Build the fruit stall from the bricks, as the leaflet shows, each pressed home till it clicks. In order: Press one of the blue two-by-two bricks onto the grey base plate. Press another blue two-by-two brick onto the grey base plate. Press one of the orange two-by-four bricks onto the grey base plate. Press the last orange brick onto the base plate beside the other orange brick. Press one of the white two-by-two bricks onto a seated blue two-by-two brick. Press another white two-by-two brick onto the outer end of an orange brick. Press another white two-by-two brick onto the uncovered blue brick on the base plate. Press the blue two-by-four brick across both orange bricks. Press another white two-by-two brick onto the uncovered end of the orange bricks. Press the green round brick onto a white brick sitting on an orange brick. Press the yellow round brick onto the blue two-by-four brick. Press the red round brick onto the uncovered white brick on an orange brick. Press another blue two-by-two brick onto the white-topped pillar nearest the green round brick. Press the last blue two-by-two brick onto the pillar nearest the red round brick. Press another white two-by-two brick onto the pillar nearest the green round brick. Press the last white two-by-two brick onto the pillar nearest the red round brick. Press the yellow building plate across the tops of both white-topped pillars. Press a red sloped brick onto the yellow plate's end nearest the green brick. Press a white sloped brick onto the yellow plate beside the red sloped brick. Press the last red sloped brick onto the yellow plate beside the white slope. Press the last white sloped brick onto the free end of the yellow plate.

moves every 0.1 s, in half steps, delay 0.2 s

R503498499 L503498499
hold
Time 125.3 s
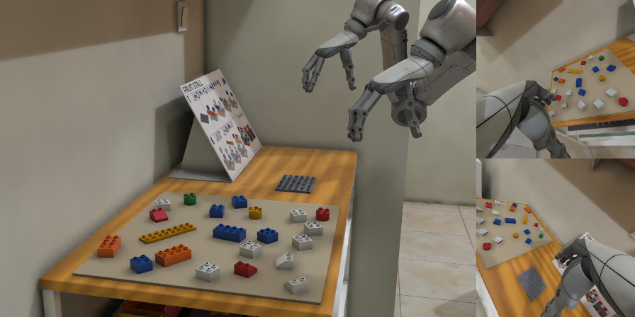C515 R564554637500600500401500483104t509490633i525612635m507613635r489613631e628572676 L571558521500600500599500517104t509510633i525388635m506387635r489387631e615532442

Lr499511501
Lr499545493
Li501500500r500563468
Lr501553444
Lr502524450
hold
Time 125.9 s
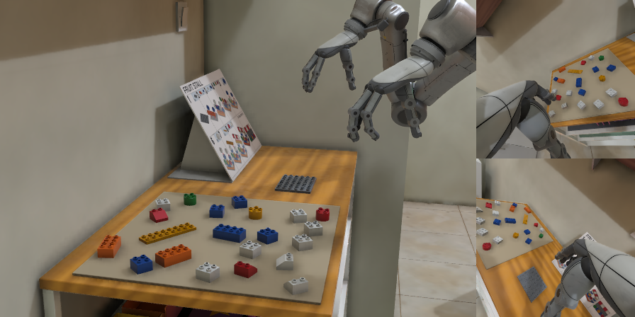C515 R564554637500600500401500483104t509490633i525612635m507613635r489613631e628572676 L571558521500600500599500517104t509510633i525388635m506387635r487433622e615532442

Lr500500492
Lr500500498
B502500496
B507499486
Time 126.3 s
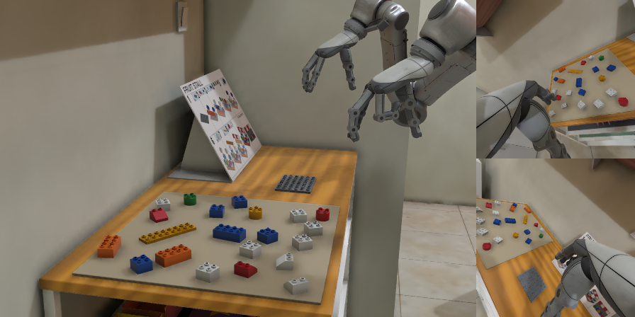C515 R564554637500600500401500483104t509490633i525612635m507613635r489613631e628572676 L571558521500600500599500517104t509510633i526388635m506387635r489457572e615532442

B514499471
B520498457
B526497445
B530496436
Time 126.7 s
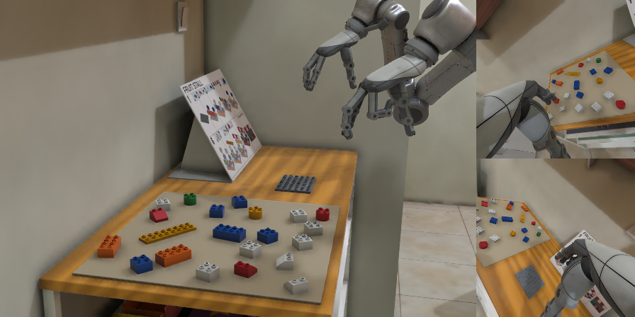C515 R565553642500600500401500487104t509490633i525612635m507613635r489613631e630572679 L567558526500600500599500513104t509510633i526388635m506387635r489457572e608532445

B533496429
B535495425
B536495424
B534495427
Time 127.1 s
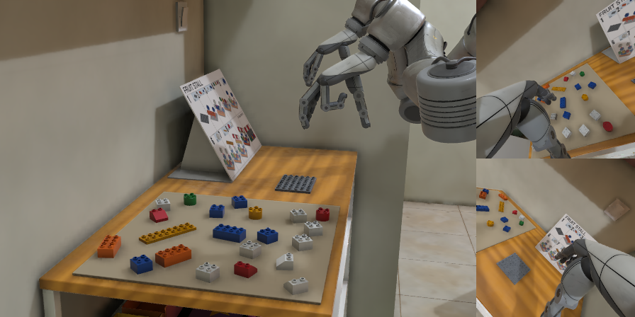C515 R569554669500600500400500508104t509490633i525612635m507613635r489613631e643572692 L547558554500600500600500492104t509510633i526388635m506387635r489457572e566532470

B531496433
B528496442
B523497452
B516498464
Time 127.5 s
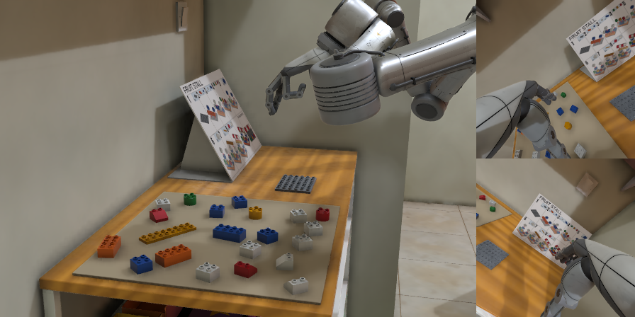C515 R578554691500600500404501526104t509490633i525612635m507613635r489613631e654572698 L535558583500600500597500474104t509510633i526388635m506387635r489457572e543532492

B509499479
hold
hold
hold
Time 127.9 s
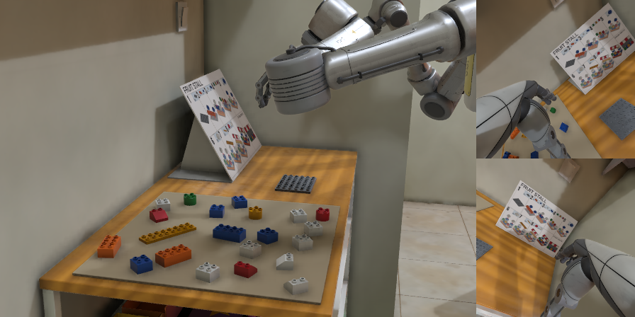C515 R586554703500600499407500537104t509490633i525612635m507613635r489613631e662573702 L531558600500600499593500463104t509510633i526388635m506387635r489457572e528532509

hold
hold
hold
hold
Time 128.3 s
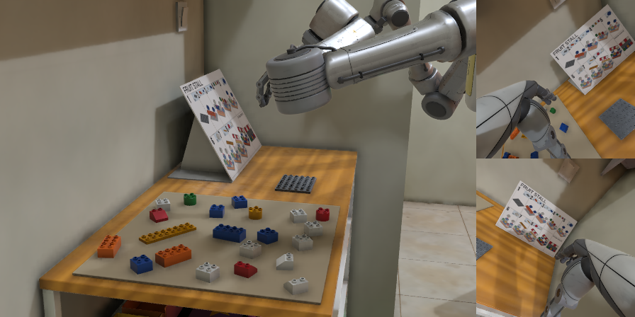C515 R586554703500600500407500537104t509490633i525612635m507613635r489613631e662572702 L532558600500600500593500463104t509510633i526388635m506387635r489457572e528532509

hold
R496512494501496503500e521498503 L490512489500498500500t501495501i500503501m500503500
R486528492502492505500e544498504 L474530480500496500500t501492501i500507501m500506500
R481542489500488509500e556500501 L457550468500494500500t502490500i500510500m500509500
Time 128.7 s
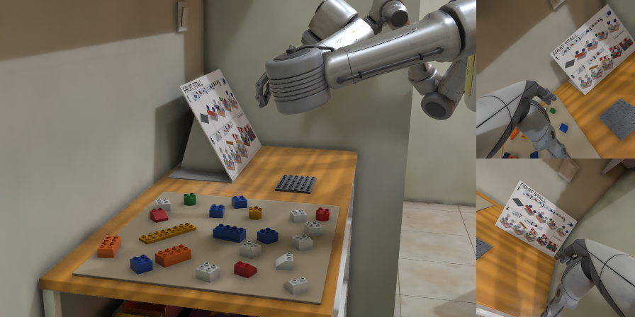C515 R586554703500600500407500537104t509490633i525612635m507613635r489613631e661572702 L532558600500600500593500463104t509510633i526388635m506387635r489457572e528532509

R480548487501486512500e556506492 L445564461502490501500t502490500i500510499m500510500
R478556486501484512500e545520478 L440570456502488501500t502490500i500509499m500511500
R474560484501484512500 L440570456500488500500t502490500i500509500m500511500
R472564483501482513500 L438570457500488500500t502490500i500510500m500511500
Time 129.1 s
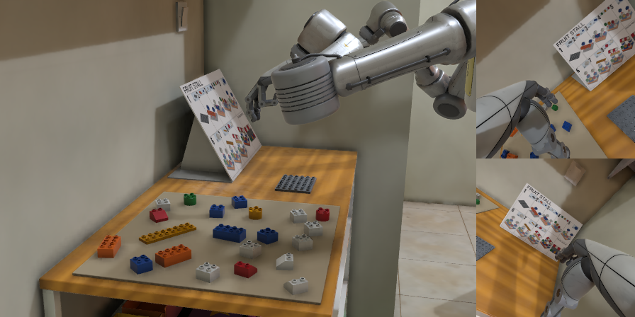C515 R582562701495600501404495529104t509490633i525612635m507613635r489613631e672572702 L523568595500600500595499468085t511499634i526399635m506397635r489457572e532536500

R471564485503482514500 L440570458501490503500t502489500i500510500m500511500
R471566485503482514500 L440568458501490503500t500497500i500501500m500506500
R471566485503482514500 L440570458501488503500t500492499i500505500m500504499r500500498e518516473
R471566485503482514500 L440570458502488501500t500501500i500502500m500501500r500500499
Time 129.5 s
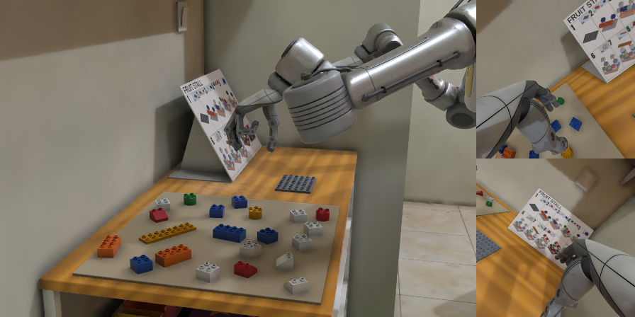C515 R575575698487599500402487517104t509490633i525612635m507613635r489613631e678579695 L510583586501600500597499475059t513486634i526411635m506411635r489457572e537541491

R473562486503482512500 L442568459502488501500t500498500i500505500m500504500
R475558487501484512500 L446562463501490503500t500494500i500504500m500504500
R477552488501486512500 L456556470501492503500t501479497i499510499m500510498r500499498
R481544489500488511500 L473542482501494503500t500499500i500501500m500501500r500500501
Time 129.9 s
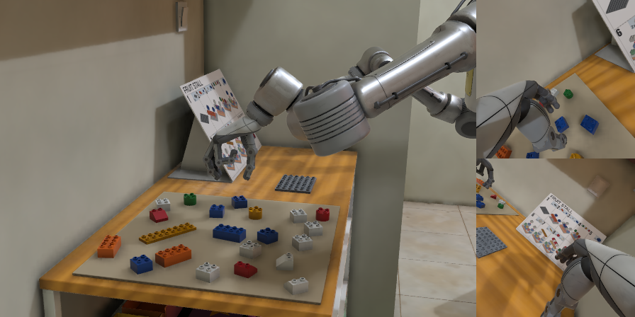C515 R569589696478597500403478503104t509490633i525612635m507613635r489613631e682584687 L497598578501600500599499484052t513483634i526415635m506415635r489457571e540545486

R486536492501490507500 L487530490t499506501
R493520495500494504500 L495514496500498500500
L501504498500498500500i500499500
hold
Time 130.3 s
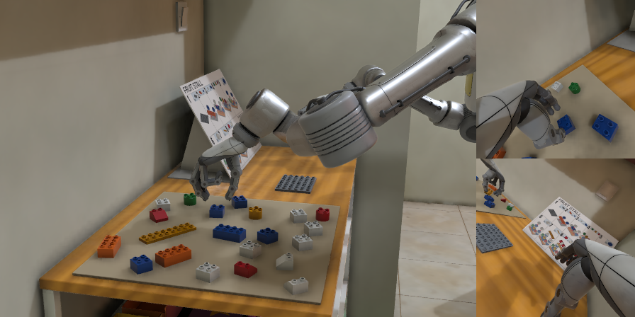C515 R564599694471596498404471494104t509490633i525612635m507613635r489613631e683587684 L490608573500600500599500488041t514476634i525419635m506419635r489457571e543549485

hold
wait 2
L502496501
R503496499
hold
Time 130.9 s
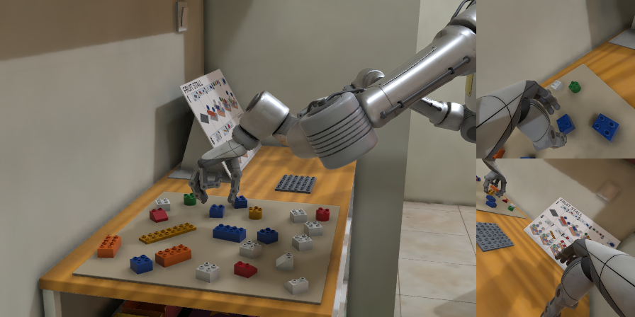C515 R563600693471596498405471493104t509490633i525612635m507613635r489613631e683587684 L490609573500600500599500489047t513481634i525418635m506418635r489457572e543549485

hold
hold
L500518500t501495500i500503500m500503500
L500534500t501494500i500505500m500504500e503512508
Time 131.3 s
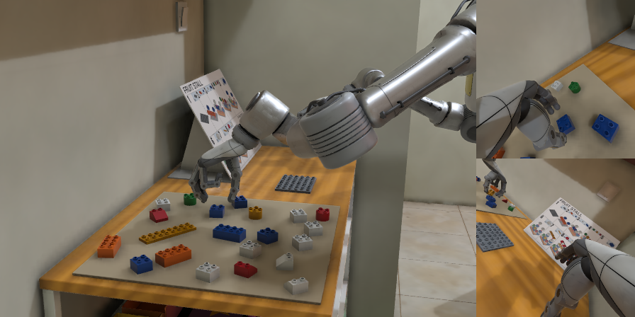C515 R563599693471596498405471493104t509490633i525612635m507613635r489613631e684587684 L490608573500600500599500489047t513481634i525418635m506418635r489457572e543549485

L500534500t501494500m500504500
L501518498t501495500i500504500m500504500
L503508499t501495500i500504500m500504500
Lt501495500i500504500m500504500
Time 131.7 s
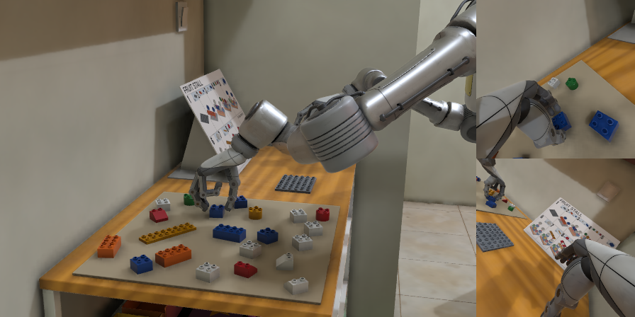C515 R563599693471596498405471493104t509490633i525612635m507613635r489613631e684587684 L490614574500600500599500489036t514475634i525422635m506422635r489457572e543551486

Lt501495500i500504500m500504500
Lt500500499i500501500m501500500
Lt501486496i499506499m500506498r500500498
Lt503472490i498512496m500512495r500500497
L501494498t504463485i498518494m499518493r500500497
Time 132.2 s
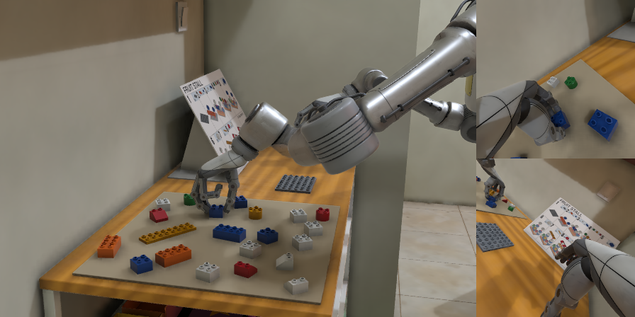C515 R563599693471596498405471493104t509490633i525612635m507613635r489613631e684587684 L490615574500600500599500489029t515471635i526426635m507426635r489457572e544552486

L501476498t504465486r500500497
L505458502t504465486i498518494r500500497
L521454522500502500500t504465485r500500497
L537462545500504500500t504465485r500499497
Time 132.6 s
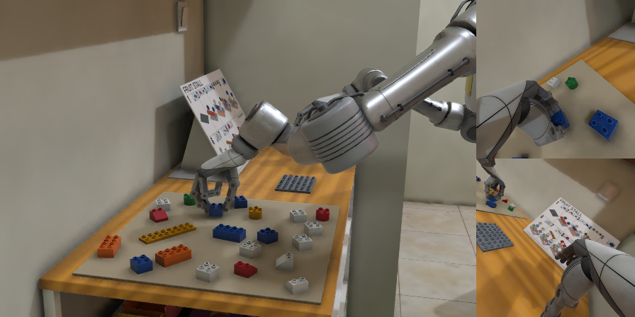C515 R563599693471596498405471493104t509490633i525612635m507613635r489613631e684587684 L489613573500600500599500489026t515468634i525427635m507427635r489457568e544551486

L555476570500506500500t504465485r500499497e485510548
L568488584500506500500t503466486r500499497e485518563
L574498591500508500500t503466486r500499497e489526574
L574498591500508500500t503466486e495530581
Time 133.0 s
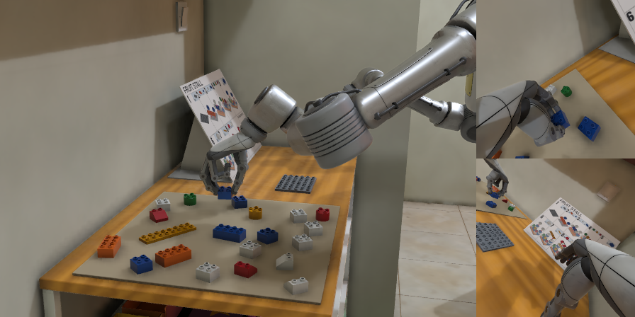C515 R563599693471596498405471493104t509490633i525612635m507613635r489613631e684587684 L496605582500600501599500486025t516468634i525427635m507427635r489456564e541551491

L574502591500508500500t503465486r500499498e498530584
L574504591501508498500t503465486r500498499e501528588
L573508589501508498500t503465486e507526588
L571512588500506500500t503466486e512524588
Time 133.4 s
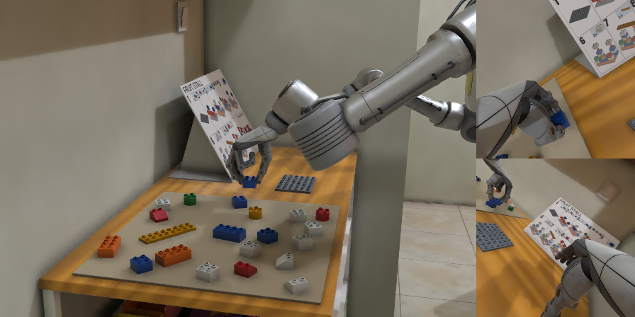C515 R563599693471596498405471493104t509490633i525612635m507613635r489613631e683587684 L512605601499600500598501481025t515468634i525427635m507427635r489455561e540557507

L566514579500506500500t503466486e514522583
L556516566500506500500t503466486e515520570
L537516545t503465486
L521518522t503466486
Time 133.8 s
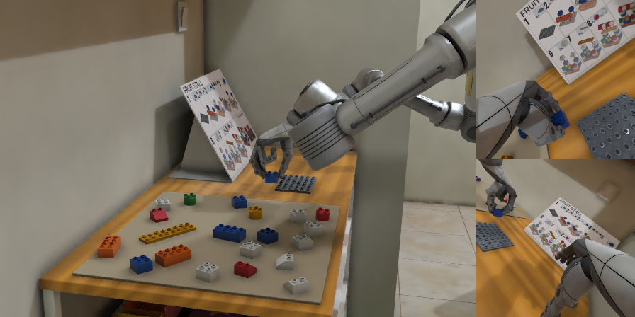C515 R564599694471596498405471493104t509490633i525612635m507613635r489613631e684587684 L526608620500600500597500476025t515468634i525427635m507427635r489453560e542562525

L508512506t503466486
Lt503466486
Lt503466486
L501498498500502500500t503466486
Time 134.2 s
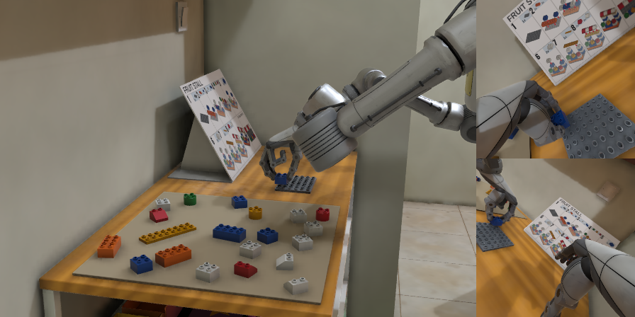C515 R563599694471596498405471493104t509490633i525612635m507613635r489613631e683587684 L532612627500600500597500475025t515468634i525427635m507427635r489453560e545565532

Lt503466486
Lt503466486
Lt503466486
Lt502466486
L502498496t502466486
L501498494t502466486
Lt502466486
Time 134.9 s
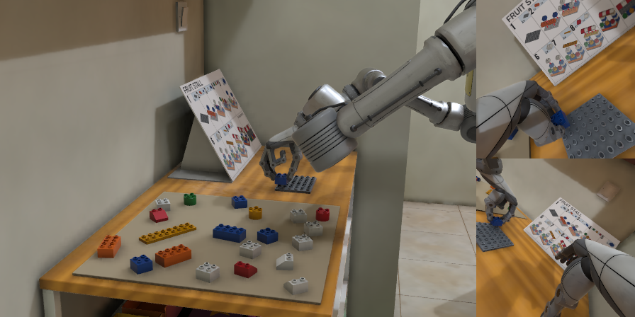C515 R563599694471596498405470493104t509490633i525612635m507613635r489613631e683587684 L532612627500600500597500474025t515468634i525427635m507427635r489453560e545564532

Lt502466486
Lt502466486
Lt502466486
L503500499502500501500t502466486
L503502497502502501500t502466486
L503502497502502501500t502466486
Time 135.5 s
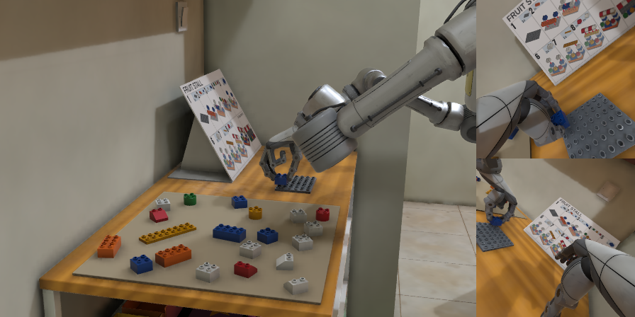C515 R563599694471596498405470493104t509490633i525612635m507613635r489613631e683587684 L532612626500600500597500474025t515468634i525427635m507427635r489453560e545565531

L502500496t502466486
Lt502466486
L501500498t502466486
Lt502466486
Lt502466486
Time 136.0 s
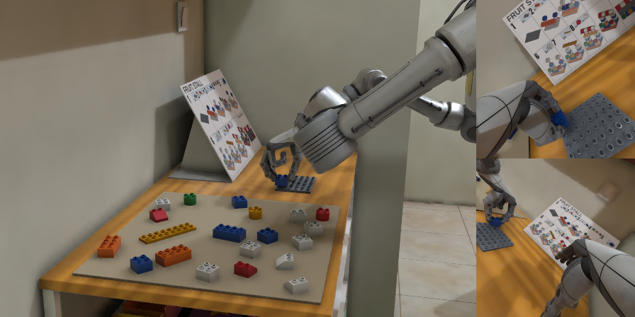C515 R563599694471596498405470493104t509490633i525612635m507613635r489613631e683587684 L532612626500600501596501473025t515468634i525427635m507427635r489453560e545565530

Lt502466486
L501500498t502466486m499518493
L501504498503498499500t502466486
L501506498t501466486
L499506497t501466486m500517493
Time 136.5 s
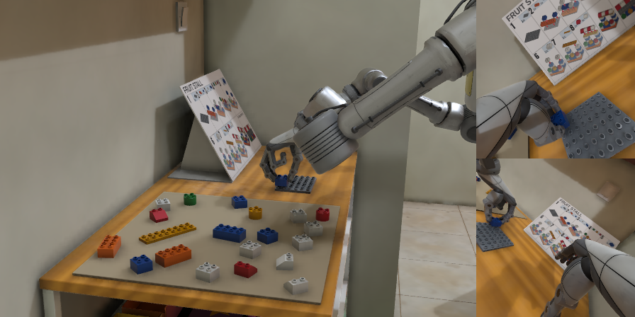C515 R563599694471596498405470493104t509490633i525612635m507613635r489613631e683587684 L532613626500600501596501473025t515468634i525427635m506427635r489453560e545565530

L501512498t501466486
L502520496t501466486
L502526496t501466486
L502528496t501466486
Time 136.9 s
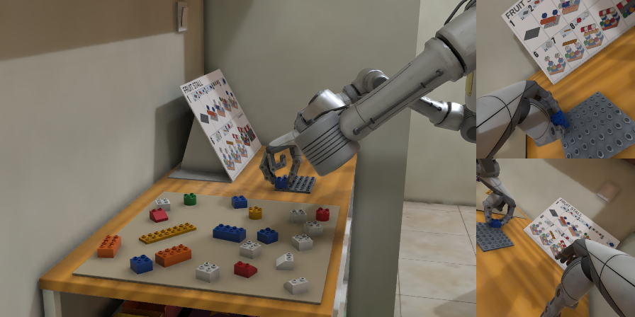C515 R564599693471596498405470493104t509490633i525612635m507613635r489613631e683587684 L532614627500600502597501474025t515469634i525427635m507427634r489453560e546566530

L502522496t504464485i498517495m499516494
L502508496t504464485e497496501
L502500496t504464485
Lt504465485
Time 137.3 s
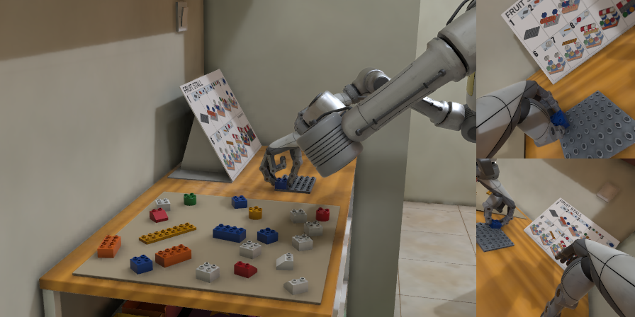C515 R564599693470596498405470493104t509490633i525612635m507613635r489613631e683587684 L532615627499600503597501474025t515469634i525427635m507427634r489453560e546567530

Lt504464485
Lt504464485
Lt504465485
L502502496t502481494i499509498m500509497
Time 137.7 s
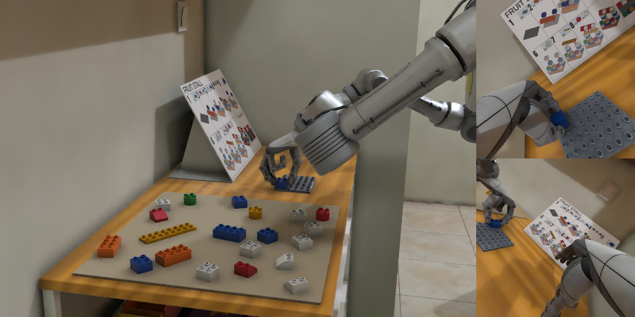C515 R563599694471596498405470493104t509490633i525612635m507613635r489613631e683587684 L532615627500600502597501474025t515469634i525427635m507427634r489453560e546566530

L502500496t500501500i500501500m500501500
Li500499500m500499500
L502498496
L502494496t500499500i500499500m500499500
L501490498t500500499i500499500m500499500
L501478498t499504500i500495500m500495500
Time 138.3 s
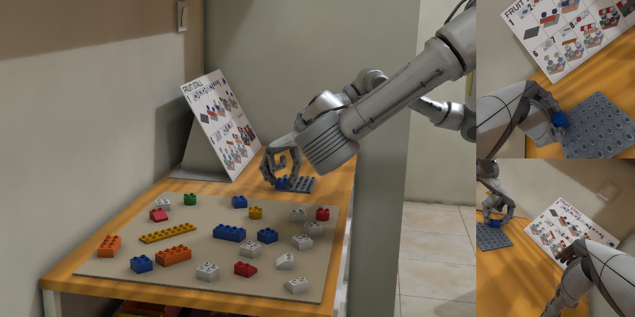C515 R563599694471596498405470493104t509490633i525612635m507613635r489613631e683586684 L532615626500600502597501474030t515471634i525425635m507425635r489453560e546566530

L503464499t498511500i500491500m500490500r500502505
L490460483500496500500m500492500r500501506
L469468456500486500500t499506500i500496500m500497500r500501506e486486472
L448480429500476500500t500501500i501500500r500501505e488488453
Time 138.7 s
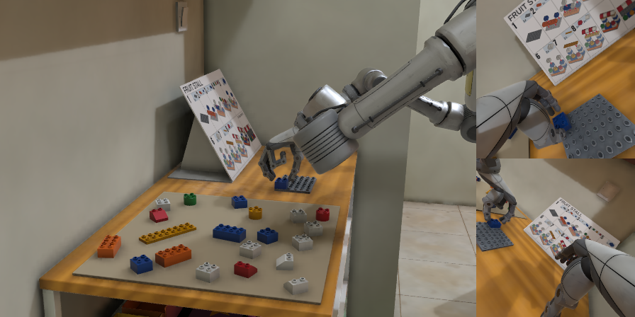C515 R563599694471596498405470493104t509490633i525612635m507613635r489613631e684586684 L532611626500600502597500474039t514475634i525420635m507420635r489454562e545565530

L434490412498466499500r500502504e493492447
L429496403498460499500i500501500r500502503e500496445
L427498402498458499500r500501502e501496448
L431500409497460501500e500496454
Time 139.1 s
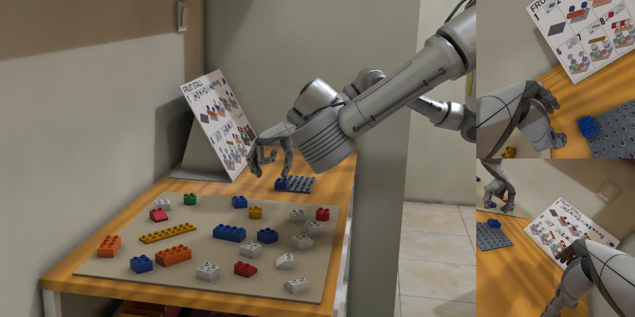C515 R563599693471596498405470493104t509490633i525612635m507613635r489613631e683587684 L522606614500600502599500490048t513481634i526417635m507417635r489456569e543562521

L437502415497464501500e502496461
L452506435497472501500e503498473
L472512459499482502500e504500486
L488512482500492500500e502504496
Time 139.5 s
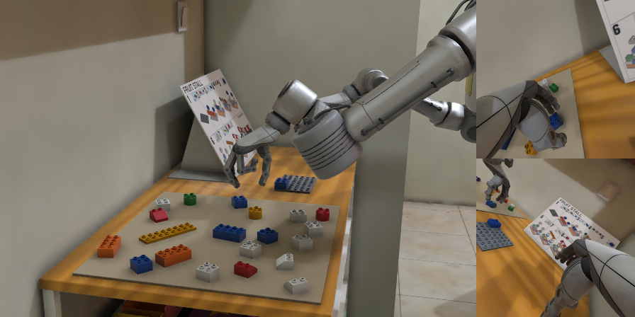C515 R564599693471596498405470493104t509490633i525612635m507613635r489613631e684587684 L507607595500600501598500518048t513481634i525417635m507417635r489457571e543562511

L497506492
hold
L501498498499500502500
hold
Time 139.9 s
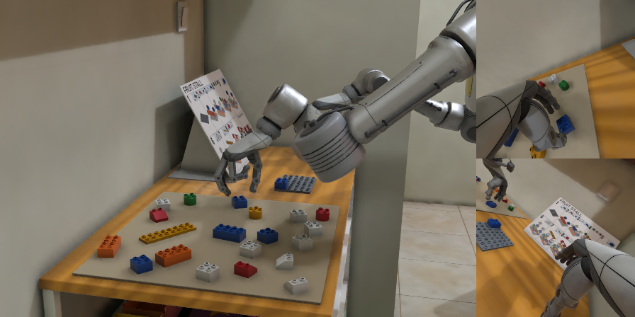C515 R563599693471596498405471493104t509490633i525612635m507613635r489613631e684587684 L503609589500600501596499527048t513481634i525417635m507417635r489457571e543562508

hold
L503518499t500497500i500503500m500503500
L500534500t501495500i500504500m500504500
L501532498i500504500
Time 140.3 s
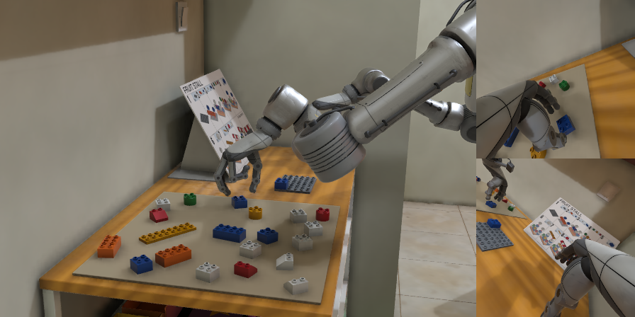C515 R563599693471596498405470493104t509490633i525612635m507613635r489613631e683587684 L503609589500600500596500527048t513481634i525417635m507417635r489457571e543562508

L501518498t501496500i500504500m500504500
L503508499t501497500i500504500m500504500
Lt500497500i500504500
Lt501497500i500504500m500504500
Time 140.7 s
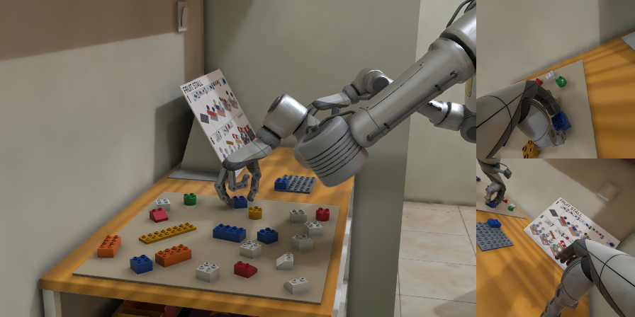C515 R563599693471596498405471493104t509490633i525612635m507613635r489613631e683587684 L503615589500600500596500527038t514476634i525422635m507421635r489457571e545564509

Lt501497500i500504500m500504500
Lt501497500i500504500
Lt500501500i500501500m500504500
L501496498t500493498i500503499m500503499
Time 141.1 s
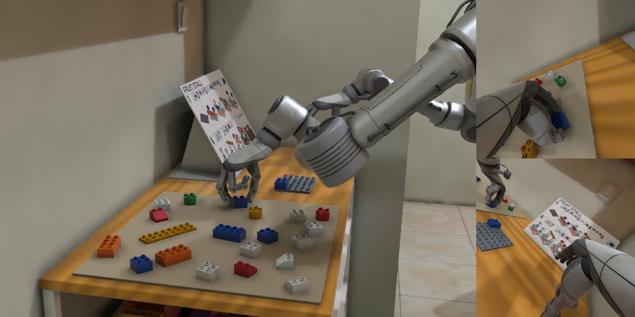C515 R563599693471596498405471493104t509490633i525612635m507613635r489613631e683587684 L503615590500600500596500527030t515473634i525427635m507426635r489457571e545565509

L501478498t502478494i499510497m500509497r500499497
L504458502t504465487i498516495m499514494r500500497
L516452522500506500500t504464486i498517494m499516493r500500497e485482520
L530460550500512500500t504465486i497519494m499517493r500500497e485486539
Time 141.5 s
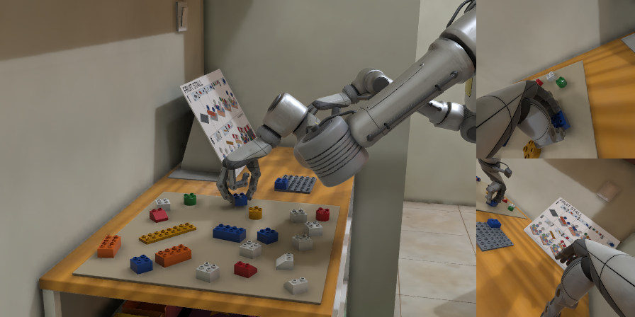C515 R563599693471596498405471493104t509490633i525612635m507613635r489613631e683587684 L503612590500600500596500527027t515471634i526428635m507428635r489456569e545564509

L547474577500518500500t504465486r500500497e490496559
L557490595500524500500t504465486r500500497e497502573
L561496601500526500500t503465486r500499497e500502579
L561496601500526500500t503465486r500499497e502500580
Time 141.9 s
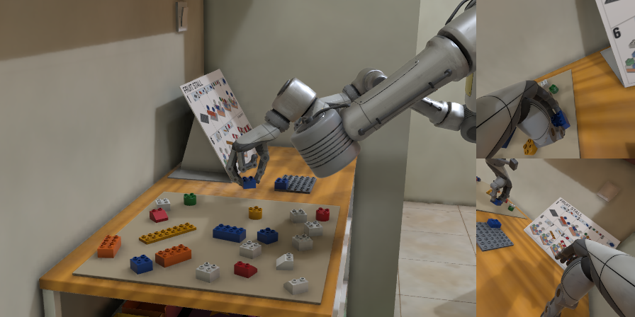C515 R563599693471596498405471493104t509490633i525612635m507613635r489613631e684587684 L510605602500600500599500517025t515470634i525428635m507428635r489456566e543562515

L561498601500526500500t503465486r500499497e506500581
L561498601500526500500t503465486e508498582
L561498601503526499500t503465486r500499498e511494579
L560498598503526499500t503465486e514492578
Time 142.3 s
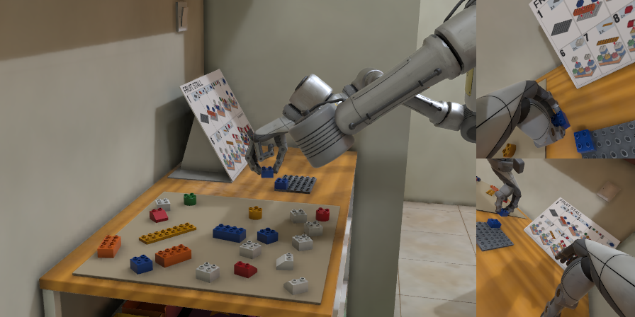C515 R563599694471596498405471493104t509490633i525612635m507613635r489613631e684587684 L523605624499600499600501498025t515470634i525429635m507428635r489455562e543562532

L555498589503524499500t503465486r500498499e516492573
L546502575502520501500t503465486e517494562
L530508550502514501500t503465486
L517514527503508499500t503465486
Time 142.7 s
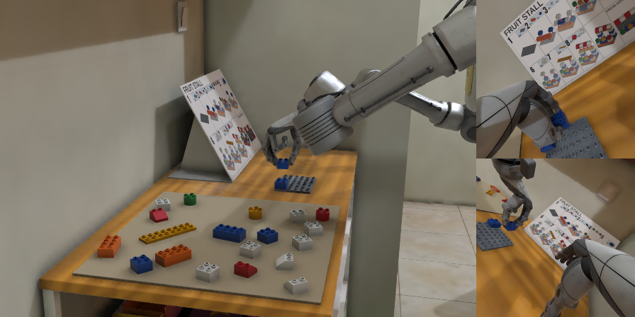C515 R564599694471596498405471493104t509490633i525612635m507613635r489613631e683587684 L534606644500600500598500480025t515470634i525429635m507428635r489454560e546561549

L508524508501504498500t503465486
L503532499t503465486
L502522496t503465486
L501508498502500501500t503465486
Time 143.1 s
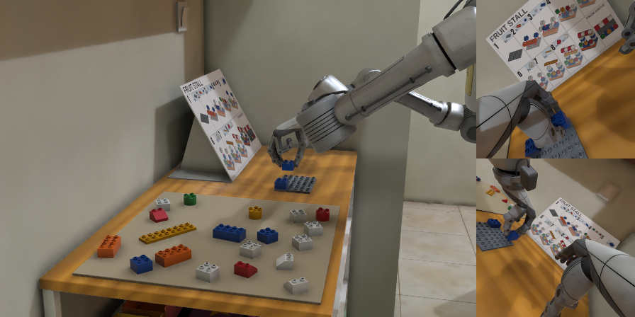C515 R563599693471596498405471493104t509490633i525612635m507613635r489613631e683587684 L538611650500600499597500475025t515470634i525429635m507428635r489453560e549562555

Lt503465486
Lt502465486
L502498496t502465486
L502502496503502499500t502465486
L501508494t502465486
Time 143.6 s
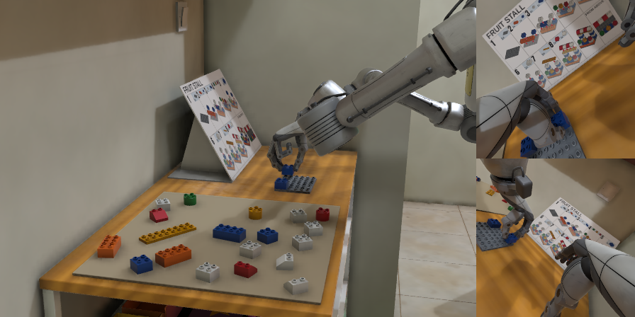C515 R564599694471596498405470493104t509490633i525612635m507613635r489613631e683587684 L538612650500600500597500474025t515470634i525429635m507428635r489453560e550563555

L501510494503502499500t502465486
L500510496502502501500t502465486
L501514498t502465486
L499524497t502465486i498518494
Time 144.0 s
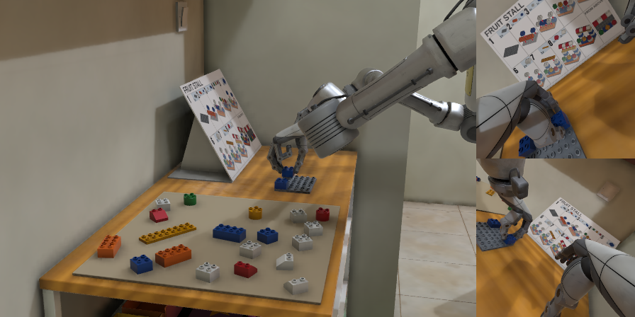C515 R563599694471596498405470493104t509490633i525612635m507613635r489613631e683587684 L538614649501600501596500473025t515470634i525429635m507428635r489453560e550564553

L499530497t502465486
L499534497t504464485
L499522497t504464485e499500502
L502508496t504464486
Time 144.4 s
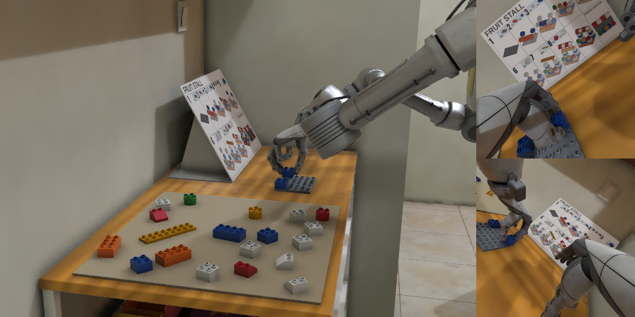C515 R564599693470595498405470493104t509490633i525612635m507613635r489613631e683586684 L538615650499600502596501473025t515471634i525429635m507429634r489453560e550564553

L501506498t504464486
Lt504464486
L502508496t504463485
Lt504463485
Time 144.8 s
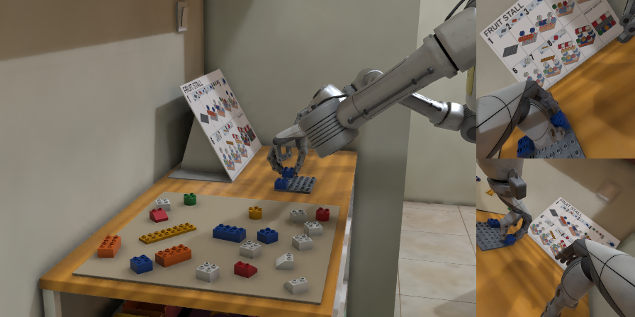C515 R563600694471596498405471493104t509490633i525612635m507613635r489613631e683587684 L538614650500600502596500473025t515471633i525430635m507430634r489453560e549563553

L502506496t504464486
L502500496t504464486
L501494498t504464486
L499490497494498499500t504464486
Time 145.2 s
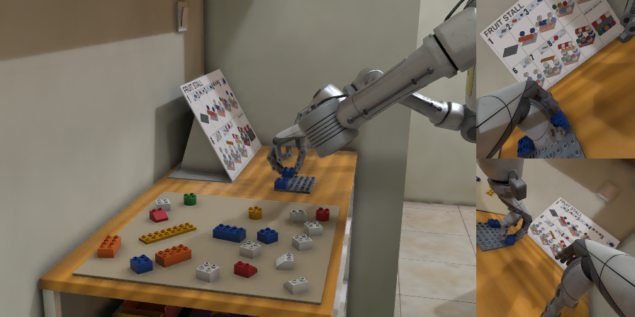C515 R564599694471596498405470493104t509490633i525612635m507613635r489613631e683587684 L538614650500600502596501473025t515471633i525429635m507429634r489453560e549563553

L499490497489498500500t504464486
Lt504464486
Lt504464486
Lt504464486
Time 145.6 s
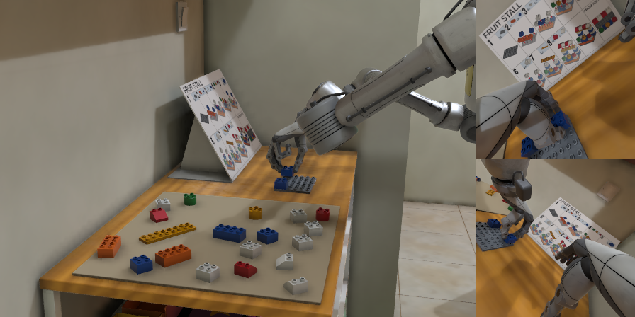C515 R564599694471596498405470493104t509490633i525612635m507613635r489613631e683587684 L537613649500600497596499474025t515470633i525429635m507429634r489453560e549562555

Lt504464486
Lt504464486
L501498498504502500500t504464486
L501500498507502499500t504465486
L502502496506502501500t504465486
L502502496t504464486
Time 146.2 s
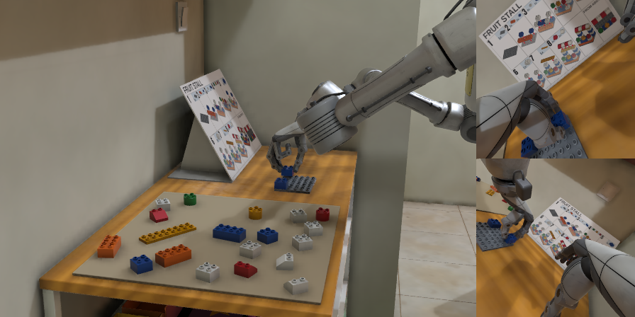C515 R564599694471596498405470493104t509490633i525612635m507613635r489613631e683587684 L537613650501600499596499473025t515470634i525429635m507429634r489453560e549562555

L502504496t504464486
L501508498t504465486m499517493
L501516498t504465486
L501522498t504464486
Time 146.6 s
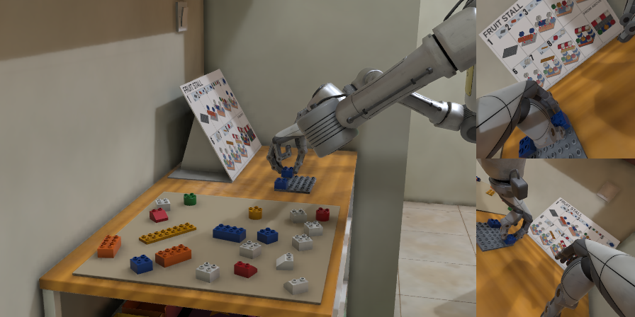C515 R563599694471596498405470493104t509490633i525612635m507613635r489613631e683587684 L537614649500600501596500472025t515470634i525429635m507429634r489453560e549563553

L501528498t504464486
L502526496t504464486m500516494
L501514498t504464486
L501502498t504464486e496494500
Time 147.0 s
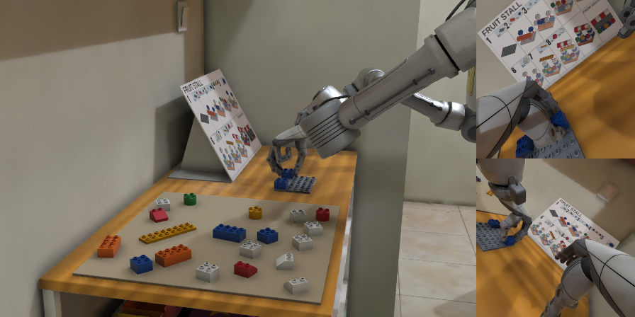C515 R564599693470595498405470493104t509490633i525612635m507613635r489613631e683587684 L537616650500600501596501472025t515471634i525429635m506429634r489453560e550564553

L501500498t504464486
Lt504464485
Lt504464485
Lt504464485
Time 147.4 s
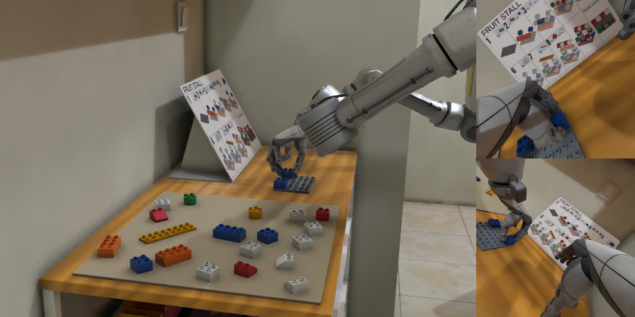C515 R563600694471596498405471493104t509490633i525612635m507613635r489613631e683587684 L537615650500600501596500472025t515471634i525429635m507429634r489453560e550563554

Lt503472491i499513496m499512495
L502500496t501490498i500505499m500504499
Lt500501500i499500500m501500500
L502498496i499499500m500499500
hold
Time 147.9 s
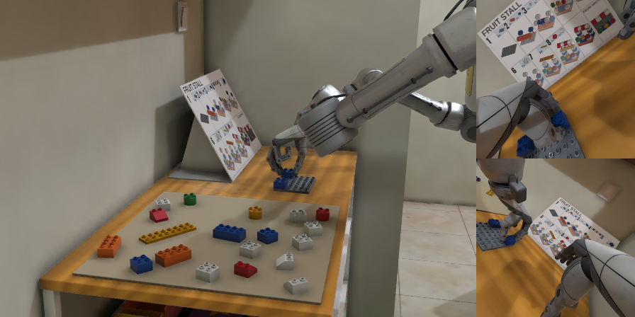C515 R564599694471596498405470493104t509490633i525612635m507613635r489613631e683587684 L537615650500600501596500472027t515472634i526429635m507428635r489453560e550563553

L501492498t500500499i500499500m500499500
L501484498t500502500i500497500m500497500
L501470498t499506500i500492500m500493500r500501503
L497460492t499508500i501491500m500491500r500503507
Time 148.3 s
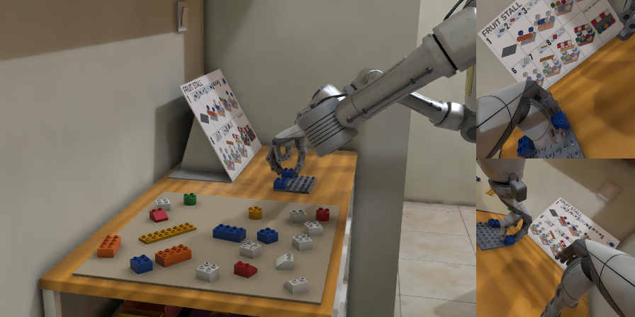C515 R563599694471596498405470493104t509490633i525612635m507613635r489613631e683587684 L537614650500600501596500472031t515474633i525427635m507427635r489453560e549563553

L478462466t499506500i501494500m500494500r500503507
L455474439500498500500r500502507e468486442
L436488413500496500500e465488419
L424494399500494500500r500500503e469488406
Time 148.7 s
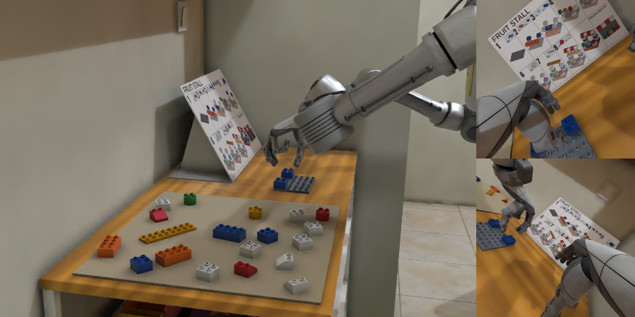C515 R564599694471596497405470493104t509490633i525612635m507613635r489613631e683587684 L534607645500600501596500472047t513481634i526418635m507418635r489456567e547561551

L419498395500494500500e475488402
L421498396500494500500e480484402
L421500396498494499500e485482404
L421498396498494499500e488478407
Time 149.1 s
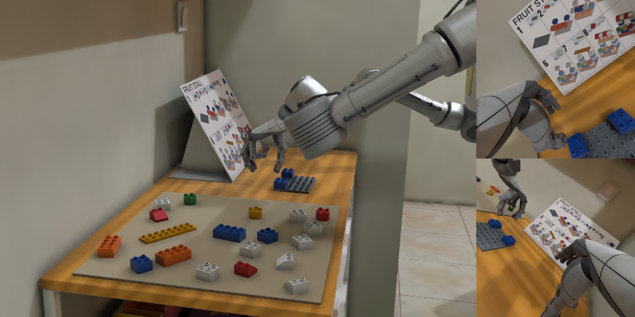C515 R563599693471596498405470493104t509490633i525612635m507613635r489613631e683586684 L518606625500600501597500476047t513481634i526418635m507418635r489456571e540558532

L421498396500494500500e494476410
L422498394500494500500e497474411
L419498395500494500500e499470417
L419500395500494500500e503470423
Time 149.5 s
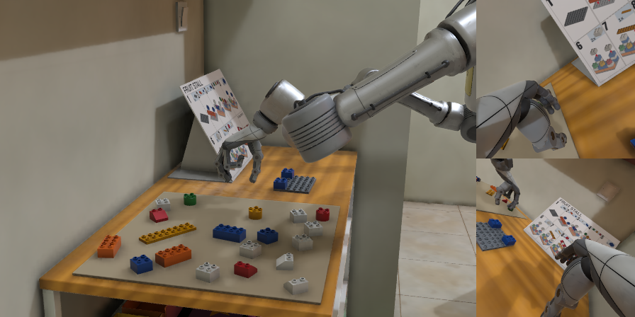C515 R563599694471596498405470493104t509490633i525612635m507613635r489613631e684586684 L499606601501600501598500481047t513481634i526418635m507418635r489456571e538553507

L419498395e506472431
L421498396499496502500e507468435
L421498396499494502500
L421498396499494502500
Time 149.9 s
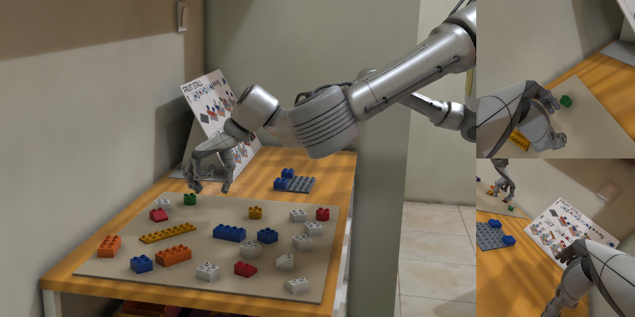C515 R563599693471596498405470493104t509490633i525612635m507613635r489613631e684586684 L484607582501600500599499483047t513481634i526418635m507418635r489456571e538548494

L421498396500494500500
L422496398502494501500e504472465
L423498396499494502500e504472471
L421496396499494502500e500474480
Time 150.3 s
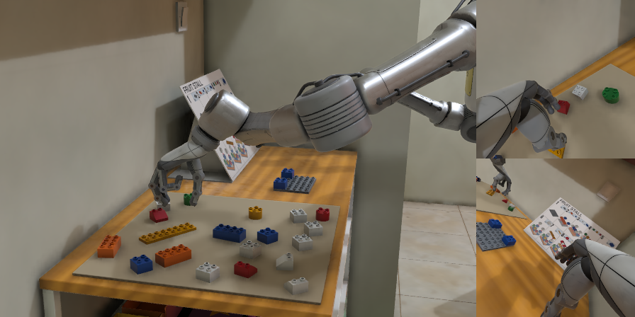C515 R563599693471596498405470493104t509490633i525612635m507613635r489613631e684587684 L467607560501600500599499488047t513481634i526418635m507418635r489456571e540542483

L421496396499494502500
L424498399501494503500
L431498409499494502500
L440500422499496502500
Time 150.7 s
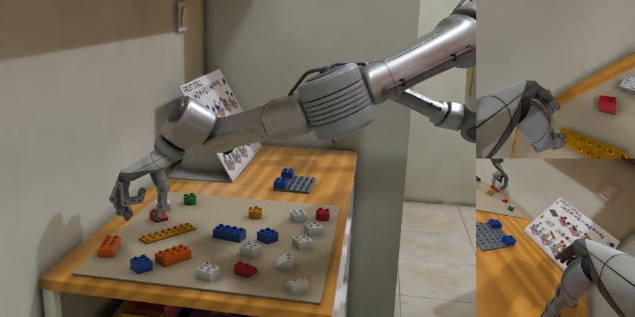C515 R563599693471596498405471493104t509490633i525612635m507613635r489613631e684587684 L449607538501600500600499492047t513481634i526418635m507418635r489456571e540536478

L460508447499498502500
L480514471499498502500
L493510490
hold
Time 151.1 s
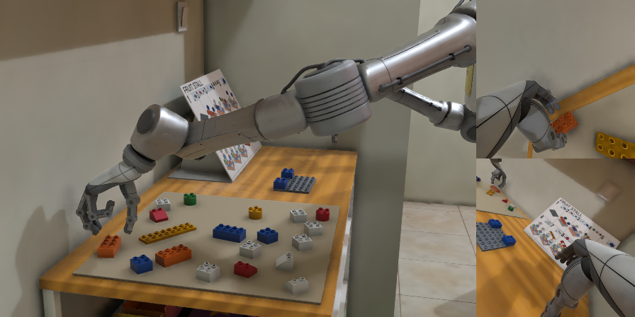C515 R563599693471596498405471493104t509490633i525612635m507613635r489613631e684587684 L438608523501600501600500494047t513481634i526418635m507418635r489456571e539535479

hold
hold
hold
hold
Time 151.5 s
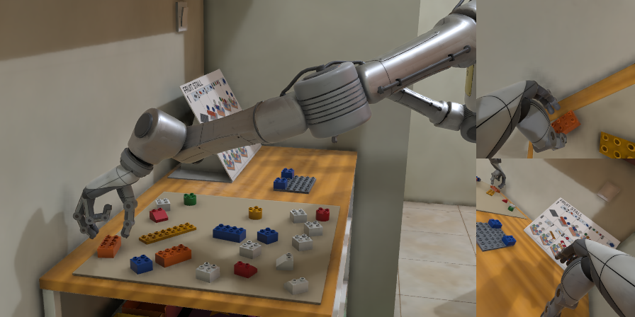C515 R563599693471596498405471493104t509490633i525612635m507613635r489613631e684587684 L437609523500600500600500495047t513481634i526418635m507418635r489456571e539536480

L503498503
L505496504
hold
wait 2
L501516498t500497500i500503500m500502500
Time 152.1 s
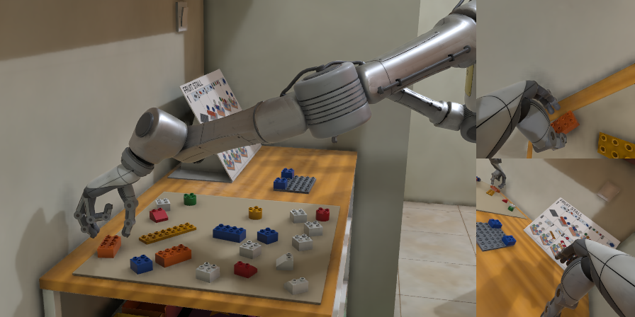C515 R563599693471596498405471493104t509490633i525612635m507613635r489613631e684587684 L438609523500600500600500495047t513481634i526418635m507418635r489456571e539536480

L499532497t501495500i500505500m500504500
L500532500
L500518500t501496500i500504500m500504500
Li500504500m500504500
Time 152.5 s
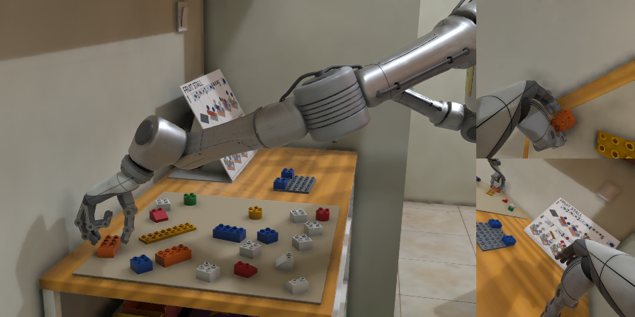C515 R563599693471596498405471493104t509490633i525612635m507613635r489613631e684587684 L437613523500600500600500495041t514478634i526422635m507421635r489456571e539538482

L504500500t500497500i500504500m500504500
Li500504500m500504500
L503498499t500497500i500504500m500504500
Lt500497500i500505500m500504500
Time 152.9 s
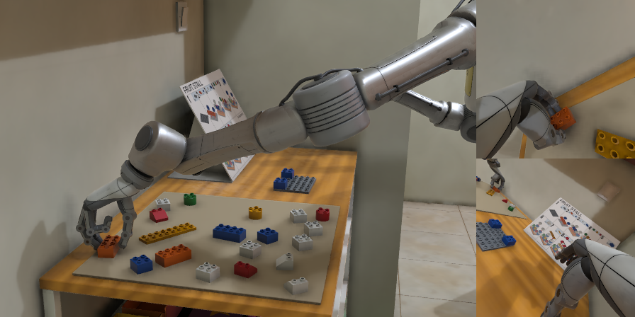C515 R563599693471596498405471493104t509490633i525612635m507613635r489613631e684587684 L437615523500600500600500495033t514475634i526426635m507425635r489456571e539539483

Lt500501500i500505500m500504500
L503494499t500493499i499503499m499503499
L503476499t502478494i498509497m499508496r500500497e495484498
L507458503t504464487i498514495m499514494e494474489
L525452522t504463486i498517494m499515493r500500497e500476480
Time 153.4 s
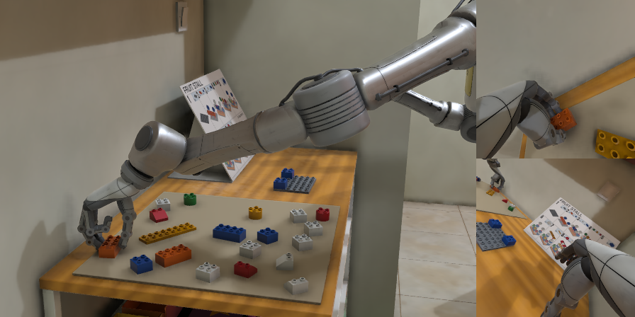C515 R563599693471596498405471493104t509490633i525612635m507613635r489613631e684587684 L437615523500600500600500495029t514475634i526430636m507429635r489456571e539539482

L547460542500502500500t504464486i498519493m499517493r500500497e506484476
L570474564500504500500t504465486r500500497
L585488579500504500500t503465486r500499497
L591498586501506498500t503464486r500499497
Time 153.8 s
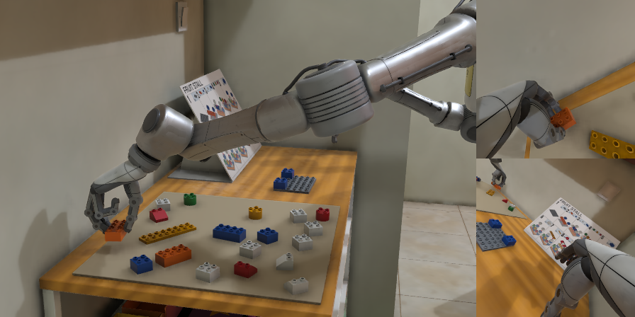C515 R563599693471596498405471493104t509490633i525612635m507613635r489613631e684587684 L442607527500600500600500494025t515471633i526430635m506429634r489456567e540534477

L593500587501506498500t503464486r500499497
L593500587501506498500t503464486r500499497e502518510
L593498587501506498500t503464486e497518516
L595500587501506498500t503464486m500517493r500499498e496524524
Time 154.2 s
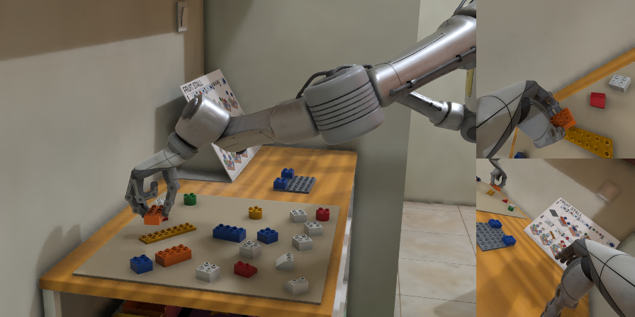C515 R563599693471596498405471493104t509490633i525612635m507613635r489613631e684587684 L460606544499600500600501491025t515471634i526430635m506429635r489455563e543537474

L595502587501506498500t503464486r500499499e495530531
L593500587t503464486e494532539
L593500587498506499500t503464486e493534545
L591498586498506499500t503464486e493536551
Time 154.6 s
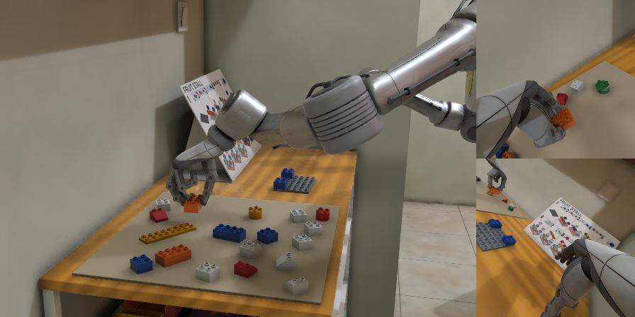C515 R563599693471596498405471493104t509490633i525612635m507613635r489613631e683587684 L482606564499600501599501486025t515471634i527430635m507429635r489454560e543544480

L591498586501506498500t503464486e492536558
L592498584501506498500t503464486e492536562
L592498584500506500500t503464486e494536569
L592500584500506500500t503464486e498536575
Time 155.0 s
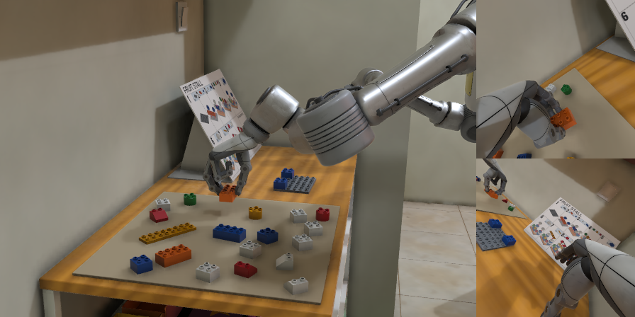C515 R563599693471596498405471493104t509490633i525612635m507613635r489613631e684587684 L498606580500600500599500483025t515471634i527430635m508429635r489454560e542549488

L592498584t503464486e499536582
L590498583500504500500t503464486e503536587
L592500584499506497500t503464486e508534591
L592498584501506498500t503464486e511530594
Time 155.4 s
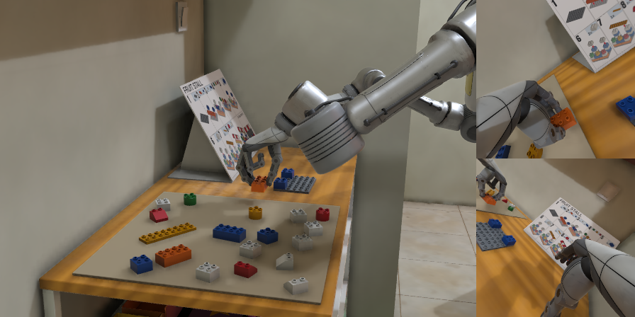C515 R563599693471596498405471493104t509490633i525612635m507613635r489613631e683587684 L520605600499600500598501479025t515471634i527430635m508429635r489454560e541559508

L591498581500506500500t503464486e516528594
L582500573500506500500t503464486e518524589
L569502563t503464486e521518577
L547510542501502498500t503464486
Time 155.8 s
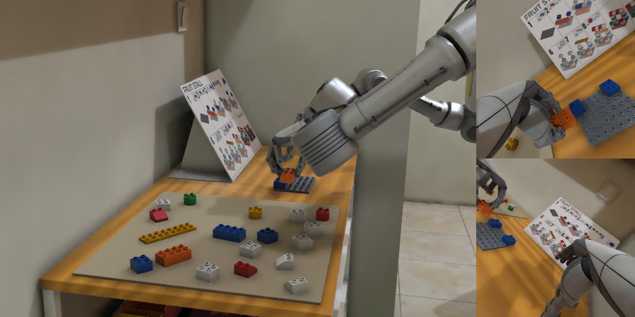C515 R563599694471596498405471493104t509490633i525612635m507613635r489613631e683587684 L537606616500600500597500476025t515471634i527430635m508429635r489454560e544564523

L525516522501502498500t503464486
L511528505t503464486
L504532500t503464486
L501522498t503464486
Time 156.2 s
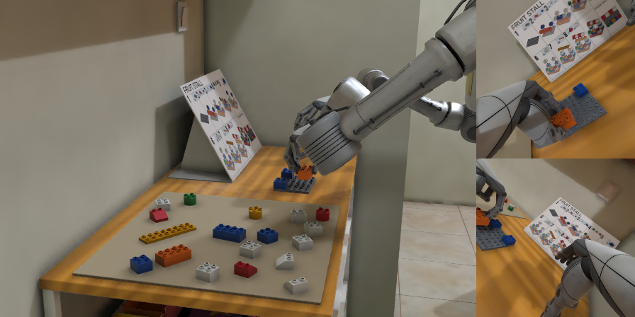C515 R564599694471596498405470493104t509490633i525612635m507613635r489613631e683586684 L547608626500600500597500474025t515471634i527430635m508429635r489454560e548567534

Lt503464486
Lt503464486
Lt503464486
Lt503464486
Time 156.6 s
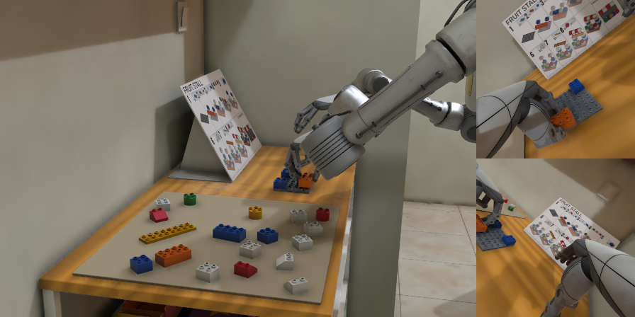C515 R563599694471596498405470493104t509490633i525612635m507613635r489613631e683586684 L548612627500600500596500474025t515471634i527430635m508429635r489454560e549569534

Lt503464486
L500498496t503464486
L499498493t503464486
Lt504464486
Lt504464486
Lt504464486
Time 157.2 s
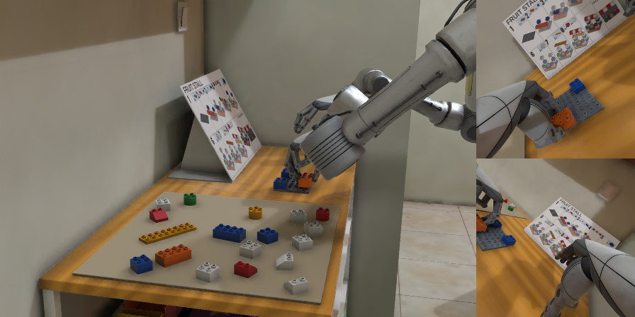C515 R564599694471596498405470493104t509490633i525612635m507613635r489613631e683586684 L548612626500600500596500474025t515471634i527430635m508429635r489454560e549569534

Lt504464486
Lt504464486
L498500499500496500500t504464486
L496500500t504464486
L496502498t504464486
L499500497t504464486
Lt504464485
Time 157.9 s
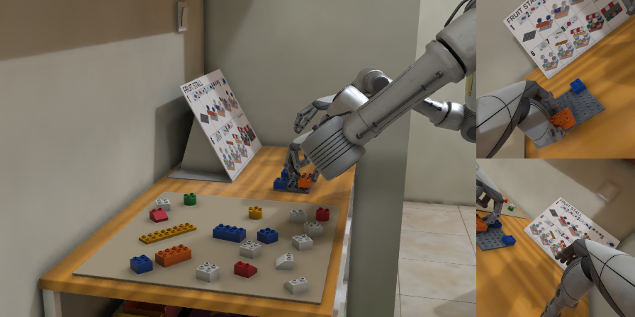C515 R564599694471596498405470493104t509490633i525612635m507613635r489613631e683586684 L547613626501600500597499475025t515471634i527430635m508429635r489454560e549569534

Lt504464485
Lt504464486
Lt504464486i496519493
L501500498500498500500t504464486
L501502498t504464486
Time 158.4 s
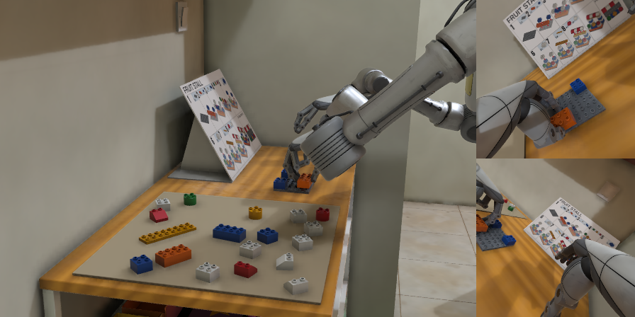C515 R563599694471596498405470493104t509490633i525612635m507613635r489613631e683586684 L547613626501600500597499475025t515471634i527430635m508429635r489454560e549570534

L501504498t504464486
L501506498t504464486
L502512496t504464486
L502520496t504464486e501502498
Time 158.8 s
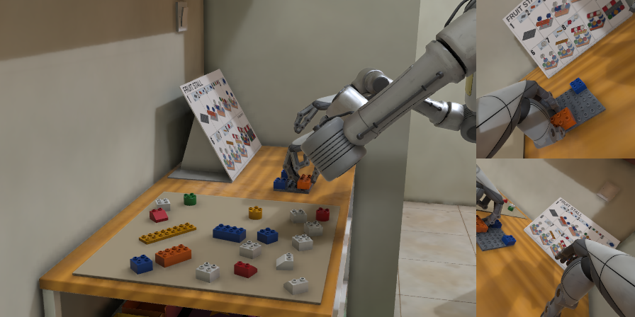C515 R563599694471596498405470493104t509490633i525612635m507613635r489613631e683586684 L547614626501600500597499476025t515471634i525430635m507429635r489454560e550570534

L502526496t503464486
L502534496t503464486
L502528496t504464486i498518494
L502508496t504464486
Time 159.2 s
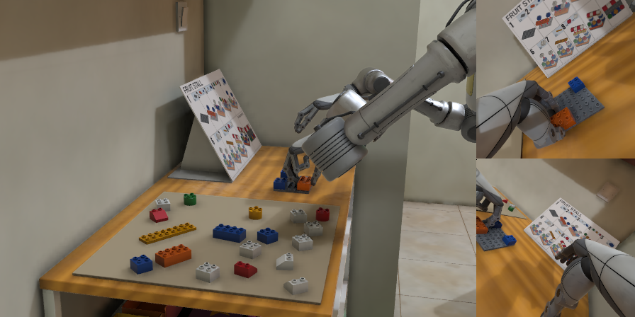C515 R564599693470596498405470493104t509490633i525612635m507613635r489613631e683586684 L547616626500600501597500476025t515471634i525430635m507430634r489454560e550570534

L502500496t504464486
L502500496t504464486
Lt504464486
Lt504464486
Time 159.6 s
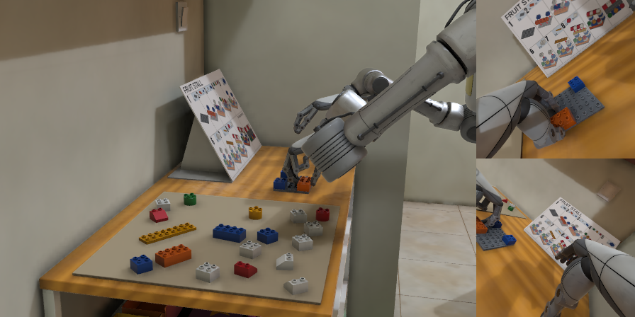C515 R563600694471596498405471493104t509490633i525612635m507613635r489613631e683587684 L547615626501600500597499476025t515471634i526430635m507430634r489454560e550570534

Lt504464486
Lt503468489i497516495m499516494
L502500496t501485496i499508498m499507498
Lt500501500i501500500m499500500
L502498496i500499500m500499500
hold
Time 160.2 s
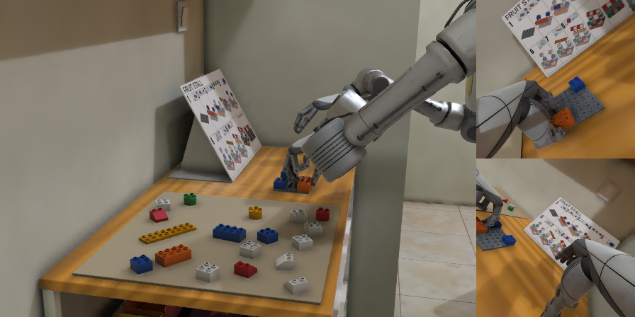C515 R564599694471596498405470493104t509490633i525612635m507613635r489613631e683587684 L547615626500600500597500476027t515473634i527430635m507429635r489454560e550570534

L501494498t500499500i500499500m500499500
L501488498t500501500i500498500m500498500
L501474498t499504500i500494500m500494500r500501502
L502460496t499507500i499491500m500491500r500502505e487484505
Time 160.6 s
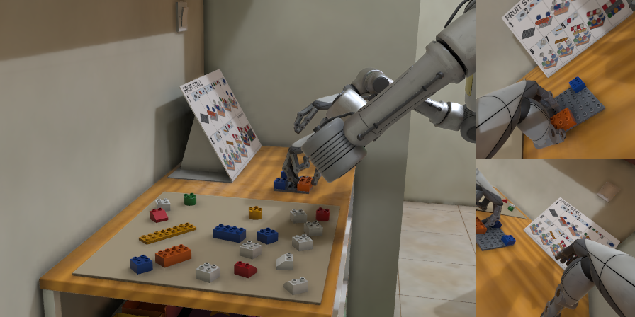C515 R563599694471596498405470493104t509490633i525612635m507613635r489613631e683587684 L547615626501600500597499476030t515474634i527428635m507427635r489454560e550570534

L488460477500502500500i499492500r500501506e478478481
L468472449500506500500r500501506e474476445
L449486421500510500500i500498500r500501506e473474407
L438494403500514500500e475466382
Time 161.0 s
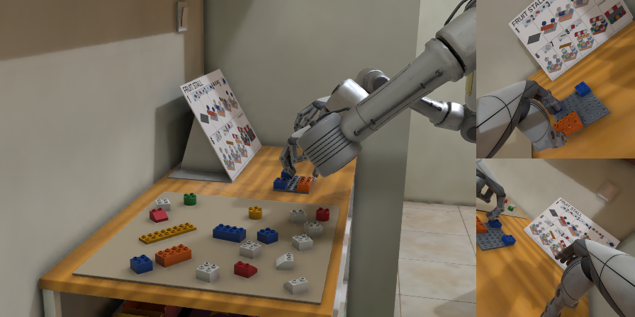C515 R564599694471596498405470493104t509490633i525612635m507613635r489613631e683587684 L545608623500600500597500475046t514480634i526419635m507418635r489455566e547568533

L434496397500516500500e481458374
L434498397500516500500e488452373
L436498398500516500500e497448377
L434498397500516500500e505442380
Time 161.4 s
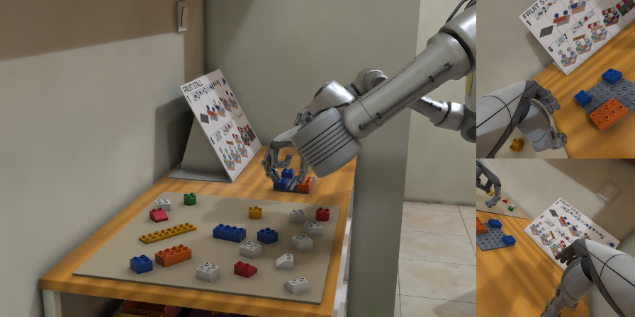C515 R563599693471596498405470493104t509490633i525612635m507613635r489613631e683587684 L532606604500600500594500465047t513481634i526418635m507418635r489456571e542561510

L434498397500516500500e512438387
L434500397502516501500e518436394
L433498399502514501500e522434405
L433498399500514500500e524434416
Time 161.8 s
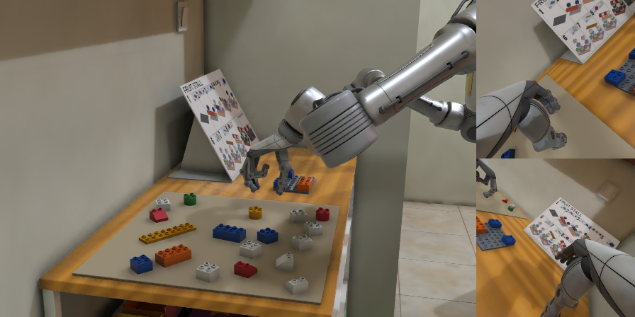C515 R563599693471596498405470493104t509490633i525612635m507613635r489613631e684587684 L517607582500600500589500454047t513481634i526418635m507418635r489456571e543549484

L434498397500516500500e527434424
L434498397500516500500e524434436
L433498399500516500500e521434448
L435498399502514501500e518438460
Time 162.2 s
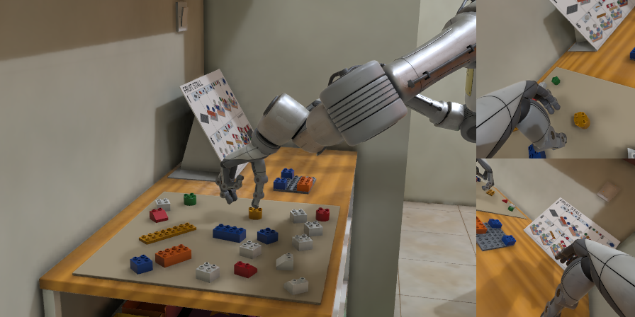C515 R563599693471596498405470493104t509490633i525612635m507613635r489613631e684587684 L503607561500600500583500444047t513481634i526418635m507418635r489456571e548535466

L435496399502514501500
L435498399500516500500
L435498399500516500500
L437498400500516500500
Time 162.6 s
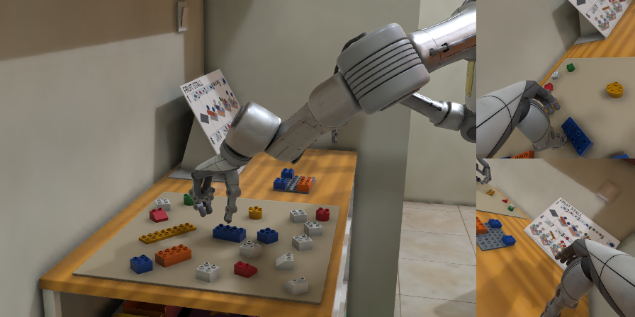C515 R563599693471596498405470493104t509490633i525612635m507613635r489613631e683587684 L489607539500600500576500435047t513481634i526418635m507418635r489456571e552521456

L443498412499514502500
L451498426499510502500
L464500443497508501500
L475506463498506499500e485496515
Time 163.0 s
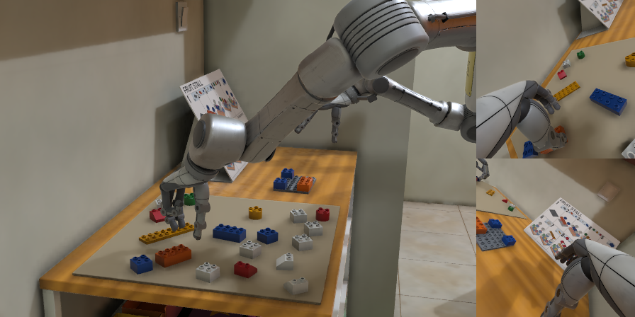C515 R563599693471596498405471493104t509490633i525612635m507613635r489613631e683587684 L475607520500600501568501427047t513481634i526418635m507418635r489456571e550508456

L489512480
L500510491500502500500
hold
hold
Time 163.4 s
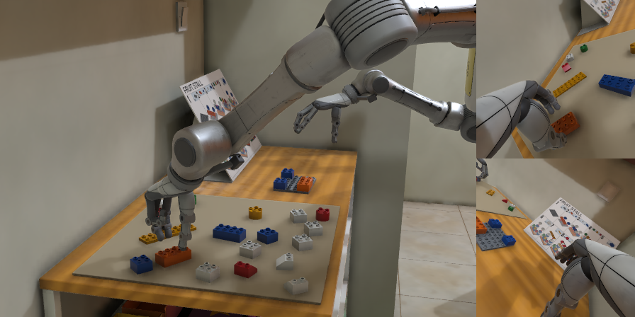C515 R563599693471596498405471493104t509490633i525612635m507613635r489613631e683587684 L470609512500600501566500425047t513481634i526418635m507418635r489456571e548505459

hold
hold
L502498501
L504498502
hold
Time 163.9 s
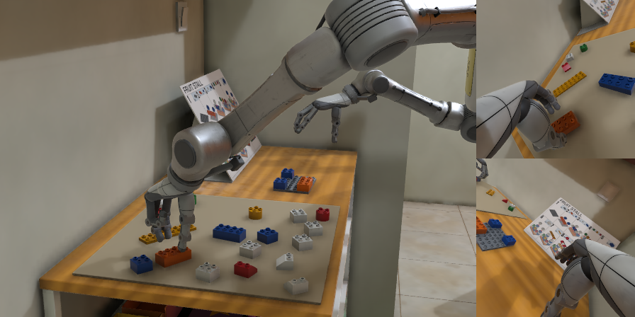C515 R563599693471596498405471493104t509490633i525612635m507613635r489613631e684587684 L470609512500600501566501424047t513481634i526418635m507418635r489456571e548506459

L503498503
hold
hold
L502516501t500499500i500501500
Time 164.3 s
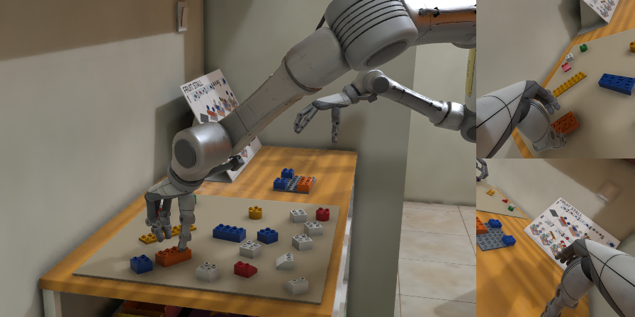C515 R563599693471596498405471493104t509490633i525612635m507613635r489613631e683587684 L470609513500600501565501424047t513481634i526418635m507418635r489456571e548506459

L502530501t501496500i500504500m500504500
L502530501t501495500i500505500m500505500
L502516501i500505500m500505500
L504506502t501496500i500505500m500505500
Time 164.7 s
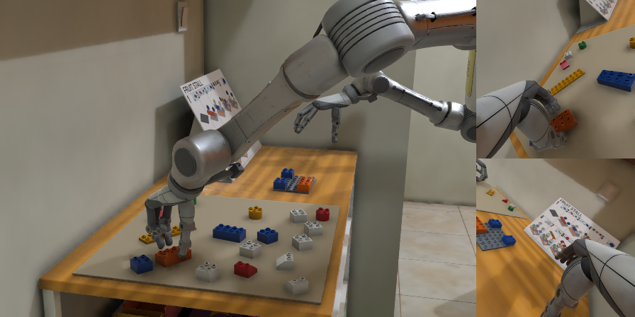C515 R563599693471596498405471493104t509490633i525612635m507613635r489613631e683587684 L470614513500600501566501424041t514478634i526421635m507421635r489456571e547509460

Li500505500m500505500
Lt501497500i500505500m500505500
Lt501497500i500505500m500505500
Lt501496500i500505500m500505500
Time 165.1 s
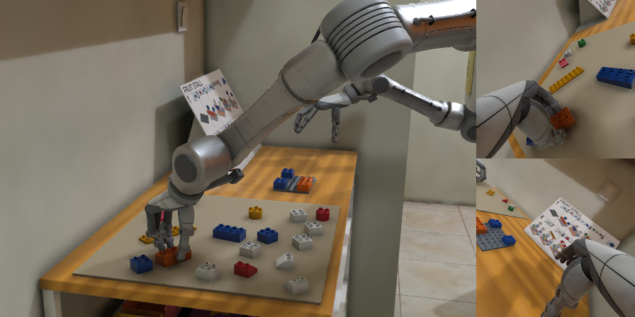C515 R563599693471596498405471493104t509490633i525612635m507613635r489613631e684587684 L470615513500600501566501424032t514475634i526427635m507426635r489456571e546510461

Lt500499500i500501500m499501500
L502494501t501486497i499506498m499506497r500500499
L503476499t503471491i498513495m499512494r500500497
L505458504498500499500t504462485i497518493m499517492
L519452526498498499500t504464486r500500497
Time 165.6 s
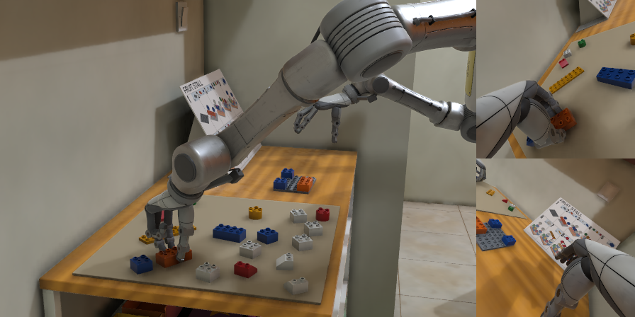C515 R563599693471596498405471493104t509490633i525612635m507613635r489613631e684587684 L470615513500600501566501424028t515474634i526430636m507429635r489456571e546510461

L537460555500494500500t504463486i497519494m499517493r500500497
Re497500501 L555478583500492500500t504464486r500500497e520530478
L564492598500488500500t503464486r500499497
L567498601502486501500t503464486r500499497
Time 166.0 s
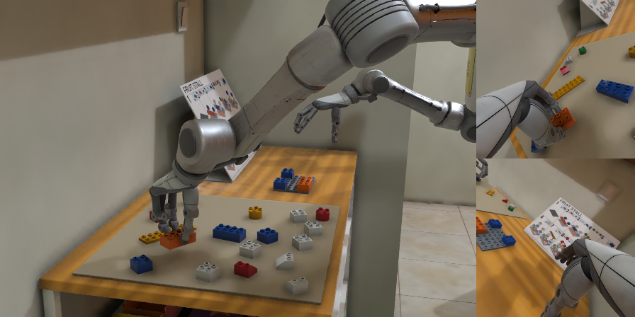C515 R563599693471596498405471493104t509490633i525612635m507613635r489613631e684587684 L473607518500600500567500426025t515472634i525430635m506430635r489456567e548504458

L567498606502486501500t503464486r500499497
L568498608502486501500t503464486r500499497
L568498608502486501500t503464486
L569498607502488501500t503464486r500499499
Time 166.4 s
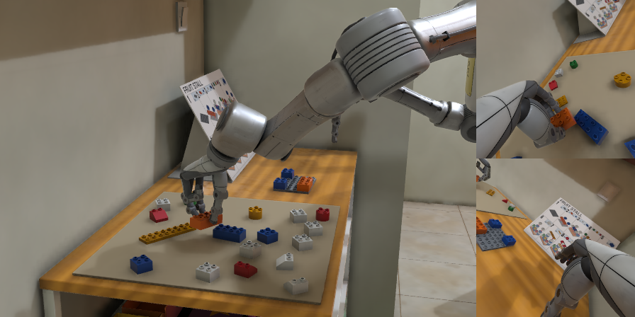C515 R563599693471596498405471493104t509490633i525612635m507613635r489613631e683586684 L487606539500600499573499432025t515472634i525430635m506430635r489455563e551517456

L569498607500488500500t503464486r500499499e474562554
L569500607500486500500t503464486e469560565
L569500607500486500500t502464486
L567498606500488500500t502464486
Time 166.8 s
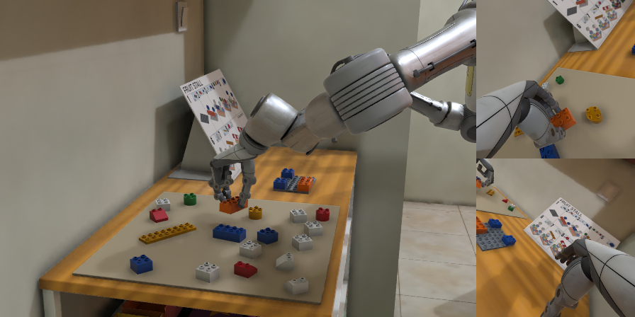C515 R563599693471596498405471493104t509490633i525612635m507613635r489613631e683586684 L501605561500600500580500440025t515472634i525430635m506430635r489454561e548531464

L569498607500488500500t502464486
L570500605500488500500t502464486e478560606
L569498607500488500500t502464486m500517493e481554614
L567496606500486500500t502464486e488552621
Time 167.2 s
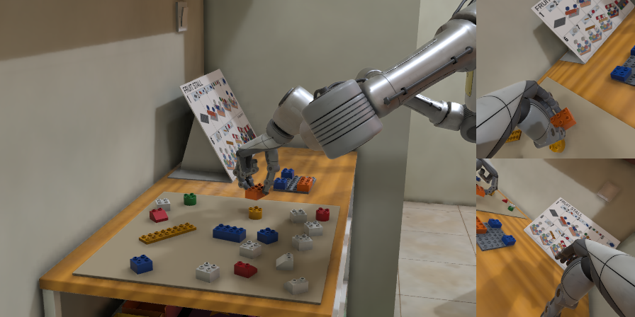C515 R563599693471596498405471493104t509490633i525612635m507613635r489613631e683587684 L515605584500600500585500448025t515472634i525430635m506430635r489454560e542545482

L567500606500486500500t502464486e497550627
L567498606500486500500t502464486i498519493e504542631
L570498605500488500500t501464486e505526633
L568498604500488500500t501464486e512518632
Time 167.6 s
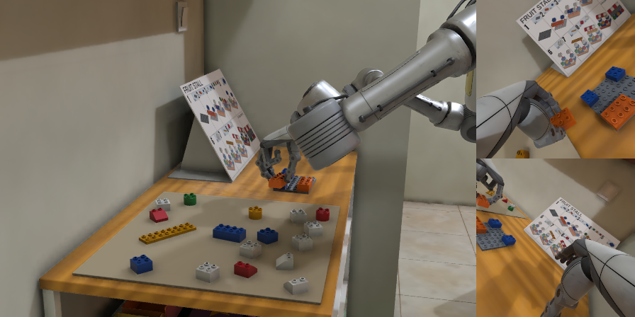C515 R563599693471596498405471493104t509490633i525612635m507613635r489613631e683587684 L531606610500600500591500458025t515472634i525430635m507430635r489454560e540559514

L566498603500488500500t501464485e524518630
L561498595500488500500t501464485e533518619
L554500581502490501500t501464486e535514600
L538508554502492501500t501464486e528510567
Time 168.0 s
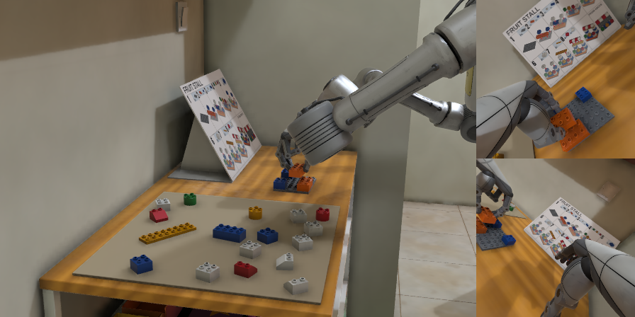C515 R563599694471596498405471493104t509490633i525612635m507613635r489613631e684586684 L543606629500600500594500466025t515472634i526430635m507430635r489454560e543562535

L522514529t501464486
L509514510t501464486
L502514501t501464486
L502518496t501464486
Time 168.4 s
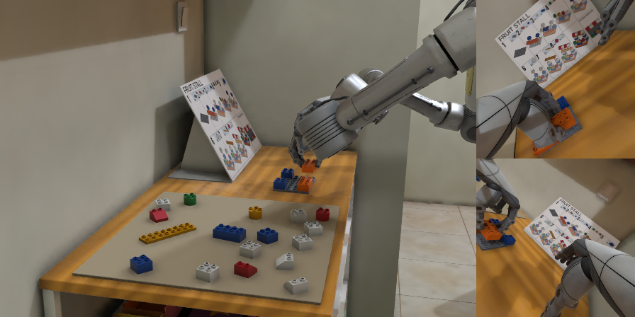C515 R564599694471596498405470493104t509490633i525612635m507613635r489613631e683587684 L552607642500600500596500471025t515472634i526430635m507430635r489454560e549564550

L502522496t501464486
L501516498t501464486
Lt501464486
Lt501464486
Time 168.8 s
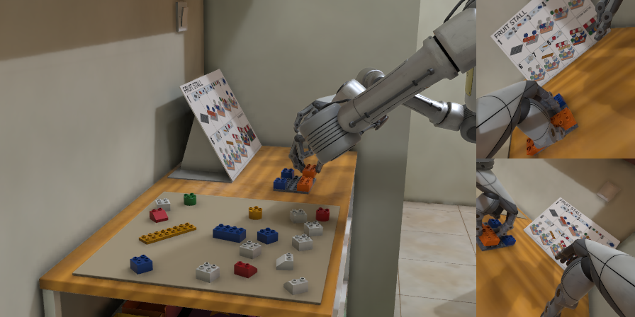C515 R563599693471596498405470493104t509490633i525612635m507613635r489613631e683587684 L552611643500600500596500471025t515472634i526430635m507430635r489454560e550566550

Lt501464486
Lt501464486
Lt500464486
L502498496t500464486
L500498496t500464486
Lt500464486
Lt500464486
Lt500464486
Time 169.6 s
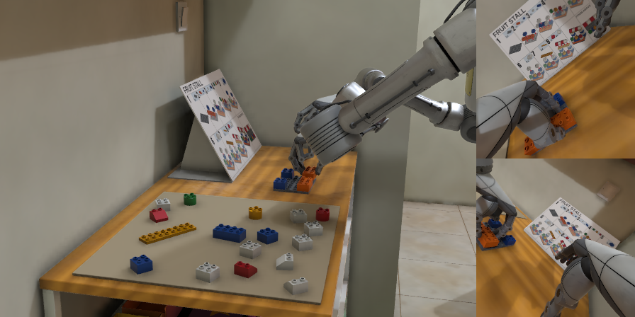C515 R564599694471596498405470493104t509490633i525612635m507613635r489613631e683587684 L552612642500600500596500471025t515472634i526430635m507430635r489454560e551566550

Lt500464486
L500498496500498500500t500464486
L499498493503496499500t500464486
L498502490t500464486
L499504493t500464486
L500506496501500498500t500464486
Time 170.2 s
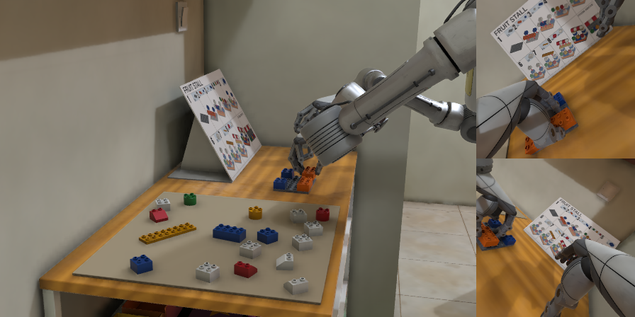C515 R563599694471596498405470493104t509490633i525612635m507613635r489613631e683587684 L551612642500600501596500473025t515472634i526430635m507430635r489454560e551567549

L501508498t500464486
L499512497t500464486
L502518496t500464486
L502526496t500464485
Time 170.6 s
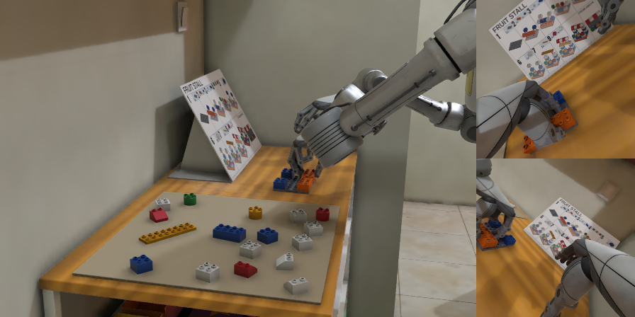C515 R563599694471596498405470493104t509490633i525612635m507613635r489613631e683587684 L551614641501600501596499473025t515472634i526430635m507430635r489454560e551567548

L500534496t500464485e504506500
L500528496t504464486e503502499
L502508496t504463486
L502498496t504463486
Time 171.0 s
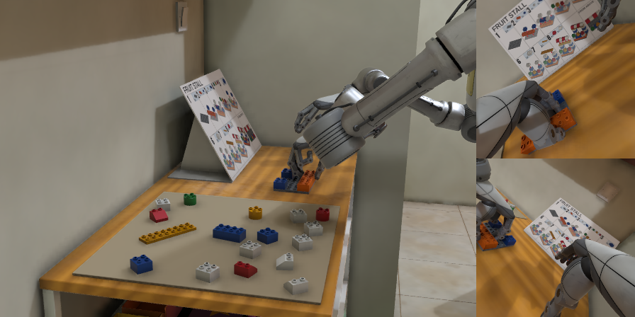C515 R564599693470596498405470493104t509490633i525612635m507613635r489613631e683587684 L551616642501600502596500473025t515472633i526431635m507431634r489454560e551568548

Lt504463486m499517493
Lt504463486
Lt504463486
L502500496t504463486
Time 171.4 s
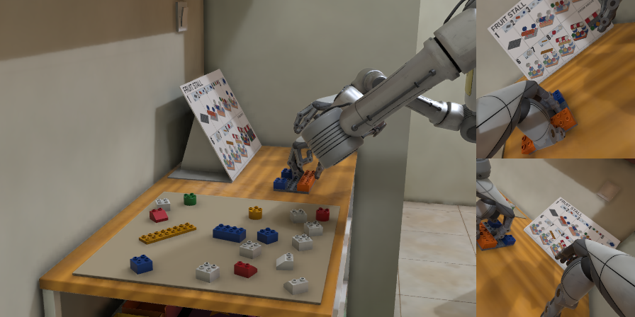C515 R563600694471596498405471493104t509490633i525612635m507613635r489613631e683586684 L551615642501600501596499473025t515473633i526431635m507431634r489454560e551567548

Lt504463486
Lt502477493i498511497m499510496
Lt500496499i500502499m500502499
L502498496t500501500i500499500m500499500
L502496496
L501494498i500499500m500499500
L501490498t500500499i500499500
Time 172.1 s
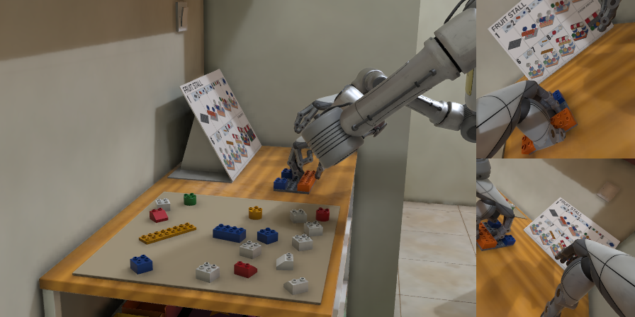C515 R564599694471596498405470493104t509490633i525612635m507613635r489613631e683586684 L551615641501600501596499473028t515474634i526430635m507430635r489454560e551567548

L501480498t500503500i500496500m500496500
L501466498t499506500i500492500m500491500r500502504
L498460484500504500500t499507500i500490500m500490500r500503507
L491466450500516500500t499504500r500502508e466480448
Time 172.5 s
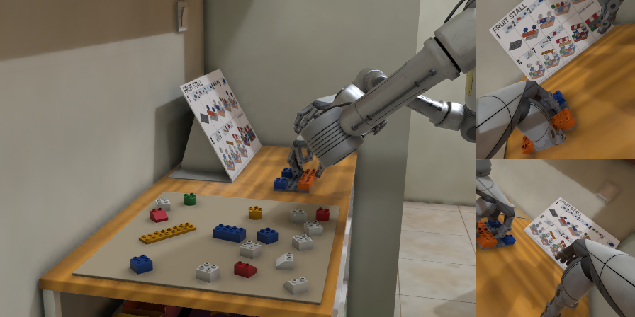C515 R563599694471596498405470493104t509490633i525612635m507613635r489613631e683586684 L551613641501600501596499473032t514476633i526428635m507428635r489454560e551567548

L485478415500530500500r500501506e454474401
L480490386500542500500r500500504e452466361
L477498374500550500500t500499500e458454337
L476500370500554500500e469440327
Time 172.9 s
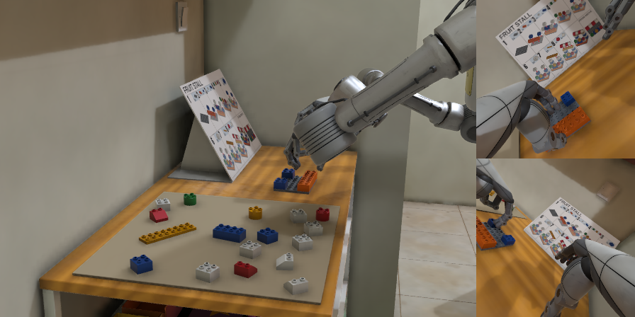C515 R564599694471596497405470493104t509490633i525612635m507613635r489613631e683587684 L549607632501600501593500462048t513482633i526418635m507418635r489457569e545563537

L477500372498556499500r500500501e483428329
L478500370498556499500e500416332
L476500370500556500500e513404340
L476498370500554500500e522392355
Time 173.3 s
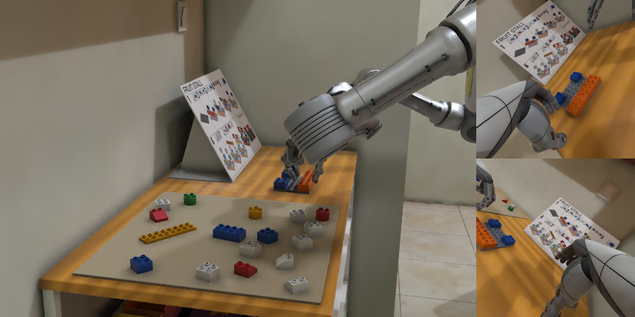C515 R563599693471596498405470493104t509490633i525612635m507613635r489613631e684587684 L544606606500600500572500431047t513481633i526418635m507418635r489457571e538552503

L477500374500552500500
L479502388501548498500
L483506410501540498500
L489512441500526500500
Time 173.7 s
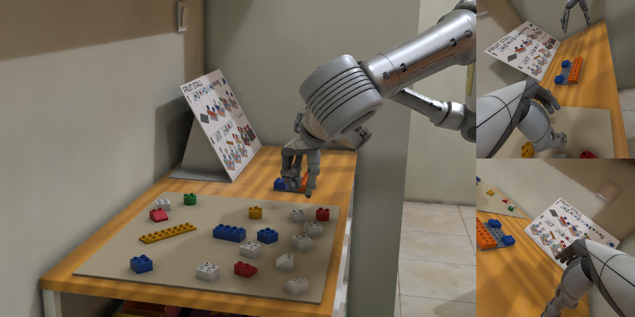C515 R563599693471596498405470493104t509490633i525612635m507613635r489613631e684587684 L539607577499600500536500407047t513481633i526418635m507418635r489457571e544526467

L494514469498514499500
L499508488
hold
L503500499
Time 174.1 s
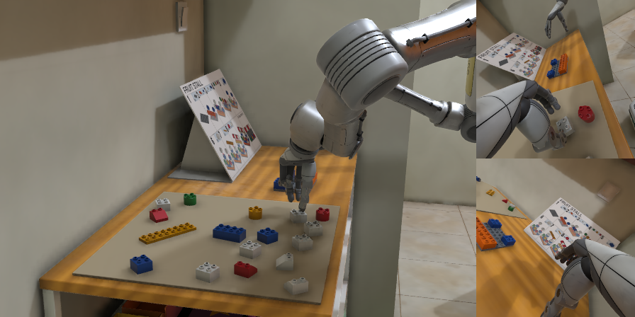C515 R563599693471596498405471493104t509490633i525612635m507613635r489613631e683587684 L536609566499600500520500402047t513481633i526418635m507418635r489457571e546520463

hold
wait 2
L502500501
hold
hold
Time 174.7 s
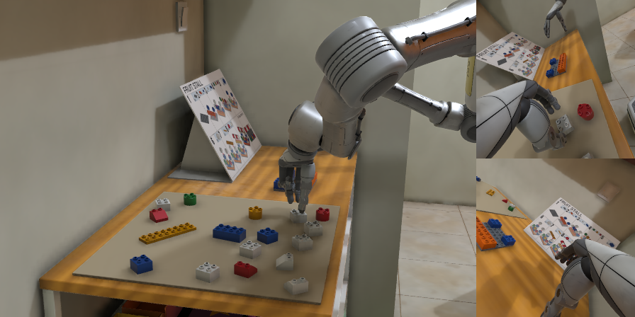C515 R563599693471596498405471493104t509490633i525612635m507613635r489613631e683587684 L536609566500600500520500402047t513481633i526418635m507418635r489457571e546519463

L503516499
L503534499t501496500i500504500m500504500
L502532501t501496500
L502518501t501496500i500504500m500504500
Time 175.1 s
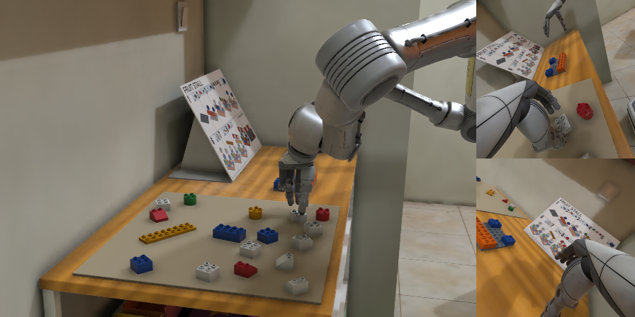C515 R563599693471596498405471493104t509490633i525612635m507613635r489613631e683587684 L536612566500600500519500402047t513481633i526418635m507418635r489457571e546520463

L502506501t500497500i500504500m500504500
Lt500497501i500504501m500504501
L503498499i500504500m500504500
Lt500497500i500505500m500505500
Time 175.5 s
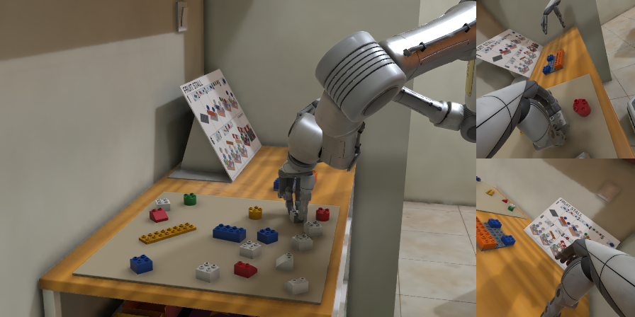C515 R563599693471596498405471493104t509490633i525612635m507613635r489613631e683587684 L536615566500600500520500402036t514476633i526424635m507423635r489457571e546524464

Lt501495500i500506500m500505500
Li500505500m500505500
Lt500494499i499503499m500502499
Lt502480494i498509497m500508496r500500498
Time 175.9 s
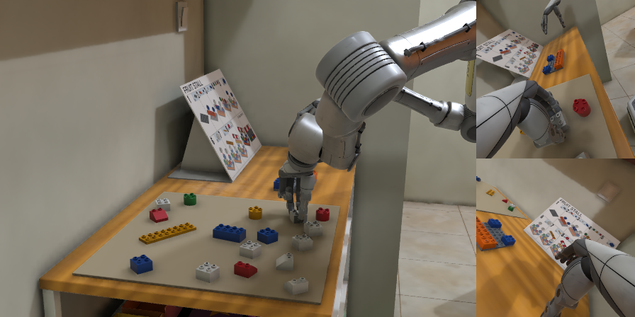C515 R563599693471596498405471493104t509490633i525612635m507613635r489613631e683587684 L536615566500600500520500402029t515474634i526429636m507428636r489457571e546524464

Lt504466487i497516494m499514493r500500497
Lt504463485i497519493m499517492r500500497
Lt504464486i497520493m499518493r500500497
Lt504465486r500500497
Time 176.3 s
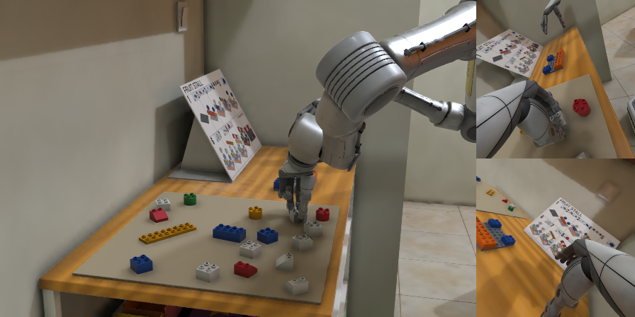C515 R563599693471596498405471493104t509490633i525612635m507613635r489613631e683587684 L536615566500600500520500402026t515471634i525429635m507429635r489457569e546524464

Lt503464486r500500497
L502496501t503464485i498520493m499518492r500499497
L503478499t503464485r500499497
L500458504500496500500t503464485r500499497
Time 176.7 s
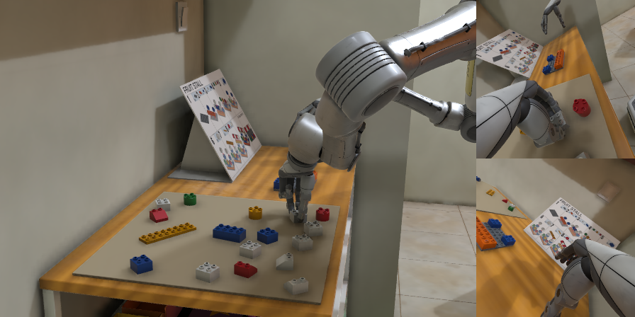C515 R563599693471596498405471493104t509490633i525612635m507613635r489613631e683587684 L536615566500600500520500402025t515471634i525429635m506429635r489456565e546524464

L498452530500484500500t503464486r500499497
L495458561500470500500t503464486e478524536
L494476593500454500500t503464485r500499499e468564569
L491488616500442500500t503464485r500499499e464594602
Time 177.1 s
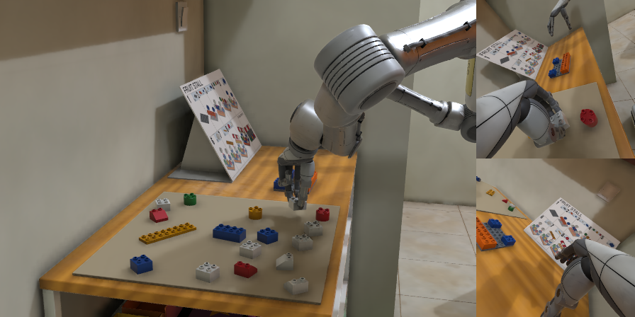C515 R564599693471596498405471493104t509490633i525612635m507613635r489613631e683587684 L536608570500600500527500404025t515471634i525429635m506429635r489455561e545522464

L488496626501436503500t503464485r500499499e467604630
L490498629501434503500t502464485e472596649
L490496627501434503500t502464485
L491498625499436502500t502464486
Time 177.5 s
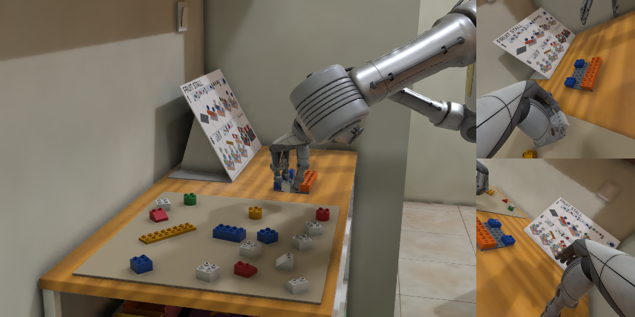C515 R563599693471596498405471493104t509490633i525612635m507613635r489613631e683587684 L533606598501600500569499427025t515471634i525429635m506429635r489454560e537543492

L491498614499442502500t502465486
L494500598499450502500t502465486e513536641
L497508566500464504500t502464485
L497514536500478504500t502464485
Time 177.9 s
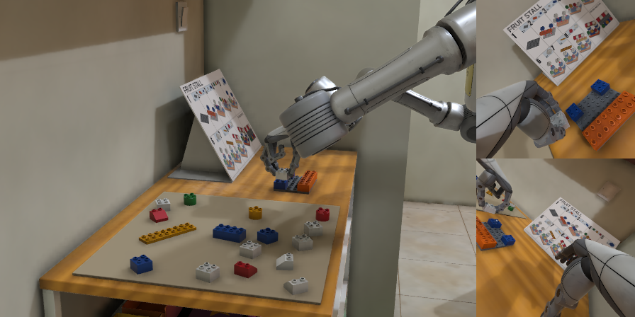C515 R563599694471596498405471493104t509490633i525612635m507613635r489613631e683587684 L531606619501600500591499458025t515471634i525429635m506429635r489454560e537554517

L499512513t502465485
Lt501465486
Lt501465486
Lt501465486
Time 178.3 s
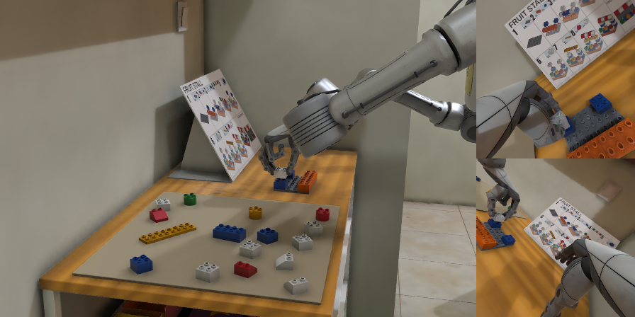C515 R564599693471596498405471493104t509490633i525612635m507613635r489613631e684586684 L531608627500600500596500471025t515471634i525429635m506429635r489454560e540557531

Lt501465486
L501498498501502498500t501465486
L501500498t501465486
L502502496503502499500t501465486
Lt501465486
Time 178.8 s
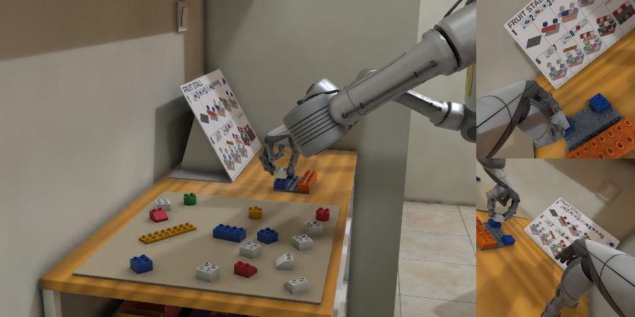C515 R564599694471596498405470493104t509490633i525612635m507613635r489613631e684586684 L531608627500600500595500470025t515471634i525429635m506429635r489454560e540557531

Lt500465486
L503498499t500465486
Lt500465486
Lt500465486
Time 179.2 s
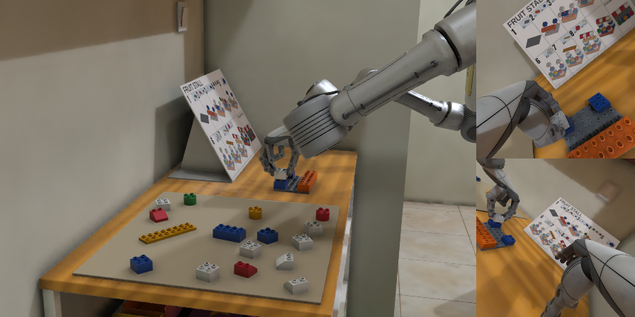C515 R563599694471596498405470493104t509490633i525612635m507613635r489613631e684586684 L531608627501600501595500469025t515471634i525429635m506429635r489454560e540558530

Lt500465486
Lt500465486
L500498496t500465486
Lt500465486
Lt499465486
Lt499465486
Lt499465486
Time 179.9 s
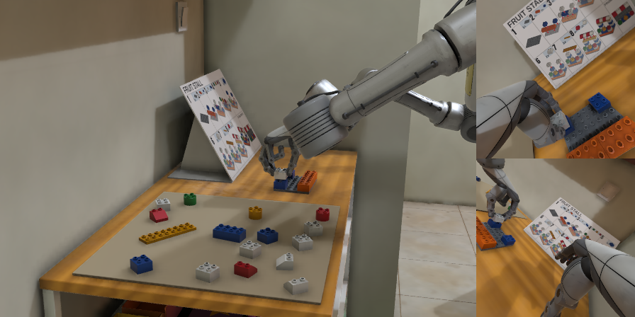C515 R563599694471596498405470493104t509490633i525612635m507613635r489613631e684586684 L531608627501600501595500469025t515471634i525429635m506429635r489454560e540558530

Lt499465486
Lt499465486
L501502498t499465486
L501504498t499465486
L502506496t499465486
L502512496t498465486
L502520496t498465486
L501526498t498464486m500517493
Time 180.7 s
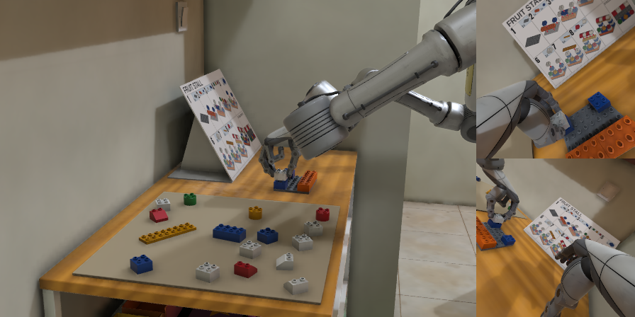C515 R563599694471596498405470493104t509490633i525612635m507613635r489613631e684586684 L531609627501600501595500469025t515471634i525429635m506429635r489454560e540558530

L501532498498500499500t504463485
L502526496t504463486
L502512496t504463486e497498501
L502506496t504463486
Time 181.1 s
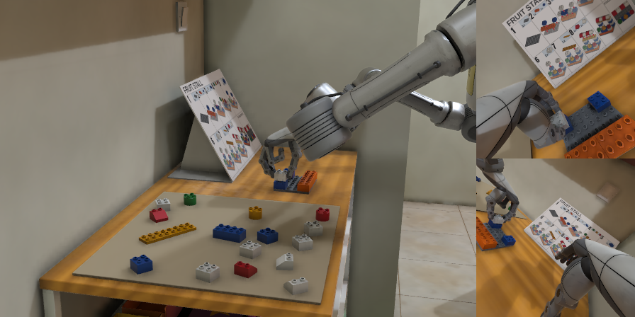C515 R564599693470595498405470493104t509490633i525612635m507613635r489613631e683586684 L531610627500600502595501469025t515472634i525430635m506431634r489454560e541559530

L502506496t504463486
Lt504463485
Lt504463485
Lt504463486
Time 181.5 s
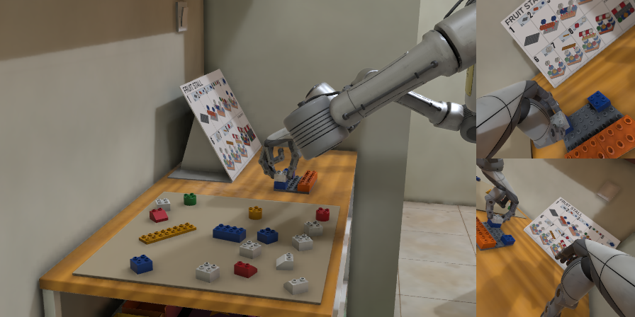C515 R563600694471596498405471493104t509490633i525612635m507613635r489613631e683587684 L531610627500600501595500470025t515472634i525430635m507430634r489454560e540558530

L502508496t504463486
L502518496t504463486
L502526496t504463486
L502530496t504463485
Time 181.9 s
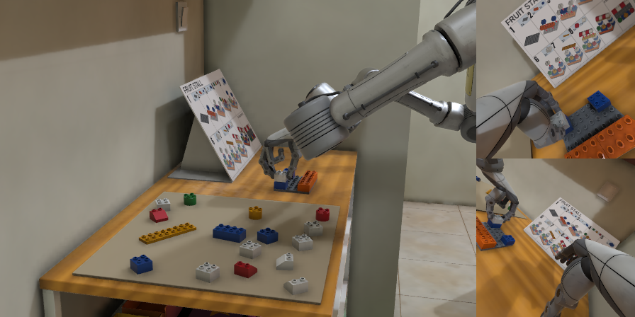C515 R564599694471596498405470493104t509490633i525612635m507613635r489613631e683587684 L531611627500600501595500470025t515472634i525430635m507430634r489454560e540558530

L502534496t504463485
Lt504463486
L502524496t504463486
L502508496t504463486
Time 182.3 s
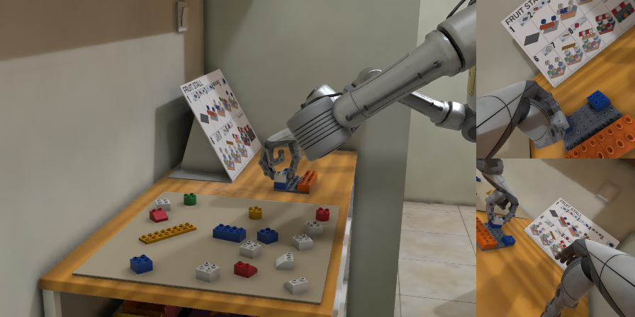C515 R564599693470595498405470493104t509490633i525612635m507613635r489613631e683586684 L531611627500600501595501469025t515472633i525430635m507430634r489454560e541559530

L502500496t504463486
L502500496t504463486
Lt504463486
Lt504463486
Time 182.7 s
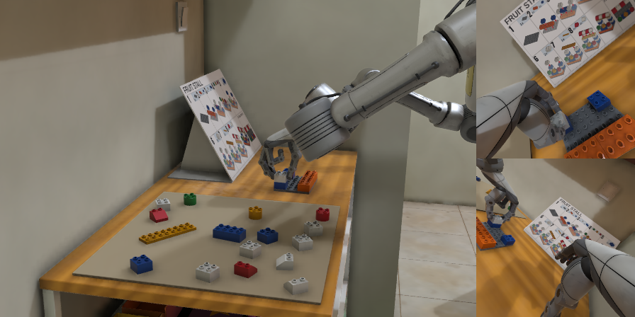C515 R563600694471596498405471493104t509490633i525612635m507613635r489613631e683587684 L531611627501600500595500469025t515472634i525430635m507430634r489454560e540559530

Lt504463486
Lt502481495i499510498m500509497
L502500496t500501500i500501500m500501500
L502498496i500499500m500499500
hold
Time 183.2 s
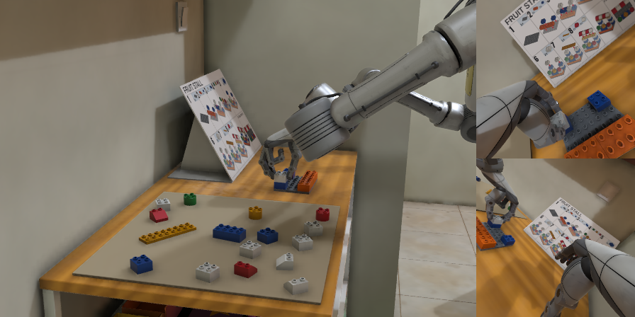C515 R564599694471596498405470493104t509490633i525612635m507613635r489613631e684587684 L531611627500600501595500469026t515472634i525430635m507430635r489454560e541559530

L501494498t500499500i500499500m500499500
L501490498t500500499i500499500m500499500
L501478498t499504500i500495500m500495500r500500501e490486502
L501464498t499507500i500492500m500491500r500502505e488480503
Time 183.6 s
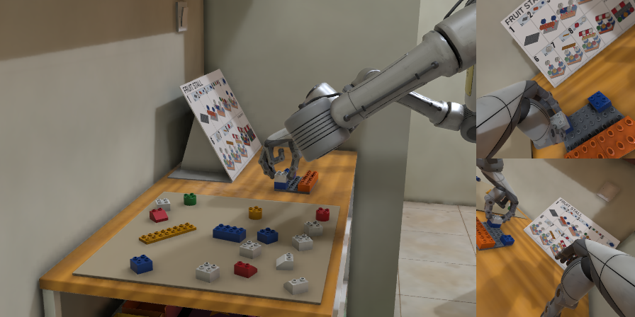C515 R563599694471596498405470493104t509490633i525612635m507613635r489613631e683587684 L531610627500600501595500469030t514474634i525428635m507428635r489454560e540559530

L504458480500496500500t499507500i500491500m500491500r500503507e489484491
L508466451500492500500t499504500r500503507e493492466
L511478420500486500500t500501500r500501506e500502441
L514490397500482500500e507510424
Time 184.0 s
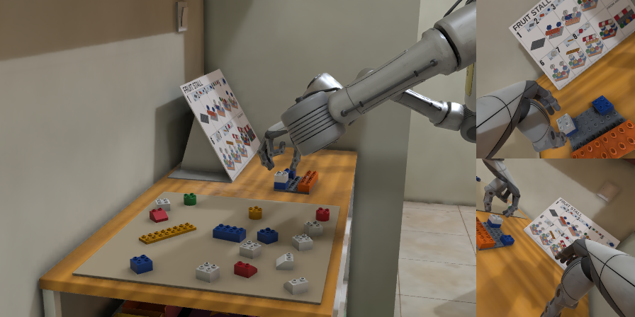C515 R563599694471596498405470493104t509490633i525612635m507613635r489613631e684587684 L531603624500600501596500471046t513481634i525419636m507419635r489456566e538556529

L517500385498478499500e515516415
L519506382498476499500r500500501e521516413
L518506384498476499500r500500501e523510412
L519510382497476501500e527508409
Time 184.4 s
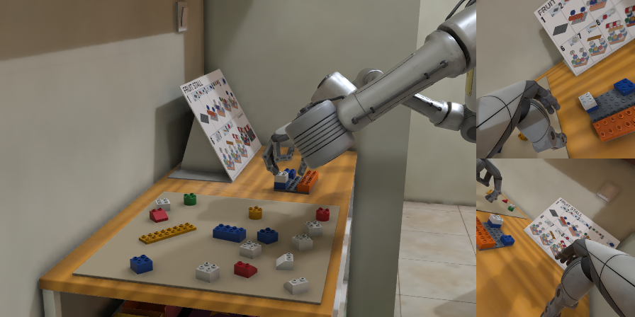C515 R563599693471596498405470493104t509490633i525612635m507613635r489613631e684587684 L534602603500600501599500485047t513481634i525418635m507418635r489457570e540558514

L519510382497476501500e531504409
L519512382498478499500e536500407
L518512384498478499500e539494406
L520512384498476499500e543488407
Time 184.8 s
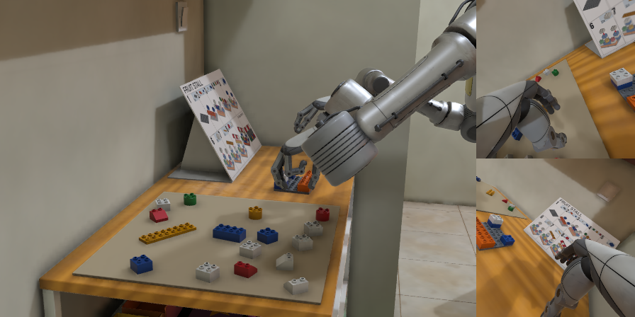C515 R563599693471596498405470493104t509490633i525612635m507613635r489613631e684587684 L538604576500600501600500503047t513481634i525418635m507418635r489457571e547559489

L518512390498476499500e543482412
L517512402498480499500
L513514425498486499500
L507516453498490499500
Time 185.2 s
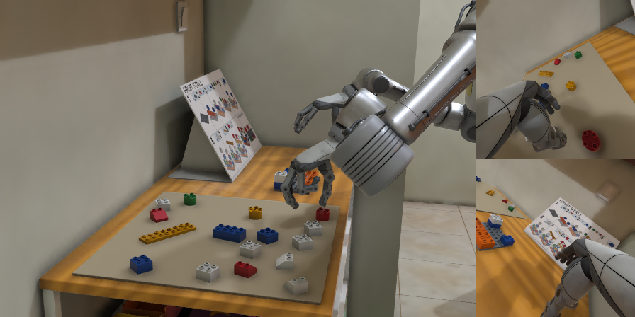C515 R563599693471596498405470493104t509490633i525612635m507613635r489613631e683586684 L541606555500600501598500518047t513481634i525418635m507418635r489457571e554557474

L503514477
L502508495
hold
hold
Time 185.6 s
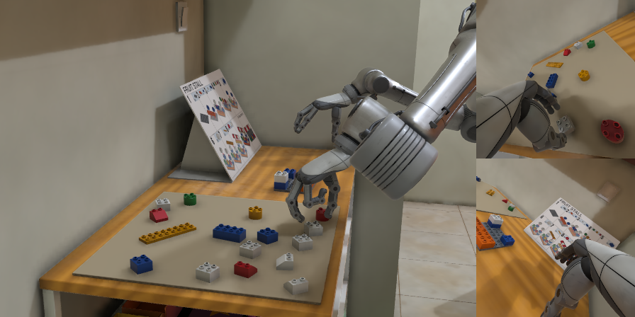C515 R563599693471596498405471493104t509490633i525612635m507613635r489613631e683587684 L542609547500600500597500524047t513481634i525418635m507418635r489457571e560555465

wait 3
L502500501
hold
hold
L500498500
hold
L502502501t500499500i500502500m500501500
L503518499500498500500t501495500i500505500m500504500
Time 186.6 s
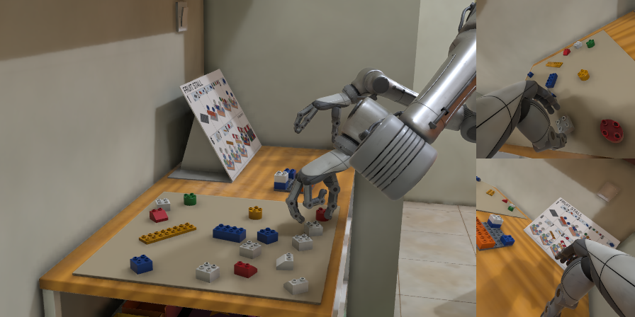C515 R563599693471596498405471493104t509490633i525612635m507613635r489613631e683587684 L542609547500600500597500524047t513481634i525418635m507418635r489457571e560555465

L503532499i500505500
L501530498i500505500m500504500
L501518498t501497500i500505500m500504500e501502503
L503508499t500497500i500505500m500504500e497498501
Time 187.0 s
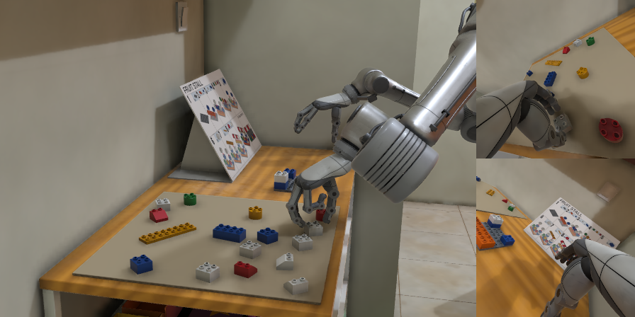C515 R563599693471596498405471493104t509490633i525612635m507613635r489613631e683587684 L542613547500600500597500524040t514478634i525422635m507421635r489457571e561557466

Lt500497500i500505500m500504500
Lt500497500i500505500m500504500
Lt500497500i500505500m500504500
Lt500501500i500500499m500504500
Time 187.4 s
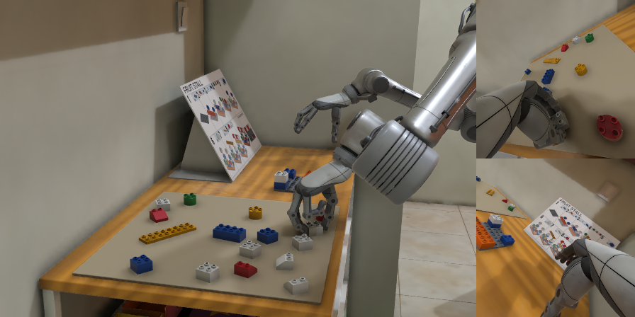C515 R563599693471596498405471493104t509490633i525612635m507613635r489613631e683587684 L542616547501600500597500524032t514474634i525428636m507426635r489457571e562557466

Li500499499m500505500
L500496500t501491499i499506499m500503499
L500478500t502475493i498514497m500508496r500500497
L502458505t504462486i497519494m499514493
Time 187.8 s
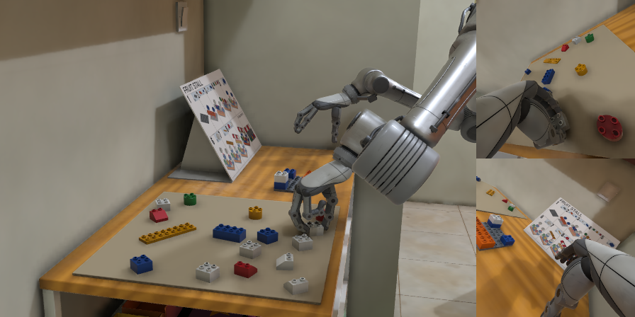C515 R563599693471596498405471493104t509490633i525612635m507613635r489613631e683587684 L542615547500600500597500524030t514476634i526429635m507430635r489457571e562557466

L504450530500506500500t504462485i497520493m499516493r500500497
L506452562499512502500t504463486i497521493m499517493r500500497e461510555
L505466594499520502500t504463486i498521492r500500497e452520586
L505478618500524500500t504464486r500500497e449526606
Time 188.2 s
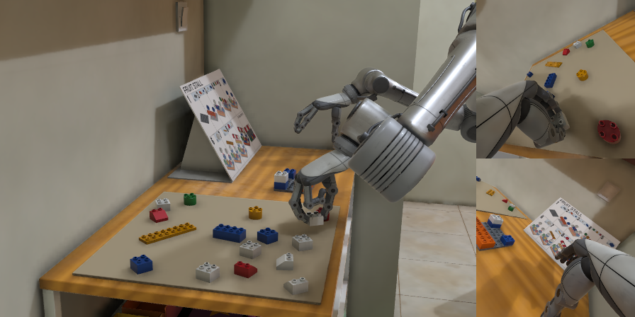C515 R563599693471596498405471493104t509490633i525612635m507613635r489613631e683587684 L542609550500600500597500523025t515472634i525431636m507430635r489457568e559557468

L507486628501526498500t504463485r500499497e454526615
L509486628500528500500t504463485r500499497e458516615
L510486627500528500500t504463485r500499497e465508614
L508486626502528501500t504463486e471500612
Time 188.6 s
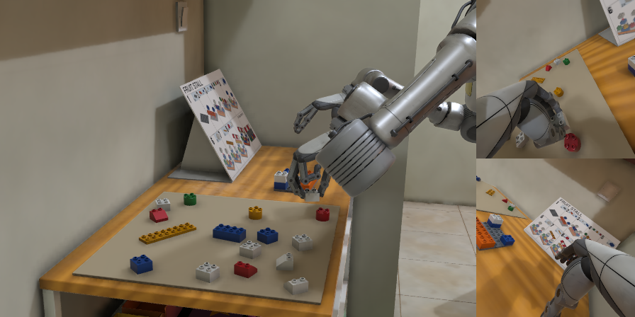C515 R563599693471596498405471493104t509490633i525612635m507613635r489613631e683587684 L543603573500600500600500507025t515472634i526431636m507430635r489456564e549562489

L508490626502528501500t504463486r500499498e475494607
L507494623503526499500t504463486e481490603
L506496612503524499500t504463485r500498499e487488590
L506500596503520499500t504463485e494490574
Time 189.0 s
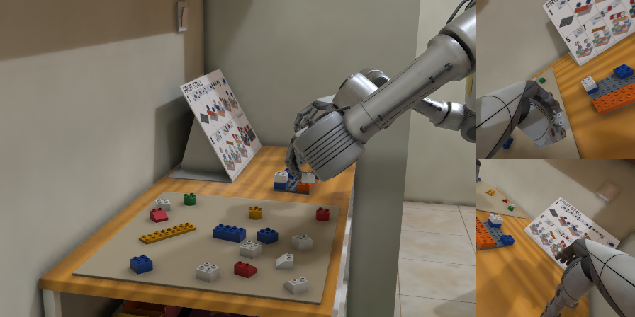C515 R563599693471596498405471493104t509490633i525612635m507613635r489613631e683587684 L545601600500600499599500487025t515472634i526431636m507430635r489455561e543562513

L505510563502514501500t504463485e499494548
L503518534504508502500t504463485
L500528509t504463485
L500532500503502499500t504463485
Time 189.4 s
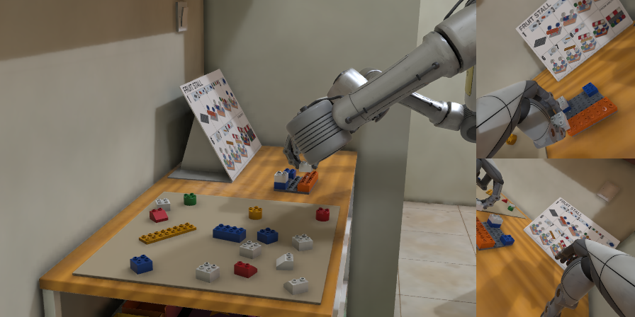C515 R564599694471596498405471493104t509490633i525612635m507613635r489613631e683586684 L546602621500600499596500472025t515472634i526431636m507430635r489453560e542560531

L500524496t504463485
Lt504463485
Lt504463485
L501498498t504463485
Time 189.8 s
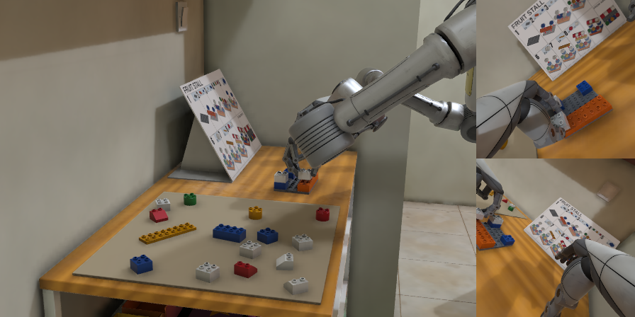C515 R563599693471596498405471493104t509490633i525612635m507613635r489613631e684586684 L546608622500600500596500470025t515472634i526431636m507430635r489453560e543562530

Lt504463485m499516493
Lt504463485
L502498496t504463485i496521492
Lt504463485
L500498496t504463485
Lt504463485
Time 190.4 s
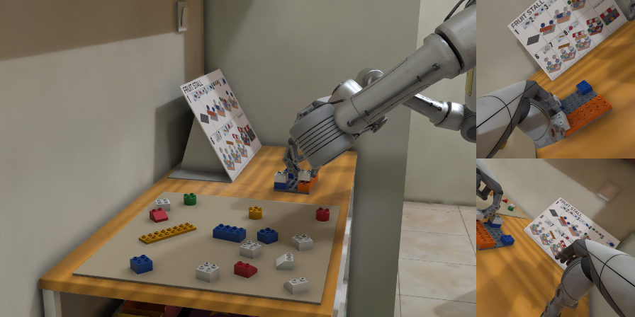C515 R563599694471596498405471493104t509490633i525612635m507613635r489613631e684586684 L546608622500600500596500471025t515472634i526431636m508430635r489453560e543562530

Lt504463485
Lt504463485
L502498496504498500500t504463485
L499500493510498498500t504463485
L497502492512498497500t504463485
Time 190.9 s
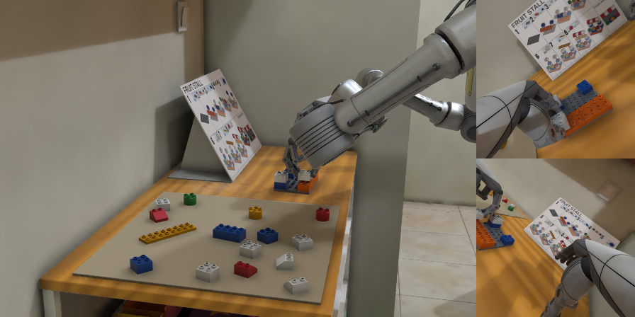C515 R563599694471596498405470493104t509490633i525612635m507613635r489613631e684586684 L546608622500600500596500471025t515472634i526431636m508430635r489453560e543562529

L498504495t504463485
L502506496t504463485
L503508499t504463485
L503512499t505463485
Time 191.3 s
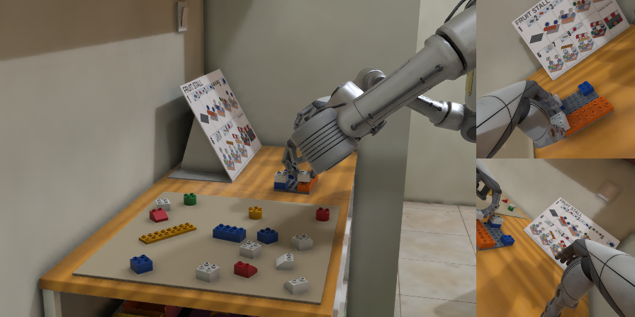C515 R563599693471596498405470493104t509490633i525612635m507613635r489613631e684586684 L545608621502600506596500472025t515472634i526431636m508430635r489453560e544564526

L501520498t505463485
L502528496t505463485e503504499
L500532496t505463485
L502524496t504463485i497520493
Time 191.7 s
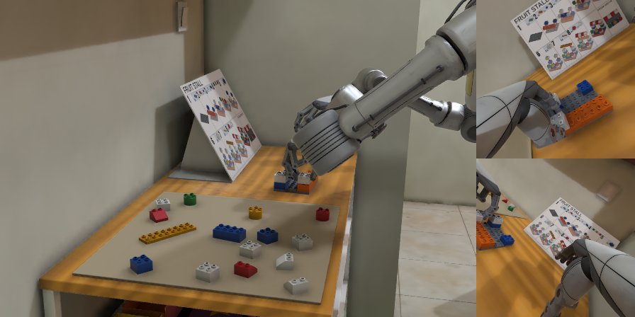C515 R564599694471596498405470493104t509490633i525612635m507613635r489613631e684586684 L546610621502600507596500472025t515472634i526431636m508430635r489453560e545565525

L502506496t504463486
L502498496t504463486
Lt504463486
L502500496t504462486
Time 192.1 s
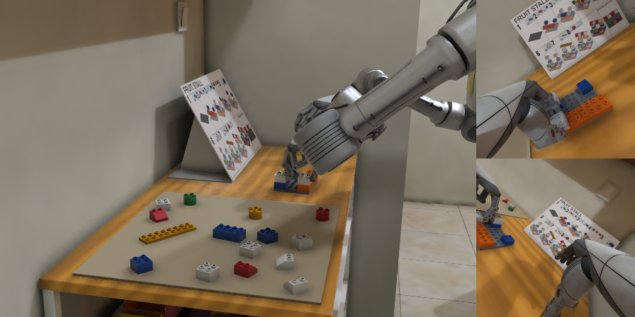C515 R564599693471596498405470493104t509490633i525612635m507613635r489613631e683587684 L546611621502600507596500472025t515472634i526431635m508431634r489453560e544564525

Lt504462486
Lt504463486m498516493
L501500498t502480495i499511497m499509497
Lt500500499i500501500m501500500
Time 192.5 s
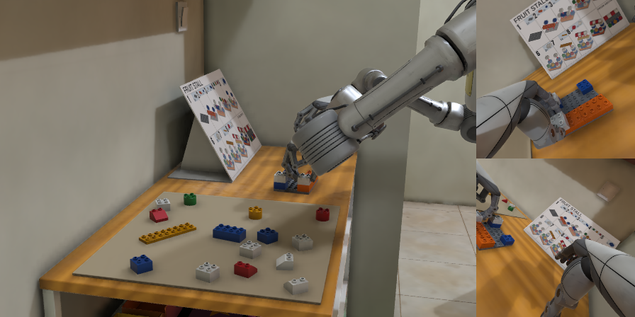C515 R564599694471596498405470493104t509490633i525612635m507613635r489613631e683587684 L546611621502600506596500472025t515472634i526431636m508430635r489453560e544564525

L501498498t500501500i500499500m501500500
Lm500499500
L501494498t500499500i500499500
L502488496t500500499i500499500m500499500
L502476496t500503500i500495500m500495500
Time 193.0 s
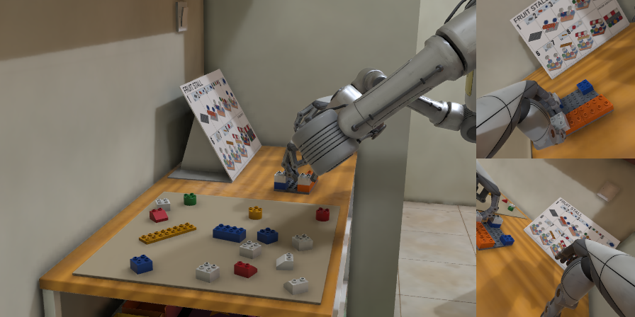C515 R563599694471596498405471493104t509490633i525612635m507613635r489613631e683587684 L545611621502600506596500472030t514475634i526430636m508429635r489453560e544564525

L501464498t499506500i500490500m500490500r500502505
L495460482t499507500i500489499m499490500r500503507e485480489
L484468452500502500500t499503500r500503507e481474453
L471480417497506501500i500497500r500501506e483470414
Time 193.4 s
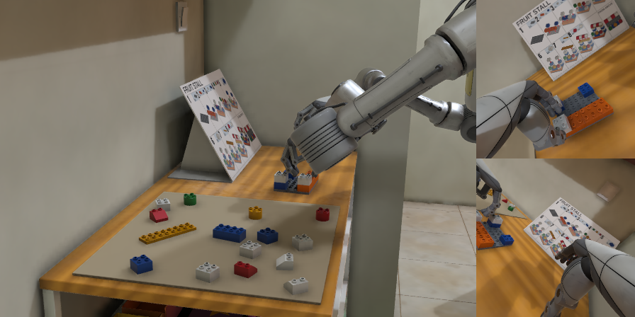C515 R564599694471596498405470493104t509490633i525612635m507613635r489613631e684587684 L545605621502600507596500472041t514479634i526422636m508421635r489455563e542562525

L463492396497510501500e491468387
L461500389498510499500r500500503e499464373
L460502386498510499500e507454370
L460504386497510501500e515448371
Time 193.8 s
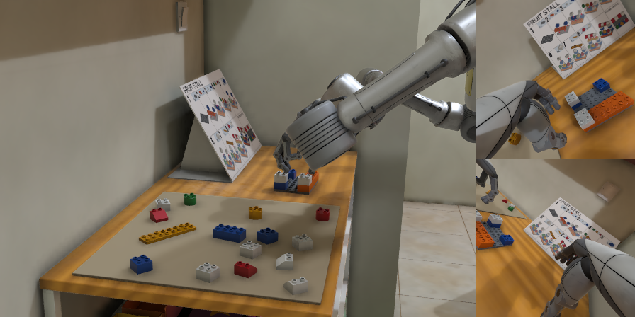C515 R563599693471596498405470493104t509490633i525612635m507613635r489613631e684586684 L540602607501600505595500468048t513481634i526417636m507417635r489457570e540557510

L460504386497510501500e522442374
L460506386497510501500e531438380
L459506388497510501500e536432389
L459506388500510500500e543428397
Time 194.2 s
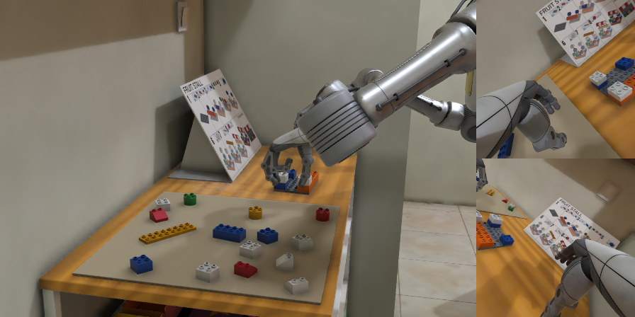C515 R563599693471596498405470493104t509490633i525612635m507613635r489613631e684586684 L531603583501600504592500461048t513481634i526417636m507417635r489457571e543547482

L459506388500510500500e546424405
L459506388497510501500
L459506388497510501500
L461506389499510502500
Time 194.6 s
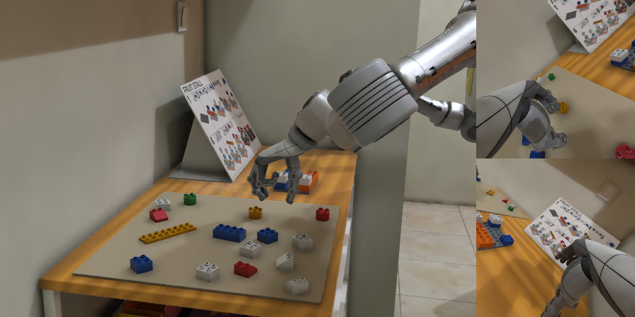C515 R563599693471596498405470493104t509490633i525612635m507613635r489613631e684586684 L522604559501600503589500454048t513481634i526417636m507417635r489457571e552532460

L462506387499510502500
L463504394497510501500
L467506407497508501500
L474510430500506500500
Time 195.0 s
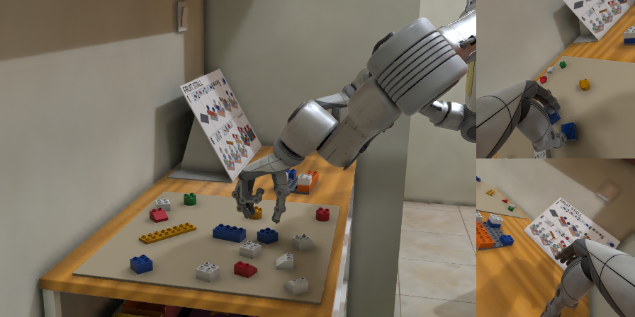C515 R563599693471596498405470493104t509490633i525612635m507613635r489613631e683587684 L513606536500600501585500447048t513481634i526417636m507417635r489457571e562517446

L486514457500504500500
L494514480
hold
L502500501499500502500
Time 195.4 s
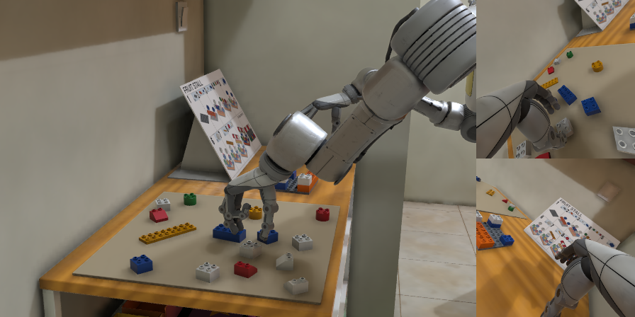C515 R563599693471596498405471493104t509490633i525612635m507613635r489613631e683587684 L508608520500600501582500443048t513481634i526417636m507417635r489457571e568511442

hold
hold
hold
hold
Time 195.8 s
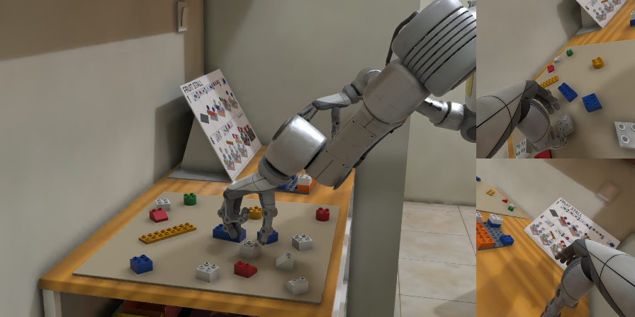C515 R563599693471596498405471493104t509490633i525612635m507613635r489613631e683587684 L507609519500600500582500443048t513481634i526417636m507417635r489457571e568511442

hold
L504498502
L503498503
hold
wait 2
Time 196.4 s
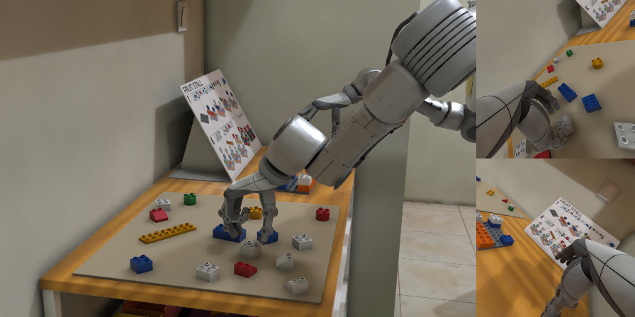C515 R563599693471596498405471493104t509490633i525612635m507613635r489613631e683587684 L507609520500600500582500443048t513481634i526417636m507417635r489457571e568512442

L504516500t500497500i500504500m500503500e493510506
L504534500500502500500t501495500i500506500m500505500
L503532499i500506500
L501518498t501496500i500506500m500505500
Lt500497500i500506500m500505500
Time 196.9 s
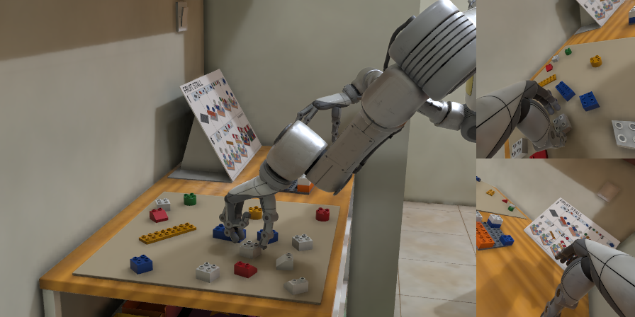C515 R563599693471596498405471493104t509490633i525612635m507613635r489613631e683586684 L508614520500600500581500442040t514478634i526422636m507421635r489457571e567515443

L502500501t500497500i500506499m500505500
Lt500497500i500506499m500505500
Lt501496500i500505500m500505500
Lt500501500i500499500m500505500
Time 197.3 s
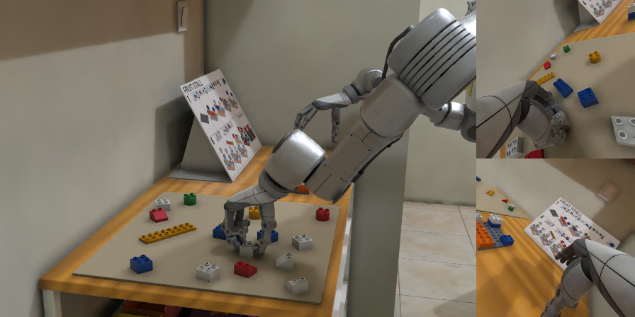C515 R563599693471596498405471493104t509490633i525612635m507613635r489613631e683586684 L507615520500600500581500442031t514475634i526428636m507426635r489457571e567516443

Lt500494499i499503499m500502499
L503494499t502479495i498510497m500508496r500499497
L503476499t504465488i497516495m499514493r500500497
L504458506t504463486i497518494m499517493r500500497
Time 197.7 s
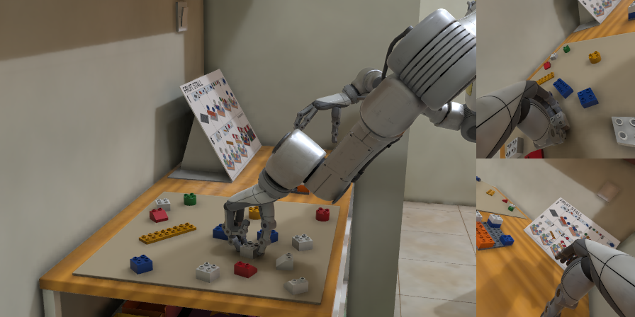C515 R563599693471596498405471493104t509490633i525612635m507613635r489613631e683586684 L507615520500600500581500442029t514475634i526430635m507430636r489457571e567516443

L510450533500498500500t504463485i497519493m499518492r500500497
L518454564500496500500t504464486i498520493r500500497
L523468597500494500500t504464486r500500497
L528482619500492500500t503464486r500499497e446554548
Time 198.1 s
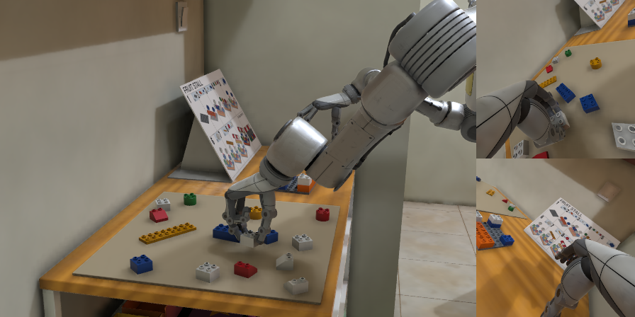C515 R563599693471596498405471493104t509490633i525612635m507613635r489613631e683586684 L508609522500600500582500442025t515472634i525430635m506430635r489456568e567512443

L531490629500492500500t503464485r500499497e437568564
L533490630500492500500t503464485r500499497e436574577
L533490628500492500500t503464485r500499497e437576588
L533490628500492500500t503464486e438572602
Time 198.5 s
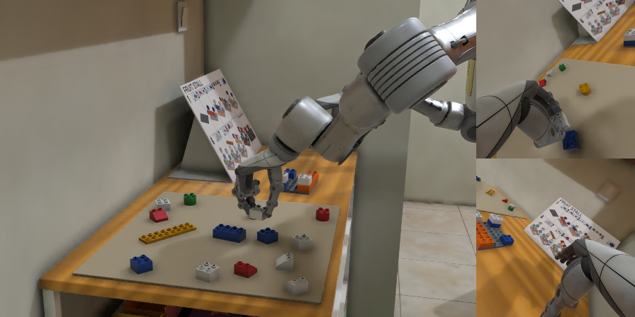C515 R563599693471596498405471493104t509490633i525612635m507613635r489613631e683586684 L513604545500600500585500447025t515472634i526431635m507430635r489455563e557521452

L533490630500492500500t503464486r500499499e441570614
L531490629499492502500t503464486r500499499e446562623
L532492627499492502500t503464485e454556630
L532492627500492500500t503464485e462548636
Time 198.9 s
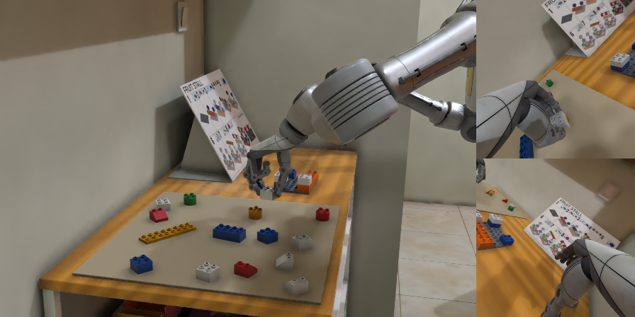C515 R563599693471596498405471493104t509490633i525612635m507613635r489613631e683587684 L521602576500600500588500453025t515472634i526431635m507430635r489454561e541539479

L533492628500492500500t503464486e473544641
L532492627500490500500t503464486e483536643
L532494626502490501500t503464486e494530644
L532496627502492501500t503464486e502522641
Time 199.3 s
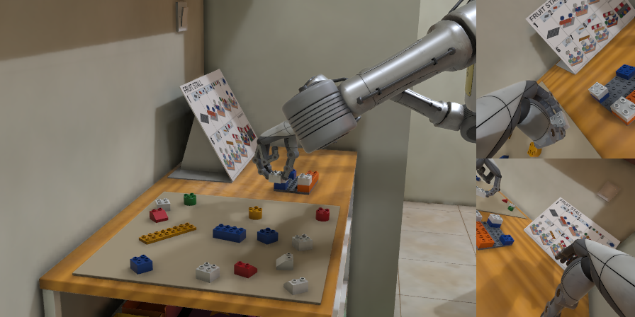C515 R563599693471596498405471493104t509490633i525612635m507613635r489613631e683587684 L526601600500600500591499458025t515472634i526431635m507430635r489454560e536547501

L532498627501492503500t503464486e511516640
L531498625501492503500t503464486e521510636
L529500613502494501500t503464486e526506620
L524500596502494501500t503464486e528502602
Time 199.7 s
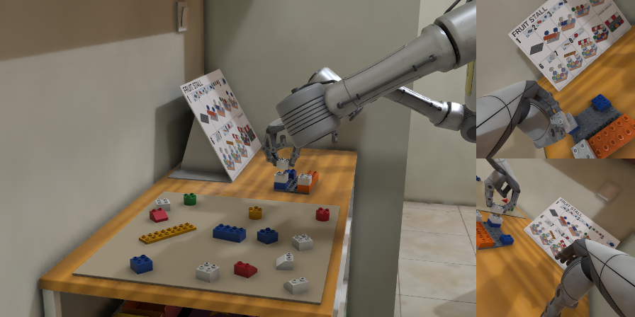C515 R563599694471596498405471493104t509490633i525612635m507613635r489613631e684587684 L533601627500600500593500464025t515472634i526431635m507430635r489454560e536552531

L517508562502496501500t503464486
L508518532502498501500t503464486
L502528510t503464486
L500532500t503464486
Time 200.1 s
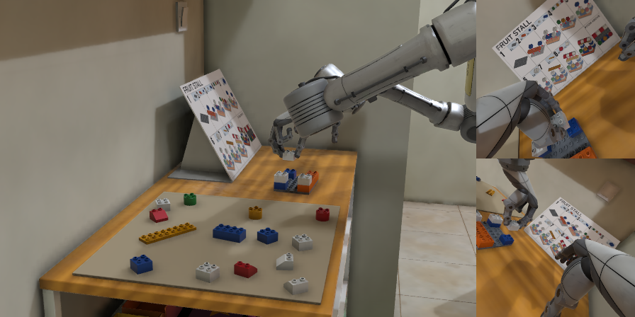C515 R564599694471596498405471493104t509490633i525612635m507613635r489613631e683587684 L538602648500600499595500468025t515472634i526431635m507430635r489454560e542553553

L502522496t503464486
L500508496t503464486
Lt503464486
L501498498t503464486
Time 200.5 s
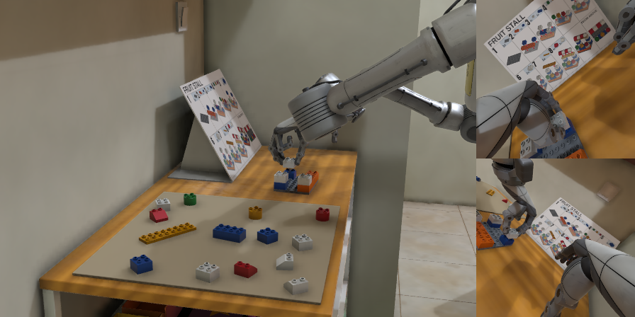C515 R563599693471596498405471493104t509490633i525612635m507613635r489613631e683587684 L538608649500600500595500468025t515472634i526431635m507430635r489454560e544555554

Lt503464486m499518493
L502500495505498498500t502464486
L501500492508498497500t502464486
L501500492t502464486m499518492
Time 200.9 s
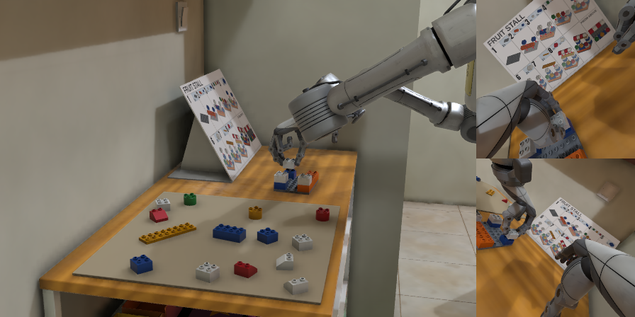C515 R564599694471596498405470493104t509490633i525612635m507613635r489613631e684587684 L538608650500600500595500468025t515472634i526431635m507430635r489454560e544556554

L502502496t502464486
Lt502464486
Lt502464486
Lt502464486
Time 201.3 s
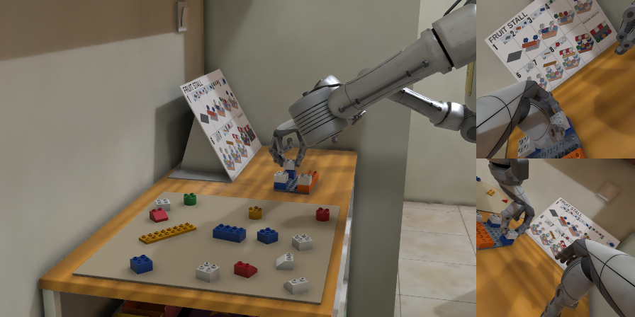C515 R563599693471596498405470493104t509490633i525612635m507613635r489613631e683587684 L538608649501600503595500469025t515472634i526431635m507430635r489454560e544557552

Lt502464486
Lt502464486i497519493
Lt502464486
L500498496t502464486
L501498494t502464486
Lt502464486
Lt502464486
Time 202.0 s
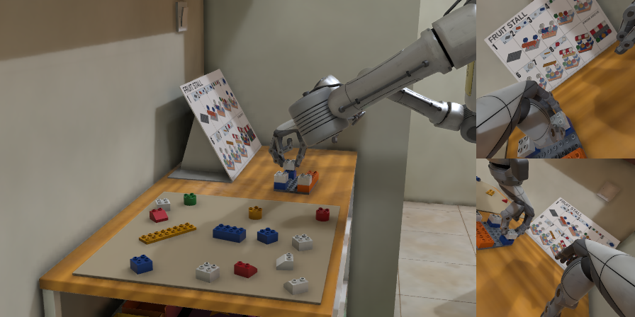C515 R563599694471596498405470493104t509490633i525612635m507613635r489613631e683587684 L538609649501600503595500469025t515472634i526431635m507430635r489454560e544557551

Lt502464486
Lt502464486
Lt502464486
L501502498497500501500t502464486
L501504498497498503500t502464486
L501506498t502464486
L501512498500500500500t502464486
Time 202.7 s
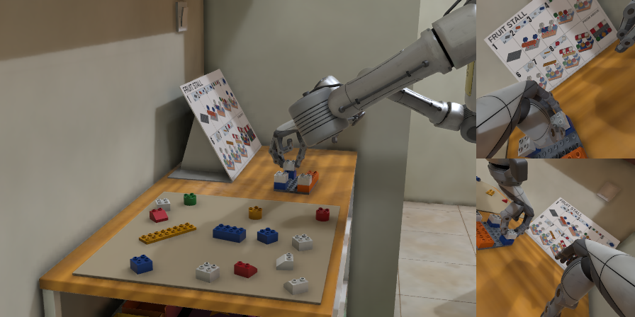C515 R563599694471596498405470493104t509490633i525612635m507613635r489613631e683587684 L538609648501600502595500469025t515472634i526431635m507430635r489454560e544557551

L501520498t502464486e502502501
L502528496t502464486
L501532498t502464486
L502524496t504463486
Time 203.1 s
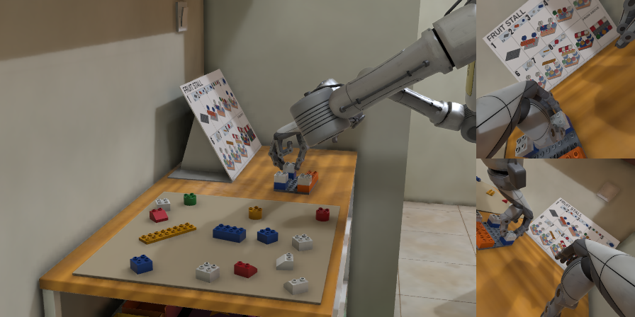C515 R564599693470596498405470493104t509490633i525612635m507613635r489613631e683587684 L538611649500600502595501470025t515472634i526431635m507430635r489454560e545557552

L502508496t504463486
L502500496t504463486
L502500496t504463486
Lt504463486i497518494
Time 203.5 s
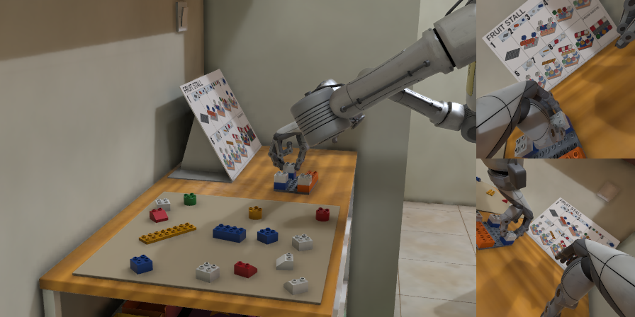C515 R563600694471596498405470493104t509490633i525612635m507613635r489613631e683587684 L538611649500600502595500470025t515472634i526431635m507431635r489454560e545557552

Lt504463486
Lt504463486
Lt502481495i498510497m500509497
L502500496t500501500i500501500m500501500
L503498497i500499500m500499500
hold
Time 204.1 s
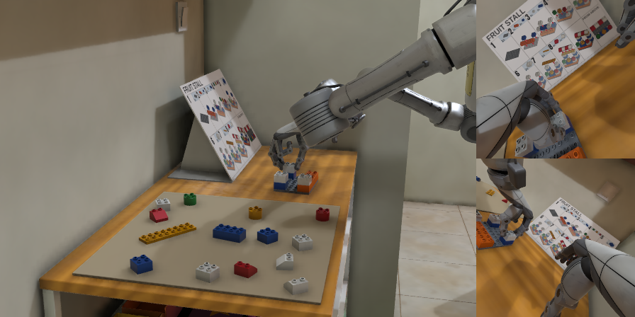C515 R564599694471596498405470493104t509490633i525612635m507613635r489613631e683587684 L538611649500600502595500470026t515472634i526431635m507430635r489454560e545557552

L501494498t500499500i500499500m500499500
L501488498t500500499i500499500m500499500
L501476498t499504500i500495500m500495500r500500501
L501464498t499507500i500491500m500492500r500502505e489482504
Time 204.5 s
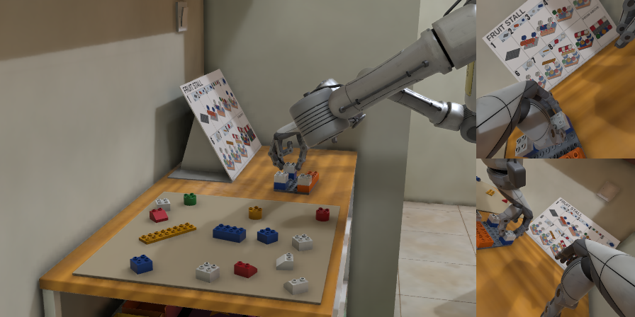C515 R563599694471596498405470493104t509490633i525612635m507613635r489613631e683587684 L538611648500600502595500470030t514475634i526429635m507428635r489454560e545557552

L494460480500494500500t499507500i500490500m500491500r500503507e486482492
L482466446500484500500t499503500r500503507e484492467
L470478415500472500500r500501506e485506443
L462490392500462500500r500500504e491516431
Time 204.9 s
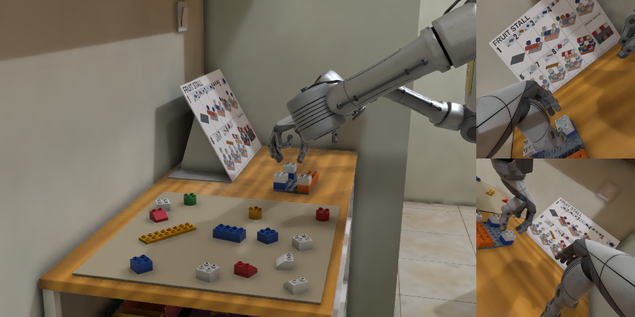C515 R564599694471596498405470493104t509490633i525612635m507613635r489613631e684587684 L538604647500600502596500471044t513481634i526420635m507421635r489456564e543555551

L458498381498456499500e495520426
L455500378497454501500r500500501e499518423
L455500378497454501500e502516425
L455502378497454501500r500500501e505514424
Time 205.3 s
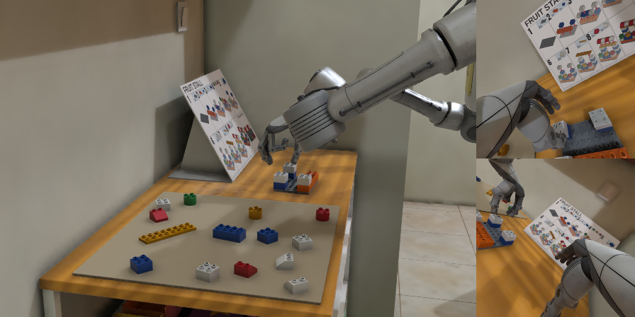C515 R563599693471596498405470493104t509490633i525612635m507613635r489613631e683587684 L530601627500600502600500496048t513481634i526417635m507418635r489457570e540557537

L455504378498454499500e509514425
L455506378498454499500e505504424
L455508378498454499500e492478422
L454510375498454499500e484458423
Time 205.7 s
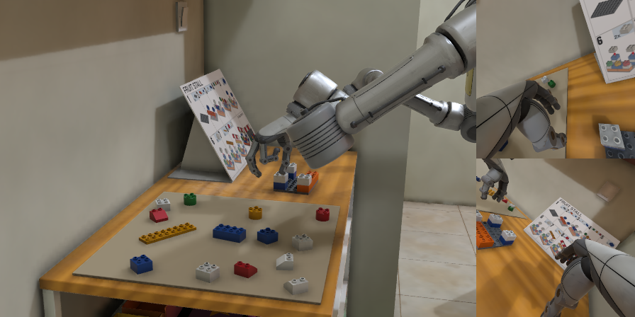C515 R564599694471596498405470493104t509490633i525612635m507613635r489613631e684586684 L521602602500600502596500528048t513481634i526417635m507418635r489457571e541561520

L453508377498454499500e485454424
L455506378498454499500e496464429
L457506379498454499500e501466433
L457508379498454499500e494444434
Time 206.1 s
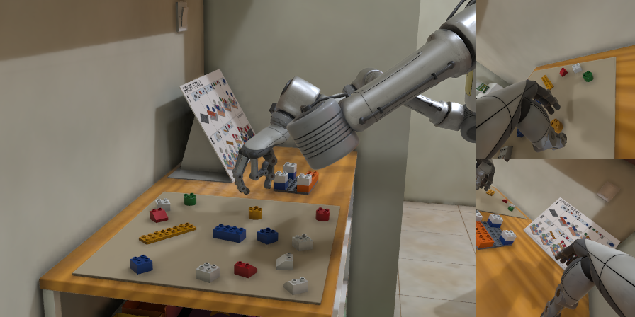C515 R563599693471596498405470493104t509490633i525612635m507613635r489613631e684587684 L511604577500600502581499558048t513481634i526417635m507418635r489457572e539554503

L458508386498456499500e491438441
L462506398498460499500e499456452
L473510423498470499500
L484516452497482501500
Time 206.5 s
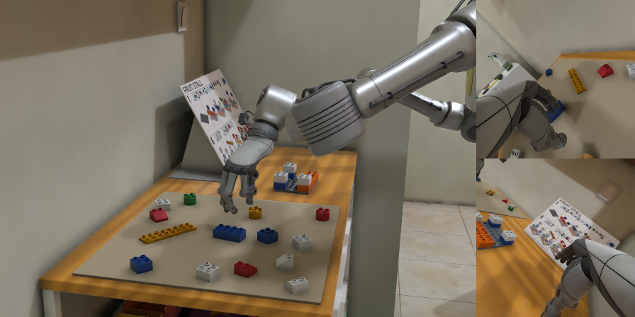C515 R563599693471596498405470493104t509490633i525612635m507613635r489613631e684586684 L501606552500600501558499582048t513481634i526417635m507418635r489457572e539544488

L493514477497490501500
L499506493
L503500499500500500500
hold
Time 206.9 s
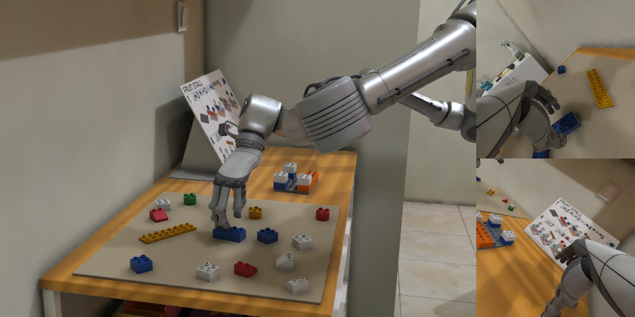C515 R563599693471596498405471493104t509490633i525612635m507613635r489613631e684587684 L497609540500600500544500590048t513481634i526417635m507418635r489457572e541542483

hold
hold
hold
L502500501
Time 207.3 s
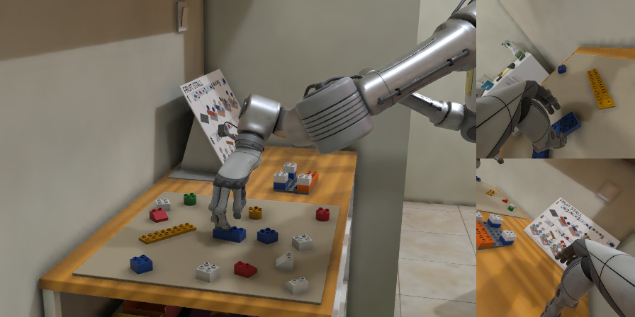C515 R563599693471596498405471493104t509490633i525612635m507613635r489613631e684587684 L497609540500600500544500590048t513481634i526417635m507418635r489457572e541543483

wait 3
L502516501t500497500i500504500m500504500
L502534501t501495500i500505500m500505500
L502532501i500505500m500505500
L500518500t501496500i500505500m500505500
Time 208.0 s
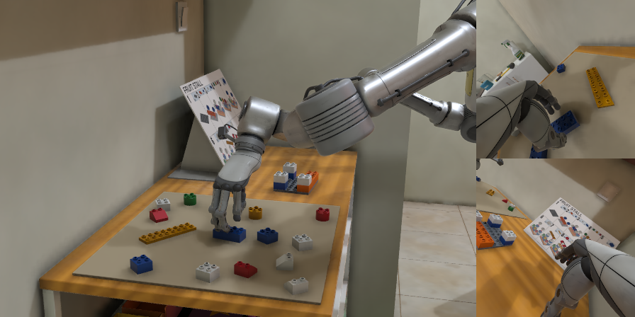C515 R563599693471596498405471493104t509490633i525612635m507613635r489613631e684587684 L497612540500600500544500590044t514480634i526420635m507420635r489457572e541543483

Lt500497500i500505500m500505500
Lt500497500i500505500m500505500
Lt500497500i500505500m500505500
Lt501497500i500505500m500505500
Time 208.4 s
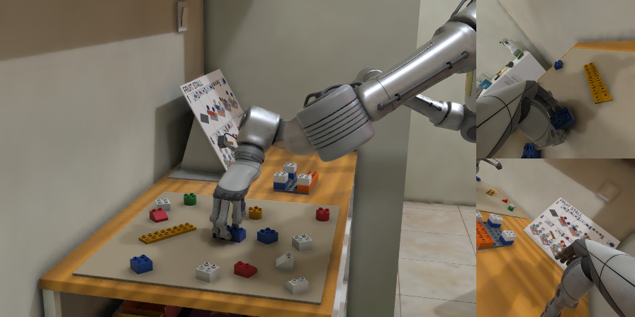C515 R563599693471596498405471493104t509490633i525612635m507613635r489613631e684587684 L497615541500600500544500590032t514475634i526427635m507427635r489457572e542546484

Lt500501500i499506500m500501500
Lt501487497i499506498m499506497r500500499
L503496499t503472492i498512496m499512495r500500497
L503478499t504461485i497516493m499517492
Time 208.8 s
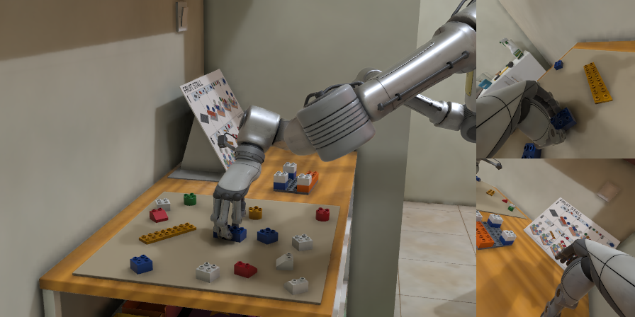C515 R563599693471596498405471493104t509490633i525612635m507613635r489613631e684587684 L497615541500600500544500590028t514475634i526431636m507430635r489457571e542546484

L504458502500502500500t504463486i497517494r500500497
L514450523500510500500t504463486i497519493m499518492r500500497e487478505
L529454548500520500500t504464486r500500497e484482517
L546468575500534500500t504464486r500500497e483496534
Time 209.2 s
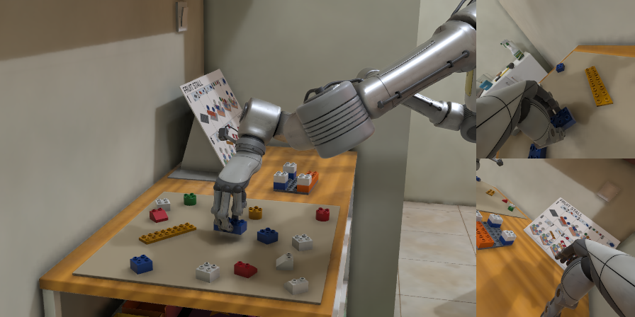C515 R563599693471596498405471493104t509490633i525612635m507613635r489613631e684587684 L497610541500600500545500589025t515472634i525430635m506430635r489457568e541544483

L555482594500542500500t503463486r500499497e484508547
L558490602500546500500t503463486r500499497e477500558
L559490604500546500500t503463486r500499497e469484565
L560490603501546498500t503463485e472486569
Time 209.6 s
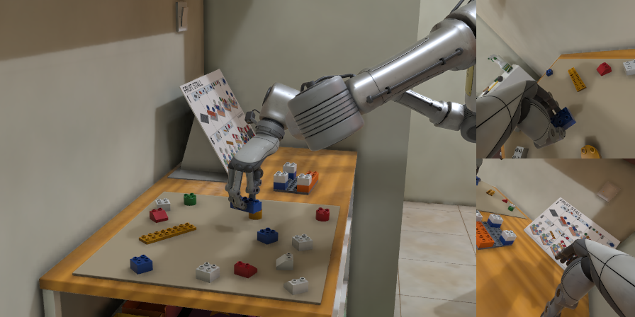C515 R563599693471596498405471493104t509490633i525612635m507613635r489613631e684587684 L507604558500600500566500575025t515472634i525430635m506431635r489456564e538543489

L561490601501546498500t503463485r500499498e480496570
L561490601501546498500t503463486e478482575
L560490603502546501500t503464486r500498499e477474582
L560490603502546501500t502464486e484482582
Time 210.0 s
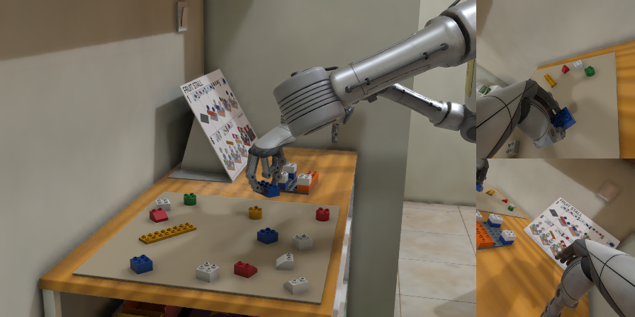C515 R563599693471596498405471493104t509490633i525612635m507613635r489613631e683587684 L519603580500600499588500548025t515472634i525430635m506431635r489455561e533541504

L561492601501546498500t502464486e491494579
L559494600501546498500t502463486e498496580
L559496600501546498500t502463486e501496577
L561496601503546499500t502464486e505494579
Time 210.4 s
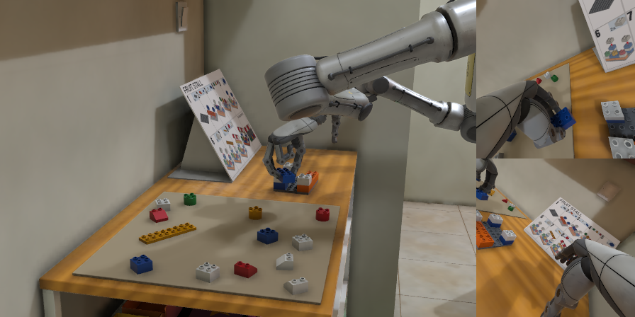C515 R563599694471596498405471493104t509490633i525612635m507613635r489613631e684587684 L532601602500600499599501516025t515472634i525430635m506431635r489453560e529537521

L559498600503544499500t502464486e508494578
L552500591503542499500t501464486m500517493e509492569
L543502576503536499500t501463486
L531508549503524499500t501464486
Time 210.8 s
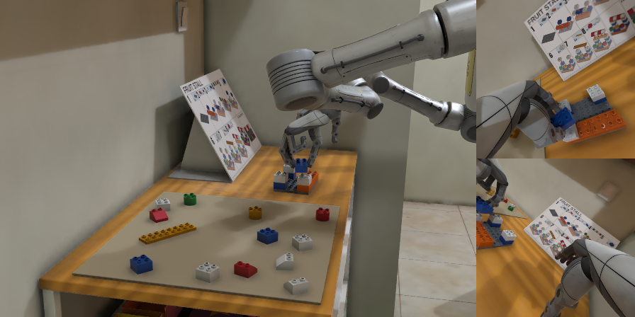C515 R564599694471596498405471493104t509490633i525612635m507613635r489613631e684586684 L544601623500600499599500483025t515472634i525430635m506431635r489453560e530536539

L517514525503514499500t501464486
L505516509t501464485
L500514500t501464486
L501518498500500500500t501464486
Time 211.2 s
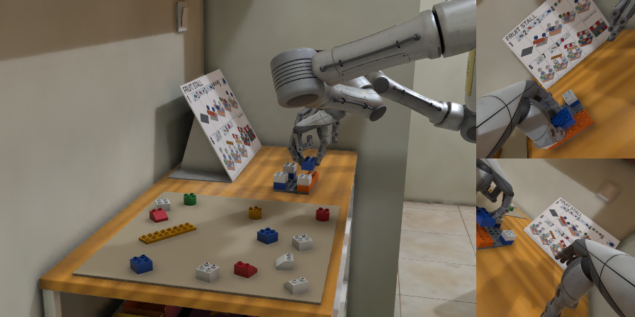C515 R564599694471596498405470493104t509490633i525612635m507613635r489613631e683587684 L550603633500600500595500468025t515472634i525430635m506431635r489453560e532536548

L502522496t500464486
L500514496t500464486
L500504496502500501500t500464486
Lt500464486
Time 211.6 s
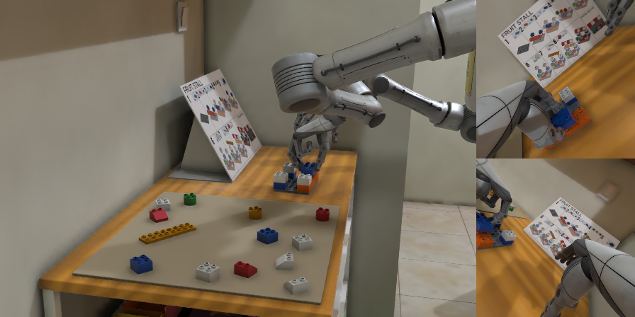C515 R563599694471596498405470493104t509490633i525612635m507613635r489613631e683587684 L550608633500600499595500467025t515472634i525430635m506430635r489453560e533539548

Lt500464486
Lt500464486
Lt500464486
Lt499464486
Lt499464486
Lt499464486
Lt499464486i498519494
Lt499464486
Lt499464486
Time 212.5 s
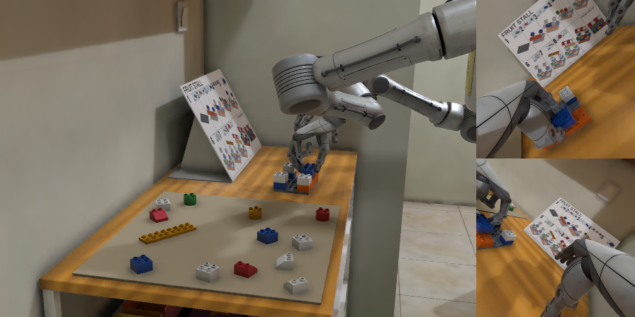C515 R563599694471596498405470493104t509490633i525612635m507613635r489613631e683587684 L550608633500600500595500467025t515472634i525430635m506430635r489453560e533540547

L500498496500502500500t499464485
L499500493501506498500t499464485i498519493
L500502491501506498500t498464485
L499504493t498464486m500518492
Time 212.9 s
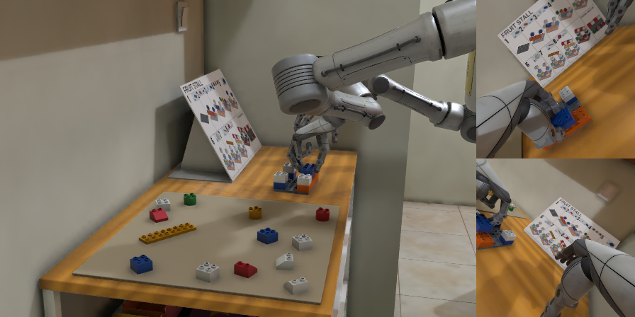C515 R564599694471596498405470493104t509490633i525612635m507613635r489613631e683587684 L550608633500600500594500466025t515472634i525430636m506430635r489453560e533539547

L500506496t498464485e499496502
L501508498t498464486
L501514498t498464486i497518494
L502522496t498464486
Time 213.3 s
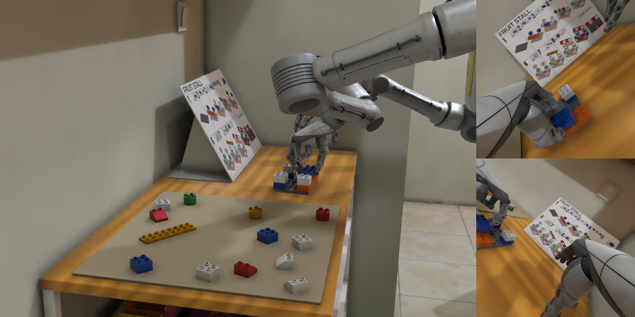C515 R563599694471596498405470493104t509490633i525612635m507613635r489613631e683587684 L549609632501600500593500464025t515472634i527431635m508430635r489453560e533539546

L502532496t498464486m498517493
L502540496t504463485i496518493m498518492
L502534496t504463486
L502514495t504463486
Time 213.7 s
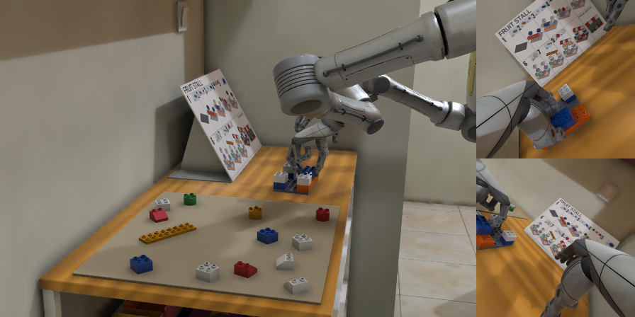C515 R564599693470595498405470493104t509490633i525612635m507613635r489613631e683586684 L549610632500600501593501464025t515472633i527431635m507431634r489453560e533540546

L502506495t504463486
L502506495t504463486i497518494
Lt504463486m499517493
Lt504463486
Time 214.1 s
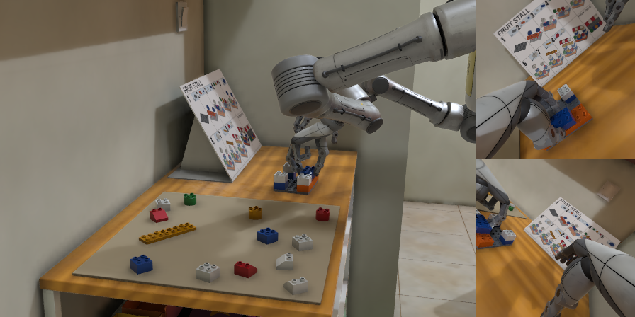C515 R563600694471596498405471493104t509490633i525612635m507613635r489613631e683587684 L549610632501600500593499464025t515473633i526431635m507431634r489453560e533540545

Lt504463486
L502504496t504463486
L501496498t504463486e498490505
L501492498500498500500t504463486
L501490498501494498500t504463486m498518492
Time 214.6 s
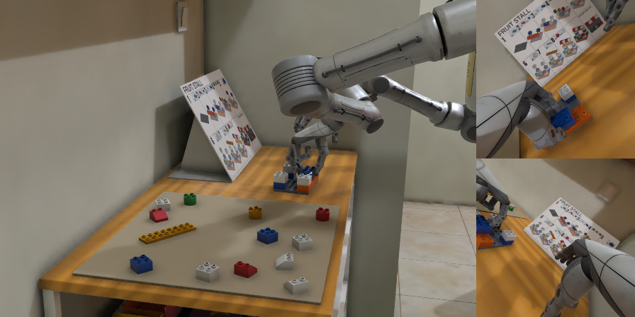C515 R564599694471596498405470493104t509490633i525612635m507613635r489613631e683587684 L549610632500600501593500464025t515472633i526431635m507431635r489453560e533540545

L503492497501492498500t504464486
Lt504464486
Lt504464486i497519493
Lt504464486
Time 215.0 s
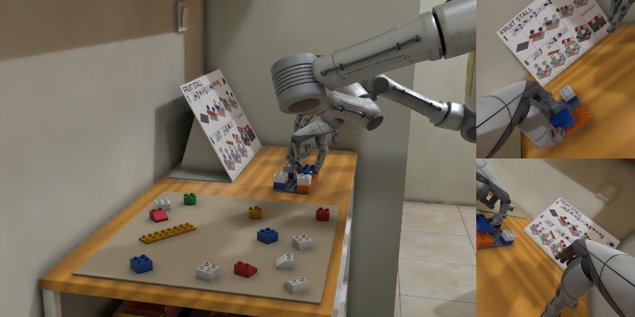C515 R563599694471596498405471493104t509490633i525612635m507613635r489613631e683587684 L549609632501600501595499468025t515472633i526431635m506431635r489453560e533539546

Lt504464486
L501500498502502501500t504464486
L502500496502506501500t504464486
L501500494502506501500t504464486
L500500496t504464486
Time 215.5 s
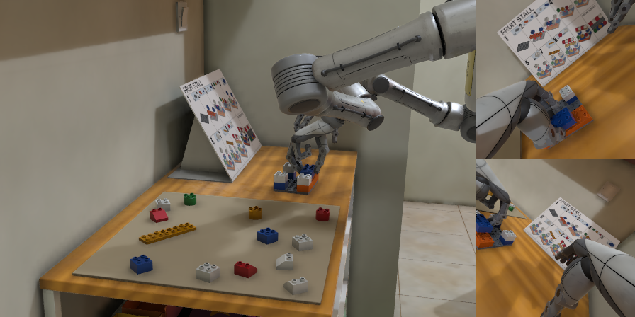C515 R563599694471596498405470493104t509490633i525612635m507613635r489613631e683587684 L549609632501600501594499467025t515472633i526431635m506431635r489453560e533539546

L502504496t504464486
L501506498t504464486
L501514498t504464486
L501522498t504464486
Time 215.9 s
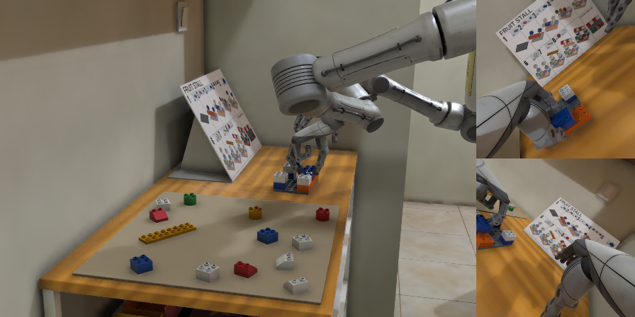C515 R563599694471596498405470493104t509490633i525612635m507613635r489613631e684587684 L549609632501600502594500465025t515472633i526431635m506431635r489453560e533539545

L502530496t504463486
L502538496t504463486i497518494m500517493
L502526496t504463486
L502508496t504463486e499498502
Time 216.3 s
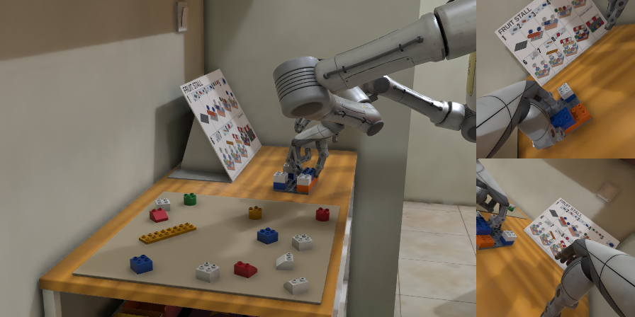C515 R564599693470596498405470493104t509490633i525612635m507613635r489613631e683586684 L549611632500600502594500465025t515473633i526431635m506431634r489453560e533541545

L502500496t504463486
L502500496t504463486
Lt504463486
Lt504463486
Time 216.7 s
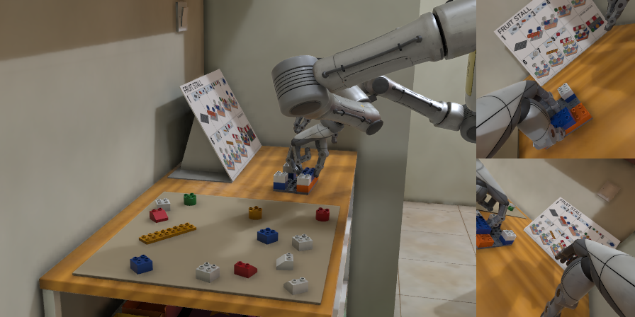C515 R563600694471596498405471493104t509490633i525612635m507613635r489613631e683587684 L549611632501600502594499465025t515472633i526431635m507431634r489453560e533540545

Lt504463486
Lt502481495i499510497m499509497
L501500498t500501500i500501500m500501500
Li500499500m500499500
L503498497
L503494497t500499500i500499500m500499500
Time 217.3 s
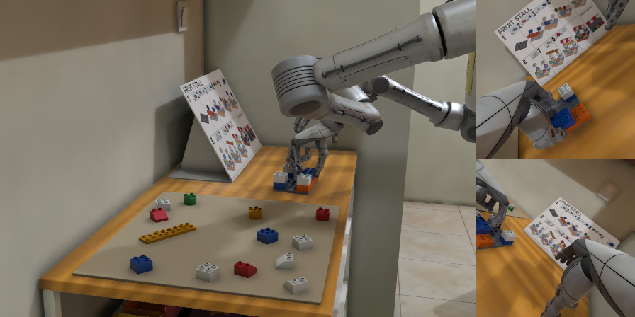C515 R564599694471596498405470493104t509490633i525612635m507613635r489613631e683587684 L549611632501600502594500465027t515474634i526430635m506431635r489453560e533540545

L501490498t500500499i500499500m500499500
L501478498t500503500i500495500m500495500
L501462498t499506500i500491500m500490500r500502505
L483458488500498500500t499507500i500490500m500490500r500503507
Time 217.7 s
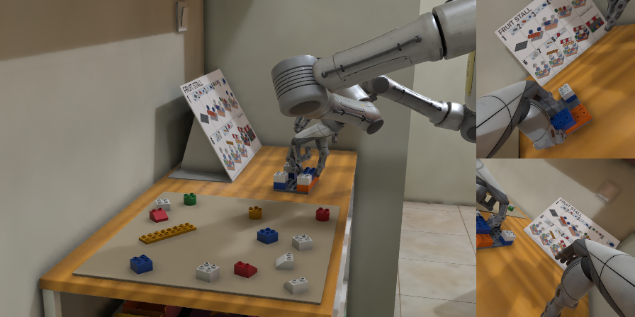C515 R563599694471596498405470493104t509490633i525612635m507613635r489613631e684587684 L549610632501600502594500465031t514475634i526428635m507428635r489453560e533540545

L451466472500492500500t499504500r500503507e481468468
L420480454500486500500r500501506e479468447
L398490444500482500500t500499501e482474437
L388496438499478502500e485478434
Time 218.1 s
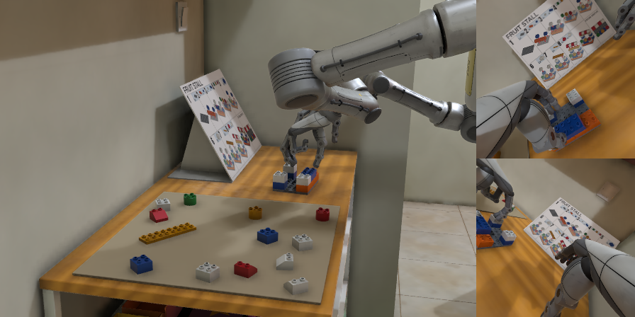C515 R564599694471596498405470493104t509490633i525612635m507613635r489613631e684587684 L545603630501600502595500467047t513482633i526418635m507418635r489456567e530535542

L386498437499478502500r500500501e489480436
L386498437499478502500e493482442
L386502437500478500500e496486450
L388506438500478500500e497486457
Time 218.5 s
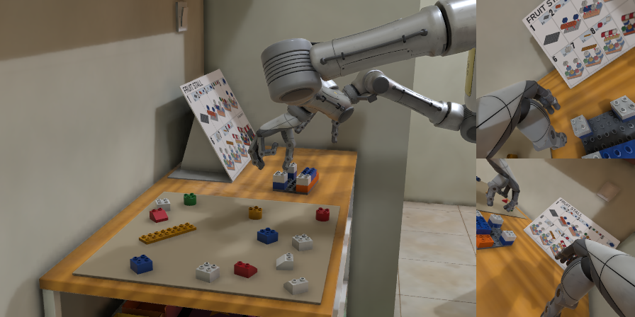C515 R563599693471596498405470493104t509490633i525612635m507613635r489613631e684587684 L522602618500600501598500481047t513481634i526417635m507417635r489456571e527530528

L386506437499478502500e499488462
L386506437499478502500e500494476
L388508438499478502500e501498483
L388510438499478502500e500500489
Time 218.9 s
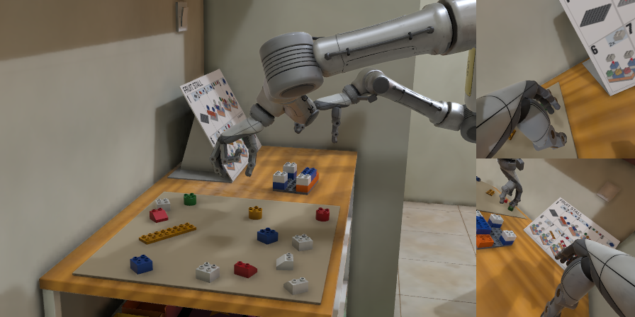C515 R563599694471596498405470493104t509490633i525612635m507613635r489613631e684587684 L497603605501600501600499497047t513481634i526417635m507417635r489457571e526527518

L389508438501478503500e499498497
L394508443501478503500
L405508447499480502500
L428512460499486502500
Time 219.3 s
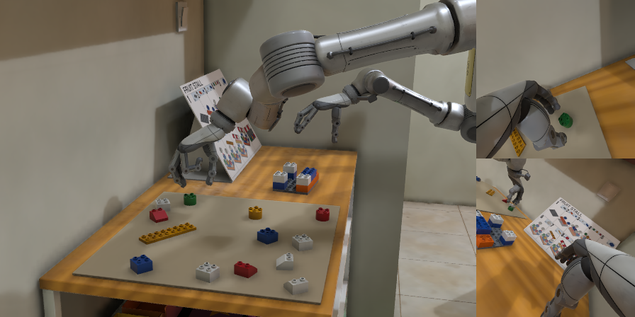C515 R563599693471596498405471493104t509490633i525612635m507613635r489613631e684587684 L473605592501600500599499514047t513481634i526417635m507417635r489457571e526526515

L457516474499490502500
L481516489
hold
hold
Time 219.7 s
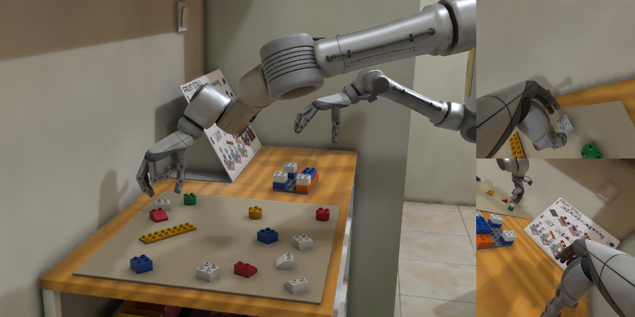C515 R563599693471596498405471493104t509490633i525612635m507613635r489613631e684587684 L457608584501600500597499525047t513481634i526417635m507417635r489457571e526527517

hold
hold
hold
hold
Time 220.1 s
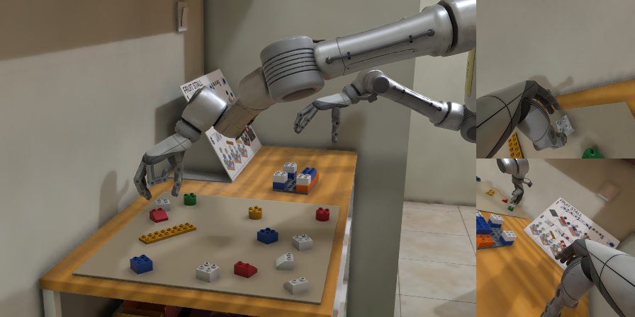C515 R563599693471596498405471493104t509490633i525612635m507613635r489613631e684587684 L456609584500600500597500525047t513481634i526417635m507417635r489457571e526528518

hold
L503498499
hold
L503498499
hold
L503502499t500498500i500502500m500501500
L503516499t501495500i500505500m500505500
L503532499t501495500i500505500
L503530499t501495500i500505500m500505500
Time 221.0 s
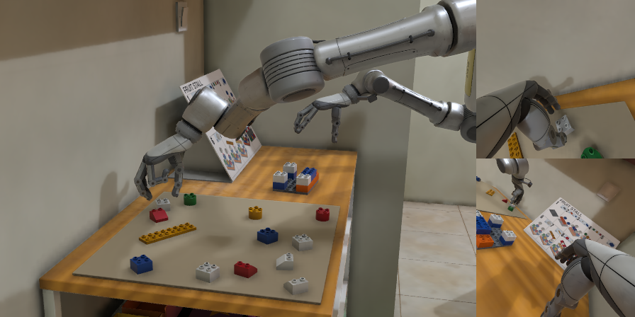C515 R563599693471596498405470493104t509490633i525612635m507613635r489613631e684587684 L456611584500600500597500525043t514479634i526419635m507419635r489457571e527529518

L503520499t501495500i500505500m500505500
L502506496t501495500i500505500m500505500
Lt501495500i500505500m500505500
Lt500500499i500506500m500505500
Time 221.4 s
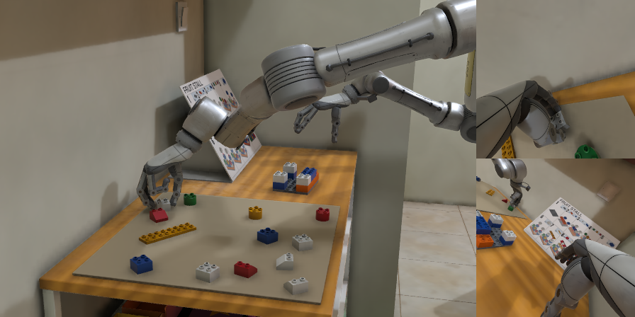C515 R563599693471596498405471493104t509490633i525612635m507613635r489613631e684587684 L456616584500600500597500525032t515473634i526425636m507425635r489457571e528532520

Lt501493498i499504499m500502499
Lt502478493i498509497m500508496r500500498
Lt504464487i498514495m499513494r500500497
L501494498t504462485i498518494m499516493r500500497
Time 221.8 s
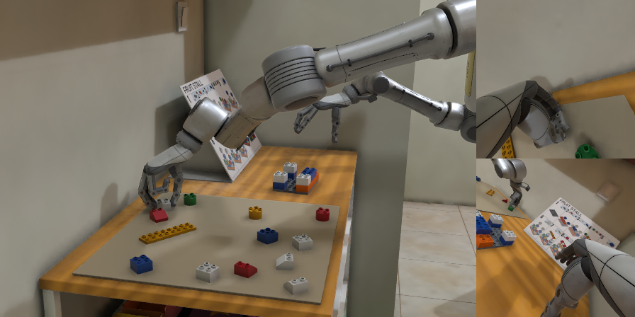C515 R563599693471596498405471493104t509490633i525612635m507613635r489613631e684587684 L456616584500600500597500525028t515473634i526429636m507428635r489457571e528533519

L501476498t504464486r500500497e496484500
L505458502500502500500t504464485m499517493r500500497e493474495
L527448514500506500500t504464485r500500497e491468492
L554454530500510500500t504464485r500499497
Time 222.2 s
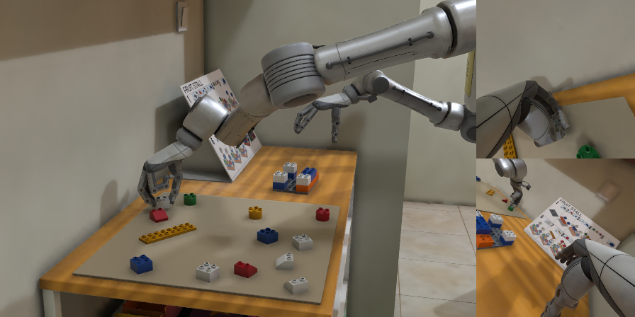C515 R563599693471596498405471493104t509490633i525612635m507613635r489613631e684587684 L456613584500600500597500525025t515470634i526428635m507428635r489456567e527531519

L581466549500514500500t504465485i497519493m500517493r500499497
L600480561500516500500t504465485r500499497
L611488566501518498500t503465485e499500517
L613490567501520498500t503465486i497519494r500499498e498500523
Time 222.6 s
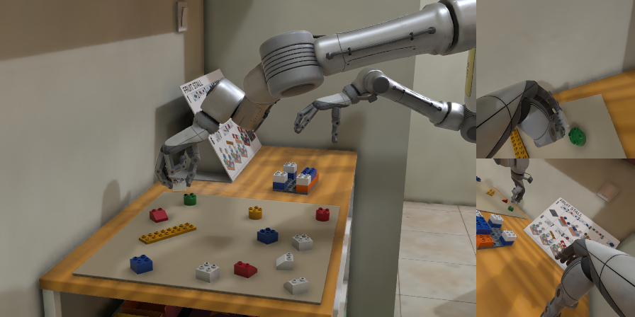C515 R563599693471596498405470493104t509490633i525612635m507613635r489613631e684587684 L469604592499600500598501517025t515470634i526428635m507428635r489456563e526526516

L612490569499520497500t503465486e500504530
L610492568498518499500t503465486r500498499e501508538
L610490568500518500500t503465485e501508546
L611490566501520498500t503465485e503510547
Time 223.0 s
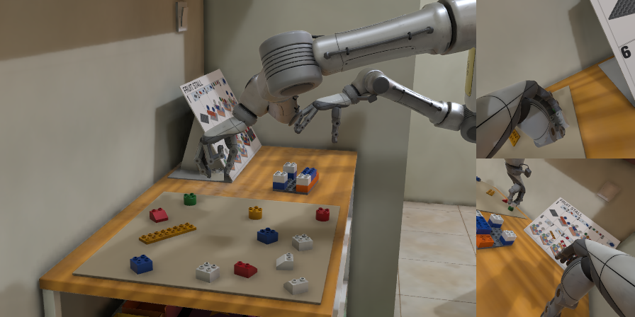C515 R563599693471596498405471493104t509490633i525612635m507613635r489613631e684587684 L492602606499600500600501504025t515470634i526428635m507428635r489454561e526526520

L611494566499520497500t503465485e506514555
L611496566499520497500t503465485e509514565
L609498565500518500500t503465485e512516568
L609498565500518500500t503465486e515516570
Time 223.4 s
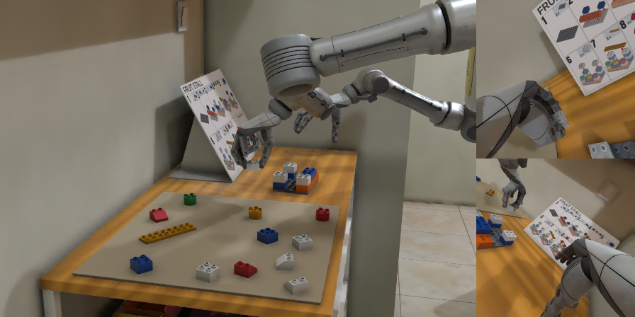C515 R563599693471596498405471493104t509490633i525612635m507613635r489613631e684586684 L515601620500600500599500490025t515469634i526428635m507428635r489453560e527528530

L609498565501520498500t503465486e520516574
L609498565501520498500t503465486e525518577
L599500559500516500500t503465486e527518573
L581504549500514500500t503465486e526516561
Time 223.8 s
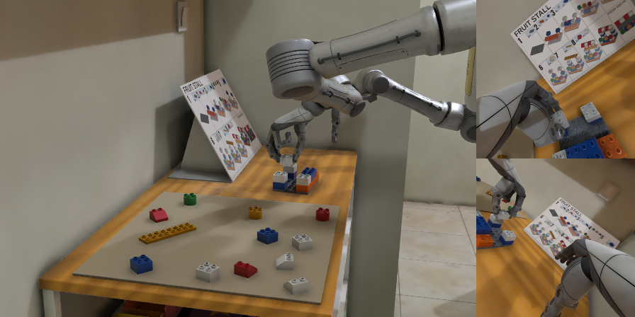C515 R563599694471596498405471493104t509490633i525612635m507613635r489613631e684587684 L538601634500600500597500476025t515469634i526428635m507428635r489453560e530531545

L556512531501510498500t503465486e521514542
L530516515501506498500t503465486
L514516504t503465486
L504514500t503465486
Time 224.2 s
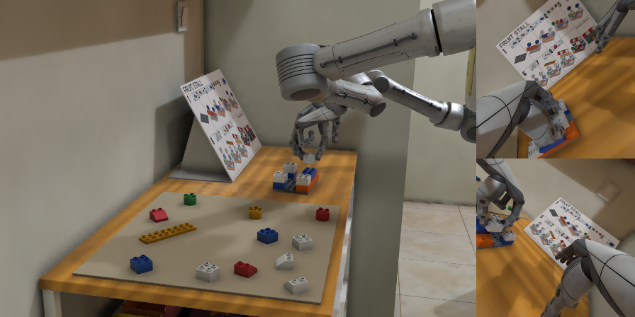C515 R564599694471596498405470493104t509490633i525612635m507613635r489613631e683587684 L553603644500600500595500467025t515469634i526428635m507428635r489453560e535535558

L501516498t503465486
L501520498t503465486
L502516496t503465486
Lt503465486
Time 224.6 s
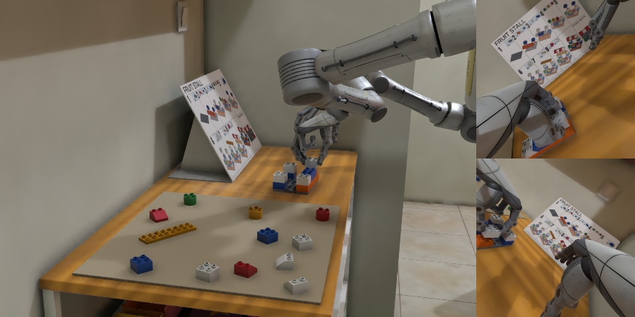C515 R563599693471596498405471493104t509490633i525612635m507613635r489613631e683586684 L554606644500600500594500467025t515469634i526428635m507428635r489453560e537537559

Lt503465486
Lt503465486
Lt503465486
Lt503465486
Lt503465486
L499496497t503465486
Lt503465486
Lt503465486
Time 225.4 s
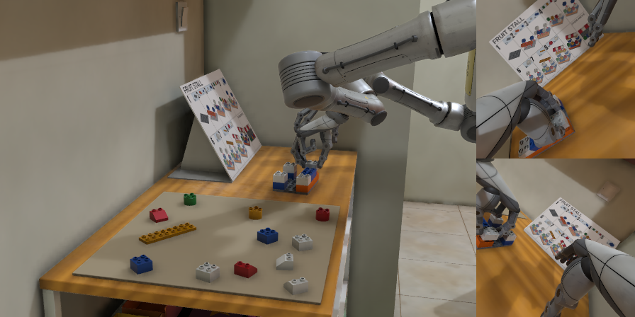C515 R564599694471596498405470493104t509490633i525612635m507613635r489613631e684586684 L554608644500600500594500467025t515469634i526428635m507428635r489453560e537539558

Lt503465486
Lt503465486
L502500495502502501500t502465486
L504502491504504500500t502465486
L503504488504504500500t502465486
L501506492t502465486
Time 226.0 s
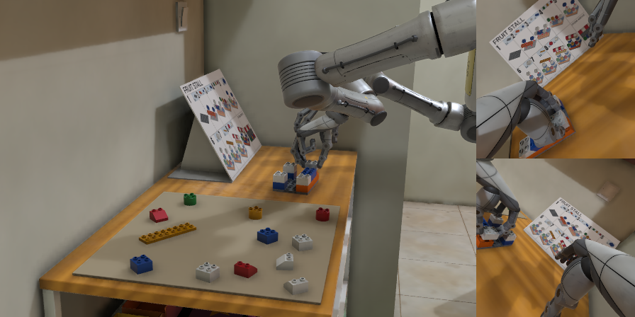C515 R564599694471596498405470493104t509490633i525612635m507613635r489613631e683586684 L554608644500600501594500466025t515469634i526428635m507428635r489453560e537539558

L500506496502500501500t502465486
L501508498t502465486
L501512498t502465486
L502520496t502465486
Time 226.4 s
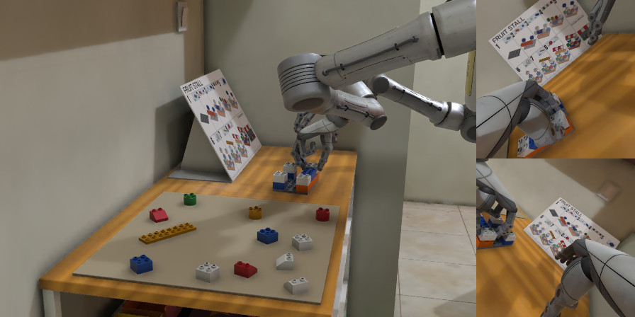C515 R563599694471596498405470493104t509490633i525612635m507613635r489613631e684586684 L554610643500600503594501465025t515469634i526428635m507428635r489453560e537540556

L502528496t502465486e505510502
L502532496t502465486
L502524496t504464485
L502508496t504464485i497518494m499516494
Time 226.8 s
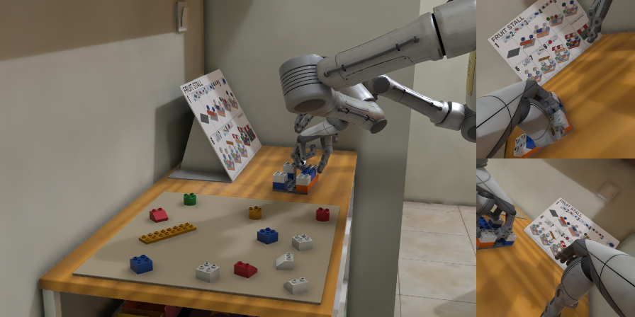C515 R564599693470596498405470493104t509490633i525612635m507613635r489613631e683586684 L554611643499600503594502465025t515469634i526428635m507428634r489453560e537541556

L502500496t504464486
Lt504464486
L502502496t504464485
Lt504464485
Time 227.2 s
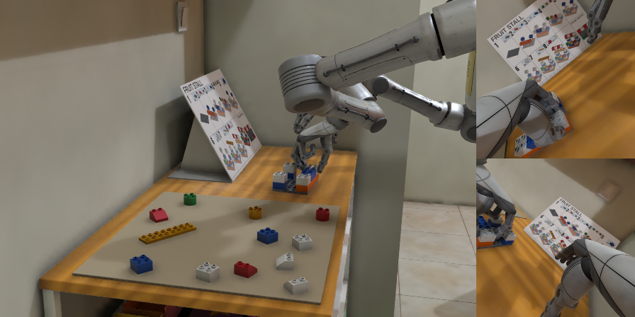C515 R563600694471596498405471493104t509490633i525612635m507613635r489613631e683587684 L554611643500600503594501465025t515470634i525428635m507428634r489453560e537541556

Lt504464485
Lt502481494i499510497m499509497
L502500496t500500501i500501500m500501500
Lt500501500i500499500m500499500
L500498496
L499494497t500500499i500499500m500499500
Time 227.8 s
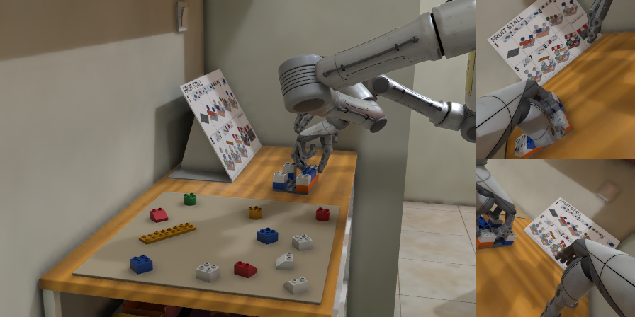C515 R564599694471596498405470493104t509490633i525612635m507613635r489613631e683586684 L554611643500600503594501465027t515470634i525427635m507427635r489453560e537541556

L501490498i500499500m500499500
L501478498t499504500i500495500m500495500
L502464496t499509500i500492500m500492500r500502505e490476502
L486458487500496500500m500492500
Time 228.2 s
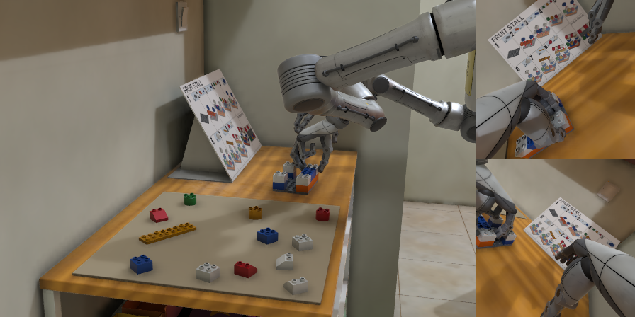C515 R563599694471596498405471493104t509490633i525612635m507613635r489613631e683586684 L554610643500600503594501465031t515473634i525425636m507425635r489453560e536540556

L459464473500490500500t499505500r500501506
L432478457500484500500m500499501r500501506
L411490444500478500500r500501505e477484442
L403496438498474499500m500501500r500501504e480484441
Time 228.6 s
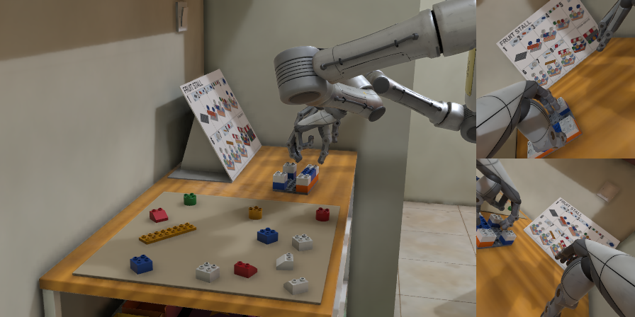C515 R564599694471596498405470493104t509490633i525612635m507613635r489613631e683587684 L550603640500600503595501468047t513481634i525418636m507417635r489455566e534536553

L399498436498472499500e484488443
L401498437499470502500e487488446
L399500436499470502500e489488451
L399500436498472499500e491490455
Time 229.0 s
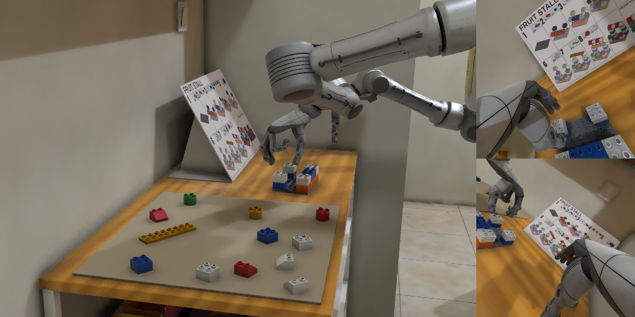C515 R563599693471596498405470493104t509490633i525612635m507613635r489613631e684586684 L527602627500600502599500488047t513481634i525418636m507418635r489456571e528532537

L399502436500472500500e493492456
L399504436499472502500e495492461
L401508437499472502500e498496471
L400510439499472502500e499498478
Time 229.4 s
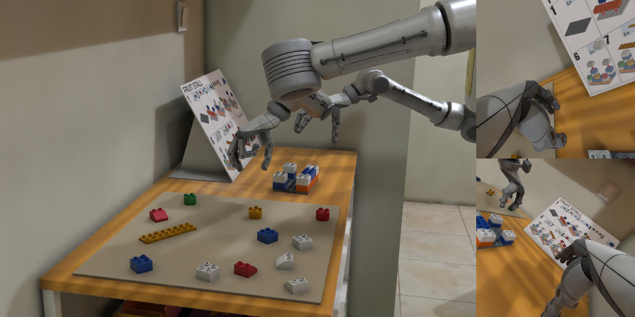C515 R563599694471596498405470493104t509490633i525612635m507613635r489613631e684587684 L508602615500600501600500507047t513481634i525418636m507418635r489456571e527530530

L401512437500472500500e499502487
L408512440498474499500e501502492
L417512446499478502500e501504498
L437514459499482502500
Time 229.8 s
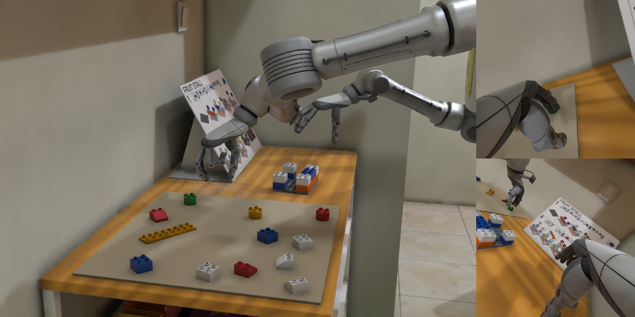C515 R563599694471596498405470493104t509490633i525612635m507613635r489613631e684587684 L487605603500600501596500527047t513481634i525418636m507418635r489456571e527529524

L463518475499488502500
L485514489
L497506497
hold
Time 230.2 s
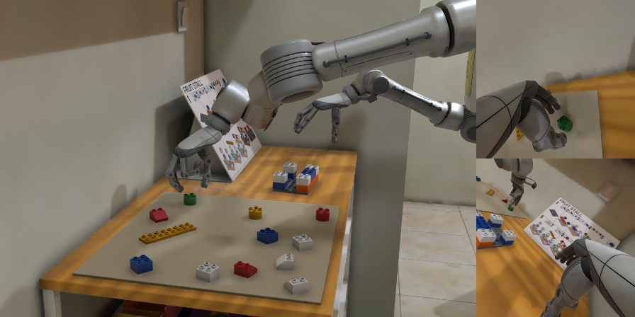C515 R563599693471596498405471493104t509490633i525612635m507613635r489613631e684587684 L473608594501600500592499540047t513481634i525418636m507418635r489456571e527530524

hold
hold
hold
hold
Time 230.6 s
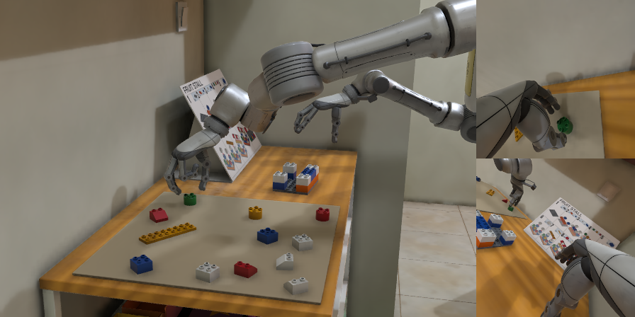C515 R563599693471596498405471493104t509490633i525612635m507613635r489613631e684587684 L472609594500600500592500540047t513481634i525418636m507418635r489456571e527531524

L503500499
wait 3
L503516499t500497500i500504500m500503500
L503532499t501495500i500505500m500505500
L501532498i500505500
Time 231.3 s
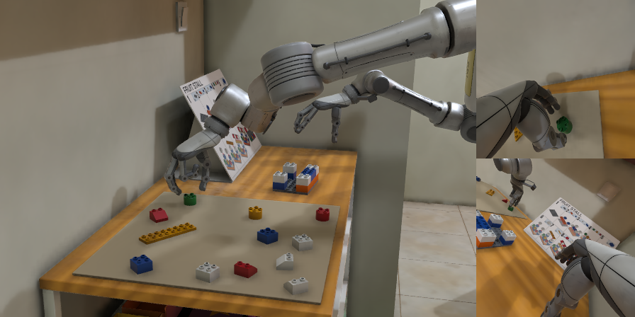C515 R563599693471596498405471493104t509490633i525612635m507613635r489613631e684587684 L472610594500600500592500540047t513481634i525418636m507418635r489456571e527531524

L501518498t501496500i500505500m500505500
Lt500497500i500505500m500504500
Lt500497500i500505500m500504500
Lt500497500i500505500m500504500
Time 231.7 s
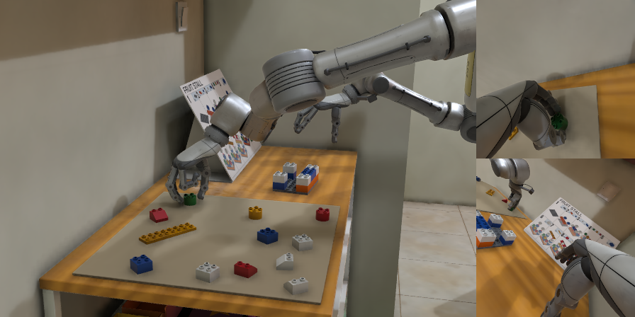C515 R563599694471596498405471493104t509490633i525612635m507613635r489613631e684587684 L472615594500600500592500540037t514476634i525424636m507423635r489456571e528535526

Lt501497500i500506500m500504500
Lt501497500i500506500m500504500
Lt500501500i500501499m500505500
Lt500499500i500502499m499500500
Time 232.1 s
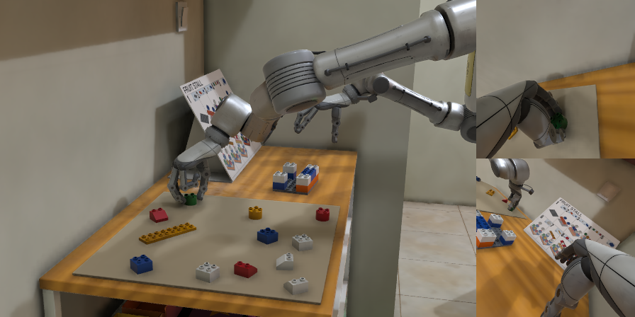C515 R563599693471596498405470493104t509490633i525612635m507613635r489613631e684587684 L472616594500600500592500540028t515473634i526430636m507428635r489456571e528535526

Lt501485497i499508498m499505498r500500498
L501496498t503472492i498514496m499510495r500500497
L501478498t503472491i498514495m500511495r500500497
L505458498t502473491i497516495m500512495r500500497e492474494
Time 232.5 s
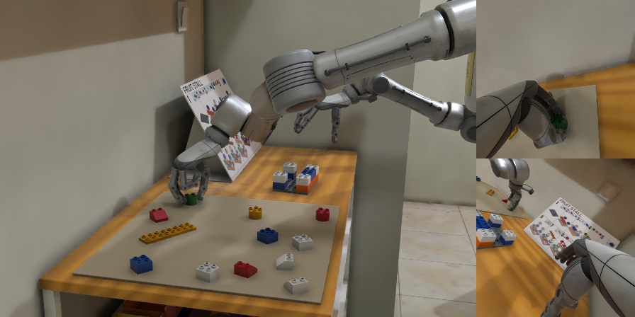C515 R563599693471596498405471493104t509490633i525612635m507613635r489613631e684587684 L472615594500600500592500540026t515473634i526432635m506430635r489456571e528535526

L525448507500506500500t502474492r500500497e491466485
L550450515500514500500t502474492r500500497
L578464526500524500500t503470490i497518494m500513495r500499497
L597478534501530498500t503466487i497519493m500515494r500499497
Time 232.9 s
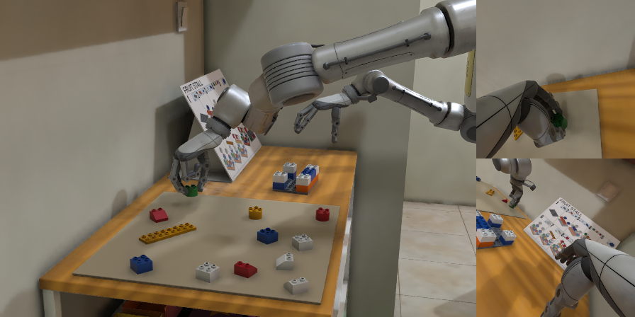C515 R563599693471596498405471493104t509490633i525612635m507613635r489613631e684587684 L474609595500600500592500538023t515471634i526432636m506431635r489456567e527531524

L606488538501532498500t504463485i497521492m499516493r500499497e500496496
L608488538500532500500t504463485r500499497e499498506
L608488538498532499500t504464485e500500511
L610490537499534497500t503464485m500517493r500499498e500502515
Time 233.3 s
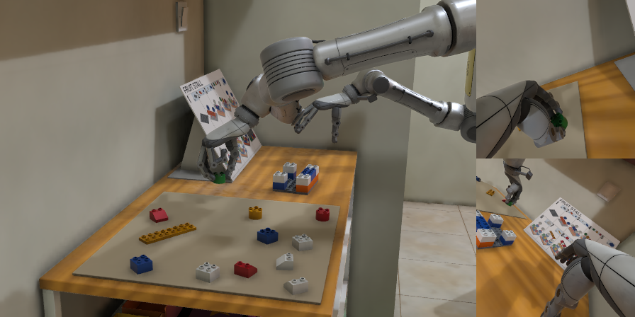C515 R564599693471596498405471493104t509490633i525612635m507613635r489613631e684587684 L493603602499600500598501520023t515471634i526432636m507431635r489455563e526529520

L610492537501534498500t503464486r500499499e501504522
L610494537501532498500t503464486
L608496538499532497500t503464485m499517492
L606498538499532497500t503464485
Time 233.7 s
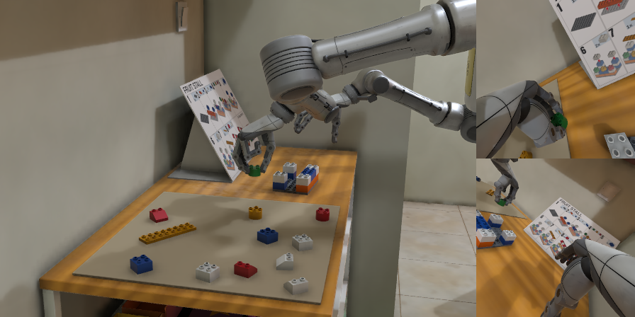C515 R563599694471596498405471493104t509490633i525612635m507613635r489613631e684587684 L515601610499600500600501496023t515471634i527432636m507431635r489454560e526529523

L598500534501530498500t503467487i496520493m499515493e507512540
L584504528501524498500t502474491i496516494m500511495e505508537
L556508518500518500500t502473491i496517494m500512495
L530514507500510500500t502474491i497516494
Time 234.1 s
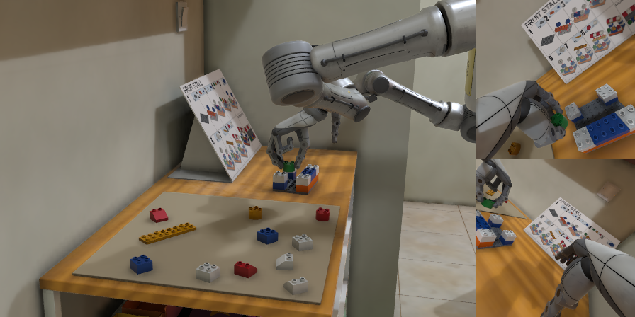C515 R563599694471596498405470493104t509490633i525612635m507613635r489613631e684586684 L539601619500600500596500471023t515471634i527432636m506431635r489453560e528532533

L513510501t502474491m500511495
L503504497501502498500t502474491
L501500498t502474491
Lt502473492
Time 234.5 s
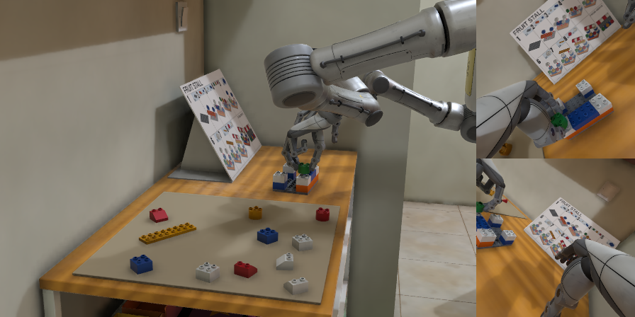C515 R563599694471596498405471493104t509490633i525612635m507613635r489613631e683587684 L545603621499600500594501465023t515471634i527432636m507431635r489453560e529534535

Lt502473492
L500500496504496500500t502473492
L499502493508494497500t502473491i497515495
L501504494t502473491
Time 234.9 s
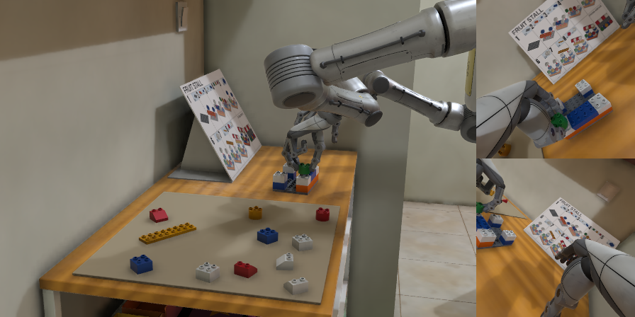C515 R563599694471596498405470493104t509490633i525612635m507613635r489613631e684587684 L545603621500600500593500464023t515472634i527433636m507432635r489453560e529534534

L502504496503498499500t502473491
L501506498t502473491
L501510498t502473491
L501516498t502473491
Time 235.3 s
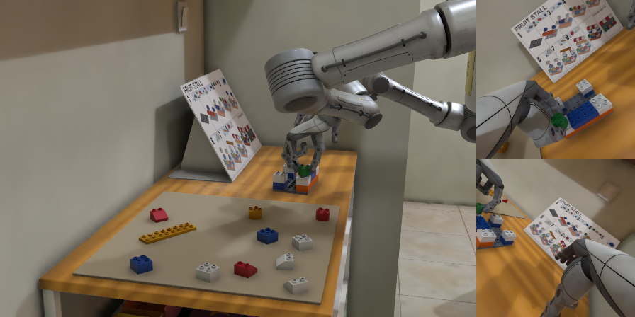C515 R563599693471596498405471493104t509490633i525612635m507613635r489613631e684587684 L545604620502600504594500467023t515472634i527433636m507432635r489453560e529536532

L502524496t502471490i496516495m499511496
L502532496t503467488i496518494m499513495
L502530496500500500500t504464486i496519493m499515494
L502516496t504463485i497520492m499516493e501504503
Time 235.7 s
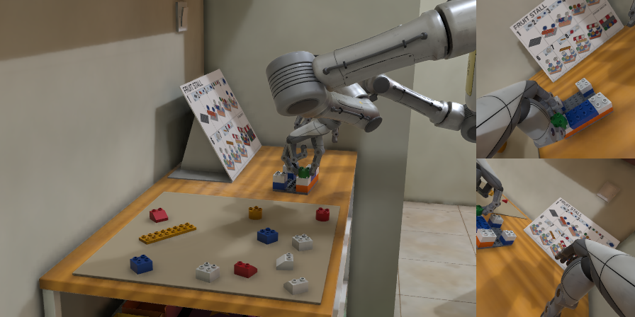C515 R564599693471596498405470493104t509490633i525612635m507613635r489613631e684586684 L545606620501600504595500467023t515472634i526433636m507432634r489453560e530537532

L500502496t504463485e498494504
L502500496t504463485
Lt504463485
Lt504463485
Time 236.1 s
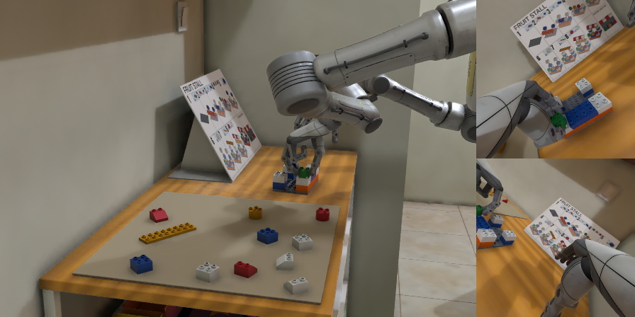C515 R563599693471596498405470493104t509490633i525612635m507613635r489613631e683587684 L545606620501600504594500467022t515471634i527433636m506432634r489453560e529537532

Lt504463485
L502502496t504463485
Lt502475492i496513496m500511496
L502500496t500494499i499503499m500503499
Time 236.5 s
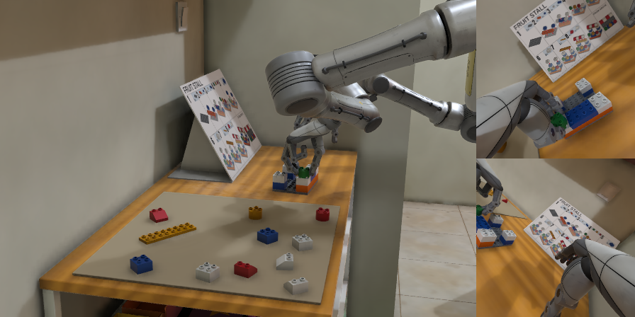C515 R564599694471596498405470493104t509490633i525612635m507613635r489613631e684586684 L545606620501600504594500467023t515471634i527433636m506432634r489453560e529537532

Lt500501500i501500500m500499500
L502498496i501500500
L502496496i500499500m500499500
L501492498t500500499
L501482498t500503499i500496499m500497499
L501468498t499506500i499490499m500491500r500502504
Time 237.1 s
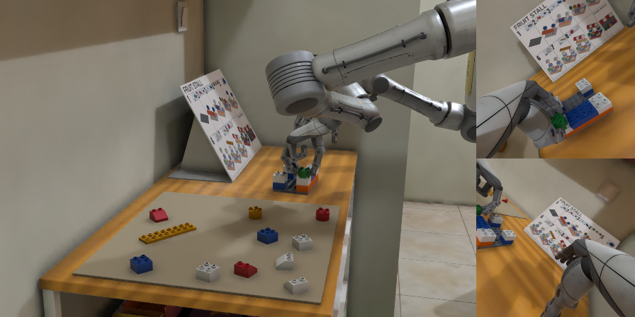C515 R563599694471596498405471493104t509490633i525612635m507613635r489613631e684586684 L545606620501600504595500467027t515474634i528431636m506430635r489453560e529537532

L496460489500502500500t499508500i499488499m500489500r500501506
L478464464500510500500i499490500m501491501r500501506e483458453
L457474433499522502500t500502500i499495500r500501506e482444411
L442488409497532501500r500501505
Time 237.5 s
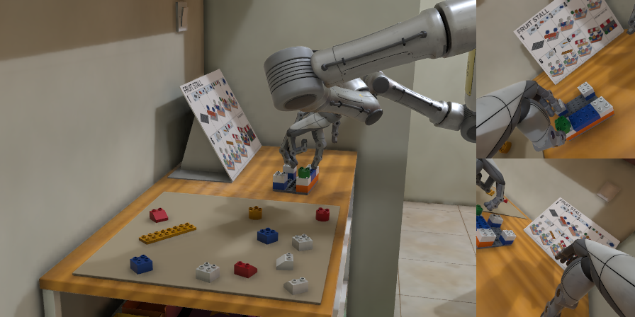C515 R564599694471596498405470493104t509490633i525612635m507613635r489613631e684586684 L545600620501600504594500467041t514479634i527422635m506422635r489455564e528534531

L436502398498538499500r500501504
L433516394498540499500e517452357
L434522397499540502500e526452372
L434526397499540502500
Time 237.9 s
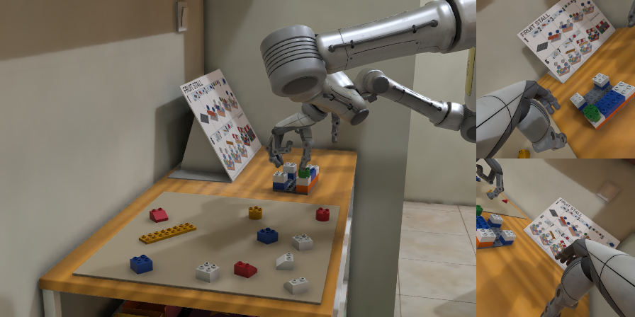C515 R563599693471596498405470493104t509490633i525612635m507613635r489613631e684587684 L533598603501600502585500448048t513481634i526417635m507418635r489456570e526523507

L437530400497540501500
L442528409499536502500
L451528426500528500500
L471526452500518500500
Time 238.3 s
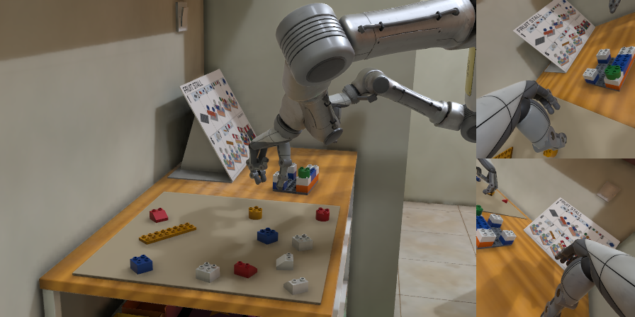C515 R564599693471596498405470493104t509490633i525612635m507613635r489613631e684586684 L519603582500600500566500425048t513481634i526417635m507418635r489456571e533514483

L486522477500510500500
L495512491
L501502498500502500500
hold
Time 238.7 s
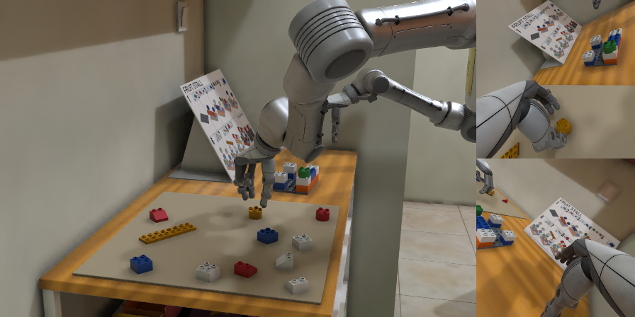C515 R563599693471596498405471493104t509490633i525612635m507613635r489613631e684586684 L512609571500600500554500416048t513481634i526417635m507418635r489456571e537512475

hold
L500518500t500498500i500502500m500502500e495512511
L500534500500502500500t501496500i500504500m500505500
L502532501i500504500
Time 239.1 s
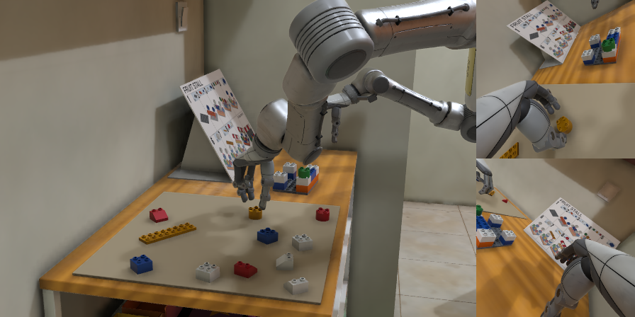C515 R563599693471596498405471493104t509490633i525612635m507613635r489613631e684586684 L512609571500600500553500415048t513481634i526417635m507418635r489456571e537512475

L502518501t501496500i500504500m500505500
Li500504500m500504500
Lt500497500i500504500m500504500
Lt500497500i500504500m500504500
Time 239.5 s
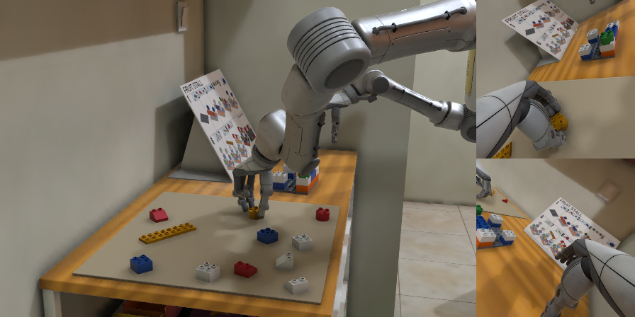C515 R563599693471596498405471493104t509490633i525612635m507613635r489613631e684586684 L512615571500600500552500415039t514477634i526422635m507423635r489456571e536516476

Li500504500m500504500
Lt500497500i500504500m500504500
Lt500497500i500504500m500504500
Lt500497500i500504500m500502500
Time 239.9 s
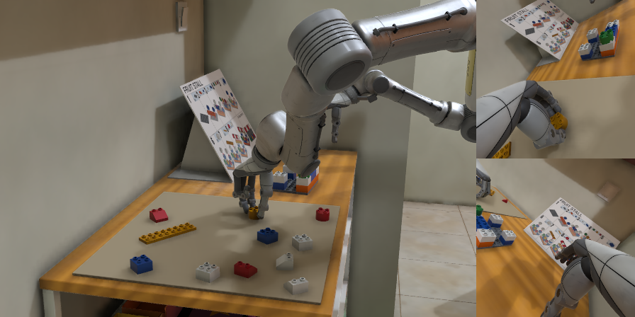C515 R563599693471596498405471493104t509490633i525612635m507613635r489613631e684586684 L512616571500600500553500415030t515474634i526427635m507428635r489456571e536517476

Lt500502500i500504500m500499500
L503496499t500493499m500504499
L503478499t502478494i498508497m499511496r500500497
L503458503500498500500t503472491i498510496m499513495
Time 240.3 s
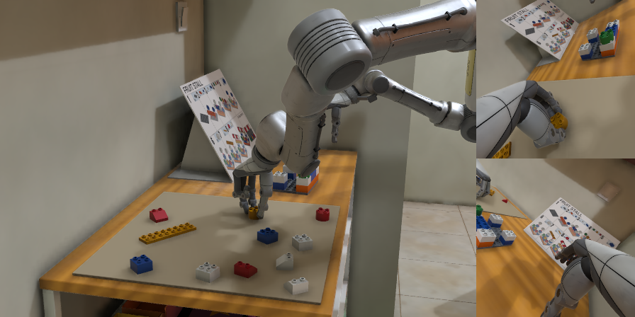C515 R563599693471596498405471493104t509490633i525612635m507613635r489613631e684586684 L512616571500600500553500415027t515474634i526430635m507430636r489456571e536517476

L516444522500492500500t502474492i498511496r500500497
L531442549500486500500t502474492i498513496m500513495r500500497
L548450575500478500500t502473491i498514495m500514494r500500497e472498553
L561460595500470500500t503469489i497516495m500516493r500500497e463518584
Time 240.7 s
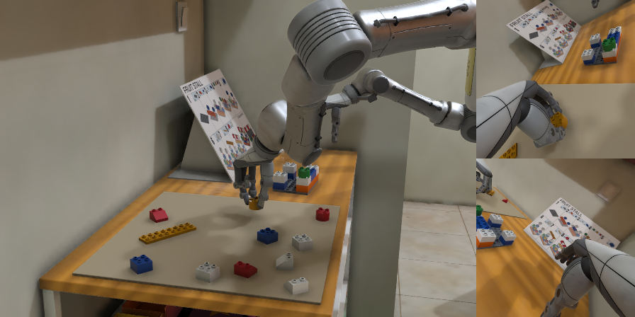C515 R563599693471596498405471493104t509490633i525612635m507613635r489613631e684586684 L513608573500600500555500416023t515470633i526430635m506431635r489456568e536512476

L566466603499468502500t503466487i497518494m499518492r500499497e461528605
L567470606499468502500t504464486r500499497e464534617
L567476606500468500500t503464486m499518492r500499497e471538631
L568484604500468500500t503464486r500499497e479538642
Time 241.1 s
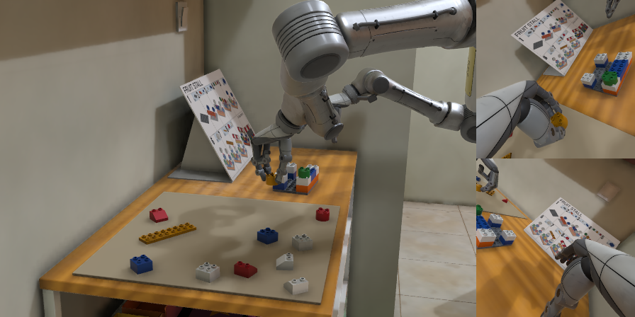C515 R563599693471596498405471493104t509490633i525612635m507613635r489613631e683587684 L524600591500600500570500429023t515471634i526431635m507432635r489456564e529514491

L568492604500468500500t503464485e492542652
L565494605499468502500t503464485r500499499e504542650
L561500595499472502500t503465486r500499499e516540638
L552502580500476500500t503465485i497519493e524536615
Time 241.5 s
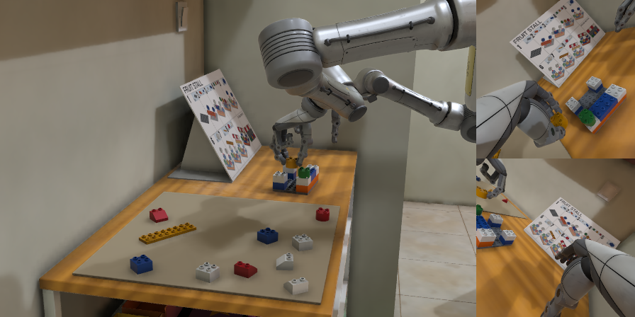C515 R563599693471596498405471493104t509490633i525612635m507613635r489613631e683587684 L538596613500600500585500447023t515470634i526431635m506432635r489455561e525522520

L536510553500484500500t503465485e521528577
L519518526500490500500t503465485e516524542
L508528508t502465486e511522516
L503532499t502465486e507520503
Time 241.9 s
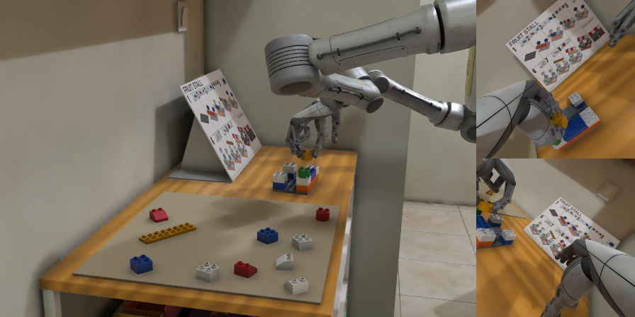C515 R564599694471596498405471493104t509490633i525612635m507613635r489613631e683587684 L548597630500600500593500463023t515470634i526431635m506432635r489454560e529530544

L502524496t502465486
Lt502465486
Lt502465486
Lt502465486
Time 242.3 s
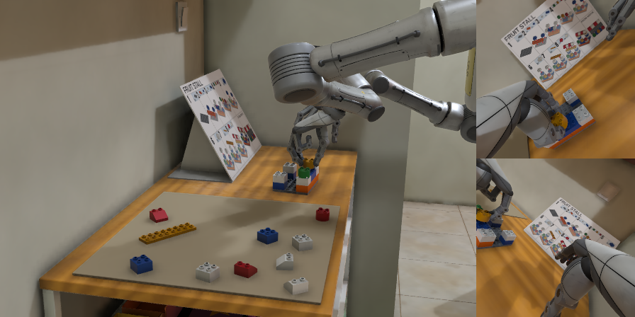C515 R563599693471596498405471493104t509490633i525612635m507613635r489613631e683587684 L549603631500600500594500465023t515470634i526431635m506432635r489454560e531534546

Lt502465486
Lt502465486
L499498497t502465486
Lt501465486
L500498496t501465486
Lt501465486
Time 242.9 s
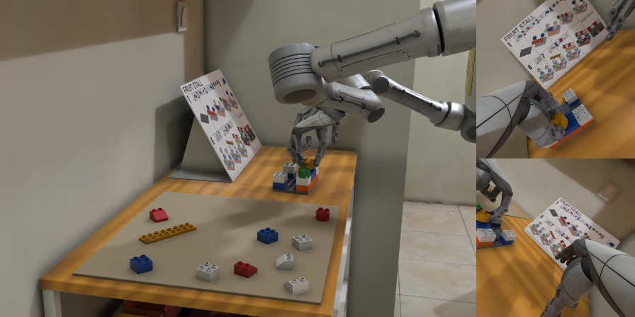C515 R564599694471596498405471493104t509490633i525612635m507613635r489613631e684587684 L549603631500600500594500465023t515470634i526431635m506432635r489454560e531534546

Lt501465486
Lt501465486
L501498498502502501500t501465486
L502500496506506501500t501465486
L502500495507508499500t501465486
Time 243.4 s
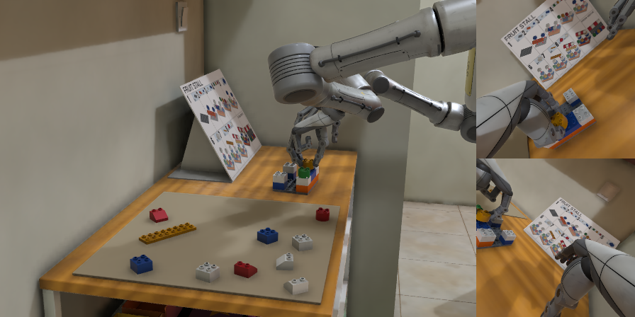C515 R563599694471596498405470493104t509490633i525612635m507613635r489613631e684587684 L549603631500600500594500465023t515470634i526431635m506432635r489454560e531534546

L502502495t501465486
Lt500465486
Lt500465486
Lt500465486
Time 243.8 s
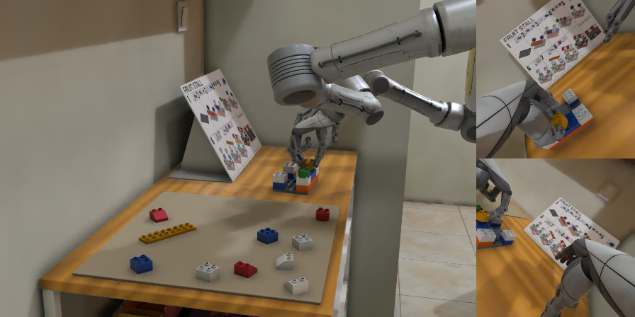C515 R563599693471596498405470493104t509490633i525612635m507613635r489613631e684587684 L549603631501600503592501461023t515470634i526431635m506432635r489454560e530534543

Lt500465486
Lt500465486
Lt500465486
L503500499499502502500t500465486
Lt500465486
L501502498t500465486
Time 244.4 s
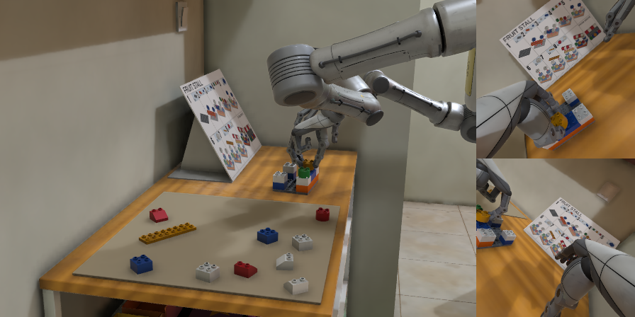C515 R563599694471596498405470493104t509490633i525612635m507613635r489613631e684587684 L549604631501600503592501461023t515470634i526431635m506432635r489454560e530534543

L501504498t499465486
L501506498t499465486
L501510498t499465486
L501520498t499465486
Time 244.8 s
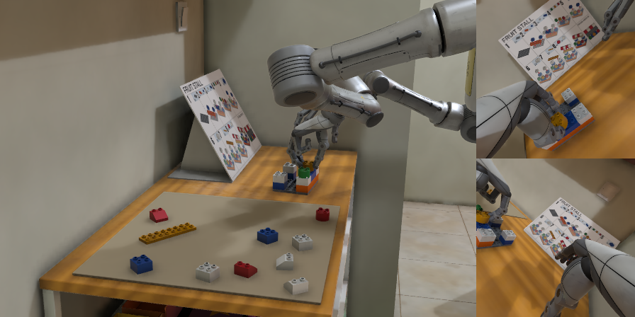C515 R563599694471596498405471493104t509490633i525612635m507613635r489613631e684587684 L549605631500600503592501460023t515470634i526431635m506432635r489454560e531535543

L502528496t499465486
L501532498t499465486e505514502
L502524496t504464486i497518494
L502508496t504464486
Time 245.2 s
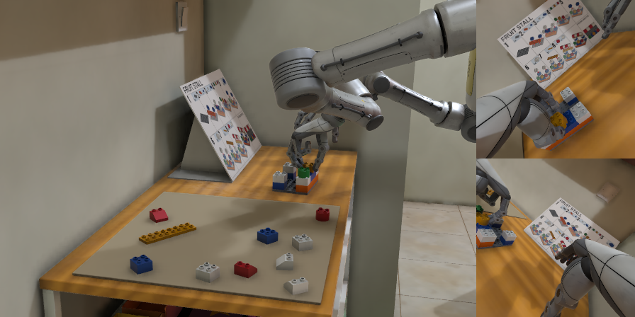C515 R564599693470596498405470493104t509490633i525612635m507613635r489613631e683586684 L549606631499600503592502460022t515470634i525431635m506432635r489454560e531536543

L502500496t504464486
L502500496t504464486
Lt504464485
Lt504464485
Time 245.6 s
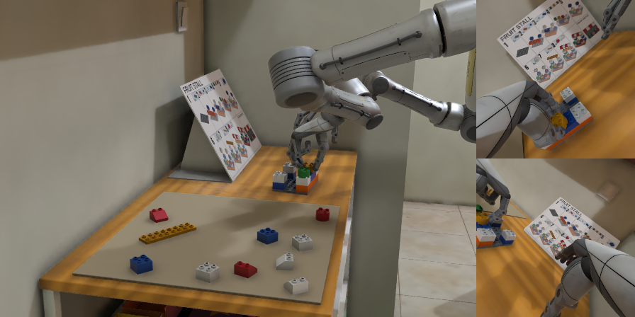C515 R563600694471596498405471493104t509490633i525612635m507613635r489613631e683587684 L549606631500600503592501460023t515471634i525431635m506432635r489454560e531536543

Lt504464485
Lt502481494i499509497m500509496
L501500498t500501500i500501500m500501500
L501498498i500499500m500499500
hold
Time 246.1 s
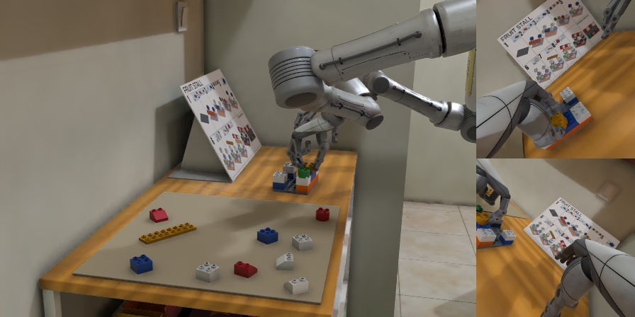C515 R564599694471596498405470493104t509490633i525612635m507613635r489613631e683587684 L549606631500600503592501460024t515471633i525431635m506432635r489454560e531536543

L502494496t500499500i500499500m500499500
L502488496t500500499i500499500m500499500
L501478498t499504500i500495500m500495500r500500501
L501464498t499508500i500490500m501489500r500502505e492474503
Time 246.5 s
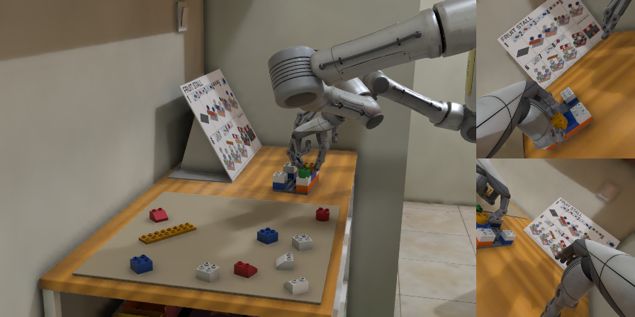C515 R563599694471596498405470493104t509490633i525612635m507613635r489613631e684587684 L549605631500600503592501460028t515473634i525429636m505430635r489454560e531535543

L502460477498500499500t498509501i500490500m501488500r500503507
L502466442t499505500m501493500r500503507
L502478405500502500500t500501500r500501506e483484418
L503490379r500500504e487486396
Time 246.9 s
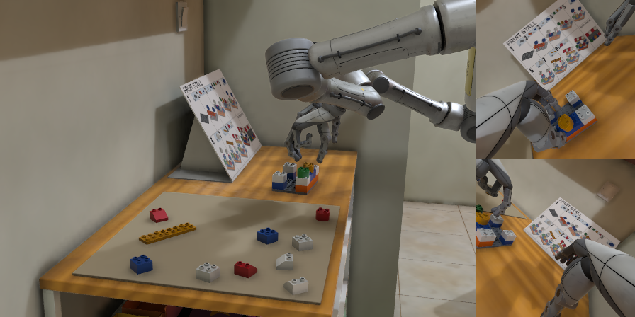C515 R564599694471596498405470493104t509490633i525612635m507613635r489613631e684587684 L549599628500600502592501460046t513481634i525419636m506418635r489456566e529531542

L503500368498502499500e492488383
L504508366496504498500r500500501e502490376
L503518368r500500501e512494372
L505530369497502501500e522500370
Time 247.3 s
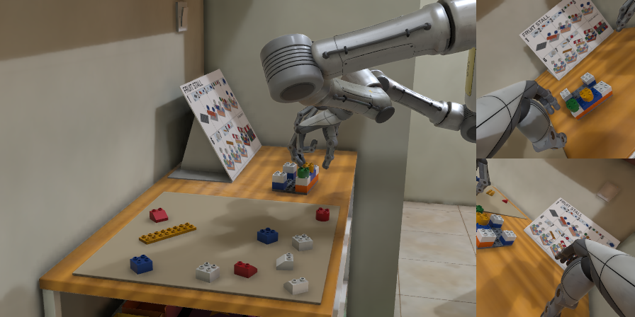C515 R563599693471596498405470493104t509490633i525612635m507613635r489613631e684587684 L550597604500600502591501459047t513481634i525418636m507418635r489457570e526528522

L505536378497502501500e530500378
L505538393e534498393
L502536420498502499500
L502534451
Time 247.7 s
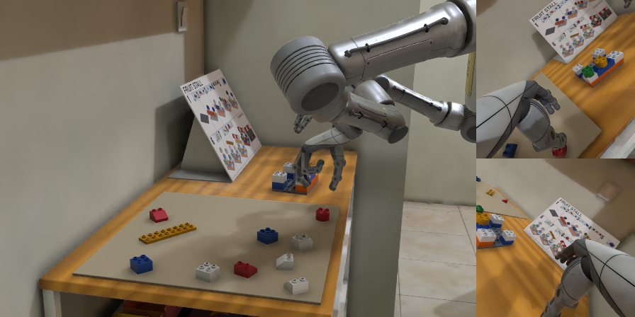C515 R563599693471596498405470493104t509490633i525612635m507613635r489613631e684587684 L550603578500600501590501457047t513481634i525418636m507418635r489457571e531528495

L502524477
L501510492
hold
hold
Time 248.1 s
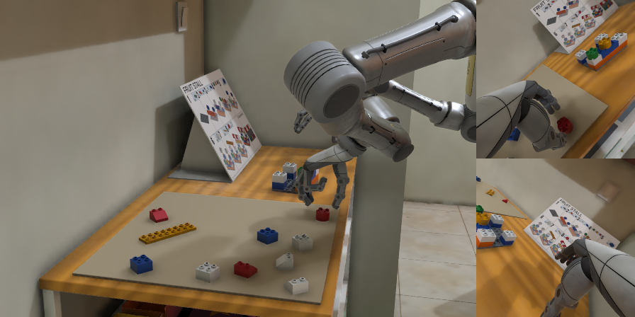C515 R563599693471596498405471493104t509490633i525612635m507613635r489613631e683586684 L550609568500600500590500456047t513481634i525418636m507418635r489457571e536529483

hold
hold
L502500501
hold
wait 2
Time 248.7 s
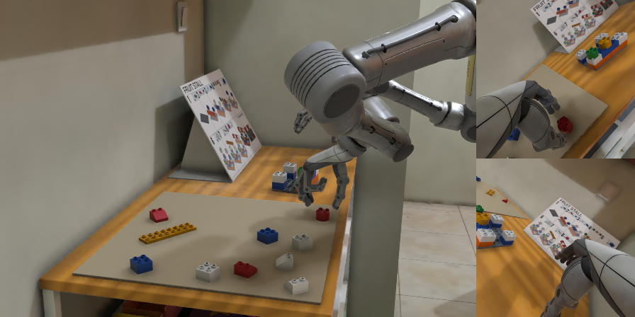C515 R563599693471596498405471493104t509490633i525612635m507613635r489613631e683586684 L550609568500600500590500456047t513481634i525418636m507418635r489457571e536529483

L503516499500502500500t500497500i500504500m500503500
L502532501500504500500t501495500i500505500m500505500
L503532499i500505500m500505500
L503520499t501496500i500505500m500505500e499508506
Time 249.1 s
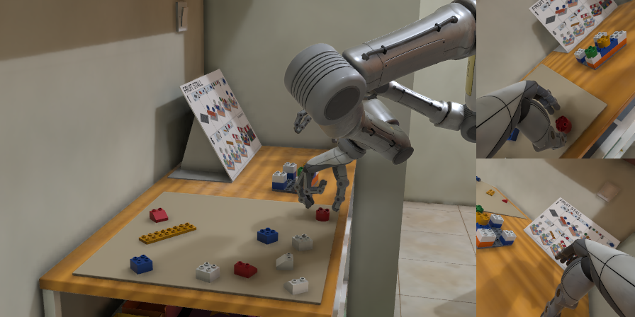C515 R563599693471596498405471493104t509490633i525612635m507613635r489613631e683586684 L550612569500600500589500455044t514480634i525420636m507419635r489457571e536530483

Li500505500m500505500
Lt500497500i500505500m500505500
Lt500497500i500505500m500505500
Lt500497500i500505500m500505500
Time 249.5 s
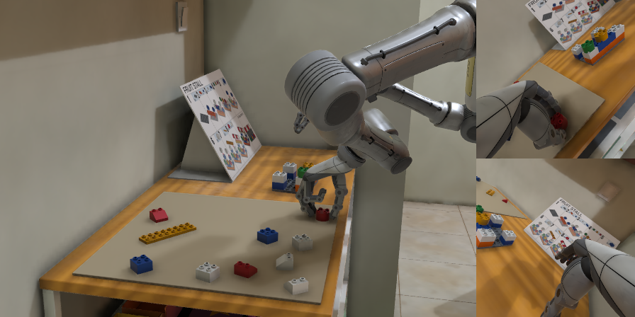C515 R563599693471596498405471493104t509490633i525612635m507613635r489613631e683587684 L550616569500600500589500455032t514475634i525427636m507427635r489457571e536532484

Lt501497500i500505500m500505500
Lt500501500i500501500m500501500
Lt501486497i499506498m500506498r500500499
Lt503472491i498513495m500512494r500500497
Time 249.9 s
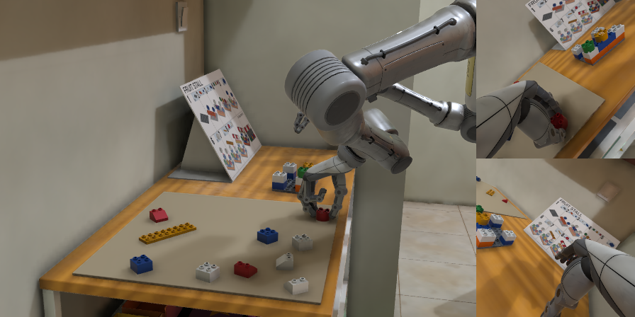C515 R563599693471596498405471493104t509490633i525612635m507613635r489613631e683587684 L550616569500600500589500455027t515474634i526431636m507431636r489457571e536532483

L503496499t504462485i498518493m499517492
L502478501t504464486r500500497
L500458504t504464486i497519493m499517492r500500497
L501442527t504465486r500500497
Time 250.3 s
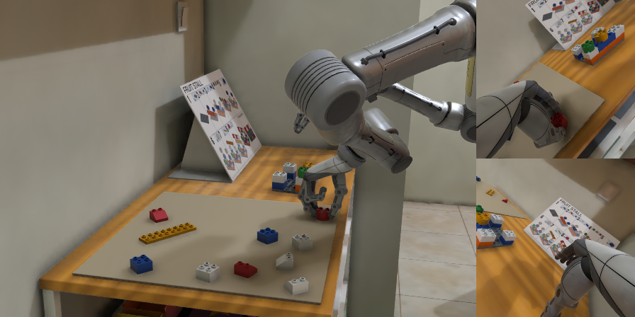C515 R563599693471596498405471493104t509490633i525612635m507613635r489613631e683587684 L551615569500600500589500455023t515471633i526432635m506432635r489457569e536532483

L504436556500498500500t504465486r500500497e469478561
L505442589500496500500t504464486r500499497e461488605
L505452613500494500500t504464486r500499497e463500630
L506462625t504464486r500499497e471504640
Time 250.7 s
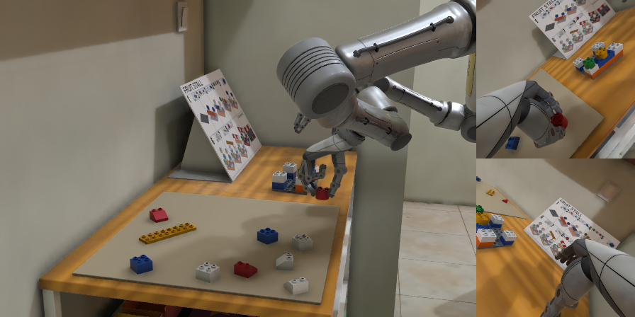C515 R564599693471596498405471493104t509490633i525612635m507613635r489613631e683587684 L551603577500600501590500456023t515471634i526432635m507432635r489457565e533528489

L508472626499496502500t504464486r500499498e480502640
L508482626499494502500t504464486r500499498e493506637
L507490628t504464486r500498499e504510631
L505496629502496501500t504464486e514512622
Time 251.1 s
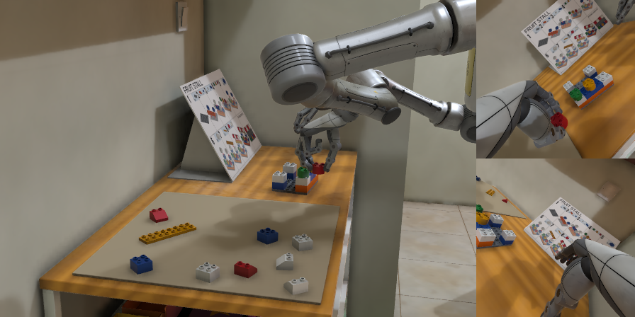C515 R563599694471596498405471493104t509490633i525612635m507613635r489613631e683587684 L552597603500600500591500459023t515471634i526432635m507432635r489455561e527528517

L504498626502496501500t504465486e521508616
L505498613502496501500t504465486e525504603
L504504596502496501500t504464486e525506583
L502510564t504464486
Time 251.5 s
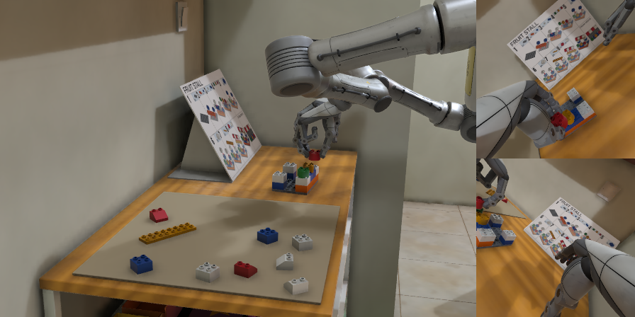C515 R563599694471596498405471493104t509490633i525612635m507613635r489613631e683586684 L553596630500600499593499462023t515471634i526432635m507432635r489453560e529530544

L501518533t504464486
L498528510t504464486
L498534499t504464486
L502524496t504464486
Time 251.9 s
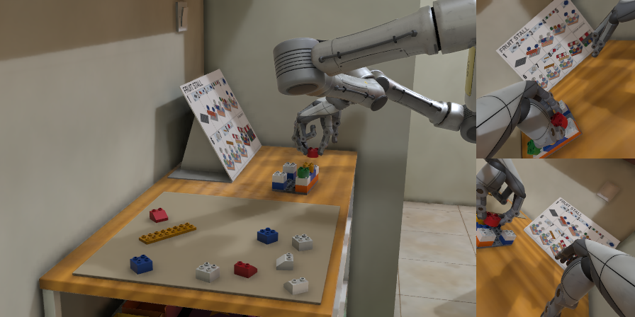C515 R564599694471596498405470493104t509490633i525612635m507613635r489613631e683587684 L553599643500600499593500463023t515471634i526432635m507432635r489453561e534532557

Lt504464486
Lt504464486
Lt504464486
Lt504464486
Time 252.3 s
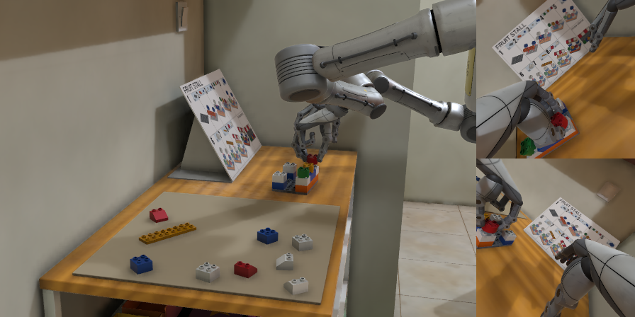C515 R563599694471596498405470493104t509490633i525612635m507613635r489613631e683587684 L553603643500600500593500463023t515470634i526432635m507432635r489453561e535535557

Lt503464486
L500498496t503464486
Lt503464485
Lt503464485
Lt503464486
Lt503465486
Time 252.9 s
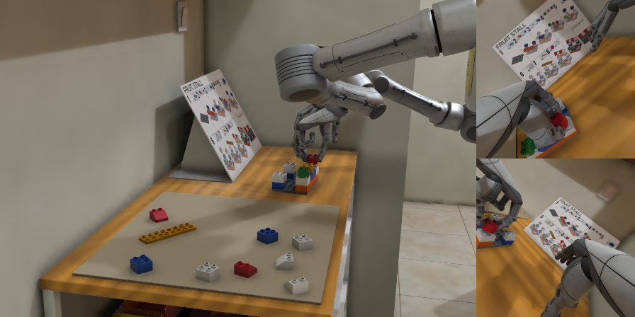C515 R563599694471596498405470493104t509490633i525612635m507613635r489613631e683587684 L553603643500600500593500463023t515470634i526432635m507432635r489453561e535535557

Lt503465486i496520493
L502502496503500499500t503464486
L501506494505500498500t503464486
L501510494505500498500t503464485
L500508496t503464485
L501512498t503465485e501500503
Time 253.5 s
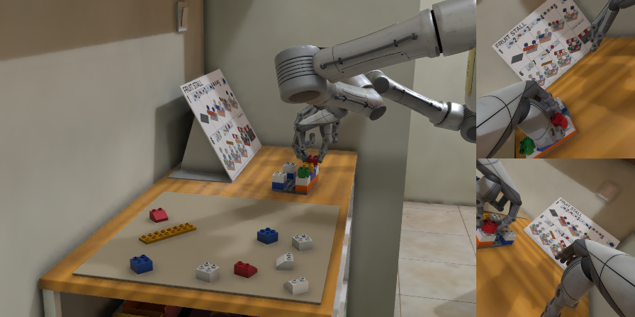C515 R564599694471596498405470493104t509490633i525612635m507613635r489613631e683587684 L553604642501600501593500463023t515471634i525431636m506432635r489453561e535536555

L501522498t503464485
L501528498t503465486
L501530498t503464486
L501524498t504464486i498519493
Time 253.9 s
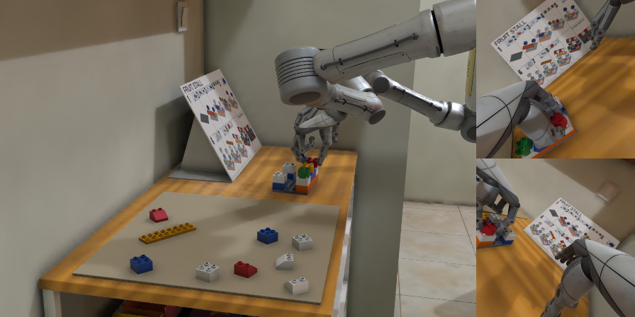C515 R564599693470596498405470493104t509490633i525612635m507613635r489613631e683587684 L553606642501600503593500463023t515471633i525432635m506432634r489453561e535537555

L501508498t504464486
L501500498t504464486
Lt504464486
Lt504464486
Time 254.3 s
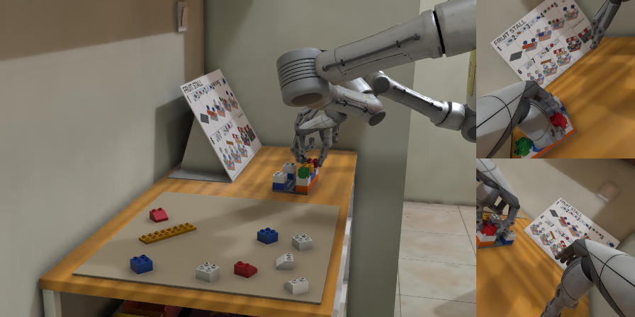C515 R564599693470596498405470493104t509490633i525612635m507613635r489613631e683587684 L553606642501600503593500463023t515471633i526432635m506432634r489453561e535537555

L504502495t504464486
Lt504464486
Lt502481495i498510497m500509497
L502500496t500501500i500501500m500501500
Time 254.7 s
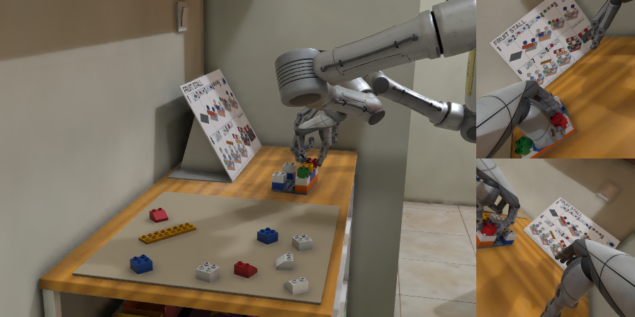C515 R564599694471596498405470493104t509490633i525612635m507613635r489613631e683587684 L553606642501600503593500463023t515471633i526432635m506432634r489453561e535537555

Li500499500m500499500
L502498496
L502494496t500499500i500499500m500499500
L501490498t500500499i500499500m500499500
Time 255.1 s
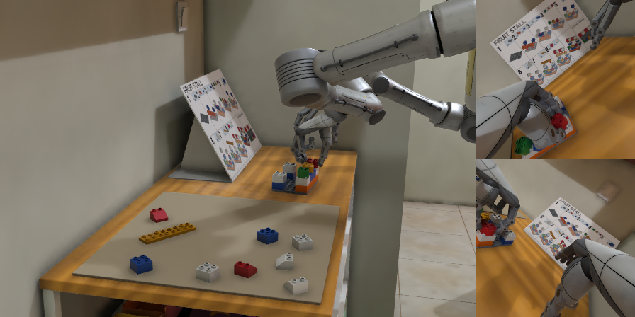C515 R563599694471596498405470493104t509490633i525612635m507613635r489613631e683587684 L553606642501600503593500463027t515474634i526431636m507431635r489453561e535537555

L501478498t499503500i500495500m500495500
L501464498t499507500i499489500m500490500r500502505e492476503
L495458481500502500500t499508500i499489499m500489500r500503507e485472485
L485464450500506500500t499505500r500503507e475470452
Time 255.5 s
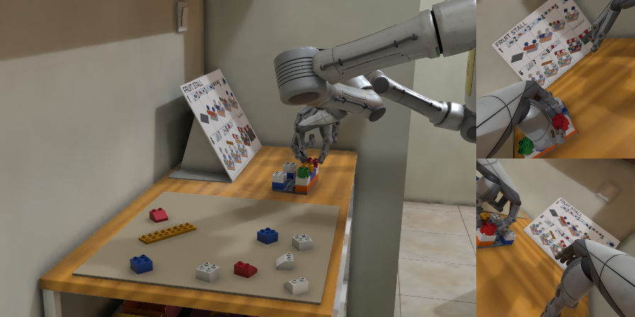C515 R563599694471596498405470493104t509490633i525612635m507613635r489613631e683587684 L553603642501600502593500463032t514475633i526427636m507427635r489453561e534536555

L473478416500510500500i500497500r500501506e469472416
L466490393500514500500t500500501e468474388
L464498384498516499500e475476373
L463500381498516499500r500500501e484474366
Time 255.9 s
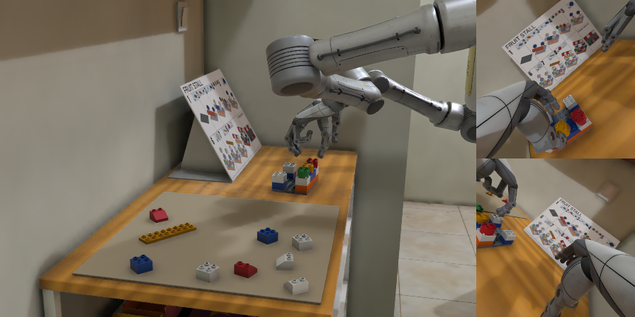C515 R563599694471596498405470493104t509490633i525612635m507613635r489613631e683586683 L549597630501600503591500458048t513482634i525417635m507418635r489457570e529530545

L462500383498516499500e493466366
L462502383498516499500e505468360
L463506381498516499500e517468361
L460510382499516502500e527466363
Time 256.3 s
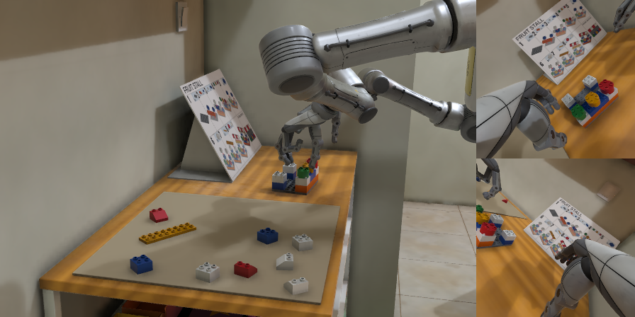C515 R563599694471596498405470493104t509490633i525612635m507613635r489613631e684586684 L541597606501600502585500448048t513481634i526417635m507418635r489457571e526524517

L462514383499516502500e537464370
L462518383500516500500e546460374
L461518385500516500500
L461518385498516499500
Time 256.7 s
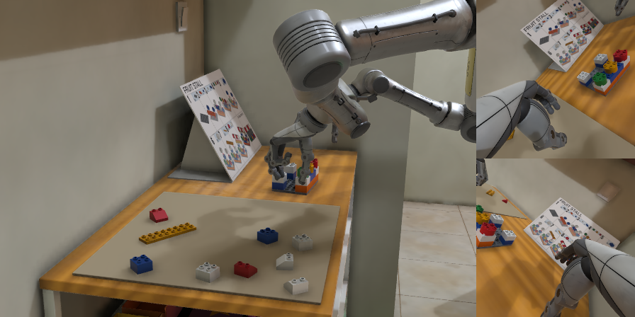C515 R563599693471596498405470493104t509490633i525612635m507613635r489613631e684586684 L531600578500600501577500437048t513481634i526417635m507418635r489457571e534515481

L463516385498514499500
L463516385500514500500e559460421
L465518391500514500500
L469518401500514500500
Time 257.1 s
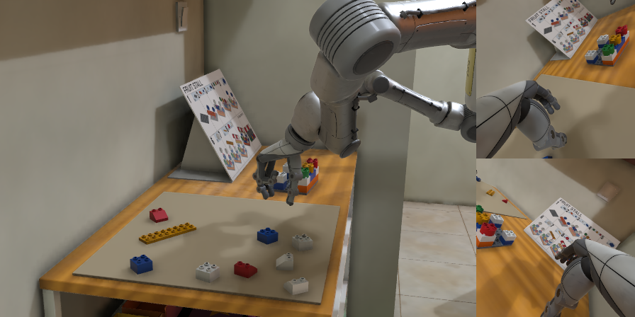C515 R563599693471596498405470493104t509490633i525612635m507613635r489613631e684586684 L524603557500600500571500429048t513481634i526417635m507418635r489457571e543509465

L476518426500512500500
L487520455
L495516481500502500500
hold
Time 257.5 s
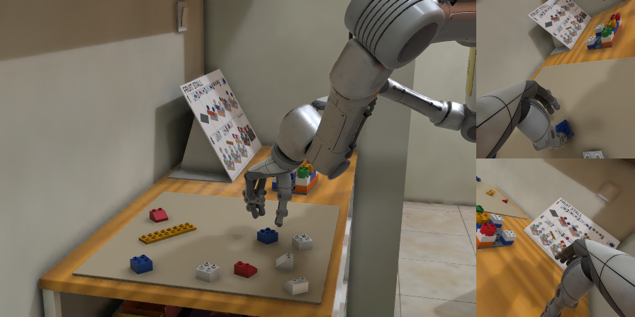C515 R563599693471596498405470493104t509490633i525612635m507613635r489613631e683586684 L517608538500600500564500423048t513481634i526417635m507418635r489457571e554504453

L502500501
L502498501
hold
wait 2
L503498503
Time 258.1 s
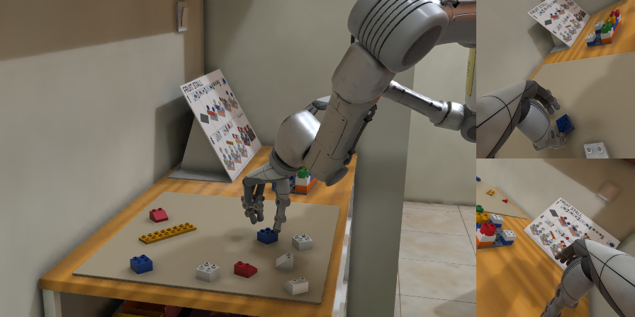C515 R563599693471596498405471493104t509490633i525612635m507613635r489613631e683586684 L517609537500600500564500423048t513481634i526417635m507418635r489457571e555505452

hold
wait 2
L502518501t501496500i500503500m500503501
L502534501t501494500i500505500m500504501
L502532501i500505500m500505500
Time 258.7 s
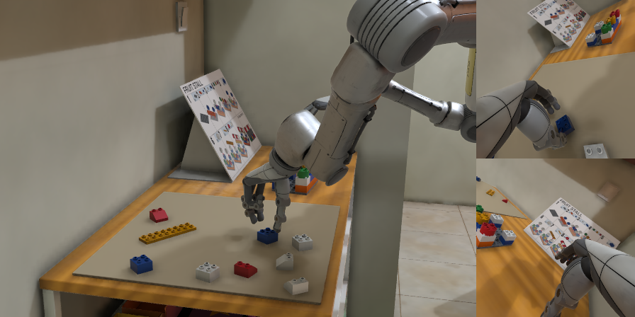C515 R563599693471596498405471493104t509490633i525612635m507613635r489613631e683586684 L517609537500600500564500423048t513481634i526417635m507418635r489457571e555505452

L502518501t501495500i500505500m500506500
Lt501495500i500505500m500506500
Lt501495500i500505500m500505500
L503498499t501495500i500505500m500506500
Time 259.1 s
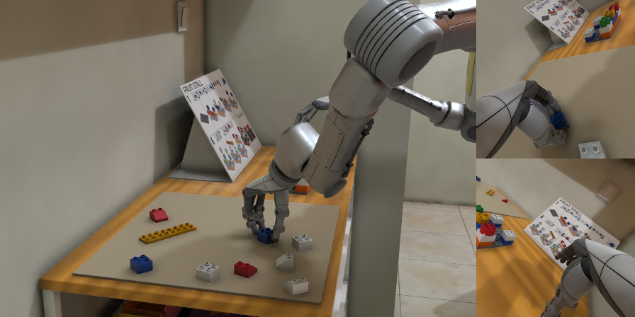C515 R563599693471596498405471493104t509490633i525612635m507613635r489613631e683586684 L517615538500600500563500423036t514475634i526423635m507423635r489457571e554510453

Lt500500499i500505500m500501500
Lt501492498i500503499m500504498
Lt502477493i499509497m500510495r500500497
L503494499t504463487i498515495m499516493
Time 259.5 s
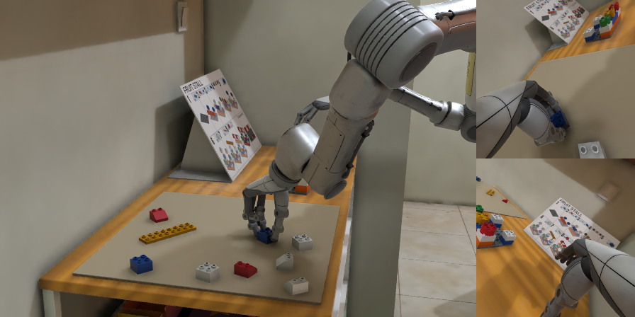C515 R563599693471596498405471493104t509490633i525612635m507613635r489613631e683586684 L517616538500600500563500423029t515473635i526428636m507428636r489457571e554510453

L502476501t504462484i497517494m499517492r500500497
L502458505t504463485i497518494m499518493r500500497
L504448530499496502500t504464485r500500497e483462514
L510448561500490500500t504464485i498519494r500500497
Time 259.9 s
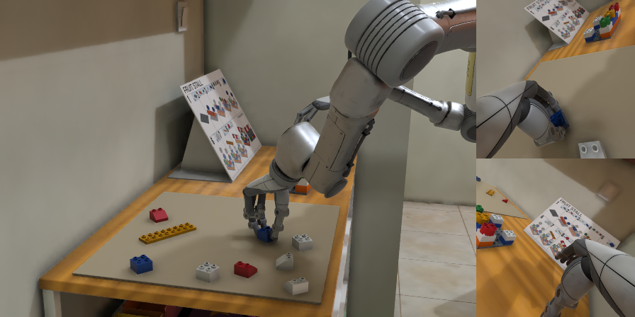C515 R563599693471596498405471493104t509490633i525612635m507613635r489613631e683586684 L517614537500600500564500423026t515470634i526428635m506428635r489457568e554509452

L515460596500484500500t504464485m499519492r500499497
L520474620500482500500t504464485r500499497
L520478629500480500500t504464485r500499497e424530600
L519478631500478500500t504464485e425530611
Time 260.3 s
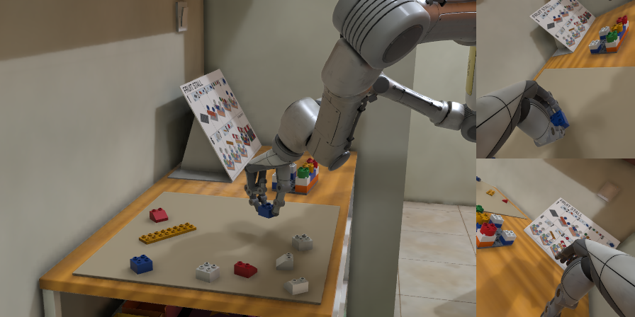C515 R563599693471596498405471493104t509490633i525612635m507613635r489613631e683586683 L519604549500600501569500427025t515470634i525428635m506428635r489456564e548505458

L522478630499478502500t504464485r500499498e432532621
L523478628499478502500t503464485e440532631
L522480630499480502500t503464485r500498499e449530641
L520482629500480500500t503464485e461528644
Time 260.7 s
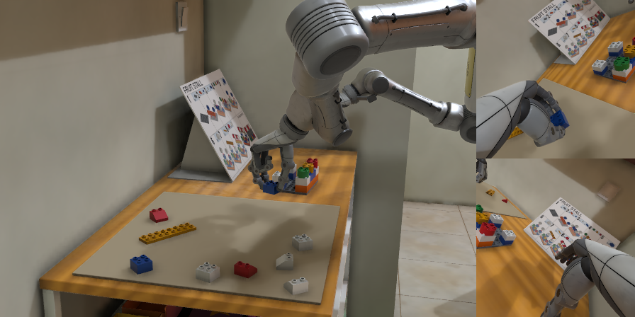C515 R563599693471596498405471493104t509490633i525612635m507613635r489613631e683587684 L522600576500600500579500439025t515470634i525428635m506428635r489455561e534511480

L518484628500478500500t503464485e473524647
L519488626499478502500t503464485e484524646
L519494615501482503500t503464485e496522634
L517500597502484501500t503464485
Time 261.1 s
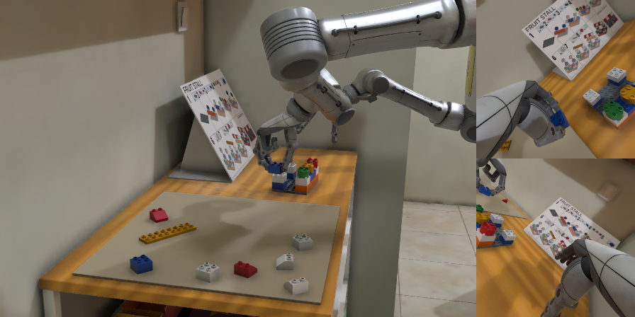C515 R563599693471596498405471493104t509490633i525612635m507613635r489613631e683587684 L526597604501600500588499452025t515470634i525428635m506428635r489453560e525517510

L511508564502488501500t503464485
L507518534t503464485
L501528512t503464485
L500532500t503464485
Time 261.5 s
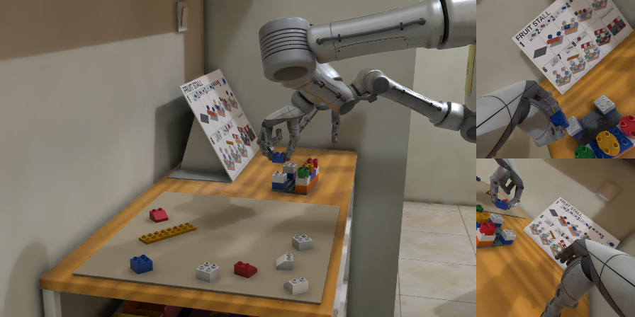C515 R564599694471596498405471493104t509490633i525612635m507613635r489613631e684587684 L530597625501600500593499463025t515470634i525428635m506428635r489453560e525521533

L500522496t502464485
Lt502464485
L503500499t502464485
Lt502464485
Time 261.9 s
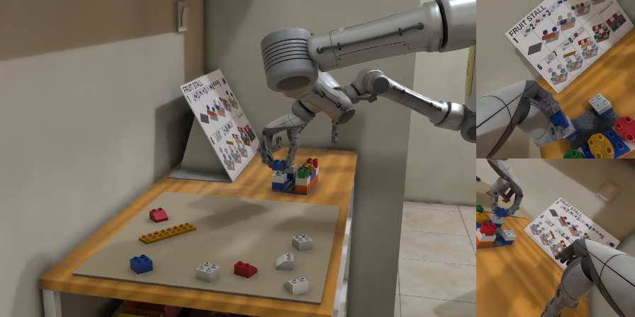C515 R563599693471596498405471493104t509490633i525612635m507613635r489613631e684587684 L530603626500600500593500463025t515470634i525428635m506428635r489453560e527526535

Lt502464485m500518492
Lt502464485
L500498496t502464485
L501498494500498500500t502464485
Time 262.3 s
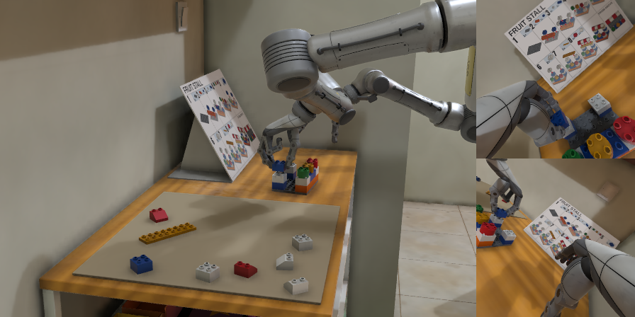C515 R564599694471596498405470493104t509490633i525612635m507613635r489613631e684587684 L530603626500600500593500463025t515470634i525428635m506428635r489453560e527527535

Lt502464485
L502498496500500500500t502464485
Lt502464485
Lt502464485
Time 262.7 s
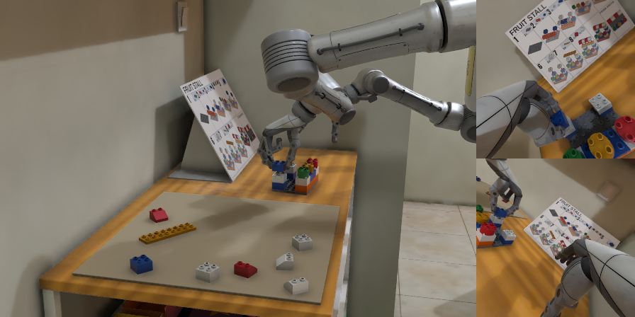C515 R563599694471596498405470493104t509490633i525612635m507613635r489613631e684587684 L530603626500600500593500464025t515470634i525428635m507428635r489453560e527527535

L501498498502502501500t501464485
L502500496504506500500t501464485e498496490
L502504495t501464485
L500504496t501464485
L502506496t501464485
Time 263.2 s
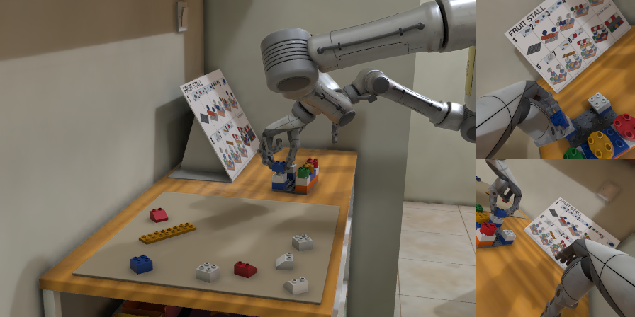C515 R563599694471596498405470493104t509490633i525612635m507613635r489613631e684587684 L530604626500600502592500461025t515470634i525428635m507428635r489453560e526526534

L501508498t501464485
L501512498t501464485
L502520496t501464485
L502528496t501464485
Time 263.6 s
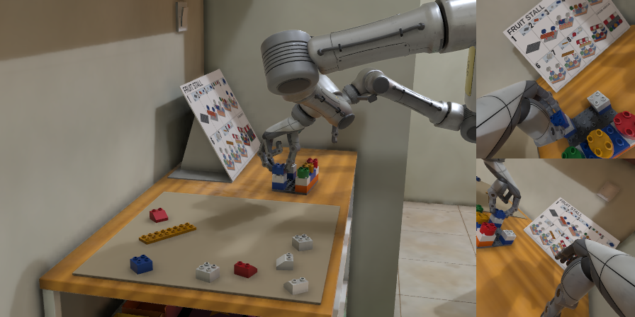C515 R564599694471596498405470493104t509490633i525612635m507613635r489613631e684587684 L530605626500600502592501461025t515470634i525428635m507428635r489453560e527528534

L502532496t501464485
L502524496t504463485i498518494
L502508496t504463485
L502500496t504463485e497492501
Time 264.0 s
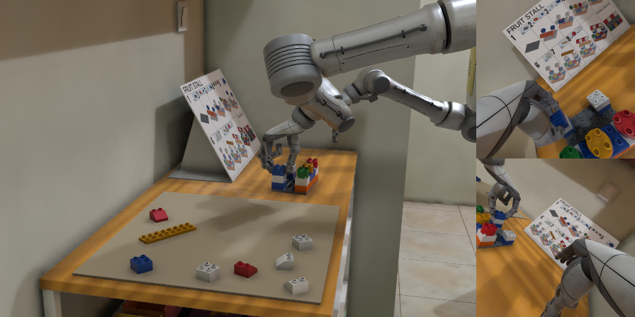C515 R564599693470595498405470493104t509490633i525612635m507613635r489613631e683586684 L530607626499600503592502461025t515470634i525428635m506429634r489453560e527529534

L502500496t504463485
Lt504463485
Lt504463485
L504500495500502500500t504463485
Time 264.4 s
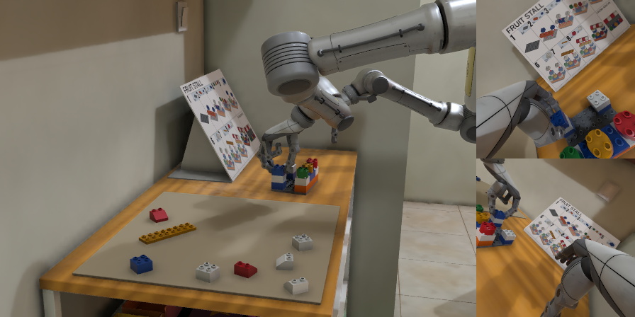C515 R563600694471596498405471493104t509490633i525612635m507613635r489613631e683587684 L529606626500600502592501461025t515470634i526428635m507429635r489453560e527528534

Lt504463485
Lt504463484
Lt503470489i498515496m499515495
Lt501488497i499506499m500506498
L501498498t500501500i500499500m501500500
Lm500500499
L501496498m500499500
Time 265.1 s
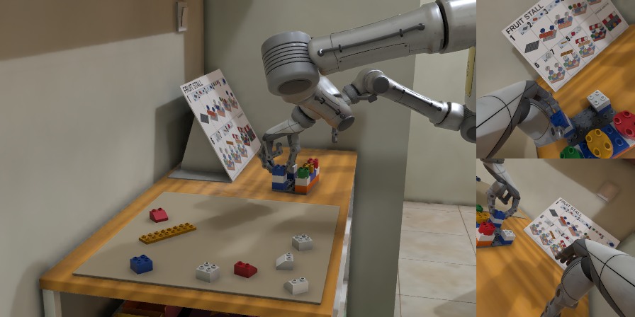C515 R564599694471596498405470493104t509490633i525612635m507613635r489613631e684587684 L530606626500600502592501461026t515470634i526428635m506428635r489453560e527528534

L501492498t500500499i500499500
L501486498t500502500i500498500m500498500
L502472496t499506500i500493500m500493500r500501503
L499460493500498500500t498509500i500491500m500490500r500501505
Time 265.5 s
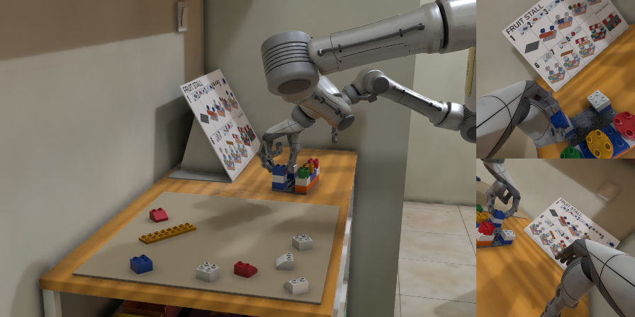C515 R563599694471596498405470493104t509490633i525612635m507613635r489613631e684587684 L530605626500600502592500461031t515473634i526426635m507426635r489453560e527527534

L485460469500494500500t499507500i500493500m500493500r500501506
L466470439500488500500i500498500m500498500r500501506e491470446
L450484410500482500500r500501505e494474425
L441494396500478500500r500502504e499484412
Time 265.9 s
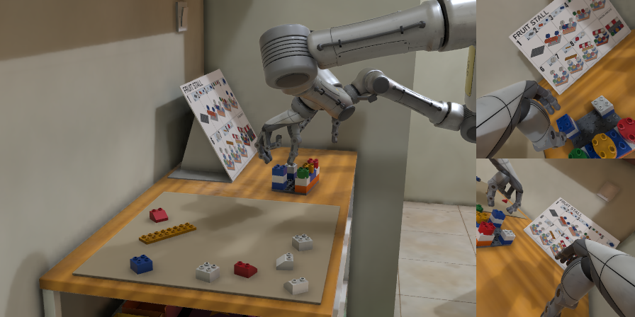C515 R564599694471596498405470493104t509490633i525612635m507613635r489613631e684587684 L529599624500600502593501462047t513481634i526418635m507417635r489454565e526524531

L437504389500474500500t500499500e504490410
L435506389500474500500t500499500e509486410
L435508389498474499500r500500501e514490414
L435508389498474499500e516486418
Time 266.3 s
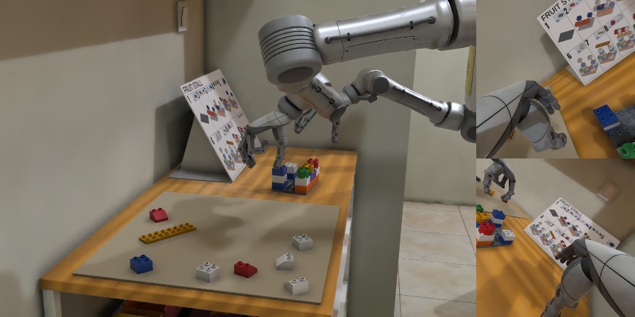C515 R563599693471596498405470493104t509490633i525612635m507613635r489613631e684587684 L516597603500600502597501477047t513481634i526418635m507418635r489456571e525519513

L435508389497474501500e518484423
L437508389499474502500e521484428
L437510389500474500500e523486433
L437510389498474499500e524490441
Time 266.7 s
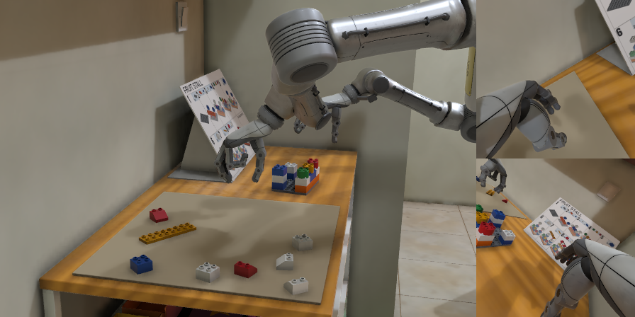C515 R563599693471596498405470493104t509490633i525612635m507613635r489613631e684586684 L502599580500600502600500496047t513481634i526418635m507418635r489456571e528516495

L436508391497474501500e522488449
L436508391499474502500e523490453
Re493506497 L437508389499474502500e520490459
L437508389500474500500e517488466
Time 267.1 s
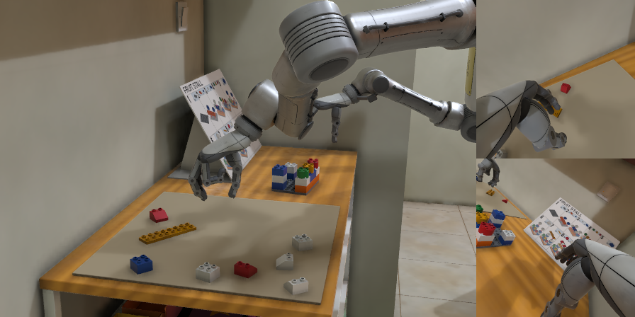C515 R563599693471596498405470493104t509490633i525612635m507613635r489613631e684586684 L488602557500600501599500515047t513481634i526418635m507418635r489456571e533513481

L436508391500474500500
L436506391499474502500
L439508390497474501500
L438508392497474501500e505498493
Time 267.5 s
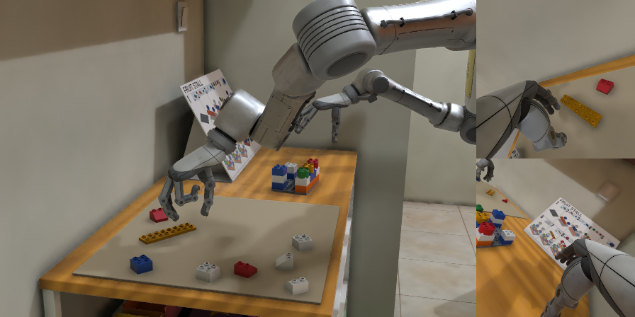C515 R563599693471596498405471493104t509490633i525612635m507613635r489613631e683588683 L474604534500600501594499533047t513481634i526418635m507418635r489456571e538511473

L443508401499476502500
L450508415499480502500
L467514442499486502500
L481516468499492502500
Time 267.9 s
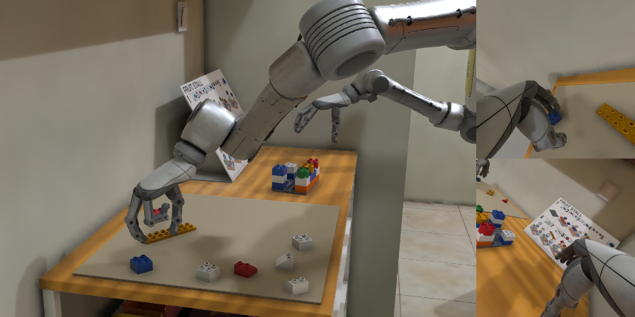C515 R563599693471596498405470493104t509490633i525612635m507613635r489613631e683587683 L461606511500600501586500550047t513481634i526418635m507418635r489456571e540510470

L494512489
L501502498498498499500
hold
hold
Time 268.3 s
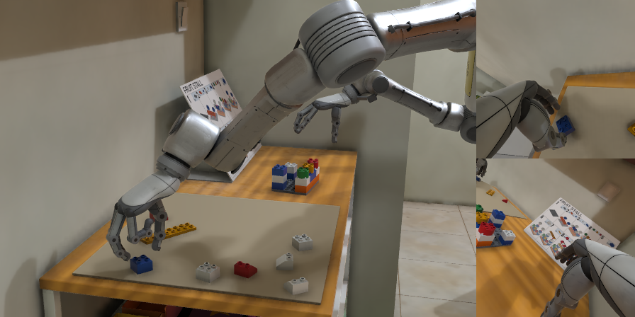C515 R563599693471596498405471493104t509490633i525612635m507613635r489613631e683587683 L456609502500600501583500556047t513481634i526418635m507418635r489456571e540513470

hold
hold
L504498502
L505498504
hold
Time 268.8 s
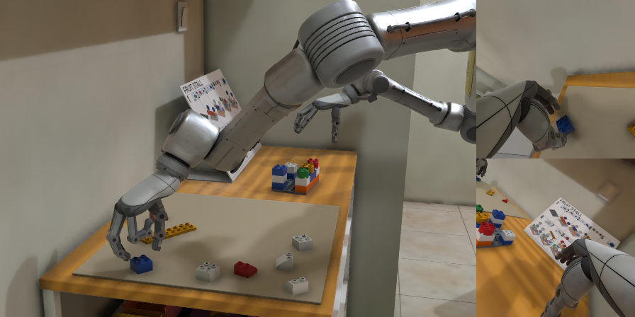C515 R563599693471596498405471493104t509490633i525612635m507613635r489613631e683587683 L456609502500600500582500557047t513481634i526418635m507418635r489456571e540513470

hold
hold
L502516501t500498500i500503500m500503500
L502532501t501495500i500505500m500505500
L503530499i500505500m500505500
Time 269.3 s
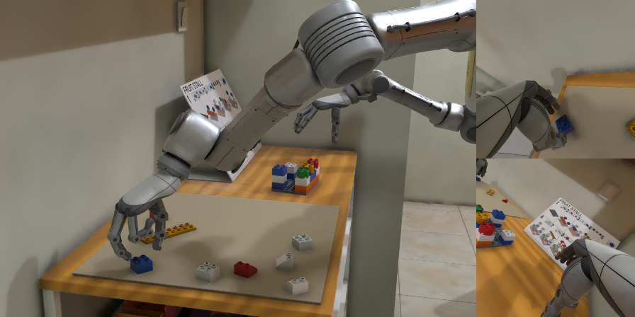C515 R563599693471596498405471493104t509490633i525612635m507613635r489613631e683587683 L456609503500600500582500557047t513481634i526418635m507418635r489456571e539513470

L501518498t501496500i500505500m500505500
Lt500497500i500505500m500505500
Lt500497500i500505500m500505500
Lt500497500i500505500m500505500
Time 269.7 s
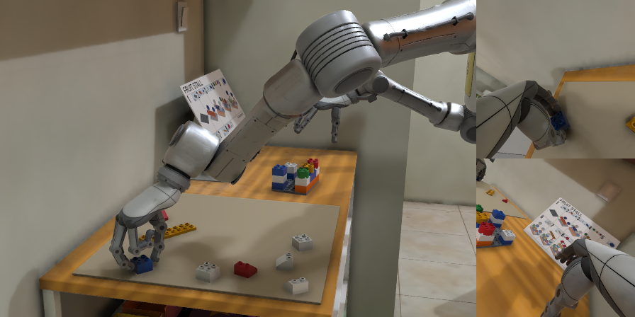C515 R563599693471596498405471493104t509490633i525612635m507613635r489613631e683587683 L456615503501600500582499557036t514476634i526424635m507424635r489456571e539517472

Lt501497500i500505500m500505500
Lt500501500i500503500m500501500
Lt501486497i499506498m500506497r500500499
L504494502t503472492i498512496m499512495r500500497
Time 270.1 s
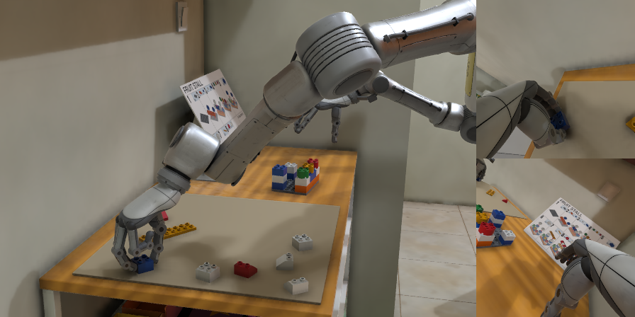C515 R563599693471596498405471493104t509490633i525612635m507613635r489613631e683587683 L456615503500600500582500557029t514474634i526429636m507429636r489456571e539518472

L504476502t504461485i497517493m499517492e498486499
L505458504t504463486i497517494r500500497e500472496
L517448525499504502500t504463485i497519493m499518492r500500497e501466494
L532452551499510502500t504464486r500500497
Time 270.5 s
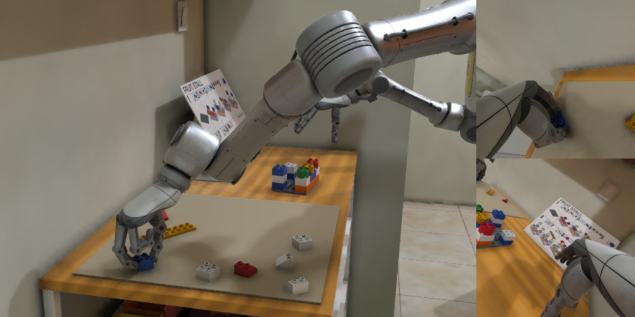C515 R563599693471596498405471493104t509490633i525612635m507613635r489613631e683587683 L456614503500600500582500557026t515472634i526430635m506430635r489456569e539516472

L547466582500516500500t504464485r500500497
L556480601501518498500t504464485r500499497
L563488611501520498500t503464485r500499497e486502522
L565490611501522498500t503464486r500499497e483504528
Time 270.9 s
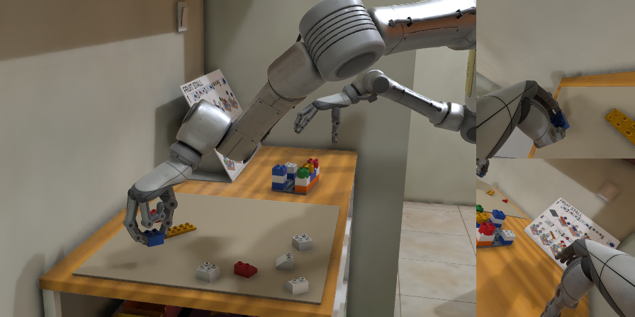C515 R563599693471596498405471493104t509490633i525612635m507613635r489613631e683587683 L463604516499600500587501550025t515472634i525430635m506430635r489456565e539511471

L565488611500522500500t503464486e481506533
L563488611500522500500t503464486r500499498e478508541
L563490611501522498500t503464486e475510548
L563490611501520498500t503464486r500498499e475512552
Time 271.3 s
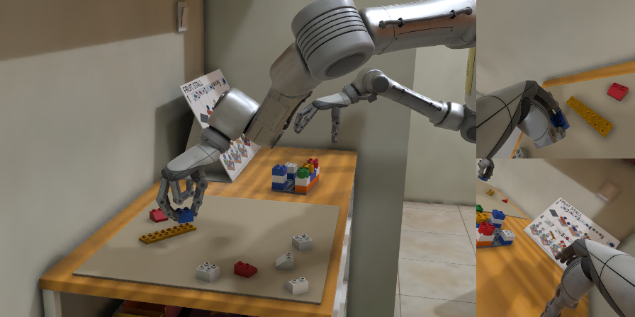C515 R563599693471596498405471493104t509490633i525612635m507613635r489613631e683587683 L475602536499600500593501537025t515472634i525430635m506430635r489455562e537511475

L563488611501520498500t503464486e474514560
L564486609500522500500t503464486e475512563
L566488610500522500500t502464486e476514566
L564488609500522500500t502464486e477512573
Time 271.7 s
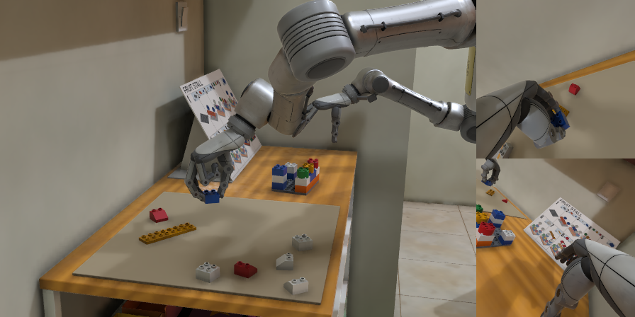C515 R563599693471596498405471493104t509490633i525612635m507613635r489613631e683587683 L488600560500600500597500523025t515472634i525430635m506430635r489453560e531513486

L562490608501522498500t502464486e480516581
L563488611501522498500t502464486e483516584
L564488609501520498500t502464486e486514588
L564488609502520501500t502464486e489508596
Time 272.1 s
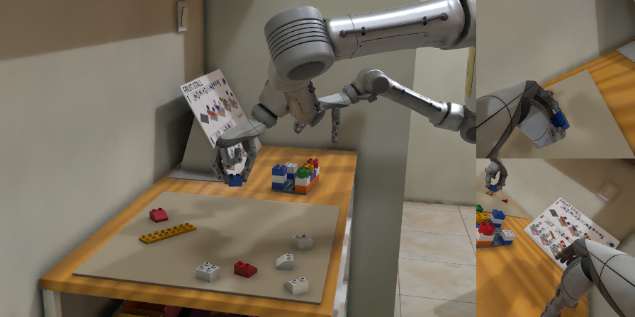C515 R563599693471596498405471493104t509490633i525612635m507613635r489613631e683587683 L501598583500600500600500507025t515472634i525430635m506430635r489453560e527516501

L564490609502522501500t502464486m500518493
L562494608500522500500t502464486
L564496609501522498500t501464486e505514598
L563498606503522499500t501464486e509508598
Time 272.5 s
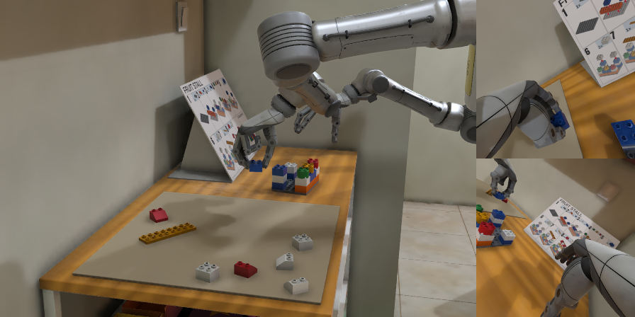C515 R563599693471596498405471493104t509490633i525612635m507613635r489613631e683587683 L514596606499600500600501492025t515472634i525430635m506430635r489453560e524519520

L563496606502522501500t501464486e515506600
L563498606500520500500t501464486e522512599
L558498597502518501500t501464486e524510589
L550502581502516501500t501464486
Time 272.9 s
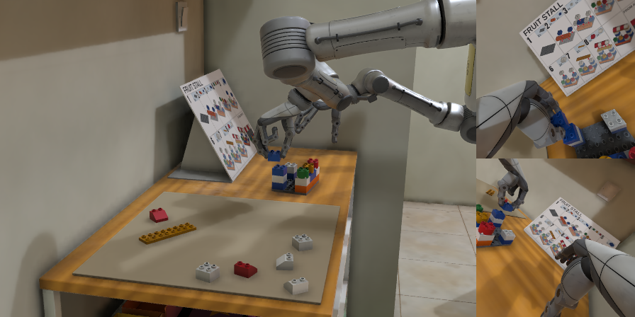C515 R563599694471596498405471493104t509490633i525612635m507613635r489613631e683587683 L528596629500600500597500476025t515472634i525430635m507430635r489453560e526521541

L532510551502512501500t501464486i498519494
L517516527t501464486m499518492
L507528510503504499500t501464486
L502532501t501464486
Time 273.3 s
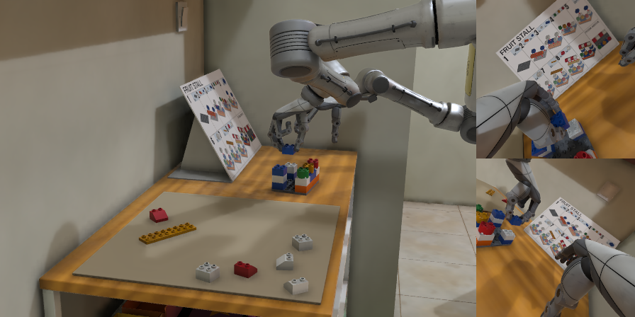C515 R564599694471596498405471493104t509490633i525612635m507613635r489613631e683587683 L538597647500600499594500465025t515472634i525430635m507430635r489453560e531523557

L502522496500500500500t501464486
L502508496t500464486
Lt500464486
Lt500464486
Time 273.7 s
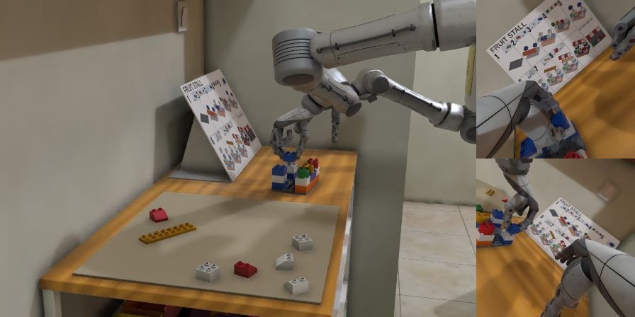C515 R563599693471596498405471493104t509490633i525612635m507613635r489613631e683587683 L538603649500600500593500463025t515472634i526430636m506430635r489453560e533527558

Lt500464486
Lt500464486
L500496496t500464486
L498496495t500464486
Lt500464486
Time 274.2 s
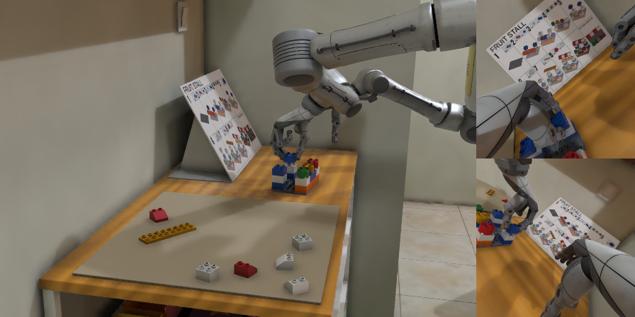C515 R563599694471596498405471493104t509490633i525612635m507613635r489613631e683587683 L538603649500600500593500464025t515472634i526430636m506430635r489453560e533527558

L502498496t500464486
Lt500464486
Lt500464486
L502500496503500499500t500464486
L504502495505502498500t500464486
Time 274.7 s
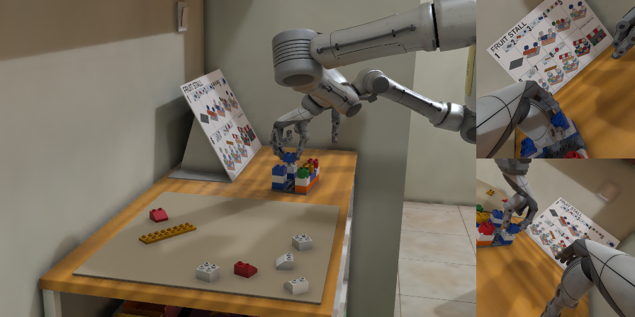C515 R563599694471596498405470493104t509490633i525612635m507613635r489613631e683587683 L538603648500600500593500464025t515472634i526430636m506430635r489453560e533527558

L504502495t499464486
L502504495503502499500t499464486
L502506496t499464486
L501508498t499464486e501500503
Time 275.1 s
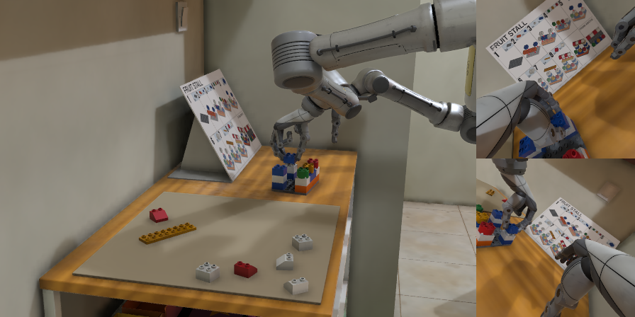C515 R563599693471596498405471493104t509490633i525612635m507613635r489613631e683587683 L539604648501600502593500463025t515472634i526430636m506430635r489453560e532528556

L503514499t499464486
L502520496t499464486
L502528496t499464486m500518492
L502534496t499464486
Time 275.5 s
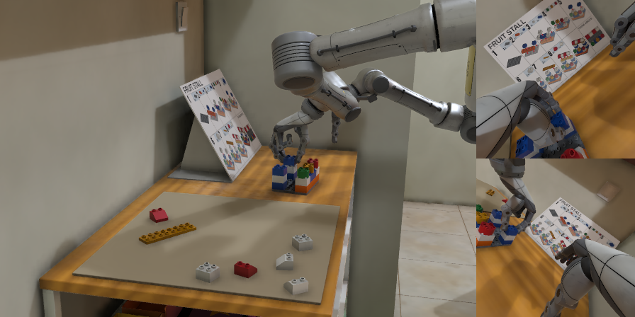C515 R564599694471596498405470493104t509490633i525612635m507613635r489613631e683587683 L539605648501600503593500462025t515472634i526430636m506430635r489453560e532529556

L502524496t504463485
L502508496t504463486
L502500496t504463486
Lt504463485i497519493
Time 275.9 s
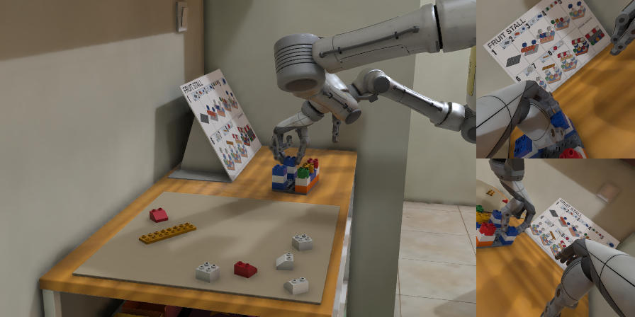C515 R564599693470596498405470493104t509490633i525612635m507613635r489613631e683587683 L538606648501600503593500462025t515472634i526431635m507431634r489453560e533530556

L504500495t504463485
Lt504463485
Lt504463485
Lt504463486
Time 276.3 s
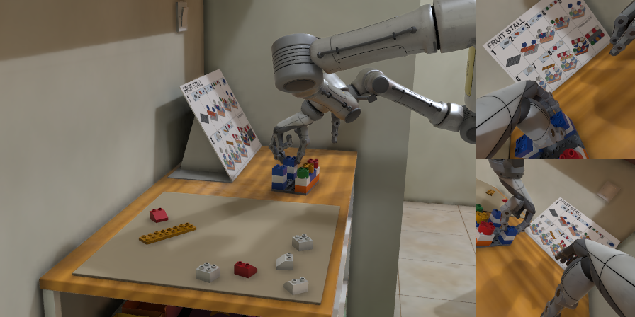C515 R563599694471596498405471493104t509490633i525612635m507613635r489613631e683587683 L539606648501600503593500462025t515472634i526431635m507430635r489453560e533530556

Lt502481495i499510497m499509497
Lt500500499i500501500m500501500
L501498498t500501500i500499500m500499500
hold
L501494498t500499500i500499500m500499500
L502488496t500499500i500499500m500499500e498488504
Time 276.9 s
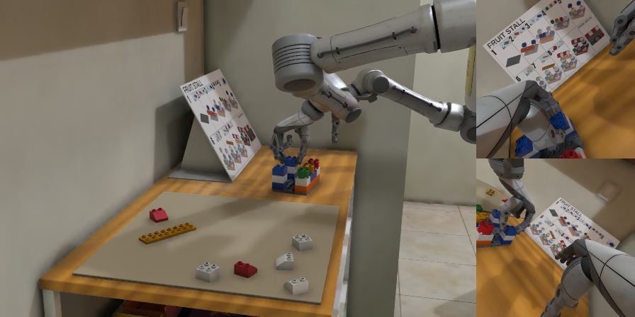C515 R564599694471596498405470493104t509490633i525612635m507613635r489613631e683587683 L539606648501600502593500462030t514475634i526429636m507429635r489453560e533530556

L502478496t500503500i500494500m500495500
L502464496t499506500i500491500m500491500r500502505
L501460478500498500500t499507500i500490500m500490500
L497464442499492502500t499504500m500494500r500501506e481478459
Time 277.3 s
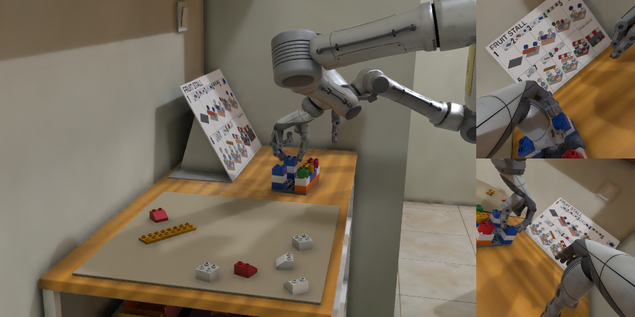C515 R563599694471596498405470493104t509490633i525612635m507613635r489613631e683587683 L539603648501600502593500462034t514476634i526426636m507426635r489453560e532528556

L498478405500486500500t500501500r500501506e477488433
L496490380500480500500e478496416
L496498369498476499500r500501504e482502407
L498500366498476499500r500501502e488504403
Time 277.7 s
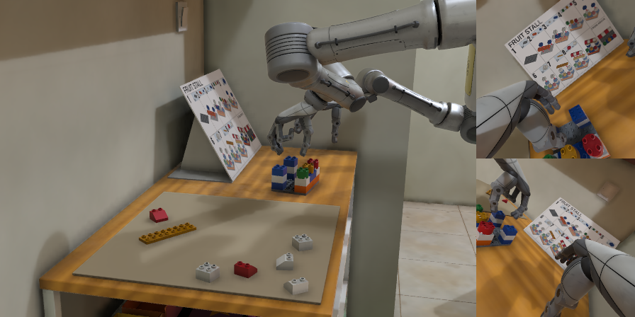C515 R564599694471596498405470493104t509490633i525612635m507613635r489613631e683587683 L538597634501600503595500469048t513481634i526417636m507418635r489455569e528524547

L498502366498476499500e493504401
L496504365496474500500e498502401
L496508365496474500500e504502397
L498512366498476499500e512502394
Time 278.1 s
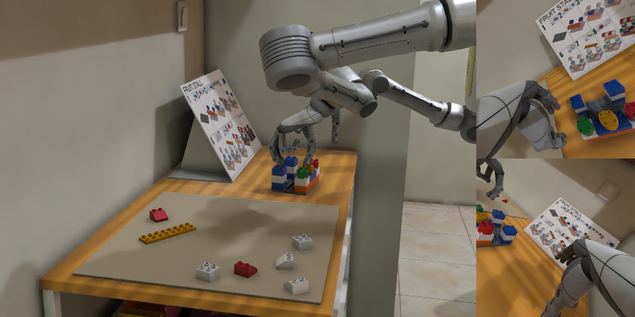C515 R564599694471596498405470493104t509490633i525612635m507613635r489613631e683587683 L537597607500600503599500486047t513481634i526417636m507418635r489457571e525524526

L498516366498476499500e518502390
L496518365498476499500e526500391
L498520366498476499500e532496392
L497520368498476499500e538490392
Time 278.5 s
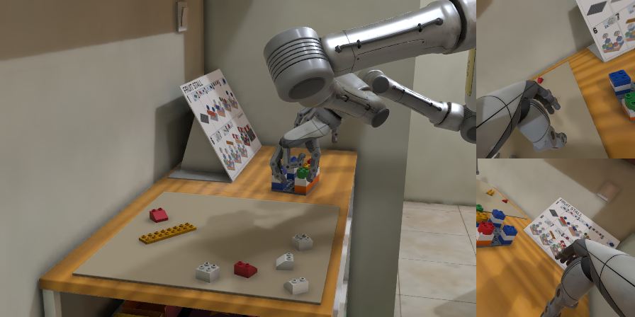C515 R563599693471596498405470493104t509490633i525612635m507613635r489613631e683587683 L536599579500600502600500504047t513481634i526417636m507418635r489457571e528525504

L497518368496476500500e544484390
L497518368496476500500e550478395
L497518377498476499500e552472407
L498516390500478500500e551472418
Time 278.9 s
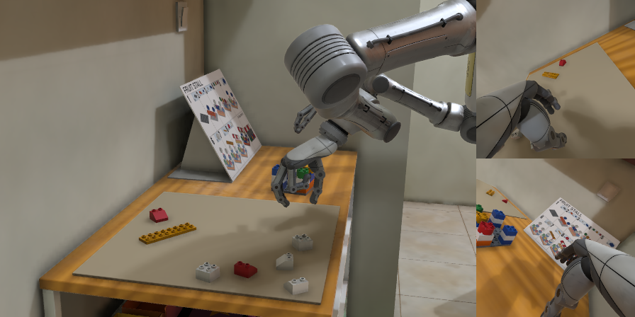C515 R563599693471596498405470493104t509490633i525612635m507613635r489613631e683587683 L535603551500600501598500521047t513481634i526417636m507418635r489457571e536523480

L500518415498484499500e541482442
L501520448498490499500e521490472
L500516476e508500491
L500508491499498502500e503506497
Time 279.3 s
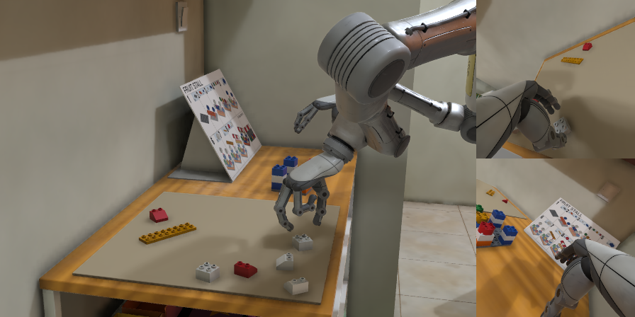C515 R564599693471596498405470493104t509490633i525612635m507613635r489613631e683587683 L534608530500600500594500534047t513481634i526417636m507418635r489457571e546517462

Le500504500
hold
L502498501
hold
hold
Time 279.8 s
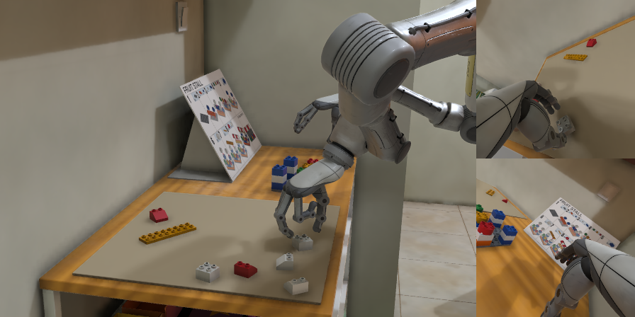C515 R563599693471596498405471493104t509490633i525612635m507613635r489613631e683587683 L534609528500600500593500536047t513481634i526417636m507418635r489457571e547518460

L503498503
hold
hold
L502500501
hold
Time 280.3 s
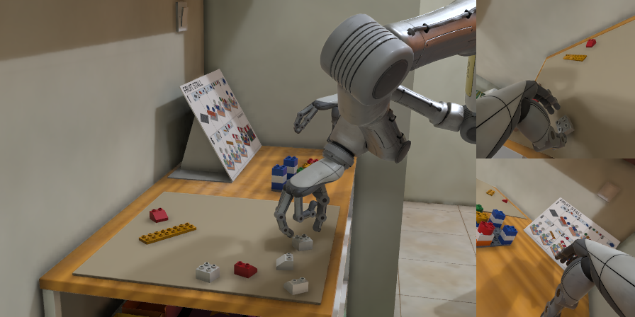C515 R563599693471596498405471493104t509490633i525612635m507613635r489613631e683587683 L534609529500600500593500536047t513481634i526417636m507418635r489457571e547518461

L503502499t500499500i500503500m500502500
L503516499t501495500i500506500m500505500
L503532499
L502530501i500506500m500505500
L501518498t500497500i500506500m500505500
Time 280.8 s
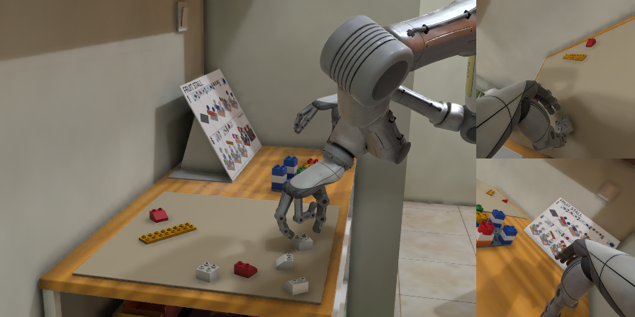C515 R563599693471596498405471493104t509490633i525612635m507613635r489613631e683587683 L534611529500600500593500536044t514480634i526420636m507420635r489457571e547519461

L503508499t500497500i500506500m500505500
L503502499t501497500i500506500m500505500
Lt501497500i500506500m500505500
Lt500501500i499501499m500505500
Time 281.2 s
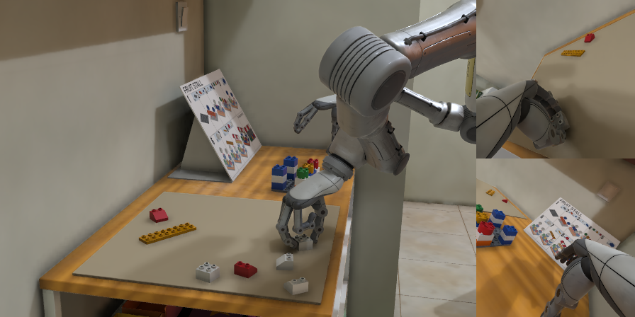C515 R563599693471596498405471493104t509490633i525612635m507613635r489613631e683587683 L534616529500600500593500536032t514475634i526428636m507426635r489457571e547522462

Lt500494499i499505499m500503499
Lt502479495i498511497m499508496r500500497
Lt504465488i498517494m499514493
Lt504462486i497519493m499516493r500500497
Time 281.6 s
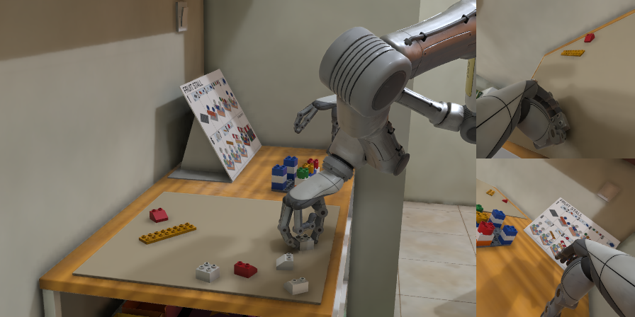C515 R563599693471596498405471493104t509490633i525612635m507613635r489613631e683587683 L534616529500600500593500536029t514476634i526431635m507430636r489457571e547522462

Lt504462486i497520493m499517493r500500497
Lt504462486r500500497
Lt504463486r500500497
Lt504462485m499517492r500499497
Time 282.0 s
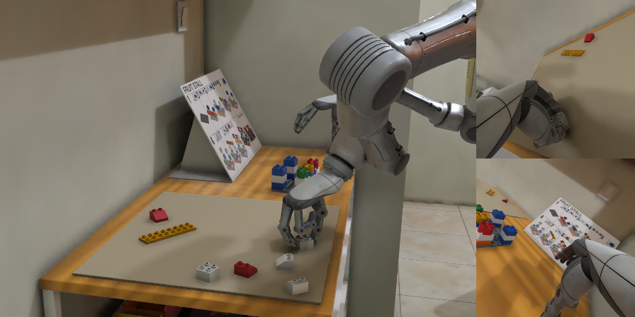C515 R563599693471596498405471493104t509490633i525612635m507613635r489613631e683587683 L534616529500600500593500536025t515473634i526432636m507431635r489456567e547522462

Lt504462485r500499497
Lt504463485r500499497
L503488499t504463485r500499497
L503468499t504463485
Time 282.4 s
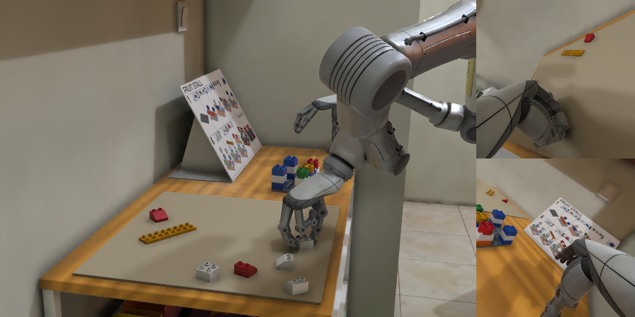C515 R563599693471596498405471493104t509490633i525612635m507613635r489613631e683587683 L534616529500600500593500536025t515473634i526432636m507431635r489456564e547522462

L501452513500502500500t504463485r500499499e492472503
L499446541500508500500t504463485r500499499e476476524
L498456575500516500500t503463485i496521492e460494550
L496470603500524500500t503463485e451512572
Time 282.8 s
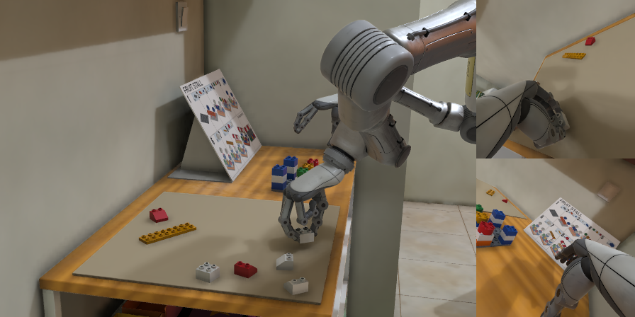C515 R563599693471596498405471493104t509490633i525612635m507613635r489613631e683587683 L534610529500600500594500535025t515472634i526431636m507431635r489455561e547519461

L495478620500528500500t503463485e446520592
L495482622500528500500t503463485e449516598
L496482623500528500500t503463485e453510597
L497482621500528500500t503463485e459504598
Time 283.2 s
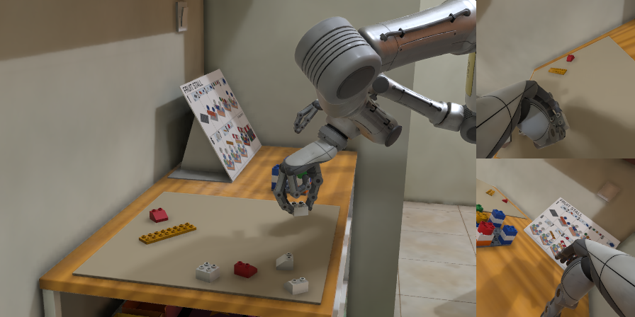C515 R563599693471596498405471493104t509490633i525612635m507613635r489613631e683587683 L533603549500600500598500520025t515472634i525431636m507431635r489454560e537520475

L497480621500528500500t503463485e466500598
L495480620502526501500t503463485e472496595
L495482620502526501500t503463485e477494593
L495484620502528501500t503463485e483494593
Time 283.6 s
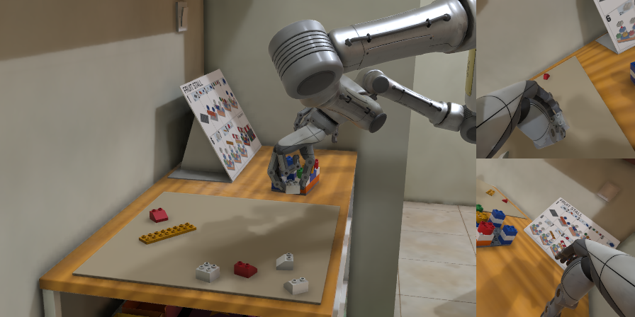C515 R563599693471596498405471493104t509490633i525612635m507613635r489613631e683587683 L532600575500600499600500500025t515472634i525431636m507431635r489454560e529521497

L495486620502528501500t503463485e487492588
L494490619502528501500t502463485e493490591
L494494613503526499500t502463485
L496498603503524499500t502463485
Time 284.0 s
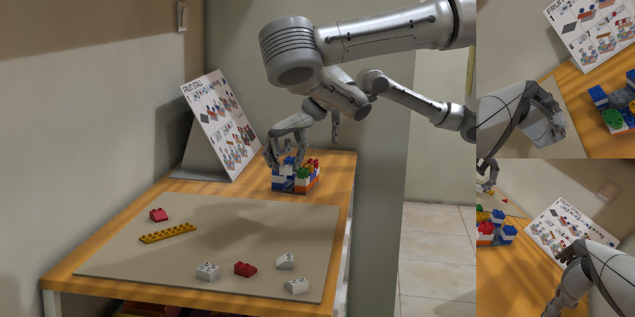C515 R563599693471596498405471493104t509490633i525612635m507613635r489613631e683587683 L531597601500600499598500480025t515472634i525431636m507431635r489454560e525520517

L497504577502518501500t502463485
L498510545502512501500t502463485
L498512519t502463485
Lt502463485e500500504
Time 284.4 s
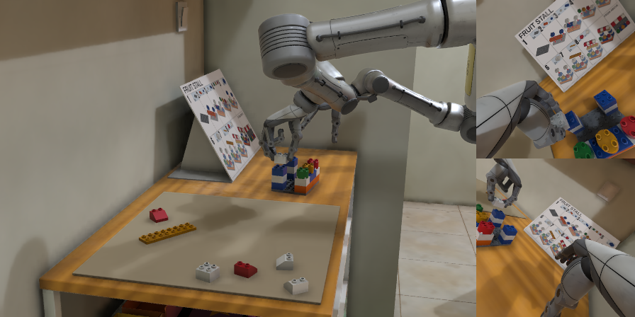C515 R563599694471596498405471493104t509490633i525612635m507613635r489613631e683587683 L530597623500600499593500464025t515472634i525431636m507431635r489454560e525520533

Lt502463485
Lt502463485
Lt502463485
Lt501463485
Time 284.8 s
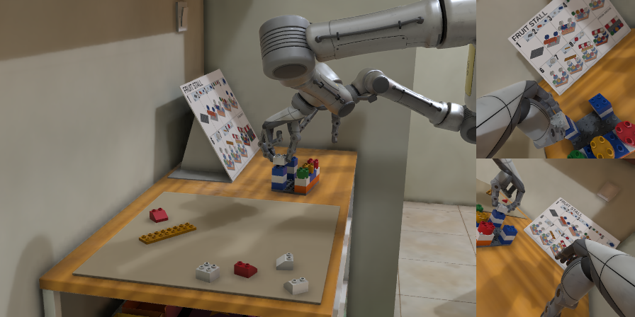C515 R563599693471596498405471493104t509490633i525612635m507613635r489613631e683587683 L530598626500600500592500462025t515472634i525431636m507431635r489454560e525520535

Lt501463485
L500498496t501463485
Lt501463485
Lt501463485
Lt501463485
Lt501463485
Lt501463485i498520492
L500500496504500500500t501463485
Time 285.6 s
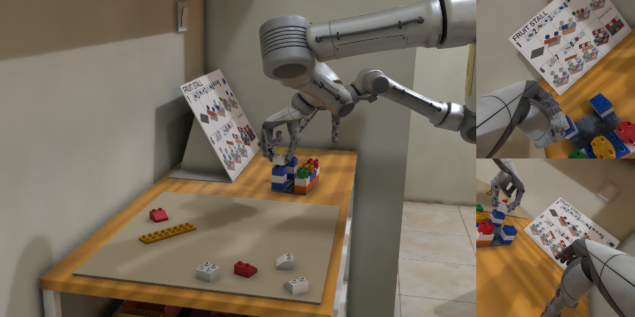C515 R563599694471596498405470493104t509490633i525612635m507613635r489613631e683587683 L529598626500600500592500462025t515472634i525431636m507431635r489454560e525520535

L500502496507500499500t501463485
L500504496t501463486i496519493
L501506498503500499500t501463485
L501508498t501463485
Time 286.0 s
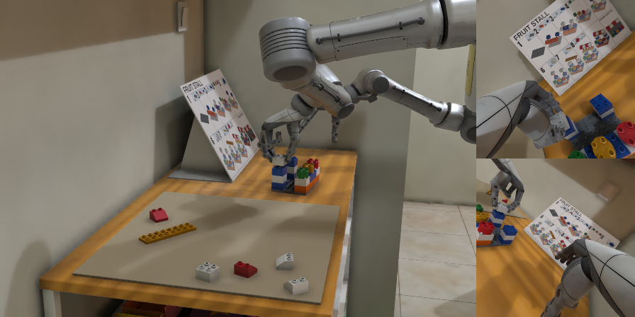C515 R563599694471596498405470493104t509490633i525612635m507613635r489613631e683587683 L529599625501600503592500462025t515473634i527432636m507431635r489454560e525521534

L501510498t501463486i497520493
L501516498t500463486
L502526496t500463486m499516493
L502534496t500463485
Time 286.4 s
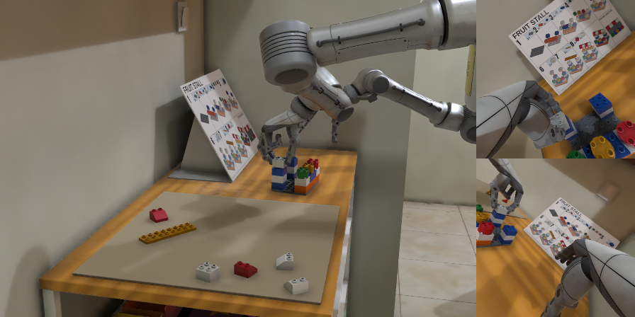C515 R564599694471596498405470493104t509490633i525612635m507613635r489613631e683587683 L529600626501600503592501462025t515473634i526432636m507431635r489454560e526523533

L502538496t504463486m499517493
L502524496t504462486
L502508496t504462486e499498502
L502506496t504462486
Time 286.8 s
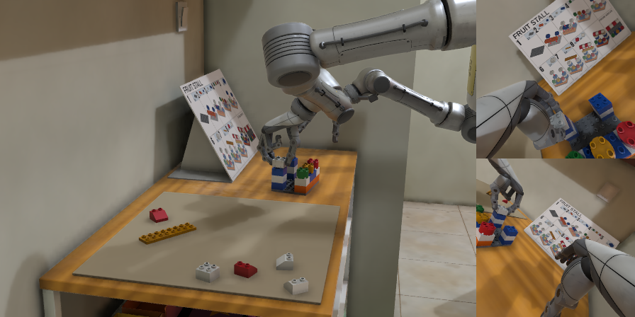C515 R564599693470595498405470493104t509490633i525612635m507613635r489613631e683587683 L529601626500600504592502462025t515473633i526432635m506432634r489454560e526524533

Lt504462486
Lt504462486i497519493
Lt504462486
Lt504462486
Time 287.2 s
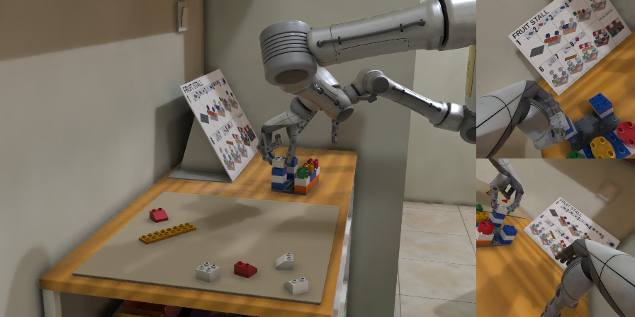C515 R563599694471596498405470493104t509490633i525612635m507613635r489613631e683587683 L529600626501600503592501462025t515473634i526432635m506432634r489454560e526523533

L502500496t504462486
L502494496t504462486
L501492498501498498500t504462486
L498492499t504462486m499517492
L498494499501498498500t504462486
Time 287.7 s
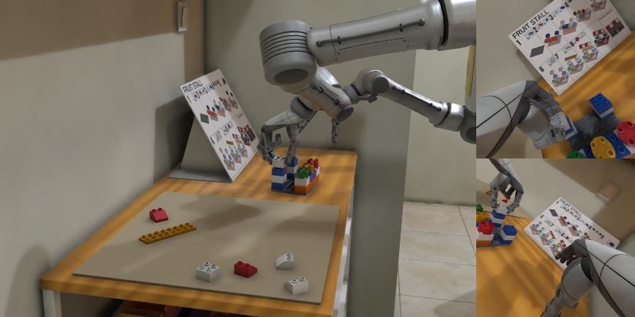C515 R563599694471596498405471493104t509490633i525612635m507613635r489613631e683587683 L529600626501600503592500462025t515473634i526432636m507431635r489454560e525523533

L501496498t504462486
Lt504462486
Lt504462486
Lt504462486
L502500496t504462486
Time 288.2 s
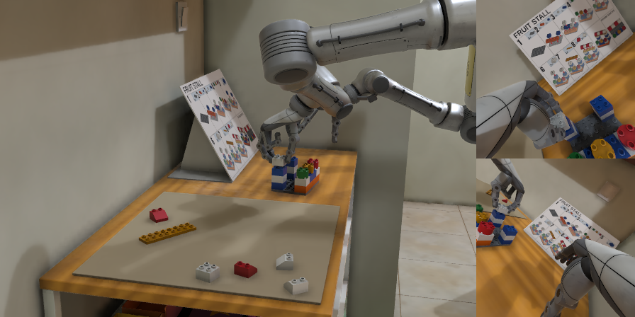C515 R563599694471596498405471493104t509490633i525612635m507613635r489613631e683587683 L529599626502600504593499463025t515473634i526432636m506431635r489454560e525522533

L502502496499500502500t504462486
L502506496t504462486
L503508499t504462486
L503516499t504462486
L501526498t504462486
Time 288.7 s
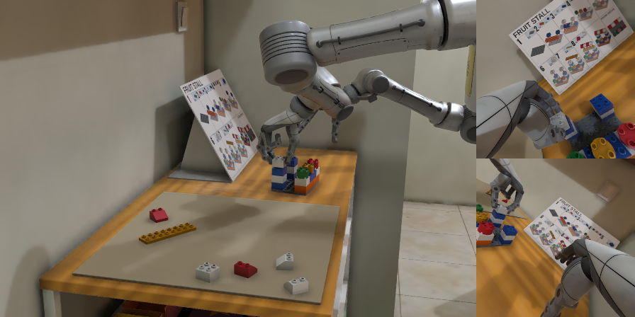C515 R564599694471596498405470493104t509490633i525612635m507613635r489613631e683587683 L529600626501600503593500463025t515473634i526432636m506431635r489454560e526523533

L502534496t504462486
L502538496t504462486e505518504
L502524496t504462486
L502510496t504462486
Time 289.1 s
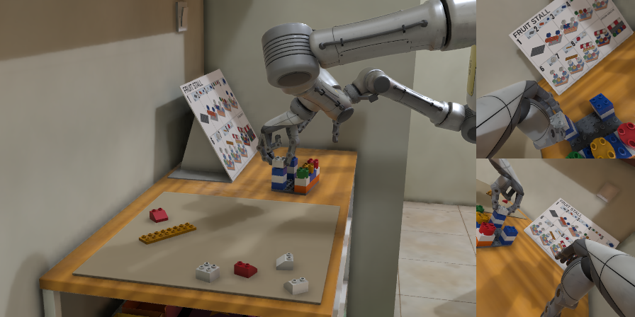C515 R564599693470595498405470493104t509490633i525612635m507613635r489613631e683587683 L529601626501600504593501463025t515473634i526433635m506432634r489454560e526524533

L503508497t504462486
L503508497t504462486
Lt504462485m500516493
Lt504462486
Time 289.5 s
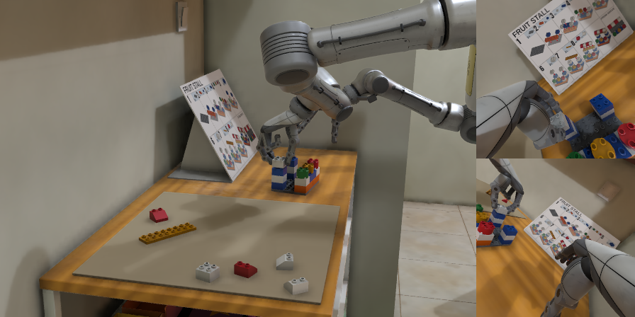C515 R563599694471596498405471493104t509490633i525612635m507613635r489613631e683587683 L529601626502600503593500463025t515474634i526433635m506432634r489454560e526523533

L503508497t504462486
L502500496t504462486
L501494498t504462486
L501492498498502499500t504462486
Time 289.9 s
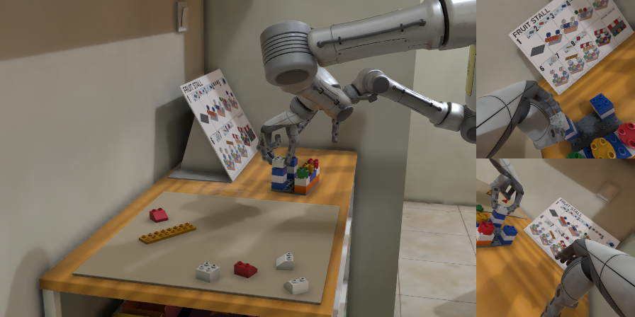C515 R564599693471596498405470493104t509490633i525612635m507613635r489613631e683587683 L529600626501600503593500463025t515473634i526433635m507432634r489454560e526523533

L502492501t504462486
L503494499500500500500t505462486
Lt505462485m498517492
Lt505462485
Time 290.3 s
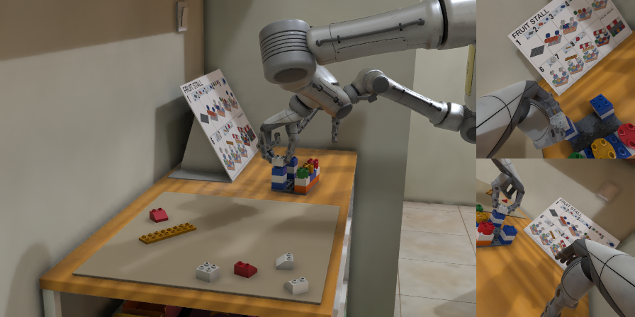C515 R563599694471596498405471493104t509490633i525612635m507613635r489613631e683587683 L529599626502600502593499462025t515473634i526432635m507432635r489454560e525522534

Lt505462485
Lt505462485
L502500496500498500500t505462485
L502502496503496499500t505462486
L501506498t505462486
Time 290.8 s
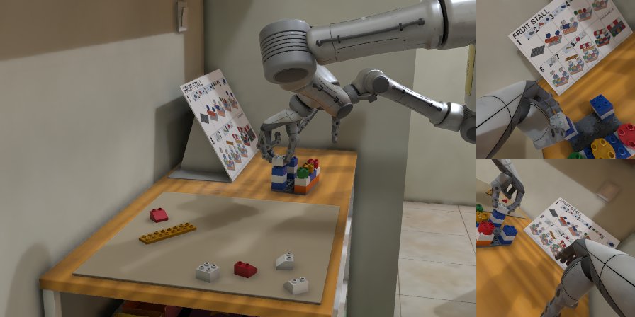C515 R563599694471596498405471493104t509490633i525612635m507613635r489613631e683587683 L529599626502600502593499463025t515473634i526432636m506432635r489454560e525522534

L501510498t505462485
L502518496t505462485
L502524496t505462485e503512503
L502532496t505462486
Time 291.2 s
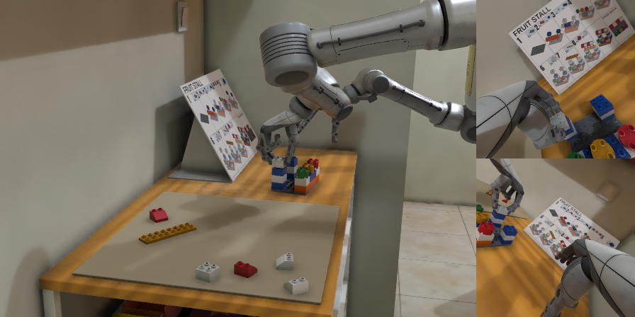C515 R564599694471596498405470493104t509490633i525612635m507613635r489613631e683587683 L529601626502600504593499464025t515473634i526432636m506432635r489454560e526523533

L502530496t504462486m500516493
L502518496t504462486
L502502496t504462486
L502500496t504462486
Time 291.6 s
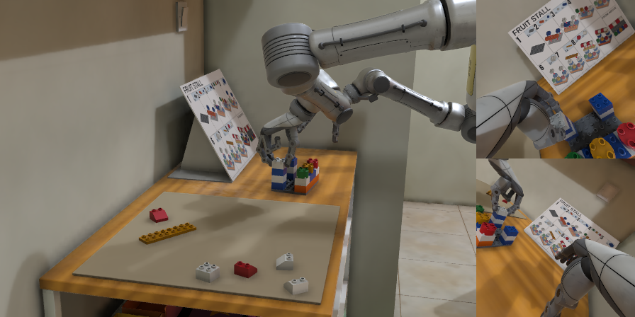C515 R564599693470595498405470493104t509490633i525612635m507613635r489613631e683587683 L529602626502600504593500464025t515474634i526433635m506432634r489454560e526524534

Lt504462486
Lt504462486
Lt504462486
Lt503471491i497515495m499513495
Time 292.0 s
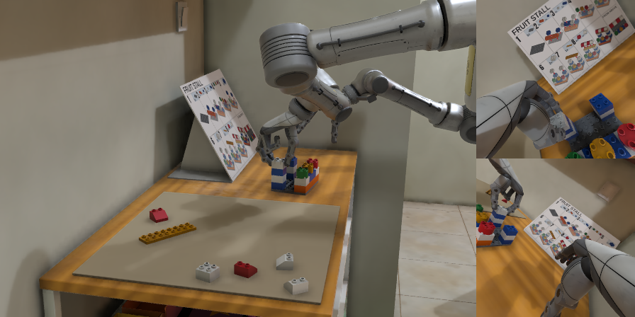C515 R563599694471596498405471493104t509490633i525612635m507613635r489613631e683587683 L529601626503600504593499464025t515474634i526433635m507432634r489454560e526524533

Lt501490498i499505499m500505499
L502500496t500501500i500499500m500499500
L502498496
Li500499500
L503492497t500500499m500499500
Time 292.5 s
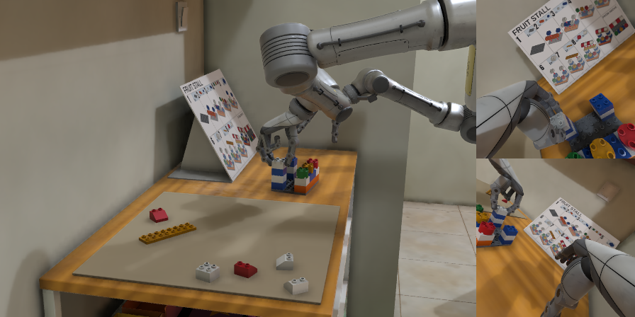C515 R564599694471596498405470493104t509490633i525612635m507613635r489613631e683587683 L529601626502600504593499464029t514476634i526431636m507430635r489454560e526524533

L503484497t500502500i500497500m500497500
L501470498t499505500i500491500m500493500r500501503e496476505
L499460493t499506500i500489499m500490500r500502506
L491462466500502500500i499490499m500491500r500502508
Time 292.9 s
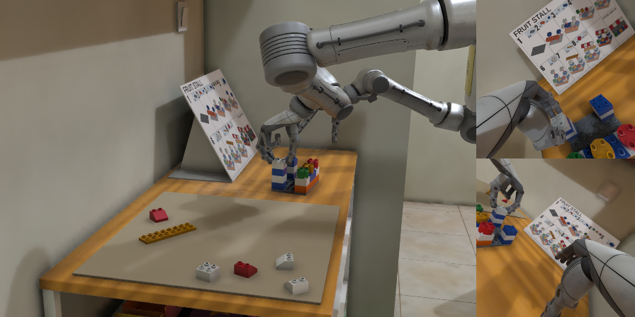C515 R563599694471596498405470493104t509490633i525612635m507613635r489613631e683587683 L529599626503600504593499464033t514477634i526429636m507428635r489454560e526523533

L481470433t500501500r500502507
L471484402500504500500i500498500r500501505e497476403
L467498387497506501500r500500503e502474390
L465506380497506501500e511476385
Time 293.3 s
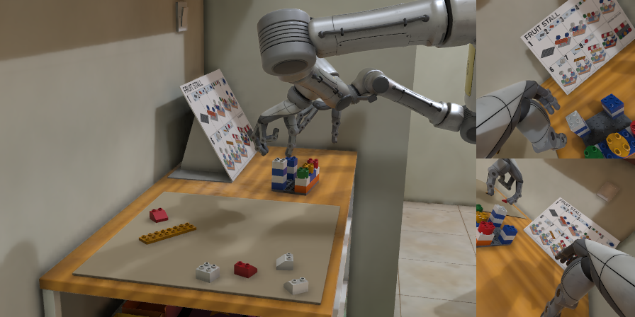C515 R563599694471596497405470493104t509490633i525612635m507613635r489613631e683587683 L526592617502600504593499463048t513482634i525417635m507418635r489457569e524517525

L464510382498506499500e521482378
L464512382500506500500e530482378
L465514380500504500500e536484387
L465514380500504500500e541480396
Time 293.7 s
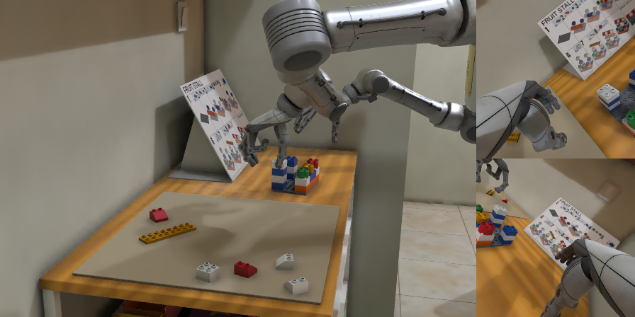C515 R563599693471596498405470493104t509490633i525612635m507613635r489613631e683587683 L518594592502600502591499459048t513481634i526417635m507418635r489456571e526512501

L464516382498506499500e545478402
Re496500500 L464516382497506501500e551478409
L464514382499506502500e551476413
L464512382499506502500
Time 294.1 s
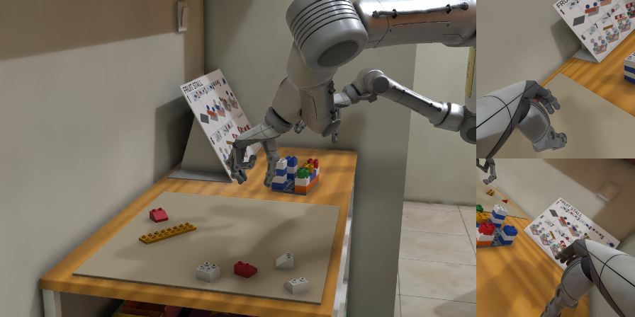C515 R563599693471596498405470493104t509490633i525612635m507613635r489613631e683587683 L510597567502600502589499455048t513481634i526417635m507418635r489456571e535508477

L466516383500506500500
L465514384500504500500
L464514384499504502500
L464514384499506502500e541478461
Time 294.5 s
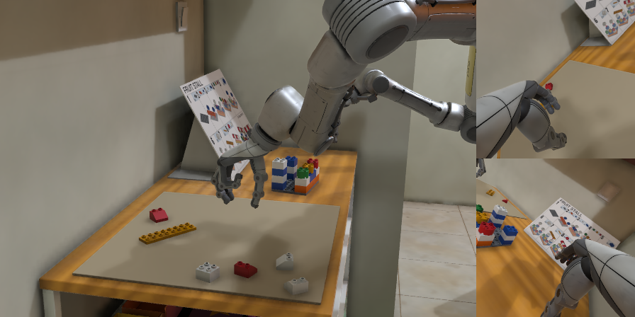C515 R563599693471596498405470493104t509490633i525612635m507613635r489613631e683587683 L502601542501600501587500451048t513481634i526417635m507418635r489456571e547503460

L466514383e539484467
L465512384500504500500
L467514385497506501500
L469512397499506502500
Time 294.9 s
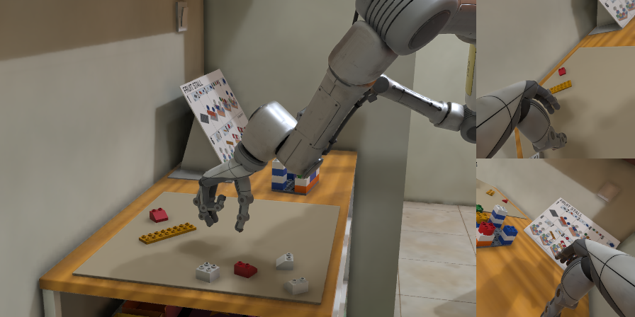C515 R563599693471596498405471493104t509490633i525612635m507613635r489613631e683587683 L495604518501600501586500448048t513481634i526417635m507418635r489456571e557499450

L475514413499504502500
L483516440
L492518468
L499512488
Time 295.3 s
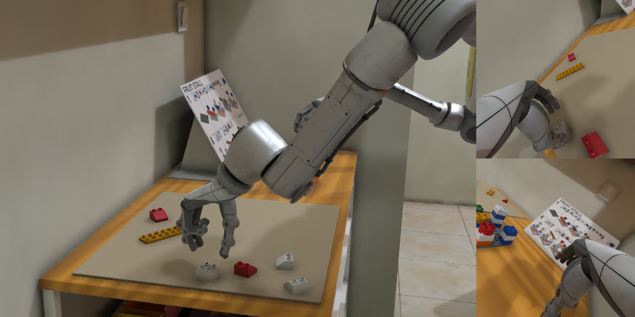C515 R563599693471596498405471493104t509490633i525612635m507613635r489613631e683587683 L488607497500600500583500445048t513481634i526417635m507418635r489456571e563500445

hold
hold
hold
hold
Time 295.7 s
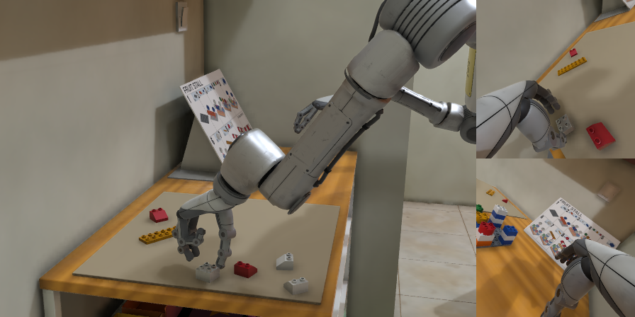C515 R563599693471596498405471493104t509490633i525612635m507613635r489613631e683587683 L487610494500600500584500445048t513481634i526417635m507418635r489456571e564502445

hold
L503496503500502500500
L504496506
L503498503500500500500
hold
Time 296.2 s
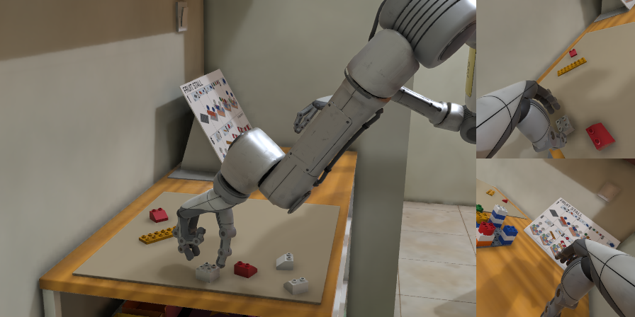C515 R563599693471596498405471493104t509490633i525612635m507613635r489613631e683587683 L487609495500600500583500444048t513481634i526417635m507418635r489456571e564502445

hold
L504516500t500499500
L504532500t501496500i500504500m500504500
L503530499t501495500
L500518500i500504500m500504500
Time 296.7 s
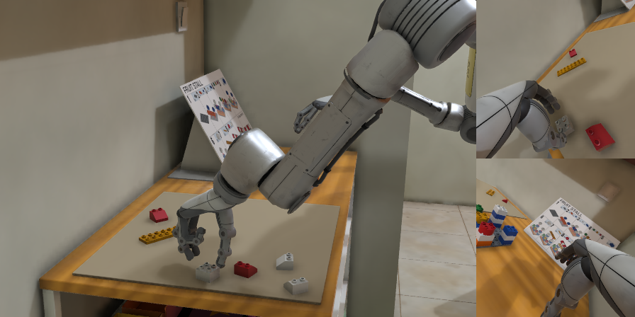C515 R563599693471596498405471493104t509490633i525612635m507613635r489613631e683587683 L487611495500600500583500445048t513481634i526417635m507418635r489456571e564503445

Lt501497500i500504500m500504500
Lt500497500i500504500m500504500
Lt500497500i500504500m500504500
Lt500497500i500504500m500504500
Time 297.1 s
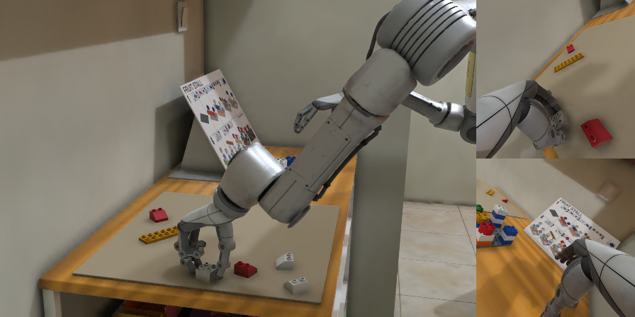C515 R563599693471596498405471493104t509490633i525612635m507613635r489613631e683587683 L487616495500600500583500445036t514476634i526423635m507423635r489456571e563508445

Lt500497500i500504500m500504500
Lt501497500i500504500m500504500
Lt500501500i499499500m500499500
Lt501487497i499505499m499505498r500500499
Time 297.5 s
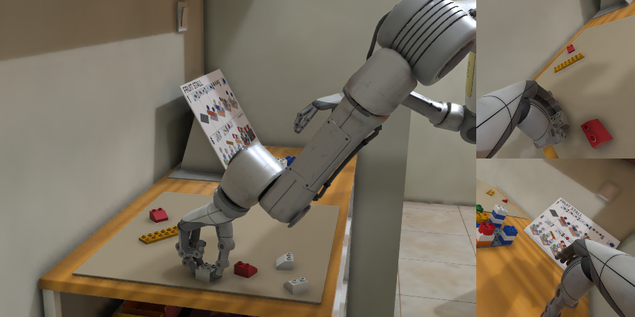C515 R563599693471596498405471493104t509490633i525612635m507613635r489613631e683587683 L487615495500600500583500445030t515473634i526428635m507428635r489456571e563508445

Lt503473491i498512496m499512495r500500497
Lt504464486i498518494m499517493
Lt503466487i498518494m499517493r500500497
L504498502t503466487i497519494m499518493r500500497
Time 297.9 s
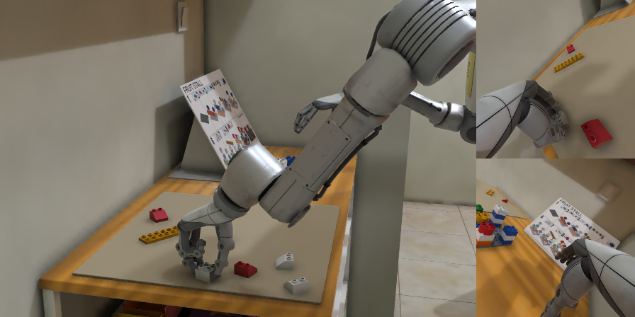C515 R563599693471596498405471493104t509490633i525612635m507613635r489613631e683587683 L487615495500600500583500445026t515470633i526428635m507428635r489456569e563508445

Lt503466487i497519494r500500497
L502494501t503466486r500500497
L503476499t503465486i498518494r500499497
L505458504t503465486r500499497
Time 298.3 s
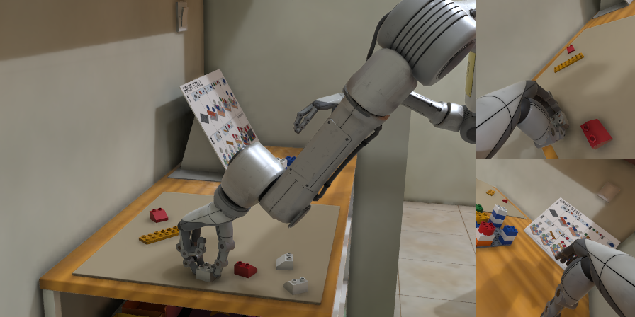C515 R563599693471596498405471493104t509490633i525612635m507613635r489613631e683587683 L487615495500600500583500445026t515471634i525429635m506429635r489456565e563508445

L512448527500498500500t503465486r500499497
L521450557t503465486r500499498
L530462585500498500500t503465486
L539476606498496499500t503465486r500498499e470484524
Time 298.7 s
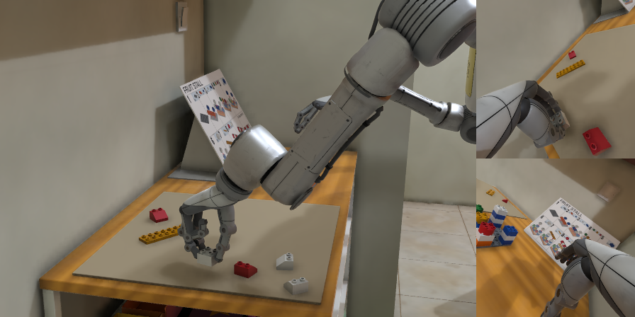C515 R563599693471596498405471493104t509490633i525612635m507613635r489613631e683587683 L489607498500600500584500445025t515471634i525429635m506429635r489455562e563502445

L541482616t503465486e460494532
L540482618500496500500t502465486e455504537
L541484616t502465486
L541482616500498500500t502465486
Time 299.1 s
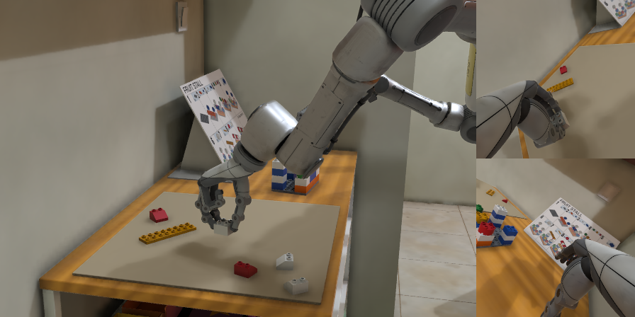C515 R563599693471596498405471493104t509490633i525612635m507613635r489613631e683587683 L496602520500600500585500447025t515471634i525429635m506429635r489453560e558497449

L541482616500496500500t502465486
L541482616t502465486e445522561
L541484616500498500500t502465486e441522570
L541482616500496500500t502465486e441524579
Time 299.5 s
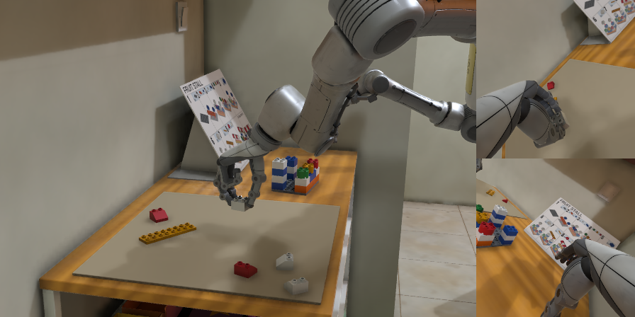C515 R563599693471596498405471493104t509490633i525612635m507613635r489613631e683586683 L504599545500600500587500450025t515471634i525429635m506429635r489453560e549501458

L541482616500496500500t502465486e441524590
L541482616500496500500t502465486e444522598
L542482614t502465486e449522606
L540484614500496500500t501465486e454518609
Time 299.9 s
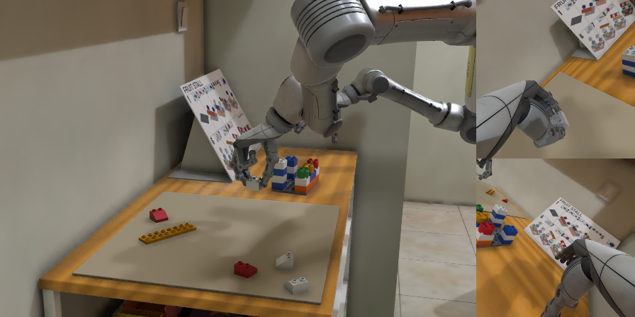C515 R563599693471596498405471493104t509490633i525612635m507613635r489613631e683587683 L513596570500600500588500452025t515471634i525429635m506429635r489453560e537506474

L539484615t501465486e460516616
L541484616502496501500t501465486e468516623
L541486616502496501500t501465486
L542490614t501465486
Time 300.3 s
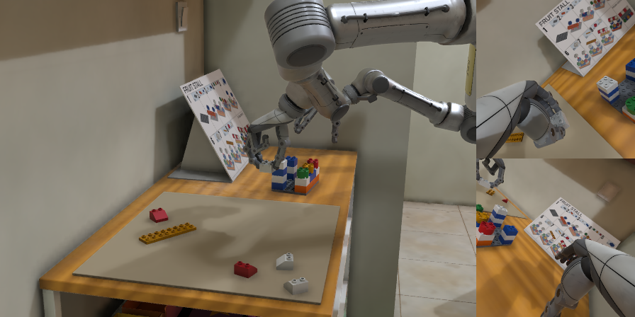C515 R563599693471596498405471493104t509490633i525612635m507613635r489613631e683587683 L521593594500600500589500455025t515471634i525429635m506429635r489453560e527510497

L542494614500496500500t501465486e494518624
L540496614t501465486e503516628
L540498614499496502500t501465486e512514627
L541498612502496501500t501466486e520514620
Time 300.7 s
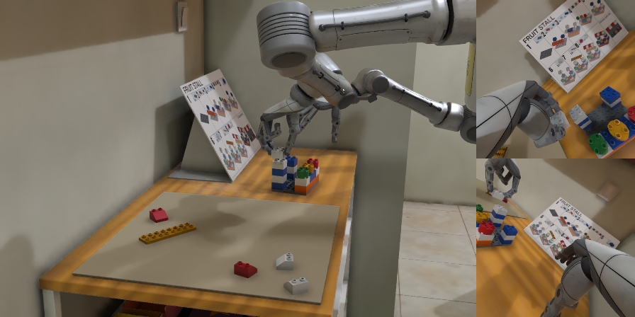C515 R563599693471596498405471493104t509490633i525612635m507613635r489613631e683587683 L529591619500600500590499457025t515471634i525429635m506429635r489453560e524514524

L536500601502496501500t500466486
L530502585t500466486
L521508557t500466486
L511516529t500466487
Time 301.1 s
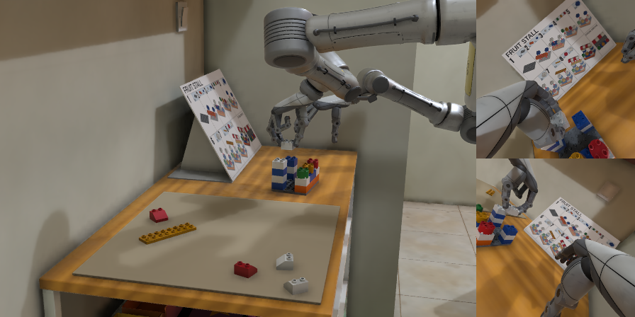C515 R564599694471596498405471493104t509490633i525612635m507613635r489613631e683587683 L537592642500600499592500460025t515471633i525429635m506429635r489453560e527517549

L505526509502498501500t500466487
L503532499t500466486e508522508
L502522496t500466486e503508503
Lt500466486e500500500
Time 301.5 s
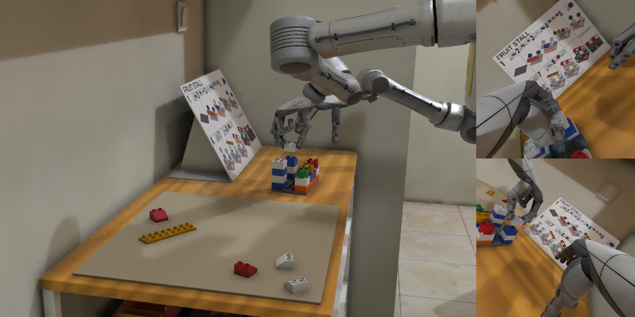C515 R563599693471596498405471493104t509490633i525612635m507613635r489613631e683587683 L539596648500600500592500461025t515471634i525429635m506429635r489453560e531521557

L501500498t500466486
Lt499466486
Lt499466486
L502498496503502499500t499466486
L502500496503504499500t499466486
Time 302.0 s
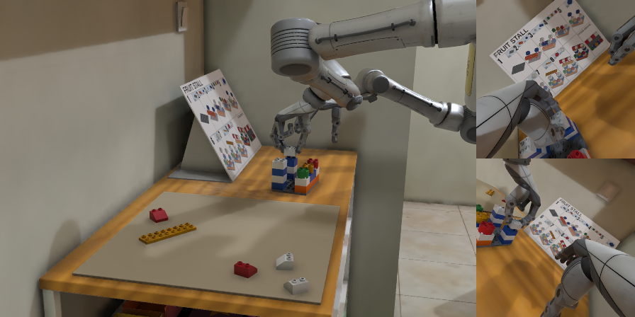C515 R564599694471596498405470493104t509490633i525612635m507613635r489613631e683587683 L539598648500600500592500461025t515471633i525429635m506429635r489453560e531522558

Lt499466486
Lt499466486
L501500498t499466486
Lt499466486
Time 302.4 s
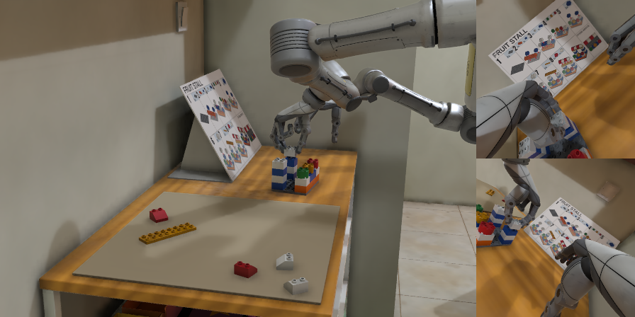C515 R563599694471596498405470493104t509490633i525612635m507613635r489613631e683587683 L539599648500600501591500459025t515471633i525429635m506429635r489453560e531522557

Lt498466486
Lt498466486
Lt498466486
Lt498466486
L500498496t498466486
L501498494t498466486
L501498494t498466486
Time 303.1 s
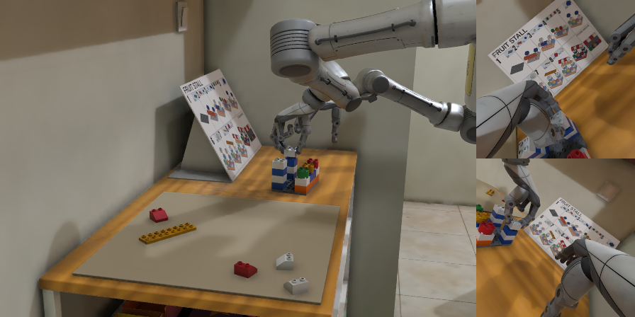C515 R563599694471596498405470493104t509490633i525612635m507613635r489613631e683587683 L539599648500600501591500459025t515471633i525429635m506429635r489453560e531522557

Lt498466486
Lt498466486
Lt497466486
L501500498t497466486
L501502498499500502500t497466486
L499504497t497466486
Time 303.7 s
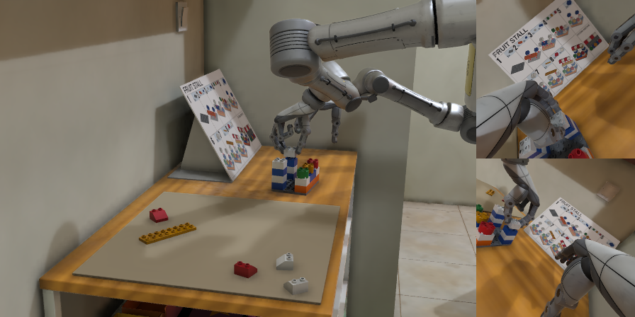C515 R563599694471596498405470493104t509490633i525612635m507613635r489613631e683587683 L539599648500600501591500459025t515471633i525429635m506429635r489453560e531522556

L501506498t497466486
L502512496t497466486
L502520496t497466486
L502528496t497466486
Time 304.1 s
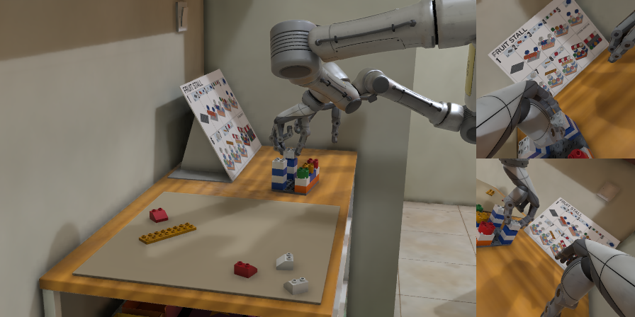C515 R564599694471596498405470493104t509490633i525612635m507613635r489613631e683587683 L539600648500600500591501459025t515471633i525429635m506429635r489453560e531523557

L502534496t497466487
L502524496t504465486
L502506496t504464487m500516494
L502500496t504465487
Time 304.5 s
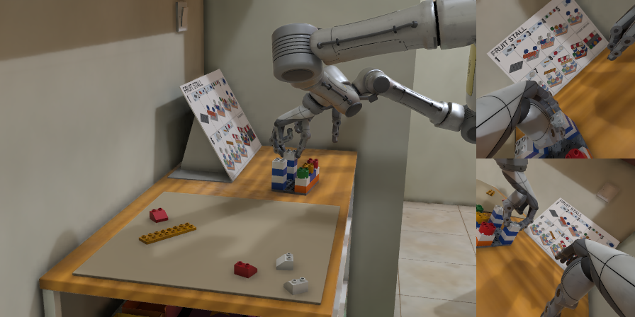C515 R564599693470595498405470493104t509490633i525612635m507613635r489613631e683587683 L539602648499600501591502459025t515471633i525430635m506430634r489453560e532525557

L502500496t504465486
Lt504464486
Lt504464486
Lt504465486
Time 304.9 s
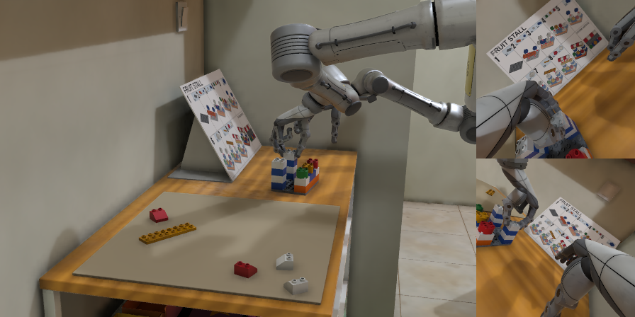C515 R563600694471596498405471493104t509490633i525612635m507613635r489613631e683587683 L539601648500600501591501459025t515471633i525429635m507430634r489453560e532525557

Lt502481495i499509498m499509497
L502500496t500501500i500501500m500501500
L502498496i500499500m500499500
hold
L501494498t500499500i500499500m500499500e500494504
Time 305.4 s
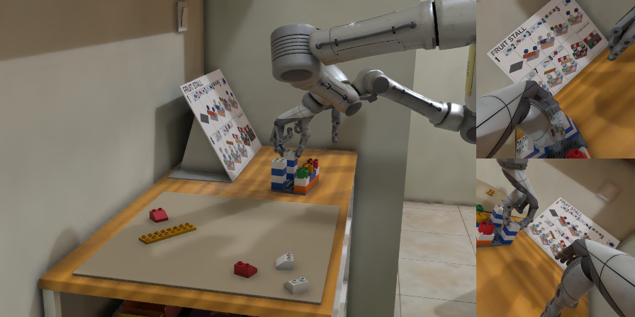C515 R564599694471596498405470493104t509490633i525612635m507613635r489613631e683587683 L539601648499600501591501459027t515472634i525429635m507429635r489453560e532525556

L501488498t500500499i500499500m500499500e498488504
L499478493t499504500i500495500m500495500e495480498
L493464486t499508500i500491500m500491500r500502505
L483458473i500491500
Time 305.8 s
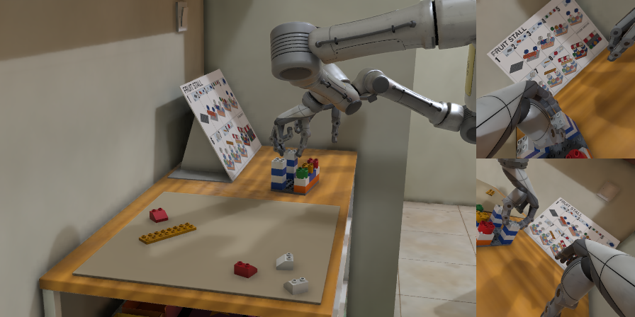C515 R563599694471596498405470493104t509490633i525612635m507613635r489613631e683587683 L539600648500600500591501459031t515474634i525427635m507427635r489453560e531523557

L475462458i500495500r500501506
L476472461t500501500m499498500r500501506
L487486479r500501505
Lr500501504
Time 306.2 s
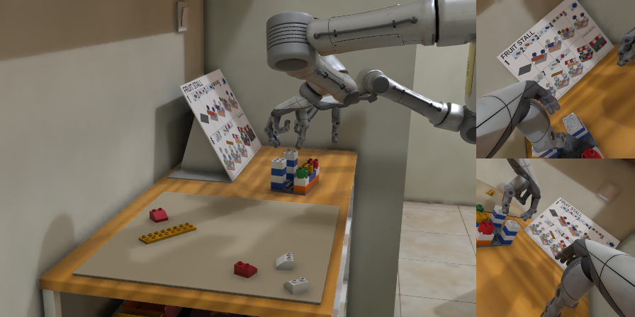C515 R564599694471596498405470493104t509490633i525612635m507613635r489613631e683587683 L535593643499600501591501459047t513481634i525418635m507418635r489455565e528518551

hold
hold
hold
hold
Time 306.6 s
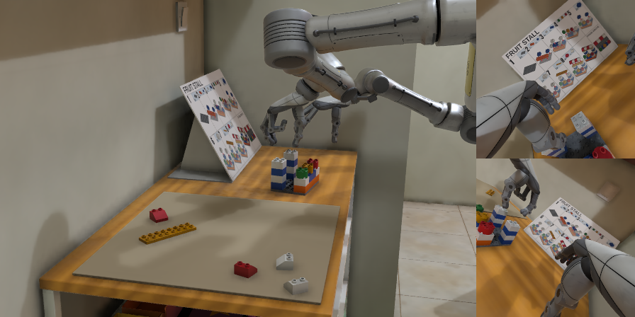C515 R564599694471596498405470493104t509490633i525612635m507613635r489613631e683587683 L534591640500600501591501459048t513481634i525418635m507418635r489456571e527517548

Lt499503501i499496501m500505498
Lt498512502i497486502m499521486
Lt497521501i495478501m499530469
Lt496524499i493479499m500528455
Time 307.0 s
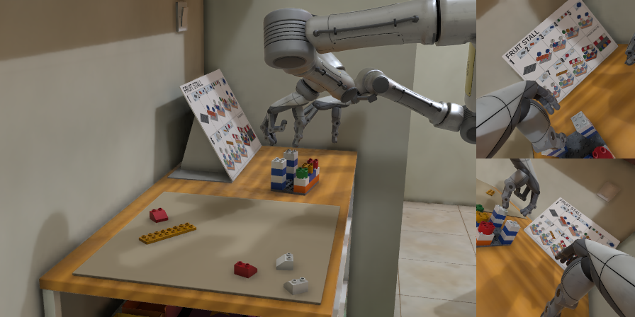C515 R563599693471596498405471493104t509490633i525612635m507613635r489613631e683587683 L534591640500600500591501459048t513482634i525417635m507419635r489456571e527517548

Li494485497m501513462
Lt499508498m501505482
Lm501501493
Lt500501500m500500497
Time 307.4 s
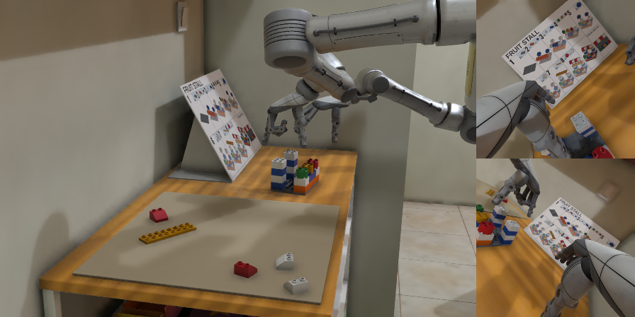C515 R563599694471596498405470493104t509490633i525612635m507613635r489613631e683587683 L534591640500600500591501459069t509507634i518391636m506453588r489456571e527517548

L498498495t500497501i499505501
L487500479500502500500t501493501i499509501
L473500457500504500500t502490501i500511501e489492456
L453500429500508500500t502489500i500510500e484486423
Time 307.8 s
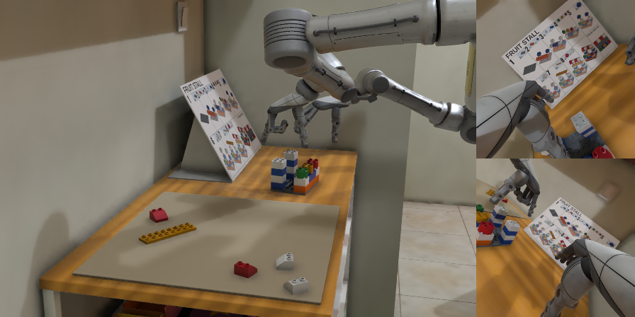C515 R563599694471596498405470493104t509490633i525612635m507613635r489613631e683587683 L533591640500600500591501459072t509509633i516390635m506453581r489456571e527517548

L437500409500510500500t501491500i500510498e483480399
L430502400500512500500t502491497i500510494e488480388
L431502398500514500500t502491494i500510491e496482385
L430506400501514498500t502490491i500509490e503484388
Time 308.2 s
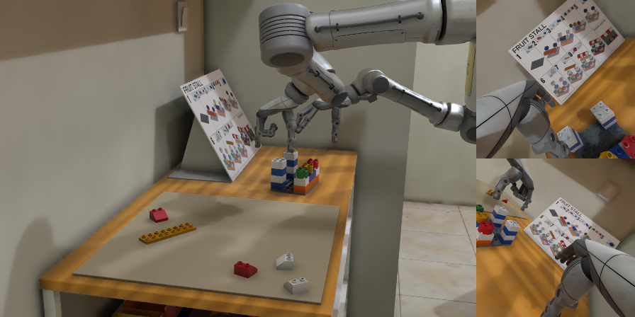C515 R563599693471596498405470493104t509490633i525612635m507613635r489613631e683587683 L522592625499600500588501453049t511495634i516406634m506453581r489456571e524513527

L430510400501512498500t502491491i500504495e510484393
L430516400500512500500t501496495i500503497e515484402
L430516400500512500500t500498497e518488414
L430518400500514500500e519488421
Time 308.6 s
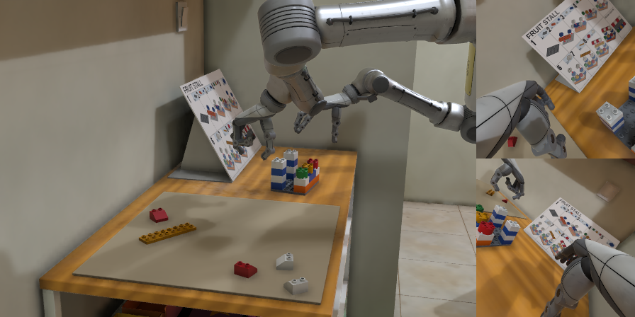C515 R564599694471596498405470493104t509490633i525612635m507613635r489613631e683587683 L509594607500600500584500446033t514483625i516417624m506453581r489456571e524510509

L432520400500512500500t499500502i500502499m500500499e522488429
Re497502503 L431520402500512500500t500495502i501507499m500500497r500500498e523490438
L431516404502512501500t500499499i500500501m500500499r500501500e520484450
L432524400500512500500t500497498i500501500
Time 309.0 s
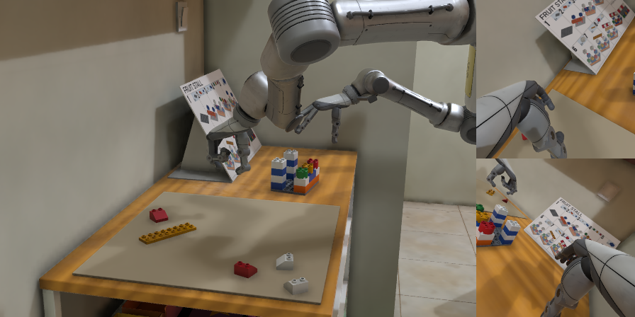C515 R563600693471596498405471493104t509490633i525612635m507613635r489613631e683587683 L494598586500600500578500438030t514482623i516418623m506453581r489456571e529507491

L430516401500514500500t500501498i499496500m500500502r500500501
L431520402500514500500i500498500m500500501
L432518405500512500500
L440520413499510502500
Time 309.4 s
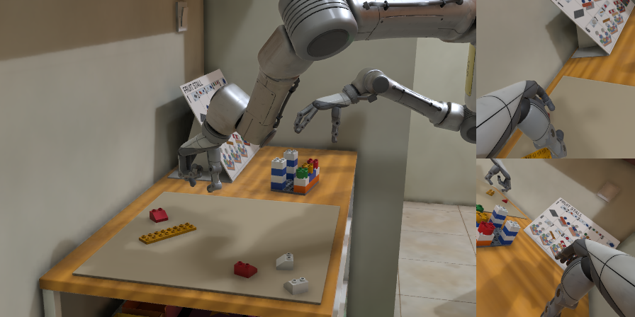C515 R563599693471596498405470493104t509490633i525612635m507613635r489613631e683587683 L479602565500600500572500431027t515479622i517420623m506453580r489457571e533504482

L449522427499510502500
L468528453
L486528481500504500500
L500520496
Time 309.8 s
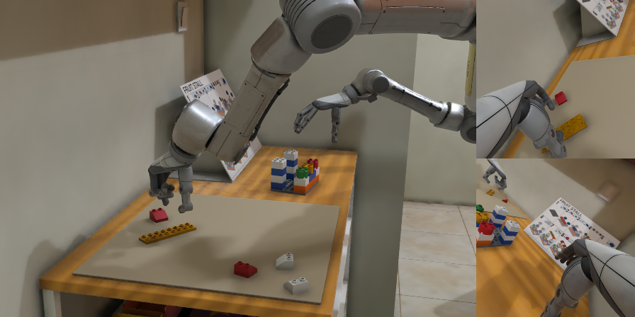C515 R563599693471596498405471493104t509490633i525612635m507613635r489613631e683587683 L466607547500600500566500425029t515480622i517418623m506453580r489456571e532501482

L503506499
hold
hold
hold
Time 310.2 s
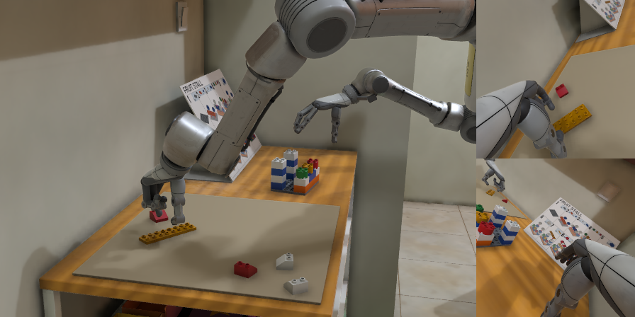C515 R563599693471596498405471493104t509490633i525612635m507613635r489613631e683587683 L464612544500600500564500423029t515480622i517418623m506453580r489456571e532503484

hold
L503498503
hold
hold
hold
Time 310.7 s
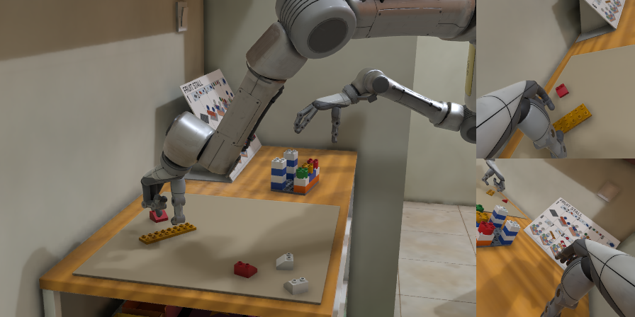C515 R563599693471596498405471493104t509490633i525612635m507613635r489613631e683587683 L464612544500600500564500424029t515480622i517418623m506453580r489456571e532503484

L504522502t500497500i500503500
L504542502t501495500i501505500
L503540499
L503522499t501496500i501505500
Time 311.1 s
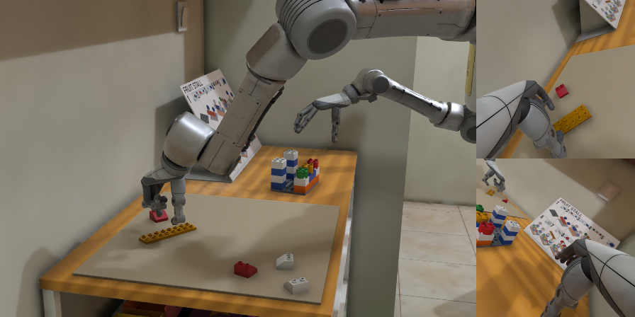C515 R563599693471596498405470493104t509490633i525612635m507613635r489613631e683587683 L464613545500600500564500424028t515480622i517419623m506453580r489456571e531505484

L503510499t501496500i500505500
Lt501496500i500505500
Lt501496500i500505500
L502498501t501496500i501505500
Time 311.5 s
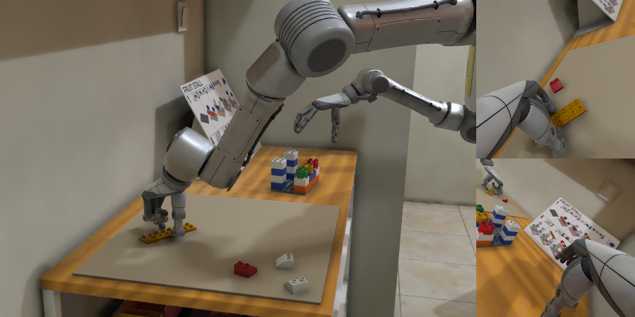C515 R563599693471596498405471493104t509490633i525612635m507613635r489613631e683587683 L464619545500600500564500424019t516474622i518426623m506453580r489456571e532511485

Lt500501500i500501500
Lt500497499i500503499m500500499r500500499
Lt500495499i500504498m500500497r500500497
Lt501494499i501505498m500500496
Lr500500497
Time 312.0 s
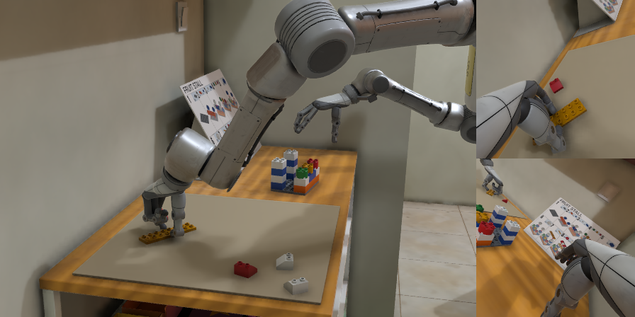C515 R563599693471596498405471493104t509490633i525612635m507613635r489613631e683587683 L464619545500600500564500424014t516472622i518429624m506453579r489456571e532511485

Lm500500497r500500497
Lt500495499m500500497r500499497
L503492499
L503484499
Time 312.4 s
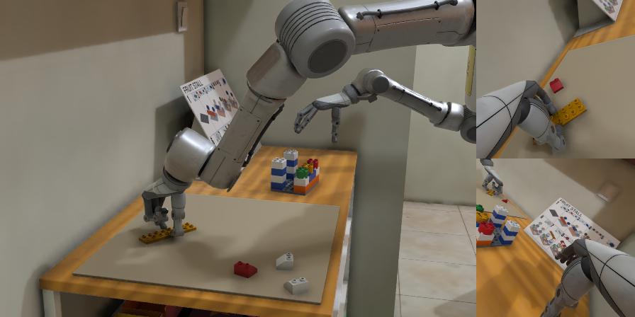C515 R563599693471596498405471493104t509490633i525612635m507613635r489613631e683587683 L464619545500600500565500424014t516471622i518430623m507453575r489456567e532511485

L503478499t500494499
L502476501t501493498i501505498m500500499r500500499
L502472501t501493498i501506498m500499498r500499498
L507462505t501492498i501508498m500499497r500499498
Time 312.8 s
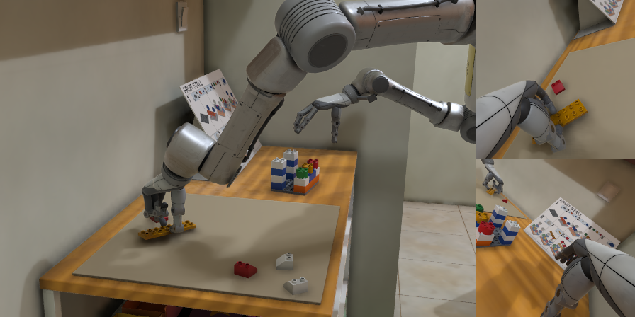C515 R563599693471596498405471493104t509490633i525612635m507613635r489613631e683587683 L464616545500600500564500424013t516471622i518430623m507453573r489455565e532509484

L521452522500496500500
L538446547500492500500t501491498i501509497m500500497r500499498
L559456574501490498500t501490497i501510496r500499497e506496485
L573466593503486499500e502514496
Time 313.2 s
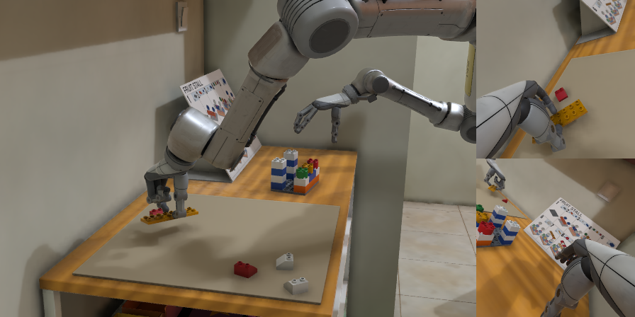C515 R563599693471596498405471493104t509490633i525612635m507613635r489613631e683587683 L466608548500600500566500425013t516470622i518430624m507452570r489454563e532503482

L580474603503484499500
L581474605504484500500
L580474603504484500500
L580474603503484499500e478522549
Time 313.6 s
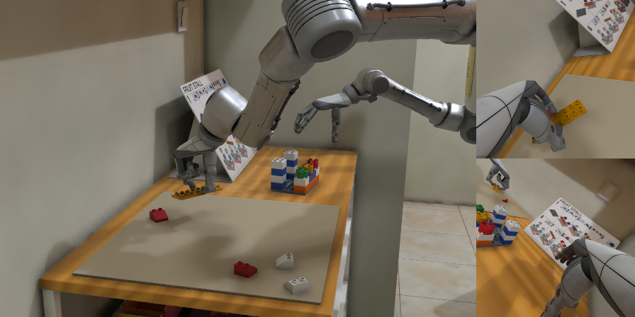C515 R563599693471596498405471493104t509490633i525612635m507613635r489613631e683587683 L481601567500600502574501432013t516470622i518430624m507452568r489454560e533505480

Re496498498 L581474603503486499500e475516563
L580474603503486499500e475520572
L580476603503484499500e475520581
L582482602503484499500e477526593
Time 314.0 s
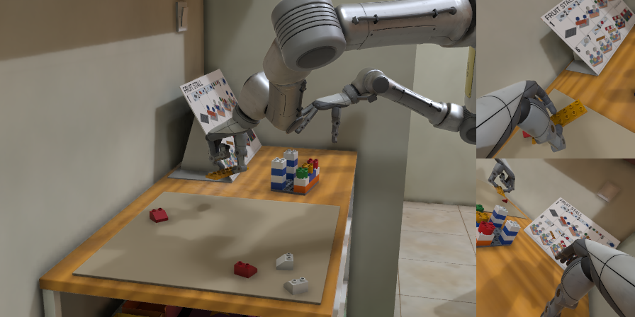C515 R563599693471596498405471493104t509490633i525612635m507613635r489613631e683588683 L498596589500600504581502441013t516470622i518430624m507452568r489454560e530510489

L581484603504484500500e481528603
L580490603504484500500e487532614
L580494603503484499500e494532619
L580498601502486501500e503536623
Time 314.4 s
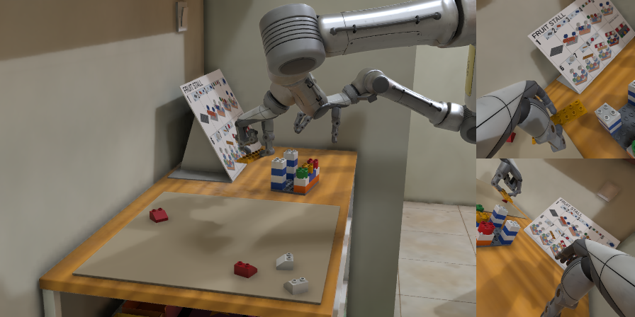C515 R563599693471596498405471493104t509490633i525612635m507613635r489613631e683587683 L515593611500600507587503452013t516470622i518430624m507452568r489454560e525515508

L574502591502486501500e510534616
L562508577502488501500e516532599
L538518547502492501500e514526563
L520524520502496501500
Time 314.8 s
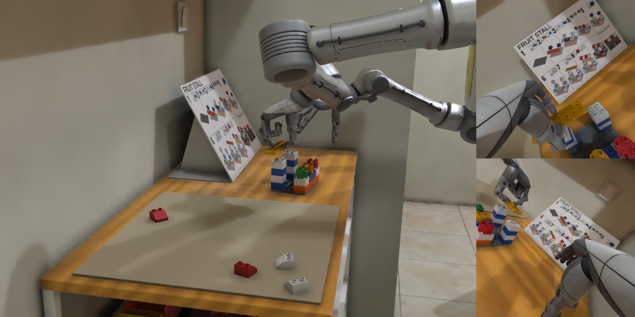C515 R563599694471596498405471493104t509490633i525612635m507613635r489613631e683587683 L530593632500600508592503462013t516470622i518430624m507452568r489454560e525522533

L505518502
hold
hold
hold
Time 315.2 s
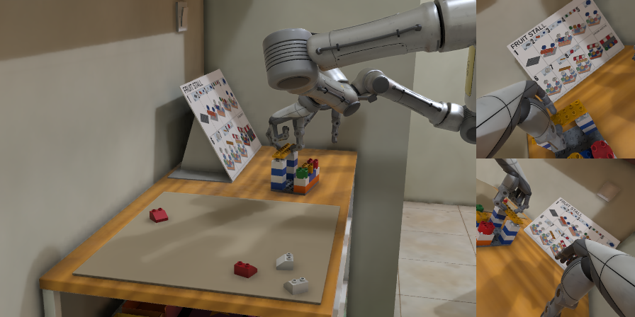C515 R563599693471596498405471493104t509490633i525612635m507613635r489613631e683587683 L534597637499600509593504464013t516470622i518430624m507452568r489454560e528526541

hold
hold
hold
L501498494
hold
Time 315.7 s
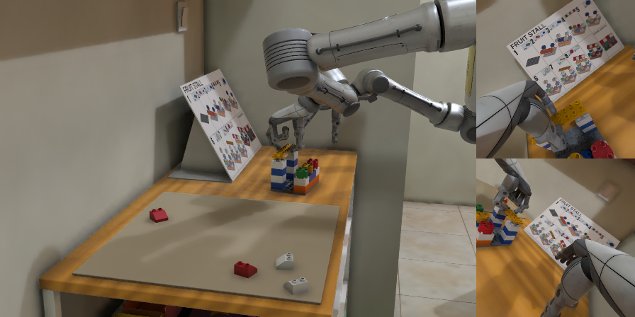C515 R564599694471596498405470493104t509490633i525612635m507613635r489613631e683587683 L534597637499600509593504464013t516470622i518430624m507452568r489454560e528526541

hold
hold
L503500499499504497500
L503500499497508497500
L501502498
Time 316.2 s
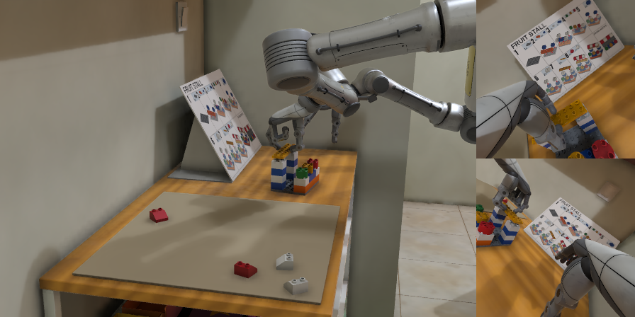C515 R563599694471596498405470493104t509490633i525612635m507613635r489613631e683587683 L534597636499600509593504464013t516470622i518430624m507452568r489454560e528526541

L501506498
L501508498501502498500
L501508498
L502510496500500500500
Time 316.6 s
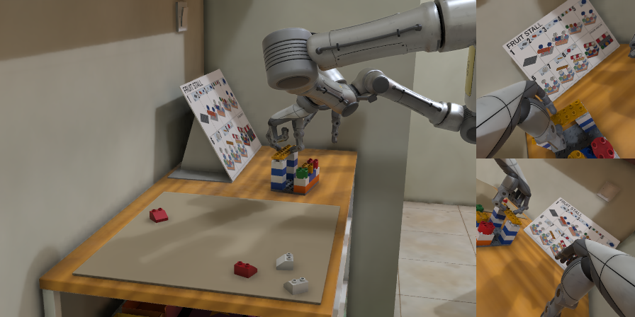C515 R563599694471596498405470493104t509490633i525612635m507613635r489613631e683587683 L534598636501600507592502461013t516470622i518430624m507452568r489454560e527526541

L502512496
L502516496
L502516496t501490498m500499499
L502510496
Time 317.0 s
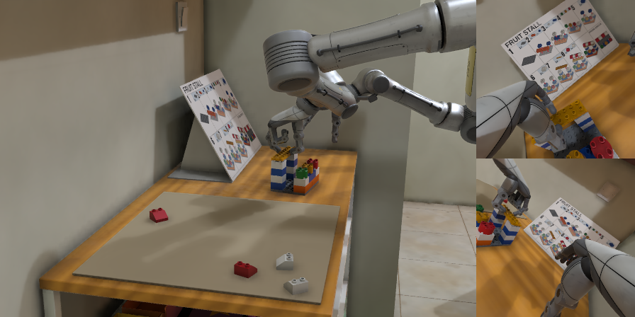C515 R564599693471596498405470493104t509490633i525612635m507613635r489613631e683587683 L534599637501600508592502460014t516470622i518429623m507452568r489454560e528527541

L502506496
hold
L502506496
hold
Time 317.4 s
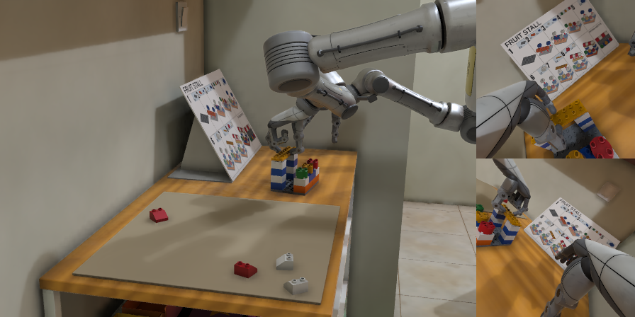C515 R563599694471596498405470493104t509490633i525612635m507613635r489613631e683587683 L534599637501600508592502460014t516471622i518430623m507451568r489454560e528528540

hold
L502504496t500495499i501505499
L502502496t500501500i500501500
Li500499500
L502500496
L502496496t500502500i500498500
L502486496i500498500
L501470498t499505500i499494500m500500501r500500501e495476502
L501456498t499508500i499491500m500501505r500502505e493464506
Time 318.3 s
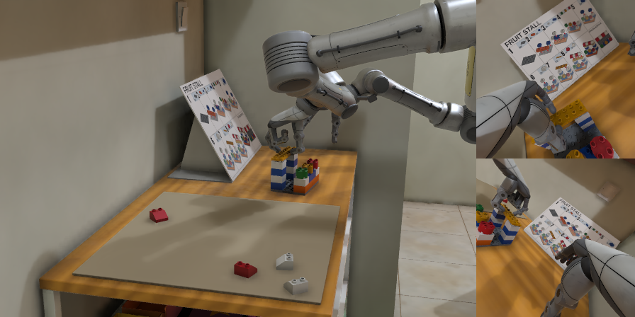C515 R563599694471596498405471493104t509490633i525612635m507613635r489613631e683587683 L534599636502600507592501460016t516472622i518428623m507451568r489454560e528527540

L501452498492500503500t499508500i499491500m500501506r500503507e495462515
L501458498486500503500m500500506r500503507e498460525
L503474499488500501500m500500506r500501506
Lm500501506
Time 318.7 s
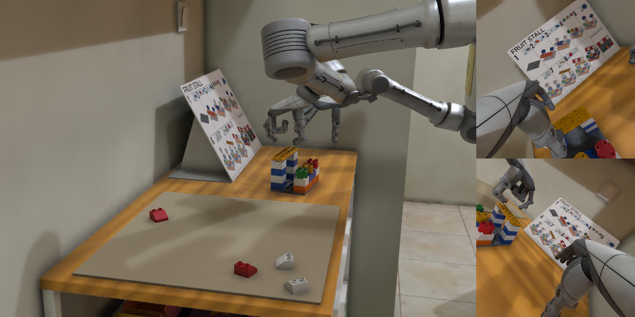C515 R563599693471596498405470493104t509490633i525612635m507613635r489613631e683587683 L534590636500600504592501460028t515480622i517419623m507452573r489456566e526521541

L500498496497500501500
Lr500500501
Li500500501m500500501
Lt501492503i500492502m500500507r500500502
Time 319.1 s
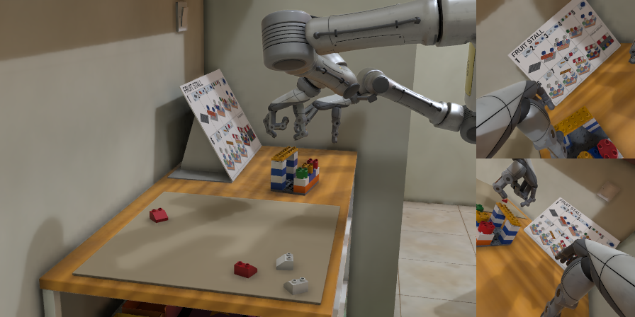C515 R563599694471596498405471493104t509490633i525612635m507613635r489613631e683587683 L534589636500600500592500460030t515481622i517417623m507453579r489457571e526517544

Lt506463505i501468504m499489534r500501517
Lt511436495i506444493m497443555r497473551
Lt514427477i508446484m498396531r493418551
Li509466482m499396493r493395518
Li507487490r495415481
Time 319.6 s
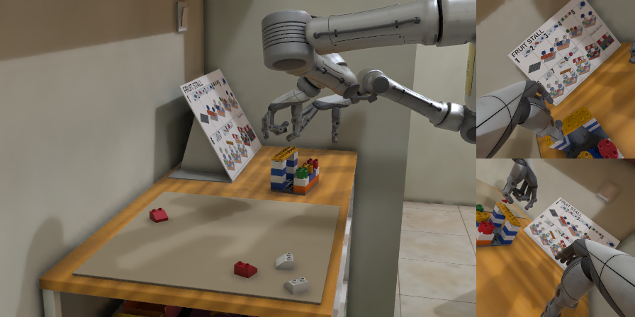C515 R564599694471596498405470493104t509490633i525612635m507613635r489613631e683587683 L534589636500600500592500460020t519448628i518384627m505440618r489456595e526517544

Lt502492492i504493494m501488491r499471485
Lt499502501i499506507m500509507r500494495
Lt498514501i491540526m499548522r501521513
Lt495532495i490575530m500593501r504574512
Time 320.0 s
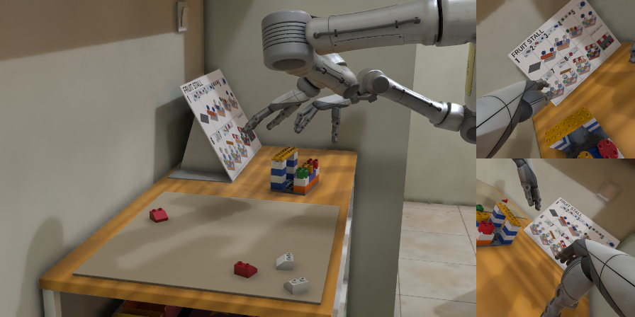C515 R563599694471596498405470493104t509490633i525612635m507613635r489613631e683587683 L534589636500600500592500460038t530398603i528349609m504338614r481349611e526517544

Lt494547484i494584516m502597461r507601476
Lt495541483i500561500m503560450r506578449
Lt498520486i502532496r504530450
Li501511497r501504477
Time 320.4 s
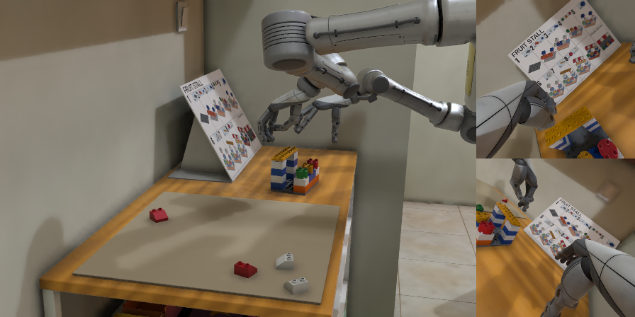C515 R563599694471596498405470493104t509490633i525612635m507613635r489613631e683587683 L534589636500600500592500460000t525430603i517414639m505435618r486426623e526517544

Lt500504498i500505499m500501494r500500492
L501500498i500503499m500500495
L501514498
L501528498
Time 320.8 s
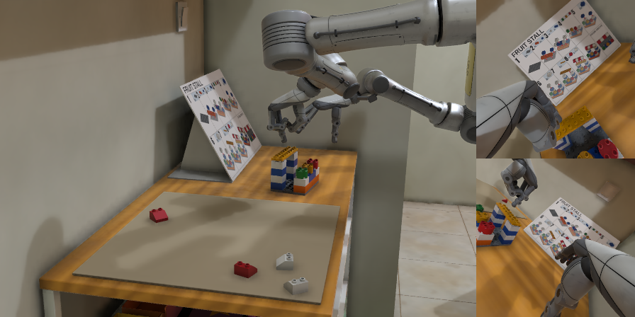C515 R563599694471596498405470493104t509490633i525612635m507613635r489613631e683587683 L534589636500600500592500460000t523451588i519448634m506453583r489457572e526517544

L502534496
L501530498
L501528498
L502524496i500502500
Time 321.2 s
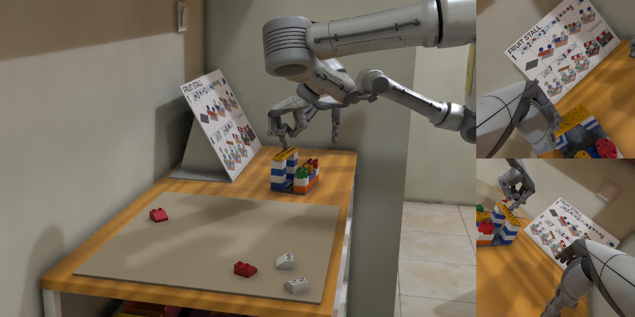C515 R563599694471596498405471493104t509490633i525612635m507613635r489613631e683587683 L534595636500600500592500460000t522453587i519449634m506453581r489457571e527522544

L504532495i500501500
L504534495i500499500
L504534495i499497501
L506528496t500499500i499497501e503510503
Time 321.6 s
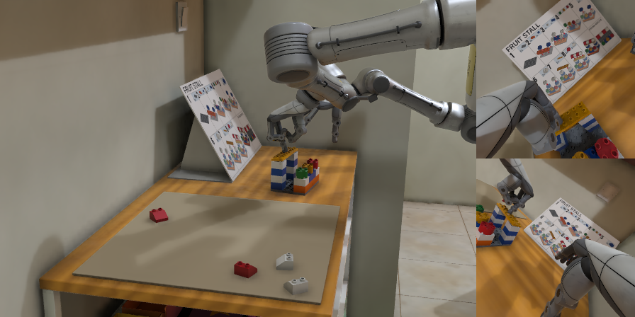C515 R564599693470596498405470493104t509490633i525612635m507613635r489613631e683587683 L533596636499600501592501460000t522453587i519452633m506453581r489457571e528524544

L506508496i499495502e499496502
L506486496e497482503
L504462495i499495502
L502444496i499495502
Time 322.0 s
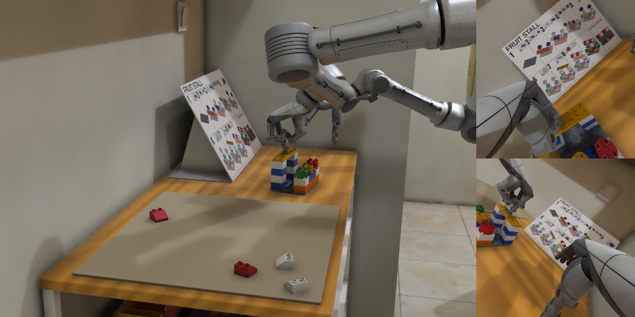C515 R564599693471596498405470493104t509490633i525612635m507613635r489613631e683587683 L533597636499600501592501460000t522453587i519452633m506453581r489457571e528523544

L504458495i500498501
Li500501500
hold
hold
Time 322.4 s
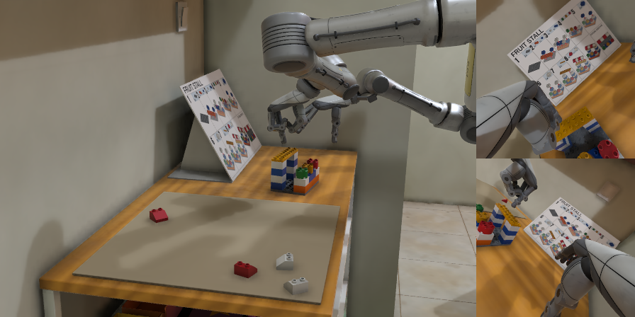C515 R564599694471596498405470493104t509490633i525612635m507613635r489613631e683587683 L534589636500600500592500460000t522452587i518446635m506453581r489457571e526518544

hold
Li500499500
Lt499499508i499490503m500500504
Lt496508531i500472505m499495523
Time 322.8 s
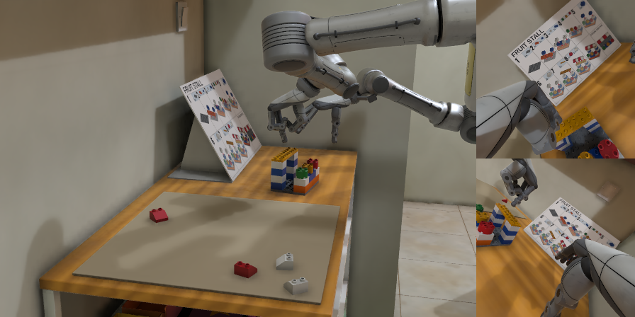C515 R563599694471596498405471493104t509490633i525612635m507613635r489613631e683587683 L534589636500600500592500460000t522452587i519449634m506453581r489457571e526518544

Lt490533545i501453502m499471546
Lt488552536i506454498m500444547
Lt491546516i506466496m501447528
Lt495528501i505481496m501467509
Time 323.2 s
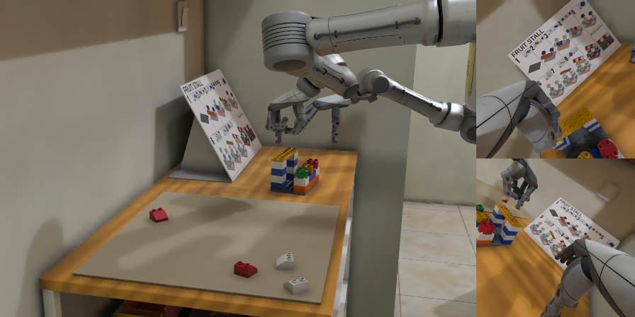C515 R564599694471596498405470493104t509490633i525612635m507613635r489613631e683587683 L534589636500600500592500460009t518461618i518423639m505447607r489457571e526518544

Lt498511497i503490497m501483500
Lt499504499
L498498495t500501500i501497499m500502499
L482500481501502498500t501496500i501500499m500509500
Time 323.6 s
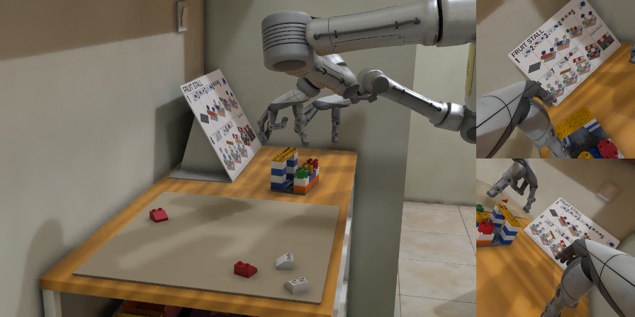C515 R563599694471596498405470493104t509490633i525612635m507613635r489613631e683587683 L534589636500600500592500460100t509508634i525392636m506392636r489457571e526518544

L463502464500506496500t501492501i500504499m500512500
L437504444497512492500t502489501i500506499m500511500e487478431
L418504429496516489500m500511500e488472414
L410504421494518489500i500505499m500510500e492470409
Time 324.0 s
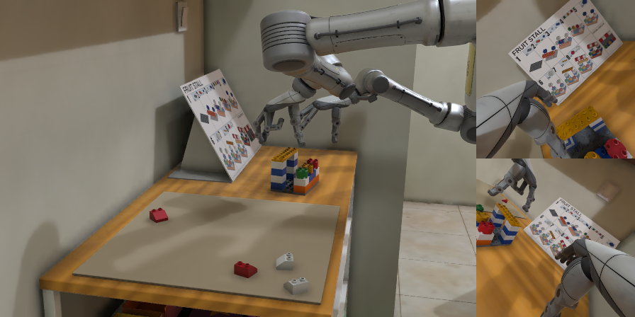C515 R564599694471596498405470493104t509490633i525612635m507613635r489613631e683587683 L530589633501600499591499458094t509506633i525395637m507397635r489457571e525517539

L408508420494518489500t501498498i500508499m500511500e497472418
L409512423494516489500t501495499i500510500m500511500e500472430
L411516424493516490500t501491500i500510500m500511500e502476446
L411520424493518490500t502490500i500510500m500505500
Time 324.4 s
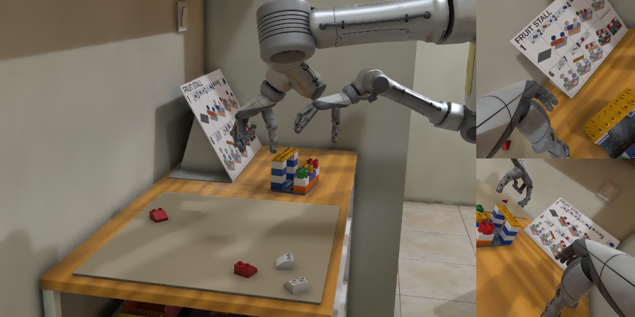C515 R563599693471596498405470493104t509490633i525612635m507613635r489613631e683587683 L512591618509599494584489448074t511497634i525403635m507411635r489457571e523511521

L411522424493518490500t502489500i500511500m500504500
L414526423491518490500t502489500i500505500
L413524425491518492500t502490500i500504500
L414524427491518492500t501497500i500503500
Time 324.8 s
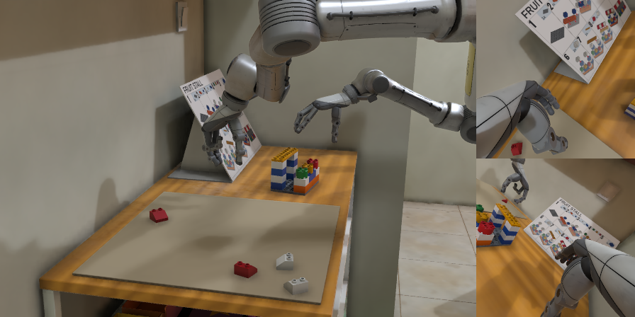C515 R563599693471596498405470493104t509490633i525612635m507613635r489613631e683587683 L493595602516598488576480438051t513486634i525417635m507420635r489457571e524507511

L413526425491518492500t500497500
L415526426490518493500t500498500m500502500
L416526428490518493500t500500501m500501500
L423524436492516494500t500499500
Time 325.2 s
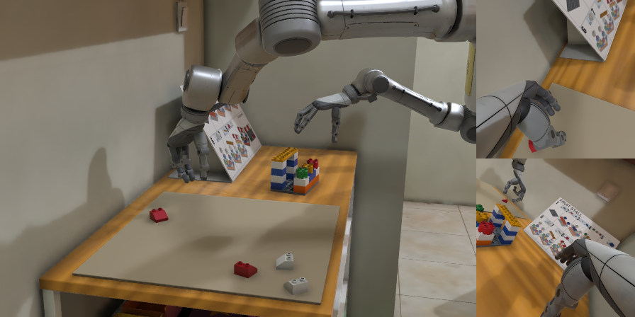C515 R563599693471596498405470493104t509490633i525612635m507613635r489613631e683587683 L474601586521596479565470430040t514478634i525421635m507422635r489457571e524507511

L437524444491514496500m500499500
L460524463493510497500
L482522481496508500500
L497514492497504501500
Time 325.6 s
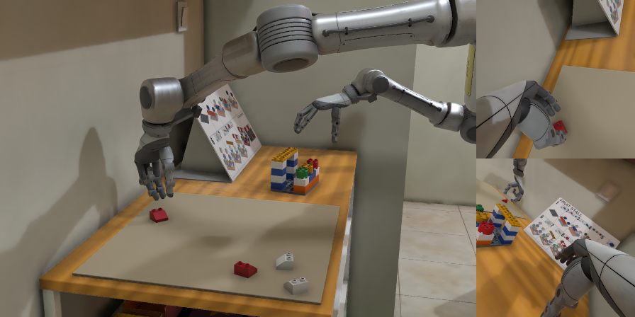C515 R563599693471596498405471493104t509490633i525612635m507613635r489613631e683587683 L458607572523593471555463426038t514477634i525422635m506423635r489457571e524516518

L502502496
hold
hold
hold
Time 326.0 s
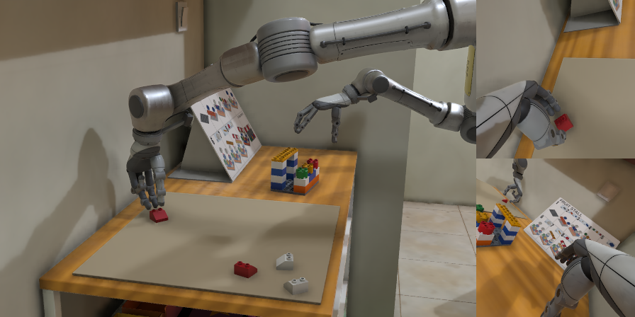C515 R563599693471596498405471493104t509490633i525612635m507613635r489613631e683587683 L455610569523592468553461425038t514476634i525422635m506422635r489457571e525520523

hold
hold
L504496500
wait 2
L503498499
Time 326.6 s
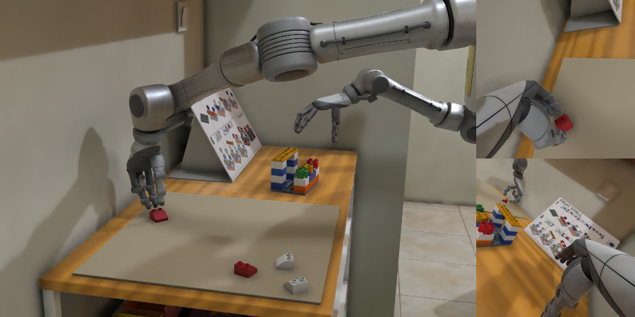C515 R563599693471596498405471493104t509490633i525612635m507613635r489613631e683587683 L455610569523592468553461425038t514476634i525422635m506422635r489457571e525520523

hold
L503506499t500497500i500503500m500503500
L503520497t501496500i500504500m500505500
L503526497t501496500i500505500
L502520496t501496500i500505500m500505500
L503512499i500505500m500505500
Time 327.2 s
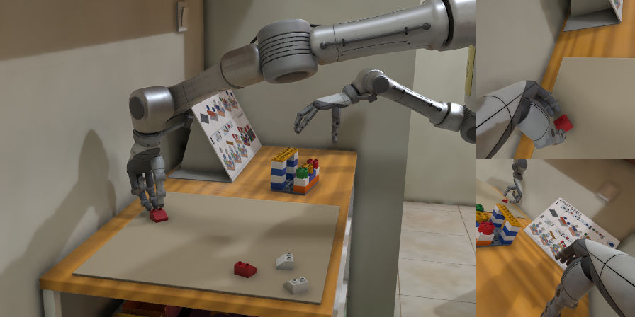C515 R563599693471596498405471493104t509490633i525612635m507613635r489613631e683587683 L455613569523592468553461425032t515473634i525425635m506426635r489457571e525523525

L503506499t501497500i500505500m500505500e503506519
L503502497t501497500i500504500m500505500
L503502497t501496500i500504500m500505500
Li500504500m500505500
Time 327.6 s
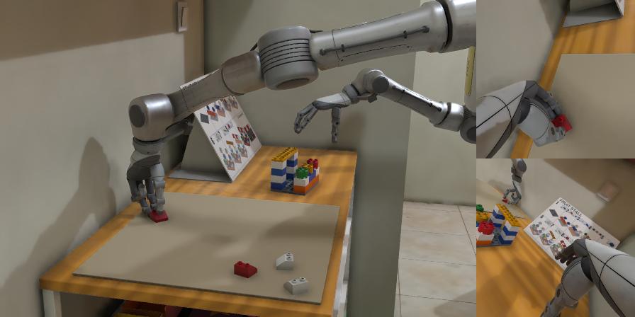C515 R563599693471596498405471493104t509490633i525612635m507613635r489613631e683587683 L454615569523592468553461425023t515470634i525431635m506431635r489457571e525524526

Lt500501500i500504500m500505500
L505500498i500504500m500500499
Lt500496499i500501500m500502499
Lt501490498i500500499m500502498r500500498
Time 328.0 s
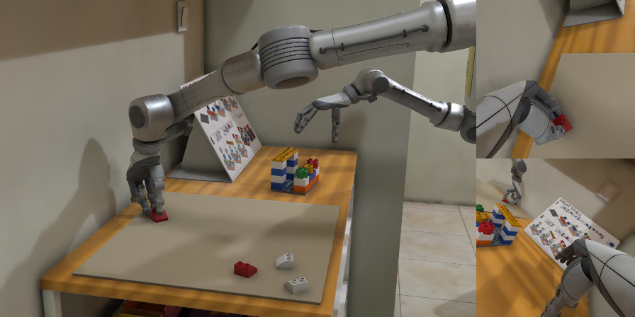C515 R563599693471596498405471493104t509490633i525612635m507613635r489613631e683587683 L454616569523592468553461425017t515468634i525435635m507436636r489457571e525524527

Lt501490498i500500499m500504499r500500497
Lt501492498i500501499r500500497
Li500502500r500500497
Lt501493499r500499497
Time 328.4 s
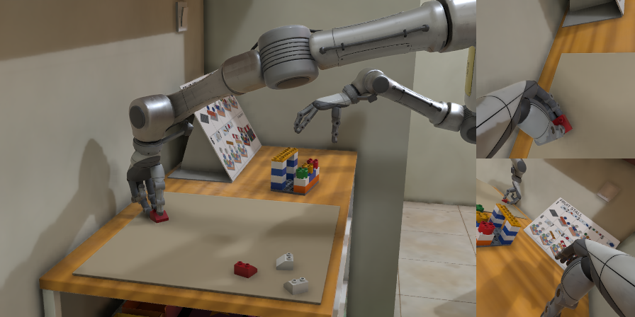C515 R563599693471596498405470493104t509490633i525612635m507613635r489613631e683587683 L455616569523592468553461425015t516468634i525436635m507436635r489457569e525524526

L503488499t501493499
L503468497
L511446505t501492498i499503499m500505498
L527434518500494500500
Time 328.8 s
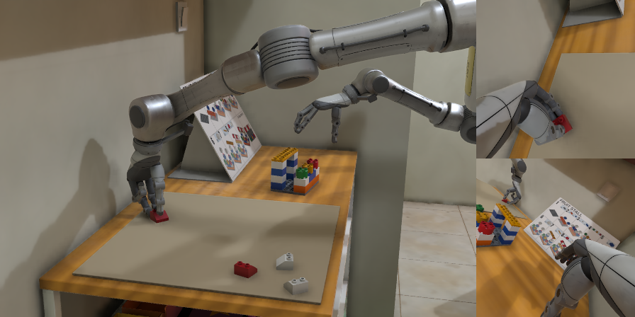C515 R563599693471596498405471493104t509490633i525612635m507613635r489613631e683587683 L455615569523592468553461425015t516467634i526436635m507436636r489456566e525523526

L551438538500488500500
L574452556500484500500e496438479
L590464568500482500500e497444492
L594470574501480498500e498456505
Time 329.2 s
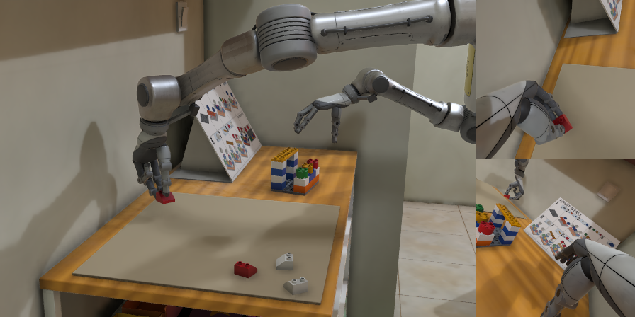C515 R563599693471596498405470493104t509490633i525612635m507613635r489613631e683587683 L460604574524592469556461427015t516467634i525436635m507436636r489456566e524513518

L594472574501480498500e500468511
L593472571501478498500e498470523
L593470571501478498500
L593470571501480498500
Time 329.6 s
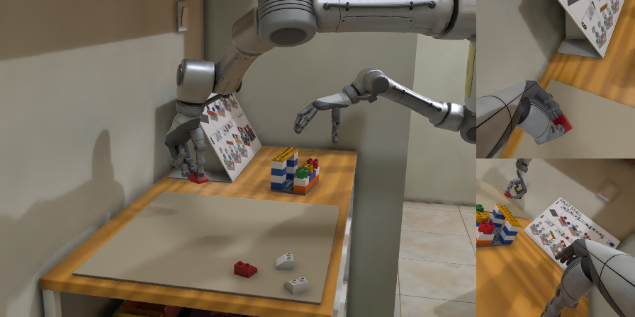C515 R563599693471596498405471493104t509490633i525612635m507613635r489613631e683587683 L479597589527592472565461435015t516467634i525436635m507436636r489456566e523502517

L592472573500480500500
L592476573500480500500
L592478573501480498500e503486554
L595484572501480498500
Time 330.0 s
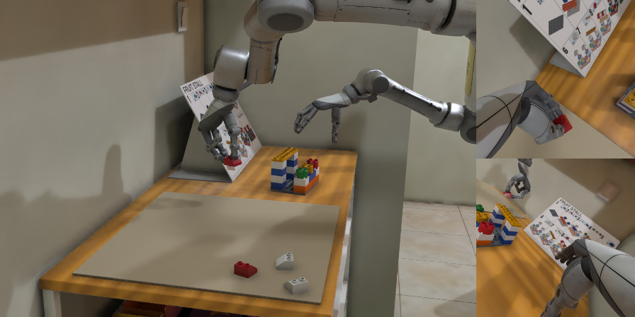C515 R563599693471596498405471493104t509490633i525612635m507613635r489613631e683587683 L498591604531592477575461446015t516467634i525436635m507436636r489456566e523496523

L590492568500482500500
L582502562501484498500
L561510546501488498500
L533518523501492498500
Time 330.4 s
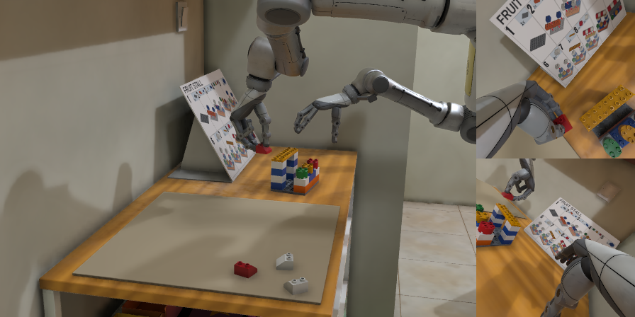C515 R564599694471596498405471493104t509490633i525612635m507613635r489613631e683587683 L518588620534592481582461457015t516467634i525436635m507436636r489456566e524495535

L515518506
L505510498
hold
L501498498
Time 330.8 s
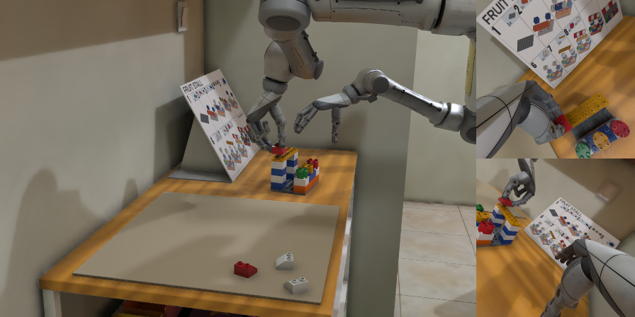C515 R563599694471596498405471493104t509490633i525612635m507613635r489613631e683587683 L526591627536592484584461462015t516467634i525436635m507436636r489456566e525498542

hold
hold
L500500496502500501500
Le500498500
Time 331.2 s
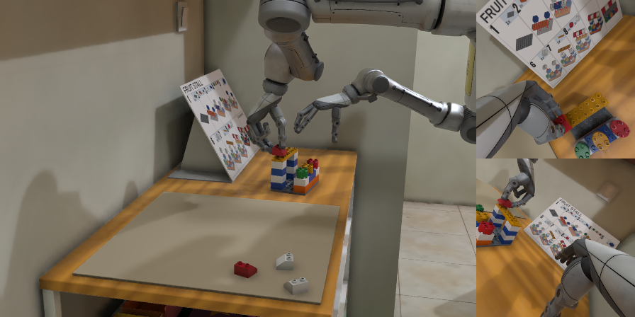C515 R564599694471596498405470493104t509490633i525612635m507613635r489613631e683587683 L527592627536592484584461462015t516467634i525436635m507436636r489456566e525499542

L500500496
L501500498
hold
hold
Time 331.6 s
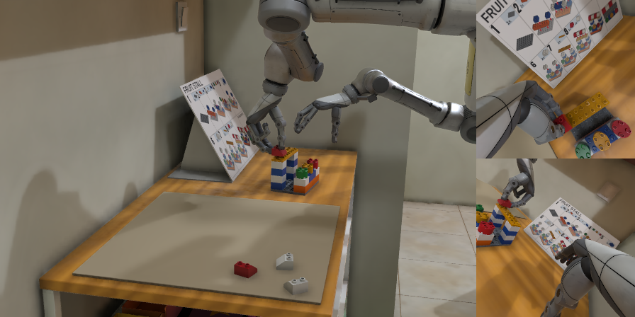C515 R563599694471596498405470493104t509490633i525612635m507613635r489613631e683587683 L526592627536592485584461462015t516467634i525436635m507436636r489456566e525498542

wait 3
L502498496
hold
L500498496
hold
hold
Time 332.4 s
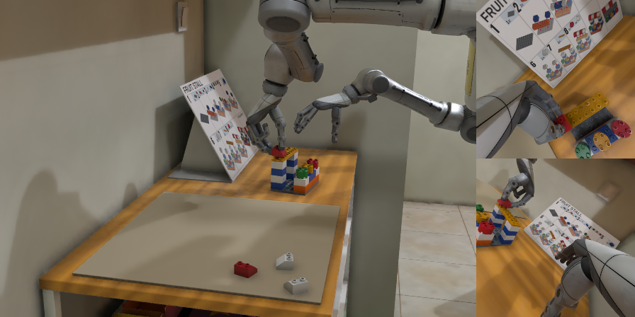C515 R563599694471596498405470493104t509490633i525612635m507613635r489613631e683587683 L526592627536592485584461462015t516467634i525436635m507436636r489456566e525498542

L502500496
L502504496500502500500m499506497
L502506496
L501508498
L501512498
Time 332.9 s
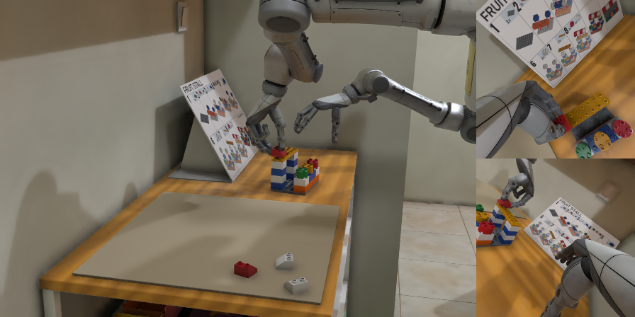C515 R563599694471596498405470493104t509490633i525612635m507613635r489613631e683587683 L526593626536592484584461461015t516467634i525436635m507436635r489456566e525499542

L502516496
L502520496i500501500m500504499
L503522497
L504514495t501490498i500501500m500502500
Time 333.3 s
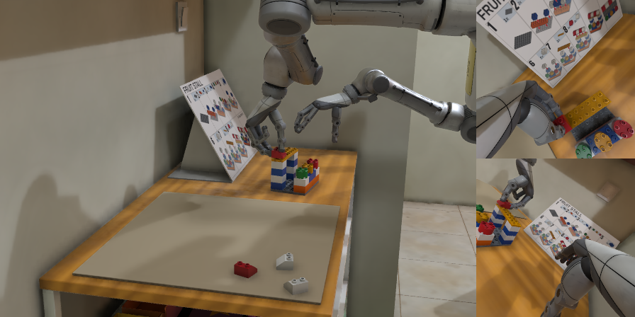C515 R564599693470596498405470493104t509490633i525612635m507613635r489613631e683587683 L526594627536592485584461461015t515469634i525437635m506438634r489456566e525500542

L504506495
L504504495
hold
hold
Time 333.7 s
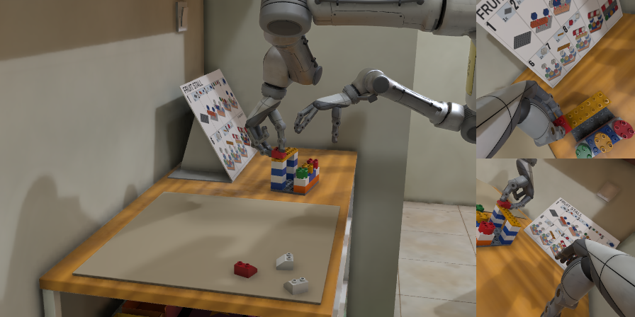C515 R564599693471596498405470493104t509490633i525612635m507613635r489613631e683587683 L526594627536592484583461461016t515470634i525438635m506439635r489456566e525500542

hold
L502500496
L501494498
L500494500t501491498i500503499m500504498
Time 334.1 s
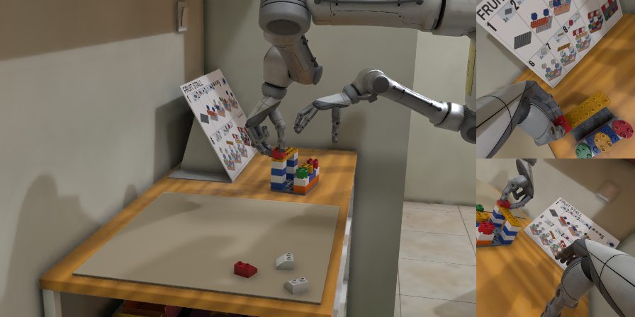C515 R564599693471596498405470493104t509490633i525612635m507613635r489613631e683587683 L526594627536592484583461461015t515469634i525437635m506438635r489456566e525500542

L502494501501502498500
hold
hold
L501498498500500500500
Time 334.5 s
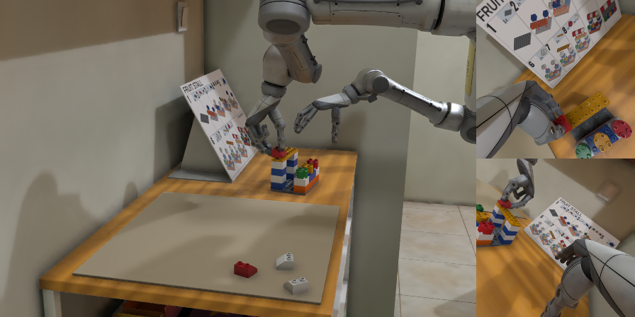C515 R563599694471596498405471493104t509490633i525612635m507613635r489613631e683587683 L526593627537592484583460460015t515468634i526437635m506437635r489456566e525500542

hold
hold
L502498496499500502500
L502500495
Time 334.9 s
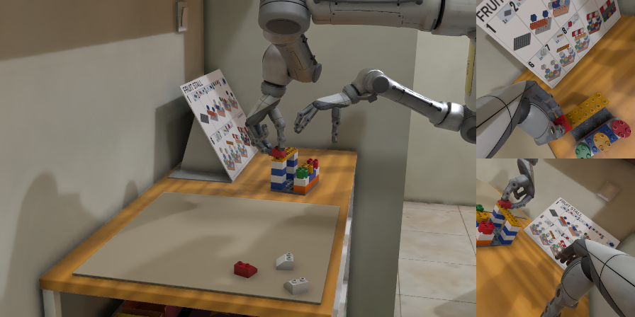C515 R564599694471596498405471493104t509490633i525612635m507613635r489613631e683587683 L526593627537592484583460460015t515468634i526437635m507437635r489456566e525500542

L502504495497500501500
L502508496
L501512498
L501516498
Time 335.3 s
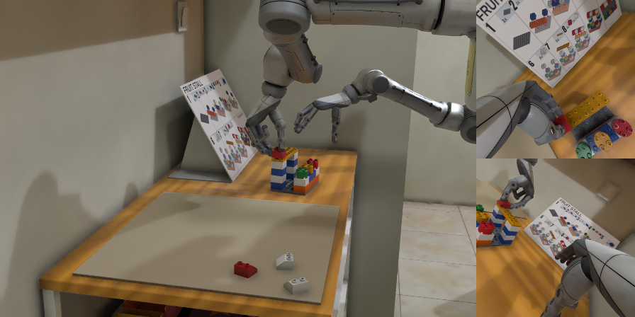C515 R564599693471596498405470493104t509490633i525612635m507613635r489613631e683587683 L526594627536592483583460461015t515468634i526437635m507437635r489456566e525500542

L502520496e501508507
L502520496e500510504
L502508496e499506497
L504498495t501489498i500501500m500501500e500502500
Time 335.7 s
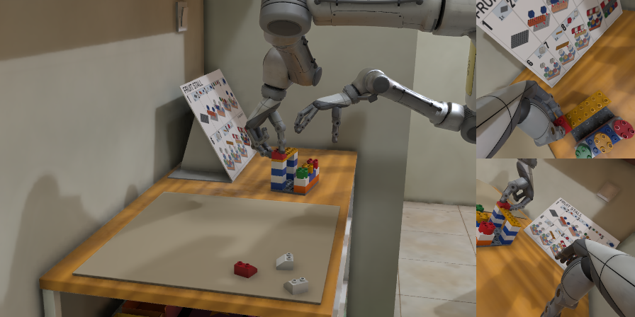C515 R564599693471596498405470493104t509490633i525612635m507613635r489613631e683587683 L526595627536592483583460461016t515470634i525438635m506439634r489456566e525500544

L504498495
hold
Lt501491499i499503499m500504499
hold
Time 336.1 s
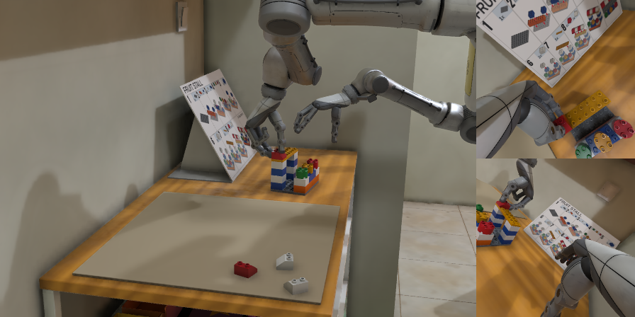C515 R563599694471596498405471493104t509490633i525612635m507613635r489613631e683587683 L526595627536592482583460461015t515469634i526437635m506438635r489456566e525500543

Lt500494499i500502499m500503499
L502500496t500498499i500501500m500501499
L502498496t500500499i501500500m500500499
L502496496t500501500i500499500m500499500
L502494496t500501500i500499500m500499500
L502488496t500501500i500499500m500498500
L501482498t500503500i500497500m500497500
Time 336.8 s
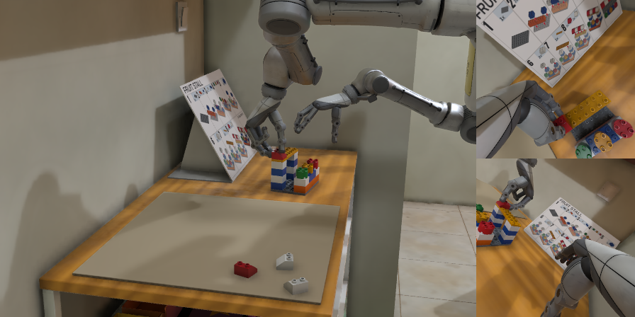C515 R563599694471596498405471493104t509490633i525612635m507613635r489613631e683587683 L526595627536592482583460461017t515470634i526436636m507437635r489456566e525500543

L501470498t499506500i500492500m500491500r500500502
L501462492502498501500t499508500i500488500m500488500r500501504
L503464458500486500500t499505500m500490500r500501504
L503476418500470500500t500502500r500500503e493474436
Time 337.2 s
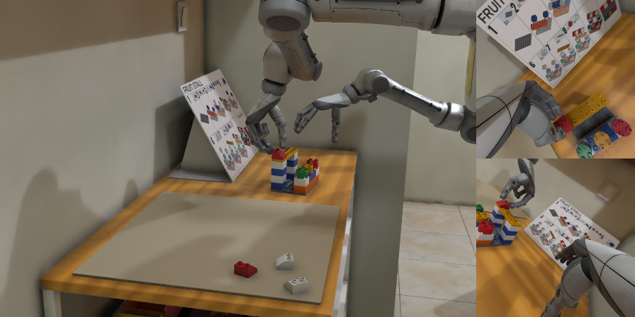C515 R563599694471596498405470493104t509490633i525612635m507613635r489613631e683587683 L526591627536592483583460461024t515473634i526432636m507432635r489456566e525497543

L502488385500454500500t500499500r500500502e493482407
L501500367500442500500e496492394
L502510361501438498500e504500392
L504516362499436497500t500499500
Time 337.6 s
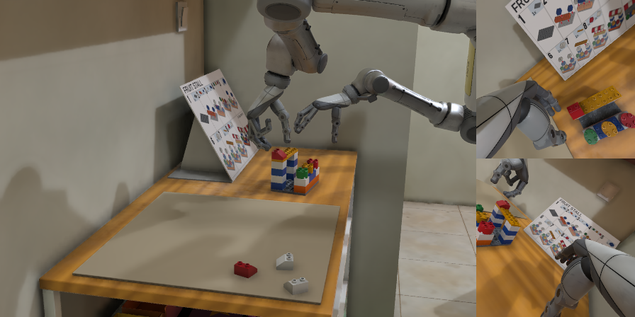C515 R563599694471596497405470493104t509490633i525612635m507613635r489613631e683587683 L526586613538592491589461478039t514478634i526423636m507423635r489456570e524492529

L503520364498436499500
L505522365498436499500
L506524363498436499500e528506396
L506524363498436499500
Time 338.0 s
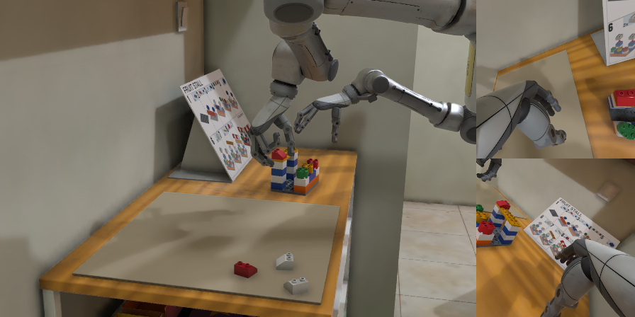C515 R563599694471596498405470493104t509490633i525612635m507613635r489613631e683587683 L526589582537592511589461525037t514476634i526423636m507423635r489457571e527494499

L505522365498438499500
L507524365498438499500
L507522365498436499500e555498404
L508522368500436500500e560494413
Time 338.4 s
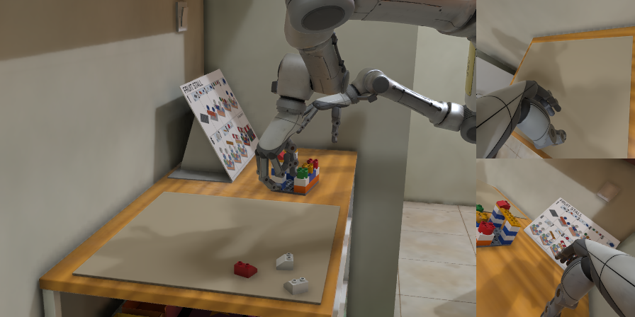C515 R563599693471596498405470493104t509490633i525612635m507613635r489613631e683587683 L527593558530592525571461558037t514476634i526423636m507423635r489457571e533495482

L508522368500438500500e564490419
L508520372498440499500
L507516400498452499500
L505512430498464499500e541510457
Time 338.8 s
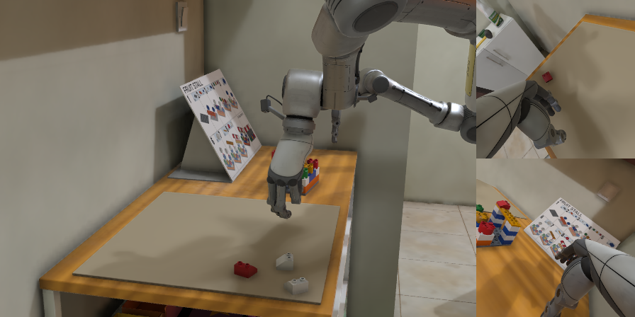C515 R563599693471596498405470493104t509490633i525612635m507613635r489613631e683587683 L527598530516592537538460584037t514476634i526423636m507423635r489457571e546493461

L504510445498472499500e547538453
L504508445498474499500e556552446
L505508443500474500500e559552450
L503508444499474502500e558550453
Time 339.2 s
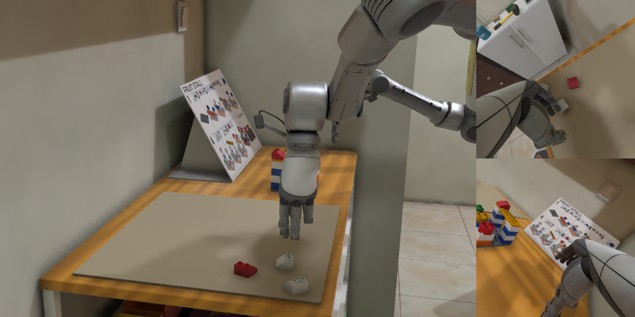C515 R563599693471596498405471493104t509490633i525612635m507613635r489613631e683587683 L527601513505592539511460591037t514476634i526423636m507423635r489457571e557496450

L504510445499472502500e557558459
Re497504503 L505508448499472502500e560558463
L504508447500474500500e560556467
L504510436500468500500e570572470
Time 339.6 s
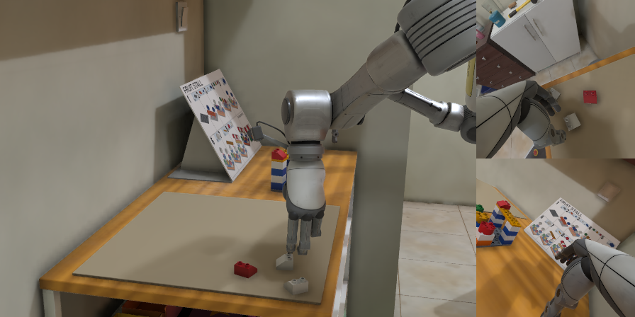C515 R563599693471596498405471493104t509490633i525612635m507613635r489613631e683587683 L527604501497592539493461592037t514476634i526423636m507423635r489457571e570506440

L506516422499460502500e588590469
L508520427499464502500e576586481
L506524452499474502500e548568495
L502518481497486501500e523546502
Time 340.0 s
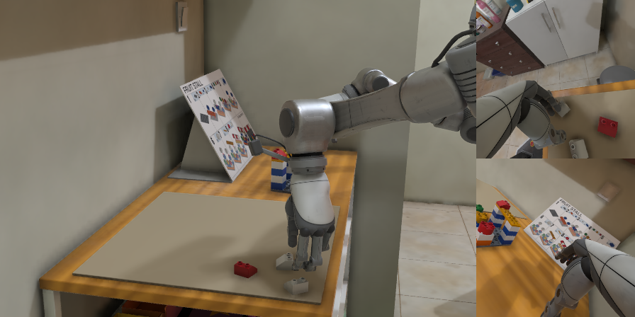C515 R563599693471596498405471493104t509490633i525612635m507613635r489613631e683587683 L527606487488592538472460587037t514476634i526423636m507423635r489457571e585520433

L500508496
hold
hold
hold
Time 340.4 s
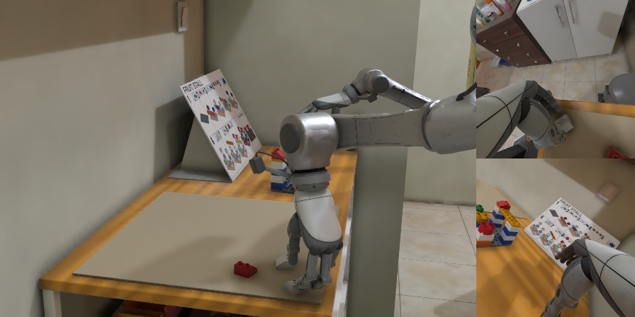C515 R563599693471596498405471493104t509490633i525612635m507613635r489613631e683587683 L528610480484592535461461583037t514476634i526423636m507423635r489457571e592530432

hold
L501498503
L502498505
L502498505
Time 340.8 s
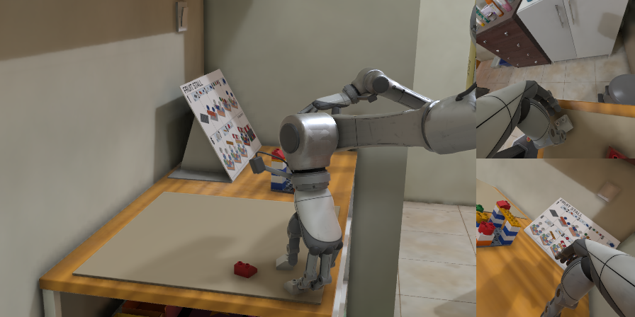C515 R563599693471596498405471493104t509490633i525612635m507613635r489613631e683587683 L528610480484592535461461584037t514476634i526423636m507423635r489457571e592530432

hold
hold
hold
L502512501t501495500i500504500m500503500
L503524499500502500500t501494500i500506500m500505500
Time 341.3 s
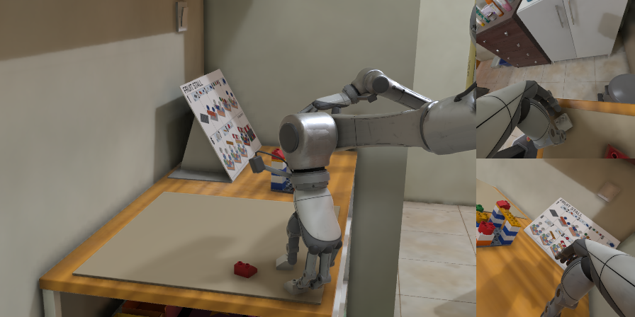C515 R563599693471596498405471493104t509490633i525612635m507613635r489613631e683587683 L528610481484592535461461584037t514476634i526423636m507423635r489457571e592530433

L503524499t501494500m500505500
L503516499t501495500i500506500m500505500
L502510501t501496500i500506500m500505500
Lt501496500i500506500m500505500
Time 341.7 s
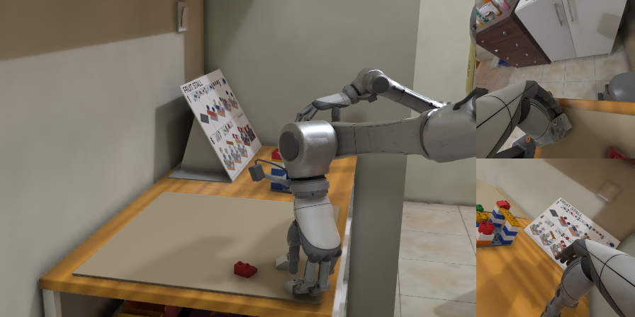C515 R563599693471596498405471493104t509490633i525612635m507613635r489613631e683587683 L528614481484592535462461584026t515470634i526429636m507427635r489457571e592534433

L502502501t501495500i500506500m500505500
Lt500498500i500504500m500505500
Lt500500499i499500500m500505500
Lt501495499i499503499m500501499
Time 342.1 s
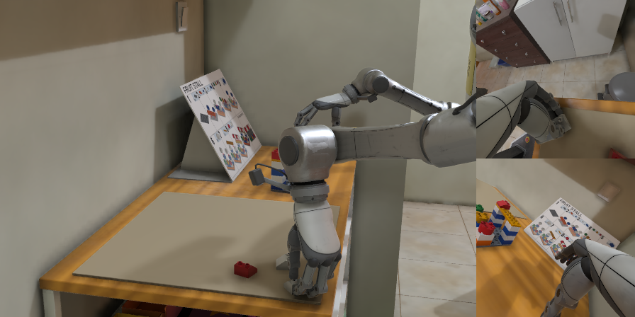C515 R563599693471596498405471493104t509490633i525612635m507613635r489613631e683587683 L528615481484592535462461584017t516467635i526434636m507433635r489457571e592534434

Lt501489497i499505498m500502498r500500498
Lt501489498r500500497
Lt501490498r500500497
Lt501491498r500500497
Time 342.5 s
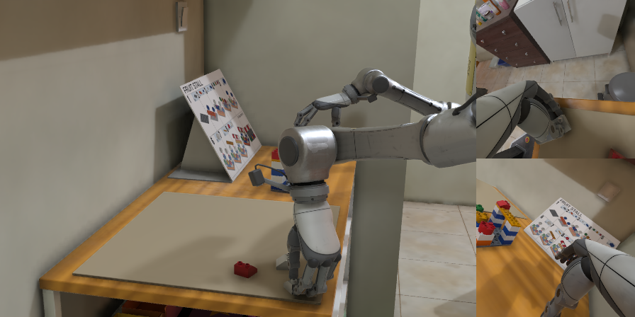C515 R563599693471596498405471493104t509490633i525612635m507613635r489613631e683587683 L528615481484592535462461584016t516467635i526436636m507435635r489457571e592534434

Lt501491498r500499497
hold
L502498501
L502480501
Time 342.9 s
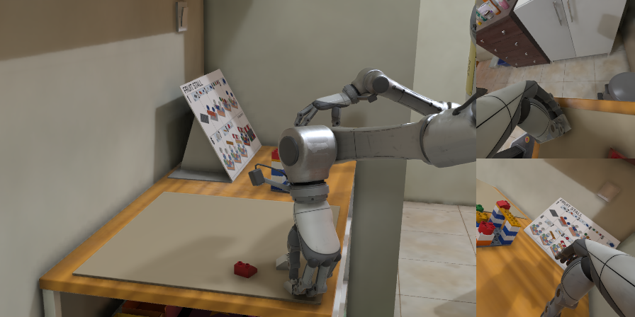C515 R563599693471596498405471493104t509490633i525612635m507613635r489613631e683587683 L528615481484592535462461584015t516466635i526435636m507435635r489456566e592534434

L503458503500502500500
L502440525500512500500
L502436551500526500500
L499448587500542500500
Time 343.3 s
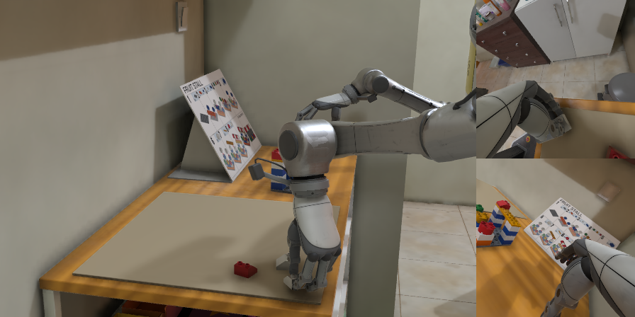C515 R563599693471596498405471493104t509490633i525612635m507613635r489613631e683587683 L528612481484592536462461584015t516466635i526435636m507434635r489456565e592532433

L500464614500552500500
L499474626500556500500
L498476628501558498500
L498476628503558499500
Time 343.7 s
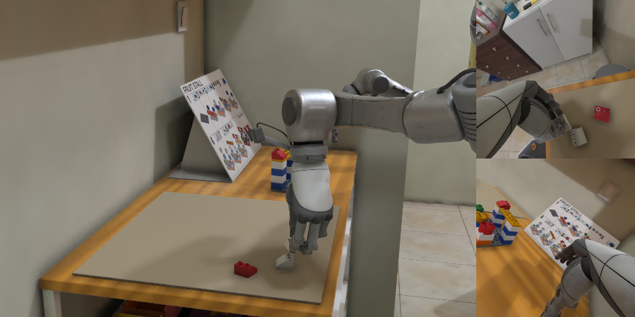C515 R563599693471596498405471493104t509490633i525612635m507613635r489613631e683587683 L528601498494592538486461591015t516466635i526435636m507434635r489456565e584532436

L502476630502558501500
L502476630502556501500e412520577
L500476629502556501500e403492582
L500476629503556499500e403476586
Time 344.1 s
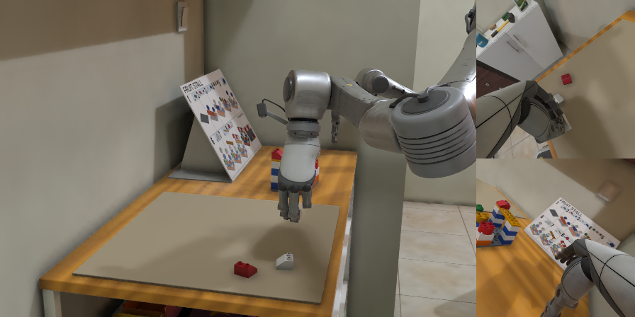C515 R563599693471596498405471493104t509490633i525612635m507613635r489613631e683587683 L528596525511592537525462589015t516466635i526435636m507434635r489456565e568543450

L499476631503556499500e406468594
L500476629503556499500e413462599
L500476629503556499500e421460605
L500476629501556498500t500491498e431464607
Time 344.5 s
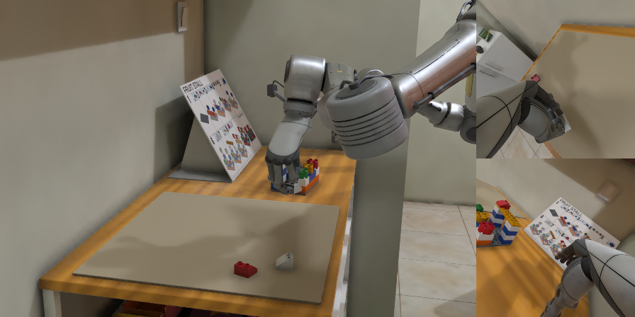C515 R563599693471596498405471493104t509490633i525612635m507613635r489613631e683587683 L529592552525592529559461571015t516466635i526435636m507434635r489456565e547539469

L502476630502558501500t500491498e445478611
L502476630502558501500t500491498
L502478630503556499500t500491497
L501482632503556499500t500491497
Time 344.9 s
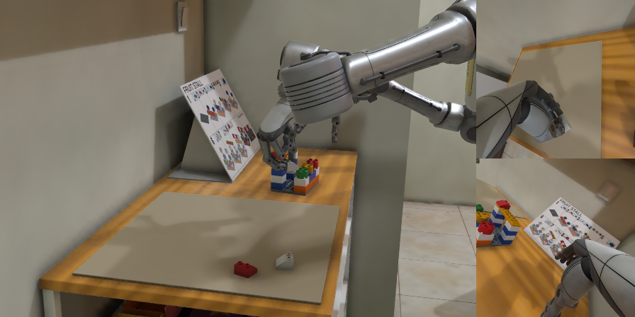C515 R563599693471596498405471493104t509490633i525612635m507613635r489613631e683587683 L529587579535592516583461541015t516466635i526435636m507434635r489456565e533532492

L503488632503556499500t500492497
L503494632503556499500t500492498
L504498631504554500500t500492498e499488613
L503502617504550500500t500491498e504486605
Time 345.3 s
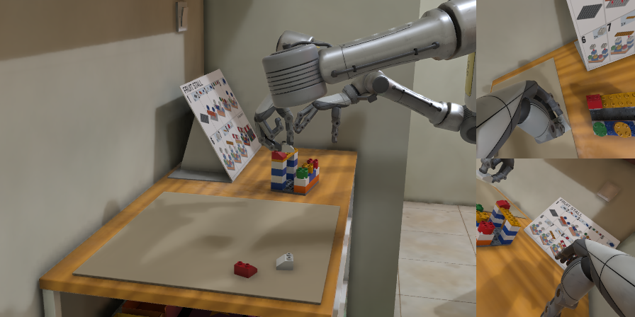C515 R563599693471596498405471493104t509490633i525612635m507613635r489613631e683587683 L530583606539592500592461504015t516466634i526435636m507434635r489456565e527530518

L502506599504542502500t500491498
L501516562504528502500t500491498e515518557
L501524529504516500500t500492498e513530521
L499524506t500492498
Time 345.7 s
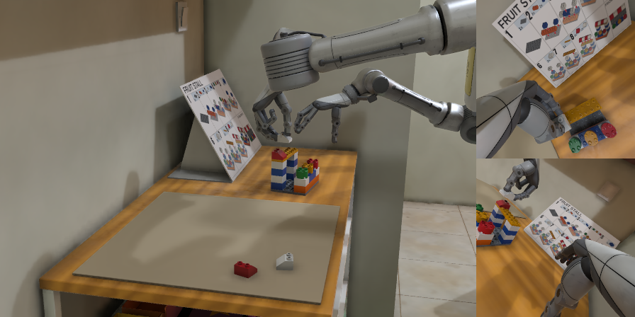C515 R564599694471596498405471493104t509490633i525612635m507613635r489613631e683587683 L530584631537592485587460470015t516466634i526435636m507434635r489456565e528527540

L499518497t500492498
L500520496502500501500t500491498
L501524498t500491498
L503516499t500491498
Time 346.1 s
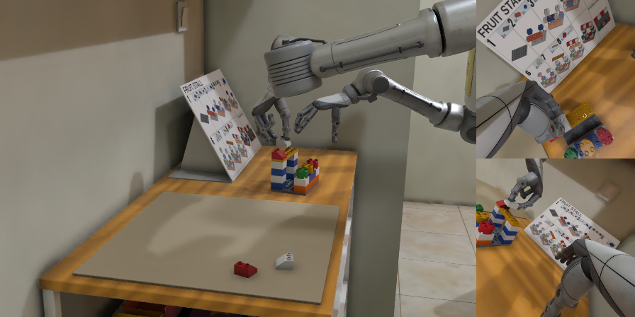C515 R563599693471596498405471493104t509490633i525612635m507613635r489613631e683587683 L530588635536592484584461463015t516466635i526435636m507434635r489456565e529531543

L502504496t500492498
Lt500492498
Lt500491498
Lt500491498
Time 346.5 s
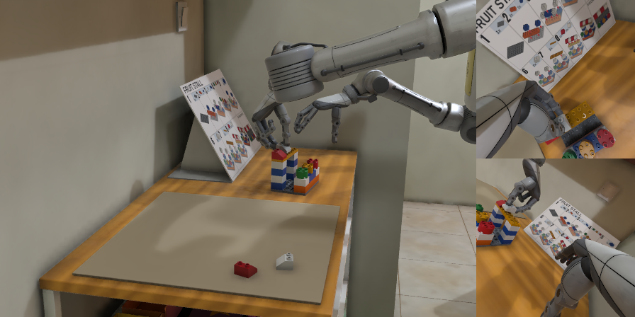C515 R564599694471596498405470493104t509490633i525612635m507613635r489613631e683587683 L530592635535592484584461462015t516466635i526435636m507434635r489456565e530533543

Lt500491498
L502500496t500492497
L501500494t500492497
Lt500492497
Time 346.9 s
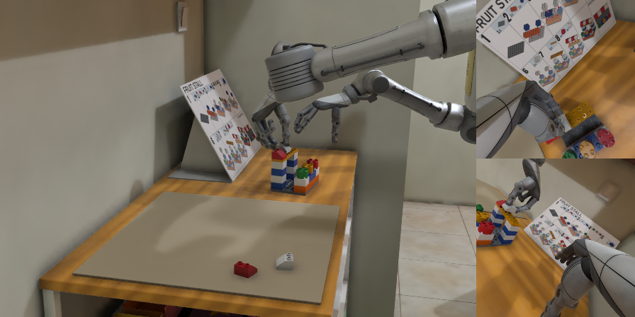C515 R563599694471596498405470493104t509490633i525612635m507613635r489613631e683587683 L530592635535592484584461462015t516466635i526435636m507434635r489456565e530533543

Lt500491498
Lt500491498
Lt500491498
L502498496501498498500t500491498
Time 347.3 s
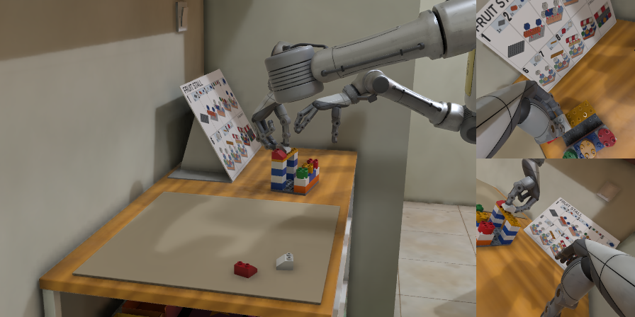C515 R563599694471596498405470493104t509490633i525612635m507613635r489613631e683587683 L530592635535592484584461462015t516466634i526435636m507434635r489456565e530534543

L501500494501492498500t500492498
L500502491503492499500t500491498
L499502493t500491498
L500504496t500491498
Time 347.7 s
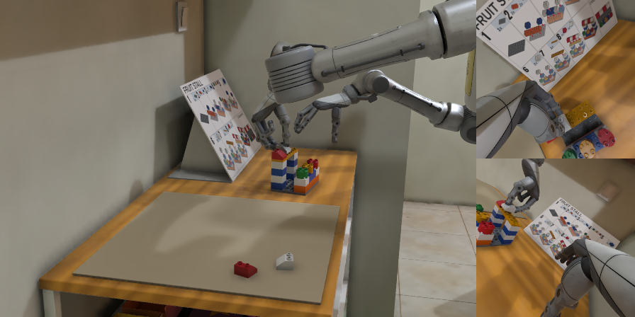C515 R563599694471596498405470493104t509490633i525612635m507613635r489613631e683587683 L530592634537592485585460464015t516466635i526435636m507434635r489456565e530534542

L501506498t500491498
L503508499t500492498
L502512496t500491498
L502518496t500491497m500502500
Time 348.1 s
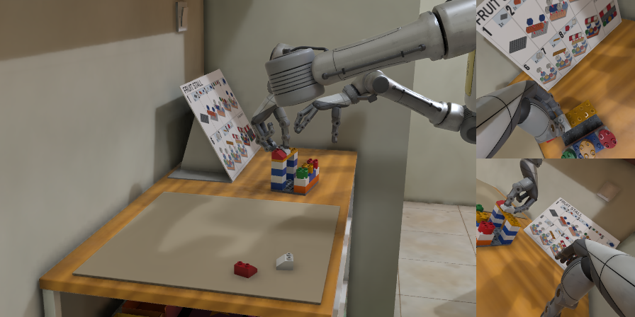C515 R563599694471596498405470493104t509490633i525612635m507613635r489613631e683587683 L530594634537592486585461465015t516466635i526435636m507434635r489456565e530535541

L502522496t500491497
L502516496t500491497i500504499
L504504495t500489498i500502500m500500501
L504498495t500489498
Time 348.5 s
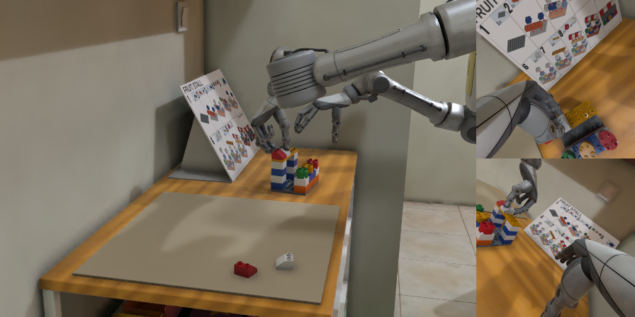C515 R564599693470596498405470493104t509490633i525612635m507613635r489613631e683587683 L530595634537592487585461465015t516468635i526437635m507436634r489456565e531536541

Lt500489497
Lt500490497i499504499m500501499
Lt500490498
Lt500491498
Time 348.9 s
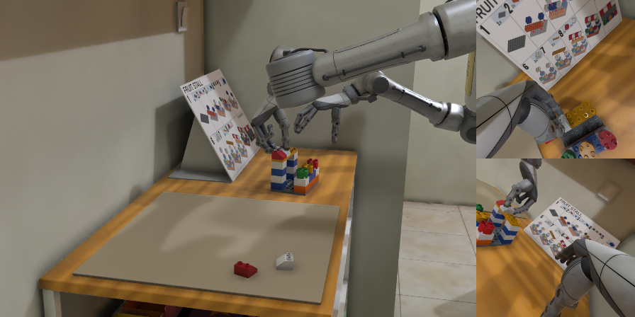C515 R563599694471596498405470493104t509490633i525612635m507613635r489613631e683587683 L530595634537592486585461465015t516466634i526436636m507435635r489456565e530536541

L502500496t500495499i500502499m500501500
L502498496t500499500i500501500
Lt500501500i500499500m500499500
L502496496
L502492496t500501499i500499500m500499500
L501488498t500501499i500499500m500498500
L503478499t499505500i500496500m500495500
L503464499t499507500i500491499m500492500r500501503
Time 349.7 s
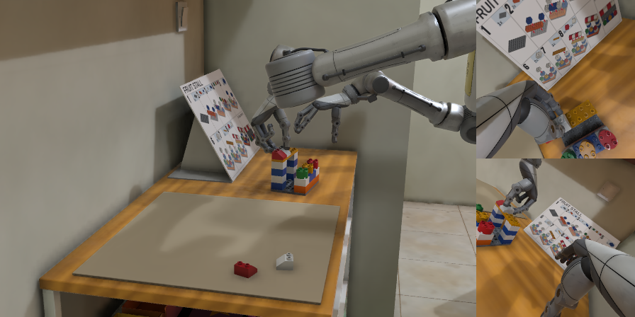C515 R563599694471596498405471493104t509490633i525612635m507613635r489613631e683587683 L530594634537592486585461465018t516467635i526434636m507433635r489456565e530536541

L497460481500496500500t499508500i499489499m500491500r500501504
L491470446500488500500t499505500r500501504e487482455
L484482408500480500500i500497500r500500503
L479492384500472500500
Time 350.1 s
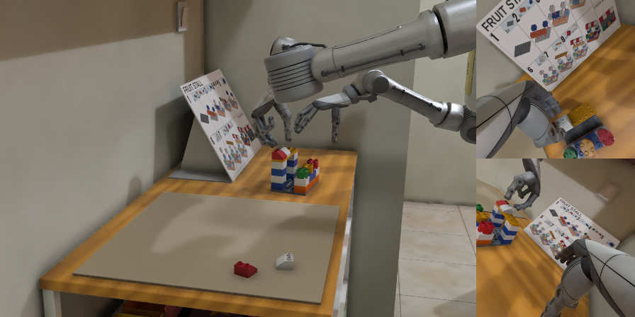C515 R564599694471596498405470493104t509490633i525612635m507613635r489613631e683587683 L530588633537592487586461466032t515474634i526426635m507425635r489457568e529533540

L477498374498466499500
L477504372498466499500
L477510372498466499500e513500386
L479518373499464497500e520498389
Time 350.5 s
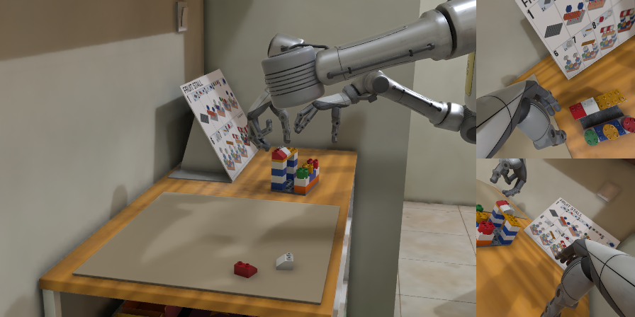C515 R563599693471596498405470493104t509490633i525612635m507613635r489613631e683587683 L525586611538592494591461483038t514477634i526423635m507422635r489457571e528532520

L479522373499464497500e528500390
L479522373498466499500e534496393
L479524373497466501500e539492397
L478522375498464499500e543488401
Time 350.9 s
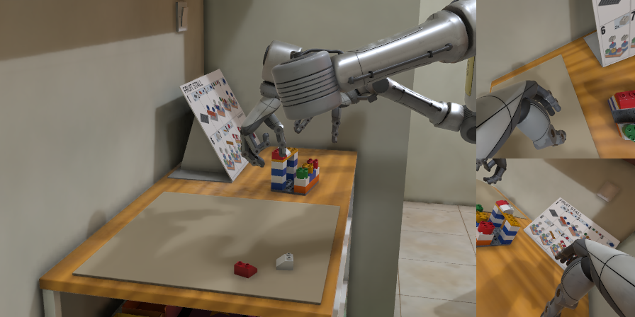C515 R563599694471596498405470493104t509490633i525612635m507613635r489613631e683587683 L521589586539592505592461507038t514477634i526423635m507422635r489457571e532533495

L478524377498466499500e547486407
L478524377498466499500e549480412
L480524376500466500500e551474418
L480522376499466502500e553472425
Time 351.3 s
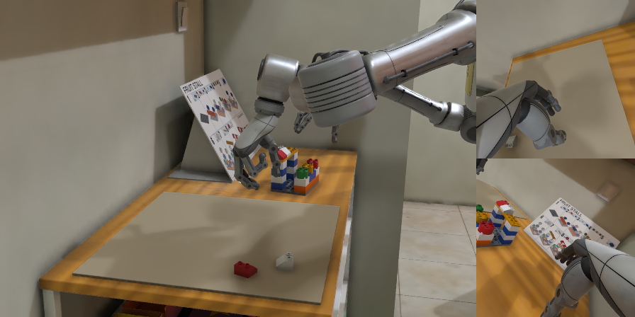C515 R563599693471596498405470493104t509490633i525612635m507613635r489613631e683587683 L515595557537592515586460532038t514477634i526423635m507422635r489457571e544529469

L479522377497466501500e551470433
L481522378498464499500e546466444
L481522378500464500500e547464448
L481522378499466502500
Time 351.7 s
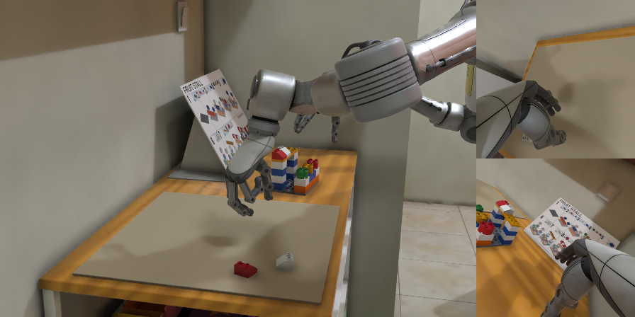C515 R563599693471596498405470493104t509490633i525612635m507613635r489613631e683587683 L510599534533592522577461551038t514477634i526423635m507422635r489457571e553524456

L482522383497468501500
L484520397498470499500
L487520420500476500500
L493522451499484502500
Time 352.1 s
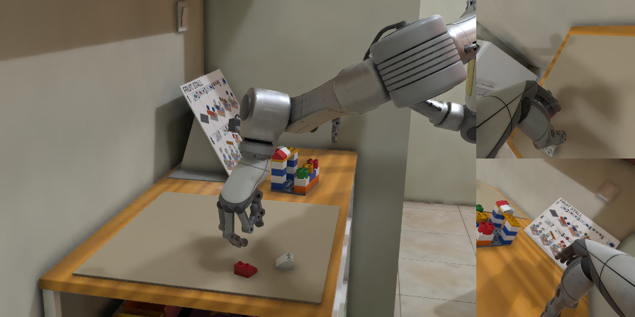C515 R563599693471596498405470493104t509490633i525612635m507613635r489613631e683587683 L506605509526592530561460568038t514477634i526423635m507422635r489457571e562516446

L499520478497492501500
L501510492
hold
hold
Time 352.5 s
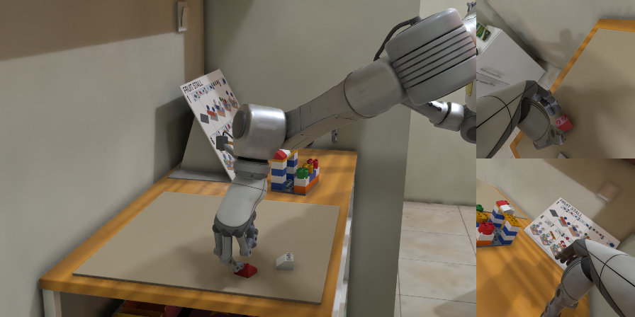C515 R563599693471596498405471493104t509490633i525612635m507613635r489613631e683587683 L503609497522592533552461576038t514477634i526423635m507422635r489457571e566515444

hold
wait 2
L502496505
hold
hold
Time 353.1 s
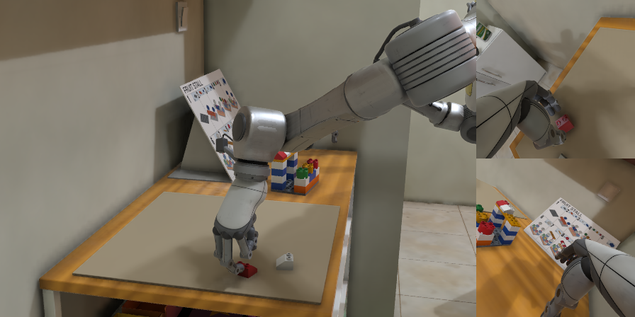C515 R563599693471596498405471493104t509490633i525612635m507613635r489613631e683587683 L503610496522592532552461576038t514477634i526423635m507422635r489457571e566516444

hold
L504498502500498500500
L504498502500496500500
hold
hold
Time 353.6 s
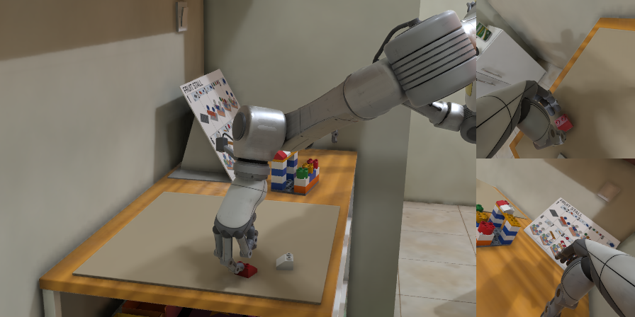C515 R563599693471596498405471493104t509490633i525612635m507613635r489613631e683587683 L503610497522592532552461576038t514477634i526423635m507422635r489457571e565516444

L503514499t501497500i500501500m500502500
L503528499t501494500i500505500m500505500
L503528499t501494500
L500516500t501495500i500505500m500505500
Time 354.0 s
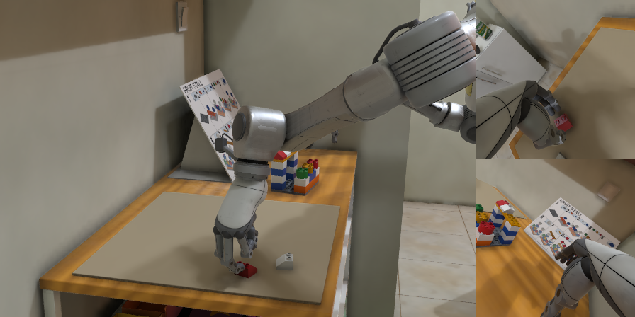C515 R563599693471596498405471493104t509490633i525612635m507613635r489613631e683587683 L504611497522592532551461577037t514476634i526423635m507423635r489457571e565517444

L502508501501502503500t501496500i500505500m500505500
L502504501t501496500i500505500m500505500
L502504501500500500500t501496500i500504500m500505500
Lt501496500i500504500m500505500
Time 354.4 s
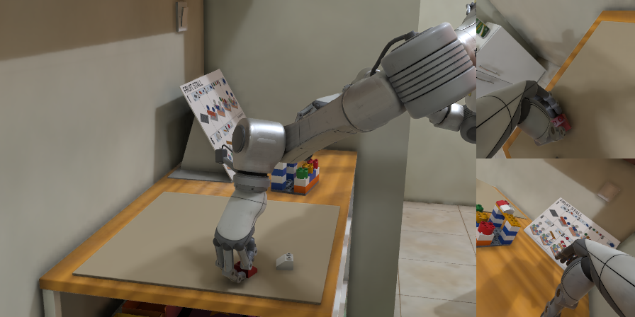C515 R563599693471596498405471493104t509490633i525612635m507613635r489613631e683587683 L503615497522592533551461577024t515469634i526430635m507429635r489457571e565520445

Lt500501500i500504500m500505500
Li500501501m499500500
Lt501494499i499500500m500502499
Lt501489497i499500499r500500498
Lt501490498m500503499r500500497
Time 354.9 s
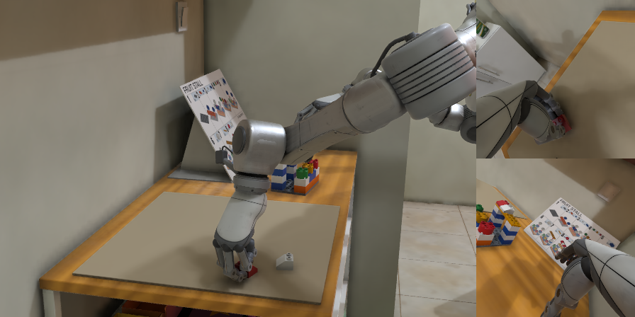C515 R563599693471596498405471493104t509490633i525612635m507613635r489613631e683587683 L503616497522592532551461577018t515469635i526435635m507435636r489457571e565520445

Lt501491498i500502499m499504498r500500497
Lt501492498r500500497
Lt501492498r500499497
L503496499t501492498m500504499
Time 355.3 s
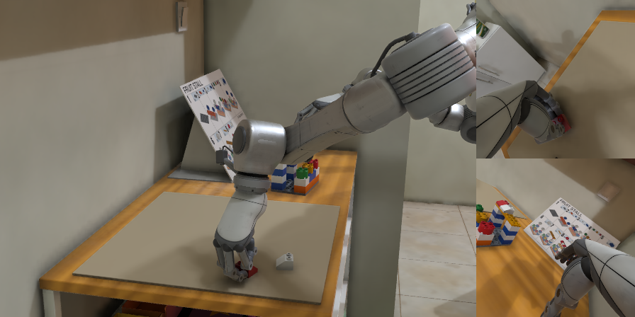C515 R563599693471596498405471493104t509490633i525612635m507613635r489613631e683587683 L503616497522592533551461576016t516466634i525434635m507435635r489456568e565520445

L503478499
L503458503
L507440525500508500500
L511436549500516500500e486474507
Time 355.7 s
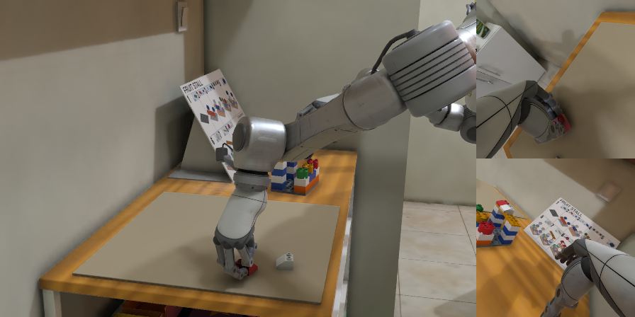C515 R563599693471596498405471493104t509490633i525612635m507613635r489613631e683587683 L503612497522592533551461576015t516466634i526434635m507435635r489456565e565518444

L517448582500524500500e475494517
L522464610500530500500e462520531
L525474622500534500500
L525474622500534500500t500493498
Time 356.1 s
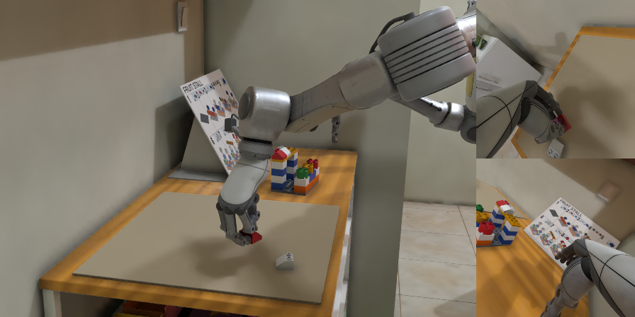C515 R564599693471596498405471493104t509490633i525612635m507613635r489613631e683587683 L506602510525592529561461569015t516466634i526434635m507435635r489455565e563514445

L525474622501532498500t500493498
L525474622501532498500t500493498
L524474624500534500500t500493498
L525476622500534500500t500493498e442528582
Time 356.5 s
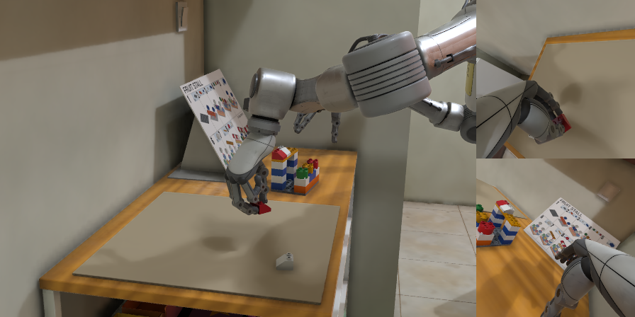C515 R563599693471596498405471493104t509490633i525612635m507613635r489613631e683587683 L511597535532592522576461553015t516466634i526434635m507435635r489455565e553522455

L525476622502532501500t500493498e444522589
L527474623503532499500t500493498
L527474623501532498500t500493498
L526474620500532500500t500493498
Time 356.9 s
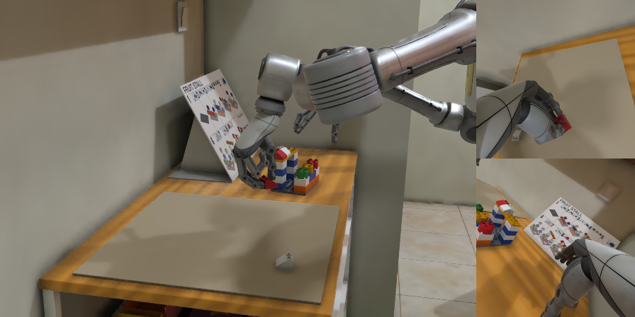C515 R563599693471596498405471493104t509490633i525612635m507613635r489613631e683587683 L516592561536592514586461533015t516466634i526434635m507435635r489455565e541529472

L526474620502534501500t500493498
L526476620502534501500t500493498e465500609
L526478620502532501500t500493498
L525480622502532501500t500493498
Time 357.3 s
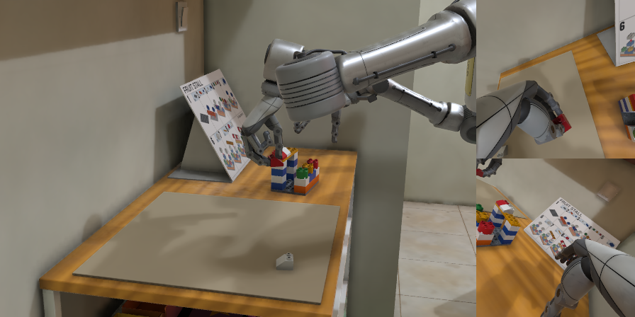C515 R563599693471596498405471493104t509490633i525612635m507613635r489613631e683587683 L522587587539592504591461511015t516466634i526434635m507435635r489455565e532532494

L528486621500532500500t500493499
L528492621500532500500t500493499
L527496623503532499500t500493498
L526498620503532499500t500493498e508490611
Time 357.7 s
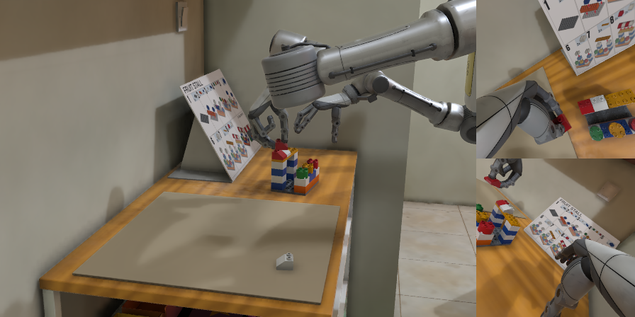C515 R563599693471596498405471493104t509490633i525612635m507613635r489613631e683587683 L527583612539592494591461489015t516466634i526434635m507435635r489455565e527532519

L524502609502530501500t500493498e514490602
L522506590504524502500t499493498e517494586
L513516556504516502500t499493498
L505524524504510502500t499493498
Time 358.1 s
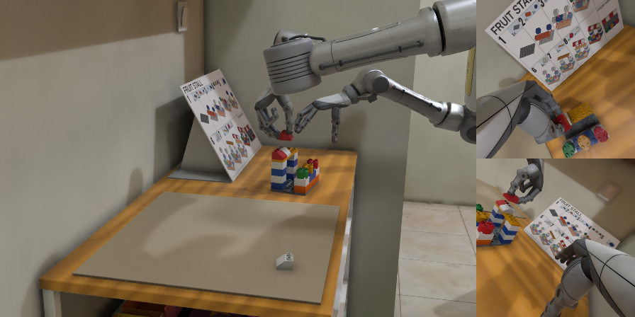C515 R563599694471596498405471493104t509490633i525612635m507613635r489613631e683587683 L532584637537592485586460469015t516466634i526434635m507435635r489456565e529530543

L501522503t499493498
L499516497t499493498
L499518497t499493499
L501522498t499493499
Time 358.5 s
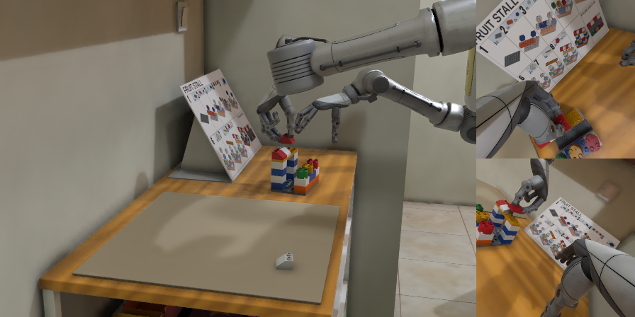C515 R563599693471596498405471493104t509490633i525612635m507613635r489613631e683587683 L534588642536592484584461463015t516466634i526434635m507435635r489456565e531531550

L502516496t499493498
Lt499493498
Lt499493498m500505498
Lt499493498
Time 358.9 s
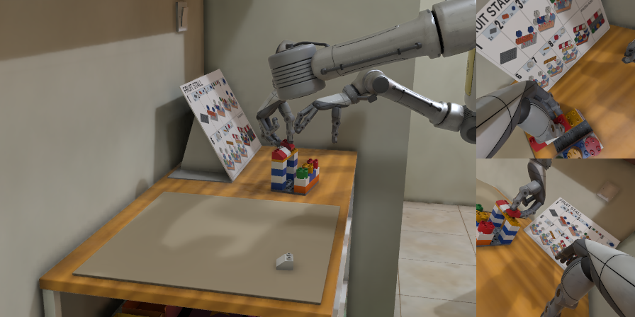C515 R564599694471596498405470493104t509490633i525612635m507613635r489613631e683587683 L533592642536592484584461463015t516466635i526434635m507435636r489456565e532533550

Lt499493498
Lt499493498
Lt499493498
L501498494t499493498
Lt499493498
Lt499493498
Lt499493498
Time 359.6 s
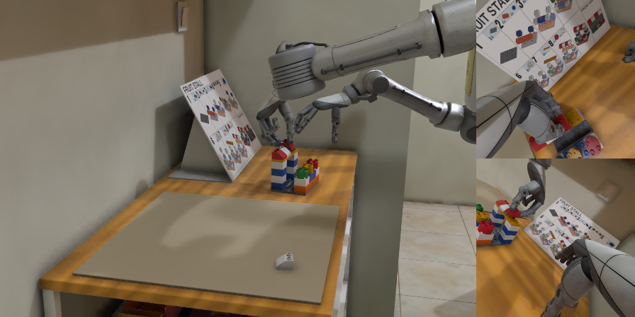C515 R563599694471596498405470493104t509490633i525612635m507613635r489613631e683587683 L533592642536592484584461463015t516466634i526434635m507435635r489456565e532534550

L501498498t499493498
L501498498500502500500t499493498
L500500496499506497500t499493498
L499502493t499493498
L499504493t499493498
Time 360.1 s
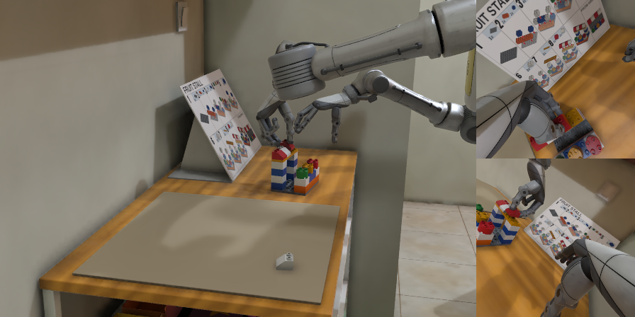C515 R563599694471596498405470493104t509490633i525612635m507613635r489613631e683587683 L533592642536592484584461462015t516466634i526434635m507435635r489456565e532534550

L501506494t499493498
L502506496t499493498
L501508498t499493498
L501514498t499493498
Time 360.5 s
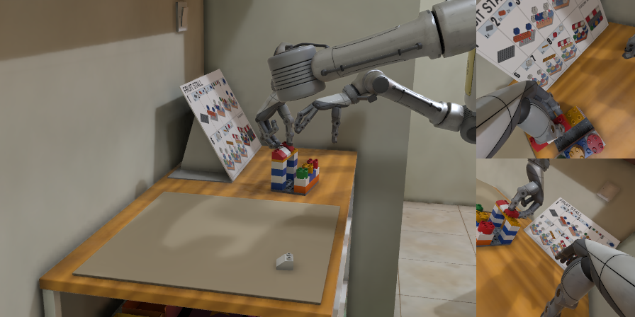C515 R563599694471596498405470493104t509490633i525612635m507613635r489613631e683587683 L533593641536592483583460461015t516466634i526434635m507435635r489456565e532534549

L502518496t499492498i500502500
L502520496t499491498i500501500m500503499
L503514497t499491498
L503502497t499490498m500502499
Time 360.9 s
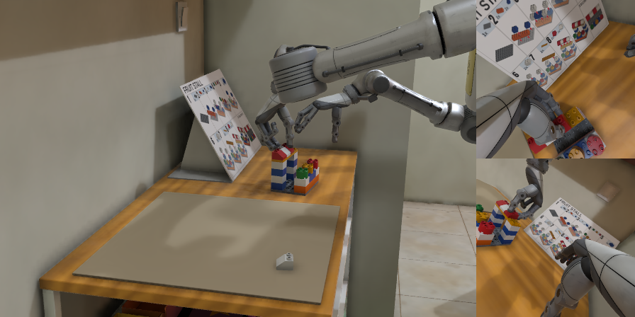C515 R564599693471596498405470493104t509490633i525612635m507613635r489613631e683587683 L533595641536592483583460461016t516468634i525436635m507436635r489456565e532535549

L503498497t499490498i500499500
Lt499490498
Lt499490498i500501500
L502500496t499491498
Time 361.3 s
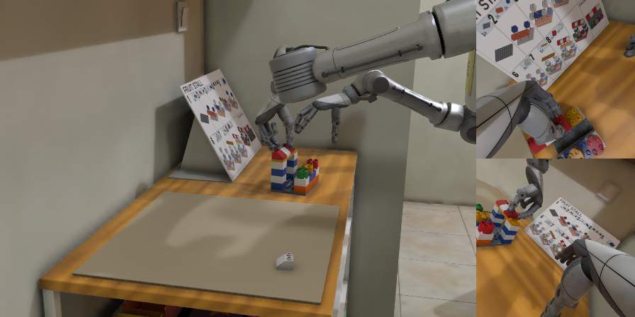C515 R563599694471596498405471493104t509490633i525612635m507613635r489613631e683587683 L533595641536592483583460461016t516467634i526435635m507436635r489456565e532535549

L502500496t499491498
Lt499496499i500501500m500502499
L502498496t500501500i500500499m500501500
L502496496i500499500m500499500
L502494496t500501500i500499500
L501490498t500501500i500498500m500499500
L503486499t500502500m500499500
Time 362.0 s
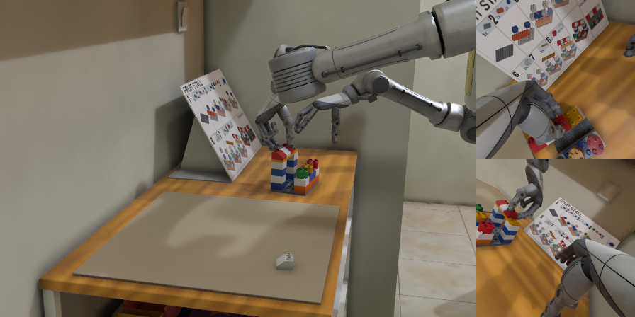C515 R563599694471596498405471493104t509490633i525612635m507613635r489613631e683587683 L533594641536592483583460461018t515468635i526433635m507434635r489456565e532535549

L503478499t499505500i500495500m500494500r500500501
L502464496t499507500i500491501m500490500r500501503
L500460480500508500500m500490500r500501505
L498470449500524500500i500495500e481478453
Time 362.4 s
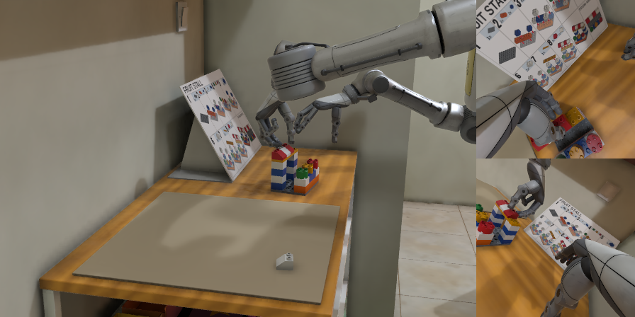C515 R563599694471596498405470493104t509490633i525612635m507613635r489613631e683587683 L533591641536592483583460461025t515471635i526430635m507430635r489456566e532534549

L499484419500540500500i500498500r500500503e477480422
L498492399500554500500
L498498390501562498500
L499500388501566498500
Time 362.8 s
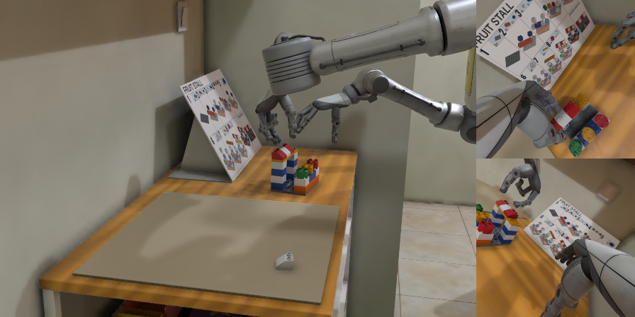C515 R563599693471596498405470493104t509490633i525612635m507613635r489613631e683587683 L532586626530592474570461441037t514476634i526423636m507422635r489456571e527529534

L499502388498566499500
L499504388498566499500
L499510388498566499500
L500514386501566498500
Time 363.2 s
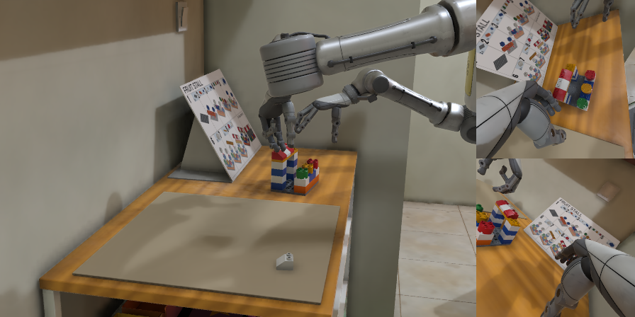C515 R563599693471596498405470493104t509490633i525612635m507613635r489613631e683587683 L531586606517592464540461417037t514476635i526423636m507422635r489456571e526526516

L501520387501566498500
L501522387498566499500e523470412
L500524386498566499500
L499524388498566499500
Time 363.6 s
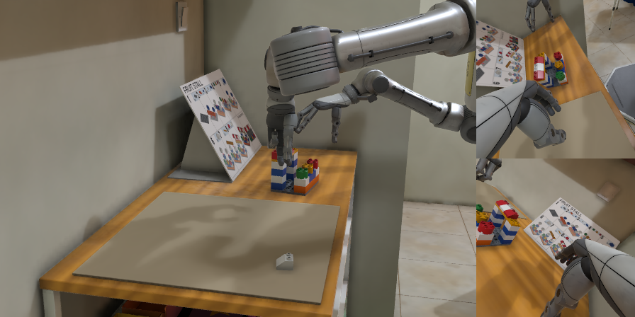C515 R563599693471596498405470493104t509490633i525612635m507613635r489613631e683587683 L530590583498592461497461408037t514476635i526423636m507422635r489456571e529522494

L500526386498566499500
L500526386498566499500
L500524386499566497500
L500524386499566497500
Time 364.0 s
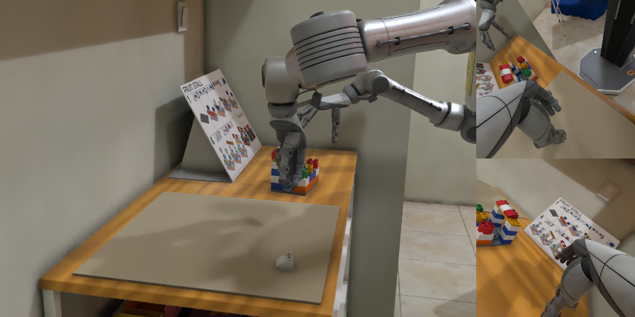C515 R563599693471596498405470493104t509490633i525612635m507613635r489613631e683587683 L529595559480592466455460420037t514476635i526423636m507422635r489456571e536516476

L498524385500566500500
L499524384500566500500
L498524385498566499500
L499524384498566499500
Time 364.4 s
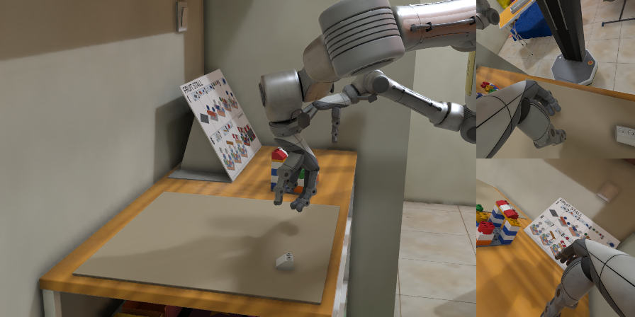C515 R563599693471596498405470493104t509490633i525612635m507613635r489613631e683587683 L528600536467592480423461449037t514476635i526423636m507422635r489456571e545509462

L497524392498560499500
L496522404497554501500
L499524428497544501500
L499524458498528499500e508498492
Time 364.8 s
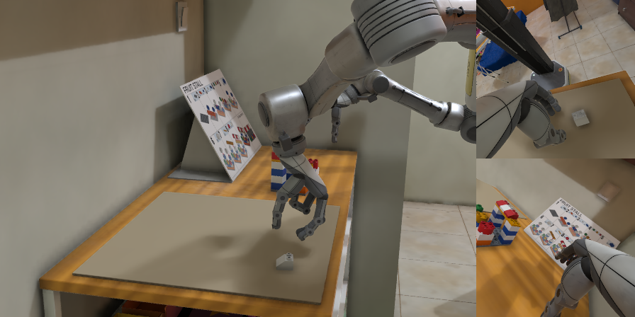C515 R563599693471596498405470493104t509490633i525612635m507613635r489613631e683587683 L527605514461592496409461489037t514476635i526423636m507422635r489456571e555504452

L500518480498514499500e497502503
hold
hold
hold
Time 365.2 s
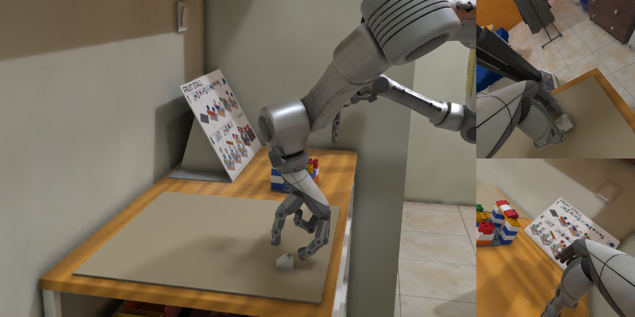C515 R563599693471596498405471493104t509490633i525612635m507613635r489613631e683587683 L526610506462592503408461506037t514476635i526423636m507422635r489456571e558502449

hold
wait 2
L503500503
hold
hold
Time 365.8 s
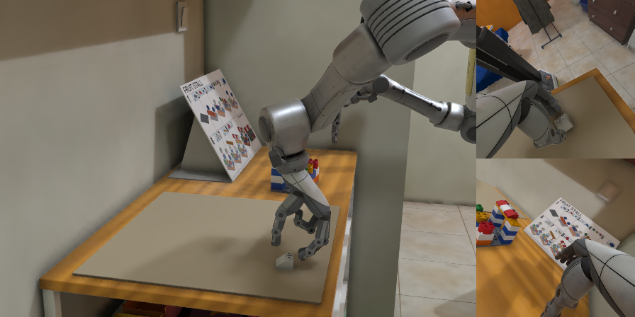C515 R563599693471596498405471493104t509490633i525612635m507613635r489613631e683587683 L526610506461592503408461506037t514476635i526423636m507422635r489456571e558503449

hold
L502512501t501495500i500504500m500503500
L500526500t501493500i500506500m500505500
L500526500i500506500
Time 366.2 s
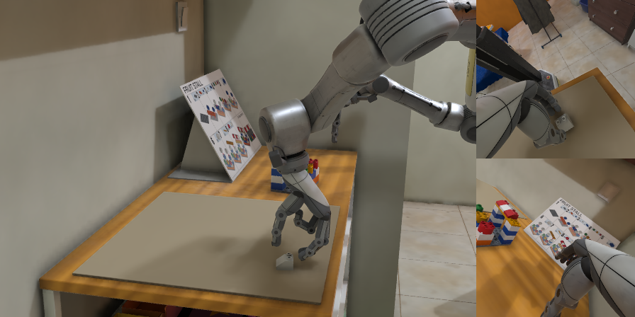C515 R563599693471596498405471493104t509490633i525612635m507613635r489613631e683587683 L526610506461592503408461506037t514476635i526423636m507422635r489456571e558503449

L502516501t501495500i500506500m500505500
L503508499t501496500i500506500m500505500
L503504499t501495500i500506500m500505500
L502502501t501495500i500506500m500505500
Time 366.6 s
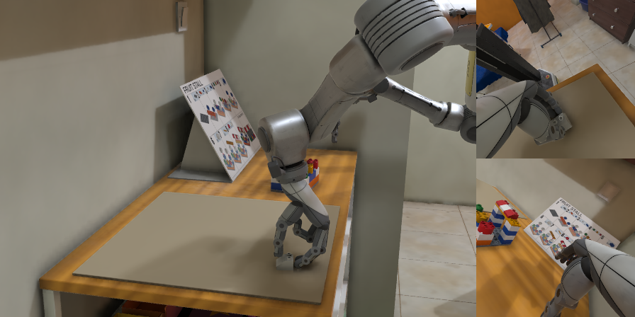C515 R563599693471596498405471493104t509490633i525612635m507613635r489613631e683587683 L526615506462592503408461506024t515469635i526430636m507428635r489456571e556506450

L502502501t500500499i500501500m500505500
Lt500500499m500505500
Lt501497499i499503499m499500500
Lt501490498i499505499m500501499r500500499
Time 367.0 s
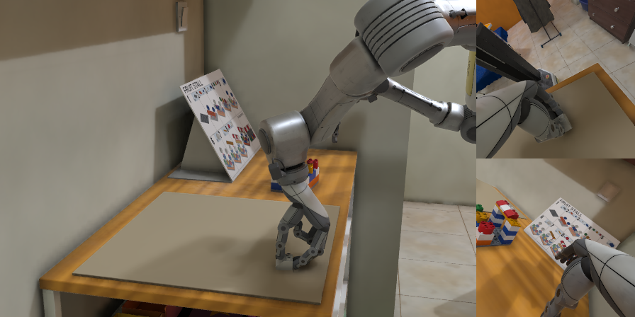C515 R564599693471596498405471493104t509490633i525612635m507613635r489613631e683587683 L526615506461592502408461506016t516467635i526435636m507434635r489456571e556506450

Lt501488498m500501499r500500497
Lt501489498m500502499
Lt501490498r500500497
L503502499500498500500t501490498r500499497
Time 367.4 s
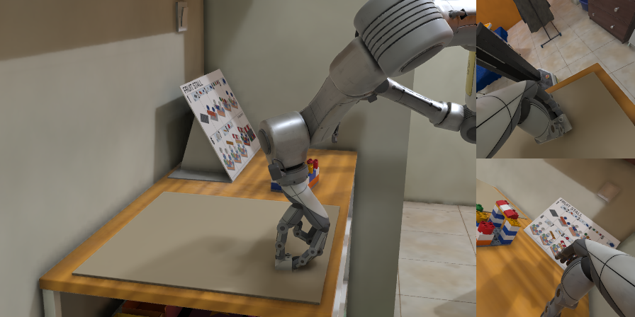C515 R563599693471596498405471493104t509490633i525612635m507613635r489613631e683587683 L526615506461592503408461506015t516466635i526436636m507435635r489456569e556506450

Lt501490498
hold
L502498501
L503480499t501490497i499505498r500500499
L503458503500498500500t501491497m500503499
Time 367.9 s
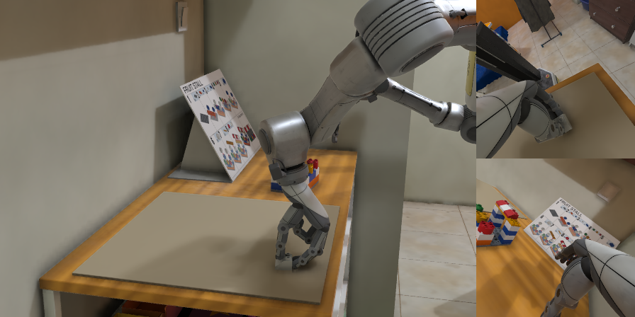C515 R563599693471596498405471493104t509490633i525612635m507613635r489613631e683587683 L526615506461592502408461505015t516466635i526436636m507435635r489455566e556506450

L503440523500486500500t500491497
L504436550500470500500t500492498
L508448582500452500500t500491498
L509462609500440500500t500491498
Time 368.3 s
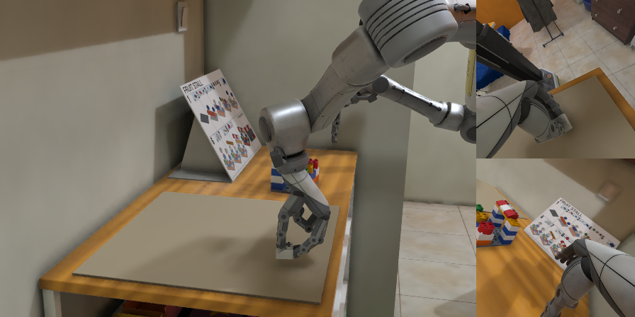C515 R563599693471596498405471493104t509490633i525612635m507613635r489613631e683587683 L526608508461592501408461502015t516466635i526435636m507434635r489455565e557503450

L507470623500436500500t500491498e447528551
L507474623500434500500t500491498e444524558
Re497500501 L509472624502434501500t500491498e446528564
L510472622502434501500t500491498e451534568
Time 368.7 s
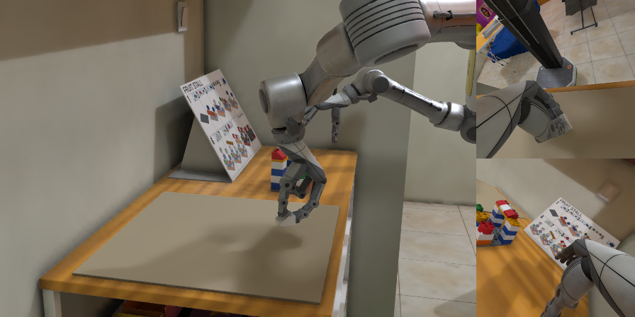C515 R563599693471596498405471493104t509490633i525612635m507613635r489613631e683588683 L528598531465592483417461461015t516466635i526435636m507435635r489455565e547506460

L508472621502434501500t500491498e452530569
L508476621502434501500t500491498
L505472622502432501500t500491498
L506472621502434501500t500491497
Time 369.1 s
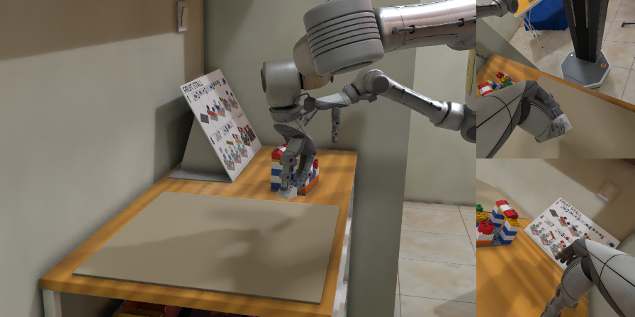C515 R563599693471596498405471493104t509490633i525612635m507613635r489613631e683587683 L530594553475592469440460430015t516466635i526435636m507434635r489455565e539511471

L507472619502434501500t500491497
L507474619502434501500t500491497
L506476621502434501500t500491498
L505478618501434503500t500491498
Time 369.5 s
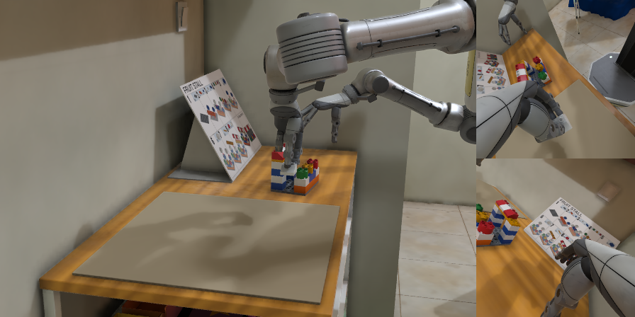C515 R563599693471596498405471493104t509490633i525612635m507613635r489613631e683587683 L531588578492592461480460411015t516466635i526435636m507434635r489455565e530517490

L504484620501434503500t500491498
L505490618501434503500t500491498
L507496619501434503500t499491498
L507498619503434503500t499491498e507516619
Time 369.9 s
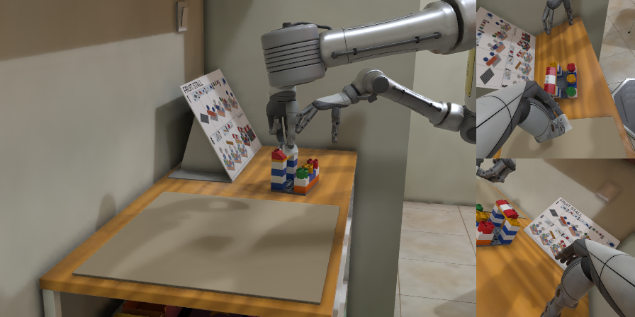C515 R563599693471596498405471493104t509490633i525612635m507613635r489613631e683587683 L533584604511592461524460412015t516466635i526435636m507434635r489455565e525522512

L506500616503434503500t499491497i500505499
L506502612501434503500t499491497
L507506604502440501500t499491498
L505508587502448501500t499491498
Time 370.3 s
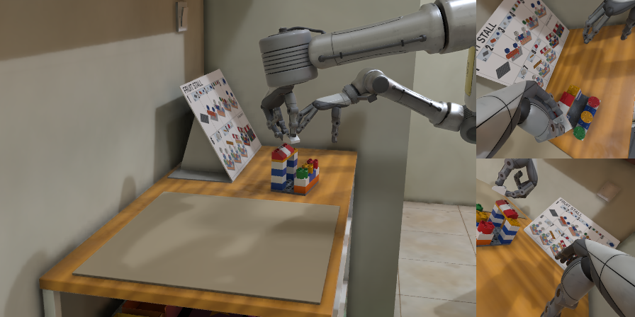C515 R563599694471596498405471493104t509490633i525612635m507613635r489613631e683587683 L535583630527592471563460433015t516466635i526435636m507434635r489455565e527525537

L503516554501464503500t499491498
L501524522501480503500t499491497
L501524503501492503500t499491497
L499518497t499491497
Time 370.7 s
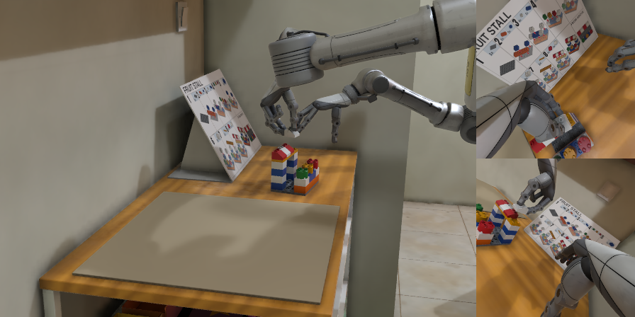C515 R564599694471596498405471493104t509490633i525612635m507613635r489613631e683587683 L537585649536592483583460460015t516466635i527436636m507434635r489455565e533528557

L499518497t499491498
L502522496t499491498
L502516496t499491498
Lt499491497
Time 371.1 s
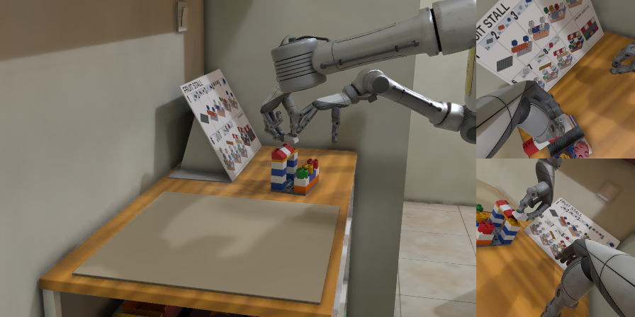C515 R563599693471596498405470493104t509490633i525612635m507613635r489613631e683587683 L536590649536592484584461463015t516466635i527436636m507434635r489455565e534531558

Lt499491497
Lt499491497
Lt499491498
Lt499491498
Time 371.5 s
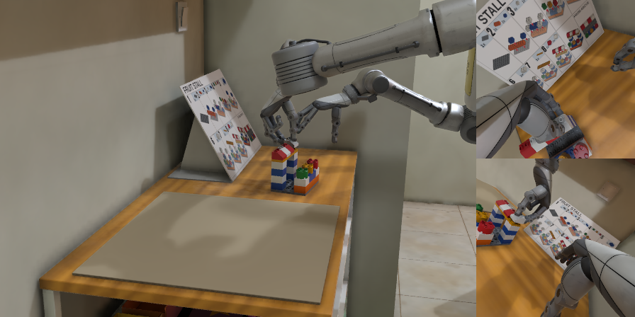C515 R564599694471596498405470493104t509490633i525612635m507613635r489613631e683587683 L536592649535592484584461463015t516466634i527436636m507434635r489455565e534532557

L502498496t499491498
L502498495t499491497
Lt499491497
Lt499491497
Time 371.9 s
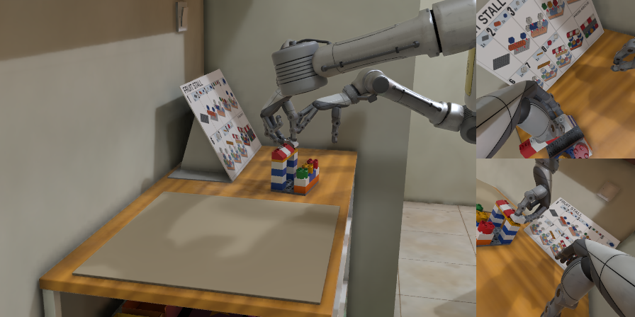C515 R563599694471596498405470493104t509490633i525612635m507613635r489613631e683587683 L536592649535592484584461463015t516466635i527436636m507434635r489455565e534532557

Lt499491498
Lt499491498
L500498496500496500500t499491498
L498498490502490501500t499491498e497498492
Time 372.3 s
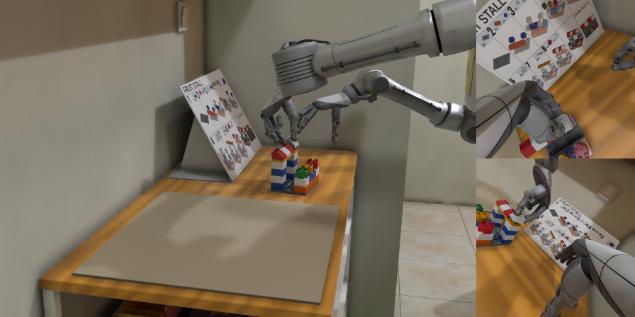C515 R563599694471596498405470493104t509490633i525612635m507613635r489613631e683587683 L537592649535592484584461463015t516466634i527436636m507434635r489455565e534533557

L497500488504490502500t499491497
L498504490t499491497
L500506496t499491497
L501506498t499491498
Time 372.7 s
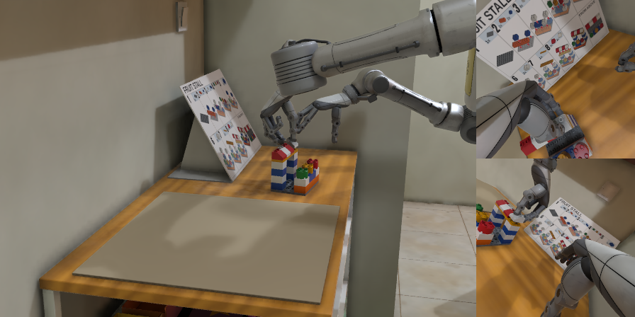C515 R563599694471596498405470493104t509490633i525612635m507613635r489613631e683587683 L536592648536593487586462467015t516466635i527436636m507434635r489455565e533533556

L501510498t499491498
L502514496t499491498
L502518496t499491498
L502522496t499491498
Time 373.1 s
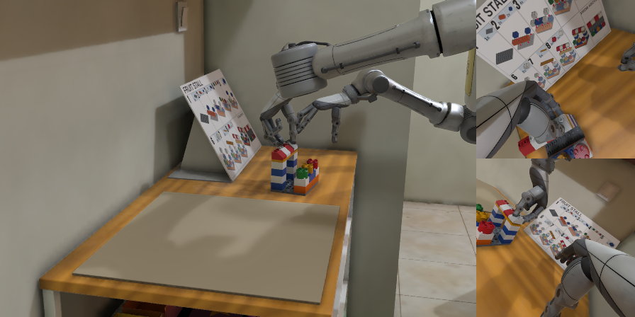C515 R564599694471596498405470493104t509490633i525612635m507613635r489613631e683587683 L536594648536593487586462467015t516466635i527436636m507435635r489455565e534534555

L502514496t499490498
L502504495
L502498495
hold
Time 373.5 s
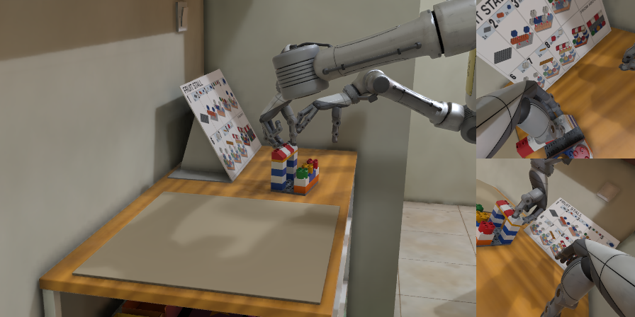C515 R564599693470596498405470493104t509490633i525612635m507613635r489613631e683587683 L536595648536593488586462467015t515468635i526437636m507436635r489455565e534534555

Lt501490498i498505499
hold
hold
L502500496t500496499i500503499m500502499
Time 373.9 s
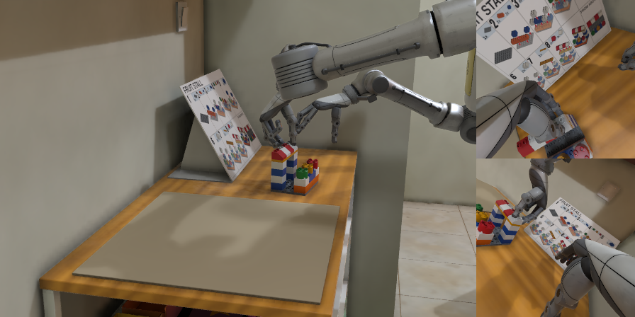C515 R563599694471596498405470493104t509490633i525612635m507613635r489613631e683587683 L536594648536592487586462467015t516466635i526436636m507435635r489455565e534534555

L502498496t500501500i501500500m500501500
L502496496i501499500m500499500
L502494496i500499500
L501490498t500501500i500499500m500498500
L501480498i500499500
L502456496t499504500i500494500m500495500r500500501
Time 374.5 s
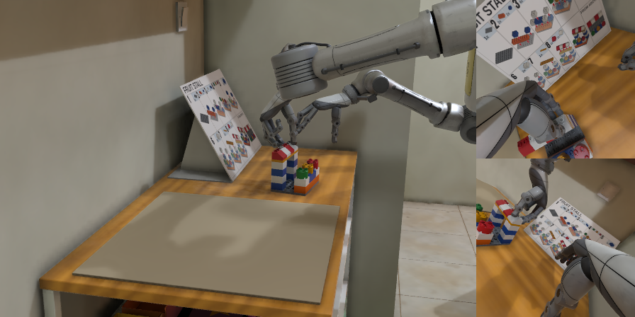C515 R563599694471596498405470493104t509490633i525612635m507613635r489613631e683587683 L536594648536593487586462467017t515468635i526435636m507434635r489455565e534534555

L500432489t499506499i499491499m500492500r500501504
L501424472t499508499i499489499m500490500r500501505e480456480
L500430450t499509499i500489499m500489500r500501504
L499436432t498510500i500490500m500489500r500500503
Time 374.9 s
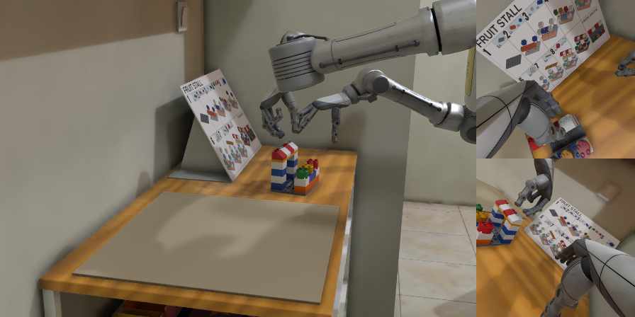C515 R563599694471596498405470493104t509490633i525612635m507613635r489613631e683587683 L536584646535593488587462467029t515472635i526428636m507427635r489456567e532530554

L499442423i500492500m500492500
L498456436
L500470456
L502486477
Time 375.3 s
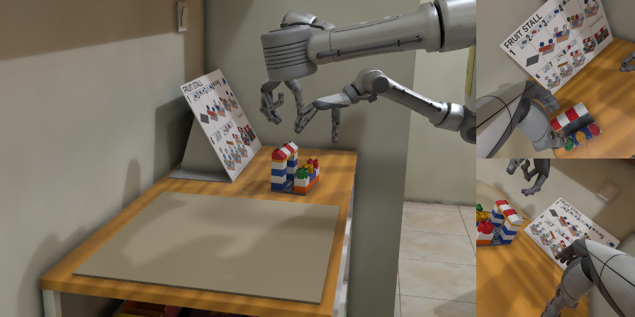C515 R563599693471596498405470493104t509490633i525612635m507613635r489613631e683587683 L535571633535593488587463467052t513483634i526416635m507415635r489456571e527523543

hold
hold
hold
hold
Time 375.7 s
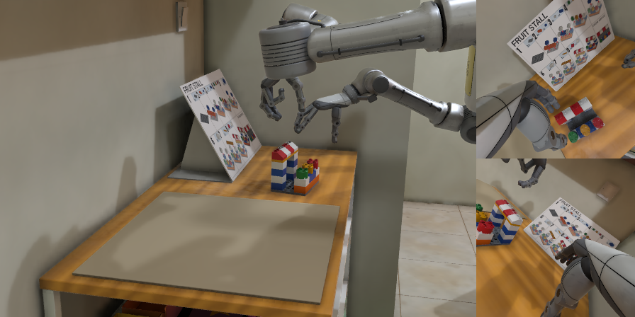C515 R564599694471596498405470493104t509490633i525612635m507613635r489613631e683587683 L535569629536593488587462467053t513483634i526415635m507414635r489456571e526521538

hold
hold
hold
hold
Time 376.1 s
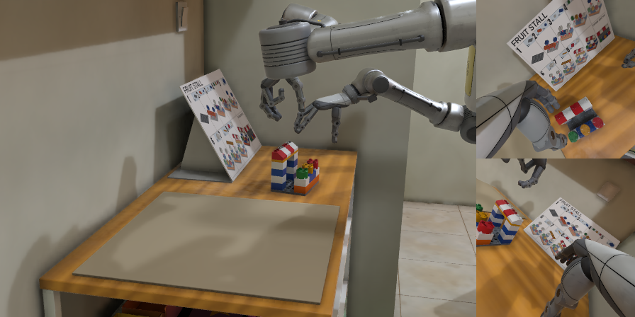C515 R563599694471596498405470493104t509490633i525612635m507613635r489613631e683587683 L535569629536593487586462467053t513483634i526415635m507414635r489456571e526521538

hold
hold
hold
hold
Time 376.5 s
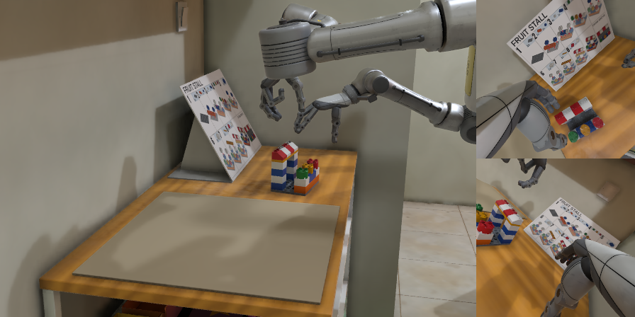C515 R563599694471596498405470493104t509490633i525612635m507613635r489613631e683587683 L535569629536593487586462467053t513483634i526415635m507414635r489456571e526521538

done
